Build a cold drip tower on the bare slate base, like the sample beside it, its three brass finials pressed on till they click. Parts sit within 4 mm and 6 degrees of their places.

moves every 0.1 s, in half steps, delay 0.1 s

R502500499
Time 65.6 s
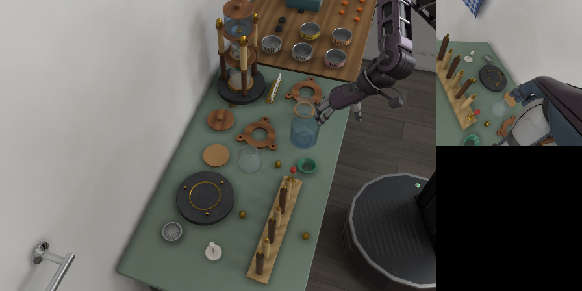C555 R560712414500600500400500497081t513490603i518589604m503590605r489590602l476588586e597650480

R501494498
R501480498e500482500
R501462498e500464500
R502450499e502452501
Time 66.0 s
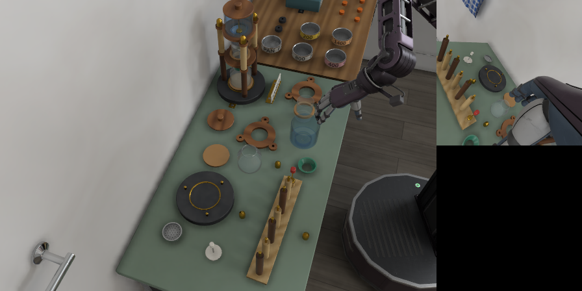C555 R560709414500600500400500497081t513490603i518589604m503590605r489590602l476588586e598649480

R502446499e502452501
R502450499e502454501
R501456496e500456500
R501462496e499458498
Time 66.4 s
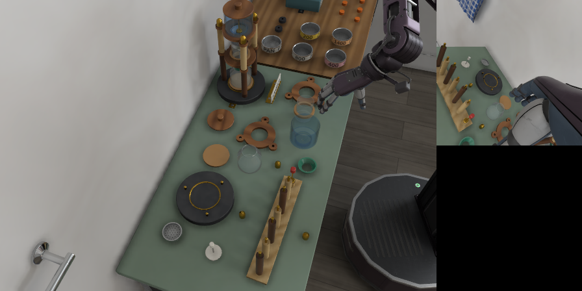C555 R560699415500600500400500497081t513490603i518589604m503590605r489590602l476588586e598639480

R502474499e497466497
R502490499
hold
hold
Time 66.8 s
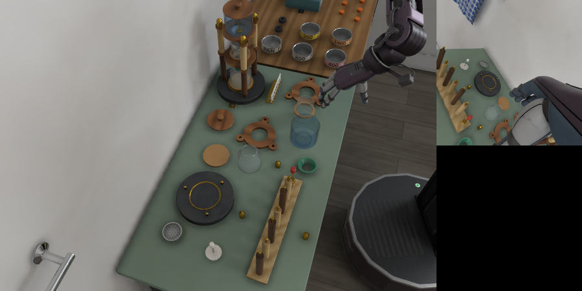C555 R560695414500600500400500497081t513490603i518589604m503590605r489590602l476588586e597632480

hold
hold
B501502499
B504507496
B510515490
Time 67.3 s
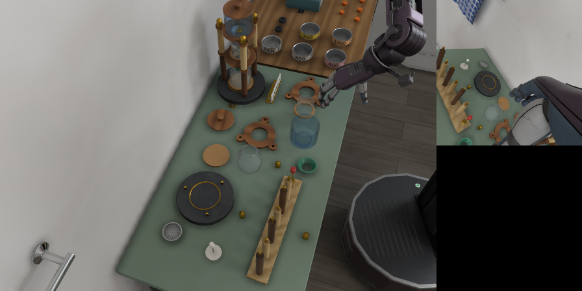C555 R560695414500600500400500497081t513490603i518589604m503590605r489590602l476588586e597632480

B516524484
B521532479
B526538474
B531544470
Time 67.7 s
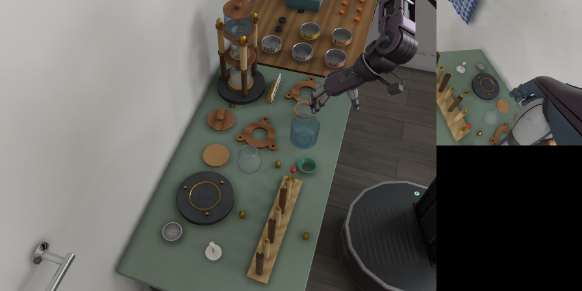C555 R553695409500600500400500502081t513490603i518589604m503590605r489590602l476588586e594632473

B534549467
B537554464
B539556462
B540558461
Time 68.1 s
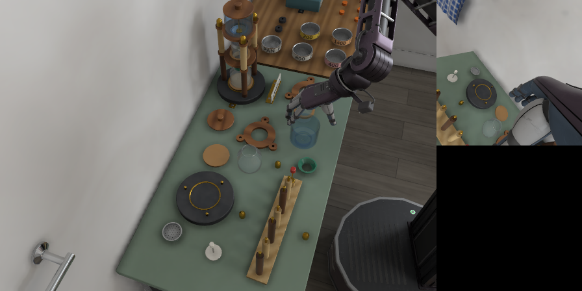C555 R537695400500600500401500512081t513490603i518589604m503590605r489590602l476588586e585632460

B540558461
B539556462
B537553464
B535551466
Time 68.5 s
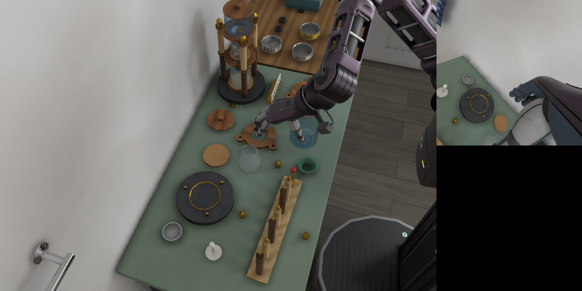C555 R517695391500600500403500523081t513490603i518589604m503590605r489590602l476588586e572632446

B532547469
B527540473
B522533478
B517526483
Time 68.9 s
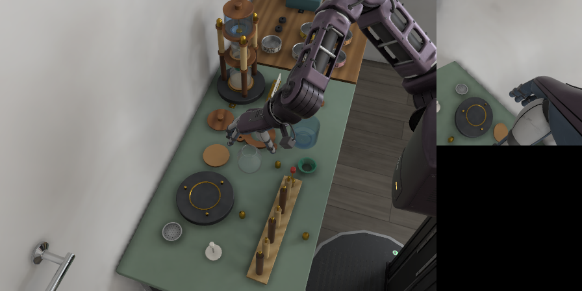C555 R501695385500600500405500532081t513490603i518589604m503590605r489590602l476588586e561632435

B512517488
B506509494
hold
hold
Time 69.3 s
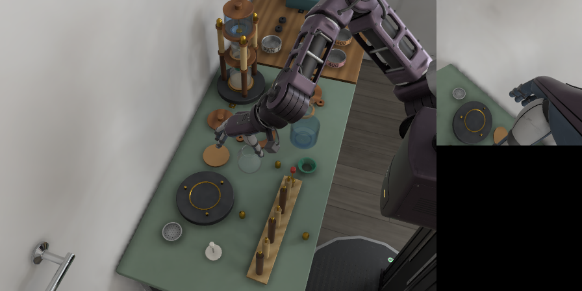C555 R496695384500600500406500535081t513490603i518589604m503590605r489590602l476588586e556632431

hold
hold
hold
hold
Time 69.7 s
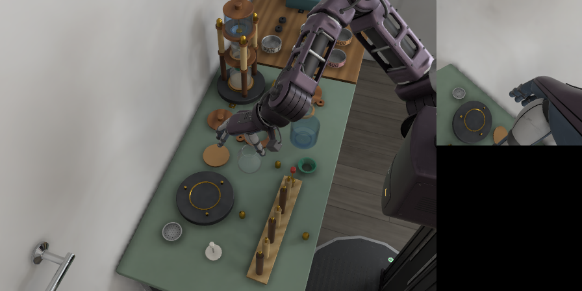C555 R497695385500600500406500535081t513490603i518589604m503590605r489590602l476588586e556632431

hold
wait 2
Ri501500500r500491501l500498501
Rm501500500r500464495l502480506
Ri502500500m502500500r502446473l505455497
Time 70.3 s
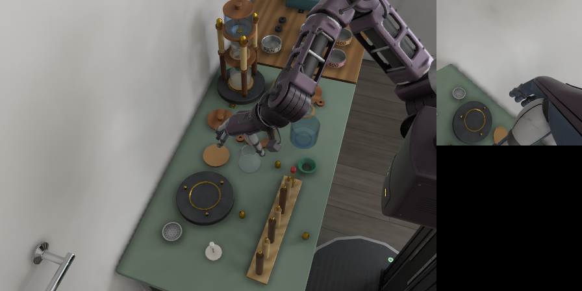C555 R497695385500600500406500535081t513490603i518589604m503590605r489585603l476586587e556632431

Rr502455456l506448474
Rl504466460
Rr501496480l502488467
Rl500499487
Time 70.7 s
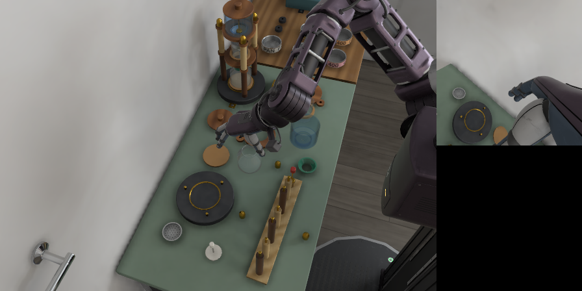C555 R497695385500600500406500535081t513490603i520589604m505590605r491533561l482532559e556632431

Rr500501496l500500496
R498506506r500501496l500501498
R493514519r500500498l501500499
R488526536r500500499l500500499
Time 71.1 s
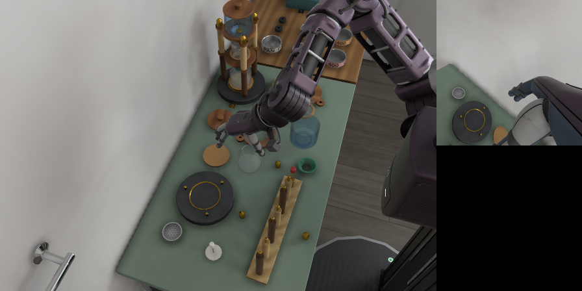C555 R496695386500600500406500535081t513489603i520589604m505590605r492534556l482533551e556633432

R483536551
R477546568
R472554577502500501500
R470558585e502540544
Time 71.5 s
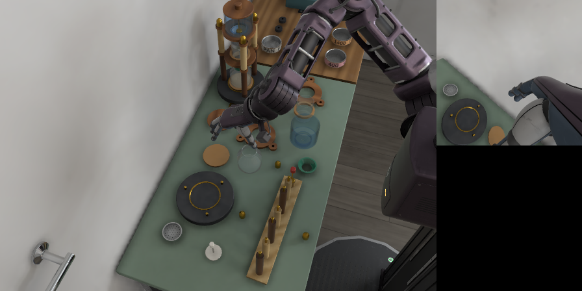C555 R492703397500600500406500535081t513489603i520589604m505590605r492534556l482532550e556638439

R469560587
R470558583
R473558580502500501500
R476558572
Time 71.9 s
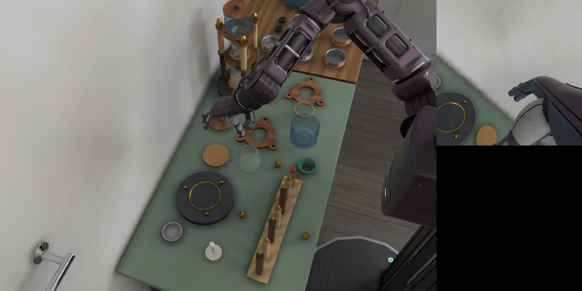C555 R486716415500600500406500535081t513489603i520589604m505590605r492534556l482532550e556647448

R478560564e498556531
R479564559504502501500e498564531
R480568555e494558521
R482576551e496566522
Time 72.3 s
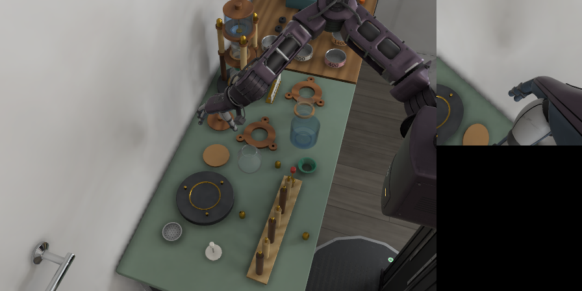C555 R481729429500600502406499535081t513489603i520589604m505590605r492534556l482532550e556658455

R483582547e497574520
R486588544501500502500e494570513
R488586536
R490586528
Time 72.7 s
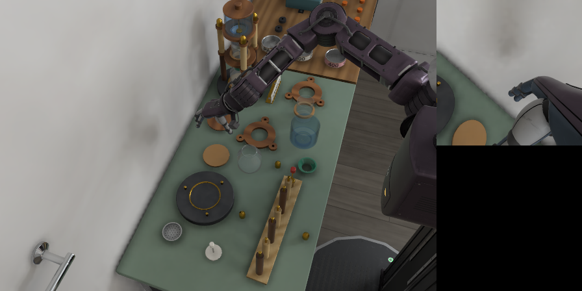C555 R478744438500600502406499535081t513489603i520589604m505590605r492534556l482532550e555672458

R492590521502500501500
R493594517
R496596513e484562483
R497592510e483558479
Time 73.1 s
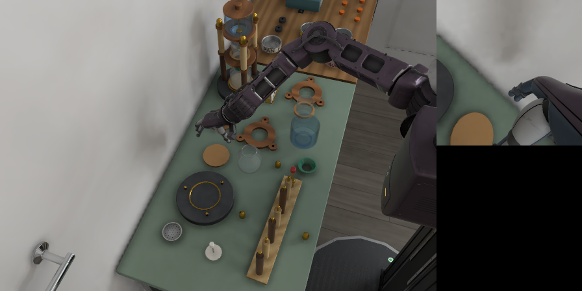C555 R476763444500600503406499535081t513489603i520589604m505590605r492534556l482532550e552685457

R499580504
R500566500502500501500
R500548500
R501530498
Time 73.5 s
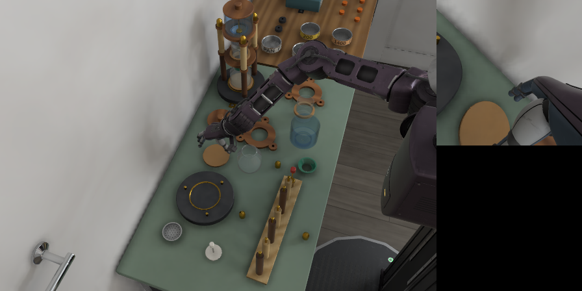C555 R475780445500600504406499535081t513489603i520589604m505590605r492534556l482532550e549696453

hold
hold
hold
hold
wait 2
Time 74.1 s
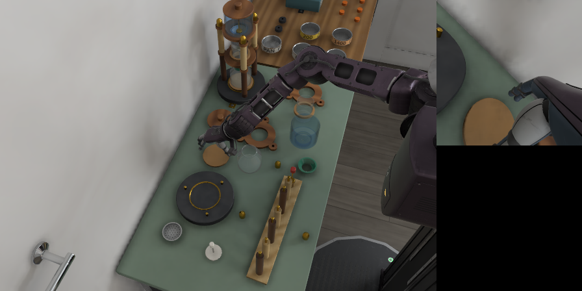C555 R475784445500600504406498535081t513489603i520589604m505590605r492534556l482532550e549700451

hold
R501496498
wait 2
R503502497
R503512497
R502522499499500502500
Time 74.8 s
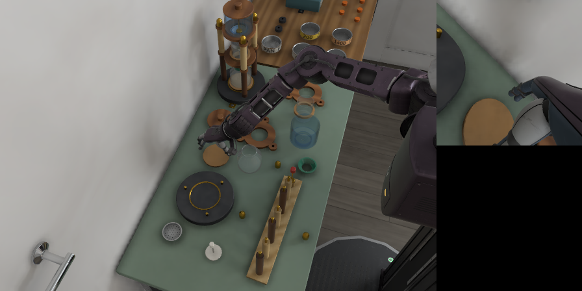C555 R475784445500600504406498535081t513489603i520589604m505590605r492534556l482532550e549700452

R502524499
R502520499
R503514497
R501510496
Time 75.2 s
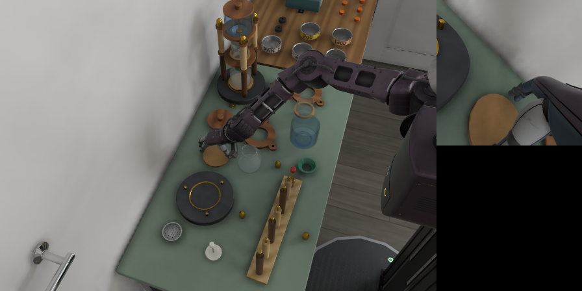C555 R476789445499600504406498535081t513489603i520589604m505590605r492534556l482532550e549703450

R501508498
R501508498
R501506498
R501506498
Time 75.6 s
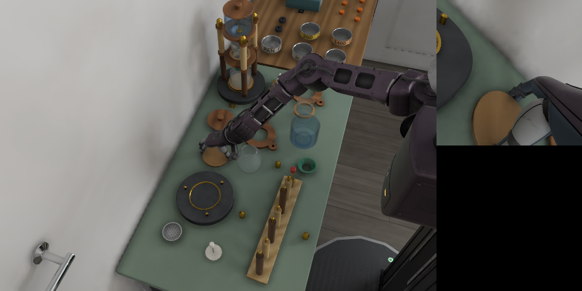C555 R476791445499600504406498535081t513489603i520589604m505590605r492534556l482532550e549705450

hold
hold
Ri500497501m500494500
Rm500488500
Rm500493500
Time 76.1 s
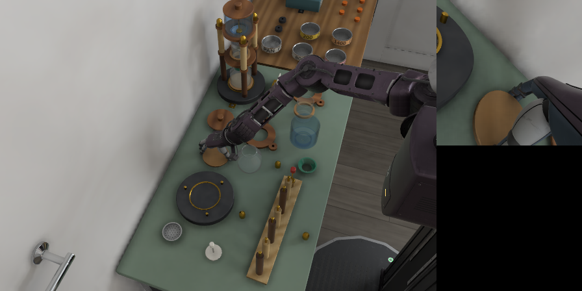C555 R475791445499600504406498535081t513488603i520589604m505590605r492534556l482532550e549706449

Rt500504501i500497501m500501500r500500499l501501499
Ri500497501r500500498
Rm500502501l500501498
Ri500498501
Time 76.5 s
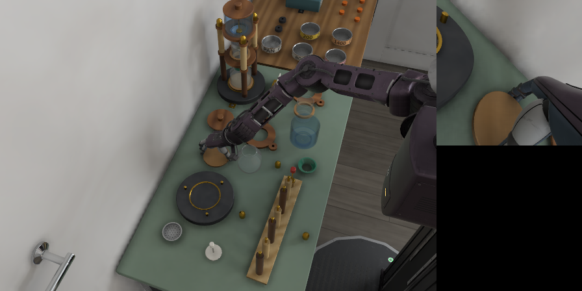C555 R476791445499600504406497535081t513488602i520587605m505588605r492534555l482533550e549706449

hold
R501500498
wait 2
R502496499
R502492499
R500486500
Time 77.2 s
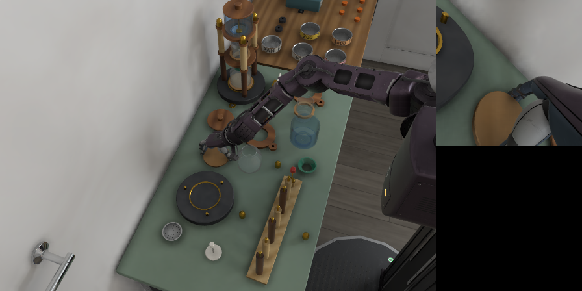C555 R476791445499600504406497535081t512488603i520588605m505589605r492534554l482534548e549706449

R501484498
R501488496t501506502i499497500m500496500r500501499
Rt500504501i500497500
Rt500503501i500498500
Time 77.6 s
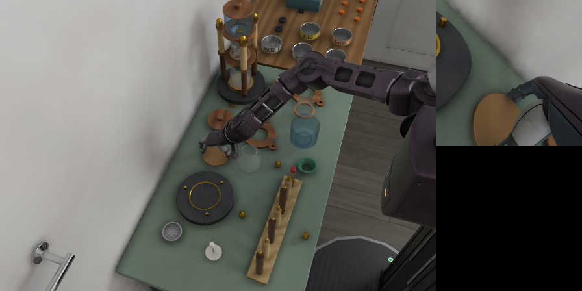C555 R476789445499600504406498535081t513492604i520585606m505588606r492534554l482534548e549704451

Rt500504501i501501499m500496500r500499502l501499502
Rt500506500i500495498m500490500
Rt500505500m500496500
Rt499500500i500499499m500505500r500500501
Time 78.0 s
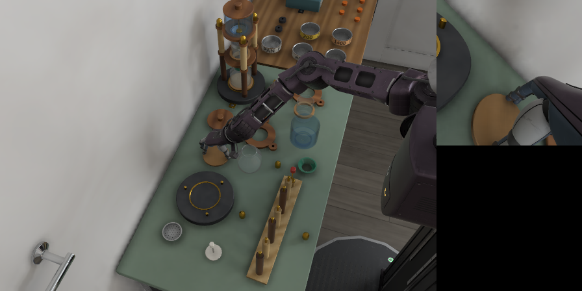C555 R476789445499600504406498535071t513497605i520579607m505582606r492534555l482533550e549704451

Rt500490498i500513498m500511499
Ri500514499m500509500
hold
hold
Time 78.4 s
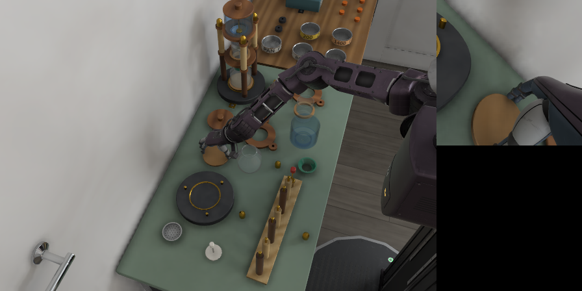C555 R476789445499600504406498535081t513492604i520586605m505588605r492534556l482533550e549704451

Rt500499500
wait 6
R501496498
R501492498
R501490498
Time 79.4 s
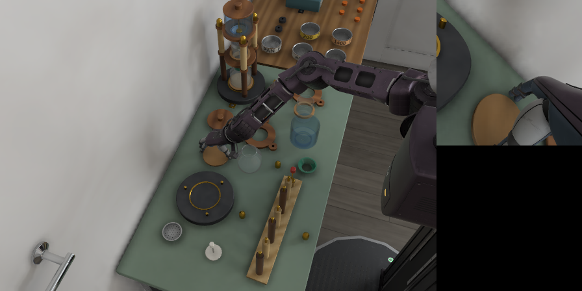C555 R476789445499600504406498535081t513489603i520589604m505590606r492534556l482533550e549704451

R502492499
R502494499
hold
hold
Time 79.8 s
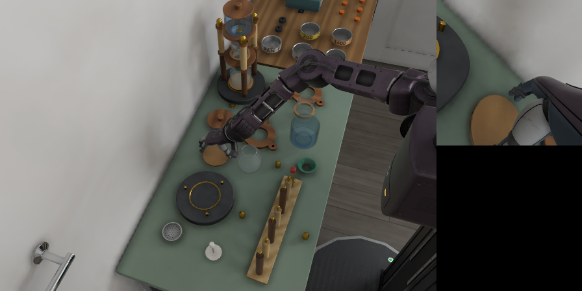C555 R476787445499600504406498535081t513489603i520589604m505590606r492534556l482533550e550703451

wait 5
R501500498
R500506500
R499512502
R499512502
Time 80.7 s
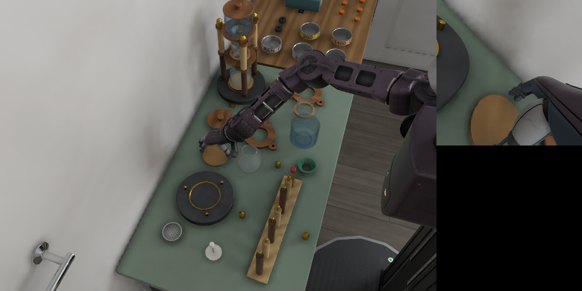C555 R476788446499600504406498535081t513489603i520589604m505590606r492534556l482533550e550703451

R500510500
R501508498
R501508498
R501506498
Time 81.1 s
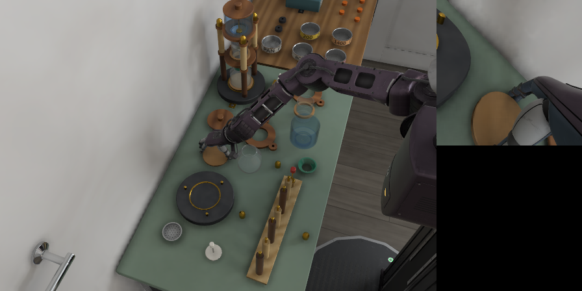C555 R475791446499600504406498535081t513489603i520589604m505590606r492534556l482533550e549705450

R501506498
hold
hold
Ri500493502m500494500
R502502499501500498500i500486501m500488499
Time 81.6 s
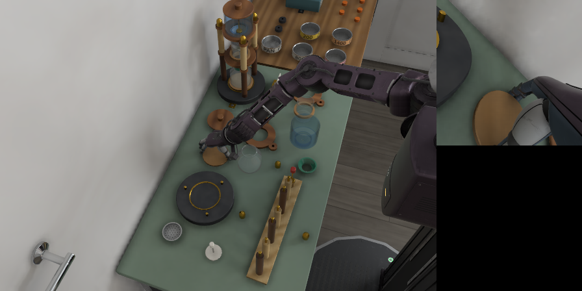C555 R475791446499600504406497535081t513488603i520590604m505590605r492534556l482533550e549706449

Ri500493502m500488500
R503500497t500504501i500499500m500498500
Rt500507503m500502501r500500499l500500499
hold
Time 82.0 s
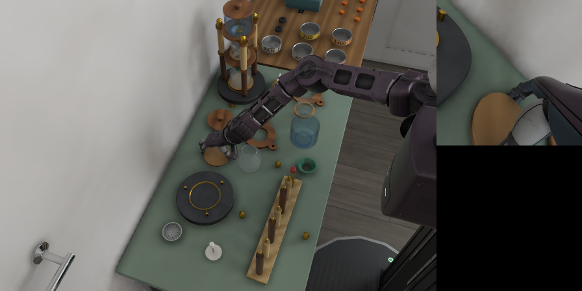C555 R475791446499600504406498535081t513485601i520584605m505584605r492534556l482533550e549706449

Ri500499501r500500498
Rl500501499
hold
hold
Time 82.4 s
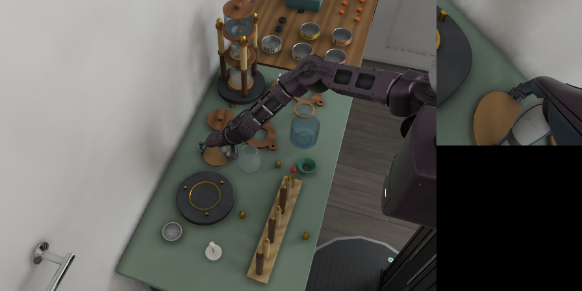C555 R476791446499600504406498535081t512487602i520587605m505587605r492534554l482533549e549706449

Rt500504501
Rt500501500i500499500
Rt500499500i500501500m500501500
Rt500499500i500502499m500502500
hold
Rm500502500
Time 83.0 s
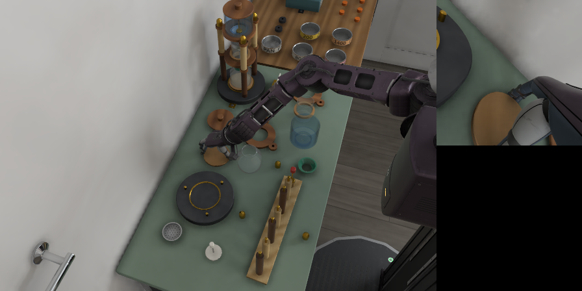C555 R476791446499600504406498535081t512485602i520586605m505588605r492534554l482533549e549706449

hold
Ri500503499m500502500
hold
Ri500504499
Ri500502499
Rm500502500
Rt500516503i500487501m500488500r500500502l500499502
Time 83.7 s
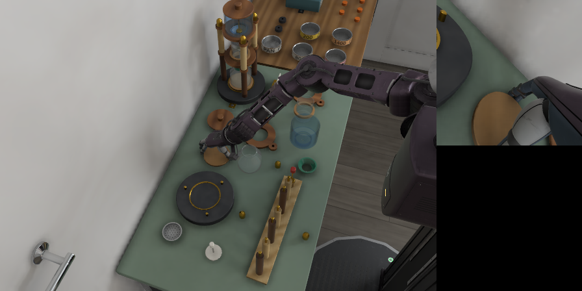C555 R476791446499600504406498535081t512485602i520589604m505589605r492534554l482533549e549706449

Ri500492501
Rt500510503i500496501m500488500
Rt500506503m500501500l500500499
R501500498t500506504i499497501r500500499
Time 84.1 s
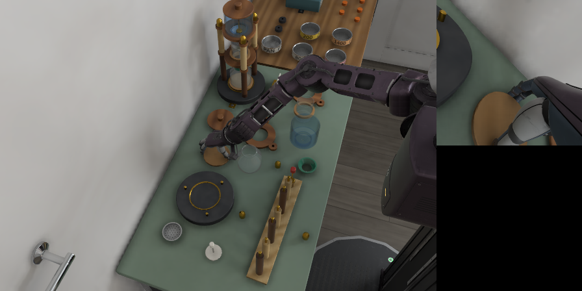C555 R476791446499600504406498535081t512488601i520585604m505585605r492533555l482532550e549706449

hold
Rr500501498
hold
hold
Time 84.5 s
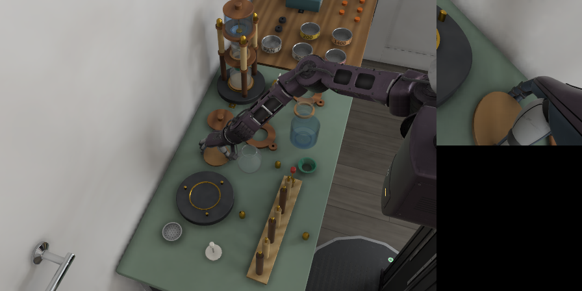C555 R476791446500600504406498535081t512488603i520586605m505587605r492534554l482533549e549706449

hold
Rt500504502i500497501l500500499
Rt500501500i500499500l500500499
Rt500499500i500501500m500501500l500500501
Ri500503500m500503500l500500501
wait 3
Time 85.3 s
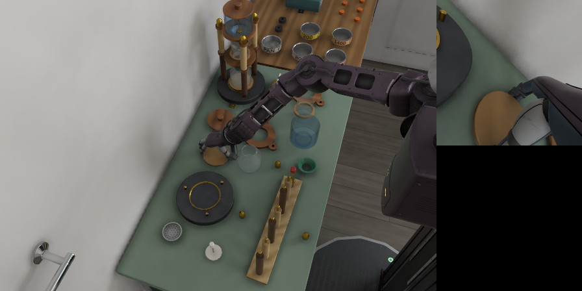C555 R476791446499600504406498535081t512487602i520589604m505590605r492534553l482533549e549706449

hold
Rt500507502i500495501m500493500r500499502l501500501
Rt500514502i500488501m500487500
Rt500510502i500490501m500487500
Rt501506503i500499501m501500501
Rr500500499l500500499
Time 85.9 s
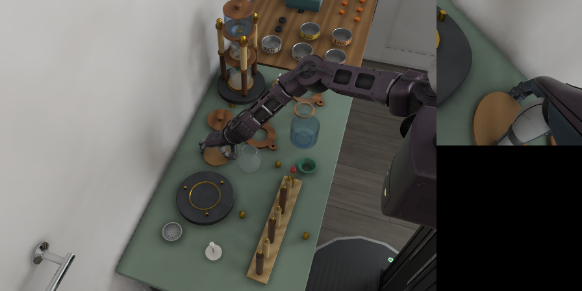C555 R475791446500600504406498535081t512488601i520584605m505585604r492533555l482533550e549706449

hold
R501502498i499499500m500499500r500501498l500500498
hold
hold
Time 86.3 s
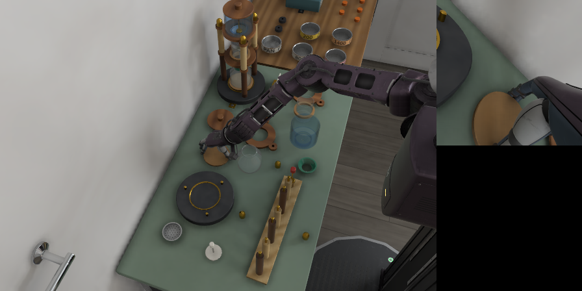C555 R476791446500600504406498535081t513489603i521587605m506588605r492533554l482533549e549706449

Rt500503501m500499500
Rt500501500i500501500m500501500r500499501l500500501
Rt500499499i500502499m500502500
hold
hold
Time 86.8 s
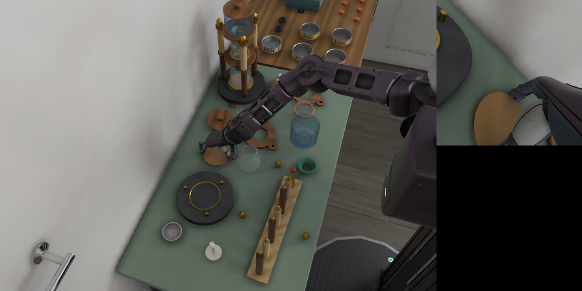C555 R475791446499600504406498535081t512487602i520587605m505588605r492534554l482533549e549706449

Rt500502501i500501500m500498500r500500501l500500501
Rt500509503m500488500
Rt500512503i500499500m500498500
Rr500501499l500500499
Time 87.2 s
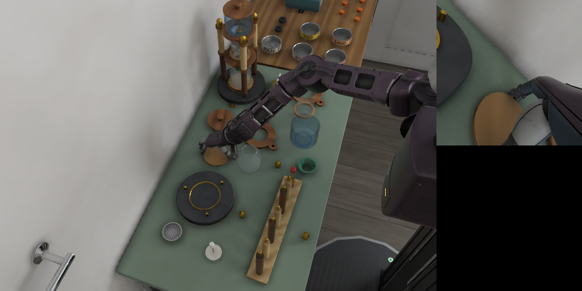C555 R475791446499600504406498535081t512487602i520587605m505587605r492533555l482533550e549706449

Ri500499500m500500501
Rt500508502
Rr500500499
hold
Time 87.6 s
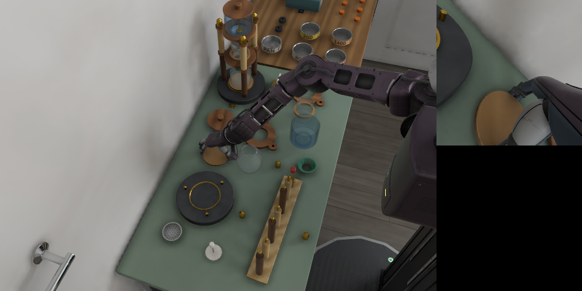C555 R476791446500600504406498535081t512491603i520589604m505590605r492534554l482533549e549706449

R501500498
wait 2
R501496498
R501492498
R501486498
R501484498
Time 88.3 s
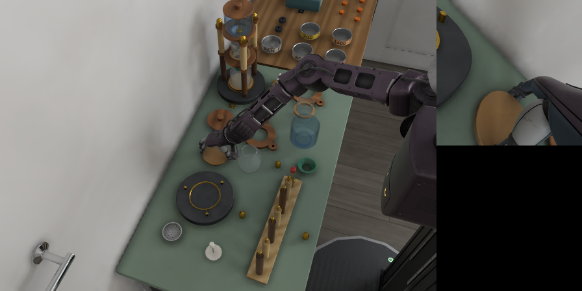C555 R476791446500600504406498535081t512491603i520589604m505590605r492534553l482532549e549705450

R501488498
hold
hold
R501496498
R501486496
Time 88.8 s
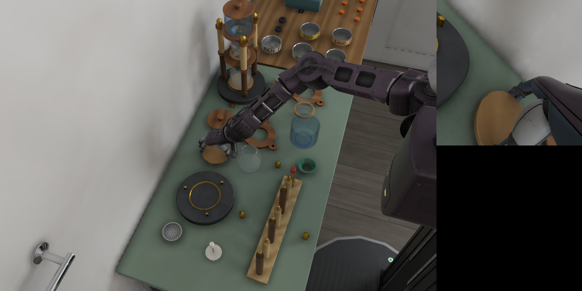C555 R476789446500600504406498535081t512491603i520589604m505590605r492534553l482532549e550704451

R500476494500498500500
R497466481500492500500
R494464463500484500500
R488464439502476501500
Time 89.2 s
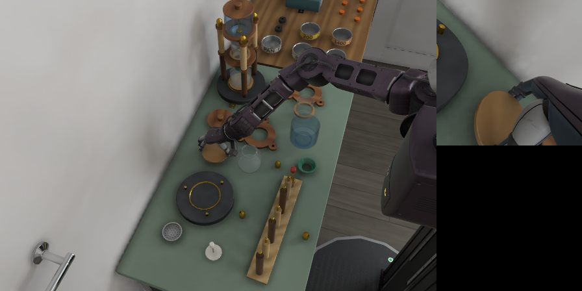C555 R475785445499600504406498533081t512491603i520589604m505590605r492534553l482532549e550701452

R485470419500470500500e480474484
R481474403500466500500e472478473
R479478397500464500500e470484467
R481482399500466500500e469488462
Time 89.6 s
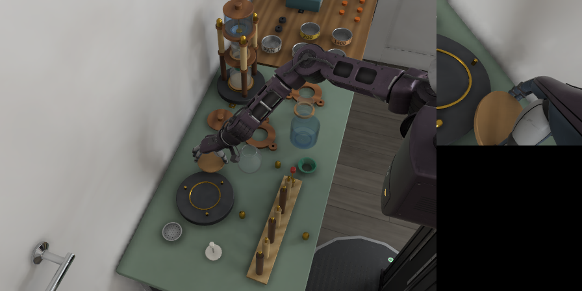C555 R472779430498600504401498514081t512491603i520589604m505590605r492534553l482532549e546696449

R481484405500468500500e468486458
R483494420500472500500e472494459
R487506434500476500500e481508465
R493520457500486500500e490530476
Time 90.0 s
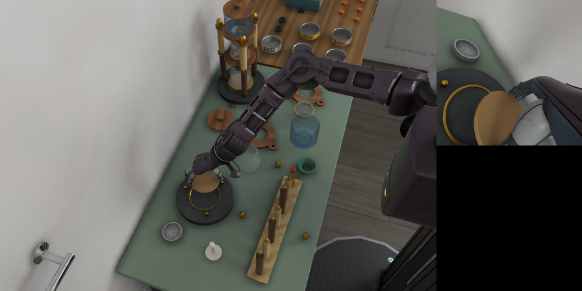C555 R468776413498600504400498493081t512491603i520589604m505590605r492534553l482532549e540694441

R497524474500494500500
R501518490
R501506496
hold
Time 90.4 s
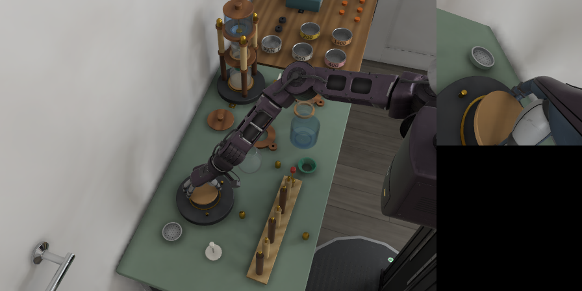C555 R467780405498600504401498484081t512491603i520589604m505590605r492534553l482532549e538699437

hold
R501502498
R501506498
R501508496
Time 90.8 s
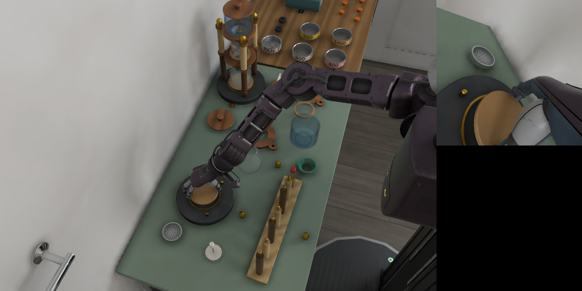C555 R467780405498600504401498484081t512491603i520589604m505590605r492534553l482532549e538699437

R503508497
R503508497501498502500
R501510498
R501510498502500501500e504518499
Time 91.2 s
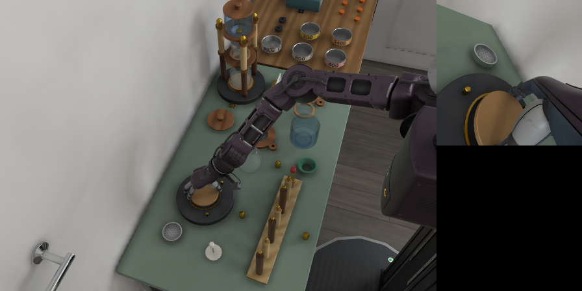C555 R467782405497600504401498484081t512491603i520589604m505590605r492534553l482532549e539701436

R501510496e506520500
R501508496e506516500
R501506498
R501506498
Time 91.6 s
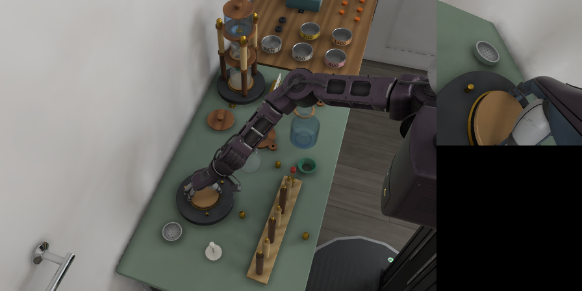C555 R467785404497600504401498484081t512491603i520589604m505590605r492534553l482532549e539704436

R501504498
hold
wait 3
R502502499t500503501i500498501m500498500
R502504499t500499500i500499500m500499500
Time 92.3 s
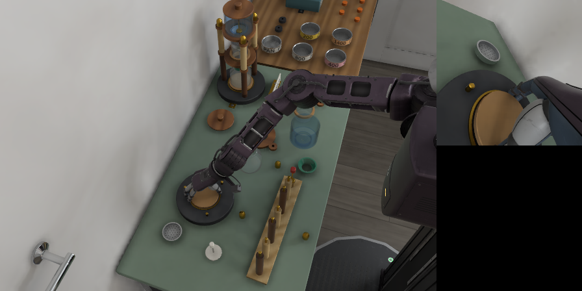C555 R467785404497600505401498484081t512491603i520589604m505590605r492534553l482532549e539705436

R501502498t500498499i500502499m500501500
R501500498t500497499i500504499
R502496499
R502492499m500499500
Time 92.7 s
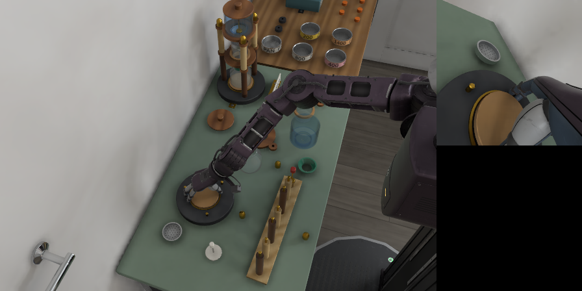C555 R467785404497600505401498484081t512489603i521592603m505591605r492534553l482532549e539705436

R501486498m500499500
R501484498i500499500r500500501l500500501
Rt501501500
Ri500499500r500500502
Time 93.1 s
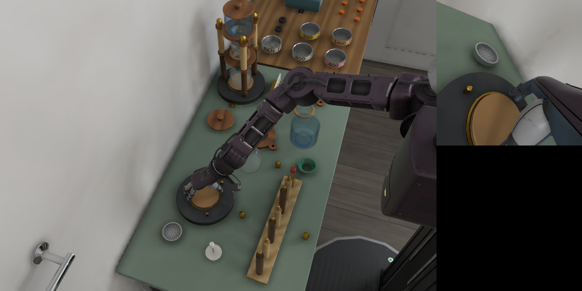C555 R467783404497600505401498484081t512488602i520591604m505590605r492534554l482532549e540704437

R501498498t501501501
hold
Ri500503499
hold
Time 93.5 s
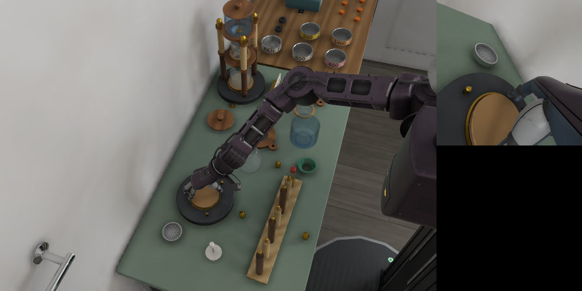C555 R467783404497600505401498484081t513489603i520586605m505590605r492534555l482532550e540704437

hold
R502484499
R502466499
R507452504
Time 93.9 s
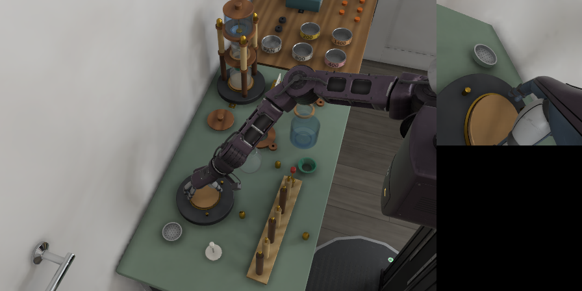C555 R467781405497600505401498484081t513489603i520589604m505590605r492534555l482532550e540703437

R514448508500502500500
R531452523498506499500
R545458538498508499500e536464558
R562464553498508499500e548466567
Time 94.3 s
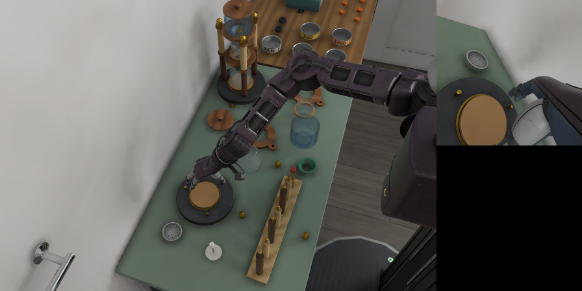C555 R471771408497600504401498486081t513489603i520589604m505590605r492534555l482532550e542697444

R576470563499510498500e562470574
R583474567497510497500e573474574
R581474566497510497500
R578478563497510497500
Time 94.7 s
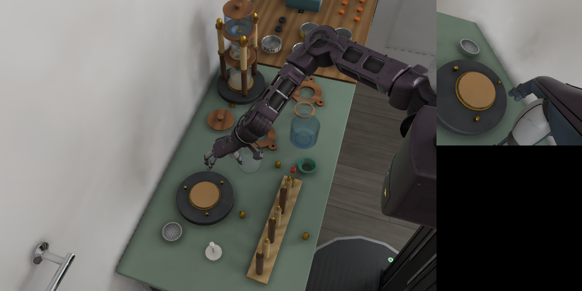C555 R486765421498600502400498493081t513489603i520589604m505590605r492534555l482532550e554690459

R573480560497510497500
R562492553499508498500
R552502544499506498500
R534518526
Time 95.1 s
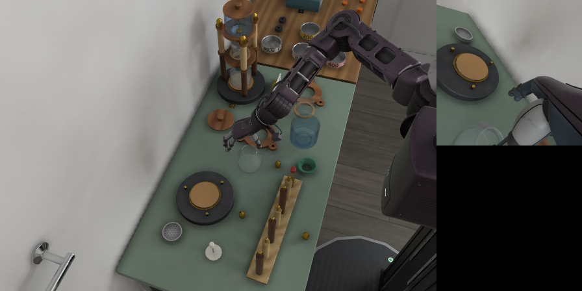C555 R500762433499600501400499500081t513489603i520589604m505590605r492534555l482532550e570688469

R517526513501502498500
R505518504
hold
R501500498
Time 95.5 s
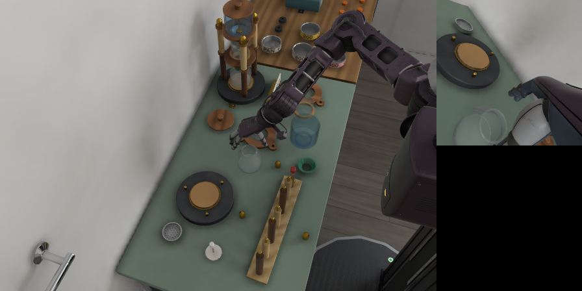C555 R504766436500600500400500501081t513489603i520589604m505590605r492534555l482532550e575690471

hold
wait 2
R501518496t500510501i500495501m500493500
R501536496498500501500i500489501m500488500e491520493
R501540498i500495500m500494500
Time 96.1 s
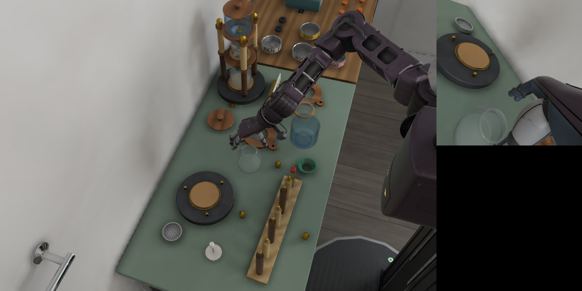C555 R504767436500600500400500501081t513491604i520588605m505589605r492534555l482532550e575691471

R501530498t499504500i500499499m500494500
R501518498i500499499
Rt500504500i500500501r500500499
Rt500501500i500497500r499500500
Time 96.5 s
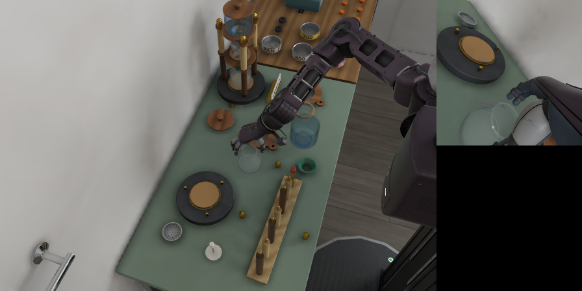C555 R504774436500600499400500501068t512500604i520581605m505579605r492534555l482532550e573694470

hold
Ri500499499
Rt500513500i500492499m500488500
Ri500488500
Rt500512500i500487500m500488500
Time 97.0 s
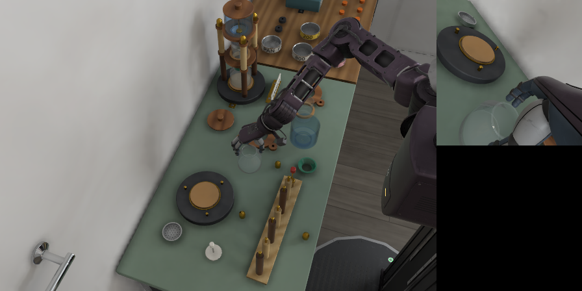C555 R504774436499600499400499501055t513506604i520575605m505573605r491534555l482533550e573694470

Rt500501500i500495500m500496500l501500500
Rt500506500i500499500m500498500r500500499
Rt501514499i499497500m500496499r500500497l501500498
Rt501519497i499495500m500493498
Rt501517497i499494499
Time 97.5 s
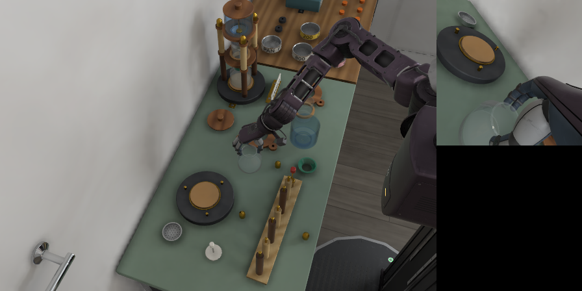C555 R504774436499600499400499501045t513511605i520568605m505568605r491534554l482533549e573694470

R501492498t501518497i500490499m500489498r500500498l501500498
R501482498m500488498r500500498
R495468495t500518497r500500498l501500498
R489456487500498500500i499491499r500500498l500500498
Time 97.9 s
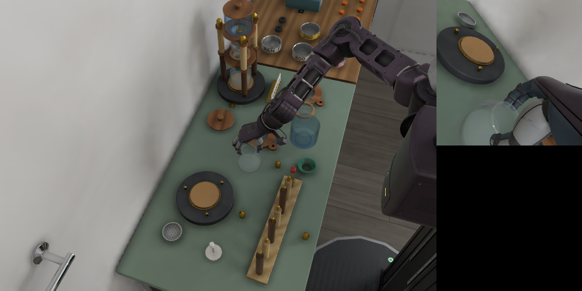C555 R503773436499600499400499501043t513512605i520568605m505568605r491534552l483533547e574694471

R477450477500496500500
R466454467501494498500r500501498l500500498
R454462458501492498500
R440470448502492501500e439480466
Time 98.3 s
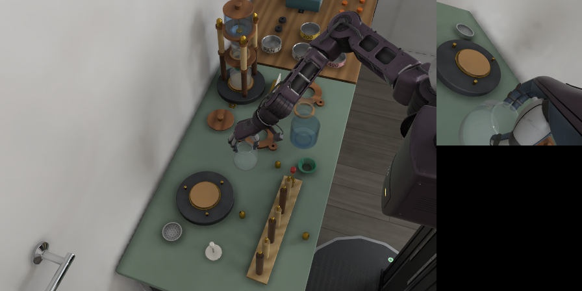C555 R499764433500600499400500499043t513512605i520567605m505568605r491534550l482533545e570688469

R430478439501492502500r500501498l500501499e429486455
R422484430499490502500e421490442
R421488428500488500500
R422490430500490500500
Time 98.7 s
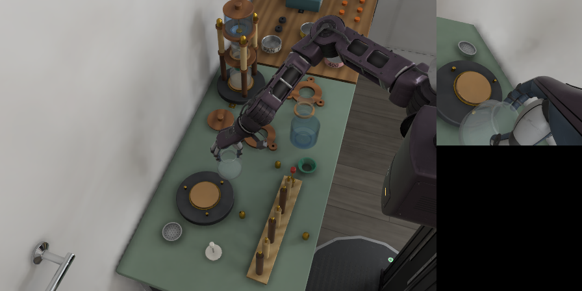C555 R485759421500600500400500492043t513512605i520567605m505568605r492535548l482533543e556685460

R429496436499492502500
R440504448499492502500
R459516461
R477526477
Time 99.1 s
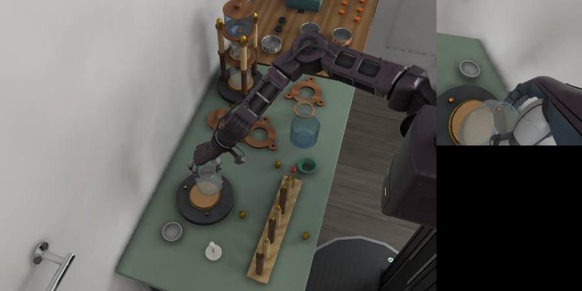C555 R472759409500600499401500486043t513512605i520567605m505568606r492535547l482534543e543686447

R491524489
R497512497
hold
hold
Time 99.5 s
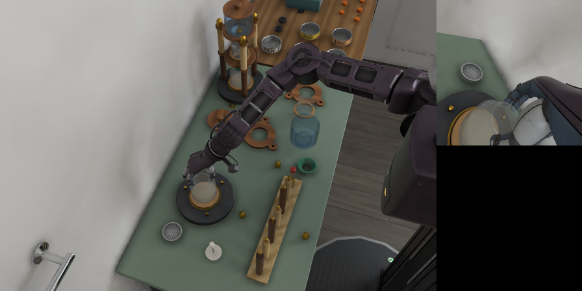C555 R467764405500600499401500485043t513512605i520567605m505568606r492535547l482534543e541690443

hold
R501500496502498501500
R503502497
R503504497
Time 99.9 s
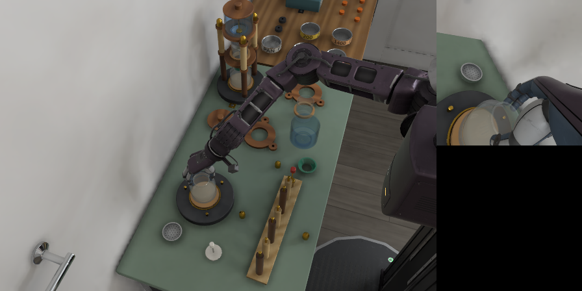C555 R467764405500600500401500484043t513512605i520567605m505568606r492535547l482534543e540690443

R503504497
R501506496
R501504496
R501504496
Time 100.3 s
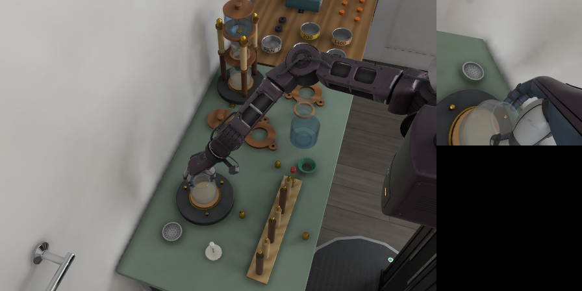C555 R467765405500600500401500484043t513512605i520567605m505568606r492535547l482534543e540691443

R501502498e493496494
R501502498e493496494
R501500498
R502500499
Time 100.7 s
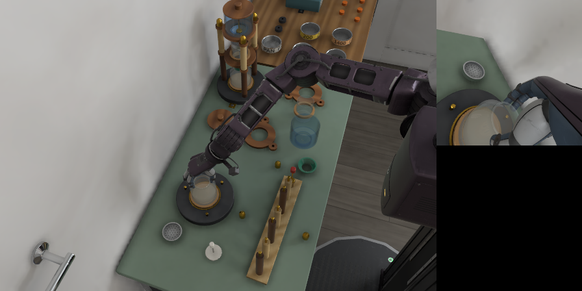C555 R467766405500600500401500484043t513512605i520567605m505568606r492535547l482534543e540691442

hold
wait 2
Rt500510499i499496500m500495499l500501500
R501496498t500501500i500500501m500499500l500500501
R501494498t500498500i500502500m500502500l500499500
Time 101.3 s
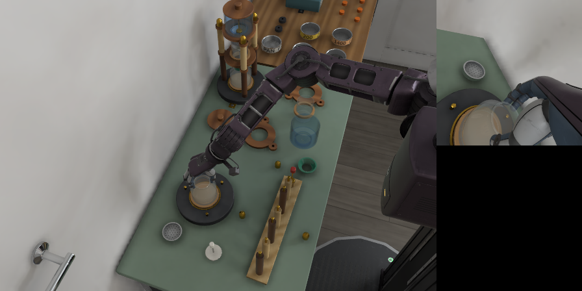C555 R467766405500600500401500484044t513512605i520568605m505568606r492535547l482534543e540691442

R501490498t500496500i500504500m500504500l500499500
R501476496t500489499i500510499m500510499r500500501l500500501
R503464497t500484499i500513499m500514499l501500503
R513460499t500488500i500510500m500510500r500499505
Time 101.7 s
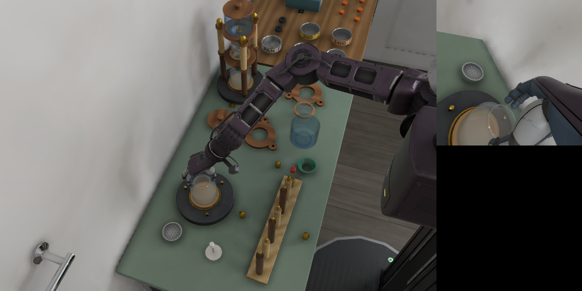C555 R467764405500600500401500484053t513507605i520572606m505573606r492535547l481533543e540690442

R527464506t500494500r500499504l501499504
R549476512501500498500
R568492517t500501500r500500502l500500503
R587508522r500500502
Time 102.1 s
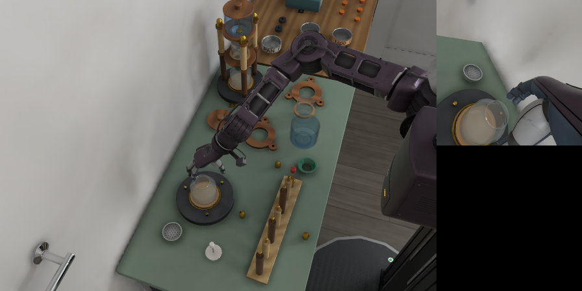C555 R474757407500600500401500484075t513496604i520582606m505583605r492534552l482532548e544685448

R598518528e560510560
R606524530r500500502l500500501e568516561
R608526528e573514558
R610528529
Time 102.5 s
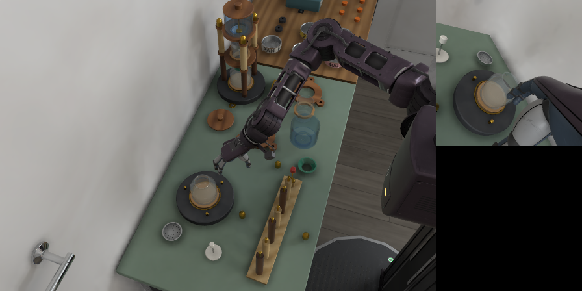C555 R494761413500600500401500484074t513496604i520582606m505583605r492534554l482533550e556686460

R608524528
R608524528
R608526528
R606526530
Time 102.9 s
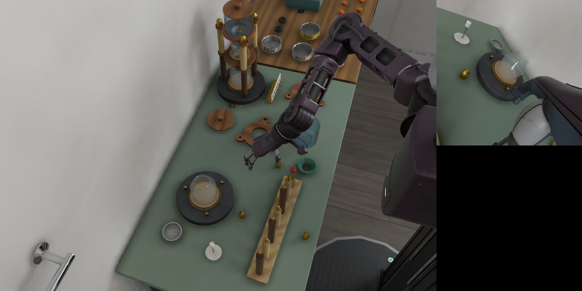C555 R513766419500600500401500484074t513496604i520582606m505583605r492534555l482533550e573691471

R606526530e597510525
R605526527e600506520
R599526526e607514511
R585530524
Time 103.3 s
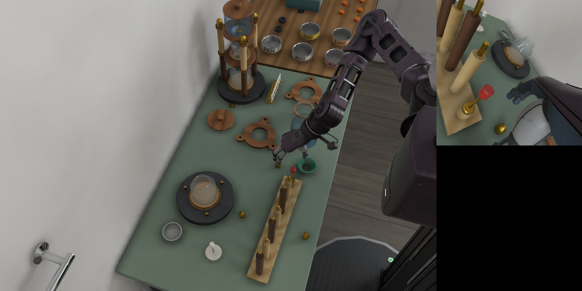C555 R538772426500600500401500484074t513496604i520582606m505583605r492534555l482533550e594694476

R565534518
R541538509
R520536503
R506522502
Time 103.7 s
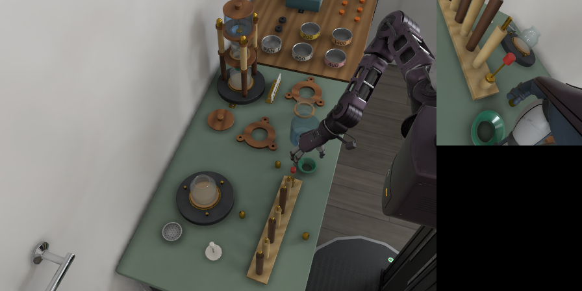C555 R550779429500600500401500484074t513496604i520582606m505583605r492534555l482533550e608697477

R500508500
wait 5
R499500498
hold
R498500499
hold
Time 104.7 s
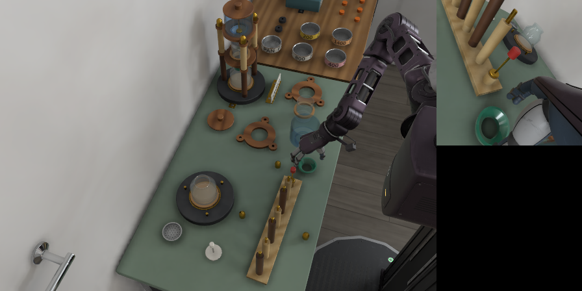C555 R550781429500600500401500484074t513496604i520582606m505583605r492534555l482533550e608698476

hold
R500522500
R500540500
R500544500
R501532498
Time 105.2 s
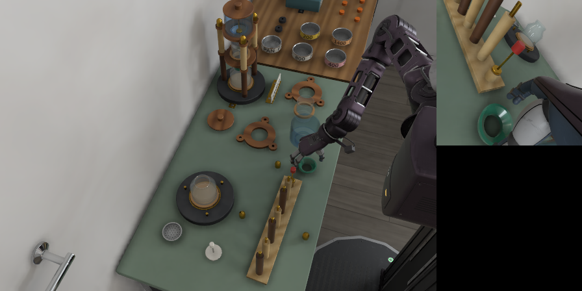C555 R550785430500600500401500484074t513496604i520582606m505583605r492534555l482533550e606700476

R501518498
hold
hold
hold
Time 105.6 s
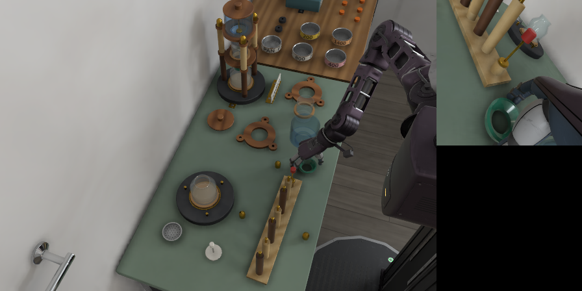C555 R550789430500600500401500484074t513496604i520582606m505583605r492534555l482533550e605703475

Rt500512500i500489500m500489500
hold
Rt500511500i500490500m500489500
Rt500506500i500496500m500497500
Rt500503500i500499500m500498500
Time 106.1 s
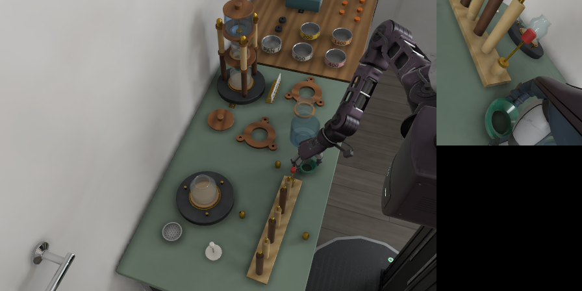C555 R550789430500600500401500484053t513507605i520572606m505572606r492534555l482533550e605703475

Rt500508500i499498500m500497499r500500498l501500498
Rt501511500i499496500m500495499
Rr500500498
R501494498t501511499i500493500m500493499r500500498l501500498
R499484498t500511499r500500498
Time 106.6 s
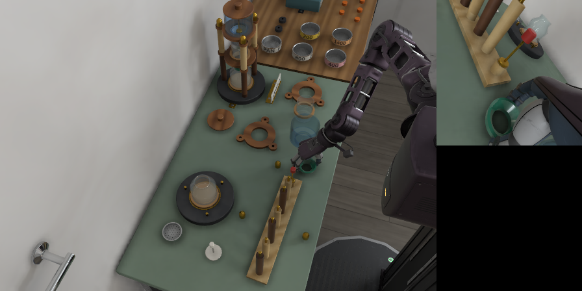C555 R550789430500600500401500484051t513508605i520572606m505572605r492534553l483533548e605703475

R492470500r500500498l500500498
R479460500r500500498l500500498
R460454503
R438456505r500500498l500500498e462476502
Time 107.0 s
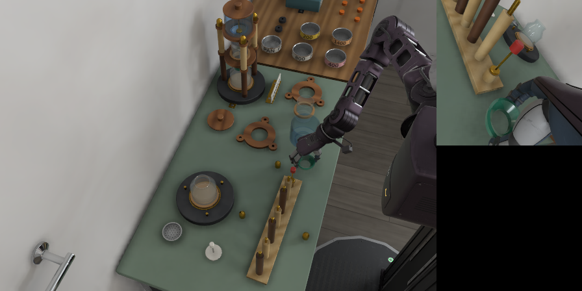C555 R547783430500600500401500484050t513508605i520571606m505571605r492534550l482533546e605700476

R417462506e444478501
R402466508e430478497
R396468506r500501498l500501499e423476493
R395466504e418472487
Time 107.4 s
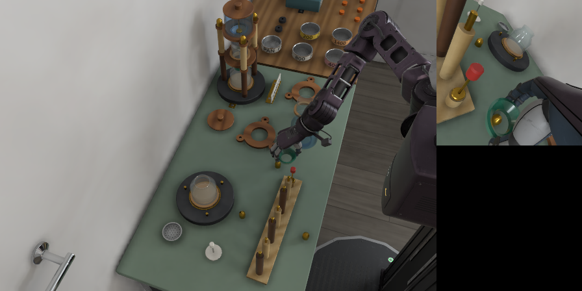C555 R530775432501600500401501484050t513508605i520571606m505571605r492534549l482533544e595695476

R397466498
R397466490
R402466481
R406466472r499501499l500501499
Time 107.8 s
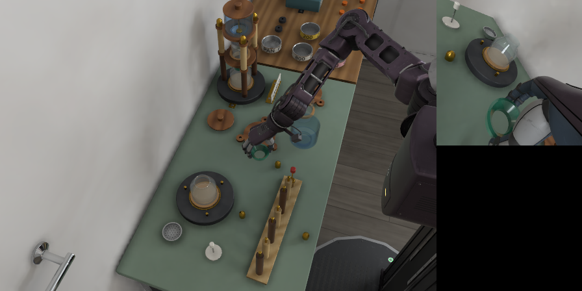C555 R509769431501600500401501484050t513508605i520571606m505571605r492535548l482534543e578690473

R413468463e420476459
R416468458e425474456
R418468450e426480452
R419468442e427484442
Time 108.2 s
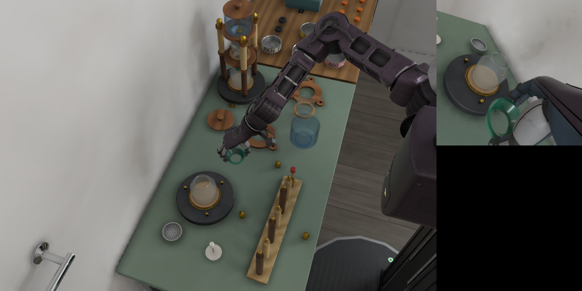C555 R491762424501600500401501484050t513508605i520571606m505571605r491536547l482535543e561685464

R420470436e429486436
R424472437e437490437
R433480444e446494439
R443488453
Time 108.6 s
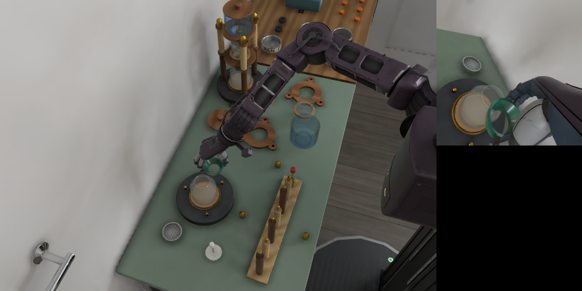C555 R474757412501600500401501484050t513508605i520571606m505571605r491536547l482535543e547682452

R460506466
R477520479
R491522489
hold
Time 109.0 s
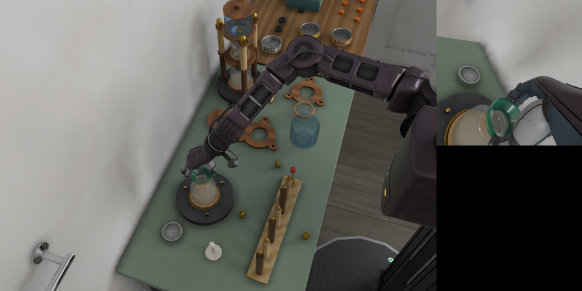C555 R467759406501600500401501484050t513508605i520571606m505571605r491536547l482535543e540683443

R501502498
hold
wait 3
R503498497
R505498497
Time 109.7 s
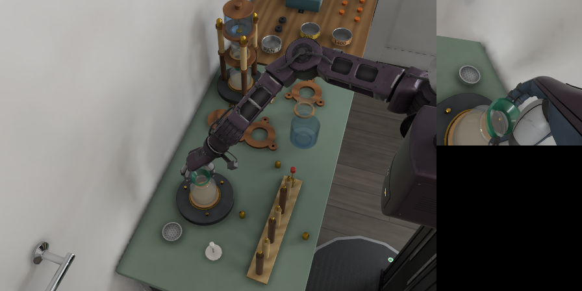C555 R467760405500600500401500484050t513508605i520571606m505571605r491536547l482535543e540685442

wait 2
R501498498
hold
R501500498
R501502496
R501506496498500499500
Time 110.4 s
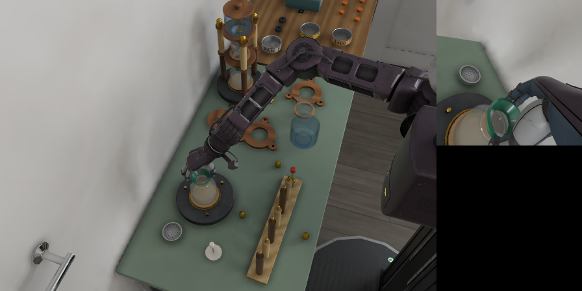C555 R467759406500600500401500484050t513508605i520571606m505571605r491536547l482535543e540685443

R501506496
R501506498498500499500
R501506498
R501508498
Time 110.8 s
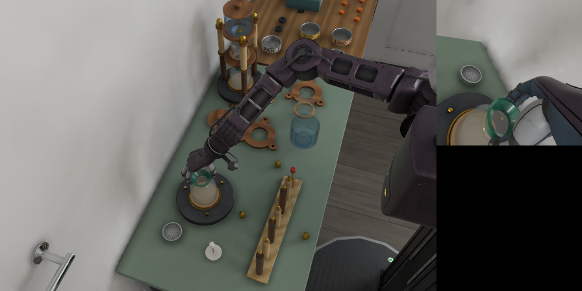C555 R467761405501600499401501484050t513508605i520571606m505571605r491536547l482535543e540686442

R501508498
R501508498
R501506496
R503504497
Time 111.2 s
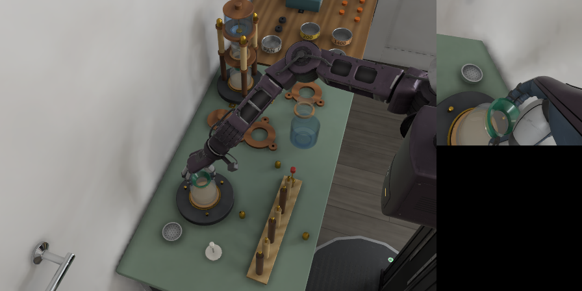C555 R467763405501600499401501484050t513508605i520571606m505571605r491536547l482535543e540687442

R502502499
hold
R501500498
hold
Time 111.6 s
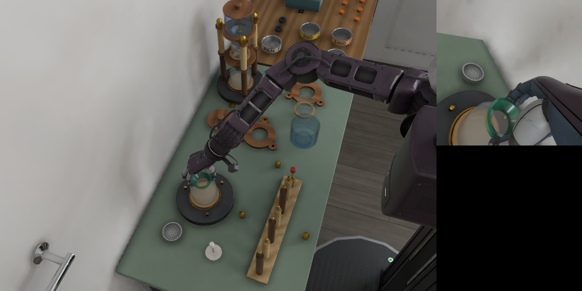C555 R467764405501600499401501484050t513508605i520571606m505571605r491536547l482535543e540688442

hold
R501498498t500506500i499497500m500497500
R501496498t500501500i500501500m500500501
R501494498t500498500i500502500m500502500
R501490496t500496500i500504500m500504500
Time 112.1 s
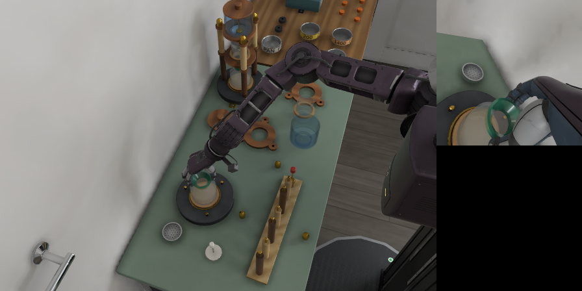C555 R467764405501600499401501484052t513508605i520572606m505572606r491536547l482535543e540688442

R501478498t500490500i500510500m500510499r500500501l500500501
R503466497t500490500r500498505l500499504
R507458490500498500500i500505500m500506500r500499504
R515454477500496500500t500498500e505464505
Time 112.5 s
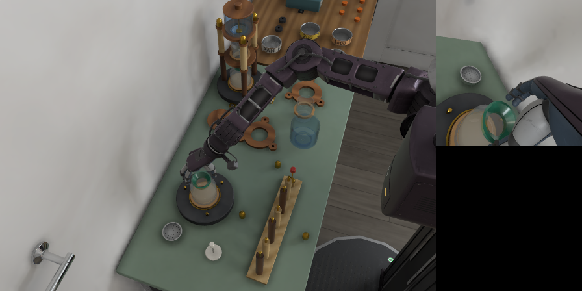C555 R467760405501600499401501484069t513499605i520581606m505580605r491535548l481534544e540685443

R526456458500490500500i500499500r500500502l501498503e502460501
R538462440500486500500l501499503
R549470422500480500500r500500502
R555476414500478500500r500500502
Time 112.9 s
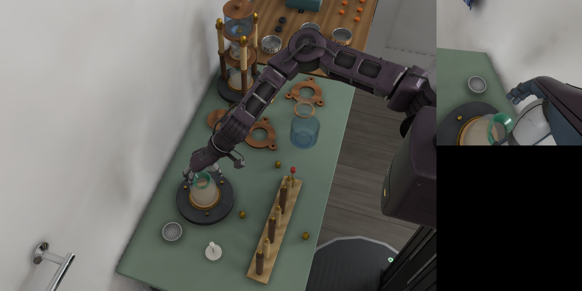C555 R471752400500600499402500479073t513497605i520582606m505582605r491534552l482533547e541678443

R559478409500476500500l500500501
R559478407502476501500r500500502e486484475
R559480409502476501500e484480468
R558480406500476500500
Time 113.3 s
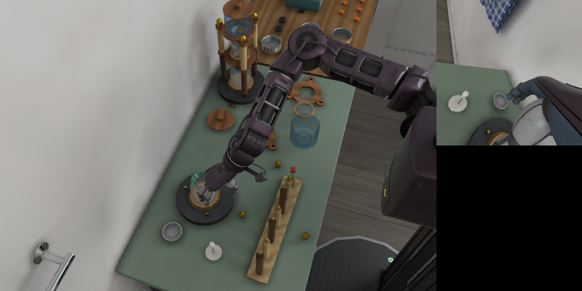C555 R483746380500600499407500463072t513497605i520581606m505582605r491534554l482532549e539675441

R559480409500478500500
R557480408500478500500
R556482412500478500500
R552486417500478500500e482486453
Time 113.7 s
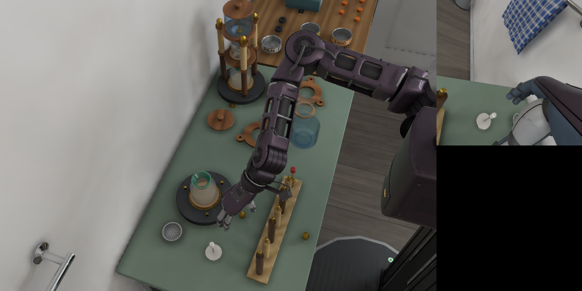C555 R495742362500600500415500448072t513497605i520581606m505582605r491534555l482532550e536673433

R545494429500482500500
R537506442500488500500
R525520463500494500500
R514526481
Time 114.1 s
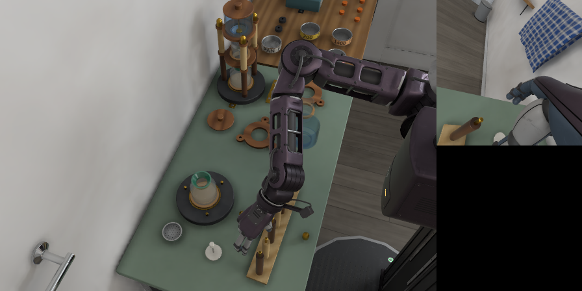C555 R504741347499600500422500438072t513497605i520581606m505582605r491534555l482532550e532672424

R504520493500498500500
hold
R501500498
hold
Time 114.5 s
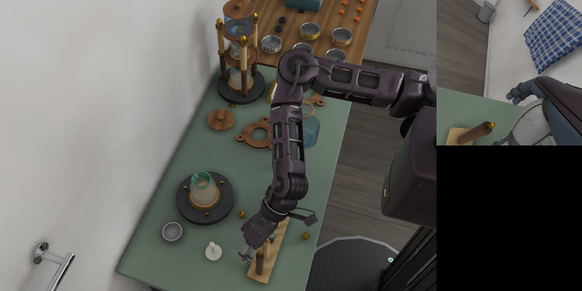C555 R506745345500600500423500436072t513497605i520581606m505582605r491534555l482532550e531675422

hold
R502524499t500510500i500490500m500489500
R502550499501500498500
R502564499t500510499i500491499m500489499
R501558498t500508499i500491499m500489499
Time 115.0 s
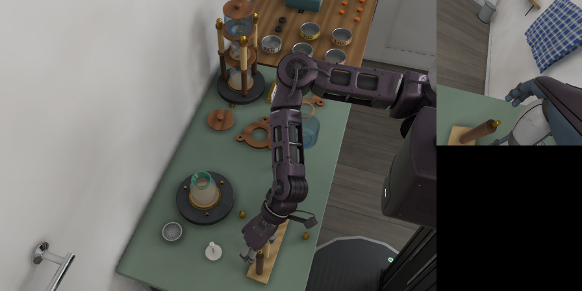C555 R506750344500600500423500436058t513504605i520574606m505574606r491534555l482532550e531679422

R502546499t500509500i500496500m500495500e499536496
R502532499t500504500i500495500m500495500e500526494
R502518499t500504500i500496500e500510500
Rt500501500i500498500
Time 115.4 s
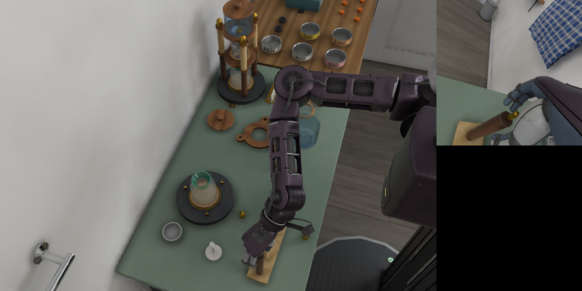C555 R506759345501600500423501436041t513513605i520567605m505566605r491534555l482532550e530687421

Rt500507499i499496499m500496499r500500499l501501499
Rt500501500i500499500m500499500r500499500l501500500
Rt500506500i500496500m500497500
Ri500496501m500496501r500500501l500500501
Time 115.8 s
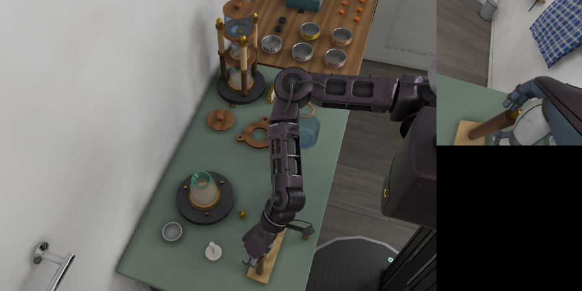C555 R506760345501600500423500436033t513517604i520563605m505562604r491534554l482533549e530688421

hold
Rt500504500i500495500m500496500
Rt500504500i500494500m500495500
Rt500504500i500494500m500495500
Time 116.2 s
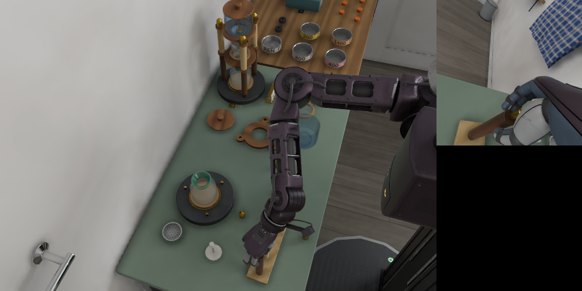C555 R506760345500600500423500436025t513521604i520559606m505559605r491534555l482533550e530688421

Rt500504500i500494500m500495500
Rt500504500i500494500m500495500
Rt500499500m500499500
Rt500507498i499496498m500497498l500500499
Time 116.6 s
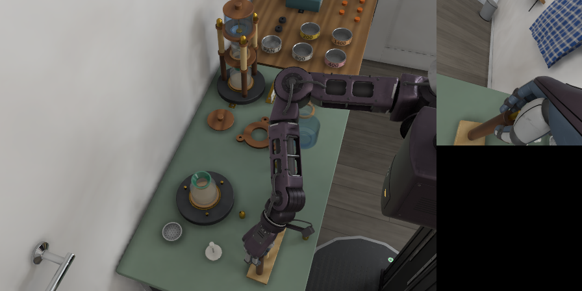C555 R506760345500600500423500436016t513524605i520552606m505554606r491534555l482533550e530688421

Rt501514495i499494497m500495497r500500497l500500498
Rt502520493i498493497m500493497l501500498
Rl501500498
R501492498i498491497m499492497r500500498l501501498
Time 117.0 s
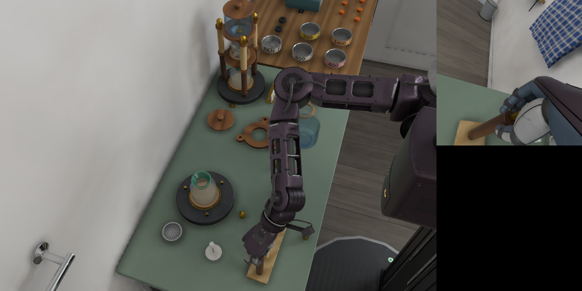C555 R506760345500600500423500436014t513525604i520551605m505553605r491534554l482533549e530688421

R501480498t502516495r500500498
R500464500r500500498l500500498
R498448499500502500500
R489440501500504500500r500500498l500500498
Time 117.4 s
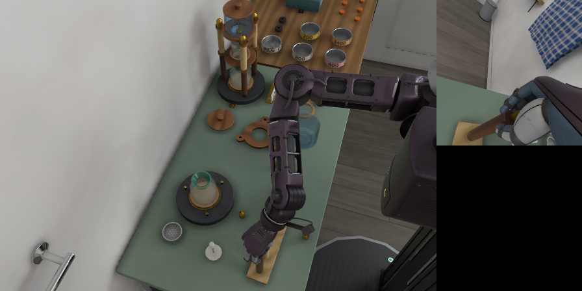C555 R506757345500600500423500437014t513526604i520551605m504553605r492534551l482534546e530685421

R476442504500508500500
R458450509500512500500e503454497
R440458512500516500500t501516495r500501498l500501498
R423466514500520500500
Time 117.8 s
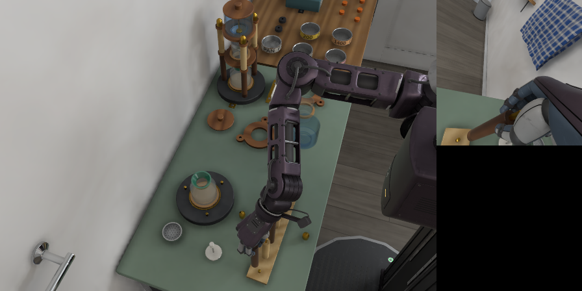C555 R503746345501600500420500440014t513526604i520551605m504553605r492534550l482534545e531676422

R408474518500522500500
R398480521499524502500
R396486523499524502500r500501499l500501500e492540485
R403490527499524502500e491558487
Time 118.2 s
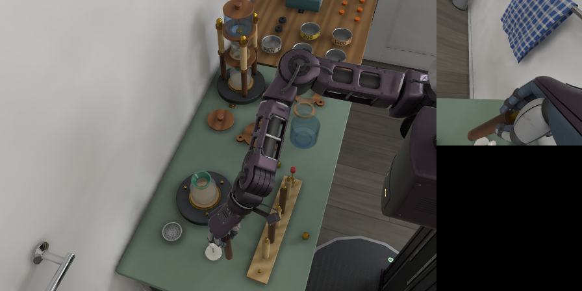C555 R486740349501600500412501452014t513526604i520551605m504553605r492535548l482534543e530673419

R416494533502522501500e493562488
R429494538501520502500
R438494545501520502500
R446492553499520502500
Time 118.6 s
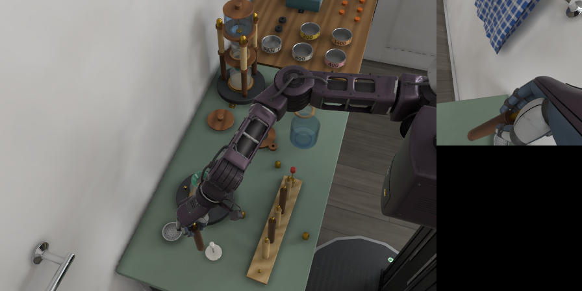C555 R465738356501600500405501468014t513526604i520551605m504553605r492536547l481535543e529683416

R455494558500518500500
R463494564500518500500t500516494
R472492569502518501500
R482492578501518502500
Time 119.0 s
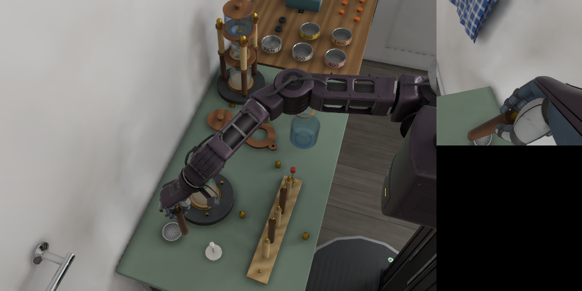C555 R455737368501600499402501481014t513526604i520551605m504553605r492536547l481535543e529685416

R488492588499520502500
R494494594500522500500
R498498597500524500500
R502506590502522501500
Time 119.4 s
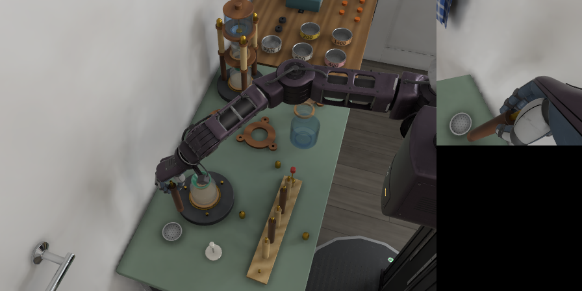C555 R451735386500600499400500495013t512526604i519551605m504553605r492536547l481535543e531684424

R502514582502520501500e518528540
R503522571500518500500
R501532563500518500500
R500542550502514501500
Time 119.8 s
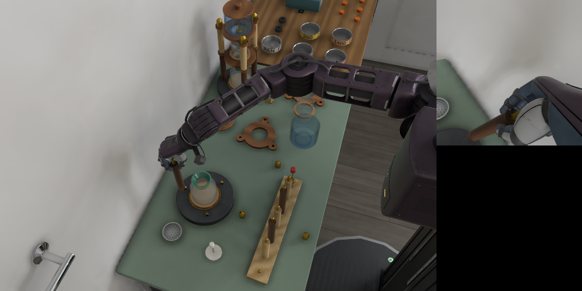C555 R452738403500600499400500509013t512526604i519551605m504553605r492536547l481535543e535689433

R502552532502510501500
R501552519500508500500
R502546509
R501532502500502500500
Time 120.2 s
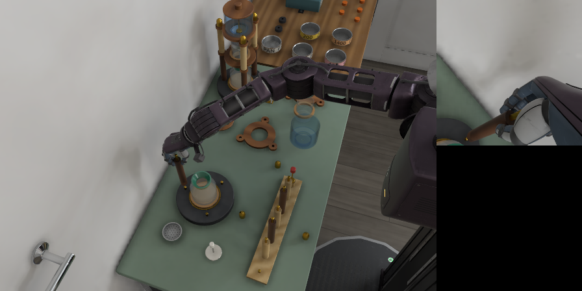C555 R451748412500600500402500518013t512526604i519551605m504553605r492536547l481535543e536694435

R501514498
hold
hold
hold
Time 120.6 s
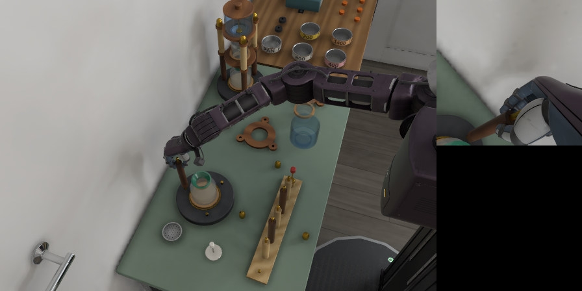C555 R451752412500600499402500519013t512526604i519551605m504553605r492536547l481535543e536697434

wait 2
R501500496
R501504496
R501506496501500502500
R499506496
R501506496
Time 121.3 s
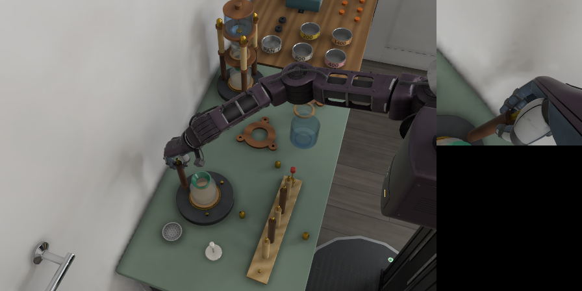C555 R451753412500600500402500519013t512526604i519551605m504553605r492536547l481535543e536697434

R501508496
R501510498
R501510498
R502510499
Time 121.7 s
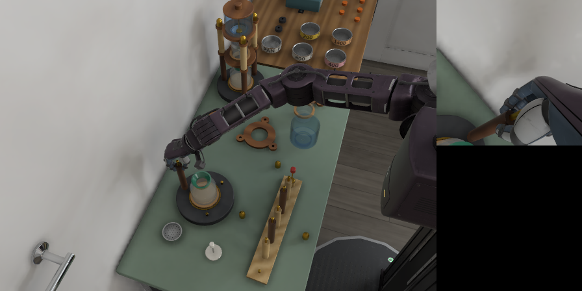C555 R451755412499600500402499519013t512526604i519551605m504553605r492536547l481535543e536698433

R502510499
R501508498
R501504498
R501502496
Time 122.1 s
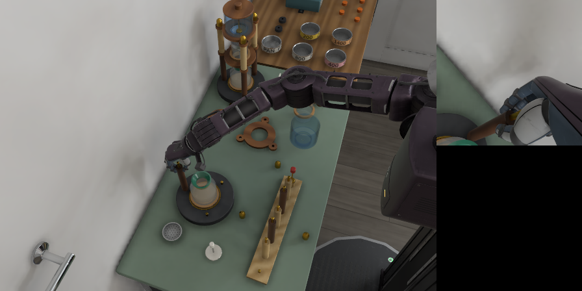C555 R451757412499600500402499519013t512526604i519551605m504553605r492536547l481535543e536700432

R502502499
hold
hold
hold
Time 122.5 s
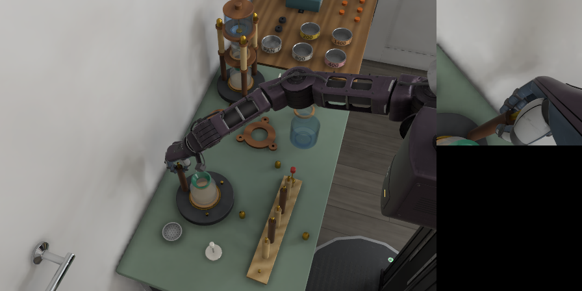C555 R451758412499600500402499519013t512526604i519551605m504553605r492536547l481535543e536700432

Rt500508498i499495499m500496499
R501496498t500500501i500499500m500499500
R501494498t500498500i500502500m500502500
R501490496t500496500i500504500m500504500
R501478496t500491499i500513499m500511499r500500501l500500501
R501462498t500490500m500509500r500497503l501498504e498474506
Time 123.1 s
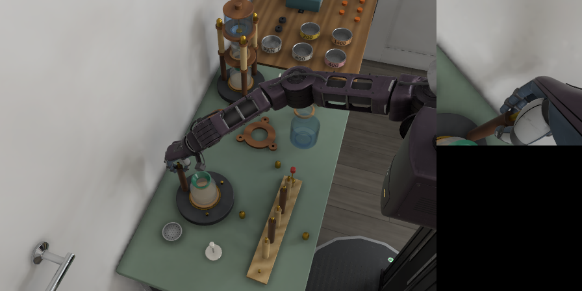C555 R451757412499600500402499519018t512523604i520553606m504555605r492536547l481535543e536699433

R502446499t501494500i500508500m501506500r500498505l500499503e497464510
R503434497r500499503l501498505
R513438489500498500500r500500502
R524446482500494500500r500500502
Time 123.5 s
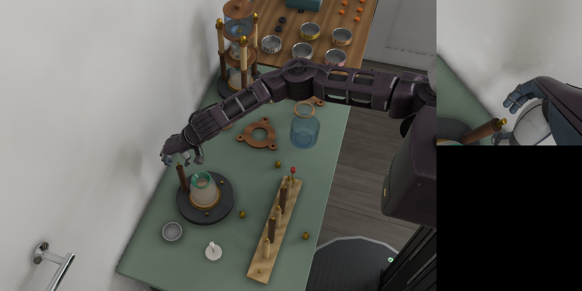C555 R451749412499600500402499519036t512515604i520564605m505563605r492533551l482534546e536693435

R544464469500486500500
R561478459501476498500r500500502l500500501
R578488445501468498500r500500502l500500501e527490543
R588496438501464498500e528490541
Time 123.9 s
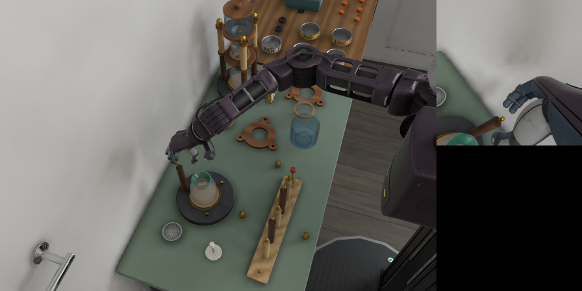C555 R459739406499600500400499509036t513515604i520564606m505563605r492534553l482533549e540689442

R596500433500462500500e524494534
R596502433499462498500r500500501e524498532
R596500433499462498500e520498524
R596502431501460498500e515500519
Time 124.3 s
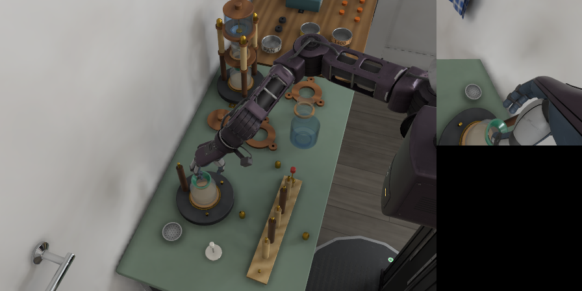C555 R477738394499600500401499484036t513515604i520564606m505563605r492533555l482533550e545687449

R597500430501460498500e509502511
R597502430501460498500e503504503
R594500433499462498500
R591504436499464498500
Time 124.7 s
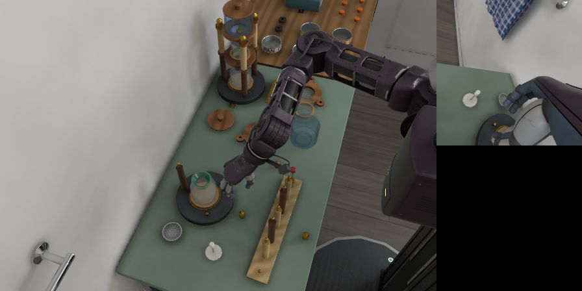C555 R497739380499600500409499458036t513515604i520564606m505563605r492533555l482533550e547688451

R578512445501470498500
R561518455500478500500e489512487
R540528470500486500500
R521530483
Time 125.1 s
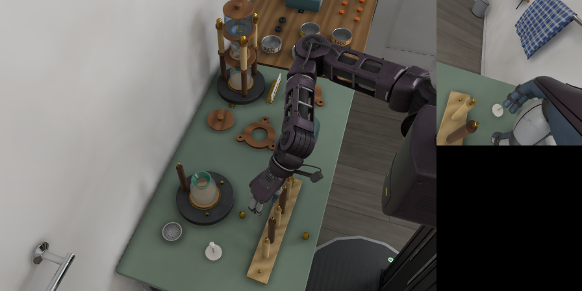C555 R512740371499600500420500441036t513515604i520564606m505563605r492533555l482533550e546690450

R508520492501498498500
hold
R501502498
hold
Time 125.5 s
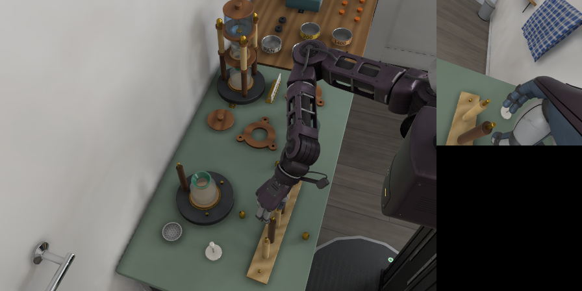C555 R516745368500600500422500437036t513515604i520564606m505563605r492533555l482533550e545693449

hold
R501524498
R501548498498500499500
R501562498
R501558498
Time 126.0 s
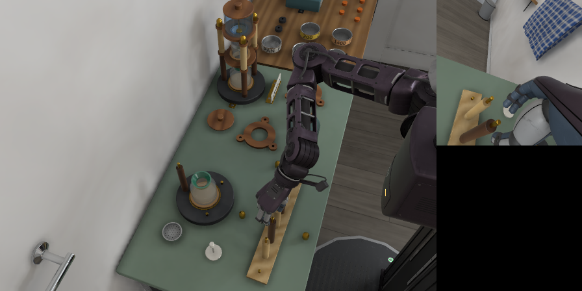C555 R516750368500600500422500437036t513515604i520564606m505563605r492533555l482533550e546697449

R503546497
R501532496
R501518498
hold
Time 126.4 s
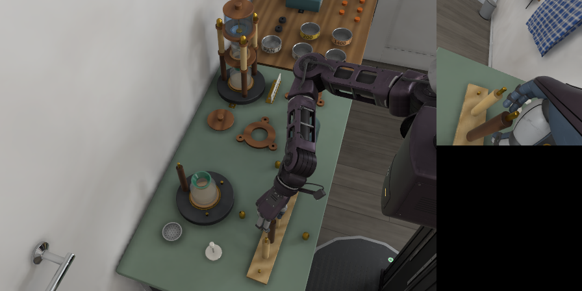C555 R516759367500600499422500437036t513515604i520564606m505563605r492533555l482533550e547704448

hold
hold
Rt500505500i500495500m500495500
hold
Ri500494500m500495500
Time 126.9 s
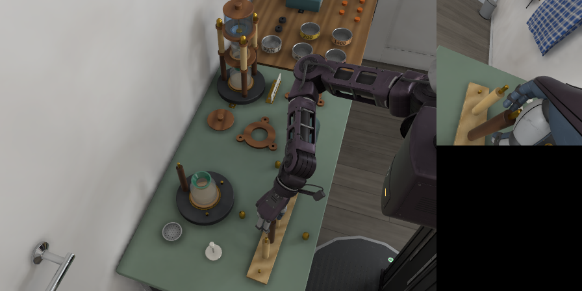C555 R516760368500600499422500437035t513516604i520563606m505563605r492533555l482533550e548705448

Rt500504500i500494500m500495500
Ri500494500m500495500
Rt500503500i500494500m500495500
Rt500503500i500494500m500495500
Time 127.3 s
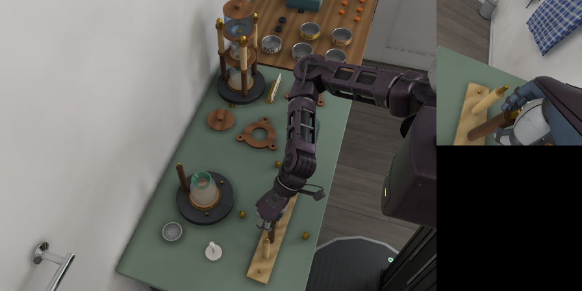C555 R516760368500600499422500437022t513521604i520556606m505556605r492533555l482533550e548705448

Rt500504500i500494500m500495500
Rt500499500i500494500m500495500
Rt500503499i500497499m500499499
Rt501511497i499495498m500497498r500501498l500500499
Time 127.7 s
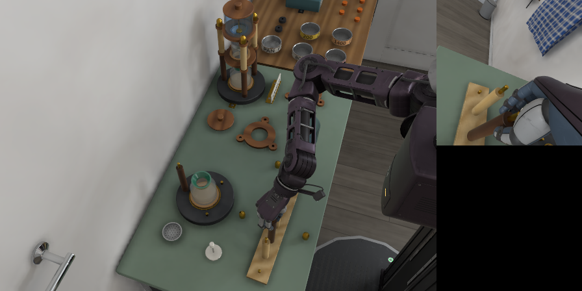C555 R516760368500600499422500437016t513522605i520550606m505551606r492533555l482533550e548705448

Rt502520494i499494497m500495497r500500497l500500498
R501494498t502519494i498493497m499493497l501500498
R501482498t501518495i498491497m499492497r500500498l501500498
R501468498i498490496r500500498l501501498e493472502
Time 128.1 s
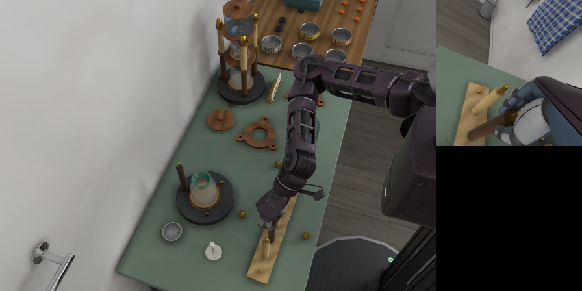C555 R516760368500600499422500437014t513524604i520550606m505551605r492534553l482533548e548704448

R498456501r500500498e493462504
R490452512500504500500m500491496r500500498l500500498e499462510
R477460529500510500500e509468519
R464470548500516500500r500500498l500500498e517468528
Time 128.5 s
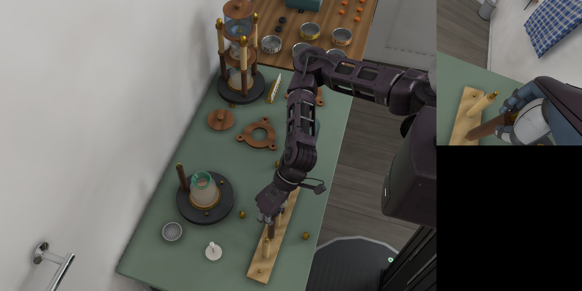C555 R515753368500600499422500437014t513524604i520550605m505551605r492534551l483534546e547698449

R450482567500522500500
R440488579500526500500
R437492584502528501500i498491497r499501499l500501499
R434494587502528501500
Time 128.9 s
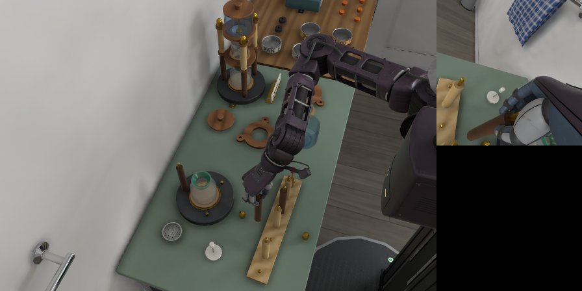C555 R505748382500600499414500450014t513524604i520549605m505551605r492534549l482534544e551693456

R433494589502530501500
R436496586500528500500
R437496584499528502500r500501499l500501499e510490509
R443502576501524502500
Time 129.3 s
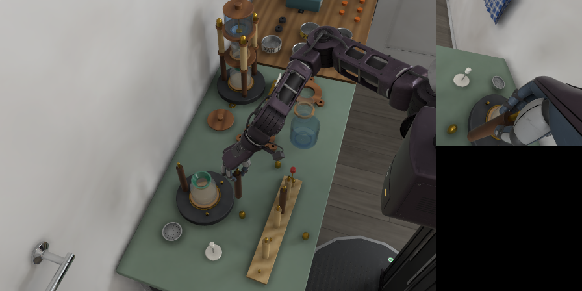C555 R493747398500600500406500466014t513524604i520550605m505551605r491534548l482535544e556691460

R453510564502520501500
R467520545500514500500
R480528526500508500500
R491526510
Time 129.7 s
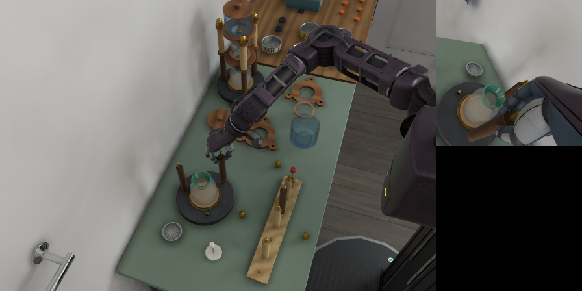C555 R482749414500600499402500482014t513524604i520550605m505551605r491535547l482535543e556691460

hold
hold
R503498497
hold
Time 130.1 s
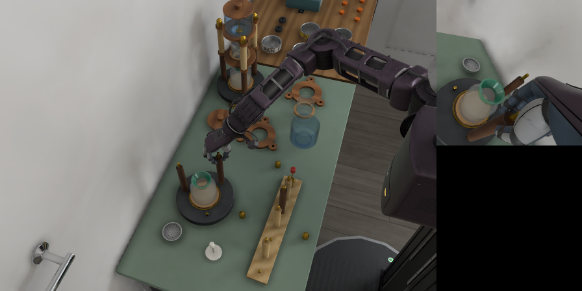C555 R480752415500600499401500483014t513524604i520550605m505551605r491535547l482535543e556693459

hold
R501502498
R499504498
R499504496
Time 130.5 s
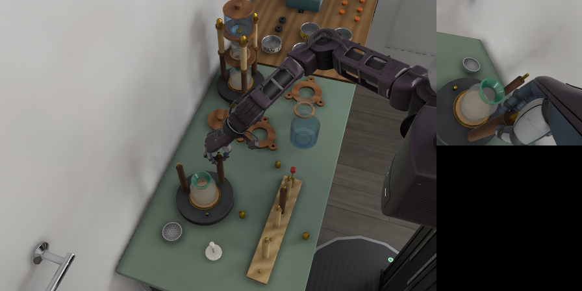C555 R480753415500600499401500483014t513524604i520550605m505551605r491535547l482535543e556693460

R499504496502500499500
R501506498
R501510498
R501510498
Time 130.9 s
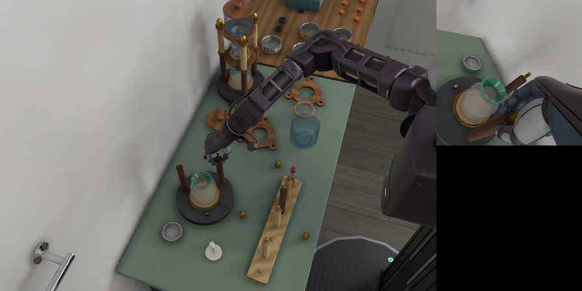C555 R480754415501600500401501483014t513524604i520550605m505551605r491535547l482535543e555694459

R501510498
R501510498
R503510497
R501508496
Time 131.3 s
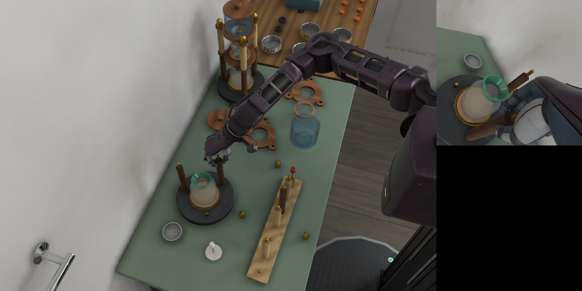C555 R480756416501600500401501483014t513524604i520550605m505551605r491535547l482535543e555695459

R501506496
R501504498
hold
hold
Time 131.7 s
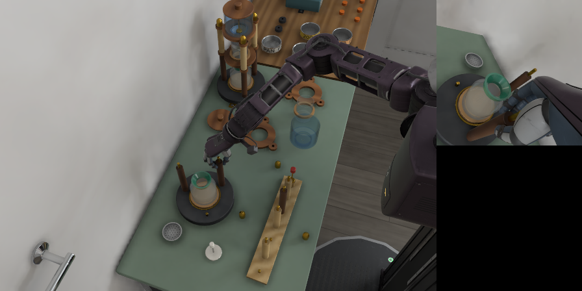C555 R480758415501600500401501483014t513524604i520550605m505551605r491535547l482535543e555696458

Rt501513496i499493497m500494497r500501500
R501498498t500505499i500497499m500498499
R501494498t500499500i500501500m500501500r500499500
R501490496t500497500i500503500m500503500r500499500
R501478496t500495500i500505500m500505500
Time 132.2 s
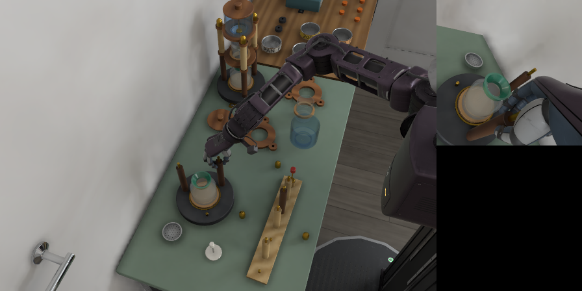C555 R480758415501600500401501483015t513523604i520550605m505551605r492536547l482535543e555696458

R501464498t500489500i500515500m500513500r500500503l500498502e499476504
R502448499t500493500i500512500m500510500r500499503l500499502e500466506
R503438497t500497500i500508500r500499506l500499504e502464507
R510438493500498500500l500499502e509468511
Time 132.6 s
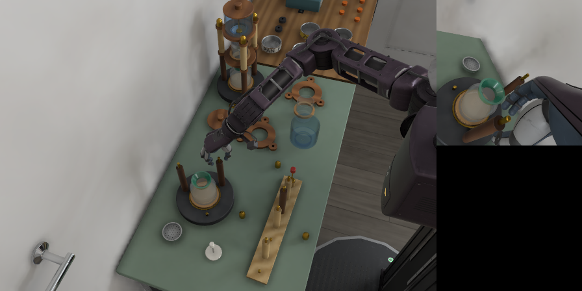C555 R480751415501600500401501483035t513514604i520562606m505562605r492535549l482534544e555692459

R522448488500494500500l501498503e511470511
R544462475500486500500r500500502l501499503
R562474463500480500500r500500502l501500503
R579486454500474500500l500500502
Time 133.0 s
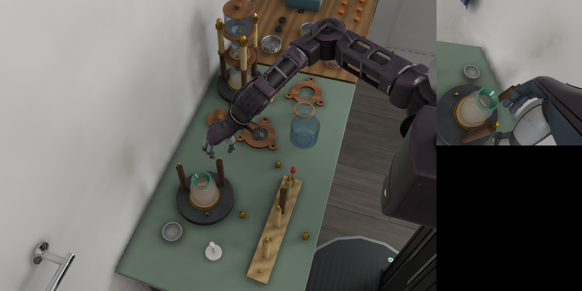C555 R483741414500600500402500480036t513515604i520564606m505564605r492534554l482533547e558686462

R591494449500470500500l500500501
R597500444498468499500
R597500444498468499500e523498513
R594502445500468500500
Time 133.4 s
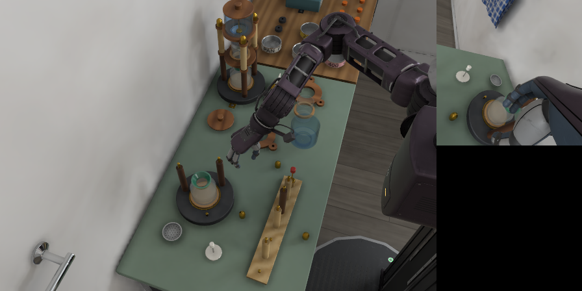C555 R502739403500600500408500460036t513515604i520564606m505564605r492534555l482533550e564686466

R591504449501470498500
R579512456501474498500
R562520463499480498500
R538528475498486499500
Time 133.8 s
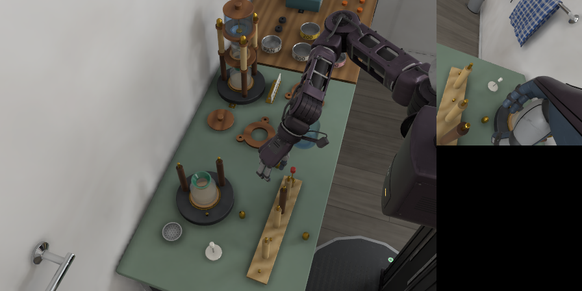C555 R520740394499600500419500442036t513515604i520564606m505564605r492534555l482533550e567687468

R520530487
R508520494
hold
hold
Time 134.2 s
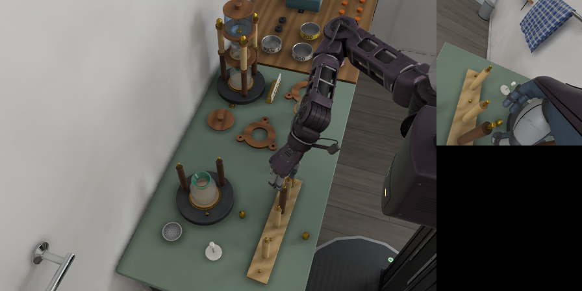C555 R526745391500600499422499437036t513515604i520564606m505564605r492534555l482533550e568691468

hold
R499524498502500499500
R498550499
R500564500e502538494
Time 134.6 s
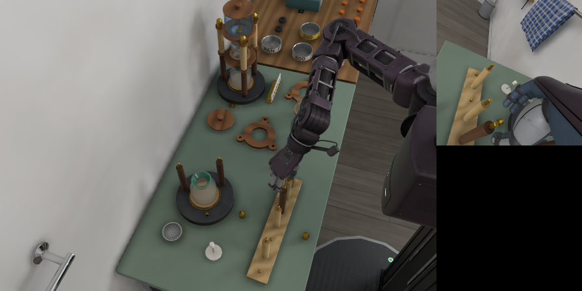C555 R525748390500600500422500437036t513515604i520564606m505564605r492534555l482533550e567692468

R502558499e505534497
R503546497e503526497
R501532498
R501518498
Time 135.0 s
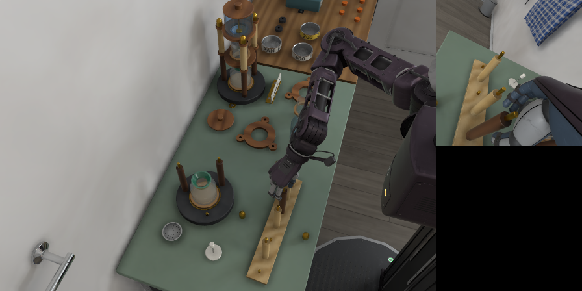C555 R526759391500600500422501437036t513515604i520564606m505564605r492534555l482533550e568699466

R501506498
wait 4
R499500498
hold
hold
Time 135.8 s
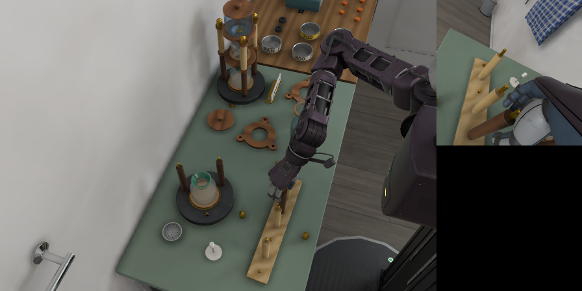C555 R525760391500600500422500437036t513515604i520564606m505564605r492534555l482533550e568701466

hold
R501498498t500505500i500494500m500495500
hold
Rt500505500i500494500m500495500
Rt500504500i500494500m500495500
Rt500504500i500494500m500495500
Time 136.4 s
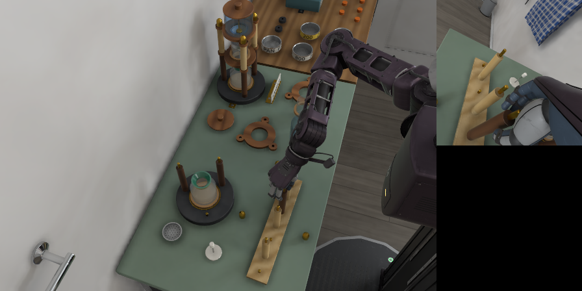C555 R525760391500600500422500437028t513519604i520559606m505560605r492534555l482533550e568701466

Rt500504500i500494500m500495500
Rt500504500i500494500m500495500
Rt500504500i500494500m500495500
Rt500499500i499499499m500495500
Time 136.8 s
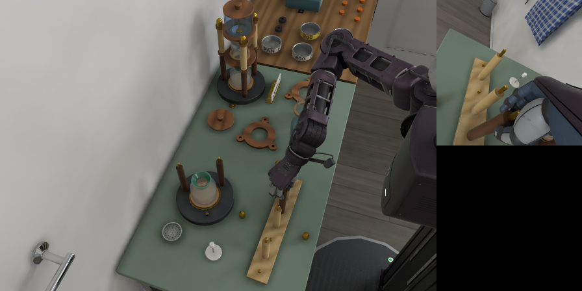C555 R525760391500600500422500437017t513523605i520553606m505553605r492534555l482533550e568701466

Rt500503500i499497499m500499500
Rt501510497i499494498m500498498r500500499l500500499
Rt502518495i499491498m500496497r500500497l501500498
R501494498t501515495i499492497
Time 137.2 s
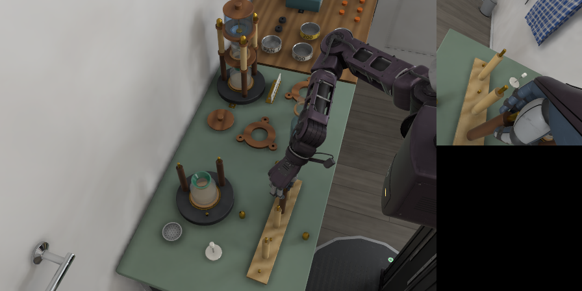C555 R525760391500600500422500437016t512523605i520551606m505551605r492534555l482533550e568701466

R501484498i498491497m500494498l501500498
R499470498t502514496r500500498l500500498
R497456497m500493497r500500498
R484450498500504500500t502515496r500500498l500500498
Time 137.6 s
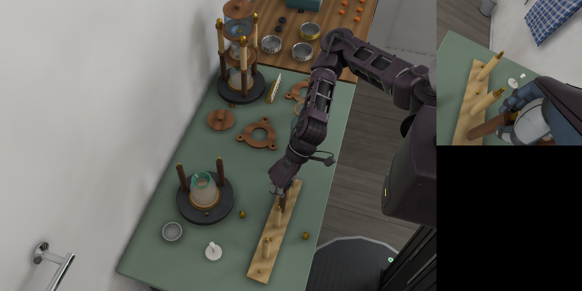C555 R525757391500600500422500437014t512524604i521550606m505551605r492534552l483533547e568699466

R466454497500512500500i498491497r500500498
R441466494500518500500r500500498l500501498
R419478494500522500500r500500498
R402488493500524500500e448488465
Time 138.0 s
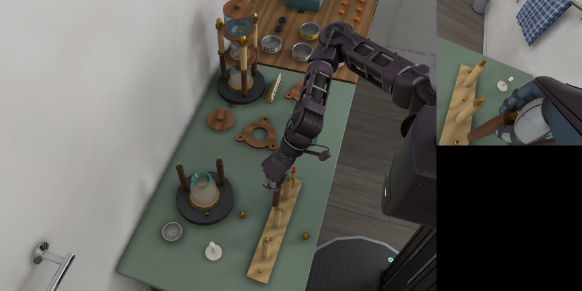C555 R519748390500600500418500443014t512524604i521550606m505551605r492533550l482533545e564694465

R395494496500528500500t502517495r500501498l500501499
R393496495502528501500t503518494i498490497m499492497l500501499
R391496494502530501500t503519494
R394498493501528502500i498489496r500501499l500501499
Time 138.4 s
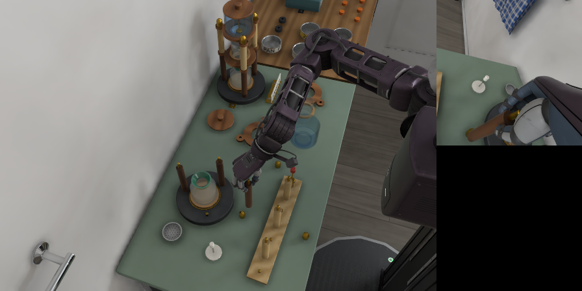C555 R498747390501600500409501459013t512525604i521550606m505551605r492534548l482534544e553692457

R398500494499528502500e453504445
R408506495499524502500e459504447
R423512495501520502500e466506451
R445522495501514502500
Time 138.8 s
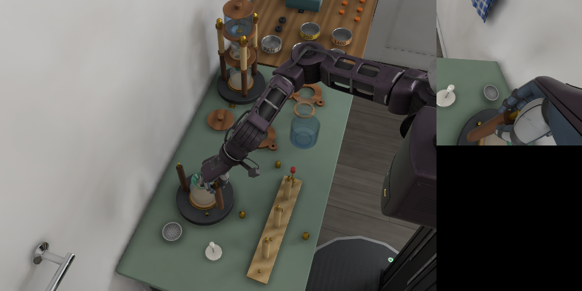C555 R479747389501600500403501475013t513525604i521550606m504551605r492535547l482535543e543693446

R469530498
R488528499
R496514499
hold
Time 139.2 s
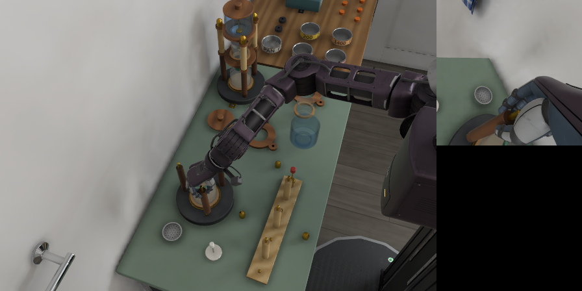C555 R469752388501600500401501483013t513525604i521550606m504551605r492535547l482535543e539696440

R501500498500502500500
hold
hold
hold
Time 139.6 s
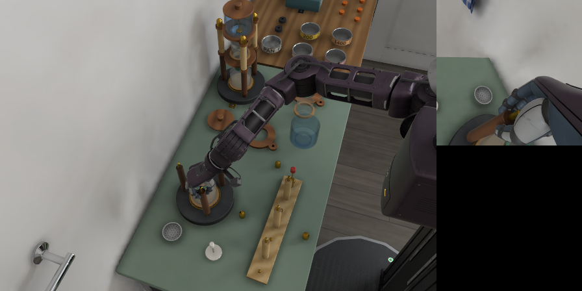C555 R468753388501600500401501484013t513525604i521550606m504551605r492535547l482535543e539696439

R503502497499500502500
R503504497
R503508497
R501510498
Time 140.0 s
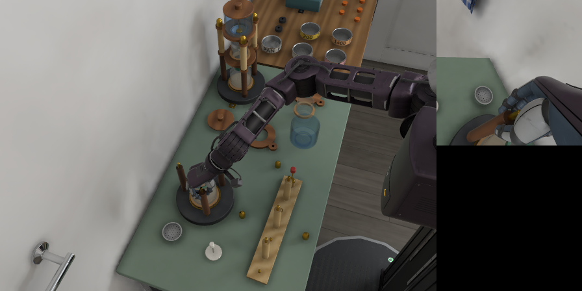C555 R469753388500600499401500484013t513525604i521550606m504551605r492535547l482535543e539697439

R501510498
R501510498
R501510496
R501510496
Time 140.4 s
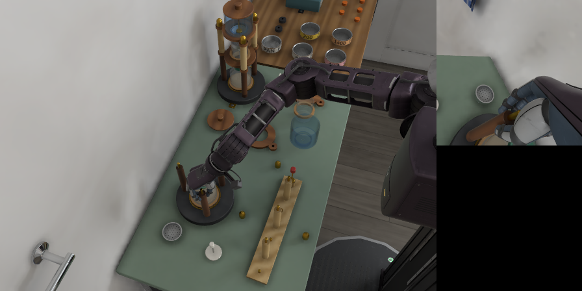C555 R469756388500600499401500484013t513525604i521550606m504551605r492535547l482535543e539698439

R503508497
R502506499
hold
R501502498
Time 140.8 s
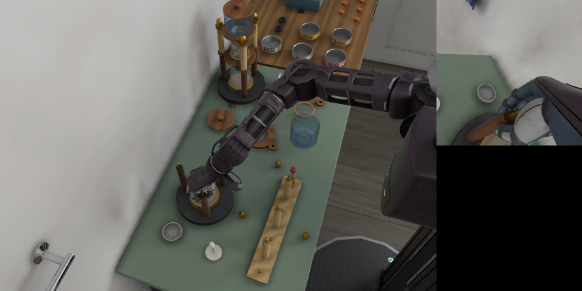C555 R469758388500600499401500484013t513525604i521550606m504551605r492535547l482535543e539700439

Ri496489496r499501500
hold
hold
hold
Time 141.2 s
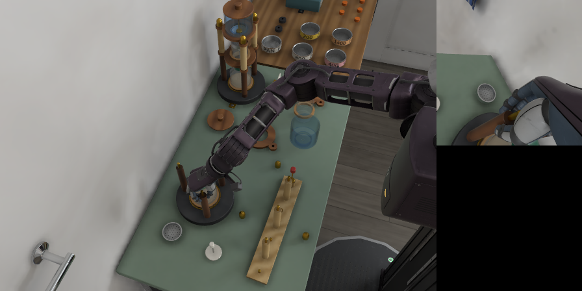C555 R469758388500600499401500484013t513525605i520550606m504551605r491536547l482535543e539700439

R501498498t502514496i499491497m500494498
R501496498t501505499i500497499m500498499
R501494498t500499500i500501500m500501500
R502490499t500497500i499503500m500503500
R502478499t500495500i499505500m500505500
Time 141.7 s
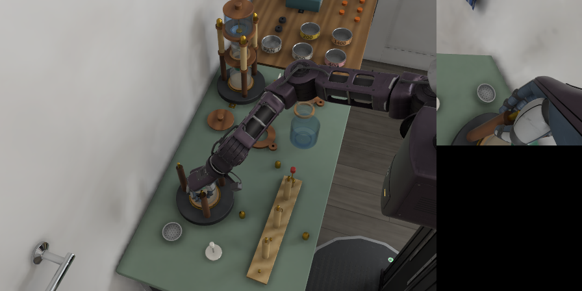C555 R469757388500600499401500484015t513524605i520551606m504551605r491536547l482535543e539700439

R502464499t500485500i500518499m500516500r500498502l500499503
R501448496t500488500i500515499m501514500r500498505
R502440499t500493500i500510499r500500504l501498505e498460508
R508444502500498500500m501503500r500500503l500499502
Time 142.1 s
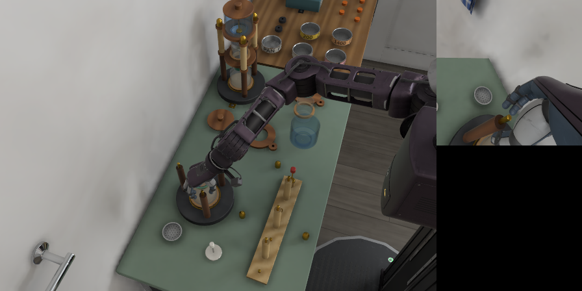C555 R469751388500600499401500484040t513512605i520565606m504564606r491534549l481534545e539696440

R516456509500496500500l501498503
R534478520500492500500r500500502
R547500532500488500500r500500502l501499502
R563522543500480500500
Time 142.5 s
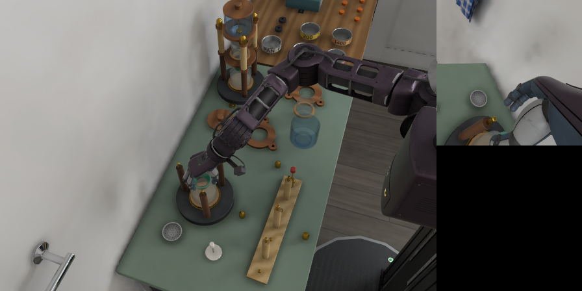C555 R472742391500600499402500481044t513511605i520567605m505567606r491534552l482532548e542690444

R573536550500474500500r500500502
R580542556500470500500l500501501e570512568
R579546560500468500500e575504565
R572546562501468498500e574504556
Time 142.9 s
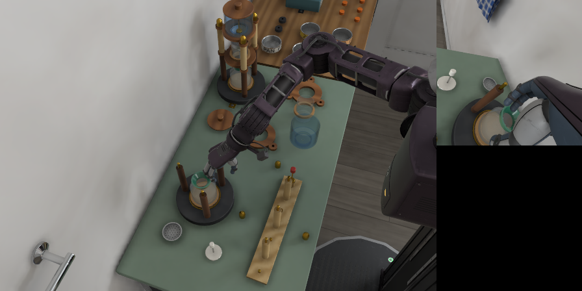C555 R486748401499600499406499465044t513511605i520567605m505567606r491534555l482532549e554693458

R563544565501470498500e570504547
R553544571500472500500
R547544578500472500500
R537544581501470498500
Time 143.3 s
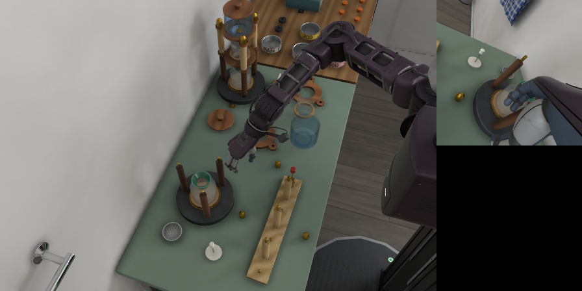C555 R499758415499600499416499446044t513511605i520567605m505567606r491534555l482533550e568694468

R528544585502470501500
R520546591502468501500
R515546594502468501500
R511544593500468500500
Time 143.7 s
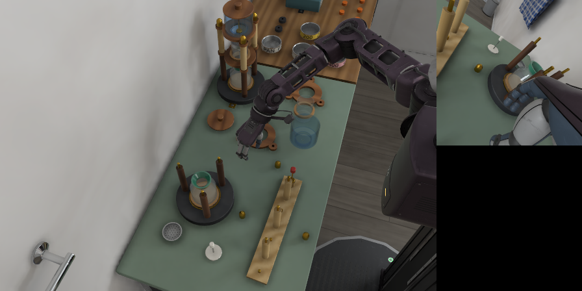C555 R505767433500600500429500430044t513511605i520567605m505567606r491534555l482533550e577697471

R511544588500470500500
R509544571502474501500
R506546554502482501500
R503542532502490501500
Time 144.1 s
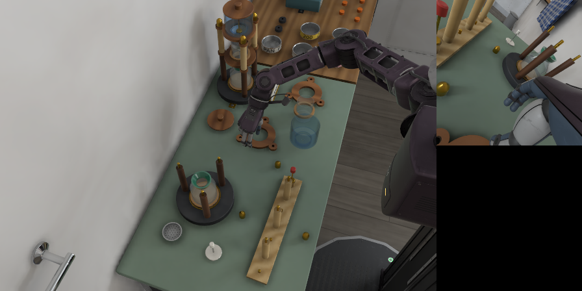C555 R507777451500600499445499417044t513511605i520567605m505567606r491534555l482533550e578705470

R502536515502494501500
R501520504
hold
R501498498
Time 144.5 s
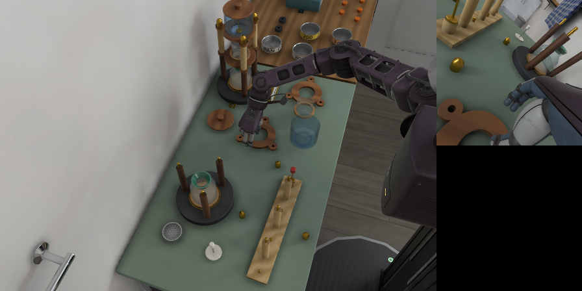C555 R508784456500600499449500414044t513511605i520567605m505567606r491534555l482533550e575711467

hold
hold
R502516499
R502532499
R503534497
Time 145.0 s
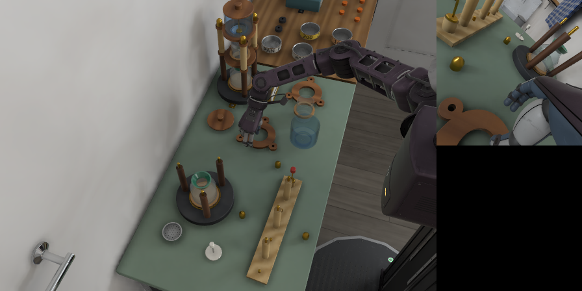C555 R508785456500600500449500414044t513511605i520567605m505567606r491534555l482533550e575711466

R501524496e490510491
R501514496
R501504498
hold
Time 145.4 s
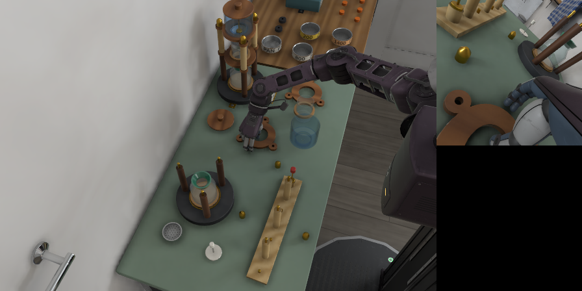C555 R508791456500600500449500414044t513511605i520567605m505567606r491534555l482533550e573714464

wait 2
Rt500505500i500495500m500495500
hold
Rt500505500m500495500
Rt500505500i500495500m500494500
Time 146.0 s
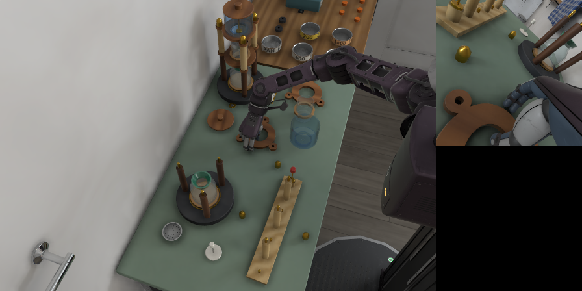C555 R508791456500600500449500414040t513513605i520565605m505565606r491534555l482533550e573714464

Rt500505500m500495500
Rt500505500i500496500m500494500
Rt500506499i500496500m500494499
Rt500506499i500496500m500494499
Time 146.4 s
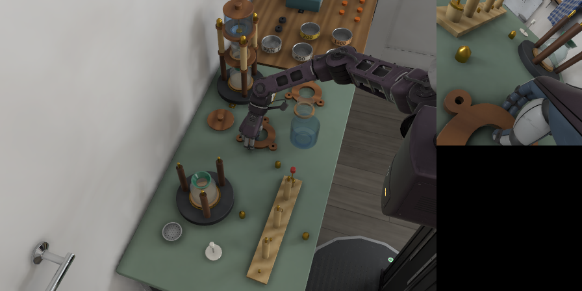C555 R508791456500600500449500414027t513519605i520559605m505558606r491534555l482533550e573714464

Rt500503500i500496500m500499500
Rt500500499i500495500
Rt500503499i500499500m500498499
Rt501511497i500497499m500494498r500500499l500500499
Rt502518495i499494498m500492497r500500498l501500498
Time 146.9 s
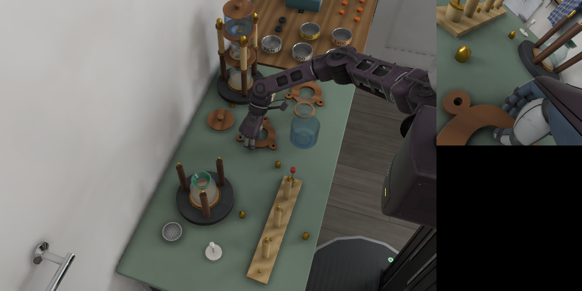C555 R508791456500600500449500414022t513521604i520555606m505555605r491534555l482533550e573714464

Rt502519495i499492498m500491497
R501496498r500500498l501500498
R501486498r500500498l501500498
R501472498i499492497r500500498
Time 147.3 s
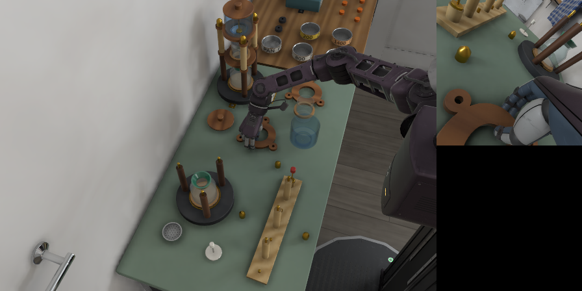C555 R508791456500600500449500414020t513523604i520555605m506555605r491534553l483533548e573714464

R499454496500504500500m499491496r500500498l500500498
R496438493500506500500
R493426488500508500500r500500498l500500498
R488420482500512500500
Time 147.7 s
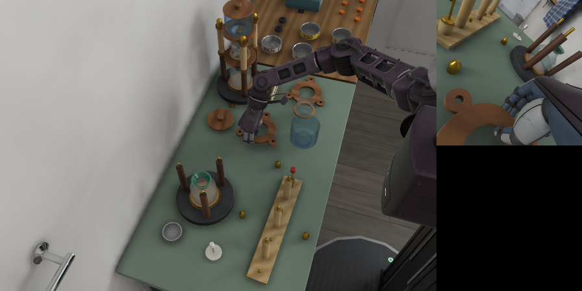C555 R507781455500600500447500415019t513523604i520555605m505554605r492534551l482533546e576709468

R480420476500514500500e508452517
R474420468500514500500t501518494m500492497r500501498l500501499e497452512
R466426459500514500500e486456504
R461430454500516500500
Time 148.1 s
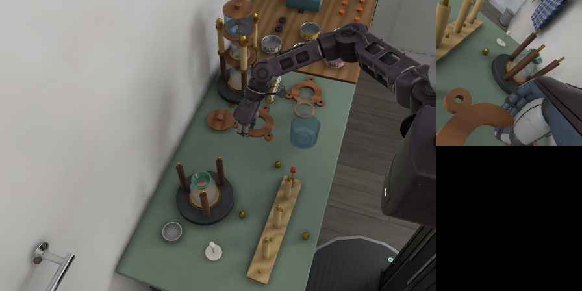C555 R503765450500600500439500421019t513523604i520555605m505554605r492535549l482534544e578700471

R456438450500516500500
R454444448500514500500t500518495r500501499l500501499
R452450443500514500500
R447454437500516500500
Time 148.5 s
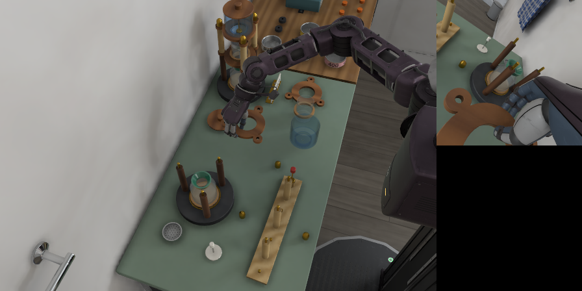C555 R495754442500600500432500427019t513523604i520555605m505555605r492535548l482534544e572693470

R440458431500518500500
R435460428500518500500e436470461
R430462422499518502500e430468453
R430462418499518502500
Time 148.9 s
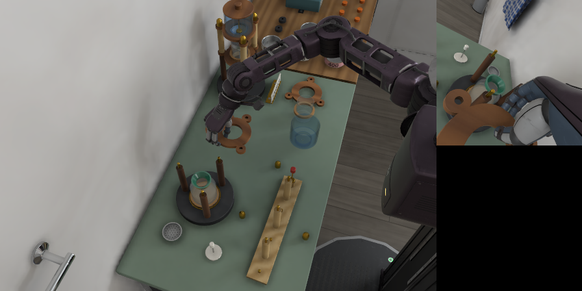C555 R481744426500600500423500437019t513523605i520555605m505555605r492536547l482535543e561687464

R432466418500518500500
R430466422500518500500
R437480428502518501500
R446494435501516502500
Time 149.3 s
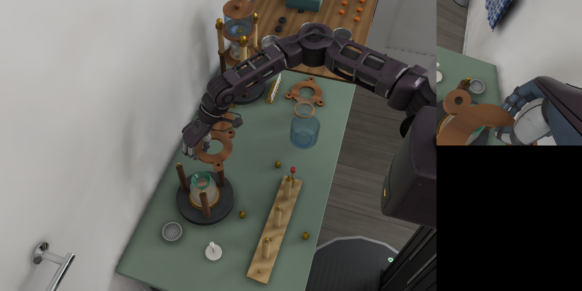C555 R466737410500600500415500447019t513523605i520555605m505555605r492536547l482535543e547682452

R456512448499510502500e462500444
R469526462499506502500
R481534478502504501500
R493534490
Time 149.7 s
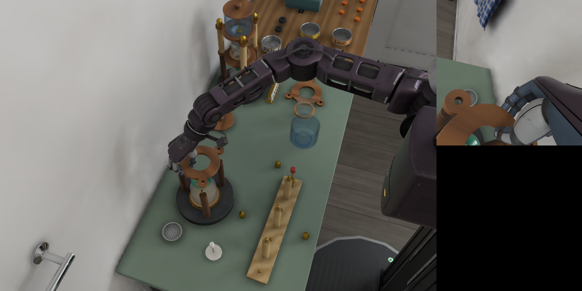C555 R458740401500600500412500453019t513523605i520555605m505555605r492536547l482535543e538682440

R499522496500502500500
hold
R502500499
hold
hold
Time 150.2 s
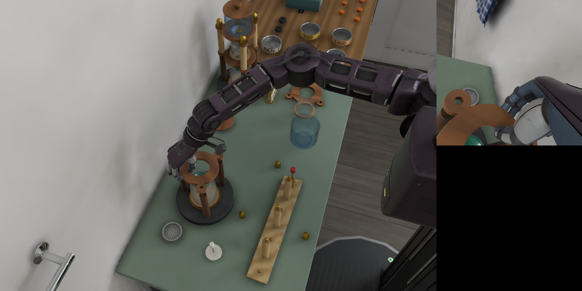C555 R457745400500600500411500454019t513523605i520555605m505555605r492536547l482535543e537685438

hold
hold
R503498497
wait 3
R501502498502500499500
R499504496505498495500
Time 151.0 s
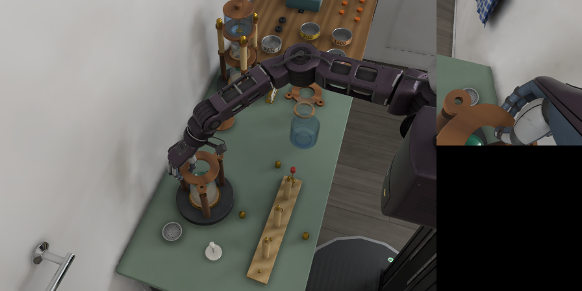C555 R457745400500600500411500454019t513523605i520555605m505555605r492536547l482535543e537685438

R500508494506498493500
R499508496
R501510498
R502510499502500501500
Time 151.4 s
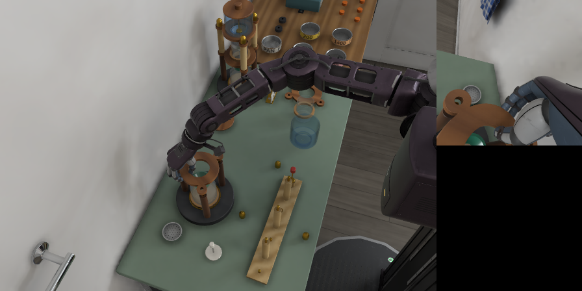C555 R457746400503600503412504453019t513523605i520555605m505555605r492536547l482535543e536686435

R502510499t502518494
R501508498
R501508498
R501510496
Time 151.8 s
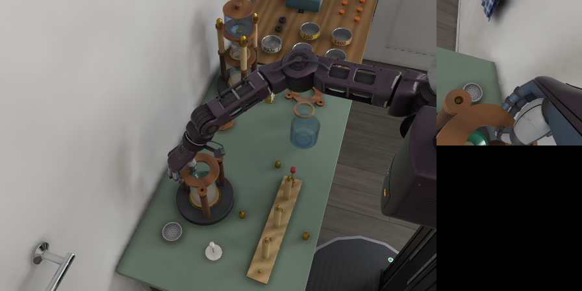C555 R457749400503600504412504453019t513523605i520555605m505555605r492536547l482535543e536687435

R503510497
R502510499
R501508498
R501506498
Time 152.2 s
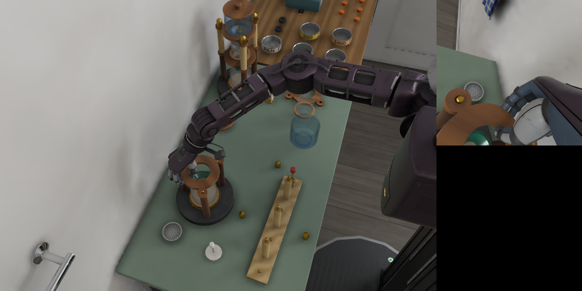C555 R457751400503600503412504453019t513523604i520555605m505555605r492536547l482535543e536689435

R501504498
hold
R501502498
R501500496
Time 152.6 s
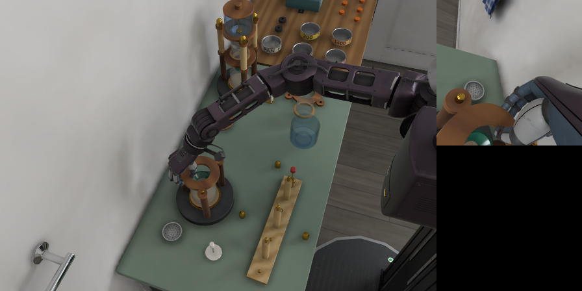C555 R457752400503600503412504453019t513523604i520555605m505555605r492536547l482535543e536690434

hold
R503498497
hold
hold
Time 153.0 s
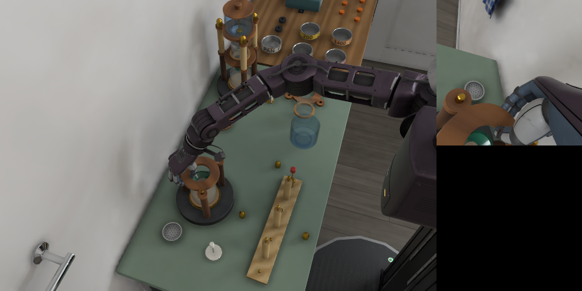C555 R457752400503600503412504453019t513523604i520555605m505555605r492536547l482535543e536690434

Rt500514496i499494499m500494498
R501496498t500505499i500498500m500498500
R501494498t500499500i500501500m500501500
R501490498t500497500i500503500m500503500
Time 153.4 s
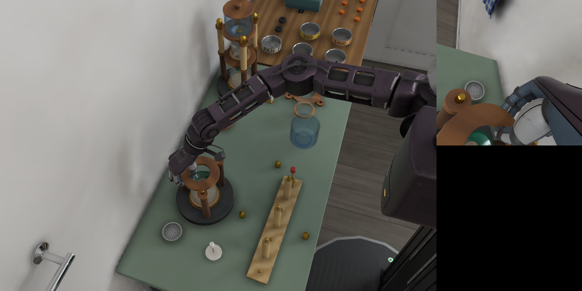C555 R457752400503600503412504453021t513522605i520556605m505555606r492536547l482535543e536690434

R502478499t500495500i500505500m500505500
R502464499t500483499i500517500m500518499r500500501l500500501
R507456504t500475500i500525500m500525500r500498506l500498505
R513456514t500480500i500520500l500499503
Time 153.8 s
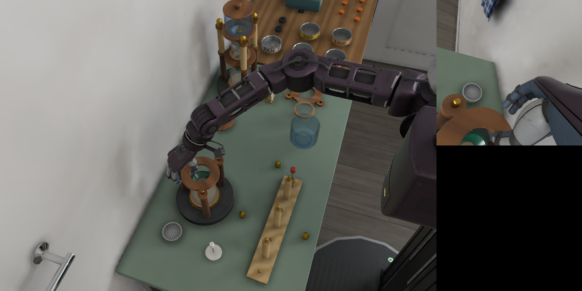C555 R457747400503600503412504453042t513512605i520566606m505566605r492536548l482535543e536687435

R524466532500498500500r500499503
R536480550498494499500i500503500r500500502l501499502
R549496570498490499500i500501500r500500502l501499503e547494569
R558508583500488500500e556502574
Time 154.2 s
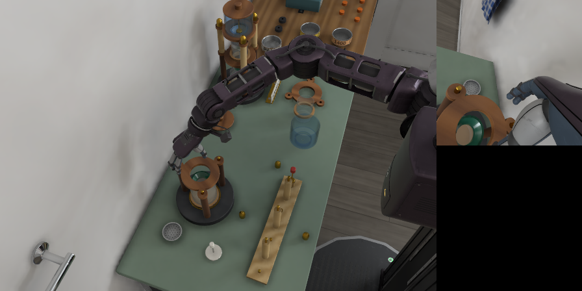C555 R463741408502600503413504451074t513496605i520582606m505583605r492534553l482533547e540683443

R562514588500486500500r500500502e565510572
R564516589498486499500l500500501e566518566
R564514589498486499500e568520561
R567516587500486500500e568518552
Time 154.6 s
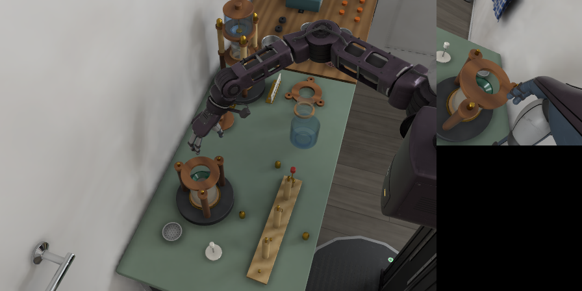C555 R475744427502600502418503443074t513496605i520582606m505583605r492534555l482533549e553685458

R570518584500486500500e571518549
R574514583500486500500e575514544
R578518578498484499500e577518538
R580512577498484499500
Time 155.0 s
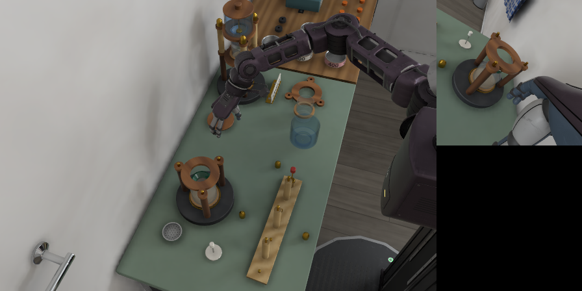C555 R490748445501600502424502435074t513496605i520582606m505583605r492534555l482533550e568689468

R586518570500486500500
R589516567500486500500
R591516561500486500500
R594514558498486499500
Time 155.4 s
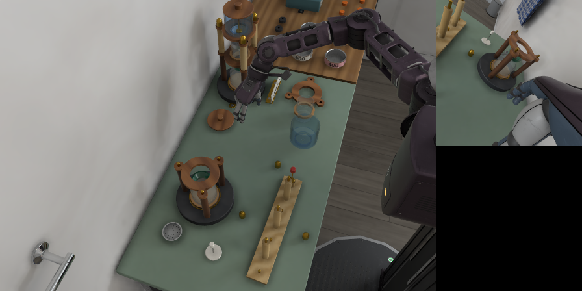C555 R507751460500600501431501427074t513496605i520582606m505583605r492534555l482533550e584691474

R597514552498486499500
R598514550500486500500
R601516547500484500500
R600516545500484500500
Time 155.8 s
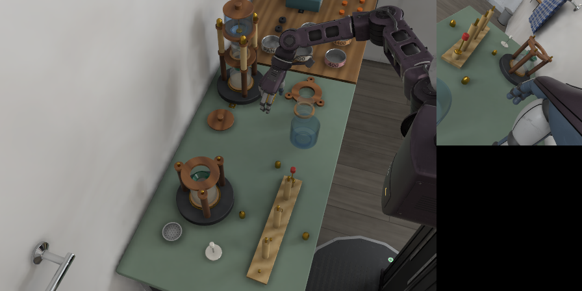C555 R527755471500600501439500421074t513496605i520582606m505583605r492534555l482533550e599692477

R598516544498486499500
R592518542499488498500
R579524537501490498500
R561528527500494500500
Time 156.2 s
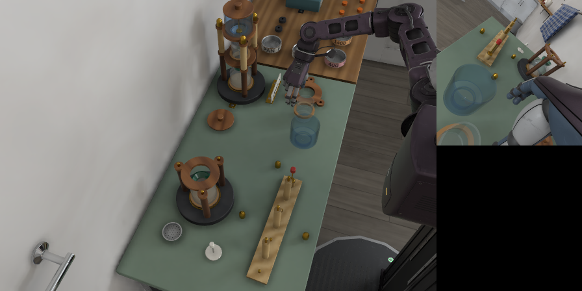C555 R547758480500600500447500415074t513496605i520582606m505583605r492534555l482533550e612691477

R539532517
R519532507501498498500
R506522502
hold
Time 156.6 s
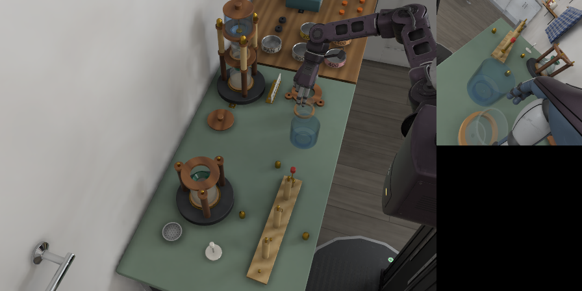C555 R554765484500600500449500414074t513496605i520582606m505583605r492534555l482533550e615691477

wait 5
R499498498
hold
hold
R499500498
hold
R501512498
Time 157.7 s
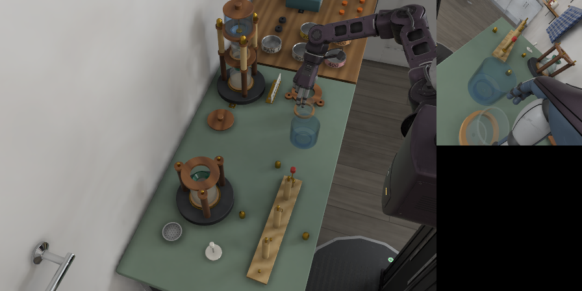C555 R554765484500600500449500414074t513496605i520582606m505583605r492534555l482533550e615692477

R501534498
R501546498
R500540500e484512500
R500526500e483506501
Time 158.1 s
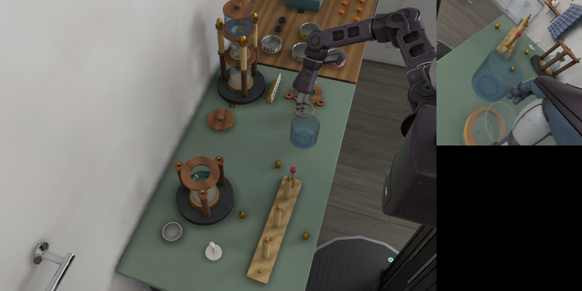C555 R554772484500600500449500414074t513496605i520582606m505583605r492534555l482533550e613694477

R498510499
hold
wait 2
Rt500511500i500489500m500488500
hold
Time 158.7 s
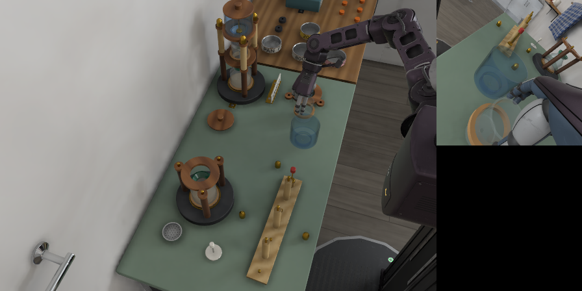C555 R554774484500600500449500414074t513496605i520582606m505583605r492534555l482533550e610695477

Rt500510500i500490500m500489500
Rt500509500i500491500
Rt500501500i499500500m500499500
Rt500507500i499498500m500496499r500500499l500500499
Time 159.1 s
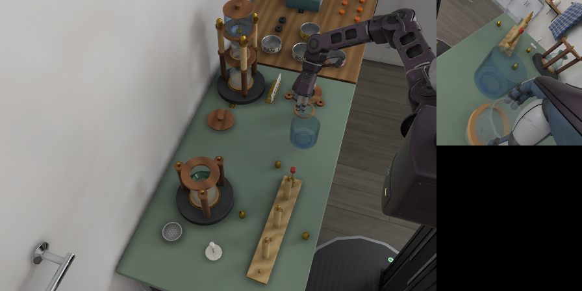C555 R554774484500600500449500414053t513506605i520571606m505572606r492534555l482533550e610695477

Rt501513499i499496499m500493498r500500497l500500498
Rt501515499i500494500l501500498
R501492498t500516499i500493500m500492499l501501498
R501480498i500492500m500491499r500500498l501501498
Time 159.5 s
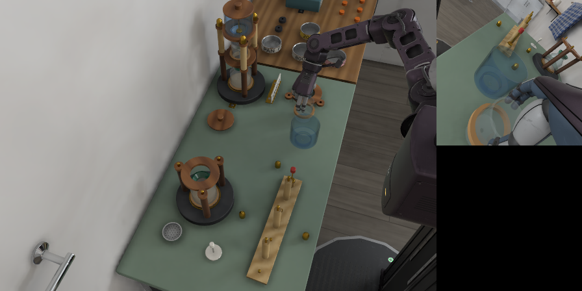C555 R554774484500600500449500414052t513507605i520572605m505571605r492534553l482533548e610695477

R499462496499502502500r500500498
R497446495r500500498l500500498
R493430494500504500500
R488416492500506500500r500500498l500500498
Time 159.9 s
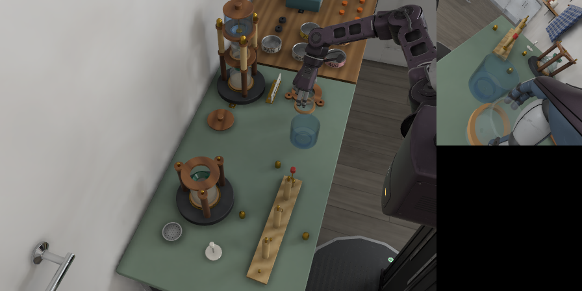C555 R553766484499600500448499415052t513507605i521571606m505571605r492534551l483533546e614692477

R480414488500508500500
R473420486500508500500
R464428481500508500500r500501498l500501499
R456434477500508500500
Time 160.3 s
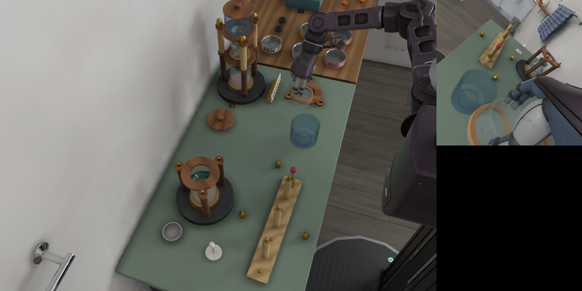C555 R549750482499600500443500417052t513507605i521571606m505571605r492534549l482534544e618688477

R451440474500508500500
R445448472500510500500
R438454470500510500500t501516499r499501499l500501499
R433462467500508500500
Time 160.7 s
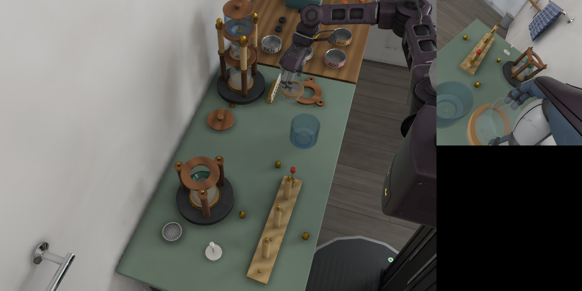C555 R539738477500600500438500421052t513507605i521571606m505571605r492535548l482534543e614687477

R424468460500508500500
R415470455500510500500e435490502
R408472449499512502500
R406472442499512502500
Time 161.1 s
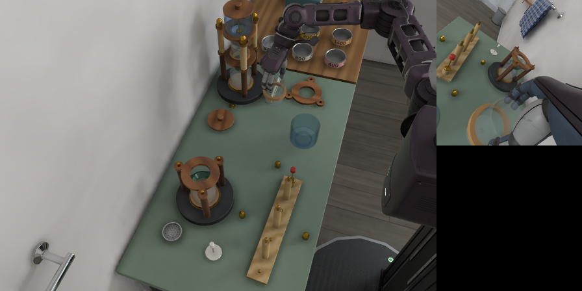C555 R525732470500600500434500425052t513507605i521571606m505571605r491536547l482535543e603686478

R408474437500512500500
R411472433500514500500
R415472426500514500500
R418472421501512502500
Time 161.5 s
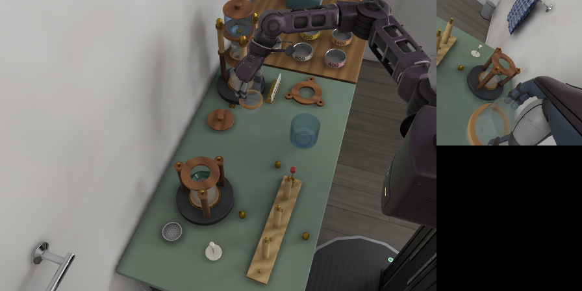C555 R504727456500600500427500432052t513507605i521571606m505571605r491536547l482535543e587684476

R424472416501512502500e427480473
R431474414499512502500e431476470
R434474409500512500500e433472465
R439474406500512500500
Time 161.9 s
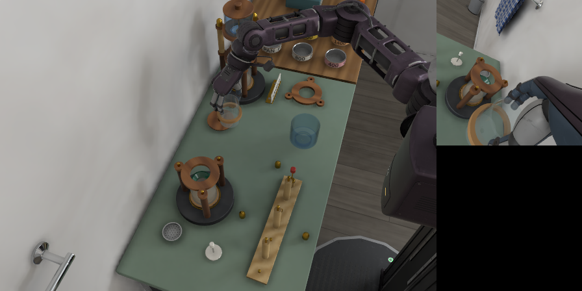C555 R488721439500600500421500438052t513507605i521571606m505571605r491536547l482535543e572681470

R443476407501512502500
R447482408499512502500
R451492416500510500500
R457504425500510500500
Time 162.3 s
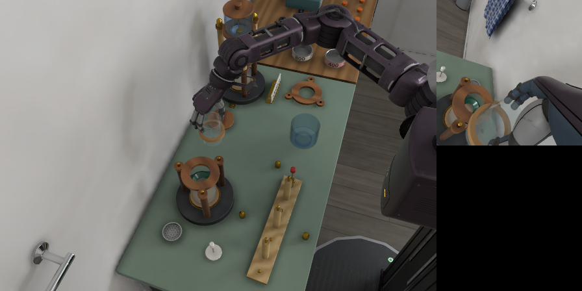C555 R476718421500600500416500445052t513507605i521571606m505571605r491536547l482535543e558676461

R464514436499508502500
R471524446499506502500
R480532459e474506474
R485540471502504501500
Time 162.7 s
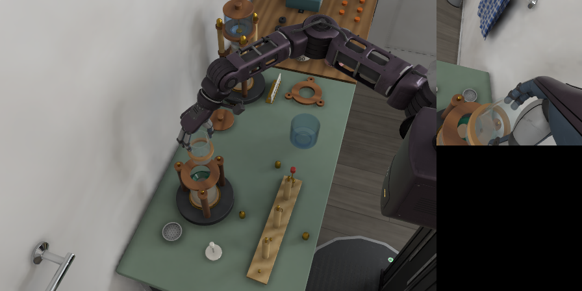C555 R469721409500600500414500450052t513507605i521571606m505571605r491536547l482535543e548677453

R491544481
R495544488500502500500
R498530493
R501514496t502516499i498492500r500501500
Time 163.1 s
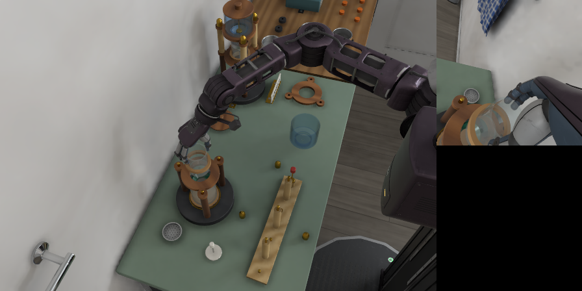C555 R467730405500600500413500451052t513507605i521571606m505571605r491536547l482535543e545680449

hold
hold
hold
hold
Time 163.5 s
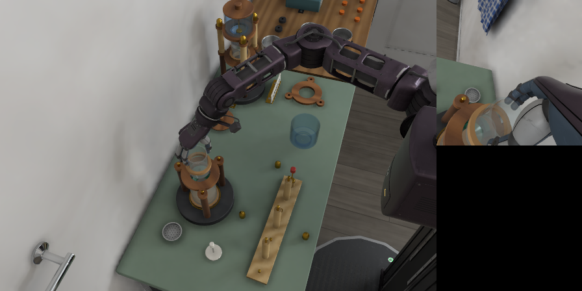C555 R467731405500600500413500451052t514506605i519571606m505570605r491536547l482535543e545681449

hold
R502496499t499516498i499492499m501492499
hold
hold
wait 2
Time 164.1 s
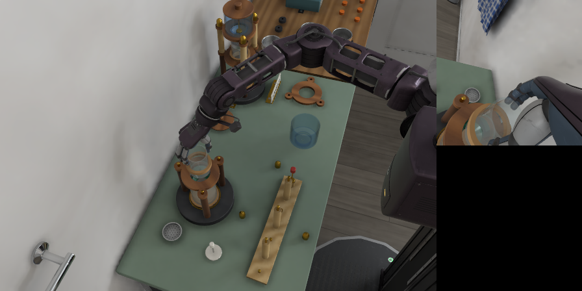C555 R467731406500600500413500451052t513506604i519571605m505571605r491536547l482535543e545681449

R501500496
R501504496
R501508496
R499510498
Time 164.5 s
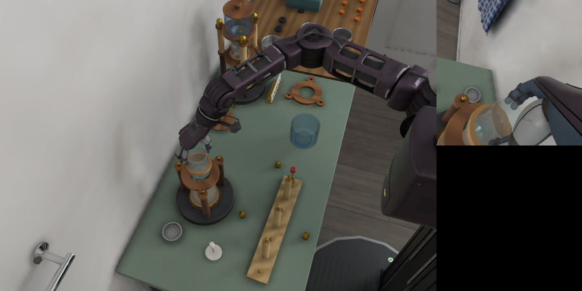C555 R467731405500600500413500451052t513506604i519571605m505571605r491536547l482535543e545681449

R499510498
R501510496
R501508496
R501508496
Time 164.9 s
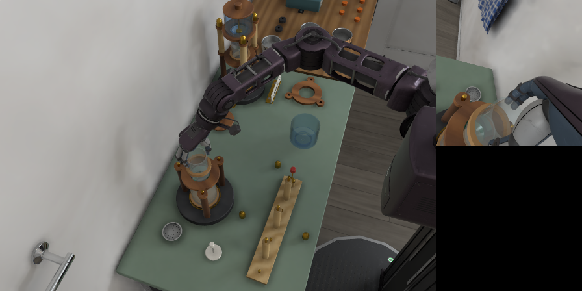C555 R467734405500600500413500451052t513506604i519571605m505571605r491536547l482535543e545682449

R501510498
R502510499
R502508499
R501508496
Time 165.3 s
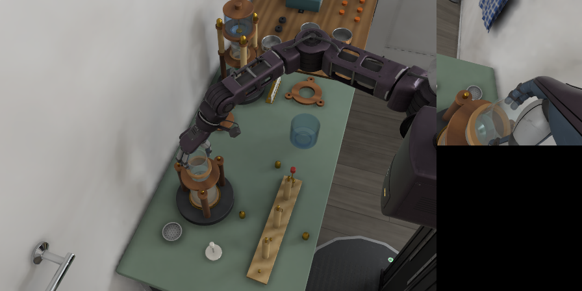C555 R467736405500600500413500451052t513506604i519571605m505571605r491536547l482535543e545684449

R501510496
R501510496
R501510498
R501510498
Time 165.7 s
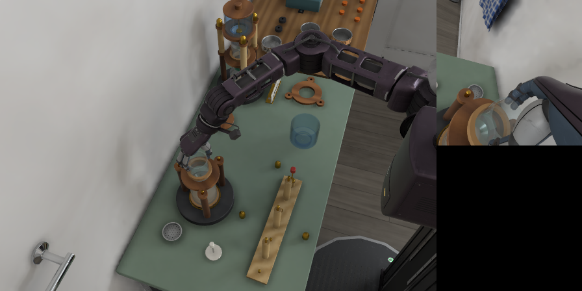C555 R466738405500600500413500451052t513506604i519571605m505571605r491536547l482535543e544685449

R502508499
R503508497
R501508496i500493500m500492499
R501506496
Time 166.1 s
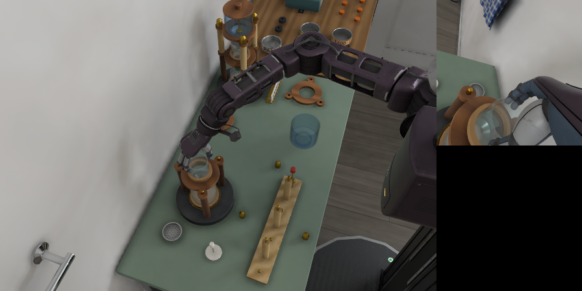C555 R467741405500600500413500451052t513506604i519571605m505571605r491536547l482535543e544686449

R501504498
hold
R501502498
hold
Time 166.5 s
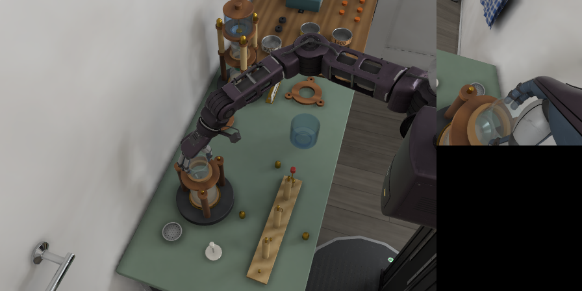C555 R466742405500600500413500451052t513507604i520571606m505571606r491536547l482535543e544687448

hold
Rt501512500i499494500m500493499
R503498497t500504500i500498500m500498500
R503494497t500499500i500501500m500501500
R501490498t500497500i500504500m500503500
R501478498t500495500i500505500m500505500
R501466496t500491500i500510500m500510500r500498502l500499503
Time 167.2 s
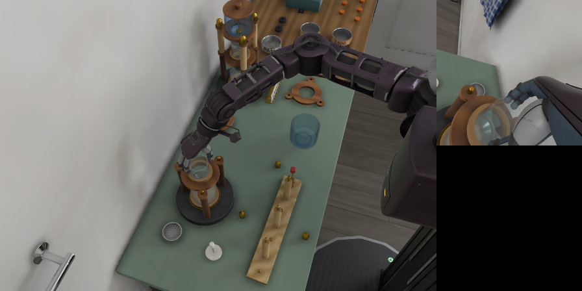C555 R467741405500600500413500451056t513504604i520573606m505572606r491536547l482535543e544687449

R503458490t500494500i500506500m500508500r500499502
R503458482r500498505l501498505
R506472464r500499503l500499502e493472490
R509490446l501498503
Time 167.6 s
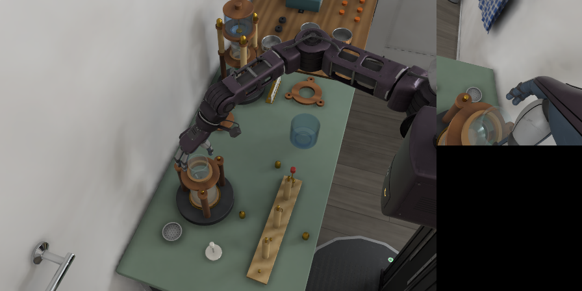C555 R467734404500600500413500451071t513497605i520581606m505581606r491535550l482534546e544683449

R512510427r500500502
R514524415l500500503
R516530407l500500501
R516534407r500500502l500500501
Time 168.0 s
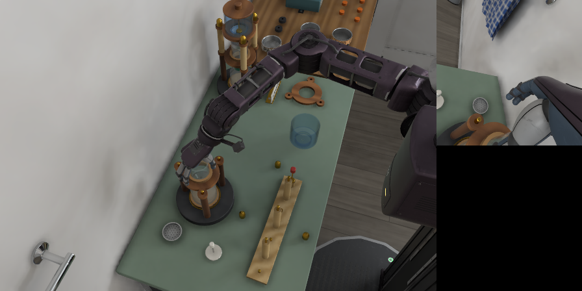C555 R469735391500600500413500451071t513497605i520581606m505581606r492534553l482532549e541681443

R516540413
R513544423e476518454
R511550430r500500501
R509560438
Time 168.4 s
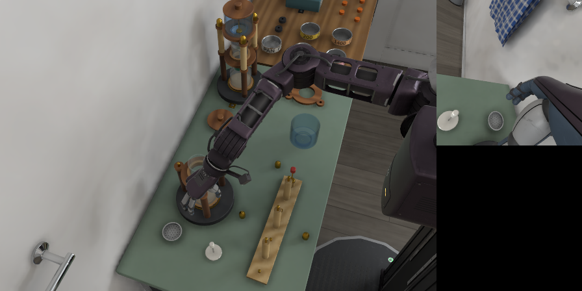C555 R471742375500600500413500451071t513497605i520581606m505581606r492534555l482532550e535684434

R508568448
R507572460
R505568474
R504564485
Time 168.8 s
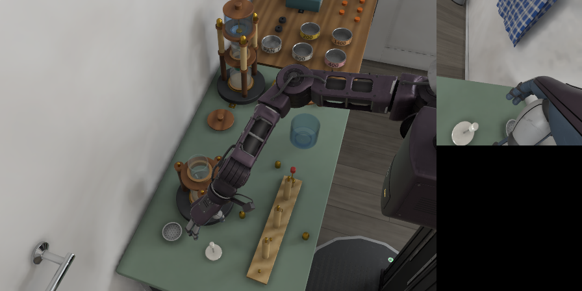C555 R473756363500600500413500451071t513497605i520581606m505581606r492534555l482532550e532693426

R505554491
R503542497e501522488
R501522498
hold
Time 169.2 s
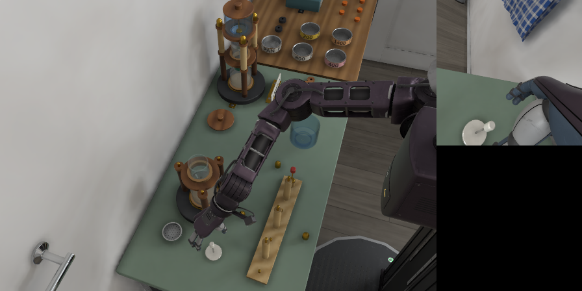C555 R473768361500600500413500451071t513497605i520581606m505581606r492534555l482532550e533701422

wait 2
Ri499501500m500499500
Rt500498500i498503500m499486497
Rt500496499i495506499m499466484
Rt500494499i494507498m499460469
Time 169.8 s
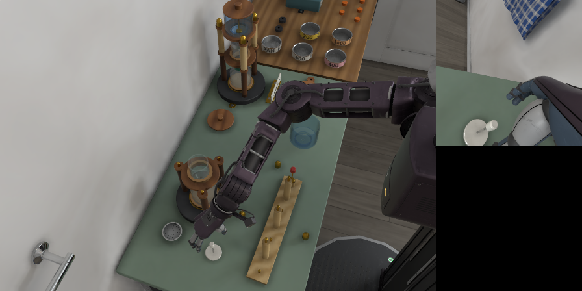C555 R473769361500600500413500451071t513497605i520581606m505581606r492534555l482532550e532701422

Rt500494499i495505498m500470461
Ri498503499m500487473
Ri498501500m501497486
hold
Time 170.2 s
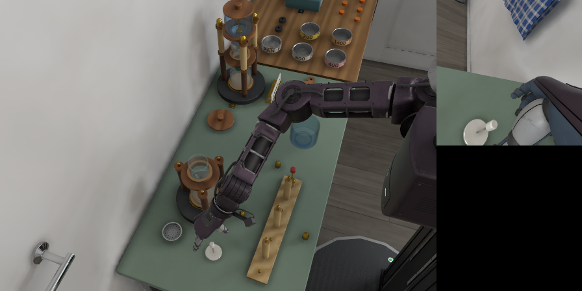C555 R473769361500600500413500451060t513490603i514588604m504538571r492534555l482532550e533701422

hold
R502518499502500501500t500511501i500488501
R502534499i500488501
R503538497t500515501i500487501
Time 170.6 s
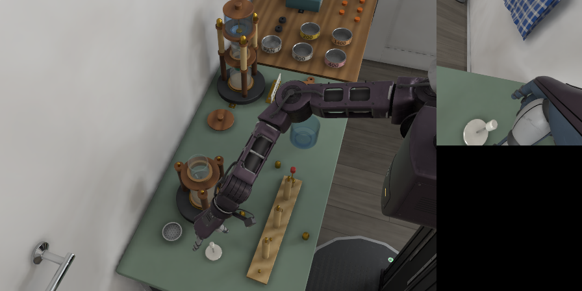C555 R473770361500600500413500451058t513491604i513586605m505537563r492534555l482532550e533702421

R501528498t500512500i500488500
R501514498t500512500i500487500
Rt500513500i500489500
Rt500503500i500498500
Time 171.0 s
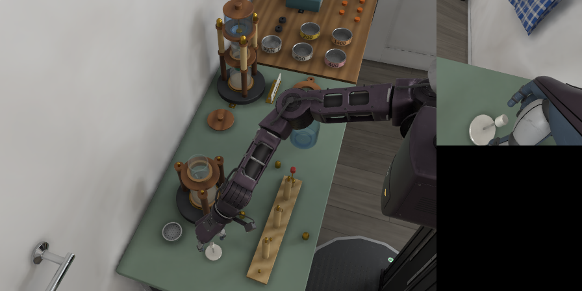C555 R473776361500600501413500451032t513508605i513569605m505537563r492534555l482532550e533706420

Rt500507499i500494499m500500498r500500499l500501499
Rt500501500i500497500m500500499r500500501l500501500
Rt500503500r500500501
Rt500502500i500498500r500500501
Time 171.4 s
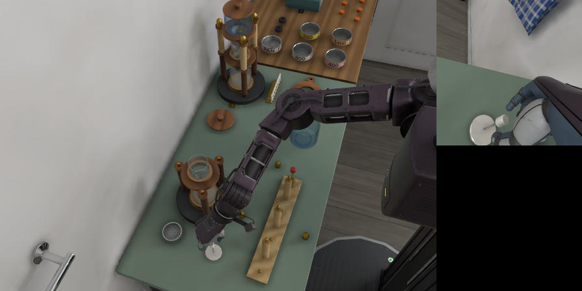C555 R473776361500600501413500451021t513516604i513561605m505537562r492534555l482533549e533706420

Rt500501500i500499500m500500501
R502500499t500504500i500495500
Rt500504500
Rt500505500i500495500
Rt500504500i500495500
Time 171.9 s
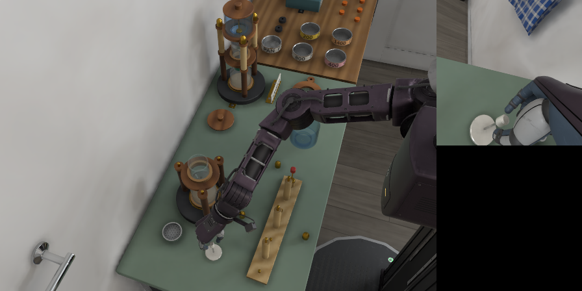C555 R473776361500600501413500451015t513520604i513557605m505537562r492534556l482533550e533706420

Rt500504500i500495500
Rt499504500i500495500
Rt500504500i501495500
Rt500504500i501495500
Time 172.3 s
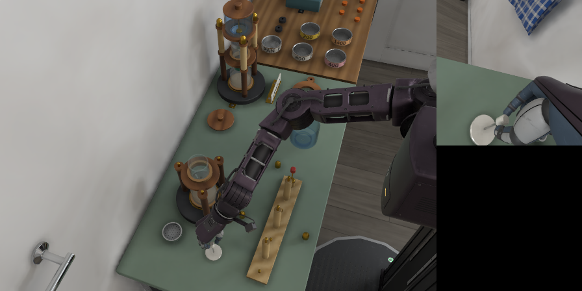C555 R473776361500600501413500451007t513524604i513552606m505537562r492534556l482533550e533706420

Rt500504500i501494500
Rt500502499i500497499
Rt501506498i501493497m500500499r500500498
Rt501509497i501491496m500500497l501500498
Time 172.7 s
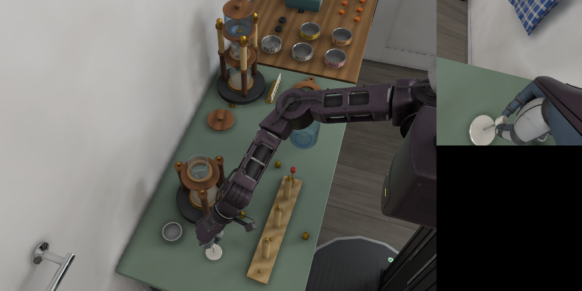C555 R473776361500600501413500451005t513526605i513549606m505537563r492534556l482533550e533706420

Rr500500497
R501494498t501510497m500500497
R501484498m500500497r500500498l501500498
R500468500r500500498
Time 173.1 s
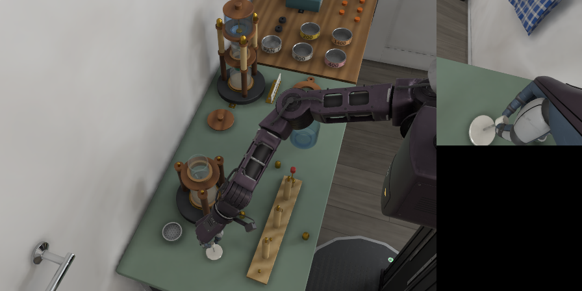C555 R473776360500600501413500451004t513527604i513548605m505537559r492534553l482533548e533706420

R501450502500502500500m500500497r500500498l500500498
R501432502e495454519
R500414506500504500500t500509498m500500498r500500498l500500498e495440524
R499404512500506500500m500500498r500500498e499436527
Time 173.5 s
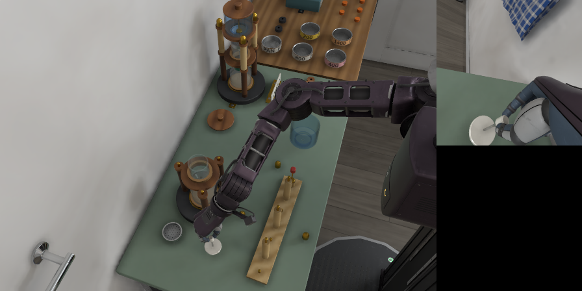C555 R473765361500600500412500452004t513527604i513549605m505537556r492534551l482533546e532700423

R498398520500508500500e501434527
R499400527501506498500m500500498r500501498l500501499
R496402536501506498500
R496410545500506500500
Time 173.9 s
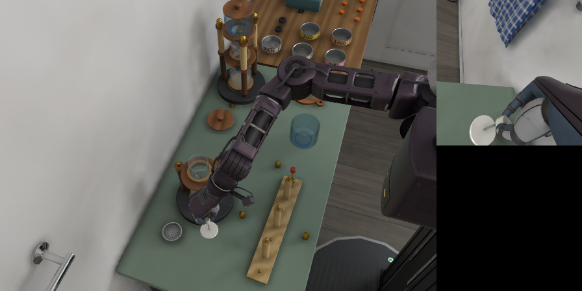C555 R473744366500600500410500456004t512527604i513549605m505537554r492534549l482534544e533687428

R494420550500506500500
R493428554500506500500
R492432566500506500500t501509497m500501499r500501499l500501499e521460535
R490436574500506500500e527462539
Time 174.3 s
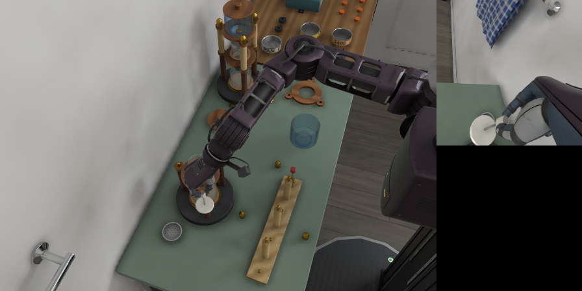C555 R471728377500600500408500460004t512527604i513549605m506537554r492534548l482534544e536677436

R489438584502506501500
R489448584502506501500
R491460576500506500500
R492476566500506500500
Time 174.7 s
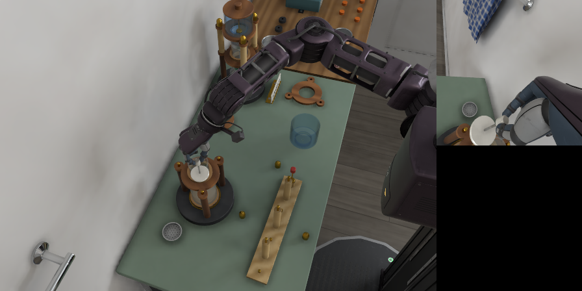C555 R468716394499600500407500464004t512527604i513549605m506538553r492535547l482535543e542671444

R494498552
R494518536
R497530520500502500500
R500530508
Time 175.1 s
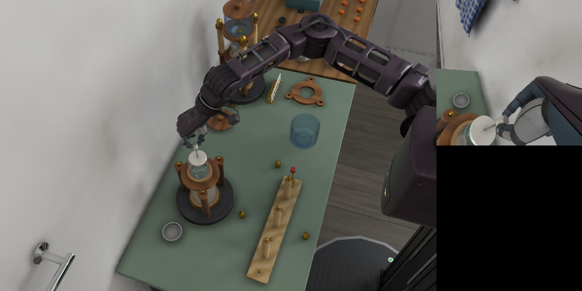C555 R467717405500600500406500466004t512527604i513549605m506538553r492535547l482535543e545672449

R502520501
R501506496502500501500
R501500496
hold
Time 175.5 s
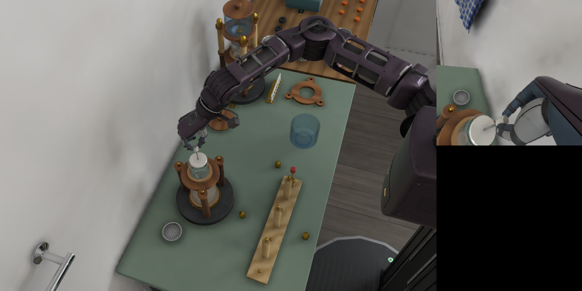C555 R467721405500600501406500467004t512527604i513549605m506538553r492535547l482535543e546675449

hold
R501500498
R499502498499500498500
R499504496
R499504496
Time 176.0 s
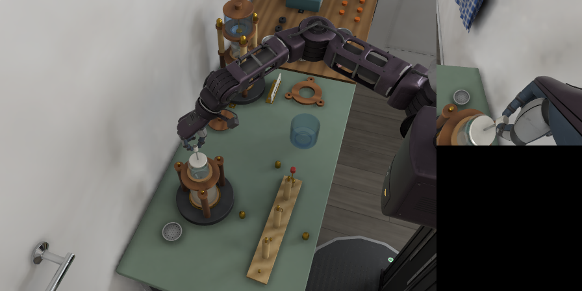C555 R467721405500600500406500467004t512527604i513549605m506538553r492535547l482535543e545675449

R499506496
R501508496
R501510496
R501510498
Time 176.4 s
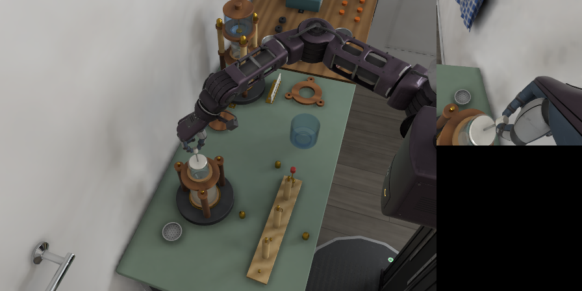C555 R466723405501600500406501467004t512527604i513549605m506538553r492535547l482535543e545676449

R501510498
R501510498
R503510497e500500500
R503510497e500498500
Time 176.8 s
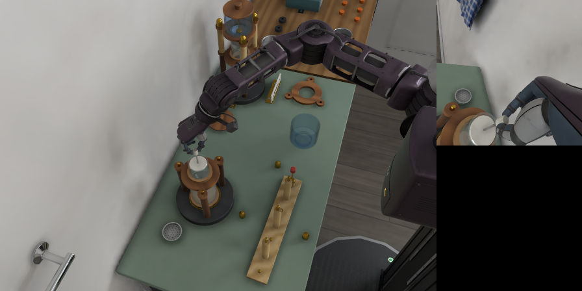C555 R466725405501600500406501467004t512527604i513549605m506538553r492535547l482535543e545677449

R501510496
R501510498
R501510498
R502510499
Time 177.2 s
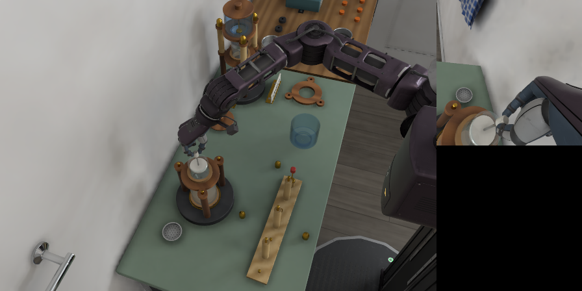C555 R466727405501600500406501467004t512527604i513549605m506538553r492535547l482535543e545677449

R503510497
R501510496
R501510496
R501510498
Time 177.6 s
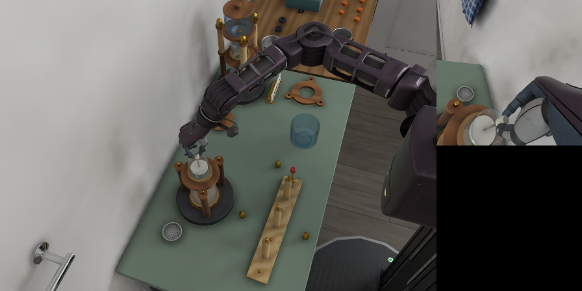C555 R466730405501600500406501467004t512527604i513549605m506538553r492535547l482535543e545679449

R501510498
R501510498t502509498r499501499
R503512497
R503512497
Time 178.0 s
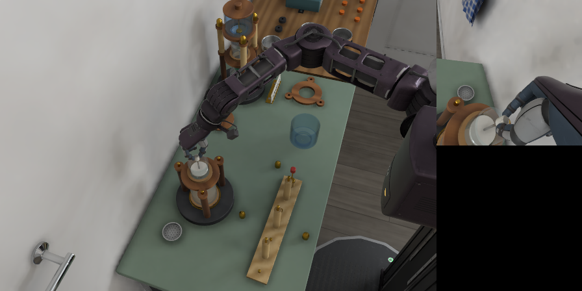C555 R466732405501600500406501467004t513527604i513549605m506538553r492536547l482535543e544680449

R501510498
R501508498
R501510498
R501510496
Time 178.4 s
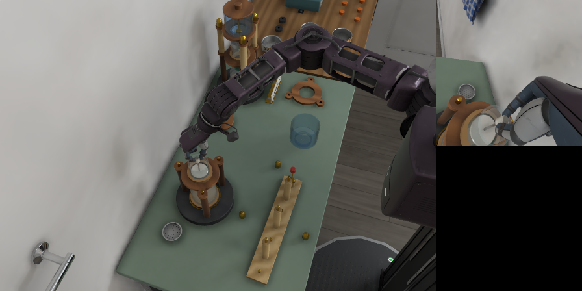C555 R466735405501600500406501467004t513527604i513549605m506538553r491536547l482535543e544681449

R501510496
R501510496
R502510499
R502510499
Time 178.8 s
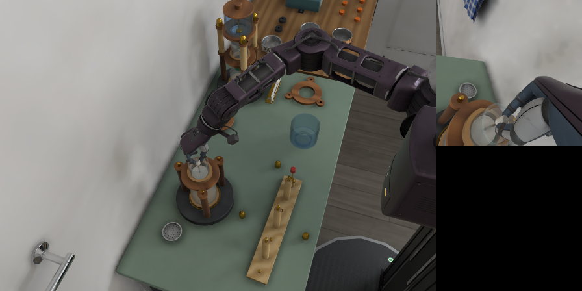C555 R466737405501600500406501467004t513527604i513549605m506538553r491536547l482535543e544683448

R501510498
R501510498
R501510498
R501510496
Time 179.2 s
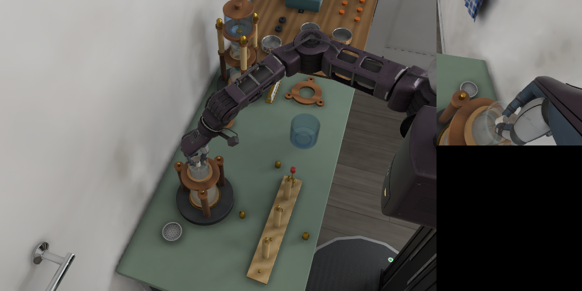C555 R466739405501600500406501467004t513527604i513549605m506538553r491536547l482535543e544684448

R501510496
R501510496
R502508499
R502506499
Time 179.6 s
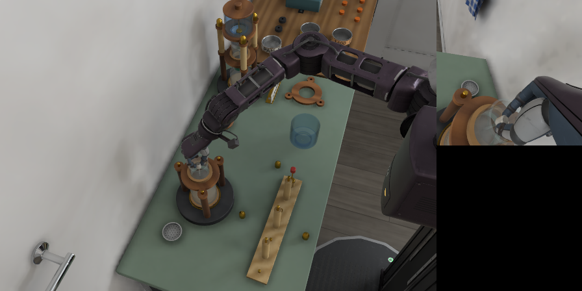C555 R466742405501600500406501467004t513527604i513549605m506538553r491536547l482535543e544686448

R501504498
R501504498
hold
hold
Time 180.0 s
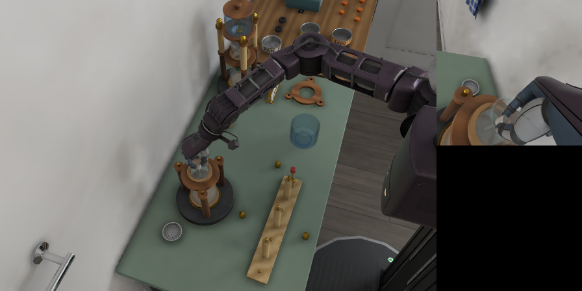C555 R466743405501600500406501467004t513527604i513549605m506538553r491536547l482535543e544686448

hold
R501500496
Rt500506498i501494498
R501498496t500501500i500499500
R501496496t500498500i500502500
R501494496t500496500i499503500
R501490496
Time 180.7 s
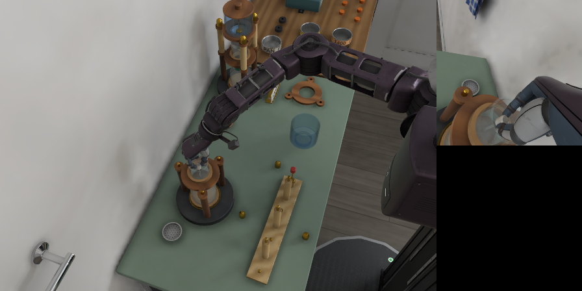C555 R466743405501600500406501467005t513527605i513549606m506538553r491536547l482535543e544686448

R502482499t500497500
R501474498i500503500e499480502
R501464498i500503500m500500502r500500501l500500501
R501464496t500501500i500502500m500499503r500499503l500498502
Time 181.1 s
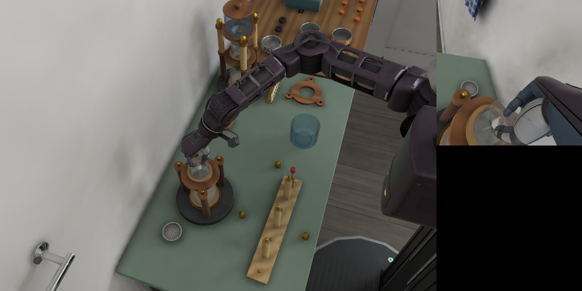C555 R466740405501600500406501467009t513524604i513552605m506538553r491536547l482535543e544684448

R501478498m500499506r500498506l501498505
Rm500499503r500499504l500499503
R501498498m500498504l501499504
Rm500500504r500500502l500499503
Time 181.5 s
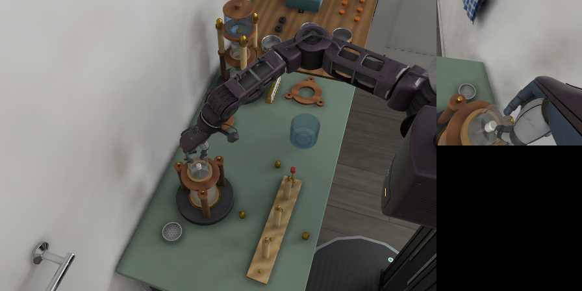C555 R466735405501600500406501467009t513524604i513554605m506537558r491534552l482533547e544682448

Rm500500504l501499502
Rm500500502l500500502 B500500504
Rm500500502r500500502 B500500515
B500500529
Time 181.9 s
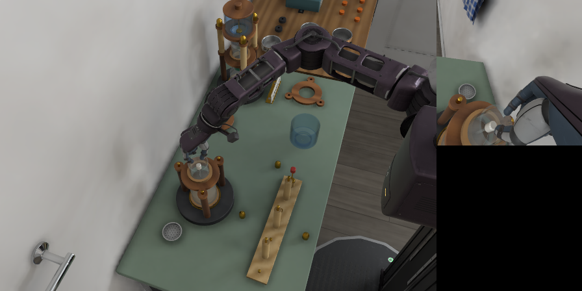C555 R466735405501600500406501467008t513524604i513554605m506537561r491534553l482532549e544682448

B500500542
R501500496 B501500553
B501500563
B501499571
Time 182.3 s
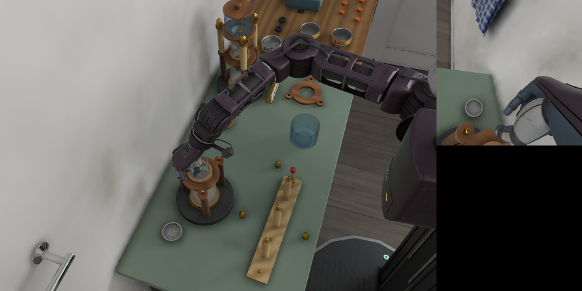C555 R462735388501600500410501456008t513524604i513554605m506536563r491534555l482533550e534682441

B500499576
B501500577
B501500577
B501500573
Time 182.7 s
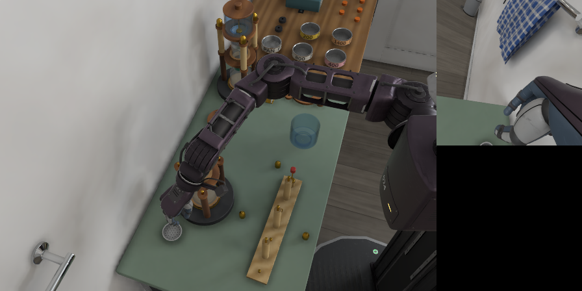C555 R458735357501600500422501438008t513524604i513554605m506536563r491534555l482533550e517682423

B500500569
B500500561
B500499550
B501499538
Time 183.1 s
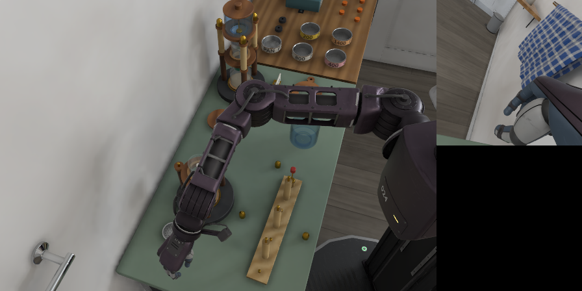C555 R461735326501600500436501423008t513524604i513554605m506536563r491534555l482533550e505682404

B501500525
B500500511
hold
hold
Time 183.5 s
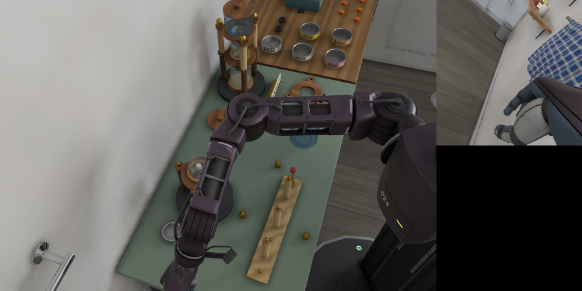C555 R463735315501600501442501418008t513524604i513554605m506536563r491534555l482533550e502682395

hold
hold
hold
hold
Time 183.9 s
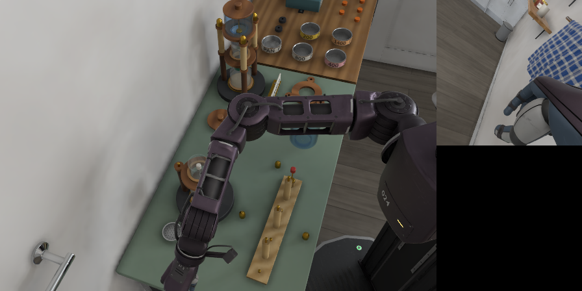C555 R463735315501600500442501418008t513524604i513554605m506536563r491534555l482533550e502682396

hold
Rt500499500i500502500
Rt499493502i500509502m499501508
Rt499481502i502521502m498509526
Rt500471500i505529500m497528539
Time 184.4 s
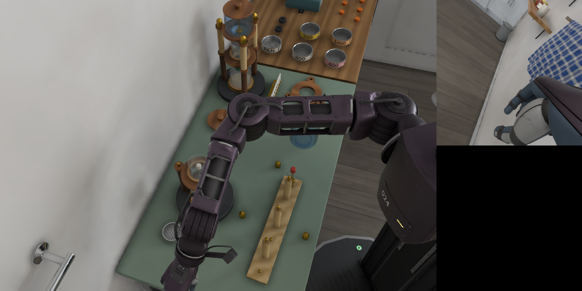C555 R463735315501600500442501418014t512521606i513559607m505536567r491534555l482533550e502682396

Rt501472497i505526497m499545534
Ri505516497m501545518
Rm502529504
Rm502513499
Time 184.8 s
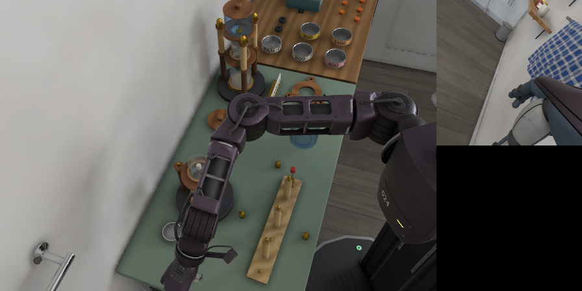C555 R463735315501600500442501418080t513492604i519588605m504582606r491534555l482533550e502682396

hold
R502500501t500505501i501496500m501496499
R494506507500504500500i501495501
R482514518500508500500i500496500m500495500
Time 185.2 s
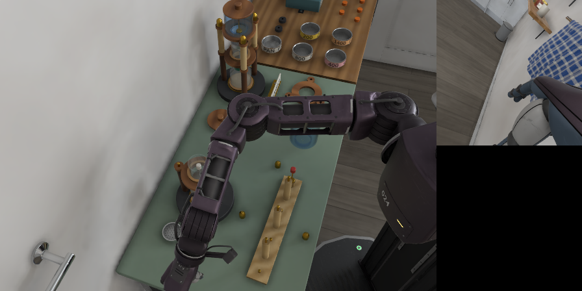C555 R463735315501600500442501418081t513492604i520585606m506587605r491534555l482533550e502682396

R469522529500516500500t499506501i500502499m500499500
R463528537500526500500t499501500m500499500
R460532539500534500500t500503501i500506499m500498501
R458532540501538502500t500498500i500501499m500499500
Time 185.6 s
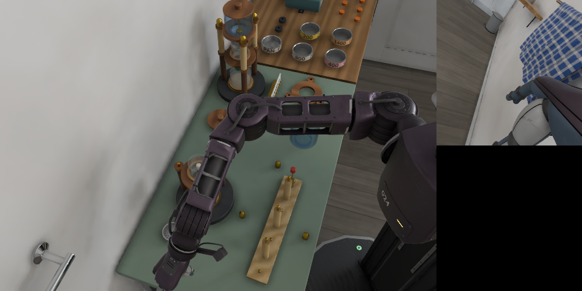C555 R456740322501600500431501427073t512497605i520581607m506584605r491534555l482533550e502684398

R458532540501538502500i500501499
R460532541500538500500i500501499
R463534544500538500500i500501499
R464534546499538502500e500510500
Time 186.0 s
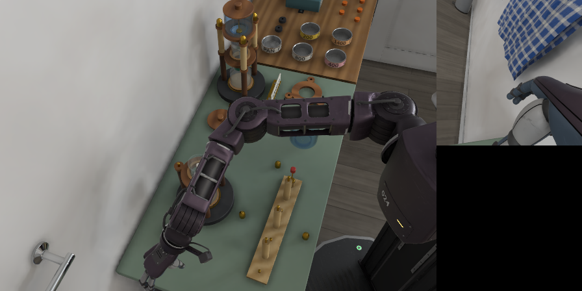C555 R448747330501600500414501448075t512495605i520583606m506583605r491534555l482533550e502688398

R469534550501538502500e501510502
R476534549502538501500
R481536553500538500500
R484534556499540502500
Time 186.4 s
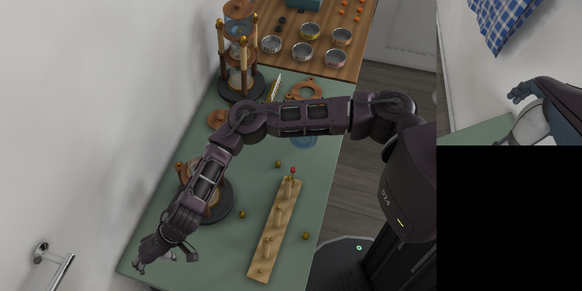C555 R441755341501600500404501474075t512495605i520583605m506583605r491534555l482533550e502690399

R491534556502538501500
R496534557502538501500
R502534559502538501500
R507532558499538502500
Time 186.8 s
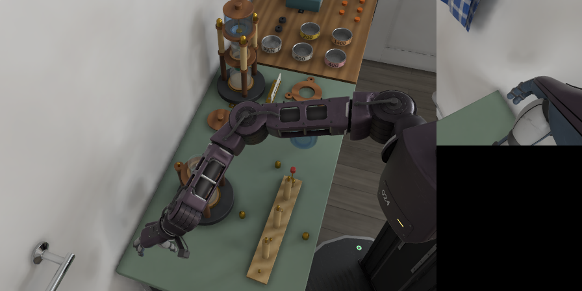C555 R439762353500600500400500501075t512495605i520583605m506583605r491534555l482533550e503695402

R510532559500538500500e505512520
R510532559500538500500
R511532557502538501500
R512534555502538501500
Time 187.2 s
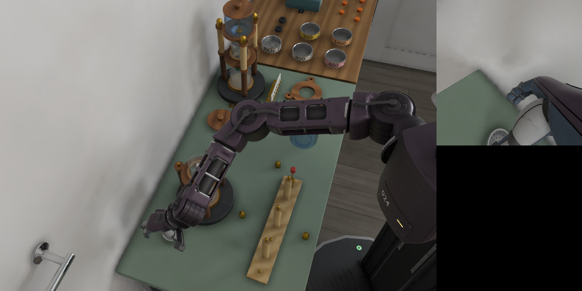C555 R440769365500600499404500528075t512495605i520583605m506583605r491534555l482533550e504698406

R511540551502534501500
R510544546500528500500
R508542531500518500500
R506536516500510500500
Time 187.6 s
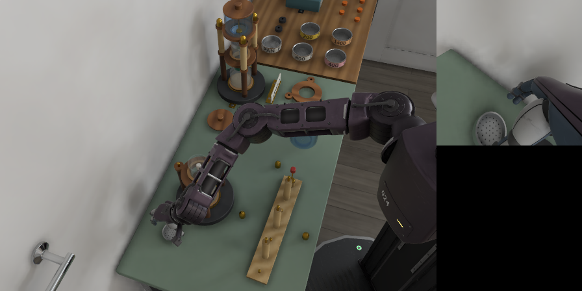C555 R442776374500600500412500547075t512495605i520583605m506583605r491534555l482533550e506703408

R503522503
hold
hold
hold
R504518499
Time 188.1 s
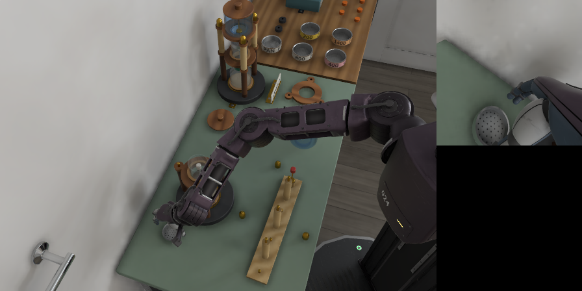C555 R442782377500600500414500551075t512495605i520583605m506583605r491534555l482533550e507706407

R505536497
R505540497e500520477
R502528499
R502514501
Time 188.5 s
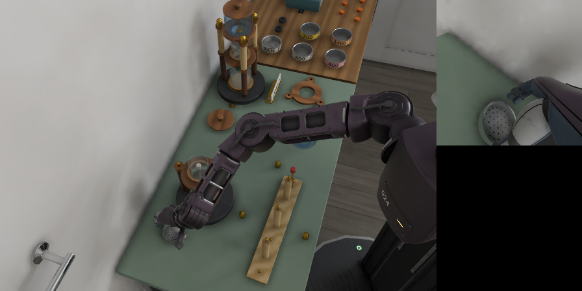C555 R443787377500600500414500551075t512495605i520583605m506583605r491534555l482533550e507709404

hold
hold
hold
Rt500511500i500487500m500488500
hold
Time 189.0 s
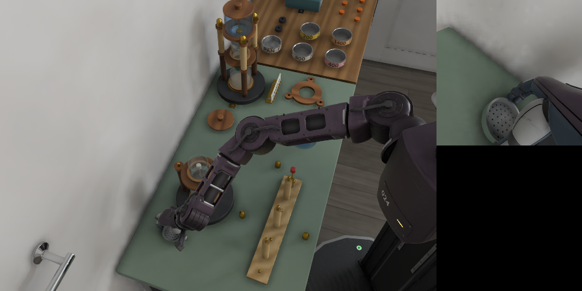C555 R443789377500600500414500551075t512495605i520583605m506583605r491534555l482533550e507710403

Rt500510499i500488500m500488500
Rt500505499i500502500m500495500
Rt500501500i500499500m500499500
Rt500506501i500496500m500498500l501500499
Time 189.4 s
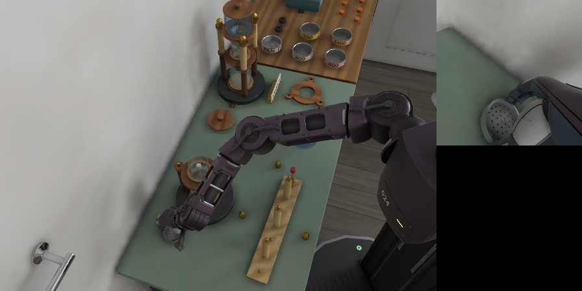C555 R443789377500600500414500551056t512503604i520572605m506571605r491534555l482533550e507710403

Rt500510500i500493500m500495499r500500498l501500498
Rt501513500i500493500m500494499
R502492499t501513500r500500498l501500498
R502482499i499493500m500494499r500500498l501500498
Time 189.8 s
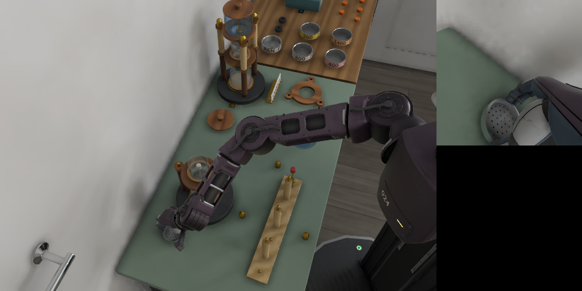C555 R443789377500600500414500551054t512504605i520572605m506571605r491534554l482533549e507710403

R502466499r500500498
R502450499502496501500r500500498l500500498
R504430501502488501500
R505414504500482500500r500500498l500500498
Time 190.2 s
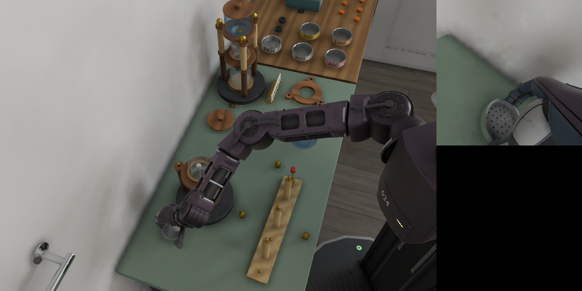C555 R443783377500600500413500550054t513504605i520571605m506571605r492534551l483533547e507707407

R509400507500478500500e501436556
R512396510500474500500
R517396515501474498500r500501498l500501498
R520398518501474498500
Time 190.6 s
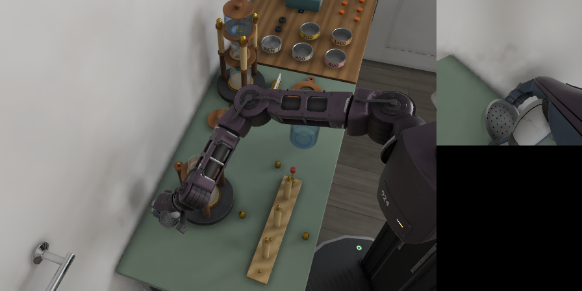C555 R444767378499600500408499539054t513504605i520571605m506571605r492534550l482533545e507695418

R523406523500476500500
R526412526500476500500e530454563
R531418531500478500500r500501499l500501500e537458560
R536424535501478498500e543462562
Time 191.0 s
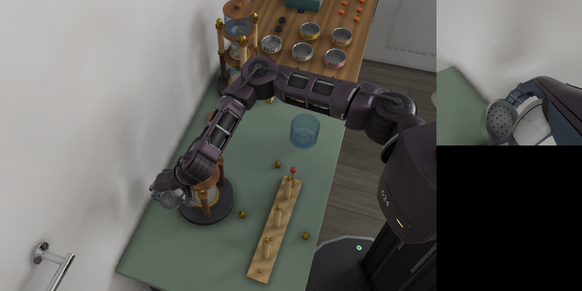C555 R448745383499600501402499519054t513504605i520571605m506571605r492535548l482534543e512685431

R538430542499478498500
R541434547498478499500
R544442550500478500500
R545452548501480498500
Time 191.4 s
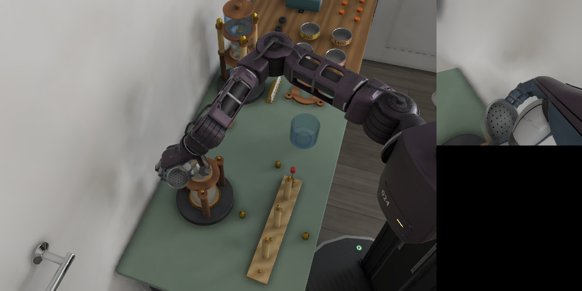C555 R455731392500600500400500503054t513504605i520571605m506571605r492536547l482535543e522679444

R542468543501482498500
R539486540500484500500
R532510534500488500500
R522532525500490500500
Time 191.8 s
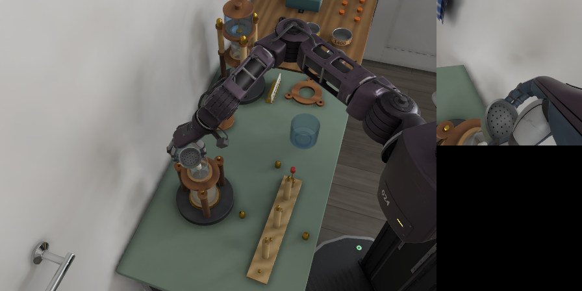C555 R464724401500600500401500490054t513504605i520571605m506571605r492536547l482535543e533679454

R513544514501492498500
R507544506
R502530501
R502514499
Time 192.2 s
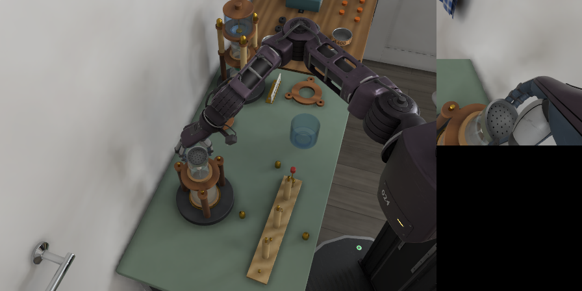C555 R467731405500600500401500484054t513504605i520571605m506571605r492536547l482535543e538681457

hold
hold
hold
R499500498
R498502499498498501500
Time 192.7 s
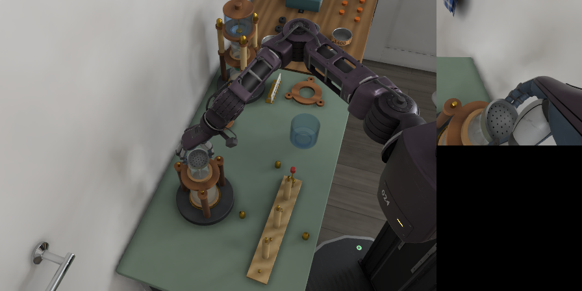C555 R467733405500600500401500485054t513504605i520571605m506571605r492536547l482535543e538682457

R498504499
R498504501496500501500
R498506499
R500506500
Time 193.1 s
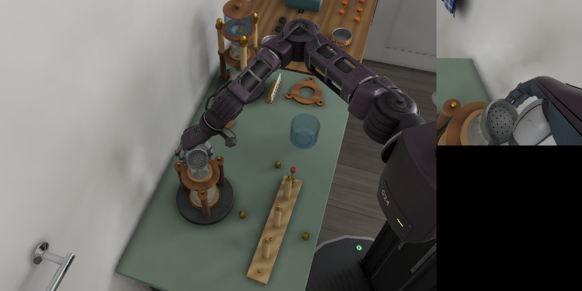C555 R466734405500600498401499484054t513504605i520571605m506571605r492536547l482535543e538682457

R502506499
R502506499
R501506498
R501504498
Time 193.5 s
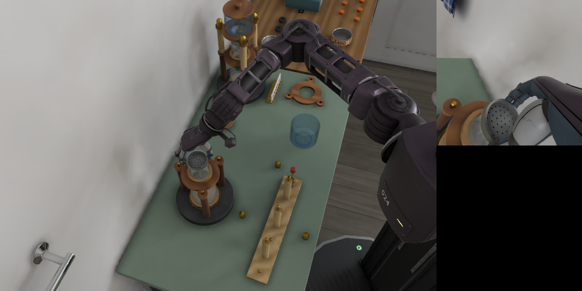C555 R466736405500600498401499484054t513504605i520571605m506571605r492536547l482535543e538683457

R501504498
hold
R502502499
hold
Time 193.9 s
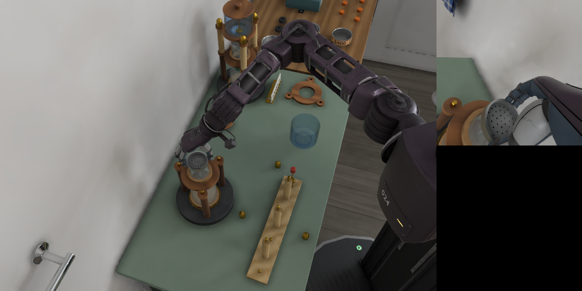C555 R466737405500600497401499484054t513504605i520571605m506571605r492536547l482535543e538683457

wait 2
R501498498t500507500i500497500m500497500
R501496498t501500500i500499500m500499500
R501494498t500498500i500502500m500502500
R502492499t500496500i500504500m500504500
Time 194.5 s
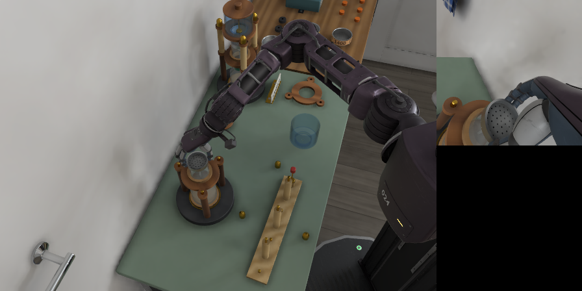C555 R466737406500600498401499484055t512504605i520572605m506571605r492536547l482535543e538683457

R502486499t500493500i500510500m500511500r500500501l500500501
R503482497r500499504l500499503
R501478496t500497500m500506500r500499503
R501476498i500501500r500499505l501499504
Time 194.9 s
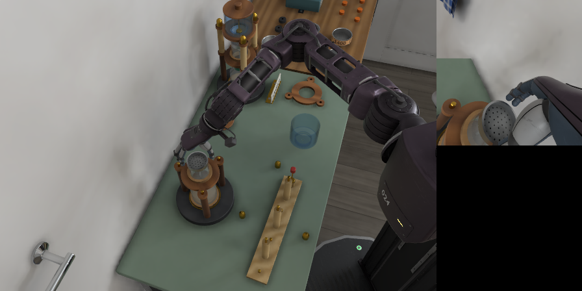C555 R466735406500600498401499484071t513497605i520580606m506580605r492535549l482534544e538682457

Rt500501500r500499504l501499503
R502494499r500499504l501499503
hold
hold
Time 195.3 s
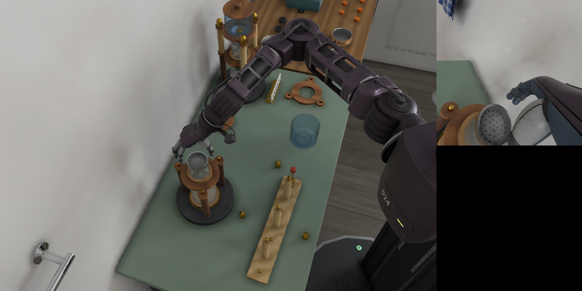C555 R466732405500600498401499484072t513497605i520581606m506582605r492534554l482533549e538682457

Rl500500501
B499498496
B497493485
B493486469
B489479453
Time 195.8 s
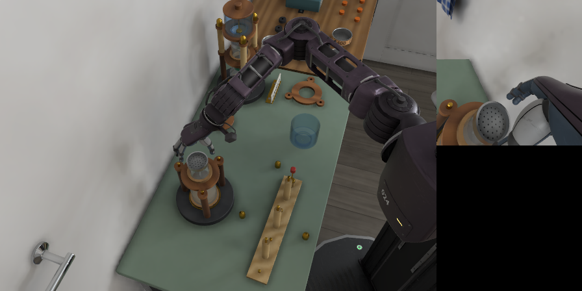C555 R467732408500600498401499486072t513497605i520581606m506582605r492534555l482533550e540682459

B486473441
B484469432
B484468429
B484469431
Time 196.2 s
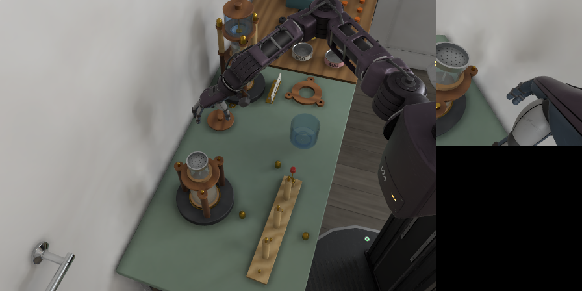C555 R480732443499600498400499502072t513497605i520581606m506582605r492534555l482533550e561682481

B485471435
B487475445
B490481458
B494489475
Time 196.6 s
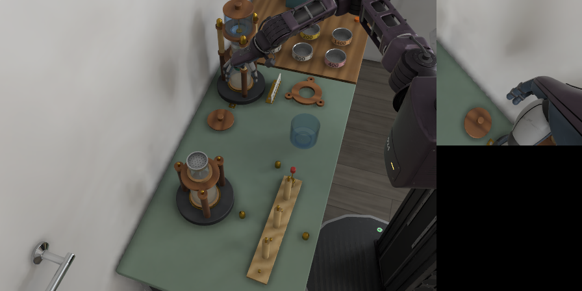C555 R502732478499600498402499521072t513497605i520581606m506582605r492534555l482533550e588682500

hold
hold
hold
hold
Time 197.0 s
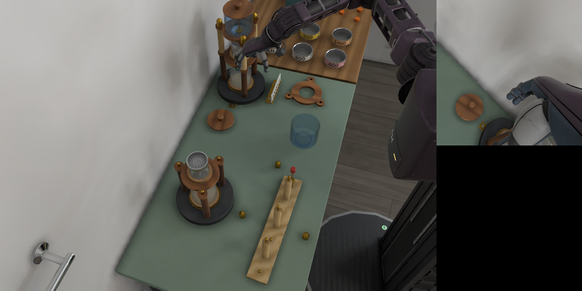C555 R509731486498600498403499525072t513497605i520581606m506582605r492534555l482533550e595682504

hold
hold
hold
hold
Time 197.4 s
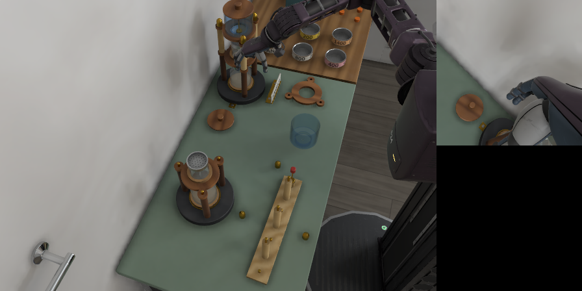C555 R508732486499600498403499525072t513497605i520581606m506582605r492534555l482533550e595682504

R502500480500498500500t500508500i500493500m500492500
R501502461500496500500t500511500i500489500m500488500
R501506438500490500500t500511500i500490500m500488500
R502508419500484500500t500510500i500490500m500488500
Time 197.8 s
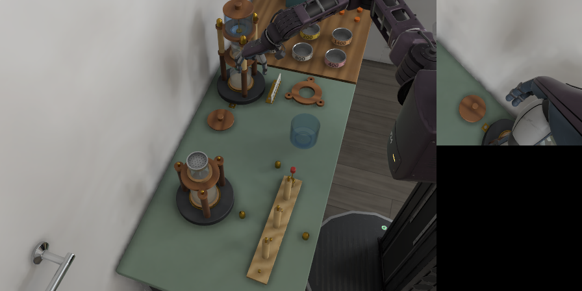C555 R508732482499600498403499524060t513503605i520575606m506575605r492534555l482533550e594682504

R501510401500474500500t500509500i500496500m500495500
R502510388502468501500t500503500i500496500m500495500
R502512382502464501500t500503500i500496500e448496485
R502510380500464500500i500497500
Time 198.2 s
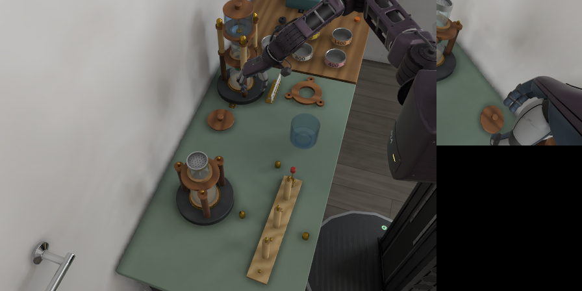C555 R509734463499600498400499508040t513513605i520567606m506565605r492534555l482533550e587682502

R502510382500464500500t500507499i500495499m500496499r500500499l500500499
R502512380500464500500t500502500i500498500m500499500r500500501l500501500
R502512380500464500500i500499500m500501500l500500501
R502512380500464500500t500498500i500501500r500500501l500500501e423504457
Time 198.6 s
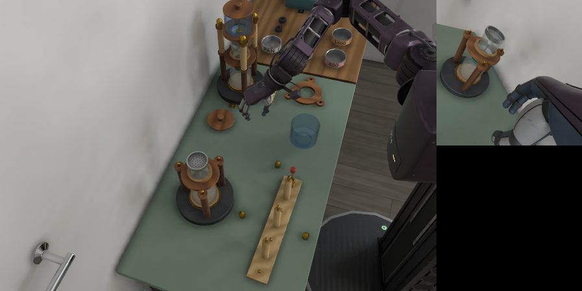C555 R509736439499600499402499482032t513517604i520562605m506562605r492534555l482533549e573682497

R502510380500464500500e422502451
R504510383500464500500e424502443
R504512383500464500500e426504440
R502512380500464500500
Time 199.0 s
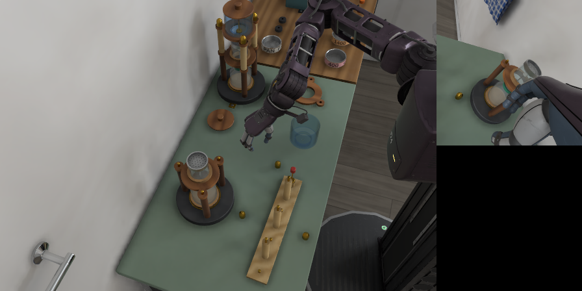C555 R509739415500600499409500458036t513515604i520563605m506564605r492534556l482533550e557683487

R502512380500464500500
R502510380500464500500
R504510383500464500500e443502415
R504512383500464500500
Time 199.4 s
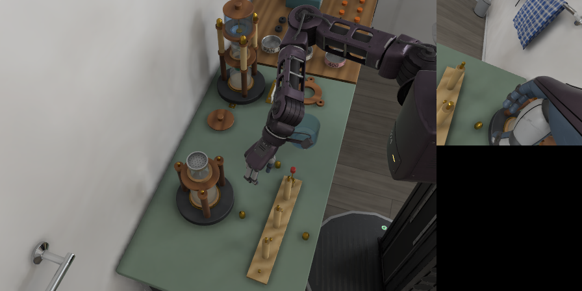C555 R510741391500600500423500436036t513515604i520563605m506564605r492534556l482533550e542685471

R503512385499464502500
R504512391499468502500
R504518405500476500500
R503526424500482500500e482516431
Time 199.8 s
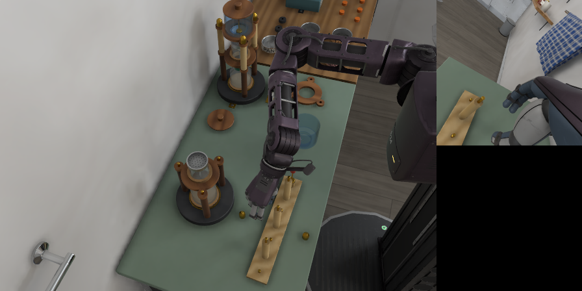C555 R510744368500600500442500419036t513515604i520563605m506564605r492534556l482533550e533686452

R501532451e490518454
R503532474499496502500
R502522492
R501508498
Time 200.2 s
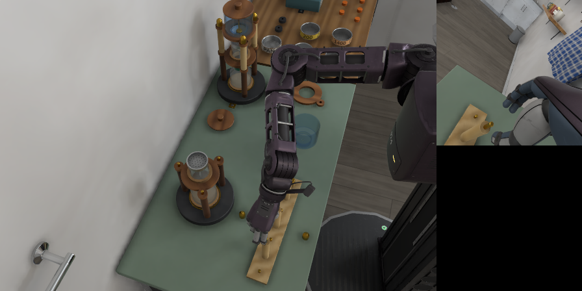C555 R511750356500600501449501414036t513515604i520563605m506564605r492534556l482533550e530690441

hold
hold
R502522499498500499500
R505548497
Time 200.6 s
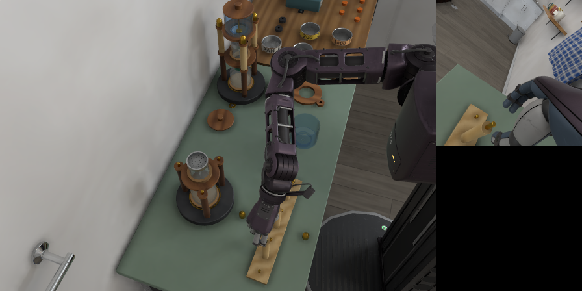C555 R510751356500600500449500414036t513515604i520563605m506564605r492534556l482533550e530691441

R504560499
R502556499
R502544499
R502534499
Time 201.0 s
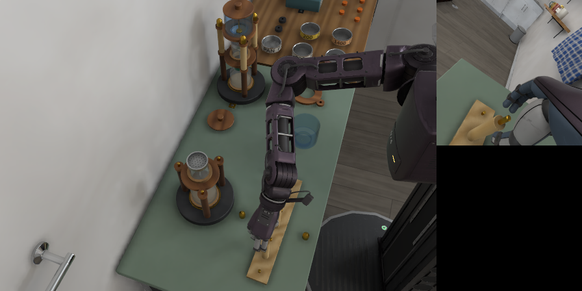C555 R511762356500600499449500414036t513515604i520563605m506564605r492534556l482533550e531699440

hold
R501504498
hold
R502500499
hold
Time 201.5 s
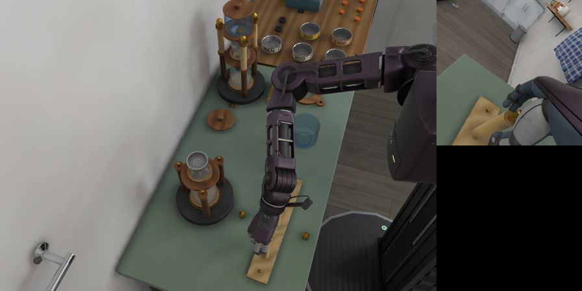C555 R511766356500600500449500414036t513515604i520563605m506564605r492534556l482533550e532702440

Rt500505500i500495500m500495500
hold
Rt500505500m500495500
Rt500504500i500495500m500495500
Rt500504500i500495500m500495500
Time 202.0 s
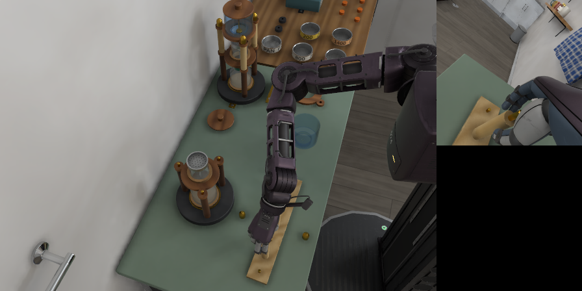C555 R511766356500600500449500414027t513520604i520559605m506559605r492534556l482533550e532702440

Rt500504500i500495500m500495500
Rt500504500i500495500m500495500
Rt500504500i500495500m500495500
Rt500499500i500495500m499500500
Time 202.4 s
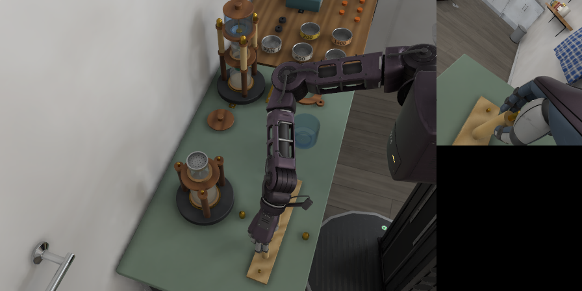C555 R511766356500600500449500414018t513523605i520554605m506554605r492534556l482533550e532702440

Rt500501500i500498500m500499500
Rt500509498i499498499m500496498r500500499l500500499
Rt501516495i499495498m500492497r500500497l501500498
Rm499493497
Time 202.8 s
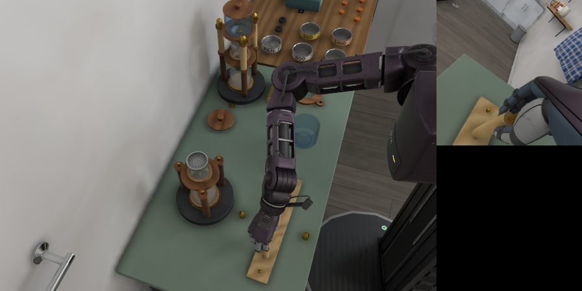C555 R511766356500600500449500414016t513523605i520551606m506553606r492534556l482533550e532702440

Rt501514496i499494498m499492497l501500498
R501492498i499493498r500500498l501500498
R501480498r500500498
R498464499t501514496r500500498l500500498e494470500
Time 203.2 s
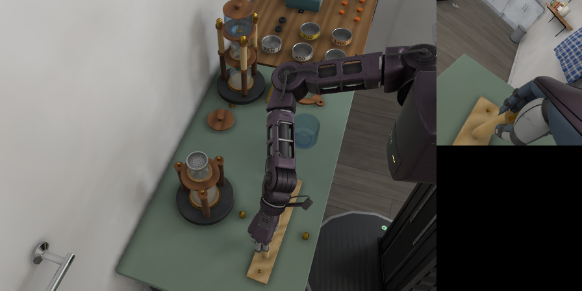C555 R511766356500600499449500414014t513525604i520551605m505553605r492534553l483533548e532702440

R494450500e492458500
R479446500500504500500r500500498l500500498
R456446500500510500500
R431450501500514500500
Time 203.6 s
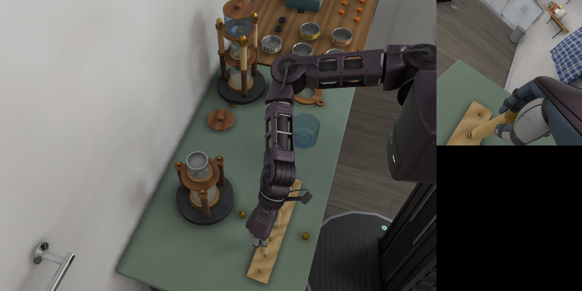C555 R509757356500600499448500415013t513525604i520550605m505553606r492533551l483533546e530695440

R408454503500518500500r500501498l500501498
R397460504500522500500
R393460503500524500500t501516495i498493497m500491496
R400464507502522501500t501517494i498492497m500490496r499501499l500501499e495484457
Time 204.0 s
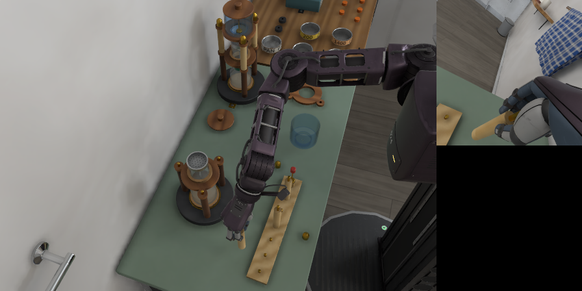C555 R494749357500600499440500420013t513525604i520550605m505553606r492534549l482533544e529689437

R412464511501518502500t501518494e496488462
R422466518499518502500e499502473
R430468526499518502500r500501499l500501500e498508477
R436466536501516502500
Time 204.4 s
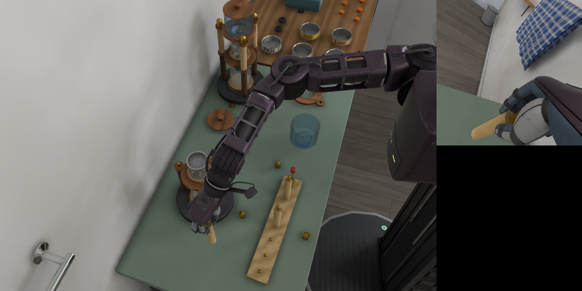C555 R475741359501600500429500430013t513526604i520550605m505552606r491535548l482535543e529688429

R444466543501516502500
R455468548499516502500
R464470554500516500500
R470470562500516500500
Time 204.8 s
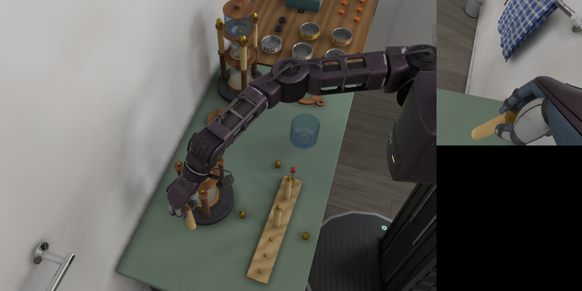C555 R462735366500600500421500439013t513526604i520550605m505552606r492536547l482535543e528686427

R474468572502516501500
R479466581501518502500
R484462593499520502500
R490464601500522500500e510476567
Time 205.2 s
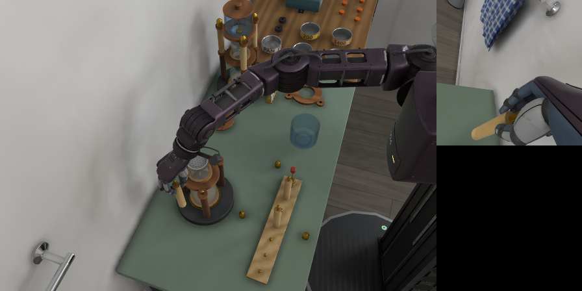C555 R455728382500600500413500450013t513526604i520550605m505552606r492536547l482535543e529683434

R490464601500520500500e514472562
R491472593500518500500
R493484577500514500500
R496502557
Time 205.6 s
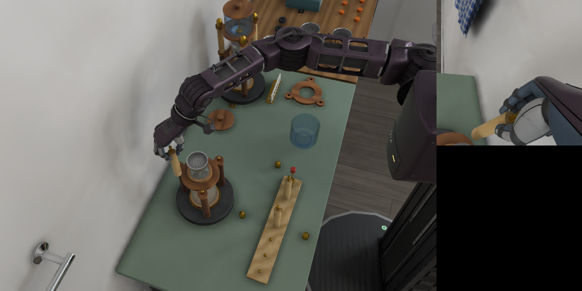C555 R452721403499600499407499463013t513526604i520550605m505552606r492536547l482535543e531679447

R499518535502504499500
R500522515
hold
R502502499
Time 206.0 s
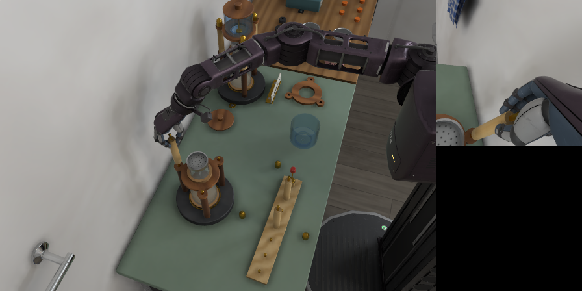C555 R451723412500600500406500467013t513526604i520550605m505552606r492536547l482535543e532680451

hold
hold
hold
R501502496499500502500
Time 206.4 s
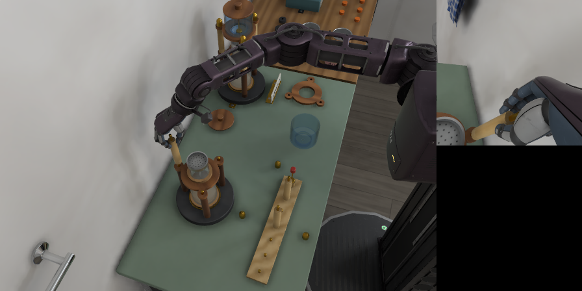C555 R451724412500600500406500467013t513526604i520550605m505552606r492536547l482535543e532680451

R502504494
R502504494501500502500
R502504494
R501506496
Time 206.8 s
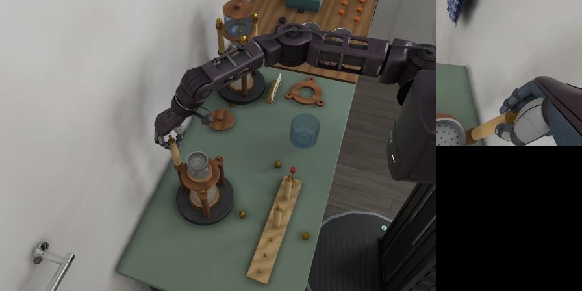C555 R451725411499600500406499467013t513526604i520550605m505552606r492536547l482535543e532681452

R502508499
R502510499
R502510499
R501510498
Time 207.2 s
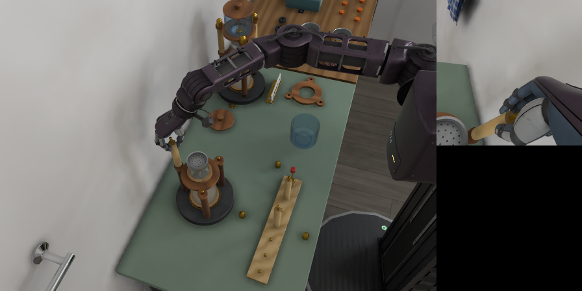C555 R451727411499600500406499467013t513526604i520550605m505552606r492536547l482535543e532682452

R501508496
R503506497
R503504497
R502504499
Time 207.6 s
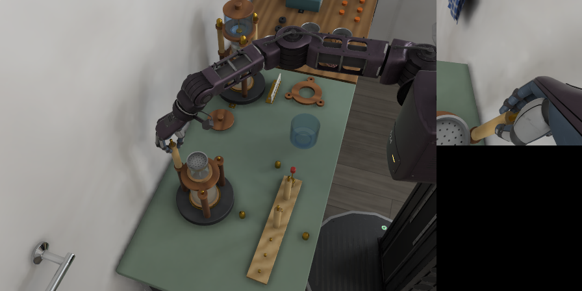C555 R451729411499600500406499466013t513526604i520550605m505552606r492536547l482535543e532683451

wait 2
Rt501513496i499494498m500492497
R501498498t500505499i500498499m500497499
R501496498t500499500i500501500m500501500
R501492498t500497500i500503500m500503500
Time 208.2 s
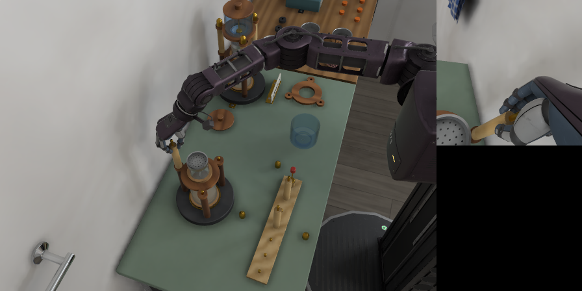C555 R451729411499600500406499467014t513525604i520550605m505553606r492536547l482535543e532683451

R503478497t500495500i500505500m500505500
R503462497t500489500i500514500m500512499r500500503l500498502
R503446497t500492500i500511500m500509499r500499503l500499502
R503438497t500495500r500498506l501498505e501462496
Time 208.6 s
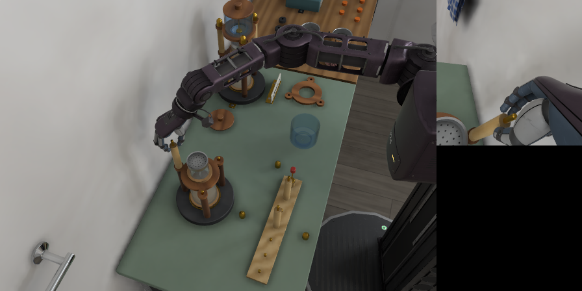C555 R451725411499600500406499467025t513520605i520556605m505558606r492536547l482535543e532681452

R510442494m500501500r500500504l500499503
R520456489500496500500r500500503
R536482481500492500500r500500502l500500501
R553502473500486500500r500500502l500500501
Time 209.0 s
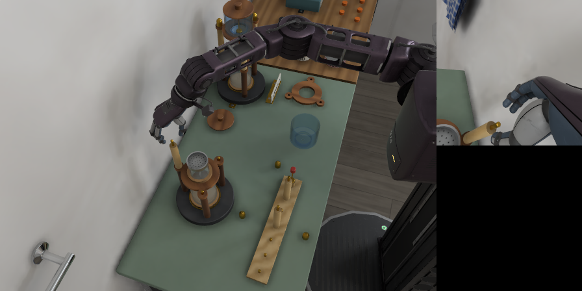C555 R453714410499600500406499466037t513515605i520564605m505564605r492535553l482533547e533675452

R572522466500478500500
R584534461501470498500r500500501l500500501
R589542456501466498500l501500501e516516538
R592546455501466498500r500499501l501500501e519516536
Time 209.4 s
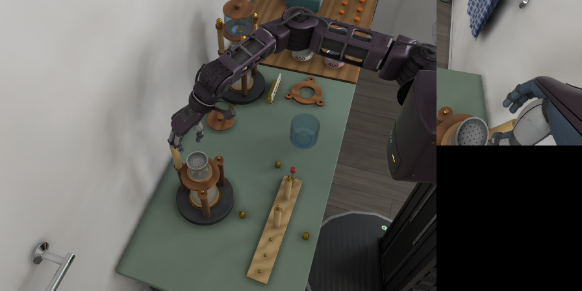C555 R466718405498600500412499453037t513515605i520564605m505564605r492535555l482533548e537676461

R596548454501464498500l501500501
R596548454501464498500l500500501
R594548454501464498500
R594548454499464498500
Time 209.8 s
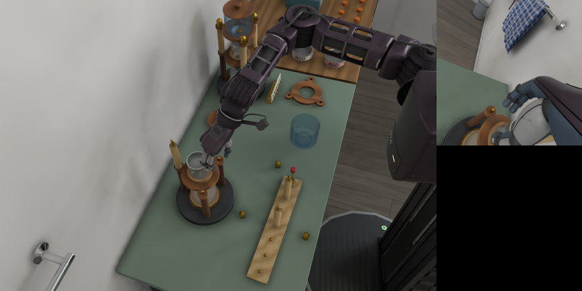C555 R485727396499600501426500432037t513515605i520564605m505564605r492534556l482533549e540680467

R594546454499464498500e503520505
R594546454500466500500
R592548455500466500500
R584546459501468498500
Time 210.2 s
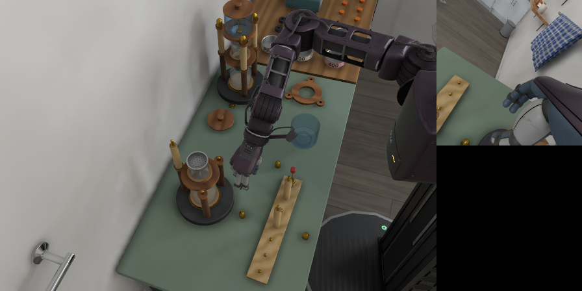C555 R501736388499600500443500418037t513515605i520564605m505564605r492534556l482533550e540685468

R570546466501474498500
R553546473501480498500
R534544483
R517538490500494500500
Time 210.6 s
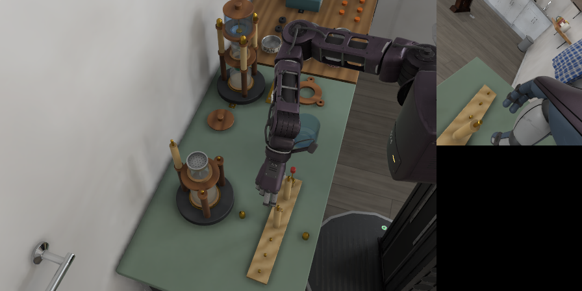C555 R518746380500600500462500407037t513515605i520564605m505564605r492534556l482533550e540692466

R505520495
R503508497
hold
hold
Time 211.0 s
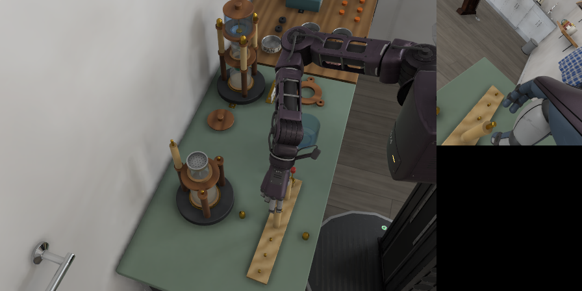C555 R520752379500600500465500406037t513515605i520564605m505564605r492534556l482533550e540695466

hold
R501522498
R501546498
R502560499499500498500
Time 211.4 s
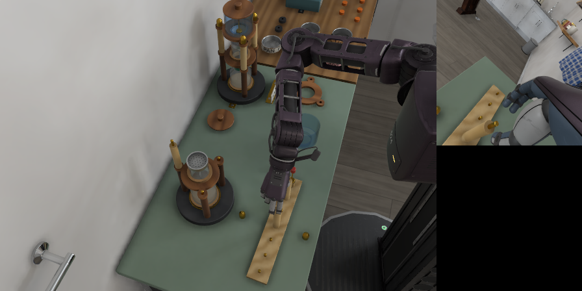C555 R521755379500600500465500406037t513515605i520564605m505564605r492534556l482533550e540696465

R501556498
R501544498500500500500
R502532499
R502518499
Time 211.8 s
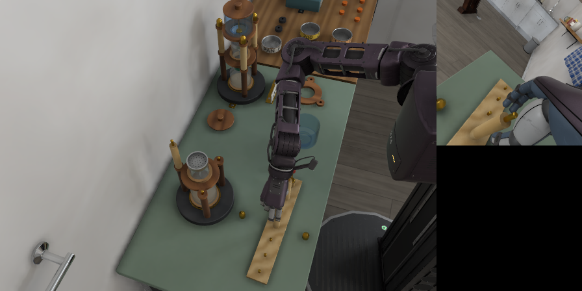C555 R521765379501600500465500406037t513515605i520564605m505564605r492534556l482533550e541704464

hold
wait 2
R501498498t500506500i500495500m500495500
hold
Rm500495500
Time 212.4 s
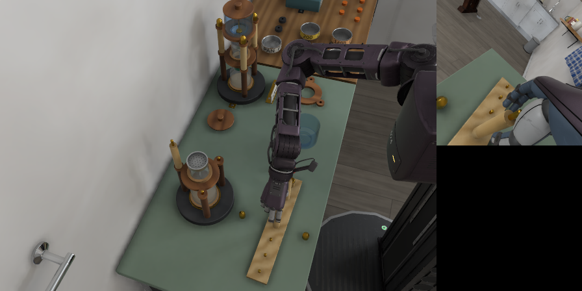C555 R521766379500600500465500406035t513515605i520563605m505563605r492534556l482533550e541705464

Rt500505500i500495500m500495500
Rt500505500i500495500m500495500
Rm500495500
Rt500505500i500495500m500495500
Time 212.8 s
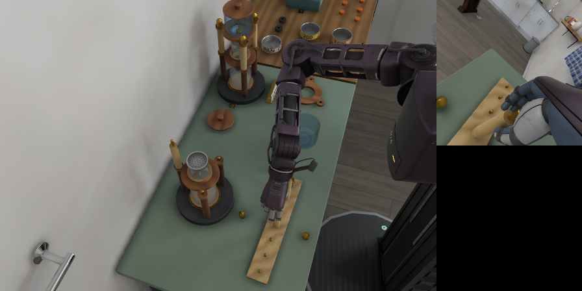C555 R521766379500600500465500406022t513522605i520556605m505556605r492534556l482533550e541705464

Rt500505500i500495500m500495500
Rt499500500i500495500m501500500
Rt500505498i499499499m500498499
Rt501513496i499497499m500495498r500500498l500500499
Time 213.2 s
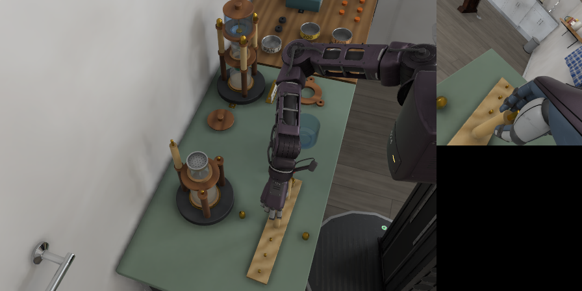C555 R521766379500600500465500406016t513524605i521552606m505553606r492534556l482533550e541705464

Rt502520493i498494497m499492496l501500498
R501494498i498492497m500491496r500500497
R501480498i498491497m500490496l501500498e496482501
R498462499r500500498l500500498e495470505
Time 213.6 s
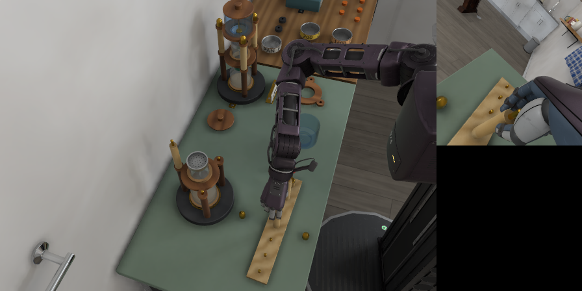C555 R521766379500600500465500406014t513527604i520553605m505553605r492534554l482533549e541705464

R495446503r500500498l500500498e494462507
R484436512500502500500r500500498l500500498e498454516
R467430528500506500500e503442526
R450428544500508500500r500500498l500500498e510444530
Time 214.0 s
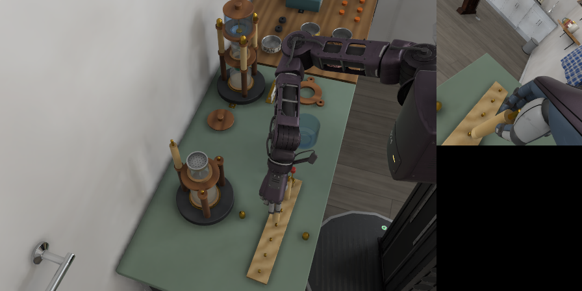C555 R519756380500600500464500407014t513526604i520553605m506553605r492533551l482533546e540698466

R438430557500508500500e516444533
R431434562500510500500e517456530
R428432563500510500500i499491497r500501498l500501499e516460525
R428432563502510501500
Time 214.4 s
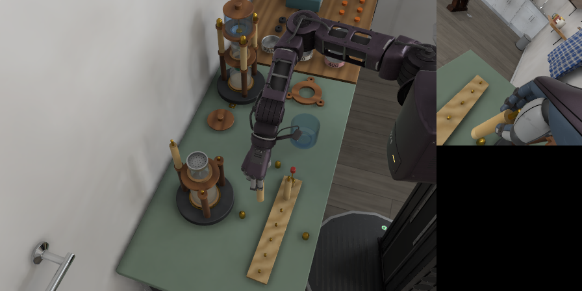C555 R507742392500600499458500409014t513526604i520553605m506553605r492533549l482533544e543687473

R428432563502508501500
R431436562500508500500
R436442557500508500500
R442452550502508501500r499501499l500501499
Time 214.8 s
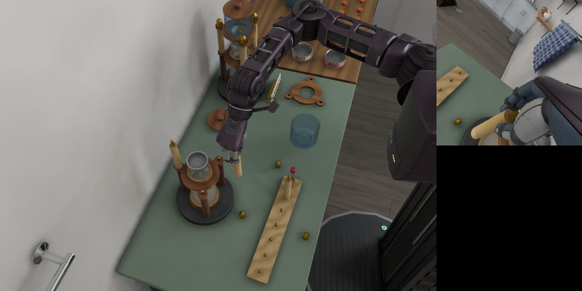C555 R492728405501600499453500412014t513527604i520553605m506553605r492534548l482534543e545681475

R451466540502506501500
R465488530
R478510519
R492518508
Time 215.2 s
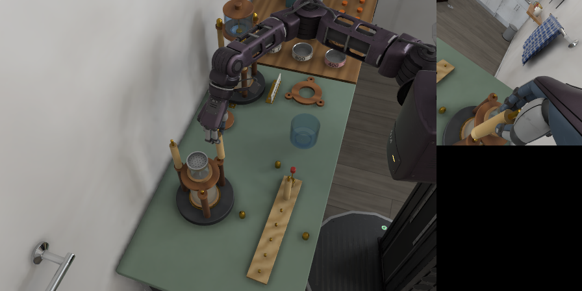C555 R482721414501600500449500414014t513527604i520553605m506553605r491535547l482535543e545680474

R498512501
hold
hold
R503498497
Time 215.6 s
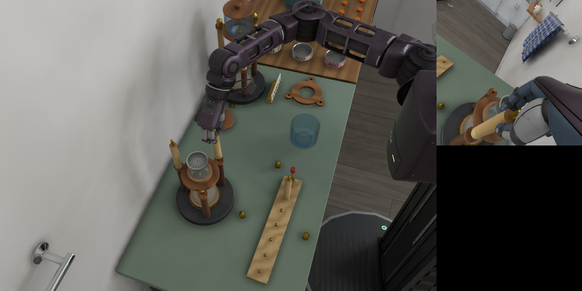C555 R480724416501600500449500414014t513527604i520553605m506553605r491535547l482535543e544681474

R503498497499502502500
R503502497
R503506497499500502500
R501508496
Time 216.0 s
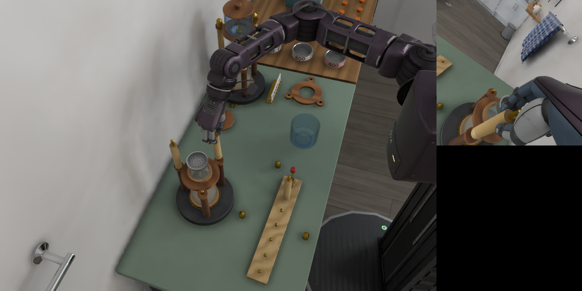C555 R480724415500600500449500414014t513527604i520553605m506553605r491535547l482535543e545681475

R501510498
R502510499
R502510499
R503508497
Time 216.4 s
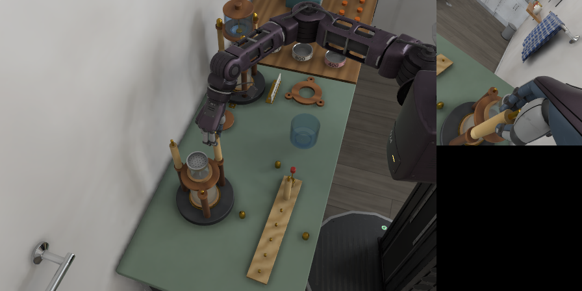C555 R480727415499600499449499414014t513527604i520553605m506553605r491535547l482535543e545683475

R501508496
R501508496e501498502
R501506498
R502502499
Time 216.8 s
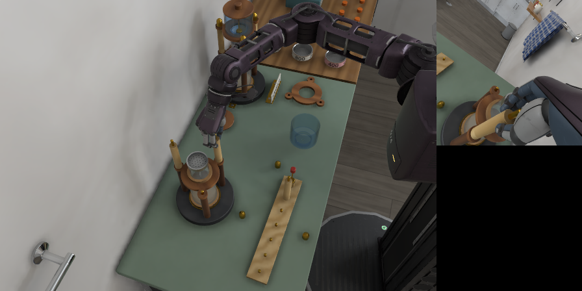C555 R480729415500600499449499414014t513527604i520553605m506553605r491535547l482535543e545683475

R502502499
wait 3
R501502496
hold
hold
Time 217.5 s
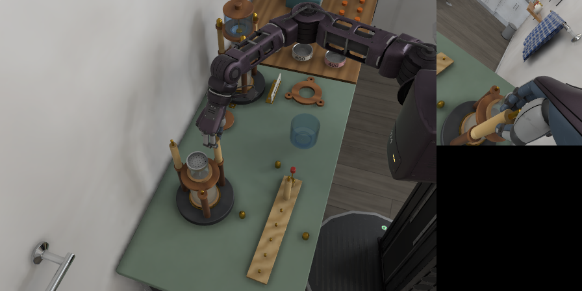C555 R480729415499600499449499414014t513527604i520553605m506553605r491535547l482535543e545683475

hold
Rt501509498i499496499m499495498
R502500499t500500501i500499500m500499500
R502498499t500498500i500502500m500502500
R501492498t500496500i500504500m501505500
R501478496t500491499i500511500m500511500r500500501l500500501
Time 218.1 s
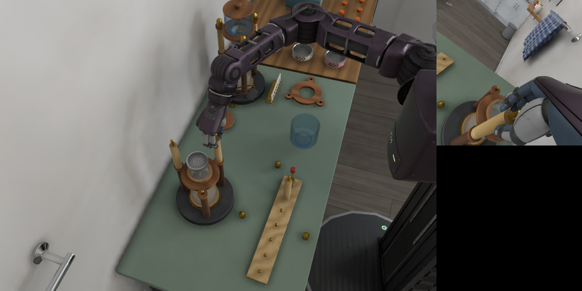C555 R480729415499600499449499414017t513524605i520553605m505554605r491535547l482535543e545683475

R501462496t500490499i500510500r500499505l501498502
R503446497t500493500i500506500r500500504l500498504
R503436497m500502500r500499503l500499503
R512444495r500500502l500500502
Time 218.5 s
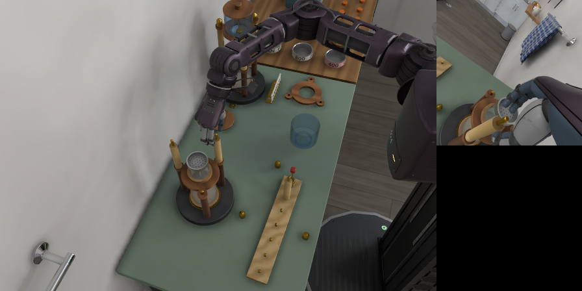C555 R480721415499600499449499414036t513515604i520564605m505564606r491534551l482533545e545680475

R521462493500496500500l500501503
R536488489500490500500r500500502e513488514
R552512485500484500500l500500501
R570534480500476500500m500499500r500500502l500500501
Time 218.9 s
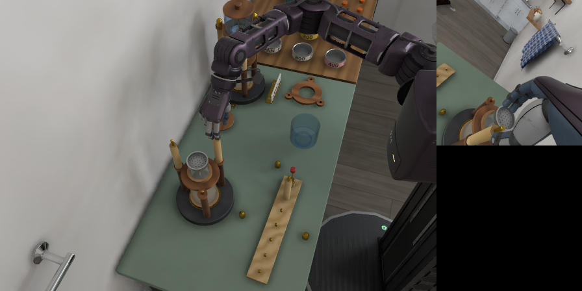C555 R485715414499600499453499412037t513514605i520563605m506564606r491534553l481534548e546676476

R581550477500468500500
R588560475500462500500r500500502
R591562474501462498500
R593564472501462498500e515532514
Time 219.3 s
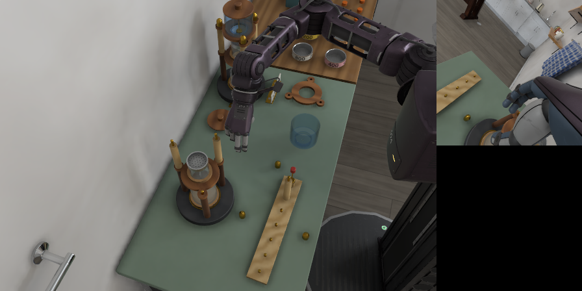C555 R502725410499600499474499403036t513514605i520563605m506563605r491534555l481534549e550681481

R593564472501462498500l501499500e513530512
R590564475500462500500e512530510
R583562478500464500500
R572560481501468498500l500500501
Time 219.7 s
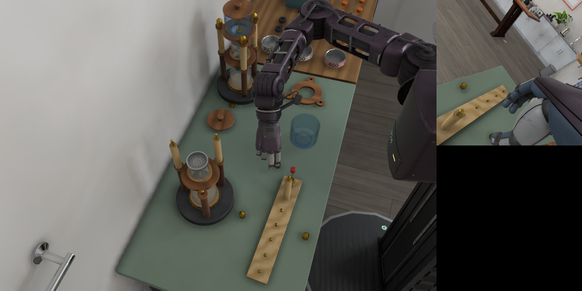C555 R520739405499600499501499400036t513514605i520563605m506563605r491534556l482533549e553688483

R554556484501476498500l500500501
R534550489500486500500
R517540492500492500500
R507524496
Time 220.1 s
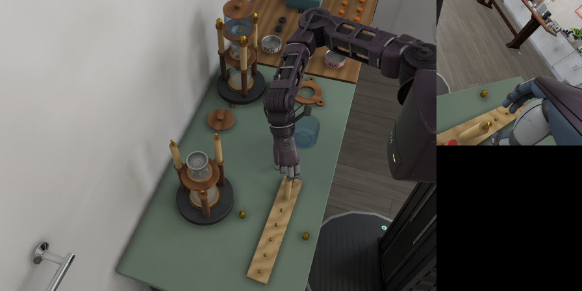C555 R530750402499600500515500401036t513514605i520563605m506563605r491534556l482533550e553695483

hold
hold
hold
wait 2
R498498499
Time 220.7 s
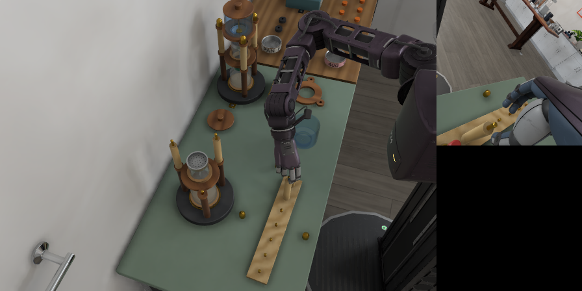C555 R531752402500600500517500401036t513514605i520563605m506563605r491534556l482533550e553697483

hold
hold
hold
R503524497502500501500
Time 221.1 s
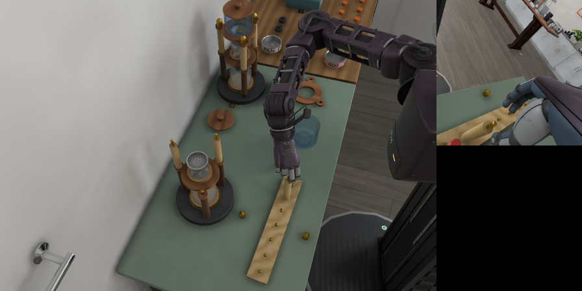C555 R530752402500600499516500401036t513514605i520563605m506563605r491534556l482533550e553696483

R503548497
R503558497e498526491
R502556499e500522494
R501544498
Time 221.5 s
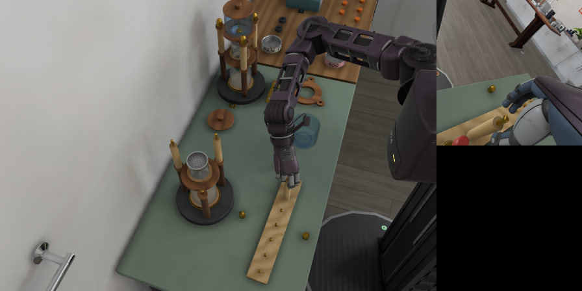C555 R530759402500600500516500401036t513514605i520563605m506563605r491534556l482533550e553700481

R501532498
R502516499
hold
hold
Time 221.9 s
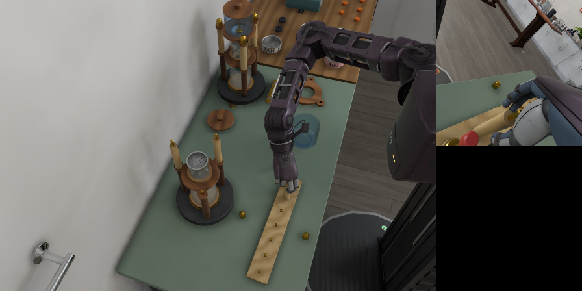C555 R530766402500600500516500401036t513514605i520563605m506563605r491534556l482533550e553703480

hold
Rt500505500i500495500m500495500
hold
Rt500505500i500495500m500494500
R501500498t500505500i500495500m500494500
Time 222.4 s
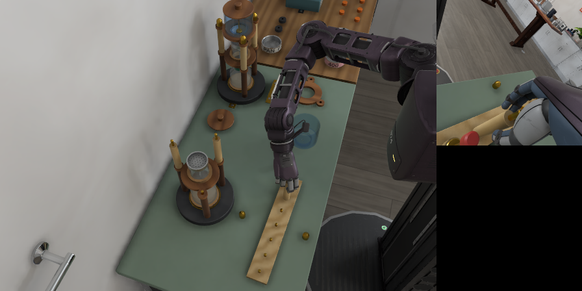C555 R531766402500600500516500401028t513518605i520559605m506559606r491534556l482533550e553703481

Rt500505500i500495500m500494500
Rt500505500i500495500m500494500
Rt500505500i500495500m500494500
Rt500503500i500495500m500499500
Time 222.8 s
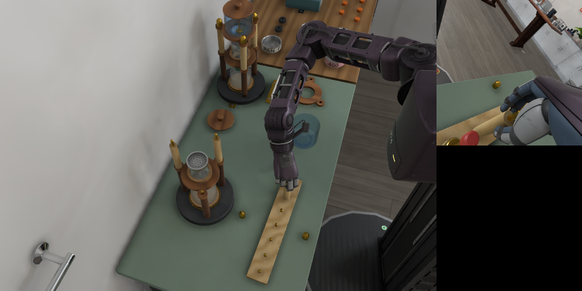C555 R531766402500600500516500401018t513523605i520554605m506553606r491534556l482533550e553703480

Rt500500499i500495500
Rt500503499i499499500m500497499
Rt500510498i499497499m499493498r500500499l500500499
Rt501517496i498495498m499492497r500500497l501500498
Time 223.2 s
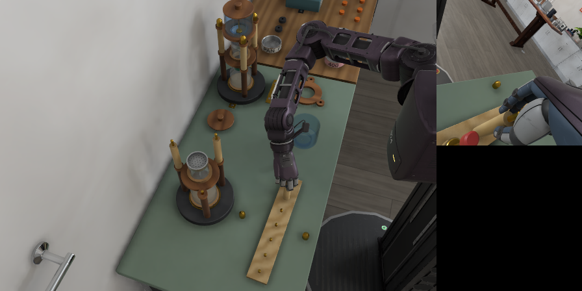C555 R531766402500600500516500401017t513522605i521551606m506552606r491534556l482533550e553703480

R501494498
R501482498i499494498m500492497l501500498
R499464498i499493497m500491496r500500498l501500498
R495450496500502500500t501515495r500500498
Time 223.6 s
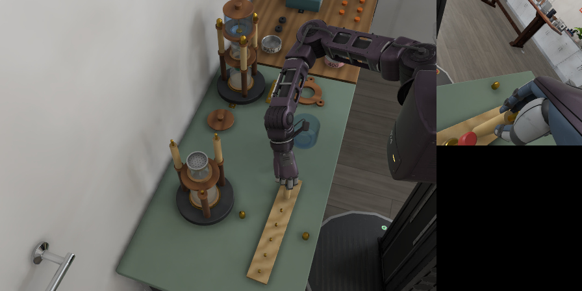C555 R530764402500600500516500401014t513525605i520551606m505552606r492534553l483533548e553703481

R481440493501508498500t501516495r500500498l500500498
R460436487501516498500r500500498l500500498
R436434482500524500500r500500498
R419438479502530501500t501517495i499493498r500500498l500500498
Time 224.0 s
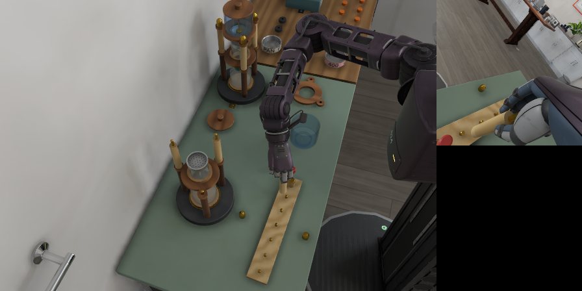C555 R525752401500600500509500400014t513525605i520551605m505551606r492534551l482533545e552697481

R409440476500532500500m500490496r500501498e467462470
R405442475499532502500l500501499
R405442477499532502500t501518494i498492498l500501499
R405442477502532501500t501519493i498491497m499489495r500501499
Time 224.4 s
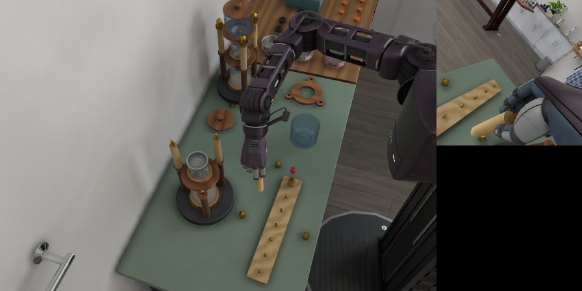C555 R506740396500600500486500401014t513525605i520551605m506552606r492534549l482534544e545690475

R405442477502532501500l500501499
R405444475501532502500r500501499
R409446476499532502500
R415450478499530502500e471466440
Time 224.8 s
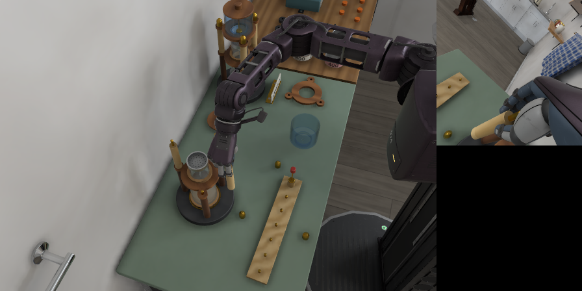C555 R486728392501600501465501406013t513525605i520551605m505551606r492535548l482535543e538684464

R424460481501524502500
R436474484501518502500
R454494487499512502500
R473514492
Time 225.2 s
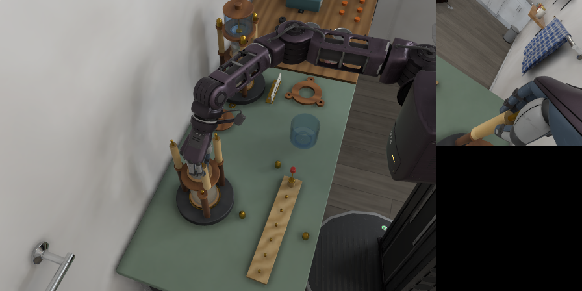C555 R471721389501600500450501413013t513525605i520551605m505551606r492536547l482535543e533679452

R487518496501502502500
R496510499
hold
R503500497
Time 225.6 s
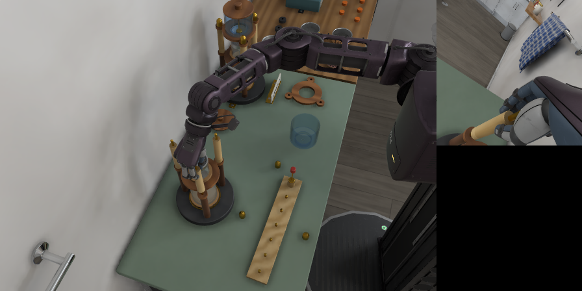C555 R468724388500600501449501414013t513525605i520551605m505551606r492536547l482535543e531681448

hold
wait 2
R503500497
R505500497
hold
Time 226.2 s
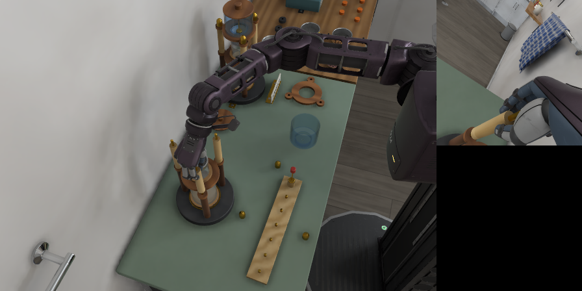C555 R468724388500600501449501414013t513525605i520551605m505551606r492536547l482535543e531681448

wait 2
R501500498
R501502498499500502500
R501506498
R502508499
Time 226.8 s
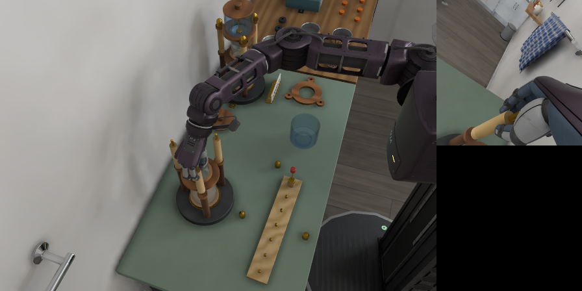C555 R468725388499600500449500414013t513525605i520551605m505551606r492536547l482535543e532681449

R502508499
R503508497
R501510496
R501510498t500519494
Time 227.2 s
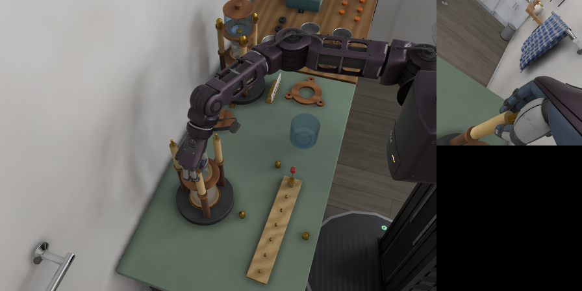C555 R469727388499600500449500414013t513525605i520551605m505551606r492536547l482535543e532682449

R502508499
R502506499
R502504499
R501504498
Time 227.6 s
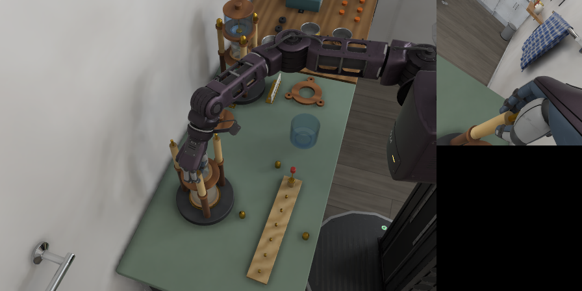C555 R469729388499600500449500414014t512525605i520550605m505552606r492536547l482535543e532684449

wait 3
Rt501510498i499496499m500494498
R502498499t501500500i500499500m500499500
R502494499t500498500i500502500m500502500
R503490497t500496500i500504500m500504500
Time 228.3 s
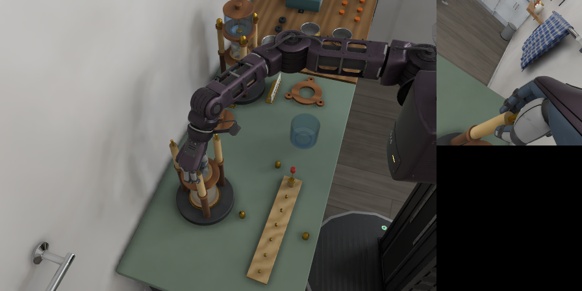C555 R469729388499600501449500414016t512523605i520551606m505552606r492536547l482535543e532684449

R501478496t500491499i500511499m500512499r500500501l500500501
R501462498t500487499i500516500m500516499r500499504l501498502
R502446499t500491499i500513500m500512499r500499503l500498504e501464498
R504436499i500507500m500505499r500499505l500499503
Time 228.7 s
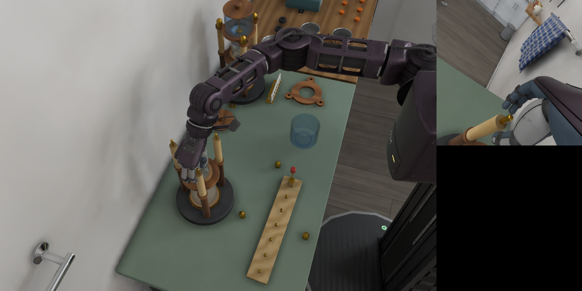C555 R468723388499600501449500414038t512513604i520563605m505565606r492535550l482534544e532682449

R512444503r500499504l500500502
R521460512t501500500r500499504l500501503
R536484527r500500502
R551504539500498500500r500500502l500500502
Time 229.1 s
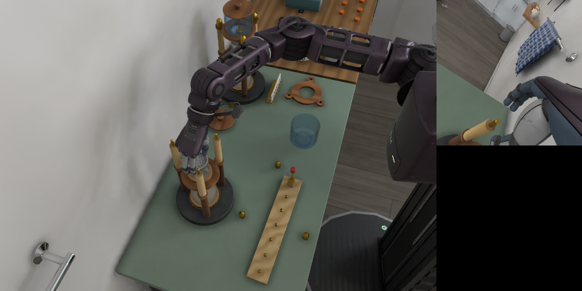C555 R471714390499600501449500414044t512511604i520567605m505567605r492533554l482533548e533675451

R567526550500496500500l501499502
R577540557501494498500
R585546561501494498500
R587548562501494498500e558518583
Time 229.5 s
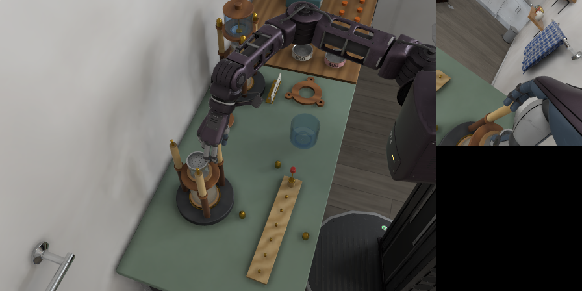C555 R485719401499600501451500413044t513511604i520567605m505567605r492534556l482533550e540677467

R585548561501494498500e563520578
R584548563501494498500e569520573
R583550567500494500500
R582550569500494500500
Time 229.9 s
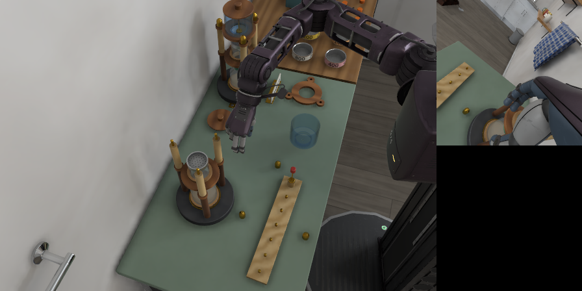C555 R500728412499600501454500411044t513511604i520567605m505567605r492534556l483533550e553681483

R578548570501494498500
R576548571501494498500
R573550574501494498500
R570550578501494498500
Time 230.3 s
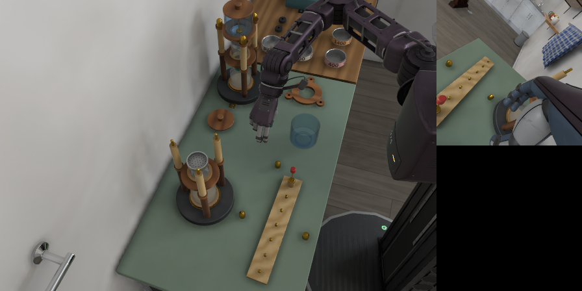C555 R516738427499600500458500409044t513511604i520567605m505567605r492534556l483533550e570686496

R565548580501494498500
R562548584501494498500
R559548585501494498500
R557548587500494500500
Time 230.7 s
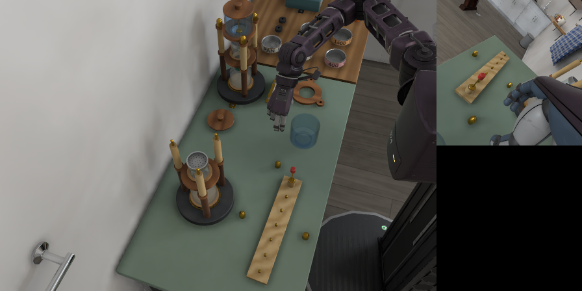C555 R531750447499600500462500407044t513511604i520567605m505567605r492534556l483533550e589689503

R552548589500492500500
R549550593
R544548593502494499500
R544548593502494499500
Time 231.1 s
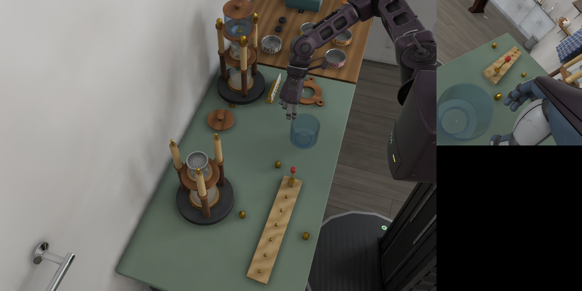C555 R542760466500600499466499406044t513511604i520567605m505567605r492534556l483533550e604689504

R544548593500492500500
R544548593500492500500
R541546590502494501500
R538548586502494501500
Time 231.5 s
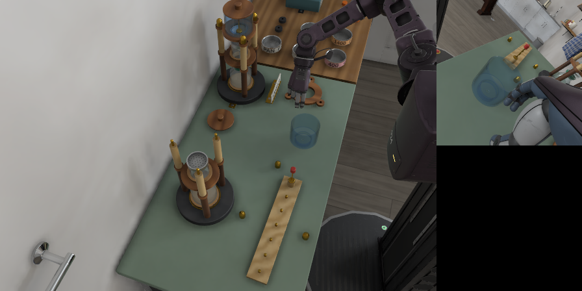C555 R551770485500600499470499405044t513511604i520567605m505567605r492534556l483533550e609689504

R534548572
R526548555
R516544533e471516500
R506538516
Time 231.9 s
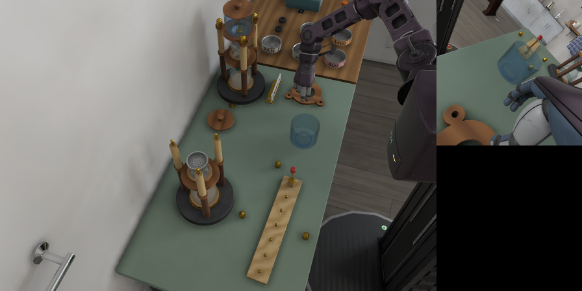C555 R557780499500600499472499404044t513511604i520567605m505567605r492534556l483533550e607692504

R500520506
R502508499
hold
hold
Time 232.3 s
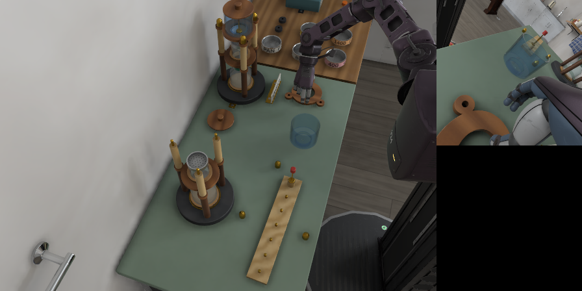C555 R558784501500600500472500404044t513511604i520567605m505567605r492534556l483533550e603693504

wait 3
R498498499
R496498499
hold
hold
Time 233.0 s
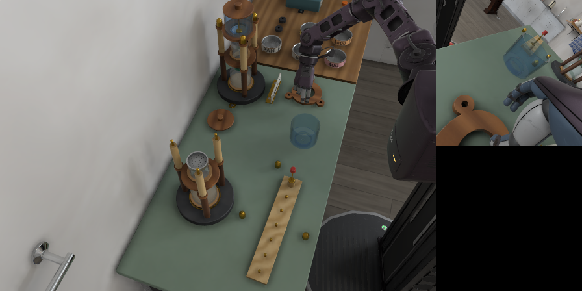C555 R557784501500600500472500404044t513511604i520567605m505567605r492534556l483533550e603693504

hold
R502516499
R502534499501498498500
R501538498
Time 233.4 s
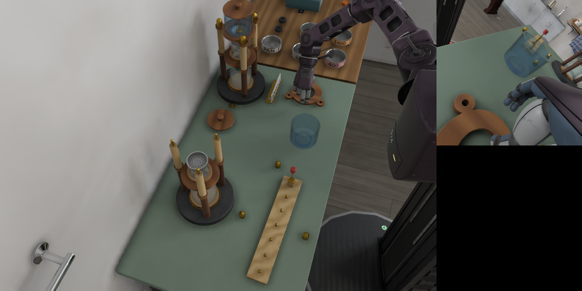C555 R557785501500600500472500404044t513511604i520567605m505567605r492534556l483533550e603694504

R499528498
R501514498
hold
hold
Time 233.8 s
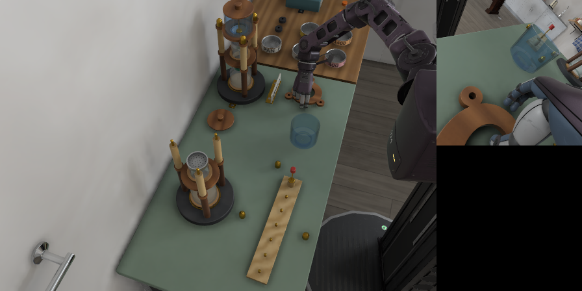C555 R557791501501600500473500404044t513511604i520567605m505567605r492534556l483533550e599698503

hold
Rt500505500i500495500m500496500
hold
Ri500495500m500496500
Rt500504500i500495500m500496500
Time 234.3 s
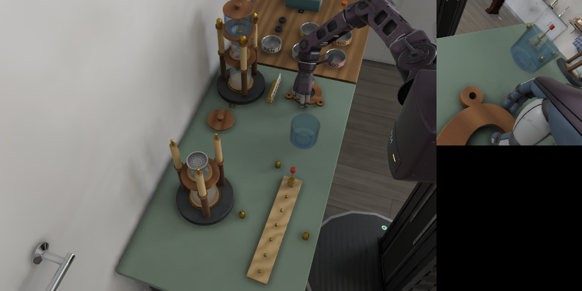C555 R557791501500600500473500404036t513515604i520563605m505564605r492534556l483533550e599698503

Ri500496500m500496500
Rt500503500i500496500m500496500
Rt500503500i500496500m500496500
Rt500503500i500496500m500496500
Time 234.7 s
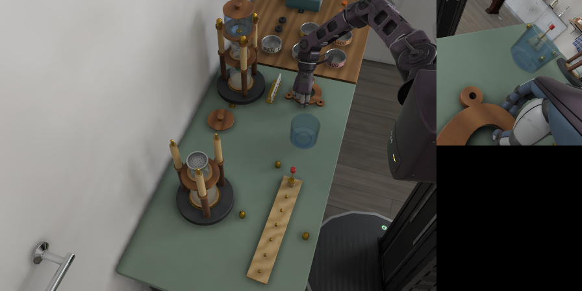C555 R557791501500600500473500404029t513518604i520559605m505560605r492534556l483533550e599698503

Rt500503500i500496500m500496500
Rt499503500i500495500m500496500
Rt499501500i500501500m500496500
Rt500499500i500501500m500496500
Rt500505499i499497499m500499499r500500499
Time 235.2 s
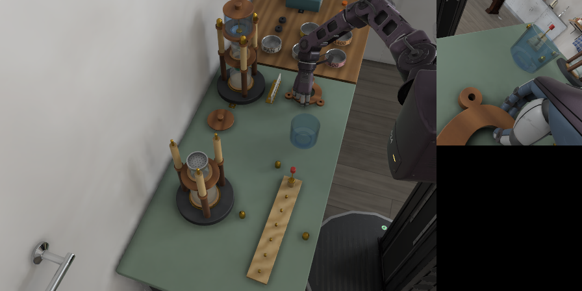C555 R557791501500600500473500404023t513520604i520556606m505555605r492534556l483533550e599698503

Rt501512497i499493498m500497498r500500498l500500498
Rt501517496i499491498m500495498r500500497
hold
R501492498i499492498m499493498r500500497l501500498
R501480498i499491497
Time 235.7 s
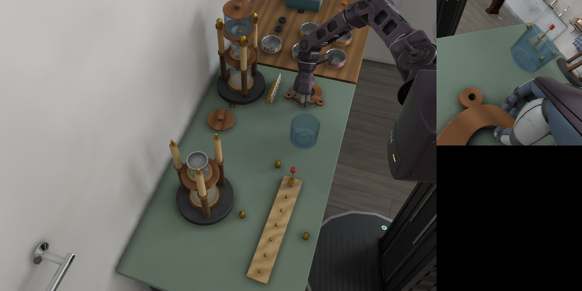C555 R557791501500600500473500404020t513522604i520554605m506554605r492534553l482533548e599698503

R499464496500502500500t502515496r500500498l501500498
R497446495m500493497r500500498l500500498
R494432492500504500500t502517495m500493497r500500498l500500498
R491422487500504500500r500500498l500500498
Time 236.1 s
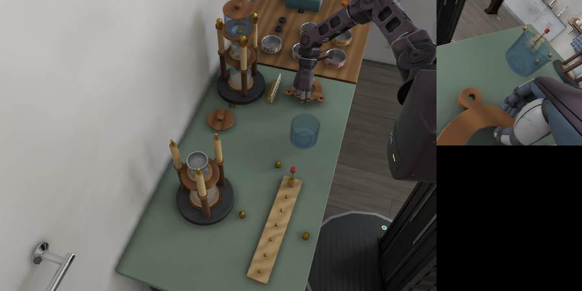C555 R557784500500600500472500404020t513521604i520554605m505554605r492533551l483533546e603694504

R486420482500506500500r499500498
R481422478500506500500
R476426475500508500500
R473428472500508500500
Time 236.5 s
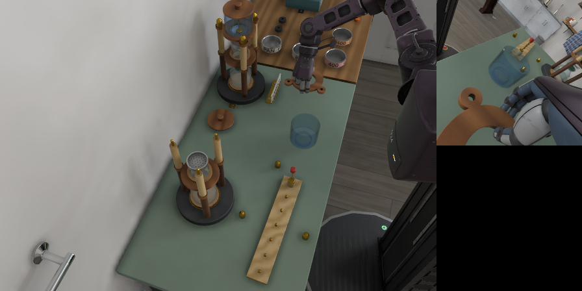C555 R555769497500600500469500405020t513521604i520554605m505554605r492533549l483533544e611688504

R468430466500508500500r500501499l500501499
R463432461500508500500
R461436456498508499500
R456438450498510499500
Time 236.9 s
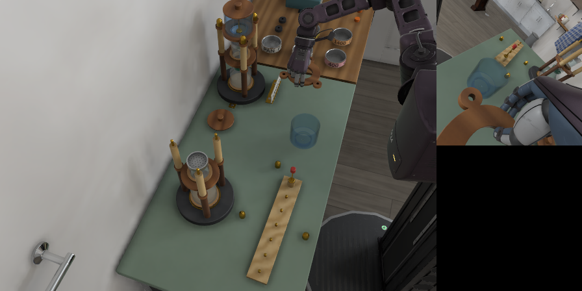C555 R548754491500600501463501407020t513521604i520554605m505554605r492534548l482534543e614685504

R451442447500510500500
R451448447500508500500
R447450444500508500500
R444452441500510500500
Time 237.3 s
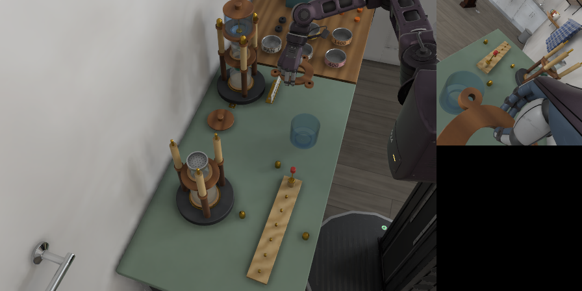C555 R539742481500600500458500409020t513521604i520554605m505554605r492534548l482534543e610685505

R439452437500510500500
R436454432500510500500
R431456427500510500500e431494495
R429458422499512502500e422488490
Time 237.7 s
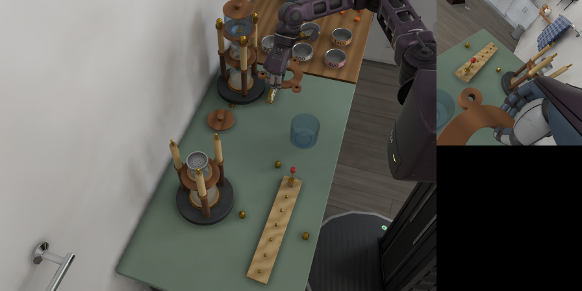C555 R527733469501600500452501413020t513521604i520554605m505554605r492534548l482534543e599686504

R425460419499512502500e415486484
R423464418500512500500
R423466418500512500500
R423466418499512502500
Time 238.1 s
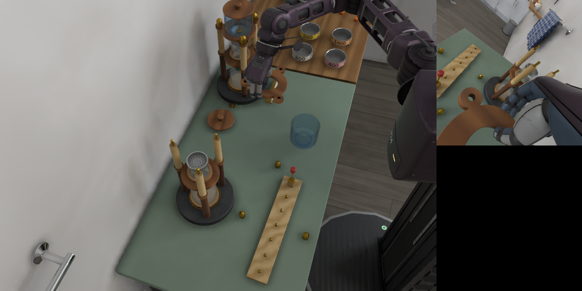C555 R511725453501600500445501417020t513521604i520554605m505554605r492534548l482534543e582683501

R425468419499512502500
R423468418499512502500
R424468416500512500500e417474441
R423468418500512500500
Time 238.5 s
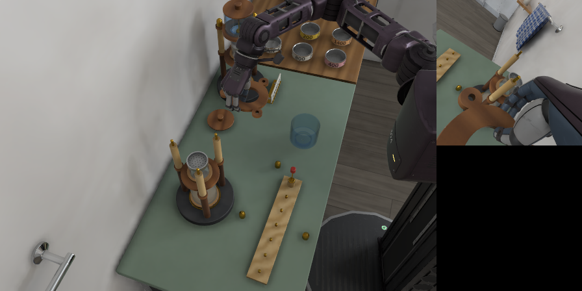C555 R495718436501600500438500422020t513521604i520554605m505554605r492534548l482534543e563680492

R423468418501512502500
R425468419501512502500
R425468419499512502500
R427472419500510500500
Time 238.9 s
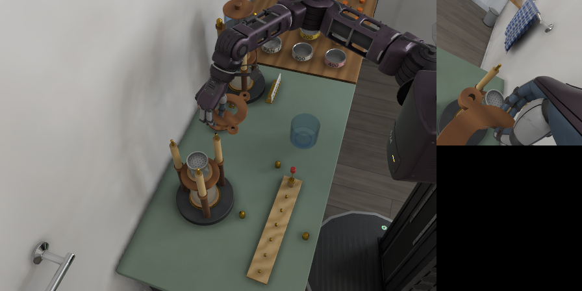C555 R479712420500600500431500427020t513521604i520554605m505554605r492534548l482534543e547675477

R433482427500510500500e447482408
R441490436501508502500
R451504447501506502500
R460522458499504502500
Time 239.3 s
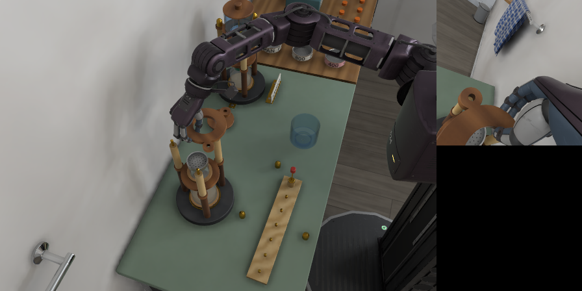C555 R466708406501600500427501432020t513521604i520554605m505554605r492534548l482534543e536672458

R471536471
R486540484
R496530493
R501514498
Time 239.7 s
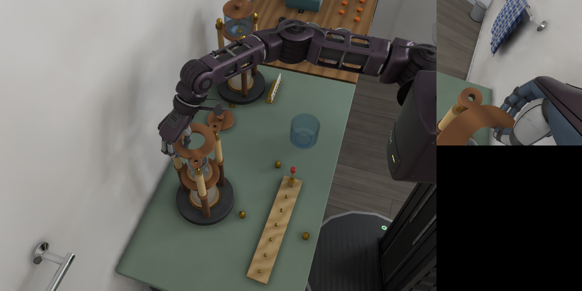C555 R458714398501600500425500433020t513521604i520554605m505554605r492534548l482534543e532676448

R502502499
hold
hold
hold
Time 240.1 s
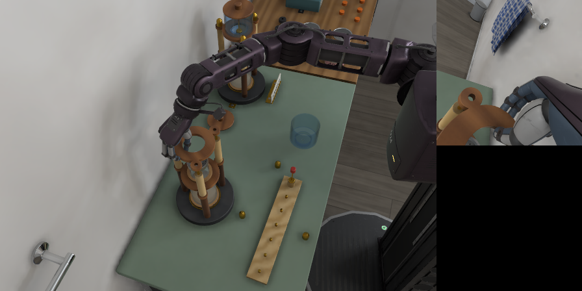C555 R458716398500600500425500433020t513521604i520554605m505554605r492534548l482534543e532677448

hold
hold
R505498497
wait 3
R501502496502500499500
R502504494503500497500
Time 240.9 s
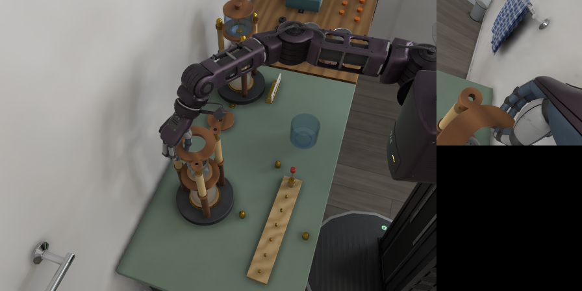C555 R459716398500600500425500433020t513521604i520554605m505554605r492534548l482534543e532677449

R502508494503500497500
R501508496
R502510499
R502510499
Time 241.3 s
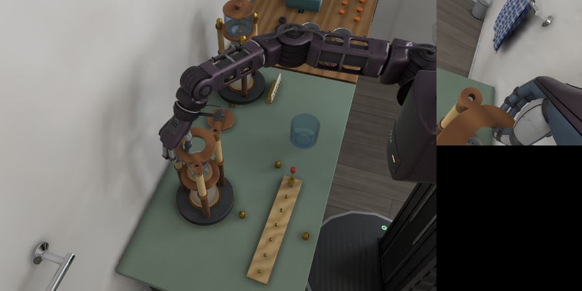C555 R459718398502600501425502433020t513521604i520554605m505554605r492534548l482534543e531678447

R502510499
R501510496
R503510497
R503510497t502518495i498491498r500501499l500501500
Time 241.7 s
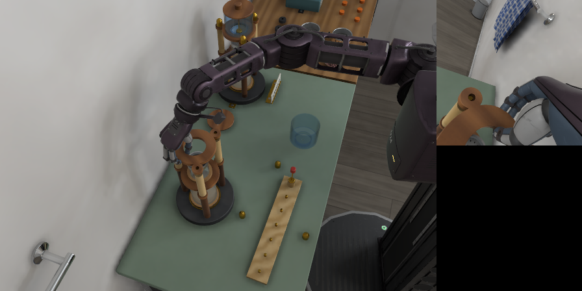C555 R459720398502600501425502433020t513521604i520554605m505554605r492534548l482534543e531679447

R502510499
R501510498
R501508498
R502506499i499490497r500501500
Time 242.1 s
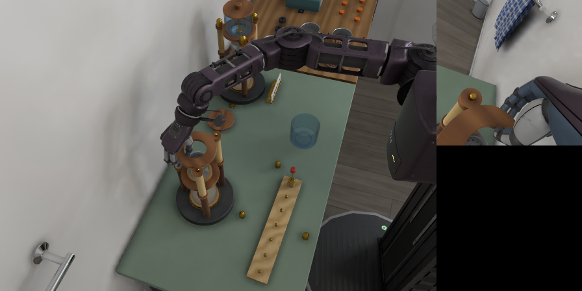C555 R459722398502600501425502433020t513521604i520554606m505554605r492535547l482535543e531680448

R502504499
hold
R503502497
R503500497
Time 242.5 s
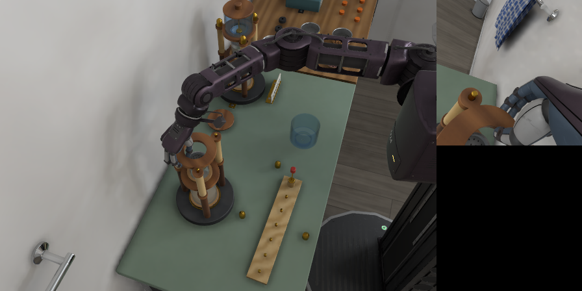C555 R459724398502600501425502433020t513521604i520554606m505554605r492536547l482535543e531681448

hold
hold
Rt501509498i499495499m500497499
R501496496t499500500i500499500m500499500
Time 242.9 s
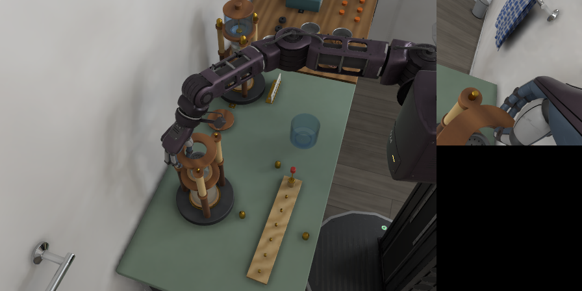C555 R459724398502600501425502433020t513521604i520554606m505554605r492536547l482535543e531681448

R501494496t500498500i500502500m500502500
R502490499t500496500i500504500m500504500
R502478499t500491500i500513500m500511500r500500501l500500501
R502464499t500492500r500498503l500499503
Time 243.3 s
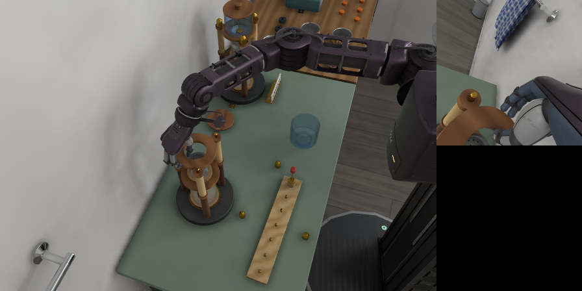C555 R459723398502600501425502433025t513519605i520556606m505556605r492536547l482535543e531681448

R505450497t500496500i500507499r500499505e499468496
R510440501r500499503l501498504e503460503
R519444507r500500502
R530454513500502500500r500500502l500499503
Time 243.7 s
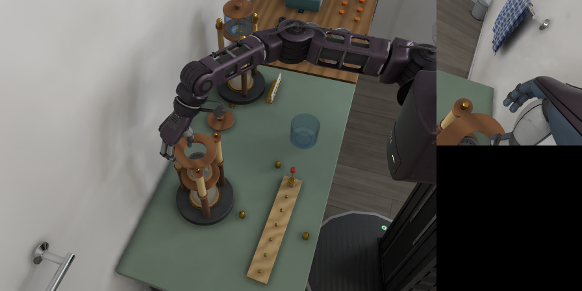C555 R460712398502600501425502433041t513512605i520566605m505565605r492534552l482533547e532675448

R539470517
R546484521500502500500r500500502
R555498526500504500500r500500502l500500501
R562508530
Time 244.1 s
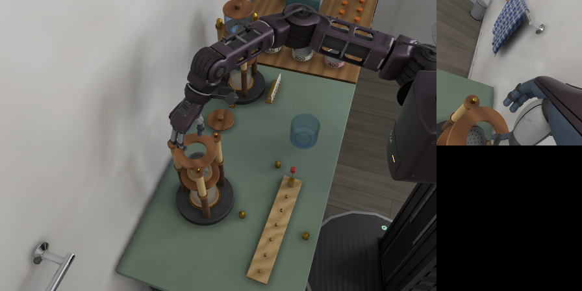C555 R466707402501600501425502434041t513513605i520566605m505565605r492534553l482533549e535671457

R573520535500504500500
R584532540501506498500r500500501
R589540544501506498500e557506578
R589544544500506500500
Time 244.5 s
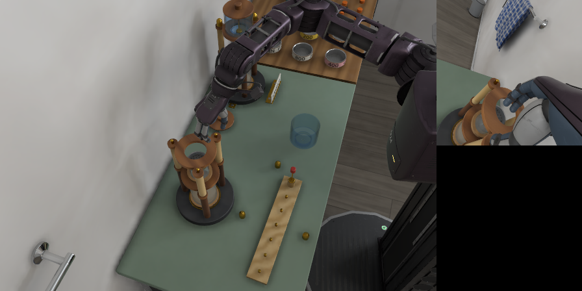C555 R483712410501600501422502438041t513513605i520566605m505565605r492534555l482532550e544671472

R588548543500506500500
R586552541501506498500
R579554537501504498500
R572556533500504500500
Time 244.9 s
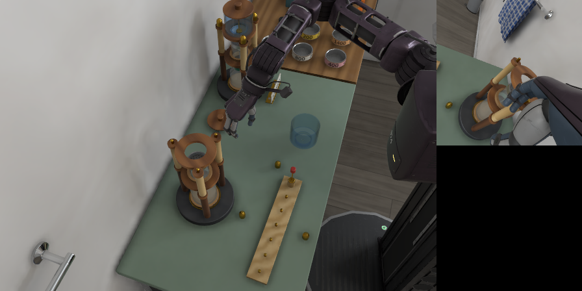C555 R500722420501600501419501441041t513513605i520566605m505565605r492534555l482532550e556675486

R564560530500506500500
R562566530
R558572529501504498500
R553574525500506500500
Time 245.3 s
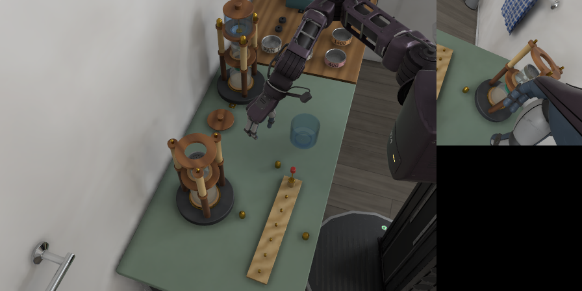C555 R512733426501600501417501444041t513513605i520566605m505565605r492534555l482532550e568682495

R542574520500506500500e537532517
R535574516500504500500e528530510
R530576513500504500500e521530506
R526578511500504500500e520538503
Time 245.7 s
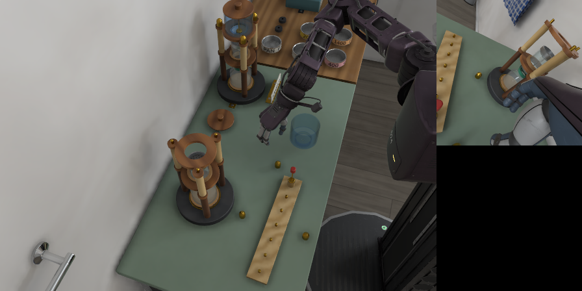C555 R522750431501600500415501447041t513513605i520566605m505565605r492534555l482532550e576689498

R520582510500506500500e515542500
R517586507
R512582503502504501500
R508572502
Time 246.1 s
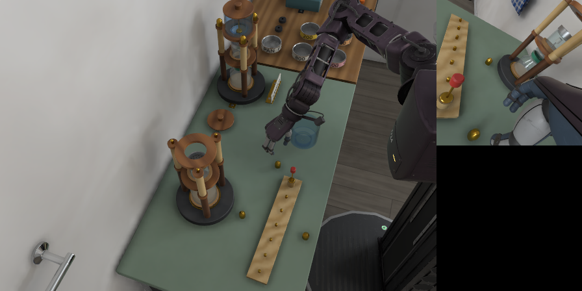C555 R526768433501600500414501450041t513513605i520566605m505565605r492534555l482532550e578697498

R504558501
R502542501500502500500
R501522498
R501508498
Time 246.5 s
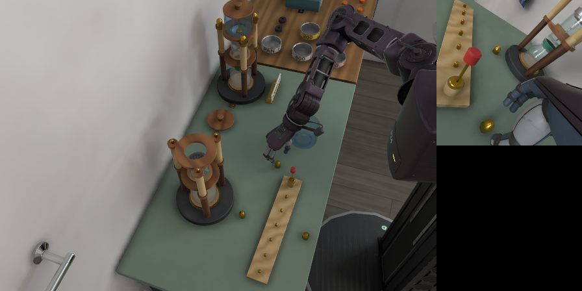C555 R527779434501600501413501451041t513513605i520566605m505565605r492534555l482532550e578704496

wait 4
R499498498
hold
R499500498
hold
hold
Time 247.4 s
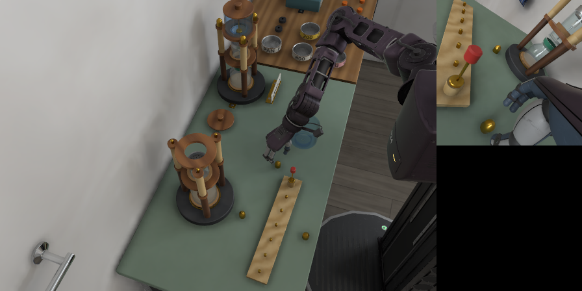C555 R527779433501600501413501451041t513513605i520566605m505565605r492534555l482532550e578705496

hold
R501516496499500502500t500503500i500499500m500499500
R503532497t500509499i499496500m500496499r500500499l501500499
R503540497t500504500i500498500m500498500r499500500l501500500
R501536498t500509498i499495499m500495499r500500498l501501499
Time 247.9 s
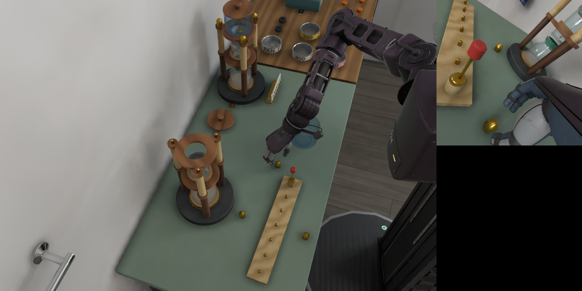C555 R527782433500600500413500451037t513515604i520565605m505564605r492534555l482532550e578707495

R501528498t500498500i500499500m500500501r500500501l500500501
R501520498
R501510498r500500501
hold
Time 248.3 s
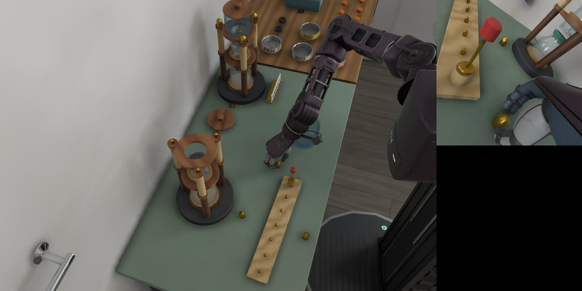C555 R527789433500600500413500451031t513518604i520562605m505562605r492534555l482533550e578711494

hold
Rt500504500i500496500m500494499
hold
Rt500504500i500496500m500495500
Rt500504500i500496500m500496500
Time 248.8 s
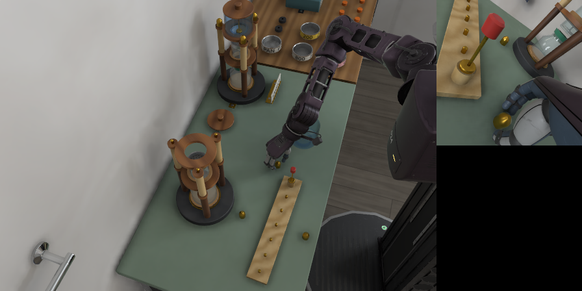C555 R527789433500600500413500451028t513519604i520560605m505559605r492534556l482532550e578711494

Ri500496500m500496500
Rt500503500i500496500m500495500
Rt500503500i500496500m500496500
Rt500503500i500496500m500495500
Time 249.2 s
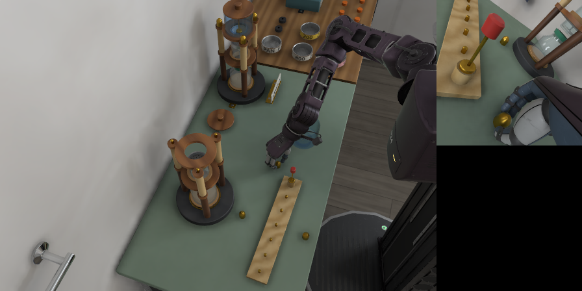C555 R527789433500600500413500451019t513523604i520555605m505554605r492534556l482532550e578711494

Rt500503500i500496500m500499500
Rt500499500i500496500
Rt500501500i500501500m500499500
Rt500506498i500499499m500496498r500500499l500500499
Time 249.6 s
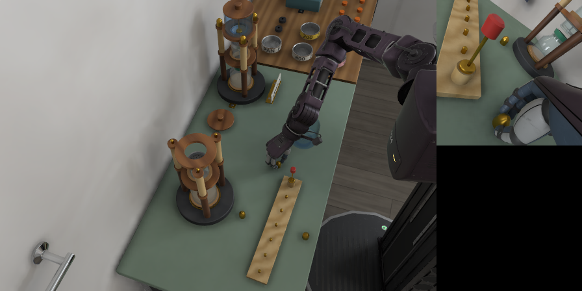C555 R527789433500600500413500451016t513523605i520552605m505552605r492534556l482532550e578711494

Rt501512497i499497499m500494498r500500497l501500498
Rt500507498i499497499m500497498
R501498498t500507498m500496498l501500498
R501488498i500496499r500500498l500500498
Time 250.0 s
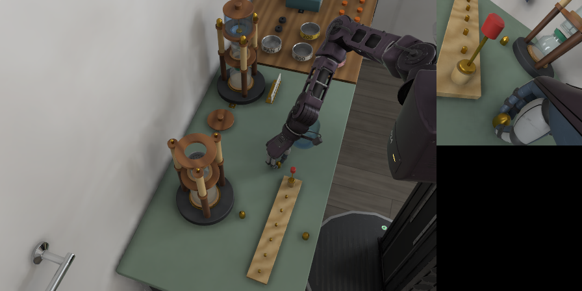C555 R527789433500600500413500451014t513525604i520552605m505551605r492534553l483532549e578711494

R501476498r500500498l500500498e498480508
R500456500t500508498r500500498l500500498
R498436499r500500498l501501498
R494416498498502499500r500500498
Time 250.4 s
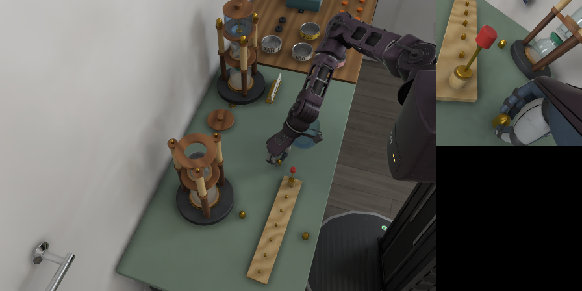C555 R527784433500600500413500451014t513525604i520551605m506551605r492534551l482533546e578708495

R492406500498504499500t501509498i499496499m499495499r500500498l500501498
R487402501500504500500t501510497r500500498
R483406501500504500500t501511497i499495498m500494498r500501498
R475410501500504500500t501511497i499494498m500494497l500501499
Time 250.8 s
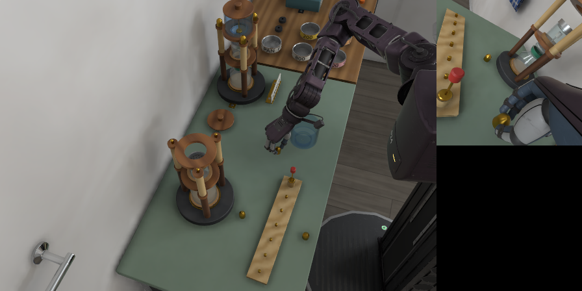C555 R525766434500600500412499453013t513525604i520551605m505551605r492534549l482534544e579698498

R468412502500504500500e489454501
R464420502e484454498
R460428503500504500500r499501499l500501499
R451438505
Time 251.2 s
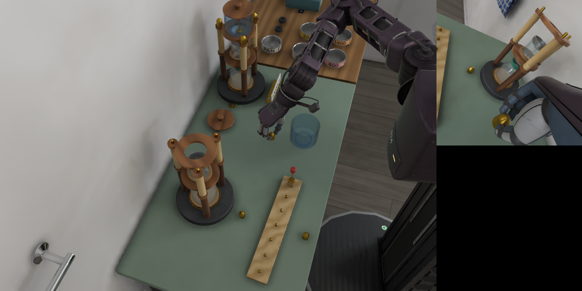C555 R519748434499600500411499455013t513525604i520551605m505550605r492535548l482535543e577689499

R440444508500504500500
R427450509502504501500
R417454508502504501500
R410456502500504500500
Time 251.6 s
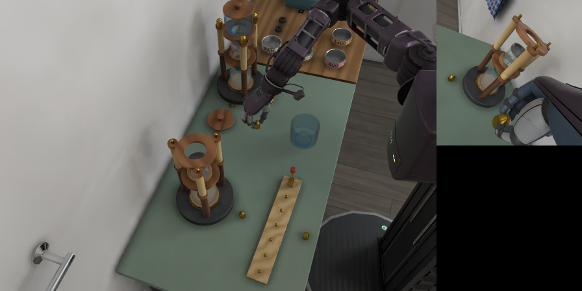C555 R507737436500600500409500458013t513525604i520551605m505550605r491536547l482535543e572684497

R410458495500504500500
R409458485499506502500e439478458
R411458477e437478451
R412454467501504502500e435474442
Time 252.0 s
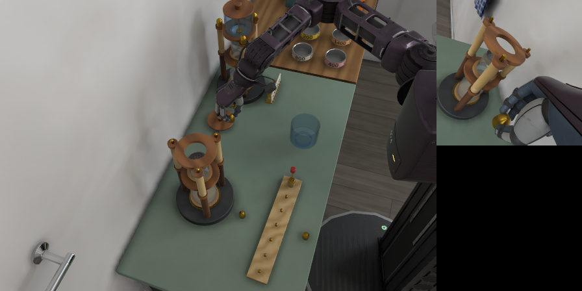C555 R488728436500600499408500460013t513525604i520551605m505550605r491536547l482535542e560680490

R414454457502504501500
R418454446501506502500
R420456438501506502500
R426458438499506502500
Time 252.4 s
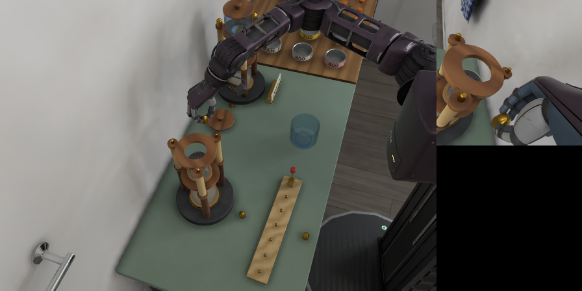C555 R472720429501600500407500463013t513525604i520551605m505550605r491536547l482535542e546675476

R432462439
R442474448501504502500
R452490455
R469508470
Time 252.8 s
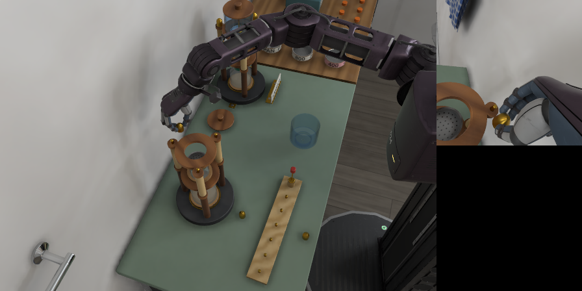C555 R456712416500600500406500466013t513525604i520551605m505550605r491536547l482535542e536673458

R484520483
R495516495
hold
R502500499
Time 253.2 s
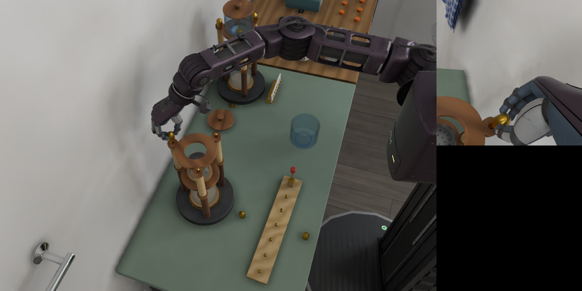C555 R451715412500600500406500467013t513525604i520551605m505550605r491536547l482535542e533675451

R503500497500500500500
hold
R501498498
hold
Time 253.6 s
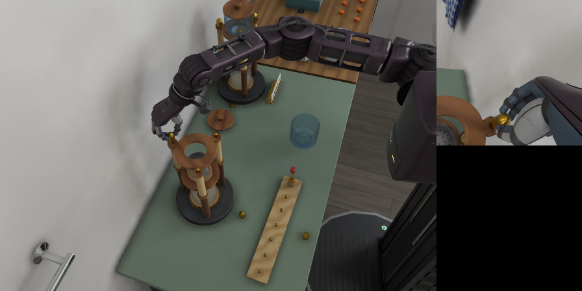C555 R451715412500600500406500467013t513525604i520551605m505550605r491536547l482535542e533675451

R501502498501500498500
R501506496499500498500
R499508496499500498500
R501508498
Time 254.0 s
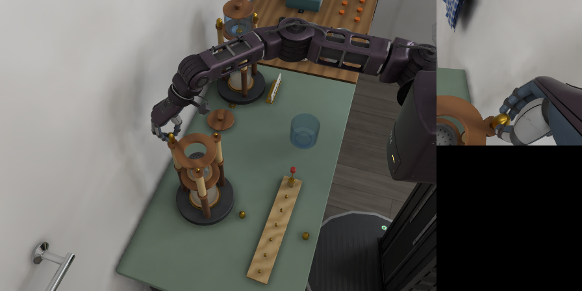C555 R451716412501600499406501467013t513525604i520551605m505550605r491536547l482535542e532676450

R502510499
R502510499
R502510499
R501508496
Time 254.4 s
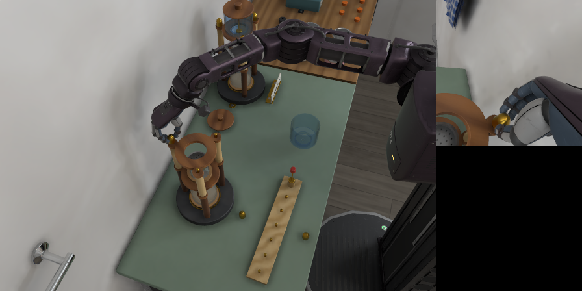C555 R451718412501600499406501467013t513525604i520551605m505550605r491536547l482535542e532677450

R501506496
R501504496
R502502499
hold
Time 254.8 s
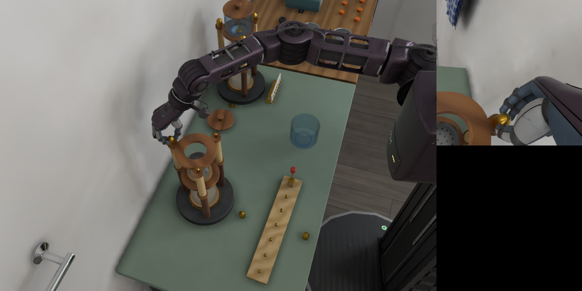C555 R451719412501600499406501467013t513525604i520551605m505550605r491536547l482535542e532678450

hold
hold
R501498498t501506498i499497499m500498499
Rt500501500i500499500m500500501
R503496497t500498500i500502500m500502500
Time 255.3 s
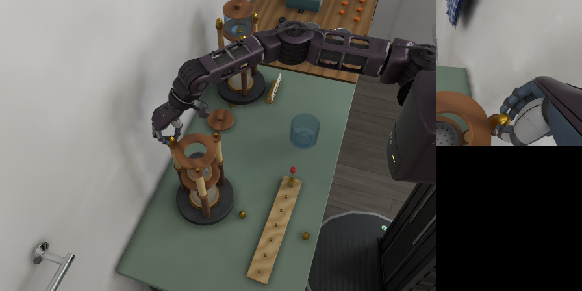C555 R451719412501600499406501467014t513525604i520551605m505550605r491536547l482535542e532678450

R503492497t500497500i500503500m500503500
R502486499i500503500
R501480498
R503480497t500501500i500502500m500503500r500500503l500499503
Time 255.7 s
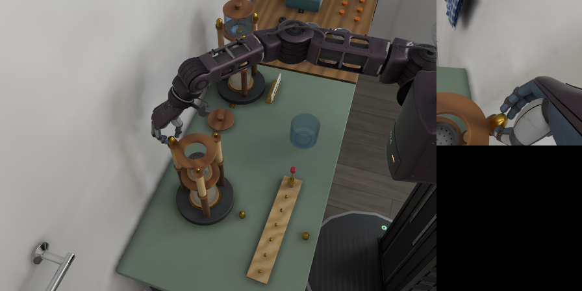C555 R451718412501600499406501467019t513522604i520554605m505553605r491536547l482535542e532677450

R504482495t500501500i500502500m500503500r500499503
Rr500498506l501498505
Rr500500503l500499502
Rr500500503l501498503
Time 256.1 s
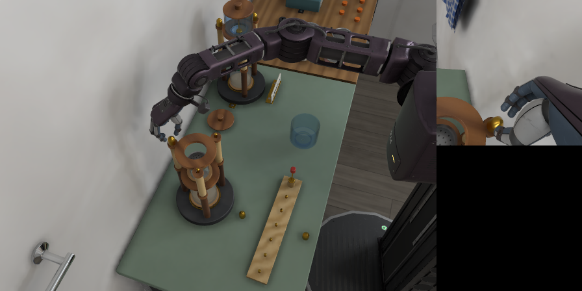C555 R451715412501600499406501467021t513522604i520556605m505556605r491534550l482534546e532676450

Rr500500502
R503498497l501499502
Rt500499500r500500502
hold
Rr500500501l500501501
hold
Re502492501
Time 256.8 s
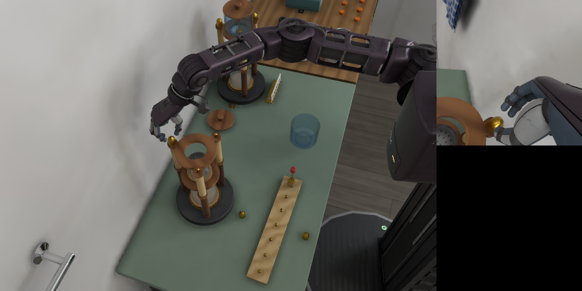C555 R451715412501600499406501467022t513522604i520556605m505556605r491534555l482533550e532676450

hold
R505498497
hold
R502498499
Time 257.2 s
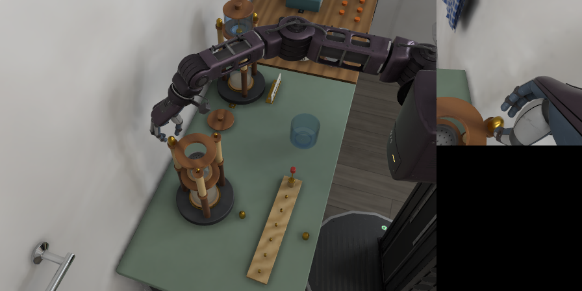C555 R451715412501600499406501467022t513522604i520556605m505556605r491534555l482533550e532675450

hold
Rt500504500i500496500m500495500
hold
Ri500495500m500495500
Rt500503500i499495500m500495500
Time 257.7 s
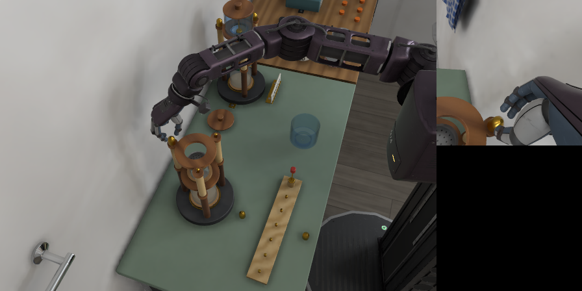C555 R451715412501600499406501467017t513524604i520554605m505553605r491534555l482533550e532674450

Rt500503500i499495500m500495500
Rt500503500i500495500m500495500
Rt500503500i500495500m500495500
Rt500503500i500495500m500495500
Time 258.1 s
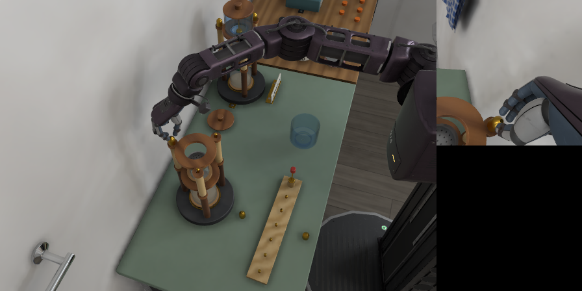C555 R451715412501600499406501467008t513527604i520548605m505547605r491534555l482533550e532674450

Rt499503500i500495500m500496500
Rt499504501m500497500
R501500498
R499500498t500505500
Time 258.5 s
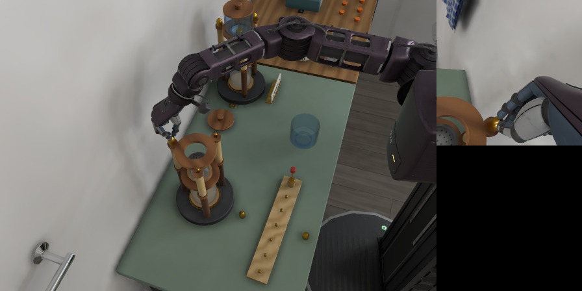C555 R451715412501600499406501467000t513530604i520543606m505543605r491534555l482533550e532674450

R499504498t500503499i500499499m500499499
R501508498t501509497i499496499m500496498r500500499l500500499
R501514498t502514494i498493497m499494496r500500497l500500498
R501518498t502518493i497492497m499492496l501500498
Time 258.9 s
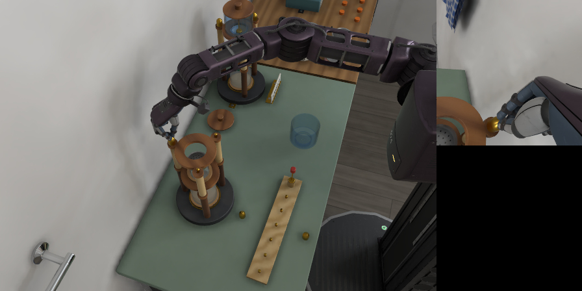C555 R451715412501600499406501467000t513534605i520541605m505541605r491534555l482533550e532675450

R501522498t501515494l501500498
R501528498t502512495i498494497m500495498r500500498l501500498
R500530500t502510496m500497498r500500498
R500534500t501508497i499494498m500497499r500500498l500500498
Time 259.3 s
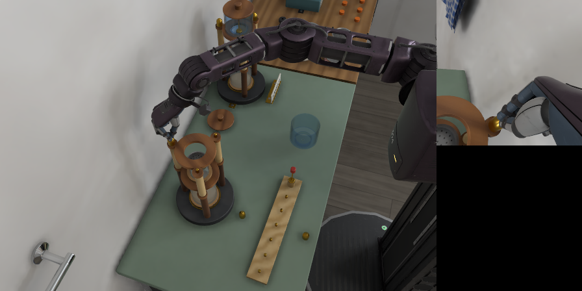C555 R451716412500600499406499467000t512536604i520541605m504539604r492534552l482533547e532676450

R498534499t501506498i498495498r500501498l500501499
hold
R496526499
R496516499m501499500r500500501l500500501
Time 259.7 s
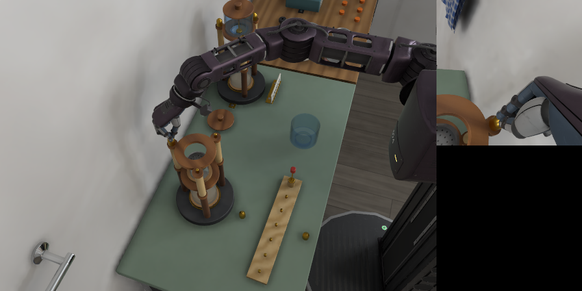C555 R451716412499600498406499467000t512536604i521541605m504538603r492535550l482534545e532676450

R496504499
R498494499
R501490498
hold
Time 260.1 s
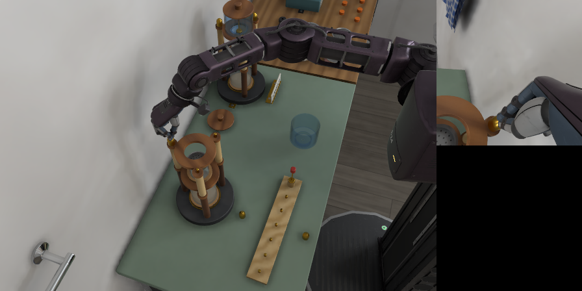C555 R451716412501600499406501467000t513535604i519539604m505539604r492535551l482534546e532676450

Rt501508497i500499499
Rt501509497i500498499m499498498
Rt501511496i499498499m499497498r500500499l500500499
Rt502512496i499497499m499496498
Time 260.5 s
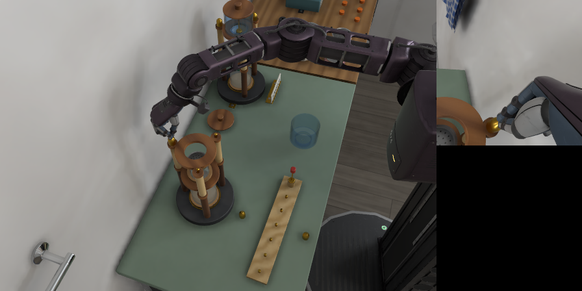C555 R451715412501600499406501467000t512534604i519539604m506540605r492535551l482534546e532675450

R503490497t501509497i499499500m500499499
R505474497t501498499i502510502m500508500r500500502l501500501
R515464492t500485501i501518501m501519501r500500502l500500501
R530464483t500480501i501520501m501521501r500498503l501498503
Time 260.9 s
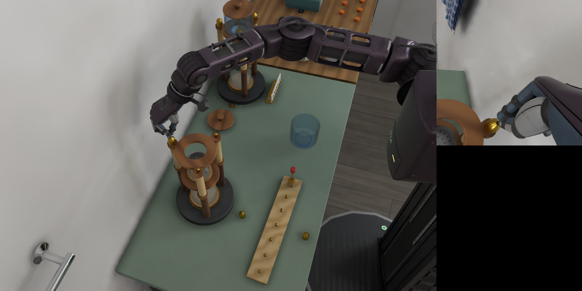C555 R451712412501600499406501467000t513535603i520543606m505544604r492534551l482534546e532674450

R551472473500498500500i500515499m500516501r500499503
R570480464500496500500i499509499l501499502e522470541
R583490457500496500500l500500501
R587496456500496500500r500500501
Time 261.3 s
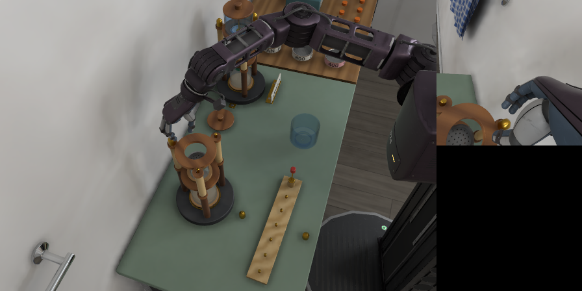C555 R462707406501600499406500465033t512517605i520561606m505563605r492533554l483532549e535669456

R583502457500494500500l500500501
R571510462
R559520467501496498500r500501501l500501501
R551528473501496498500
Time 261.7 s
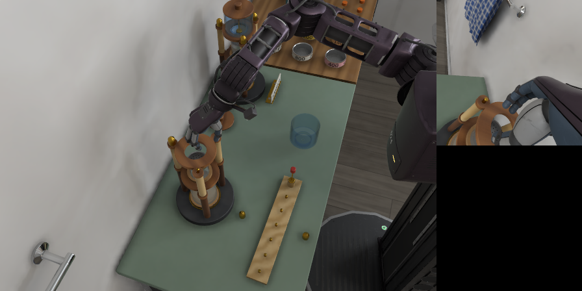C555 R478708398500600499407500462034t512516605i520562606m505563605r492533555l482532550e539666462

R544538475
R539546480500496500500e499512504
R535558481e497518503
R532570482500496500500
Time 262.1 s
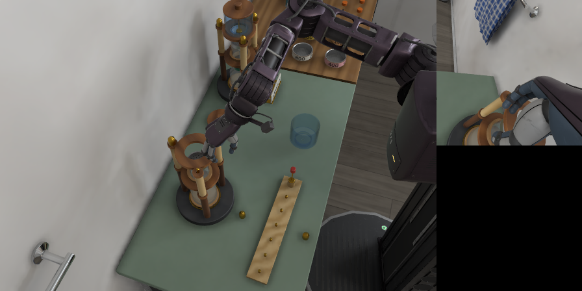C555 R486716394500600500408500460034t512516605i520562606m505563605r492534556l482533550e539668464

R530580481500496500500
R527590485500494500500
R522594488500494500500
R520600489e493558494
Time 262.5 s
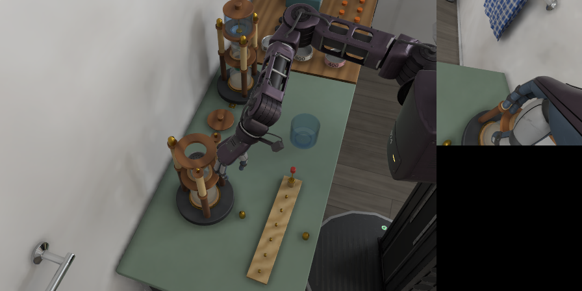C555 R492733391500600500410500457034t512516605i520562606m505563605r492534556l482533550e538676464

R517604490502496501500
R512606493502494501500
R510608494500494500500
R507604496500494500500e505570489
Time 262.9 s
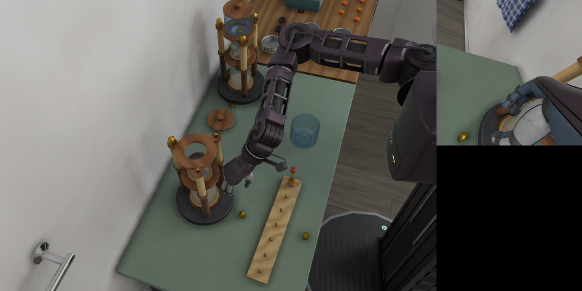C555 R494755390500600500411501454034t512516605i520562606m505563605r492534556l482533550e537689462

R507596496e506560487
R503582497499498502500e506554485
R503566497499498502500e507544490
R502550499e507534491
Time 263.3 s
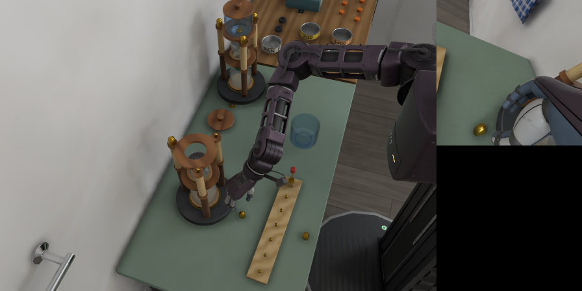C555 R495774390500600500413500452034t512516605i520562606m505563605r492534556l482533550e538702460

R502532499
hold
R501502498
hold
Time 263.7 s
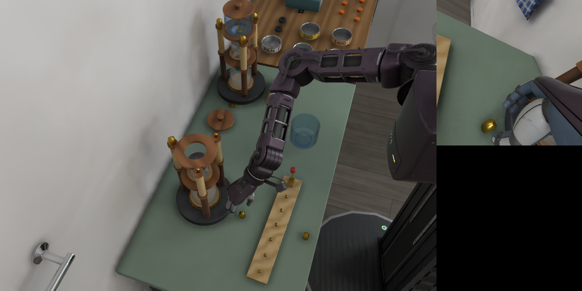C555 R495780390500600500413500451034t512516605i520562606m505563605r492534556l482533550e539707458

hold
R503522497
R504544495
R504548495
R503536497
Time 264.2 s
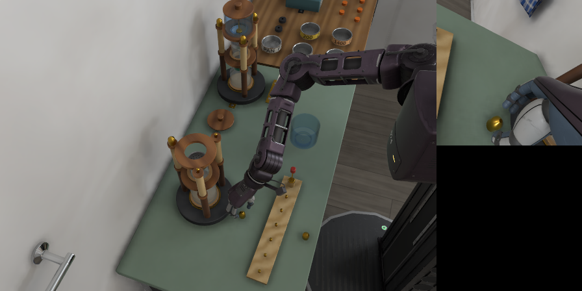C555 R496785389500600500413500451034t512516605i520562606m505563605r492534556l482533550e540711457

R502520499
hold
R500500500
hold
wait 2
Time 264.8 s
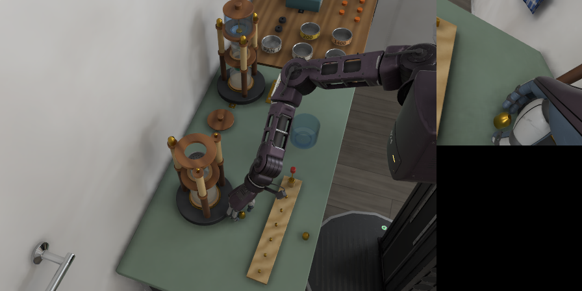C555 R496789389500600500413500451034t512516605i520562606m505563605r492534556l482533550e541714456

Rt500506500i500494500m500495500
hold
Rt500506500i500494500m500495500
Rt500505500i500493500m500494500
Rt500505500i500494500m500495500
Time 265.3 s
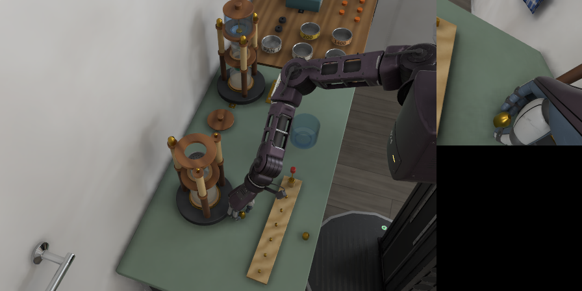C555 R496789389500600500413500451023t513522605i520556606m505558605r492534556l482533550e541714456

Rt500505500i500493500m500494500
Rt500505500m500494500
Rt500500499i500498499m500494499
Rt501505499i500496499m500499499
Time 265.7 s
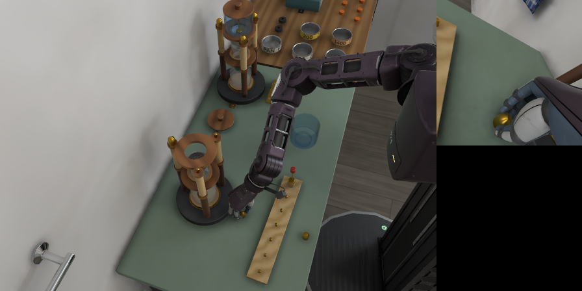C555 R496789389500600500413500451015t512524605i520551606m505552606r492534556l482533550e541714456

Rt501510497i499494498m500498498r500500499l500500499
R501498498t501513497r500500497l500500498
R501486498i499494498m500497498l501500498
R501472498m500496498l501500498
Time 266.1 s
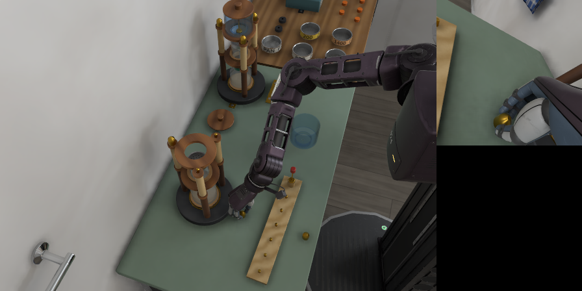C555 R496789389500600500413500451013t512525605i520551606m505552605r492534554l482533549e541714456

R502452499500498500500r500500498l501500498e490460514
R502434499500494500500r500500498
R502410501500492500500t502511497i498493498m499495499r500500498l500500498
R503396503500488500500t502512497r500500498l500500498
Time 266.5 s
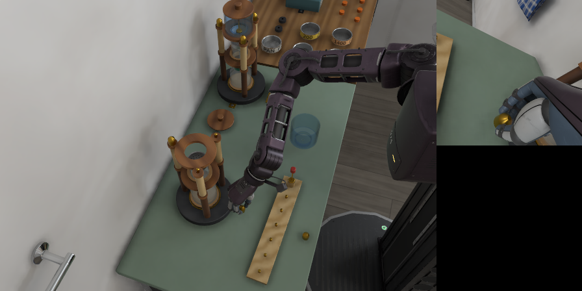C555 R496778389500600500414500449013t512525605i521550606m506552605r492534552l483533547e539707458

R504386507500486500500t503514496m499494498r500500498
R507384512501486498500i499492497r500500498l500500498e500406529
R507388519501488498500r500500498e506406529
R510396524500488500500l500501499
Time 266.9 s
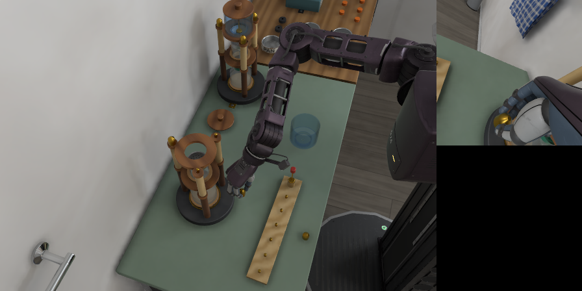C555 R497755392500600500419500441013t512525605i520550606m505551605r492534549l482533545e538691464

R512410530500488500500
R515424535500488500500r499501499l500501499
R515436544501490498500
R513444549501492498500
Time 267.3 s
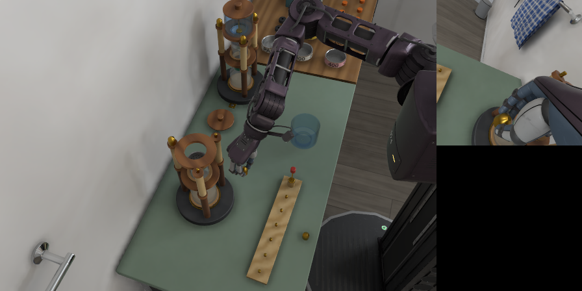C555 R499738399499600500424499435012t513525605i521550606m505551605r492534548l482534543e543677472

R504444551500492500500e541458539
R493444548500490500500e534466528
R475440539500490500500t502514496r500501499l500501500
R460440532502490501500
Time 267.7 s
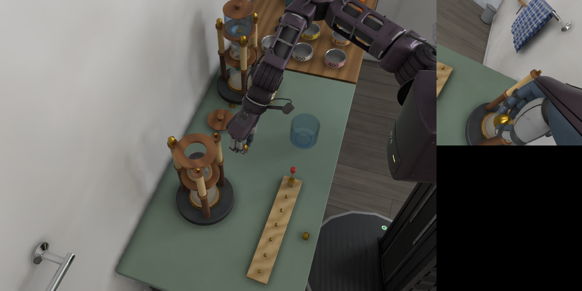C555 R499726409500600500428500430012t513525605i521550606m505551605r491535548l482534543e551669480

R445442524502490501500
R437446516501490498500
R439458510500492500500
R446472506500494500500
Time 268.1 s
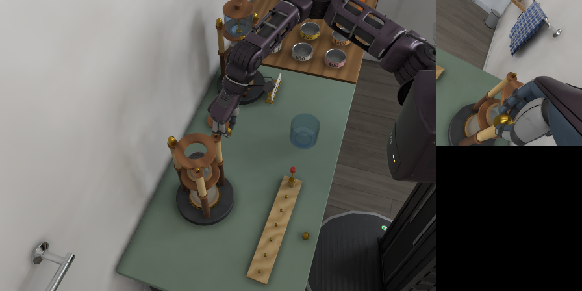C555 R487715414500600500433500425012t512525605i521550606m505551605r491536547l482535543e550666479

R463496504
R481514501
R494516500
R500506500501500502500
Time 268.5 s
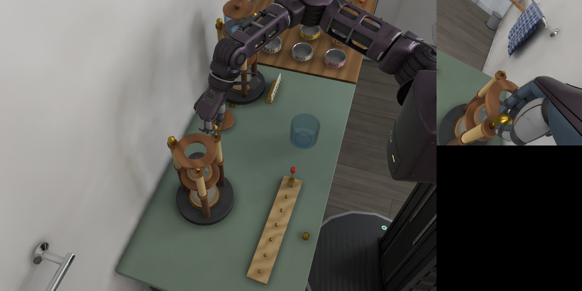C555 R480714415501600500435500424012t512525605i521550606m505551605r491536547l482535543e547669475

hold
R503498497
hold
R501498496502500499500
R501500496505500495500
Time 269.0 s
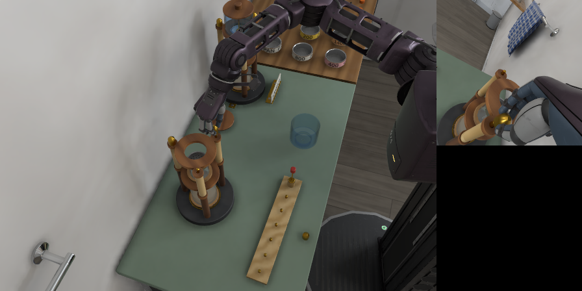C555 R480715416500600500435500424012t512525605i521550606m505551605r491536547l482535543e546669475

R502500494508500494500
R502500492508500494500
R502502494505500495500
R501506496e496494493
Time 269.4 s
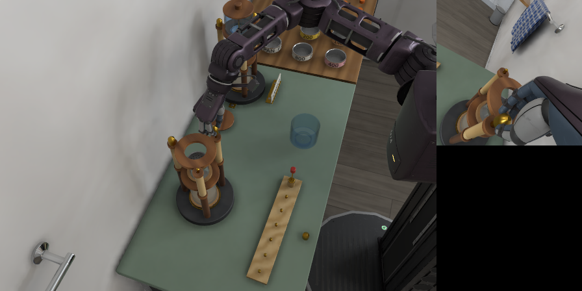C555 R480716415503600505435506424012t512525605i521550606m505551605r491536547l482535543e545668472

R503510497
R502510499
R502510499
R501510498
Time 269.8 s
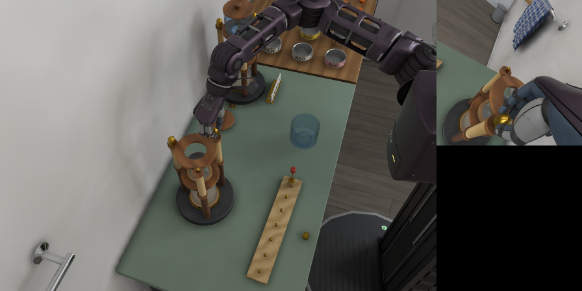C555 R480717415505600505435507424012t512525605i521550606m505551605r491536547l482535543e544668472

R501508496
R503506497
hold
R502500499
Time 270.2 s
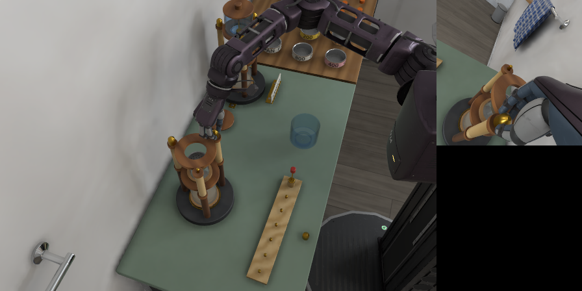C555 R480719415505600505435507424012t512525605i521550606m505551605r491536547l482535543e544669472

Ri498492497m501496498r500501500
hold
hold
Rt501507498i499496499m500498499
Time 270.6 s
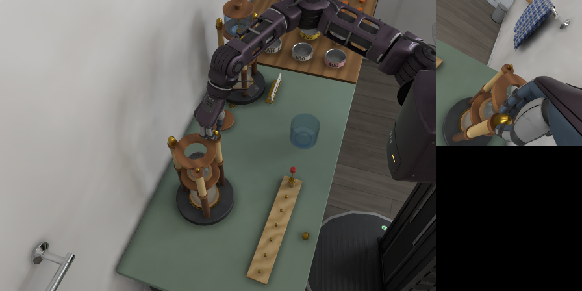C555 R480720415505600505435507424013t512525605i520550606m506551605r492536547l482535543e544669472

R501496498t501500500i501500500m499500500r500499500
R501494498t500498500i500502500m499502500
R501490496t500496500i500504500m499504500
R503486497t500493500i499510500m500508500r500500501l500500501
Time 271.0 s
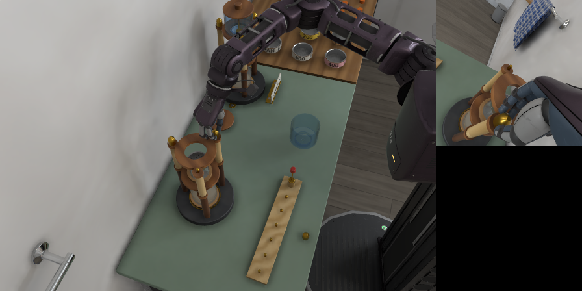C555 R480719415505600505435507424016t513523605i521551606m505553605r492535547l482535543e544669472

R503480497t500495499m500506500r500500503l501498503
R502480499495500505500i499506499r500499503l500499503
R502482499489500509500i500501499r500499506l501498504
R504490501492500508500t500501500r500499504l500499503
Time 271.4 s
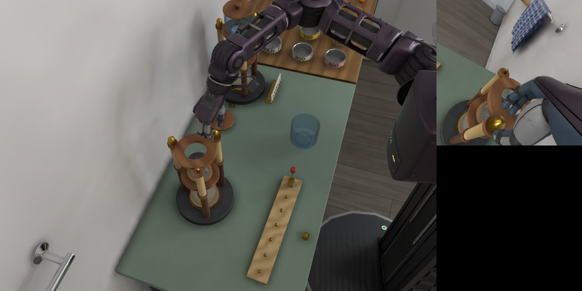C555 R480716415503600504435505424029t512518604i520560606m505559605r492535550l482534545e545667472

Rr500500503l500499503
R501498496r500500502
hold
Rl501500501
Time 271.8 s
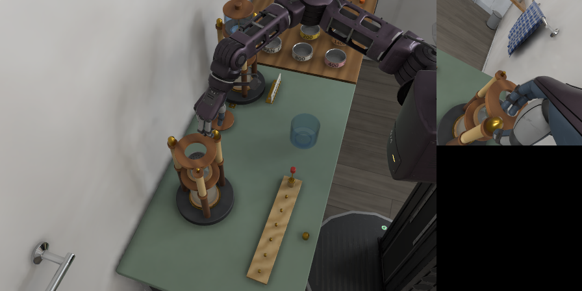C555 R480715415500600500435500424028t513519604i520560605m505559605r492534554l482533549e546668474

Rt500504500i500496500m500495500r500500501
hold
Rt500504500
Rt500504500i500496500m500495500
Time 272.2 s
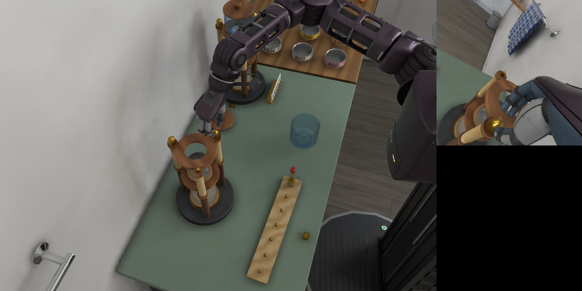C555 R480715415500600500435500424022t513522604i520557605m505556605r492534555l482533550e546668474

Rm500496500
Rt500503500i500496500m500495500
Rt500504500i499496500m500495500
Rt500504500i499496500m500495500
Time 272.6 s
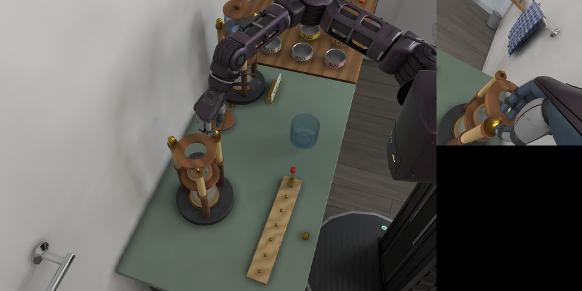C555 R480715415500600500435500424013t513526604i520553605m505550605r492534555l482533550e546668474

Rt500504500i500496500m500495500
Rt500504500i500496500m500495500
Rt500504500i500496500m500495500
Rt500504500i500496500
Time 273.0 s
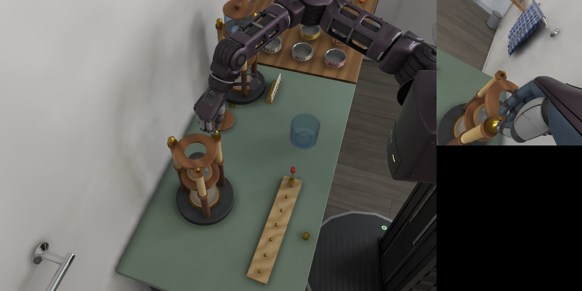C555 R480715415500600500435500424004t513530604i520548605m505545605r492534555l482533550e546668474

Rt500504500i500496500
Rt500504500i500496500
Rt500503499i500499499m500498499
R501502496t500508497i499496499m500495498r500500499l500500499
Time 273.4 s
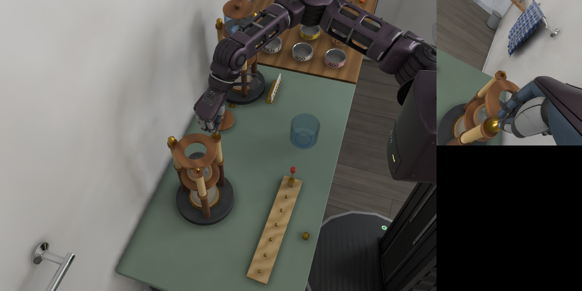C555 R480715415500600500435500424000t513534605i520544605m505542605r492534555l482533550e546668474

R501506496t501515494i498494497m500493496r500500497l500500498
R501510496498500499500t500506498i499497499m500497498l501500498
R502512499t500503499i500499499m500497499l501500498
R502518499t500505498i499497499m499496499r500500498l500500498
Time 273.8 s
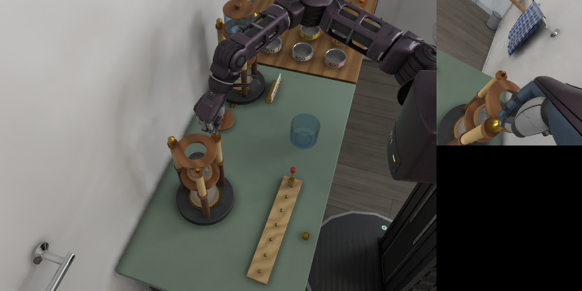C555 R480715415500600499435500424000t513537604i520543605m506541604r492534553l483533548e546669474

R501524498i499497499
R501530498l500501499
R501532498
R500536500
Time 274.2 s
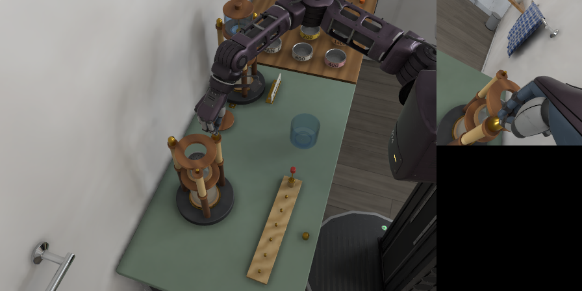C555 R481716415499600499435499424000t514538603i520544605m505540605r492534551l482533546e546669474

R498536499
hold
R496530499
R498518499
R498508499
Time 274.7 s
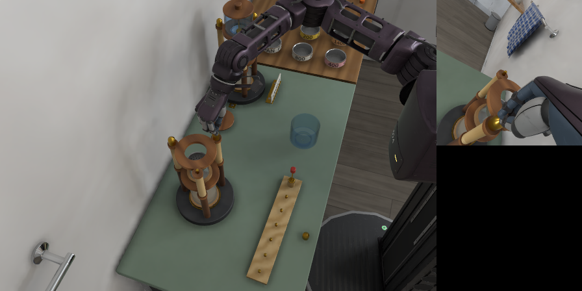C555 R481716415499600499435498424000t514538603i520544605m505540605r492534551l482534546e546670475

R499496498
R499492498e501490498
hold
Rt500506498i499496499m500498498
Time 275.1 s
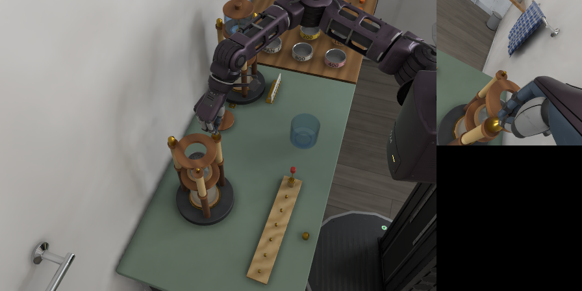C555 R480715415501600499435500424000t514537603i520544605m505539605r492534551l482534546e546669474

Rt500508497i499495498r500501499
Rt500509497m500497498l500500499
R503496497
R503484497t500502499i500501500m500503500r500500501l500500501
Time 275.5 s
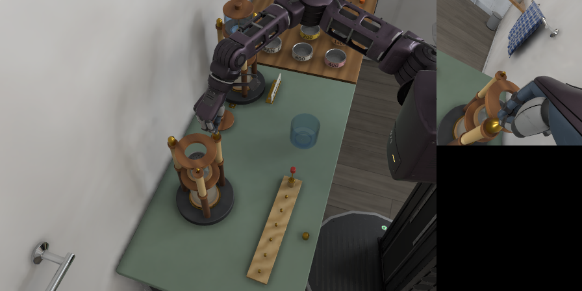C555 R480715415500600499435500424000t514537603i520543605m505540605r492535551l482534546e546668474

R506472493t499488501i501511501m501514501r500499503l500500502
R516478488t499480501i501517500m501520500l500500503
R529494479502498501500t499480501i500516500m501519500r500498503
R539518472502496501500m499512500r500500502
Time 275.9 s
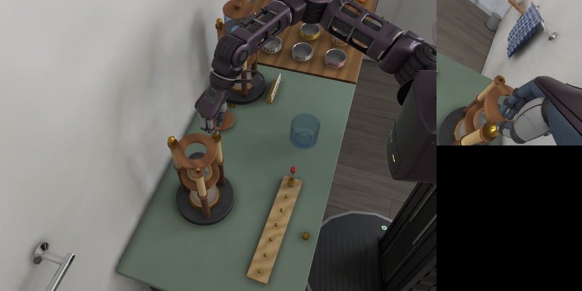C555 R482711413500600500435500424017t513525604i521555606m506555605r492534553l482534548e547666474

R548536464500494500500t500494500i499505500r500500502l500500501
R558556458500490500500l500499502e501510504
R565568452500488500500l500500501e499508502
R570574449500488500500l500499501
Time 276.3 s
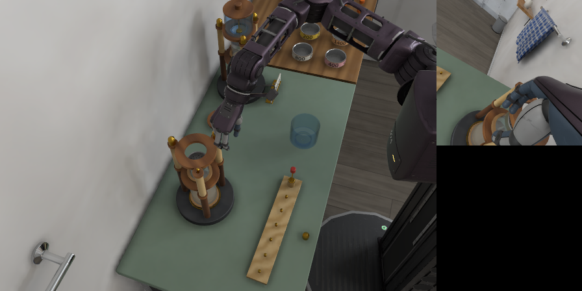C555 R492720406500600500439500421034t513516604i520563606m505563605r492534555l482533550e548667476

R568574449500488500500
R571576447500488500500
R571576447501488498500
R571574447500488500500
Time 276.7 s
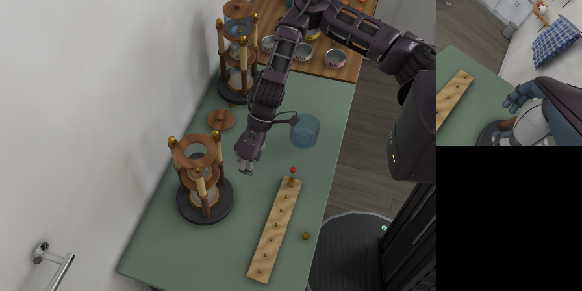C555 R506735396500600500446500416034t513516605i520563606m505563605r492534555l482533550e545671474

R570576449500488500500
R570574449500488500500
R568574449500488500500
R571576447500488500500
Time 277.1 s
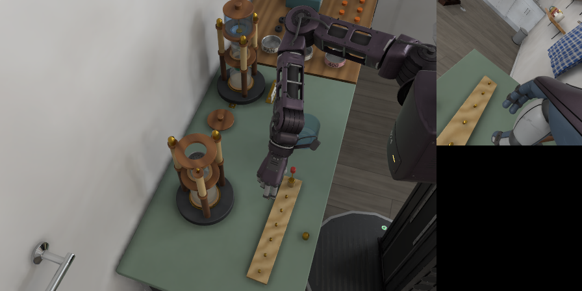C555 R521751386500600500453500412034t513516605i520563606m505563605r492534555l482533550e541682470

R568574449500488500500
R568572451500488500500
R562570455500490500500
R550566462500492500500e504568464
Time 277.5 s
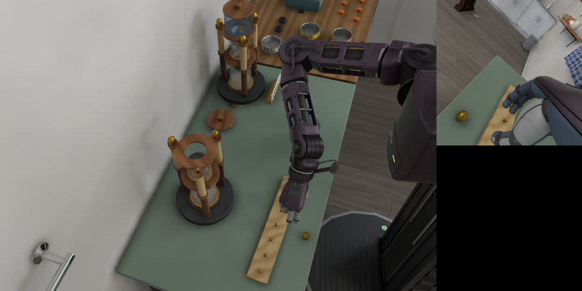C555 R534766376500600500461500408034t513516605i520563606m505563605r492534555l482533550e539700462

R537562471500494500500e506556471
R523552484e509542482
R513542491500498500500
R505522495
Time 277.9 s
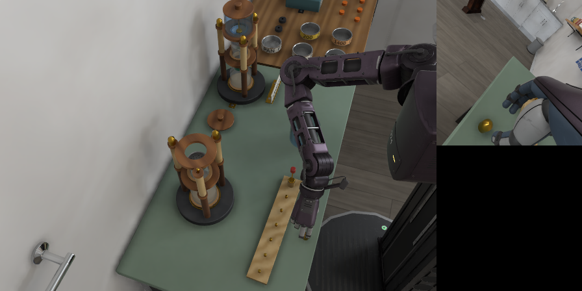C555 R541778371500600500464501407034t513516605i520563606m505563605r492534555l482533550e540712456

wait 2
R500500500
hold
R501512498
R501534496
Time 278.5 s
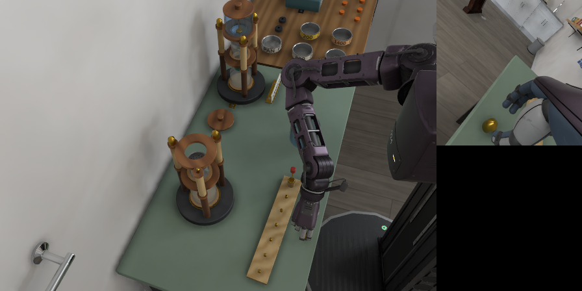C555 R542780371500600500465500406034t513516605i520563606m505563605r492534555l482533550e541714456

R501546496
R501542496
R501528496499500502500
R501514498
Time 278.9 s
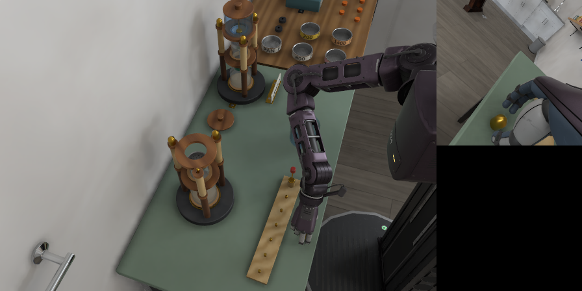C555 R542787370500600500465500406034t513516605i520563606m505563605r492534555l482533550e543719455

hold
hold
hold
Rt500505500i500494500m500495500
hold
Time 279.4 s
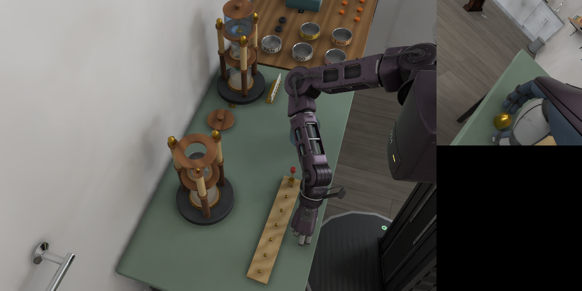C555 R541789370500600500465500406034t513516605i520563606m505563605r492534555l482533550e544721454

Rt500505500i500494500m500495500
Rt500504500i500494500m500495500
Rt500504500i500494500m500495500
Rt500504500i500494500m500495500
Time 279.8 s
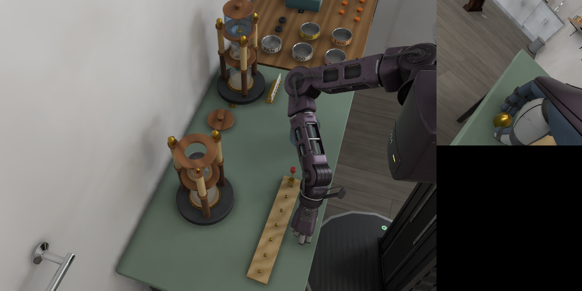C555 R541789370500600500465500406021t513522605i520555606m505556605r492534555l482533550e544721454

Rt500504500i500494500m500495500
Rt500502500i500498500m500495500
Rt500500499m500495500
Rt500505499i499496499m500499499
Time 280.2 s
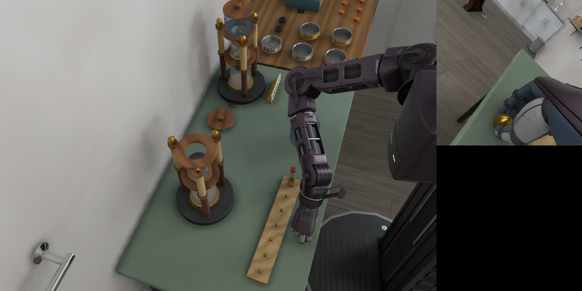C555 R541789370500600500465500406015t513523605i520551606m505551606r492534555l482533550e544721454

Rt501511497i499494498m500498498r500500498l501501498
hold
R501492498m500497498r500500497
R501480498i499494498m500496498l500500498
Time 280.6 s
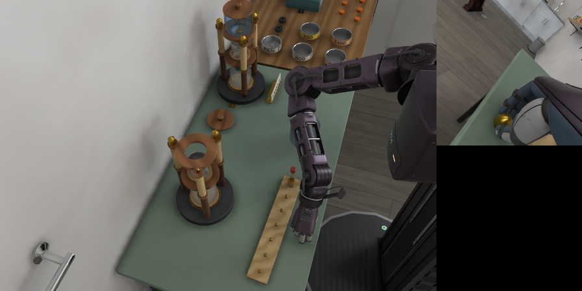C555 R541789370500600500465500406014t513525604i520550606m505552605r492534554l482533549e544721454

R494464500r500500498l500500498
R485450502t501510498m500496499r500500498
R467436507500502500500r500500498l500500498e474438509
R447424512500504500500t501511497r500500498
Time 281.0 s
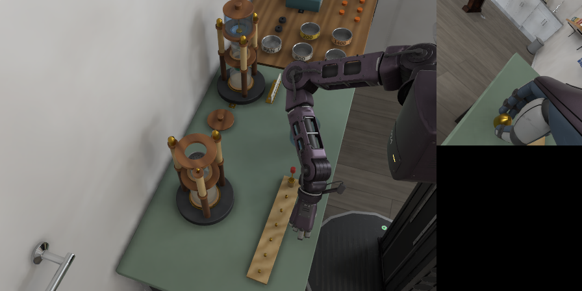C555 R539781371499600500465500406013t513525605i520550606m505551605r492534551l482533547e542716456

R431418516500506500500t501512497i498493498m500495498r500500498l500500498
R425418516500506500500t502513496r500500498
R420420517500506500500l500501498
R418418518500506500500i499492497r499501499
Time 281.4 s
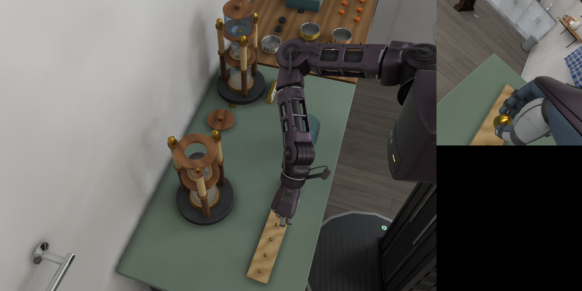C555 R525765374499600500461499408013t513525605i520550606m505551605r492534549l482534544e537699458

R418418518502506501500
R420418519502506501500
R420420517500506500500r500501499l500501499
R420418517500506500500
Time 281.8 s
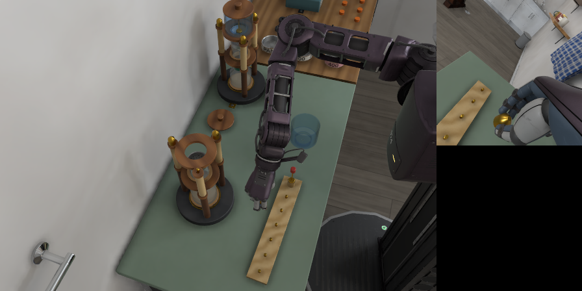C555 R510750378499600501458500409013t513525605i521550606m505551605r491534548l482534543e535680459

R420418517500506500500
R422420518500506500500
R420420519500506500500
R420420519500506500500e495486482
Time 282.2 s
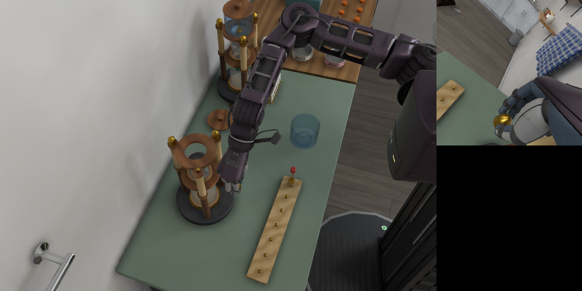C555 R491732383499600500453500412013t513525605i521549606m505551605r492535547l482535543e536671458

R425424516500506500500e492484475
R434430513
R440442512502504501500
R447460512
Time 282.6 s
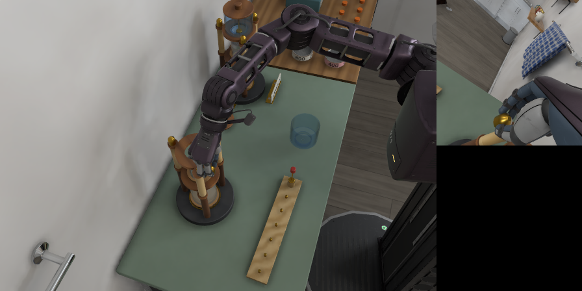C555 R476717386500600500450500413013t513525605i521549606m505551605r492535547l482535543e534669454

R460482508
R476506504499502502500
R489514501
R498510499
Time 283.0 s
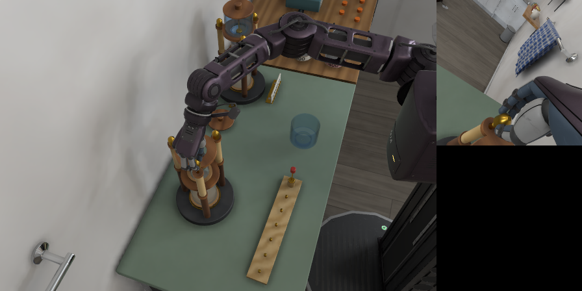C555 R469714388500600500449500414013t513525605i521549606m505551605r492535547l482535543e532670448

hold
hold
hold
R501494498
R501488498
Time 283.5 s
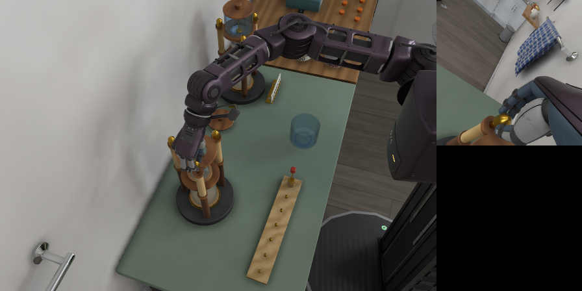C555 R469715388500600500449500414013t513525605i521549606m505551605r492535547l482535543e532671448

hold
hold
hold
hold
R504500499498500499500
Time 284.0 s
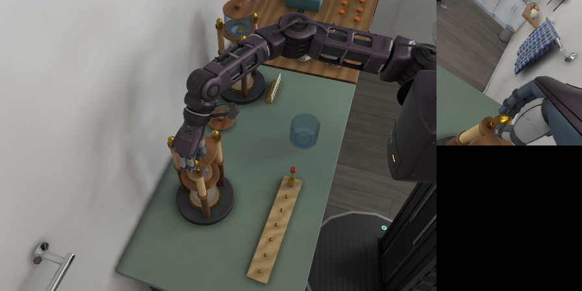C555 R468714388500600500449500414013t513525605i521549606m505551605r492535547l482535543e532671448

R506502500496500499500
R508504500494500498500
R508504500494500498500
R506506500496500499500
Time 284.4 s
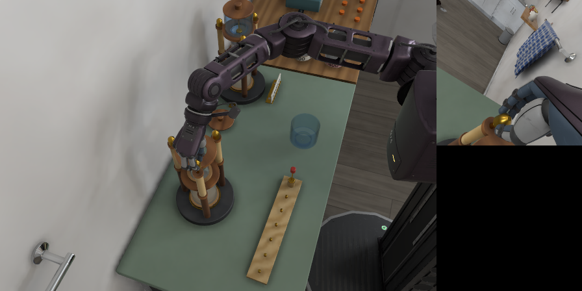C555 R469715389500600497449498414013t513525605i521549606m505551605r492535547l482535543e533671450

R502508499
R501510496
R501510496
R503510497
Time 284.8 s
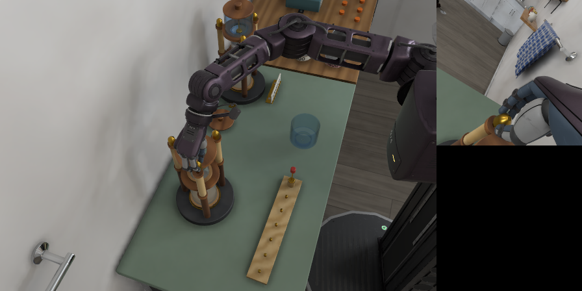C555 R469716389501600496449497414013t513525605i521549606m505551605r492535547l482535543e533673451

R502508499t503513496i498493498m499494498r500501499
R502506499
R502506499
hold
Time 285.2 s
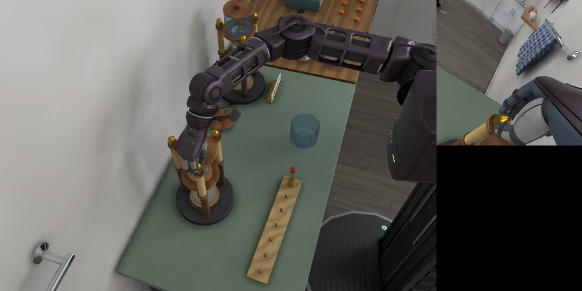C555 R470718389501600496449497414013t514525604i520550606m505551605r492536547l482535542e533674451

hold
hold
R501488498
R501476498e501484496
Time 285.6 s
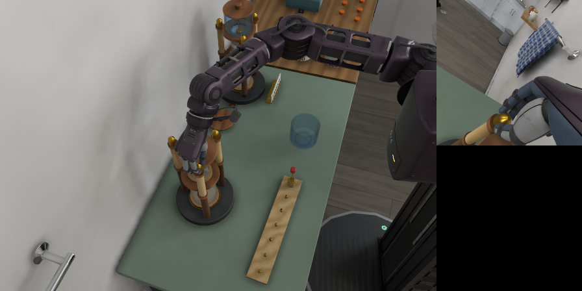C555 R470719389501600496449497414012t514525604i520550606m505551605r492536547l482535542e533674451

R503468497t500513496m500495498e503478497
R503468497
R503480497
hold
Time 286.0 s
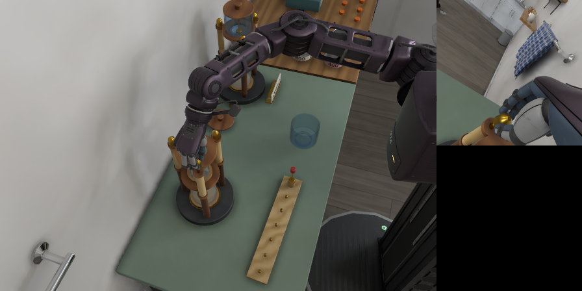C555 R470713389501600496449497414012t514525604i520550606m505551605r492536547l482535542e533671450

hold
R501498498
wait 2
R503500497t499512496
R505504497503500505500
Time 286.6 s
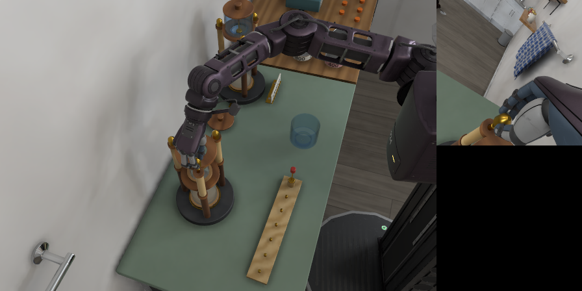C555 R470713389501600496449497414012t514525604i520550606m505551605r492536547l482535542e533671450

R507506498504500507500
R507506498506500508500
R505508497505500505500
R503510497503500503500
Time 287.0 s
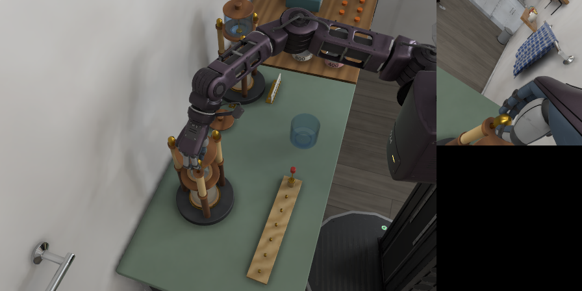C555 R470714389496600499449497414013t512525604i520549606m505551605r492536547l482535542e534670451

R503510497
R502508499
R502508499
R501510498
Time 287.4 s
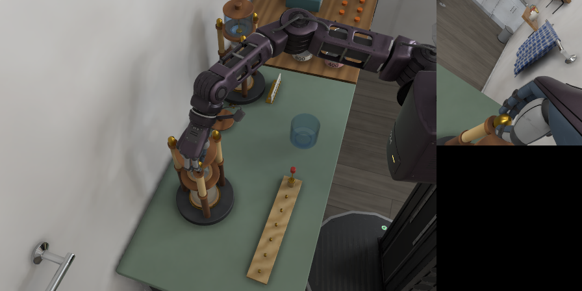C555 R470716389496600500449497414013t512525604i520549606m505551605r492536547l482535542e534670452

R501508498
R501506498
R502506499
Rt502513497
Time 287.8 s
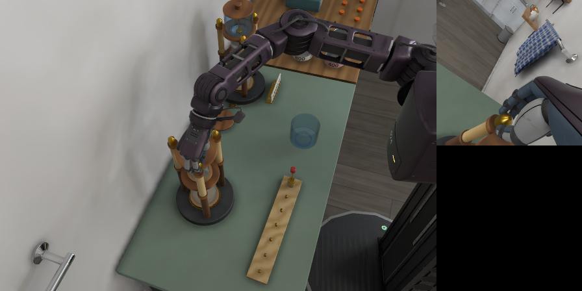C555 R470717389495600499449497414012t512525604i520549606m504551605r492536547l482535542e533671452

R501498498
hold
hold
hold
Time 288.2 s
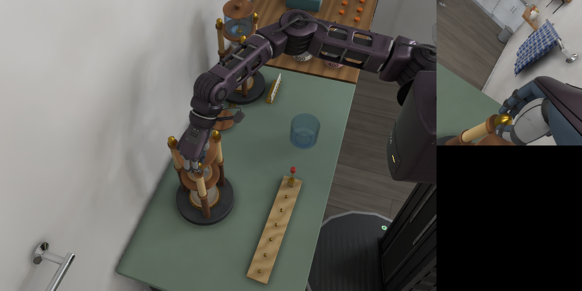C555 R470717389496600499449497414012t512525605i520549606m504551605r492536547l482535542e533671452

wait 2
R503494497
R503488497
R502480499
R502480499
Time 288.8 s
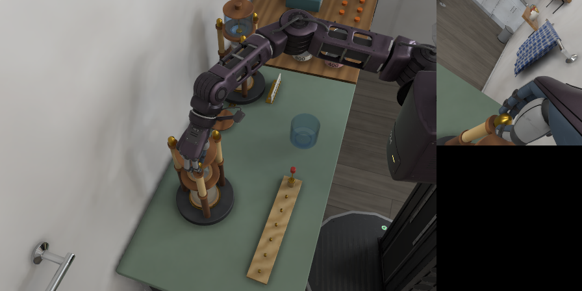C555 R470716388496600500449497414012t512525605i520549606m504551605r492536547l482535542e533671452

R502486499
hold
hold
Rt503512496
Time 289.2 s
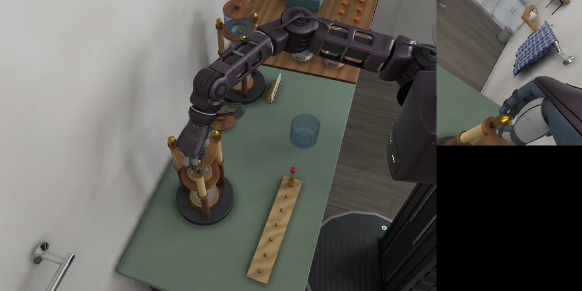C555 R470714389496600500449497414012t512525605i520549606m504551605r492536547l482535542e534670452

hold
R503500497
R503504497
R503508497501500498500
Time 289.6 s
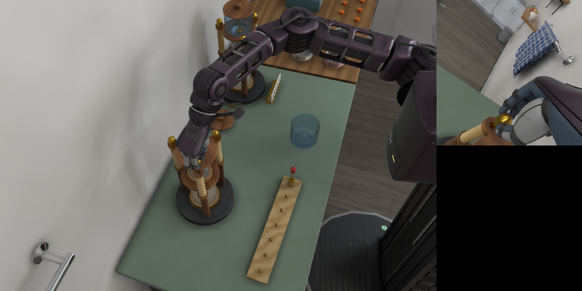C555 R470714389496600500449497414012t513525604i520550606m504551605r492536547l482535542e534670452

R501510498
R501510498
R503508497
R503508497
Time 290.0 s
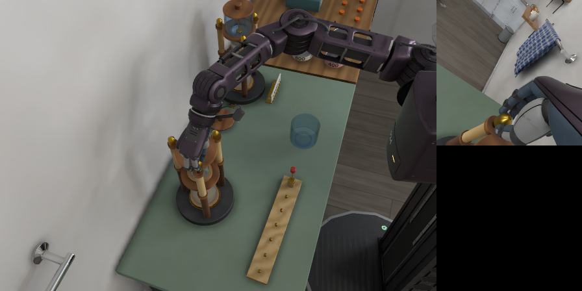C555 R470716389497600500449498414012t513525604i520550606m504551605r492536547l482535542e533671451

R502508499
R502508499
R502506499
R501508498
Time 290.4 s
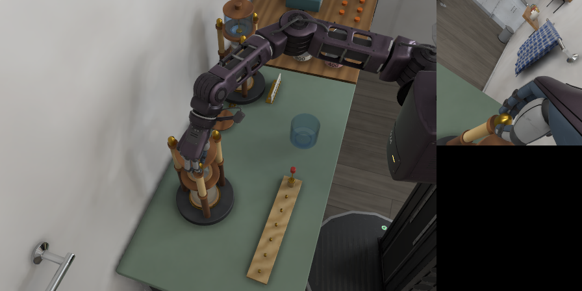C555 R471717388496600500449498414012t513525604i520550606m504551605r492536547l482535542e533672452

R501506498
R501500498500500500500
hold
hold
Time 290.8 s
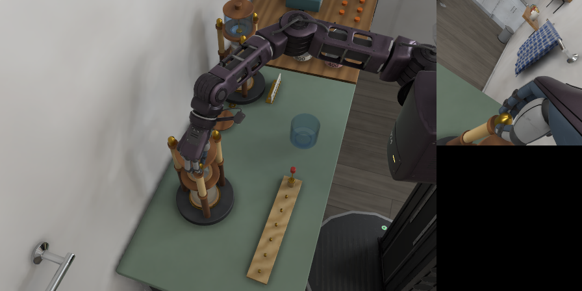C555 R470717388496600499449497414012t513526604i520550606m504550605r492536547l482535542e533672452

R502500499
hold
Rt500512497i498492497
Rt500510497i498493497m501496498
R502494499
R502488499
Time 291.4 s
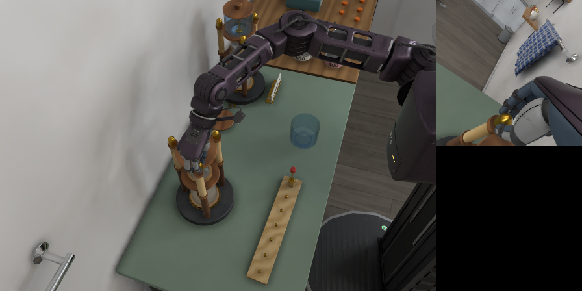C555 R470717388496600499449497414012t513526604i520549606m504550605r492536547l482535542e533672452

R503482497
R501480496
R501484496
hold
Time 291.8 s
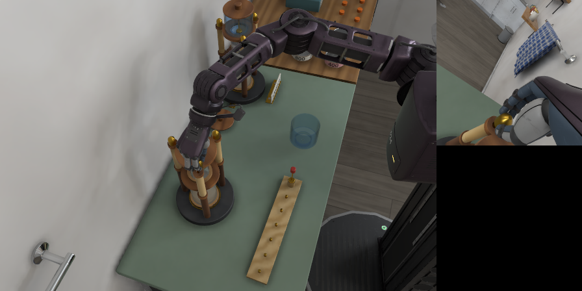C555 R471715389496600499449498414012t512525604i520549605m505551605r492536547l482535542e534671452

hold
hold
R502500499501500498500
R501502498499500496500
R497506495498500493500
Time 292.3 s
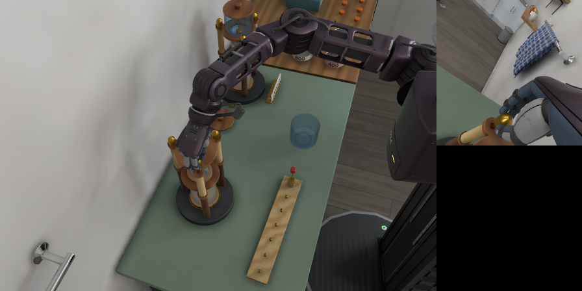C555 R470714389497600499449498414012t512525604i520549605m505551605r492536547l482535542e533670451

R495508495498500493500
R497508497498500493500
R499506498498500493500
R499506498
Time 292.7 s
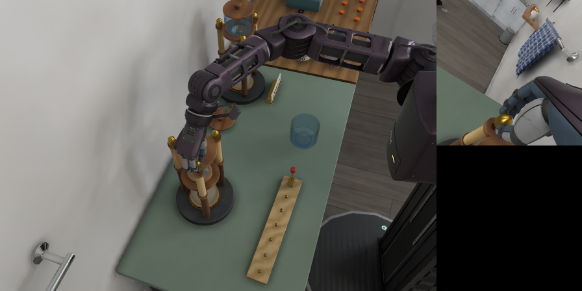C555 R470715388502600498449499414012t512525604i520549605m505551605r492536547l482535542e532673449

R499508498t502511497i499494498
R501508498500500500500
R502508499
R502510499
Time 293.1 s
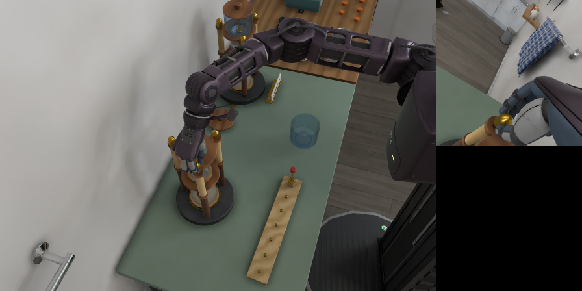C555 R469717388504600497449499414012t513525604i520549605m505551605r492536547l482535542e532674448

R502510499
R501510496
R501506496
hold
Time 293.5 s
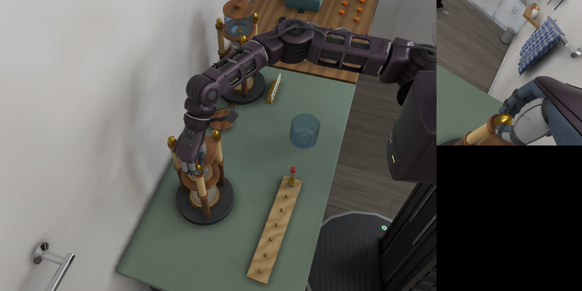C555 R469719388504600497449499414012t513525604i520549605m505551605r492536547l482535542e532675448

R502500499
hold
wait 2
Rt501506499i499496499m500497499
R503494497t500501500i500499500m500499500
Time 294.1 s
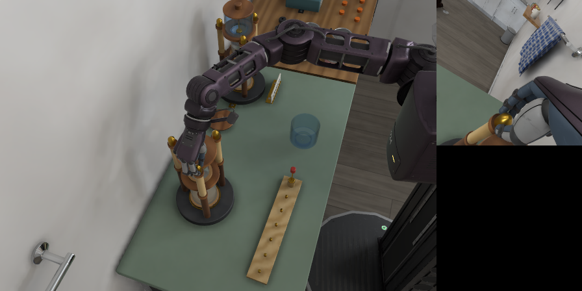C555 R469720388504600497449499414012t513525604i520549605m505551605r492536547l482535542e532676449

R502492499t500498500i500502500m500502500
R501492498t500496500i500504500m500504500
R501486498
R503480497m500503500
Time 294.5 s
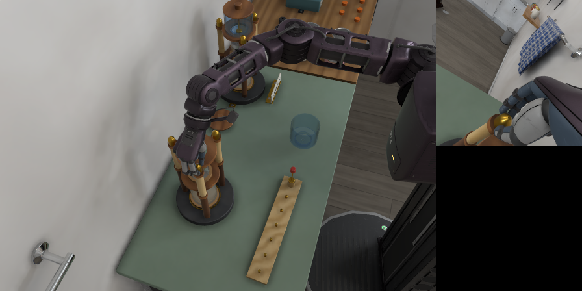C555 R469719388504600497449499414017t513523605i520552606m505553605r492536547l482535542e532675448

R503476497t500501500i500504500m500502500r500499502l500499502
R502478499t500501500r500499503l500499503
R502484499m500501500r500498506l501498505
Rr500500504l500499503
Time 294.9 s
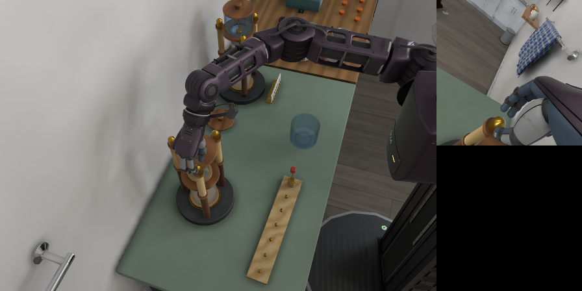C555 R469715388504600497449499414022t513521605i520555606m505556605r492535547l482535543e532673448

Rr500500503
R501500496r500500502l500500501
Rl500500501
Rr500500502
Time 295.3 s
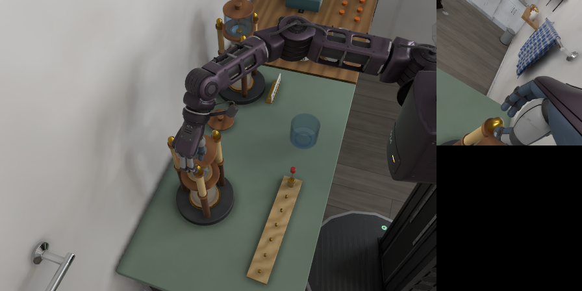C555 R469714388504600497449499414022t513522605i520557606m506556605r492534552l482534547e532673448

Rt500505500i500494500m500495500r500500502l501499503
hold
Rt500505500i500493500m500495500
Rt500505500i500493500m500495500
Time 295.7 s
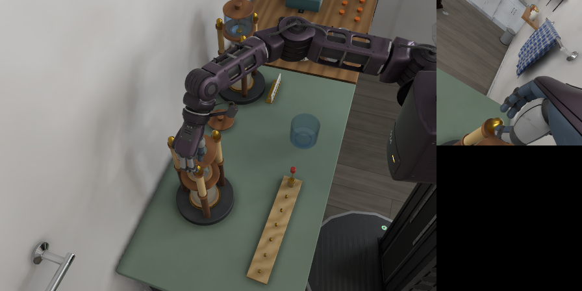C555 R469714388504600497449499414016t513525605i520553606m506553605r492534555l482533550e532673448

Rt500505500i500493500m500495500
Rt500505500i500493499m500495500
Rt500505500i499494499m500495500
Rt500505500m500495500
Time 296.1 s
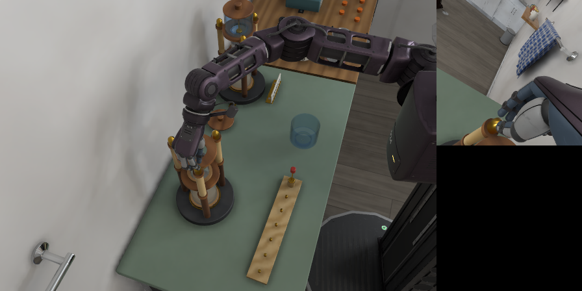C555 R469714388504600497449499414003t513530605i520545606m506547605r492534555l482532550e532673448

Rt500505500m500496500
R501502496t500504499i500498500m500498499l500500499
R501506496t501510496i499495498m499495497r500500498l500500498
R503510497t501509497m499495498
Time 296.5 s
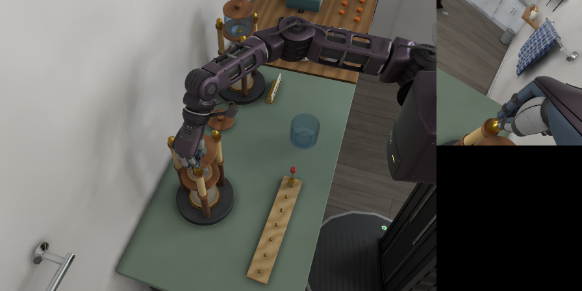C555 R469714388504600497449499414000t513534605i520543605m506543606r492534555l482532550e532673448

R502514499t500505498i499497499m500497499r500500497l501500498
R502516499t501507498i499495499m500497499l500500498
R501522498r500500498
R501528498l500501499e498506499
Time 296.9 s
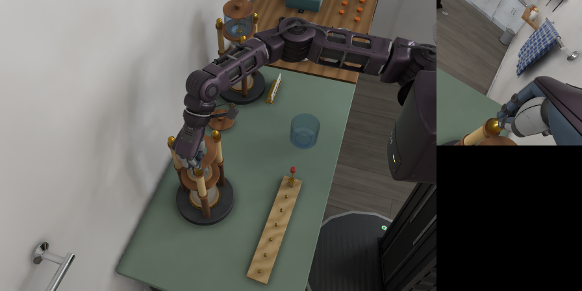C555 R469715388503600496449499414000t513535604i520542606m505541604r492534553l483532548e532674448

R501532498
R501534498
R500536500
hold
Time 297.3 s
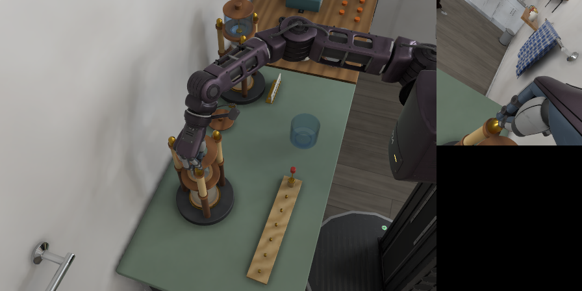C555 R470716388502600496449498414000t513536604i521540605m505542604r492534551l482533547e532673448

R498530499
R496520499
R496508499
R498496499
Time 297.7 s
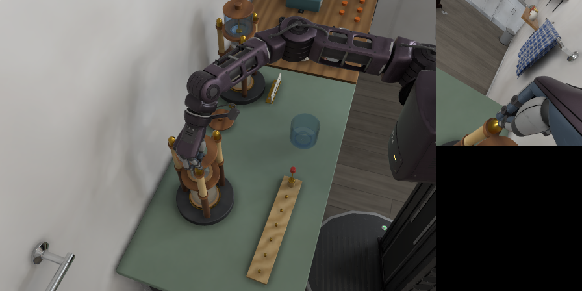C555 R470716388503600496449498414000t513536604i521540605m505542604r492534551l482533547e532673448

R501492498501500498500
R502492499t500505498i499499499m500498499
Rr500500501
Rt501507498m500497499l500500501
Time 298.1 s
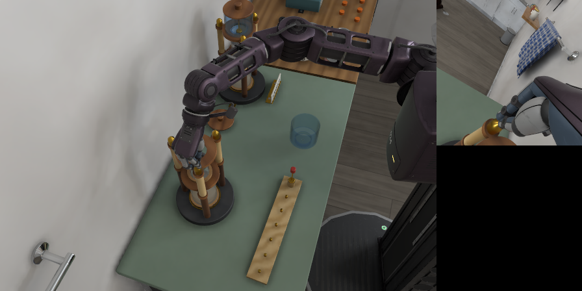C555 R469715388504600497449499414000t513535605i520540605m505542605r492534551l482533547e532673448

Rt501511496i499497499m499496498r499500500l500500501
Rt501512496m499495498r500501499l500500499
Rt501510496m499496498r500501498
Rt501511496i498496498m500495498
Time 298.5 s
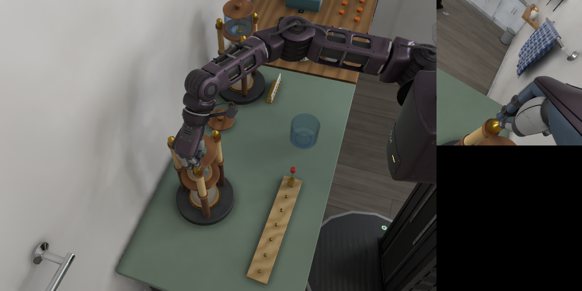C555 R469714388504600497449499414000t512536604i520540605m505541605r492534552l482533547e532673448

Rt501506498i499498499m500498499r500500498l500500498
Rt501503499i499499499m500499499l500501499
Rr499500500l500501500
Rt500504499m500498499r500500501l500500501
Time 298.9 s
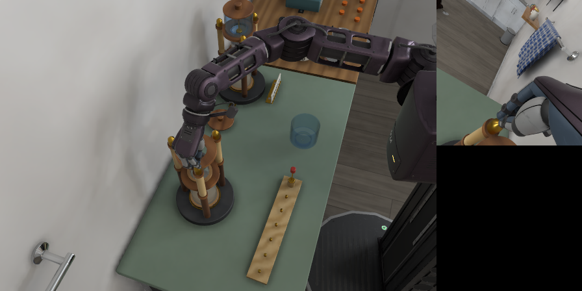C555 R469714388504600497449499414000t513536604i520542605m505541605r492535550l482534545e532673448

Rr500500501
R502488499t500501499i500501500m500501500r500500501
R506474500t500491500i501509501m501510500r500499502l501499502
R518472503t500482500i501517500m500519500r500498503l501499503
R535482508t500481500i501518500m500519500
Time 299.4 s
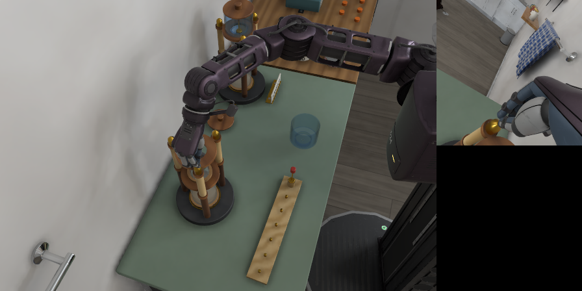C555 R469712388504600497449499414000t513535604i520544605m505544605r492534551l482533546e532672448

R554500515502498501500i499513499r500500502
R571518520502496499500i499506500m500505500l500500501e530486564
R583534523504496499500r500500501l500500501
R592542526504496499500r500500501l500500501
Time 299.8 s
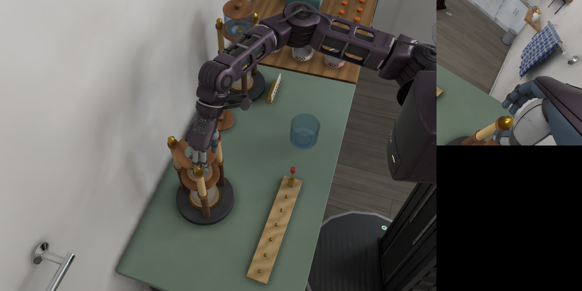C555 R479712391504600498450500413032t513517604i520562605m505562605r492533554l482533549e536669458

R598548530504494499500
R597550531502494499500r500501501
R594550535502494499500e542504558
R591550538504494499500
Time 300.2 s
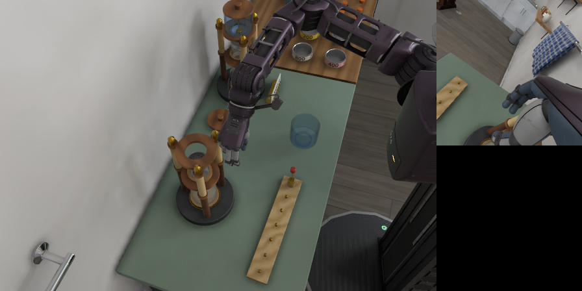C555 R498721398504600501453502412034t513516604i520562605m505562605r492533555l482533550e544669472

R585548545504494499500
R582550550504494499500
R577550557505494497500
R574550562505494497500
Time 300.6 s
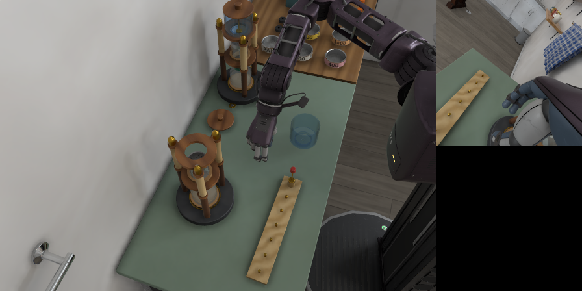C555 R516732407503600503456504410034t513516604i520562605m505562605r492534555l482533550e554671484

R566550568504494499500
R563550572504494499500e577526551
R559548577504494499500e585526547
R556548580504494499500e590526542
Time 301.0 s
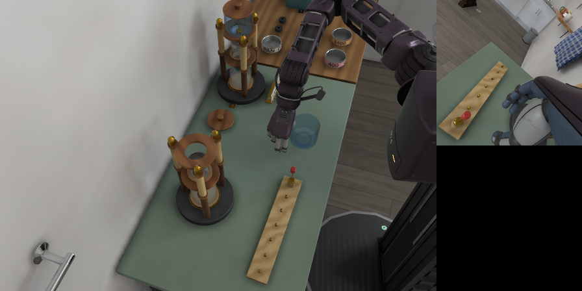C555 R530742422504600506460507409034t513516604i520562605m505562605r492534556l482533550e569677495

R554550580504496499500e594528537
R553550577504496499500e590524527
R544548566504496499500e576522519
R535548551502496499500e559522510
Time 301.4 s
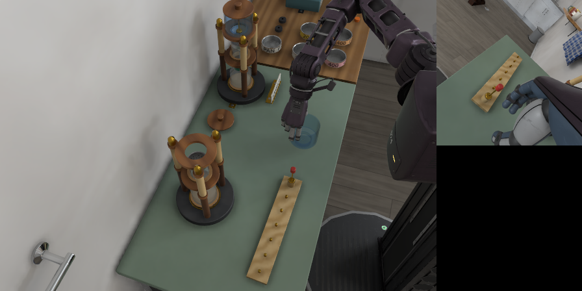C555 R541752439503600508463509408034t513516604i520562605m505562605r492534556l482533550e587683502

R524546534e538520506
R512540518
R505528505502500501500
R500512500
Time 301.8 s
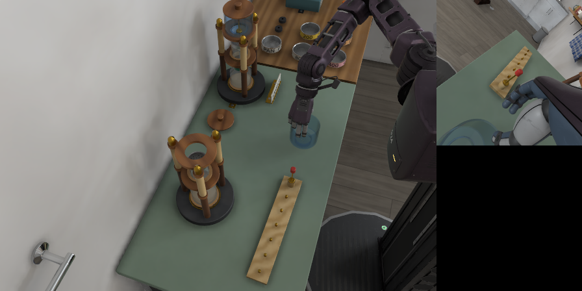C555 R546762447504600509465510407034t513516604i520562605m505562605r492534556l482533550e595687504

hold
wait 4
R499500498
hold
hold
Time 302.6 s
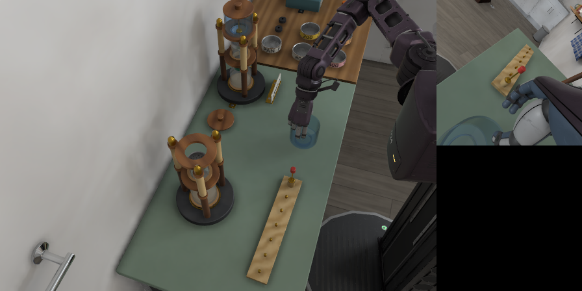C555 R546763447503599510465510407034t513516604i520562605m505562605r492534556l482533550e595687504

R501520496t500502500i500497500m500498500
R501540496t500504500i500495500m500495500
R501548496501500498500
R499544498t500501500i500499500m500499500
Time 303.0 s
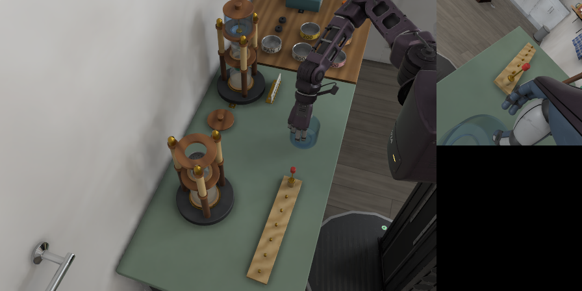C555 R546768447504599510465511407028t513518604i520559605m505560605r492534556l482533550e593688503

R501536498t500505499i499497499m500498499r500500499
R501526498t500502500i499500500m500499500r499500500e495518496
Rt500504499i500497499m500497499r500500499
R501504498t501510498i500494499m500494499r500500498l500500498
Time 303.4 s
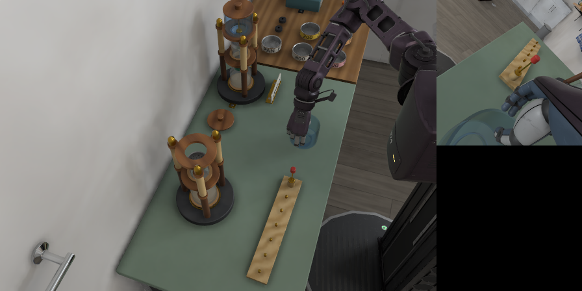C555 R546775447504599510465511407023t513522604i519557605m505558605r492534555l482533550e589691503

Rt500501500i500499500m500499500r501500500l501500500
Rt500497501i500503501m500502501r500500501l500500501
Rt499494502l500500501
R501496498
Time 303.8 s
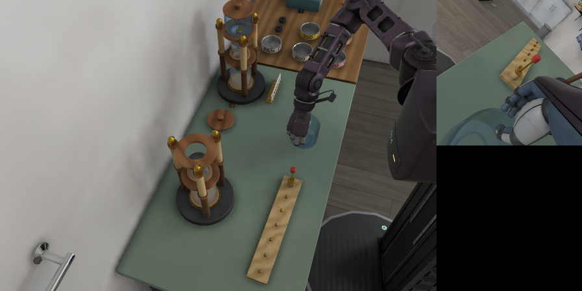C555 R546776447504599510465511407020t513523604i520556605m505556605r492534555l482533550e590692502

R501494498
R501494498
hold
hold
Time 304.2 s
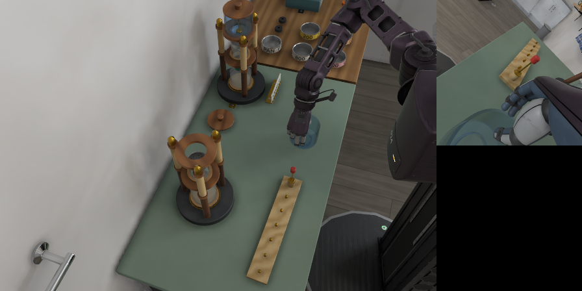C555 R546775447504599510465511407024t513521605i520558606m505557605r492534555l482533550e590692503

hold
Rt500506500i500494500m500495500
hold
Rt500506500i500494500m500495500
Rt500505500i500494500m500495500
Rt500505500i500494500m500495500
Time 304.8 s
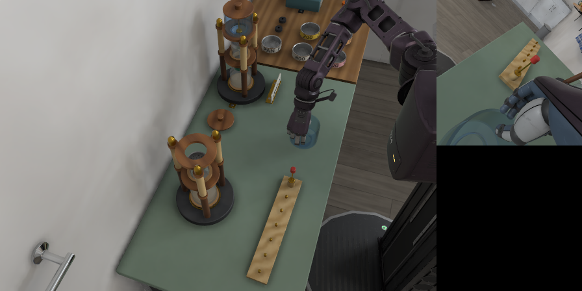C555 R546775447504599510465511407013t513526605i520552606m505553605r492534555l482533550e590692503

Rt500505500i500494500m500495500
Rt500505500i500493500m500495500
Rt500505500m500495500
Rt500505500i500497499m500495500
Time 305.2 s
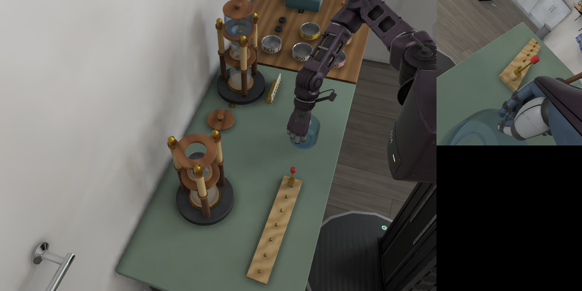C555 R546775447504599510465511407003t513531605i520546606m505548605r492534555l482533550e590692503

Rt501513495i498492497m500495497r500500499l500500499
Rt503525487i496486494m499490493r500500497l500500498
Rt505534478i495481490m498485489l501500498
R501492498l501501498
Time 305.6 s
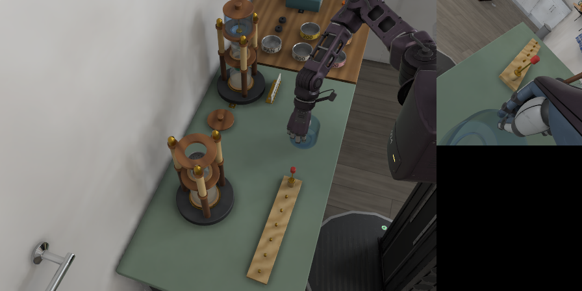C555 R546775447504599510465511407000t513534605i520544606m505544605r492534554l482533549e590692503

R501480496t505533480i494480490m499485491r500500498l501501498
R499460496500502500500i495481490r500500498
R499442498500504500500r500500498l500500498
R495424496500508500500t506536477m499484490r500500498l500500498
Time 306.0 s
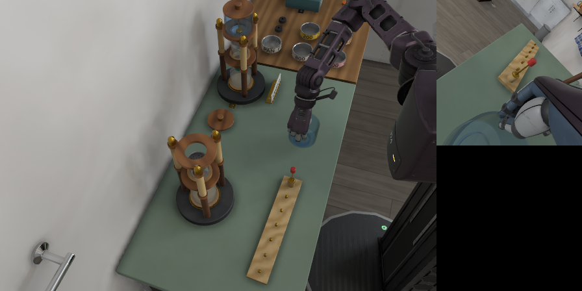C555 R546772447504599510465511407000t512534604i520543606m505544604r492534552l483534547e592691503

R491416493500512500500t507537476i494481490m499483490r500500498
R486412490502516501500t507537475r500500498l500500498
R482412489502518501500r500501498
R477412487501518498500i494480489l500501499
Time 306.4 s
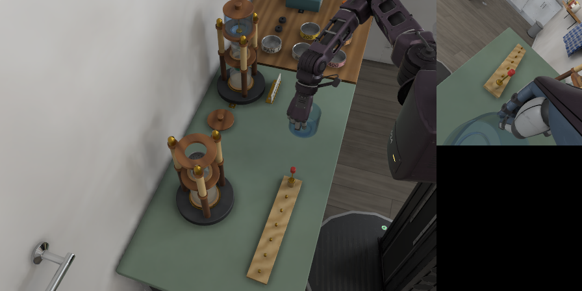C555 R545755446504599509457510410000t512534604i520543606m505544605r492534549l482534545e598687504

R471416484501520498500
R464418481500520500500
R458416478500520500500r499501499l500501499e465466492
R453418474500520500500e457462492
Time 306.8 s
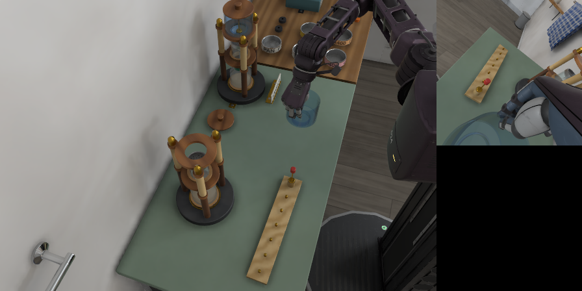C555 R539737443506599509445510417000t512534604i520542606m505544605r492535548l482535544e596683504

R449426473500520500500
R444430472500520500500
R436428468502522501500
R427430463502524501500
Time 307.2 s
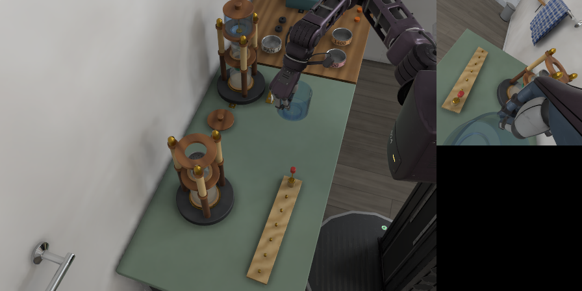C555 R529722438507599507434510426000t512534604i520542606m505544605r491536547l482535543e585675501

R424436460500524500500
R420440459500522500500
R416444458500522500500e429454449
R411446454502524501500
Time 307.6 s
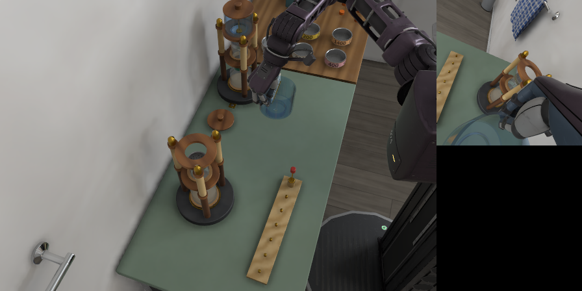C555 R513709431509599506422511438000t512534604i520542606m505544605r491536547l482535543e570667494

R407448453502526501500
R406450451502526501500
R401452452499526502500
R403454452499526502500
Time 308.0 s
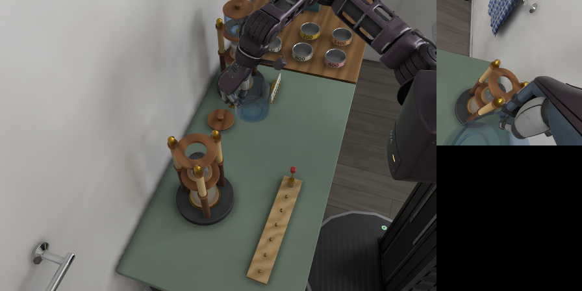C555 R494698422510599505413511453000t512534604i520542606m505544605r491536547l482535543e555658480

R403456452501526502500e442472403
R409462454502524501500e448478398
R415470455501522502500e453490400
R425484462501518502500t508537475r500501500e459502408
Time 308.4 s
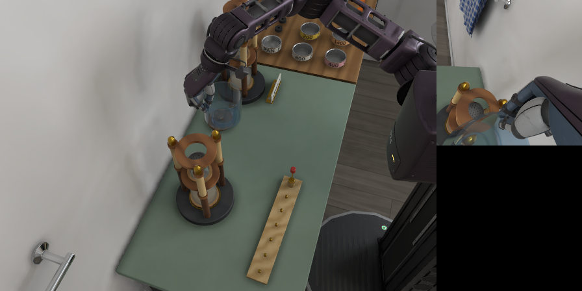C555 R474689412511599503406511469000t512534604i520542606m505544605r491536547l482535543e543653461

R436498470501516502500
R447512475502512501500
R458526480502508501500
R469542485499506502500
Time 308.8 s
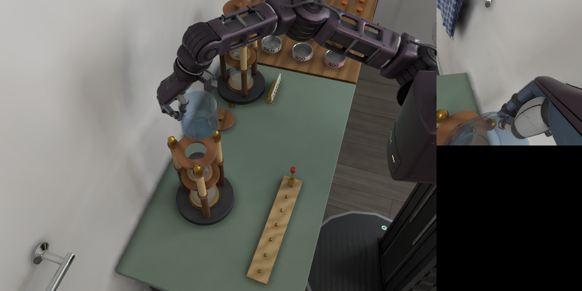C555 R462688406511599501403511479000t512534604i520542606m505544605r491536547l482535543e536655443

R482558491499506502500
R491560495
R499550498
R502534499
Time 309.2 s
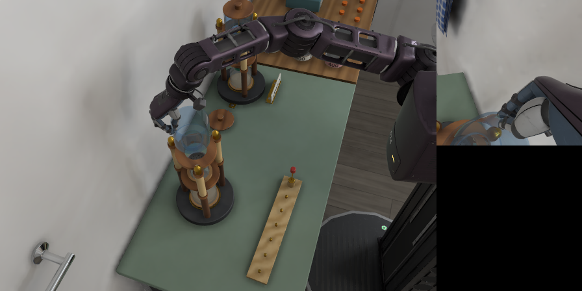C555 R455699403511599501402511484000t512534604i520542606m505544605r491536547l482535543e533661439

hold
hold
hold
hold
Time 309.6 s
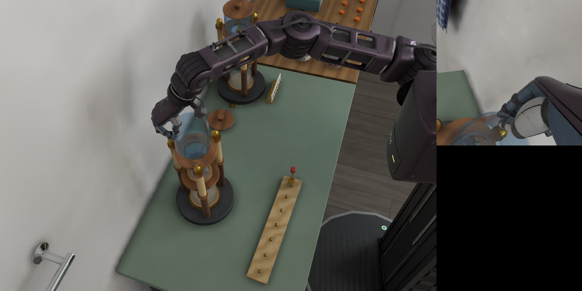C555 R455704403510599501402510484000t512534604i520542606m505544605r491536547l482535543e532664440

R503498497
R503498497501500496500
R504500495502500494500
R502502492500500492500
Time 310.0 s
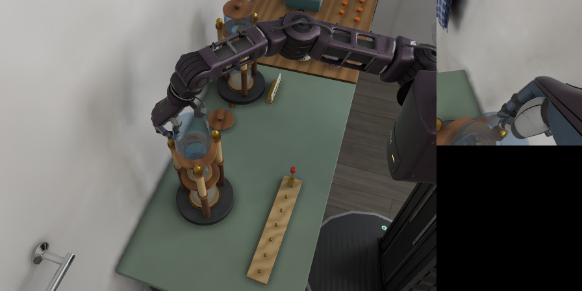C555 R455704403512599501402512484000t512534604i520542606m505544605r491536547l482535543e532664440

R502502492500500492500
R504504495500500494500
R503506497
R502508499
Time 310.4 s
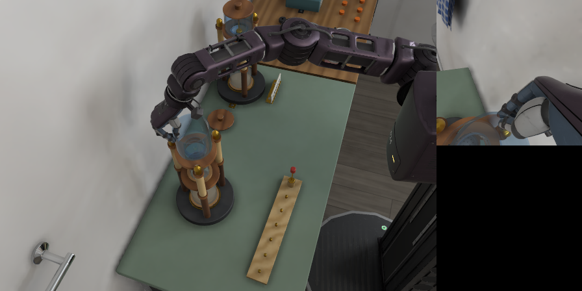C555 R456705402516599501403516484000t512534604i520542606m505544605r491536547l482535543e531665436

R502508499
R502508499
R502506499
R502506499
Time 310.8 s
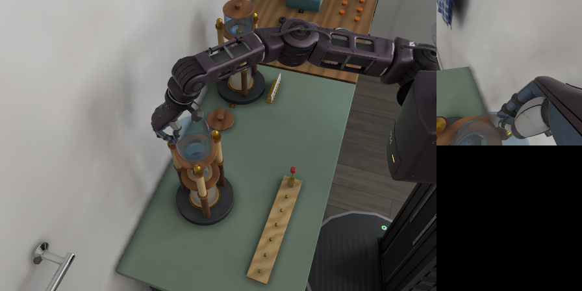C555 R455707402516599501403516484000t512534604i520542606m505544605r491536547l482535543e531666437

R503506497
R503506497
R502504499
R502504499
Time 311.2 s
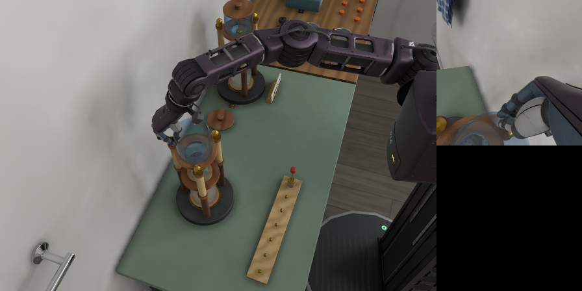C555 R455708402516599501403516484000t512534604i520542606m505544605r491536547l482535543e531667437

hold
hold
hold
R504498499
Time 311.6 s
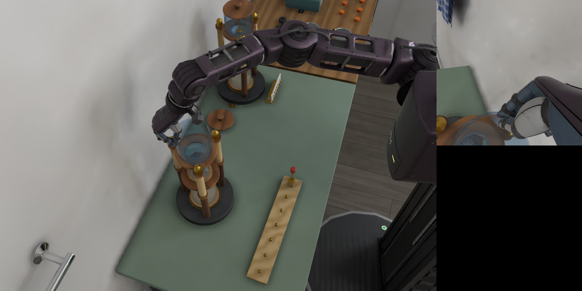C555 R455709402516599501403516484000t512534604i520542606m505544605r491536547l482535543e531667437

R504500499t506530483i495484492m499487492
R502498499t502511496i498494498m500495498
Rt500499500i500501500m500501500
R503494497t500497500i500503500m500503500
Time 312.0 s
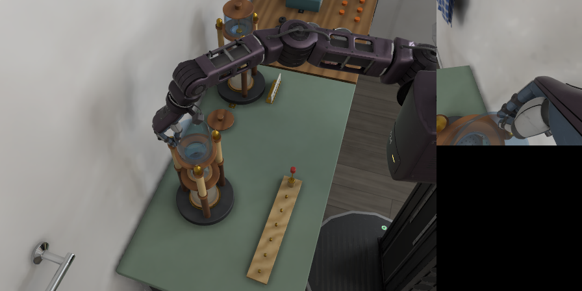C555 R456709402516599501403516484000t512533604i520543606m505544605r491536547l482535543e531667437

R503490497t500496500i501507501m500505500
R503476497t500484499i501519499m500518499r500498502l500499503
R502462499i500517499m500515500r500499502e504478487
R504444499t500489500i499511499r500498505l501498505
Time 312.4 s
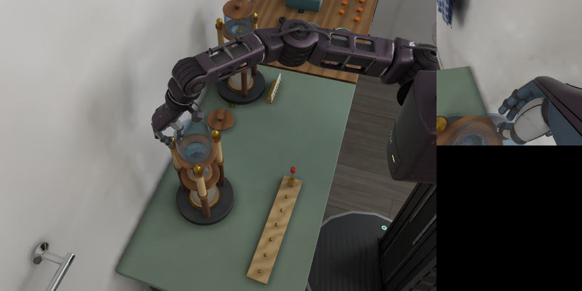C555 R456706402516599501403516484018t512524604i521554606m505555605r491535548l482535544e531666437

R507434498500498500500m500503501r500499503l500499502
R515436498499494502500
R527446501499492502500t500501500r500500502l500500501
R542460506499488502500
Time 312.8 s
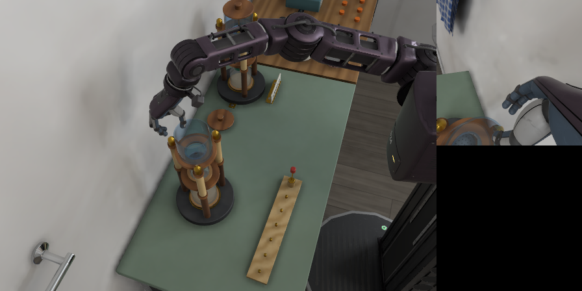C555 R457694402516599501403516481032t512517604i520561605m505561605r491534552l481533547e532660435

R556472507499482502500
R568490509498478501500r500500502l500500501e529478581
R579502508498476501500l500500501
R590518511498472501500r500500502
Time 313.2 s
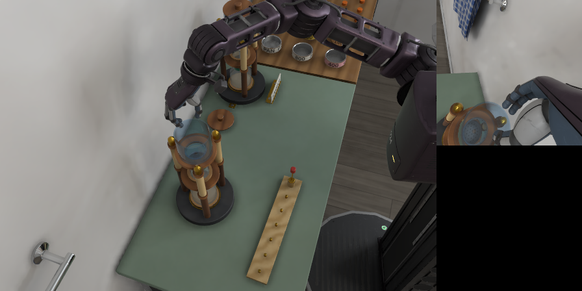C555 R469690404514599502406514469031t512518604i520561605m505561605r491534554l481533548e537655448

R599530511498468501500l501500501
R603540512497466503500
R605544511497466503500e545522583
R607548511496464501500e547528578
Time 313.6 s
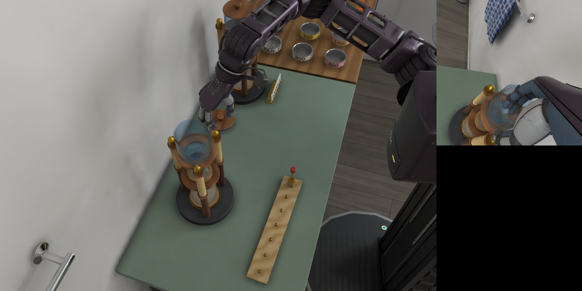C555 R488696407510599503415510449031t512518604i520561605m505561605r492534555l482533549e545656467

R605550511496464501500e546530567
R597554511498466501500
R589558508498468501500
R579560508498468501500
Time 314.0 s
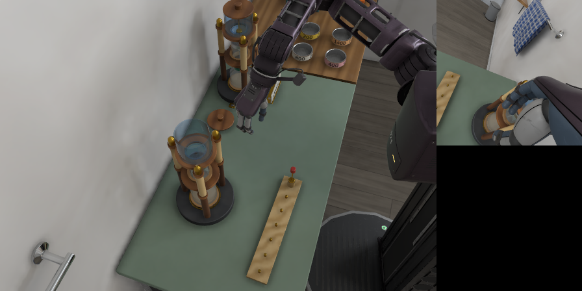C555 R509707410507600504429508430031t512518604i520561605m505561605r492534555l482533549e555662481

R573562508498470501500
R566566508498470501500
R560570507498472501500
R553576504497472503500e525544524
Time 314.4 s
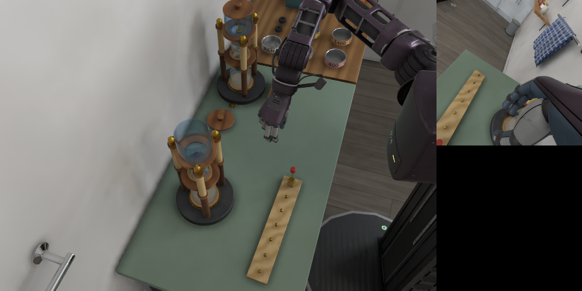C555 R523720412504600503446505416031t512518604i520561605m505561605r492534555l482533549e561671489

R547578503497472503500e523540521
R539576503498472501500
R531576502498474501500
R524576503498476501500
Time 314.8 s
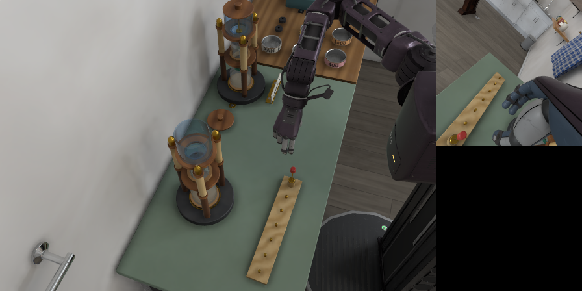C555 R532735413502600502464502407031t512518604i520561605m505561605r492534555l482533549e566680493

R520578502497476503500
R515578500499480502500
R509572498499484502500
R505558497
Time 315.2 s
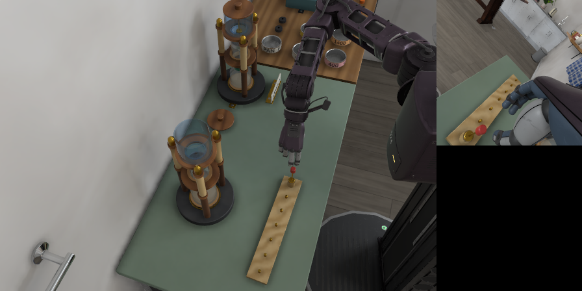C555 R535751414501600500478501402031t512518604i520561605m505561605r492534555l482533549e566689494

R502544499500496500500e495518495
R502524499e497506497
R501508498e498498499
R501500498
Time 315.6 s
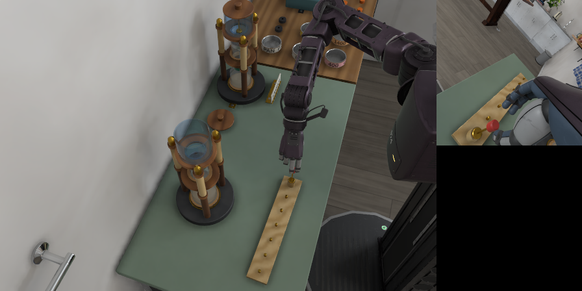C555 R536759414501600500481500402031t512518604i520561605m505561605r492534555l482533549e565693492

hold
hold
R499518498499500502500
R499536498
R499538498
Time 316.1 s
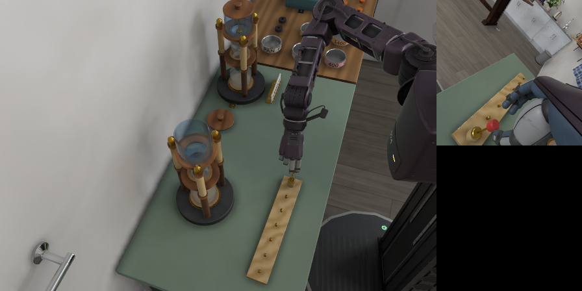C555 R536759414500600500481500402031t512518604i520561605m505561605r492534555l482533549e565693492

R499528498
R501516498
hold
hold
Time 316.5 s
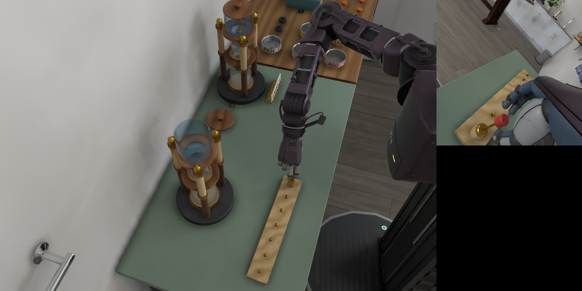C555 R535767414500600500481500402031t512518604i520561605m505561605r492534555l482533549e564697491

hold
Rt500505500i500495500m500495500
hold
Ri500494500m500494500
Rt500504500i500494500m500494500
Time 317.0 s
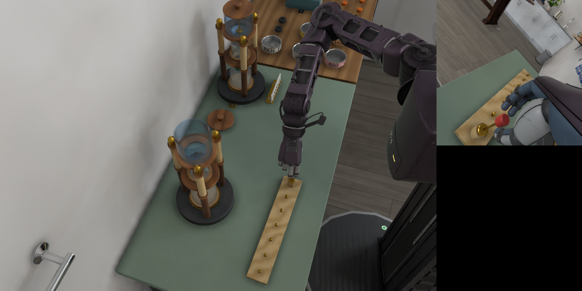C555 R535767414500600500481500402023t512522604i520557605m505557606r492534555l482533549e564697491

Rt500504500i500494500m500494500
Ri500494500m500494500
Rt500504500i500494500m500494500
Rt500504500i500494500m500494500
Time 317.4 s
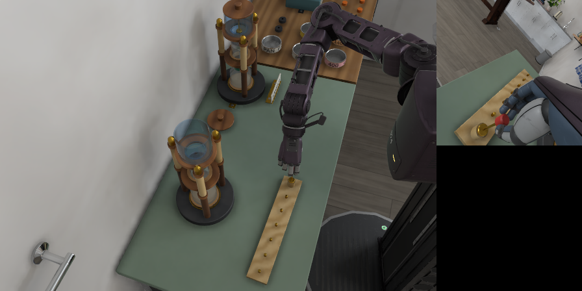C555 R535767414500600500481500402013t512525604i520551606m505550606r492534555l482533549e564697491

Rt501500500i500497500m500499500
Rt501505498i499498498m500498498
Rt501510497i499496498m500496497r500500497l500500499
Rt501514496i499495498m500495497l500500498
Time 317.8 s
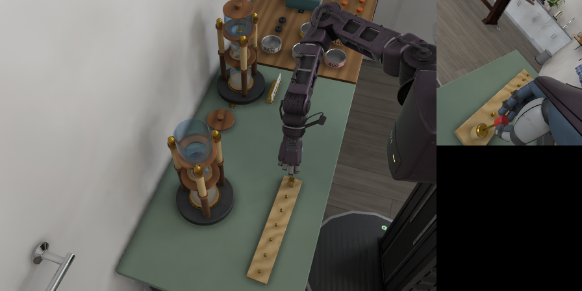C555 R535767414500600500481500402011t513525604i520548605m505548605r492534555l482533549e564697491

R501494498t501512497
R501482498i498494498m499494498r500500498l501500498
R501464498i498493498r500500498l501501498
R501446498r500500498
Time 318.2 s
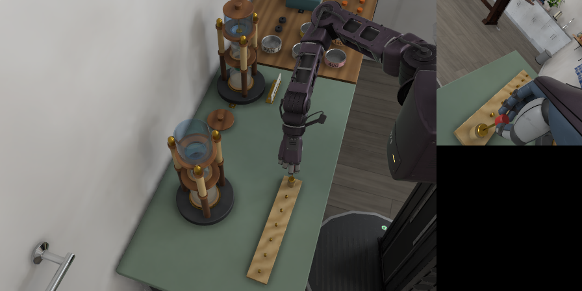C555 R535764414500600500481500402009t513527604i520549606m505548605r492534552l482533547e565696492

R499430496500504500500
R497412495500510500500r500500498l500500498
R493402496502516501500
R488396497500520500500e508446508
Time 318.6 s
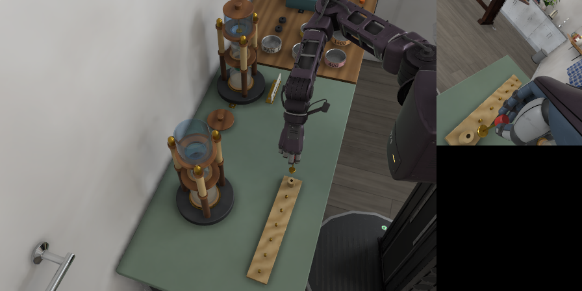C555 R535749413499600500477500403009t513527604i520548606m505548605r492534550l482534545e566690493

R485398496500522500500t500512496r500501498l500500498e507446504
R479404494500522500500e501450498
R473408494500522500500e499450496
R467408493500522500500e493450490
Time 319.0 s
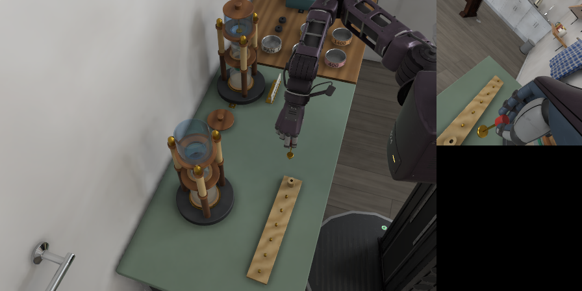C555 R531728413499600500462500407009t512527604i520548606m505548606r492535548l482534543e567679494

R463412492500522500500r500501499l500501500
R459418491500520500500
R455424491500520500500
R450428492500520500500
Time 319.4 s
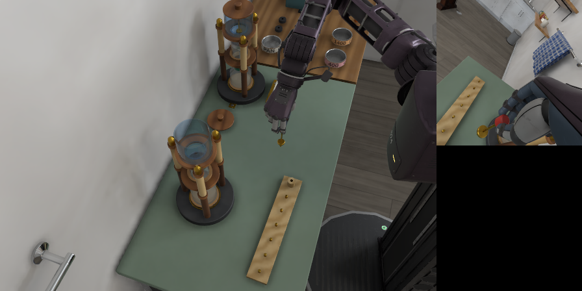C555 R523711412499600500449500414009t512527604i520548606m505548606r492536547l482535543e565670492

R443430490500520500500
R434432490500520500500e474460468
R430436489502520501500e473458463
R430444489502520501500
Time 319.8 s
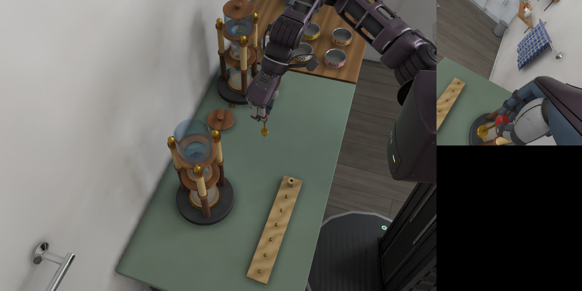C555 R512698410500600500438500421009t512527604i520548606m505548606r492536547l482535543e560662486

R425446487499522502500
R415444486499524502500
R408440487499524502500
R406442486501524502500
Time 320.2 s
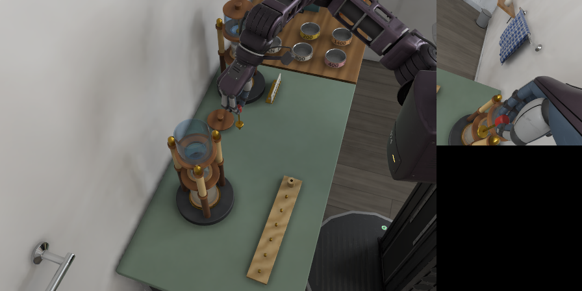C555 R494685408500600500425500433009t512527604i520548606m505548606r492536547l482535543e553656476

R410450487501524502500e464472430
R418458487501522502500e468476429
R429474488501518502500e470488436
R438494491501512502500e471502446
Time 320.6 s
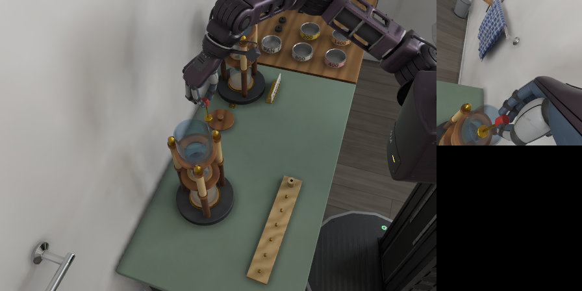C555 R478676406500600500417500445009t512527604i520548606m505548606r492536547l482535543e545650462

R454516493499508502500
R470538496
R487558496500504500500
R497576497502502501500
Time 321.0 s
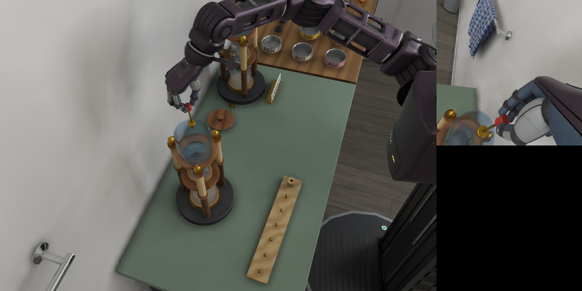C555 R467680405500600500413500450009t512527604i520548606m505548606r492536547l482535543e540652454

R502584499
R502580499e500532523
R502566499e498524514
R503550497e499520510
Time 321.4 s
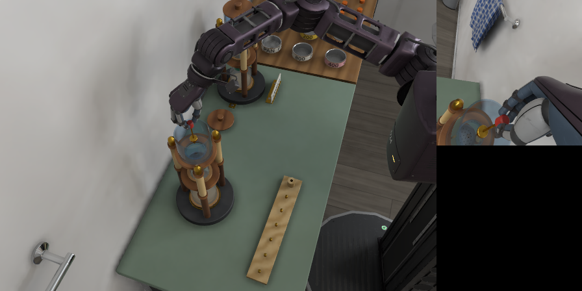C555 R467697405500600501413500451009t512527604i520548606m505548606r492536547l482535543e539659458

R503532497e498512506
R503516497e501506504
hold
hold
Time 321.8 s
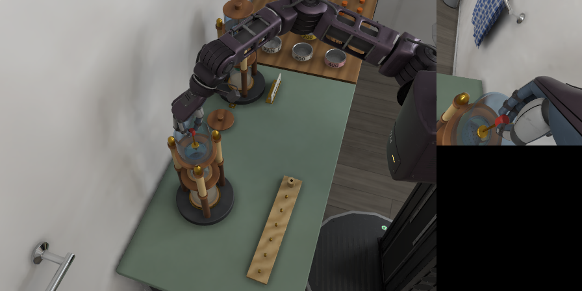C555 R467703405500600501413500451009t512527604i520548606m505548606r492536547l482535543e539662459

hold
hold
hold
R503496497
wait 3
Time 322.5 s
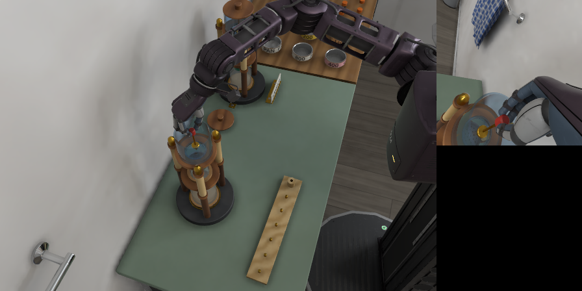C555 R467702405500600501413500451009t512527604i520548606m505548606r492536547l482535543e539662459

R501502498
R501504498498500501500
R501506498496500501500
R502506499496500501500
R503506497
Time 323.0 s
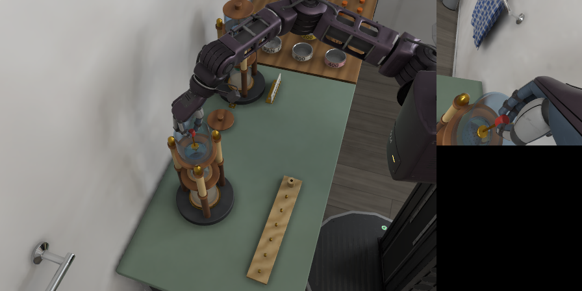C555 R467703405499600499413499451009t512527604i520548606m505548606r492536547l482535543e539663460

R501508496
R501512496
R501512498
R502512499
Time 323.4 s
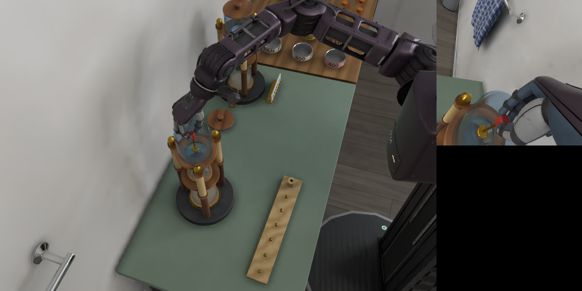C555 R467705405499600498413498451009t512527604i520548606m505548606r492536547l482535543e539664460

R502510499
R502510499
R502510499
R503510497
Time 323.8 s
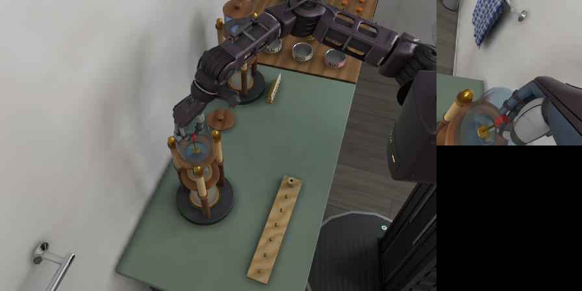C555 R467708405499600498413498451009t512527604i520548606m505548606r492536547l482535543e539665461

R501506496
R501504496
Rt502511497i498493497
R502502499
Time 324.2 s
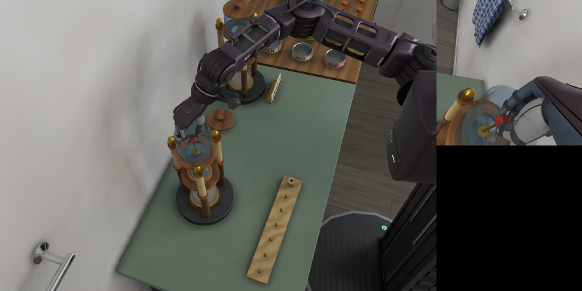C555 R467709405499600498413498451009t512527604i520548606m505548606r492536547l482535543e538666461

hold
hold
hold
Rt501509497i500495498m500497498
R501498496t500503499i500498499m500499499
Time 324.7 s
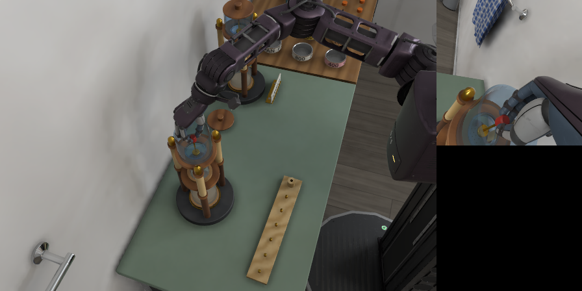C555 R467710405499600498413498451009t512527604i519548605m505548606r492536547l482535543e538666461

R501496496t500499500i500501500m500501500
R501490496t500497500i499503500m500503500
R503476497t500495500i500505500m500505500
R503462497t500495500i500508500m500509500r500500503l500499503
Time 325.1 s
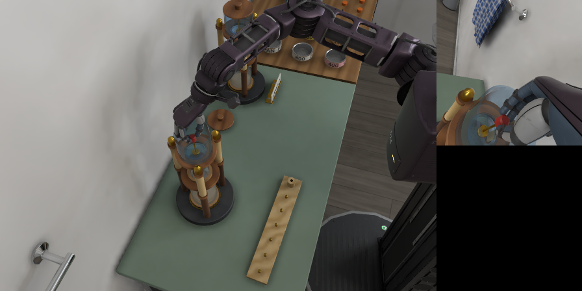C555 R467708405499600498413498451013t512524604i519550605m505550605r492536547l482535543e538666461

R502450499t500498500i500505500m500506500r500499503
R503442503t501501500i500503500r500498506l501498505
R505448512500502500500r500499503l500500503
R506460524500504500500r500500503e515478513
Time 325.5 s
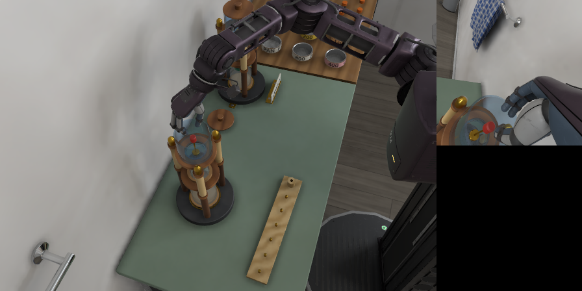C555 R467700405499600498413498451023t512521604i519556605m505557605r492535551l482534546e539662460

R508480540500508500500r500500502l500500501
R511496551500510500500l500500501
R515514566500514500500r500500502
R515526579500518500500l500500501
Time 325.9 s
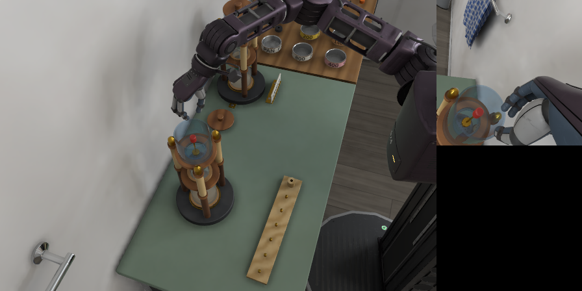C555 R468695413499600498411498455021t513523604i520556605m505557605r492534554l482534548e542660465

R517540588501520498500r500500501l501499502
R520548593501522498500e540516557
R519552595502524499500
R519552595502524501500
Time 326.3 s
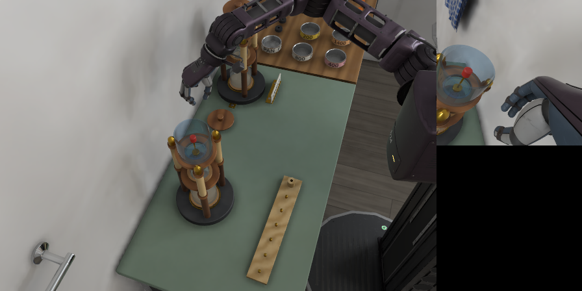C555 R472704434499600498405499470021t513523604i520556605m505557605r492534555l482533550e549663476

R517552588502522501500
R516550583500522500500
R514550575501520498500
R514552568501520498500e525518524
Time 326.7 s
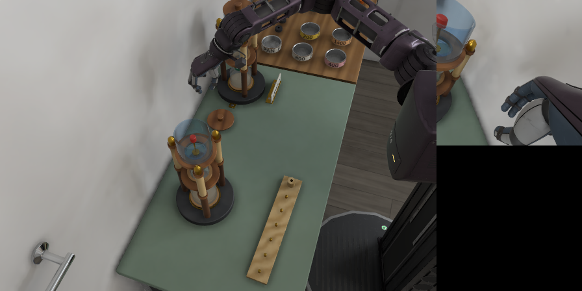C555 R475714452499600498401499486021t513523604i520556605m505557605r492534555l482533550e557668486

R513556564502518501500
R512556560502518501500
R512562555502518501500
R510568553500520500500
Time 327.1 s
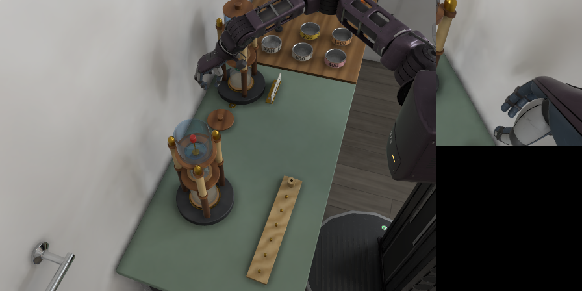C555 R477726465499600499400499499021t513523604i520556605m505557605r492534555l482533550e562673490

R509574548501520498500
R510576544501520498500
R508576538502518501500
R508578531502518501500e496530499
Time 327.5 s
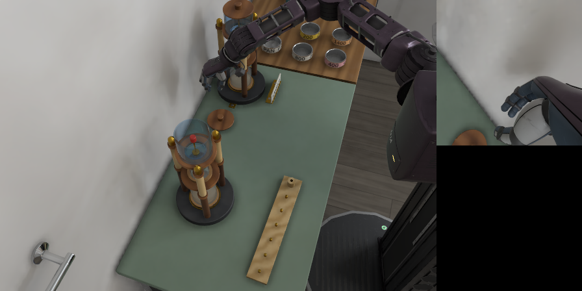C555 R479742476500600499401500513021t513523604i520556605m505557605r492534555l482533550e564680492

R506580524502518501500e491530493
R505582520500518500500e486534490
R503586518500520500500
R504590516500520500500
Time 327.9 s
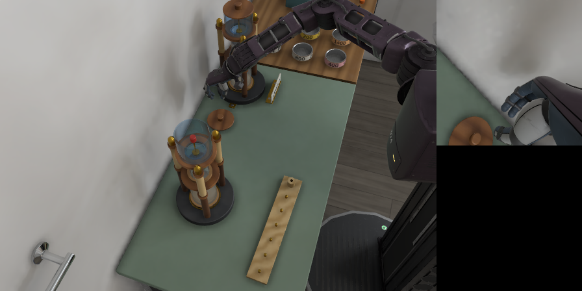C555 R479759481500600499403500525021t513523604i520556605m505557605r492534555l482533550e563686491

R504586509502516501500
R503572503502510501500
R502556501
R502542499500502500500
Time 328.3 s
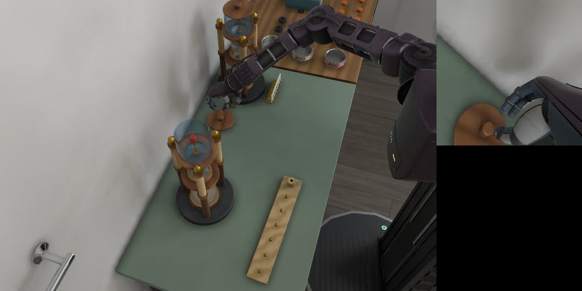C555 R480776483500600500406500535021t513523604i520556605m505557605r492534555l482533550e559696488

R502522499
hold
R501498498
hold
hold
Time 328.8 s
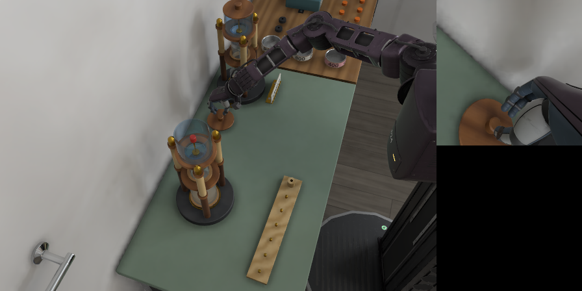C555 R480780483500600500406500535021t513523604i520556605m505557605r492534555l482533550e558700486

Rt500492500i500507500m501507500
hold
hold
Rm500502500
hold
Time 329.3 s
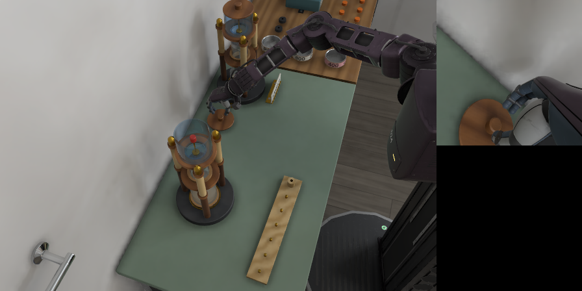C555 R480780483500600500406500535033t513516604i520562605m506562605r492534555l482533550e558700486

hold
R502508501
R501526502501500502500
R502538501
R502536499
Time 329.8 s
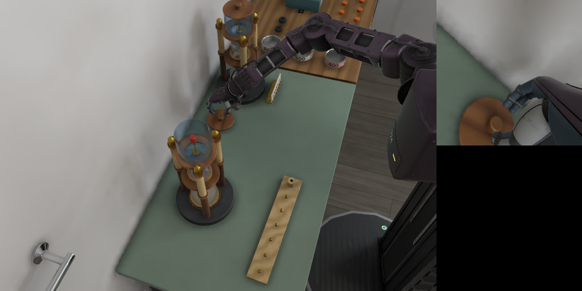C555 R480781484500600500406500535036t513515604i520563605m505563605r492534555l482533550e558702485

R501522498
hold
hold
hold
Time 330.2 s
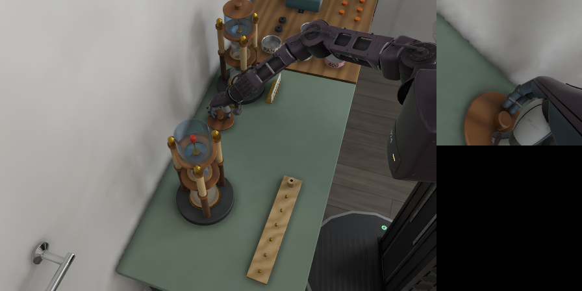C555 R480787484499600500406499535036t513515604i520563605m505563605r492534555l482533550e557705483

Rt500505500i500495500m500495500
hold
Rt500505500i500495500m500495500
Rt500504500i500495500m500495500
Rt500504500i500495500m500495500
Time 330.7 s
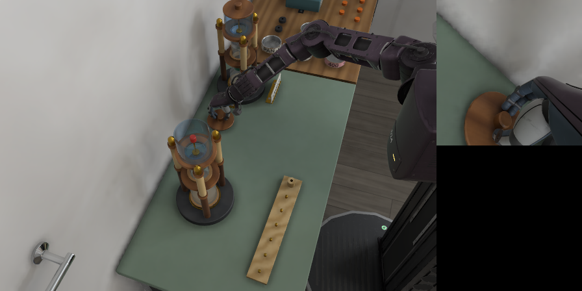C555 R480787484499600500406499535027t513519604i520559605m505559605r492534555l482533550e557705483

Ri500495500m500495500
Rt500504500i500494500m500494500
Rt500504500i500494500m500494500
Rt500499500i500499500m500494500
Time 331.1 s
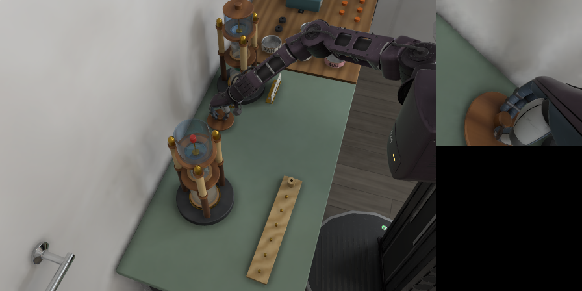C555 R480787484499600500406499535019t513522604i520554606m505554606r492534555l482533550e557705483

Rt500505499i500497499m500498499l500500499
Rt501513496i499495497m500496497r500500498l500500498
Rt501516496i499494498
R501492498t501514496m499495497r500500497l501500498
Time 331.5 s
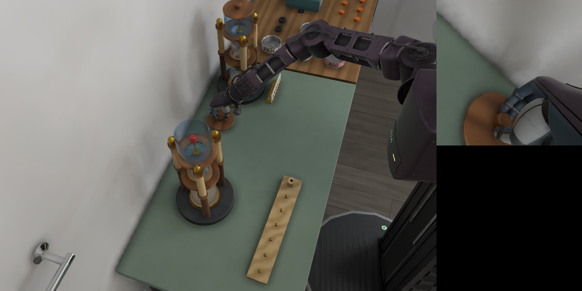C555 R480787484499600500406499535016t513523604i520552605m506551605r492534554l482533549e557705483

R501480496i499493498m499494497l501500498e498482508
R501462496i499492497r500500498
R501444498500498500500t501513496i499491497r500500498l500500498
R501424496500492500500
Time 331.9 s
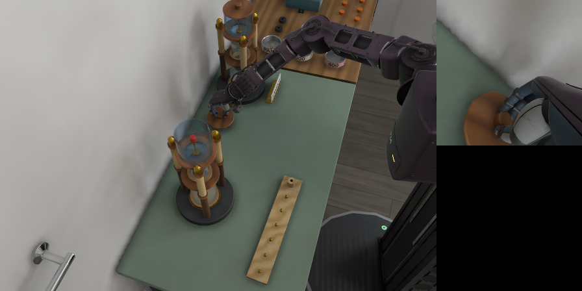C555 R480783484499600500406499535015t513524604i520552605m505551605r492534552l483533547e557702485

R500408492500488500500t502514496m500494498r500500498l500500498
R500394485500482500500t502516495i498491497m500493497r500500498
R499390481501480498500t502518495i498490497m500492497r499500498l500500498e515434519
R498394477501480498500t502518494r499501498l500501498
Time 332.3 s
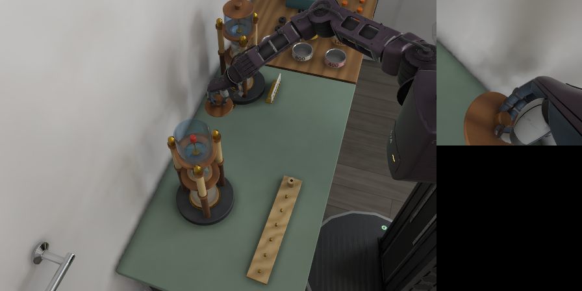C555 R480764482499600500403499526015t513524604i521552605m505551605r492534550l483533545e561692490

R497400472500480500500
R496408470500482500500
R497412468500482500500
R496418463498484499500i497489496r500501499l500501500
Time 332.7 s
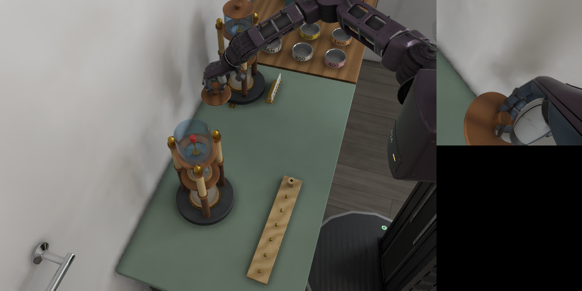C555 R479744477499600501401499513014t513524604i521552606m505551605r491535548l482534543e564681492

R493418457500484500500
R493418450500482500500e491460489
R492418446500480500500e489462487
R492420442500482500500e486466484
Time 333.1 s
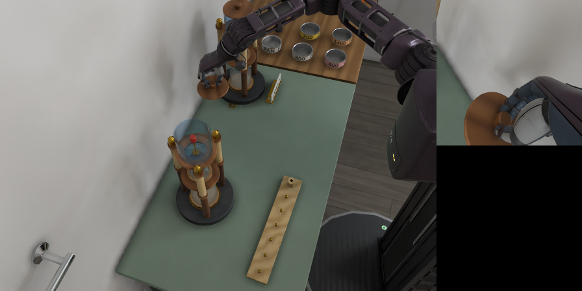C555 R477729469499600500400499502014t513524604i520552606m505551605r491535547l482535543e564674492

R492426440500482500500
R491432435500482500500
R489434428500482500500
R488434418500482500500
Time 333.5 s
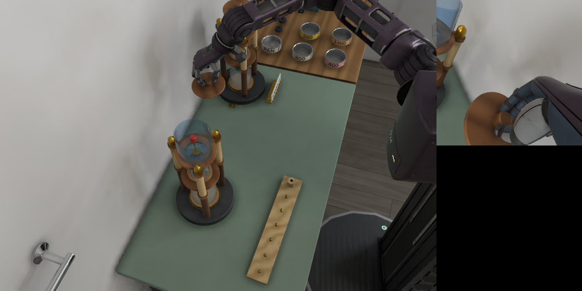C555 R475713456499600500401499487014t513524604i520552606m505551605r491535547l482535543e560668488

R486432409500480500500
R485436404500478500500e464464452
R486438403500478500500
R486440403500478500500
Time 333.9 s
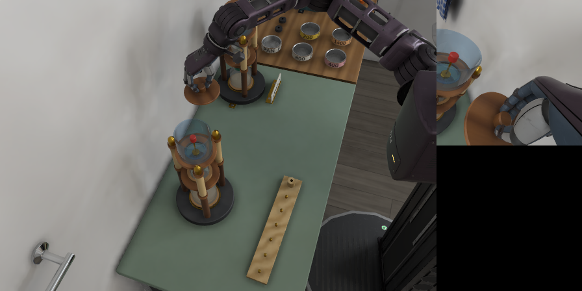C555 R472700438499600500404500473014t513524604i520552606m505551605r491535547l482535543e553662480

R485444404500480500500
R486454409498482499500
R488466416498482499500
R491482427499486502500e478490454
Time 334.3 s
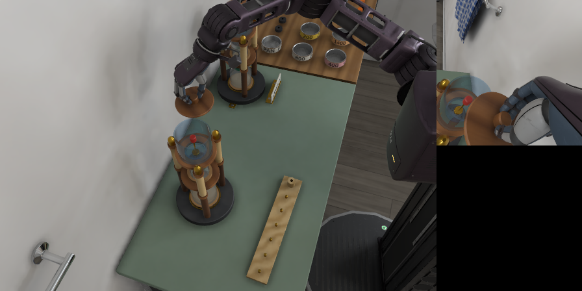C555 R469689419500600500409500460014t513524604i520552606m505551605r491535547l482535543e545657467

R493498438499490502500e482494462
R495514451500492500500
R496530463500494500500
R496540476
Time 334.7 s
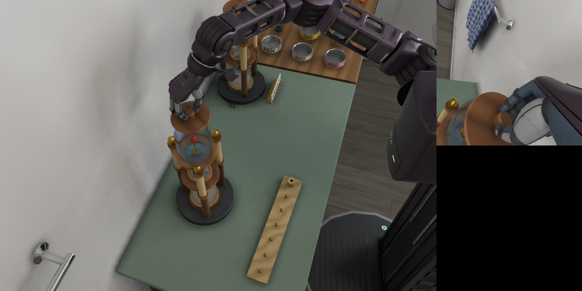C555 R467690407500600500412500453014t513524604i520552606m505551605r491535547l482535543e541656459

R499542487500498500500
R502530494
R503514497
hold
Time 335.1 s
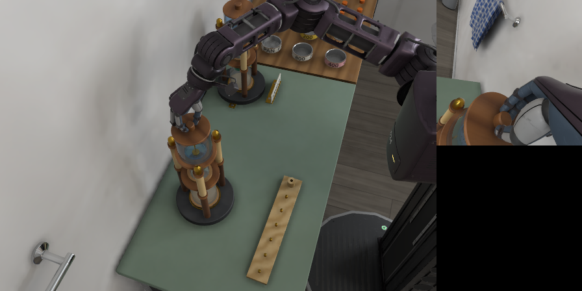C555 R466697405500600499413500451014t513524604i520552606m505551605r491535547l482535543e539660458

R503498497
hold
R502498499
R502502499499500502500
R504506499497500503500
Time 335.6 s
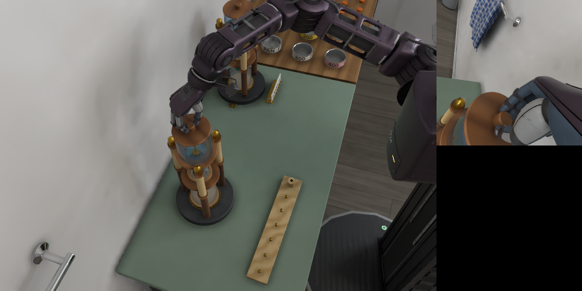C555 R467698405500600499413500452014t513524604i520552606m505551605r491535547l482535543e539660458

R502508501
R502508499
R501506496
R503506497
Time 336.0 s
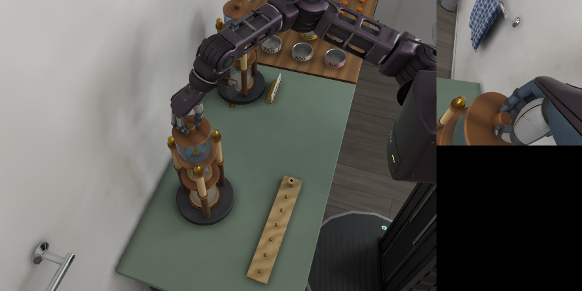C555 R467699405499600498413498451014t513524604i520552606m505551605r491535547l482535543e539661460

R502506499
R502508499
R501512498
R501516498500500500500
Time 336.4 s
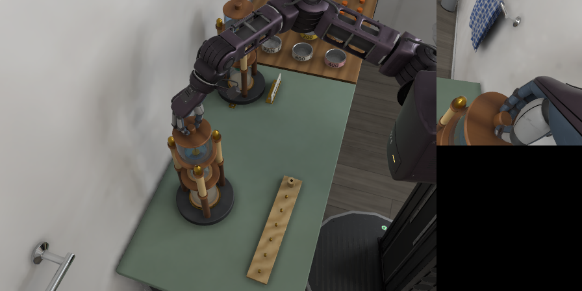C555 R467700405498600498413497451014t513524604i520552605m505551605r491535547l482535543e539661460

R501518498
R501520498
R501518498
R501510498
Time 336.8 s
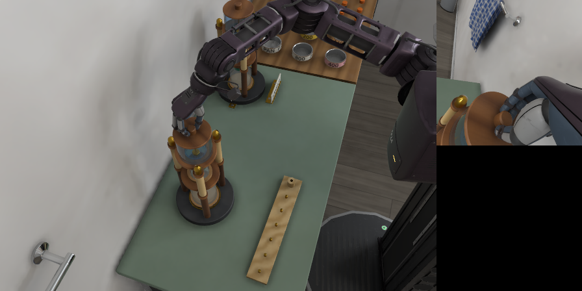C555 R467702405498600497413497452014t513524604i519552605m505550605r491535547l482535543e539662460

R501506498
R501500498
R501496498
R501496498
hold
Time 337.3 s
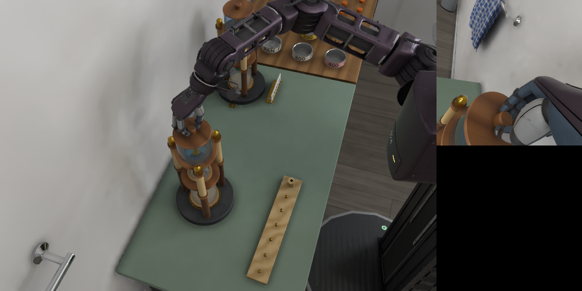C555 R467701405498600498413498452014t513524604i519552605m505550605r491535547l482535543e539662460

R503496497
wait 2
Rt501511497i499493498m500496498
Rt500502500i500499500m500499500
Rt500498500i500502500m500502500
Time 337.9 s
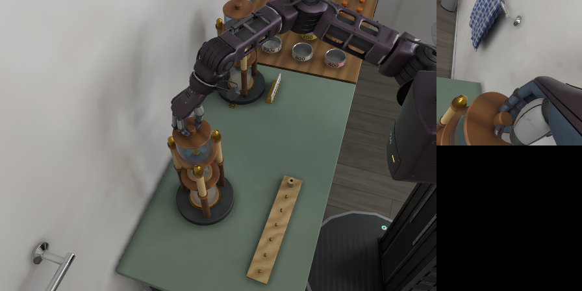C555 R467701405498600498413498452016t513523604i520552606m505551605r491535547l482535543e539662460

Rt500496500i500504500m500504500
Rt500493500i500509500m500510500r500500501l500500501
Rt500490500i500512500m500514500r500499504l500499503
Rt500494500i500509500m500510500r500499503
Ri500504500r500499506l501498503
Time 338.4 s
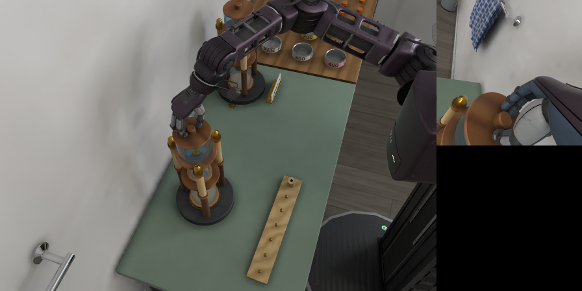C555 R467701405498600498413498452031t512517604i520561606m505560605r492535549l482534544e539662460

Rl501499503
hold
Rr500500502
Rl500500502
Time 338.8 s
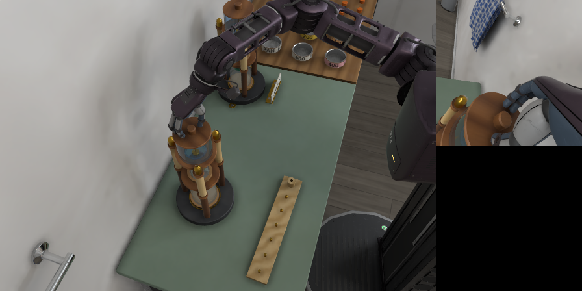C555 R467701405499600498413498452039t512514604i520565606m505565605r492534555l482533548e539662460

R502492499
R502478499e503484497
R503462497
R504446495
R508436494
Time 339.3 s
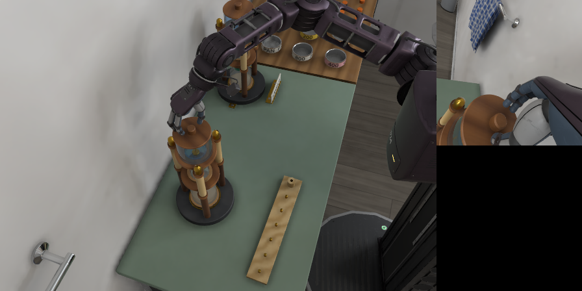C555 R467697405499600498413498452039t512514604i520565606m505565605r492534555l482533550e540660460

R520438489
R538450484
R556468478
R570484474e527470522
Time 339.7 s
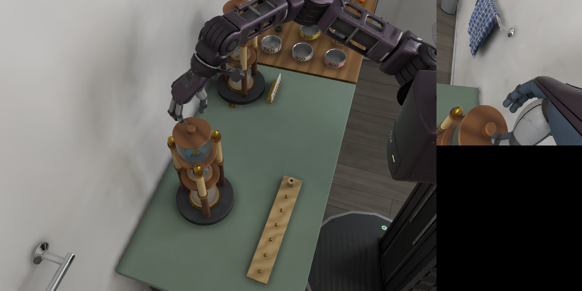C555 R470685404498600498413498452039t512514604i520565606m505565605r492534555l482533550e542654459

R575494471e529472523
R573498471e526476520
R561500476e519482514
R545500481
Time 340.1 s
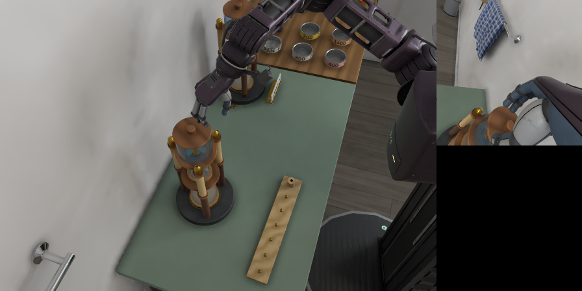C555 R485683399498600498413497452039t512514604i520565606m505565605r492534555l482533550e547649464

R522500488
hold
hold
hold
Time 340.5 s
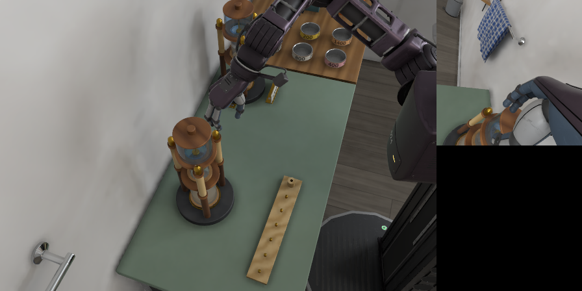C555 R490683397498600498413497452039t512514604i520565606m505565605r492534555l482533550e549647465

hold
R502498499
hold
hold
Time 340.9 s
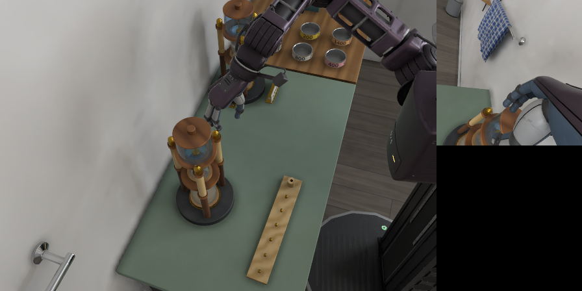C555 R490683397498600498413498452039t512514604i520565606m505565605r492534555l482533550e549647465

hold
hold
hold
hold
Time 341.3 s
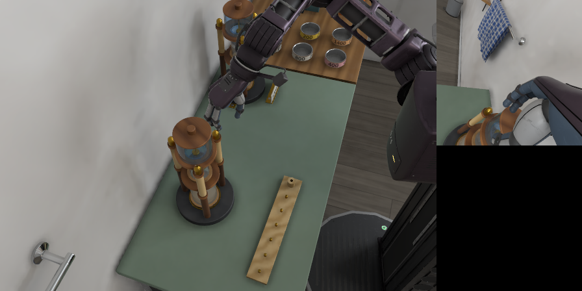C555 R490683397498600498413498451039t512514604i520565606m505565605r492534555l482533550e549647465

hold
hold
hold
hold
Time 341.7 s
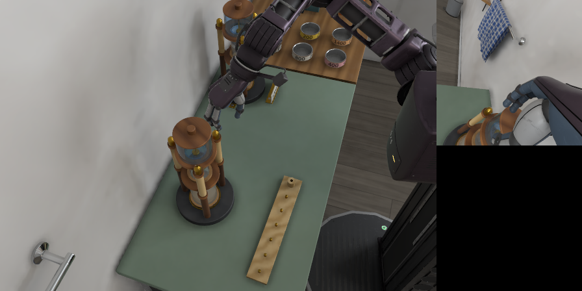C555 R490683397498600498413498451039t512514604i520565606m505565605r492534555l482533550e549647465

done
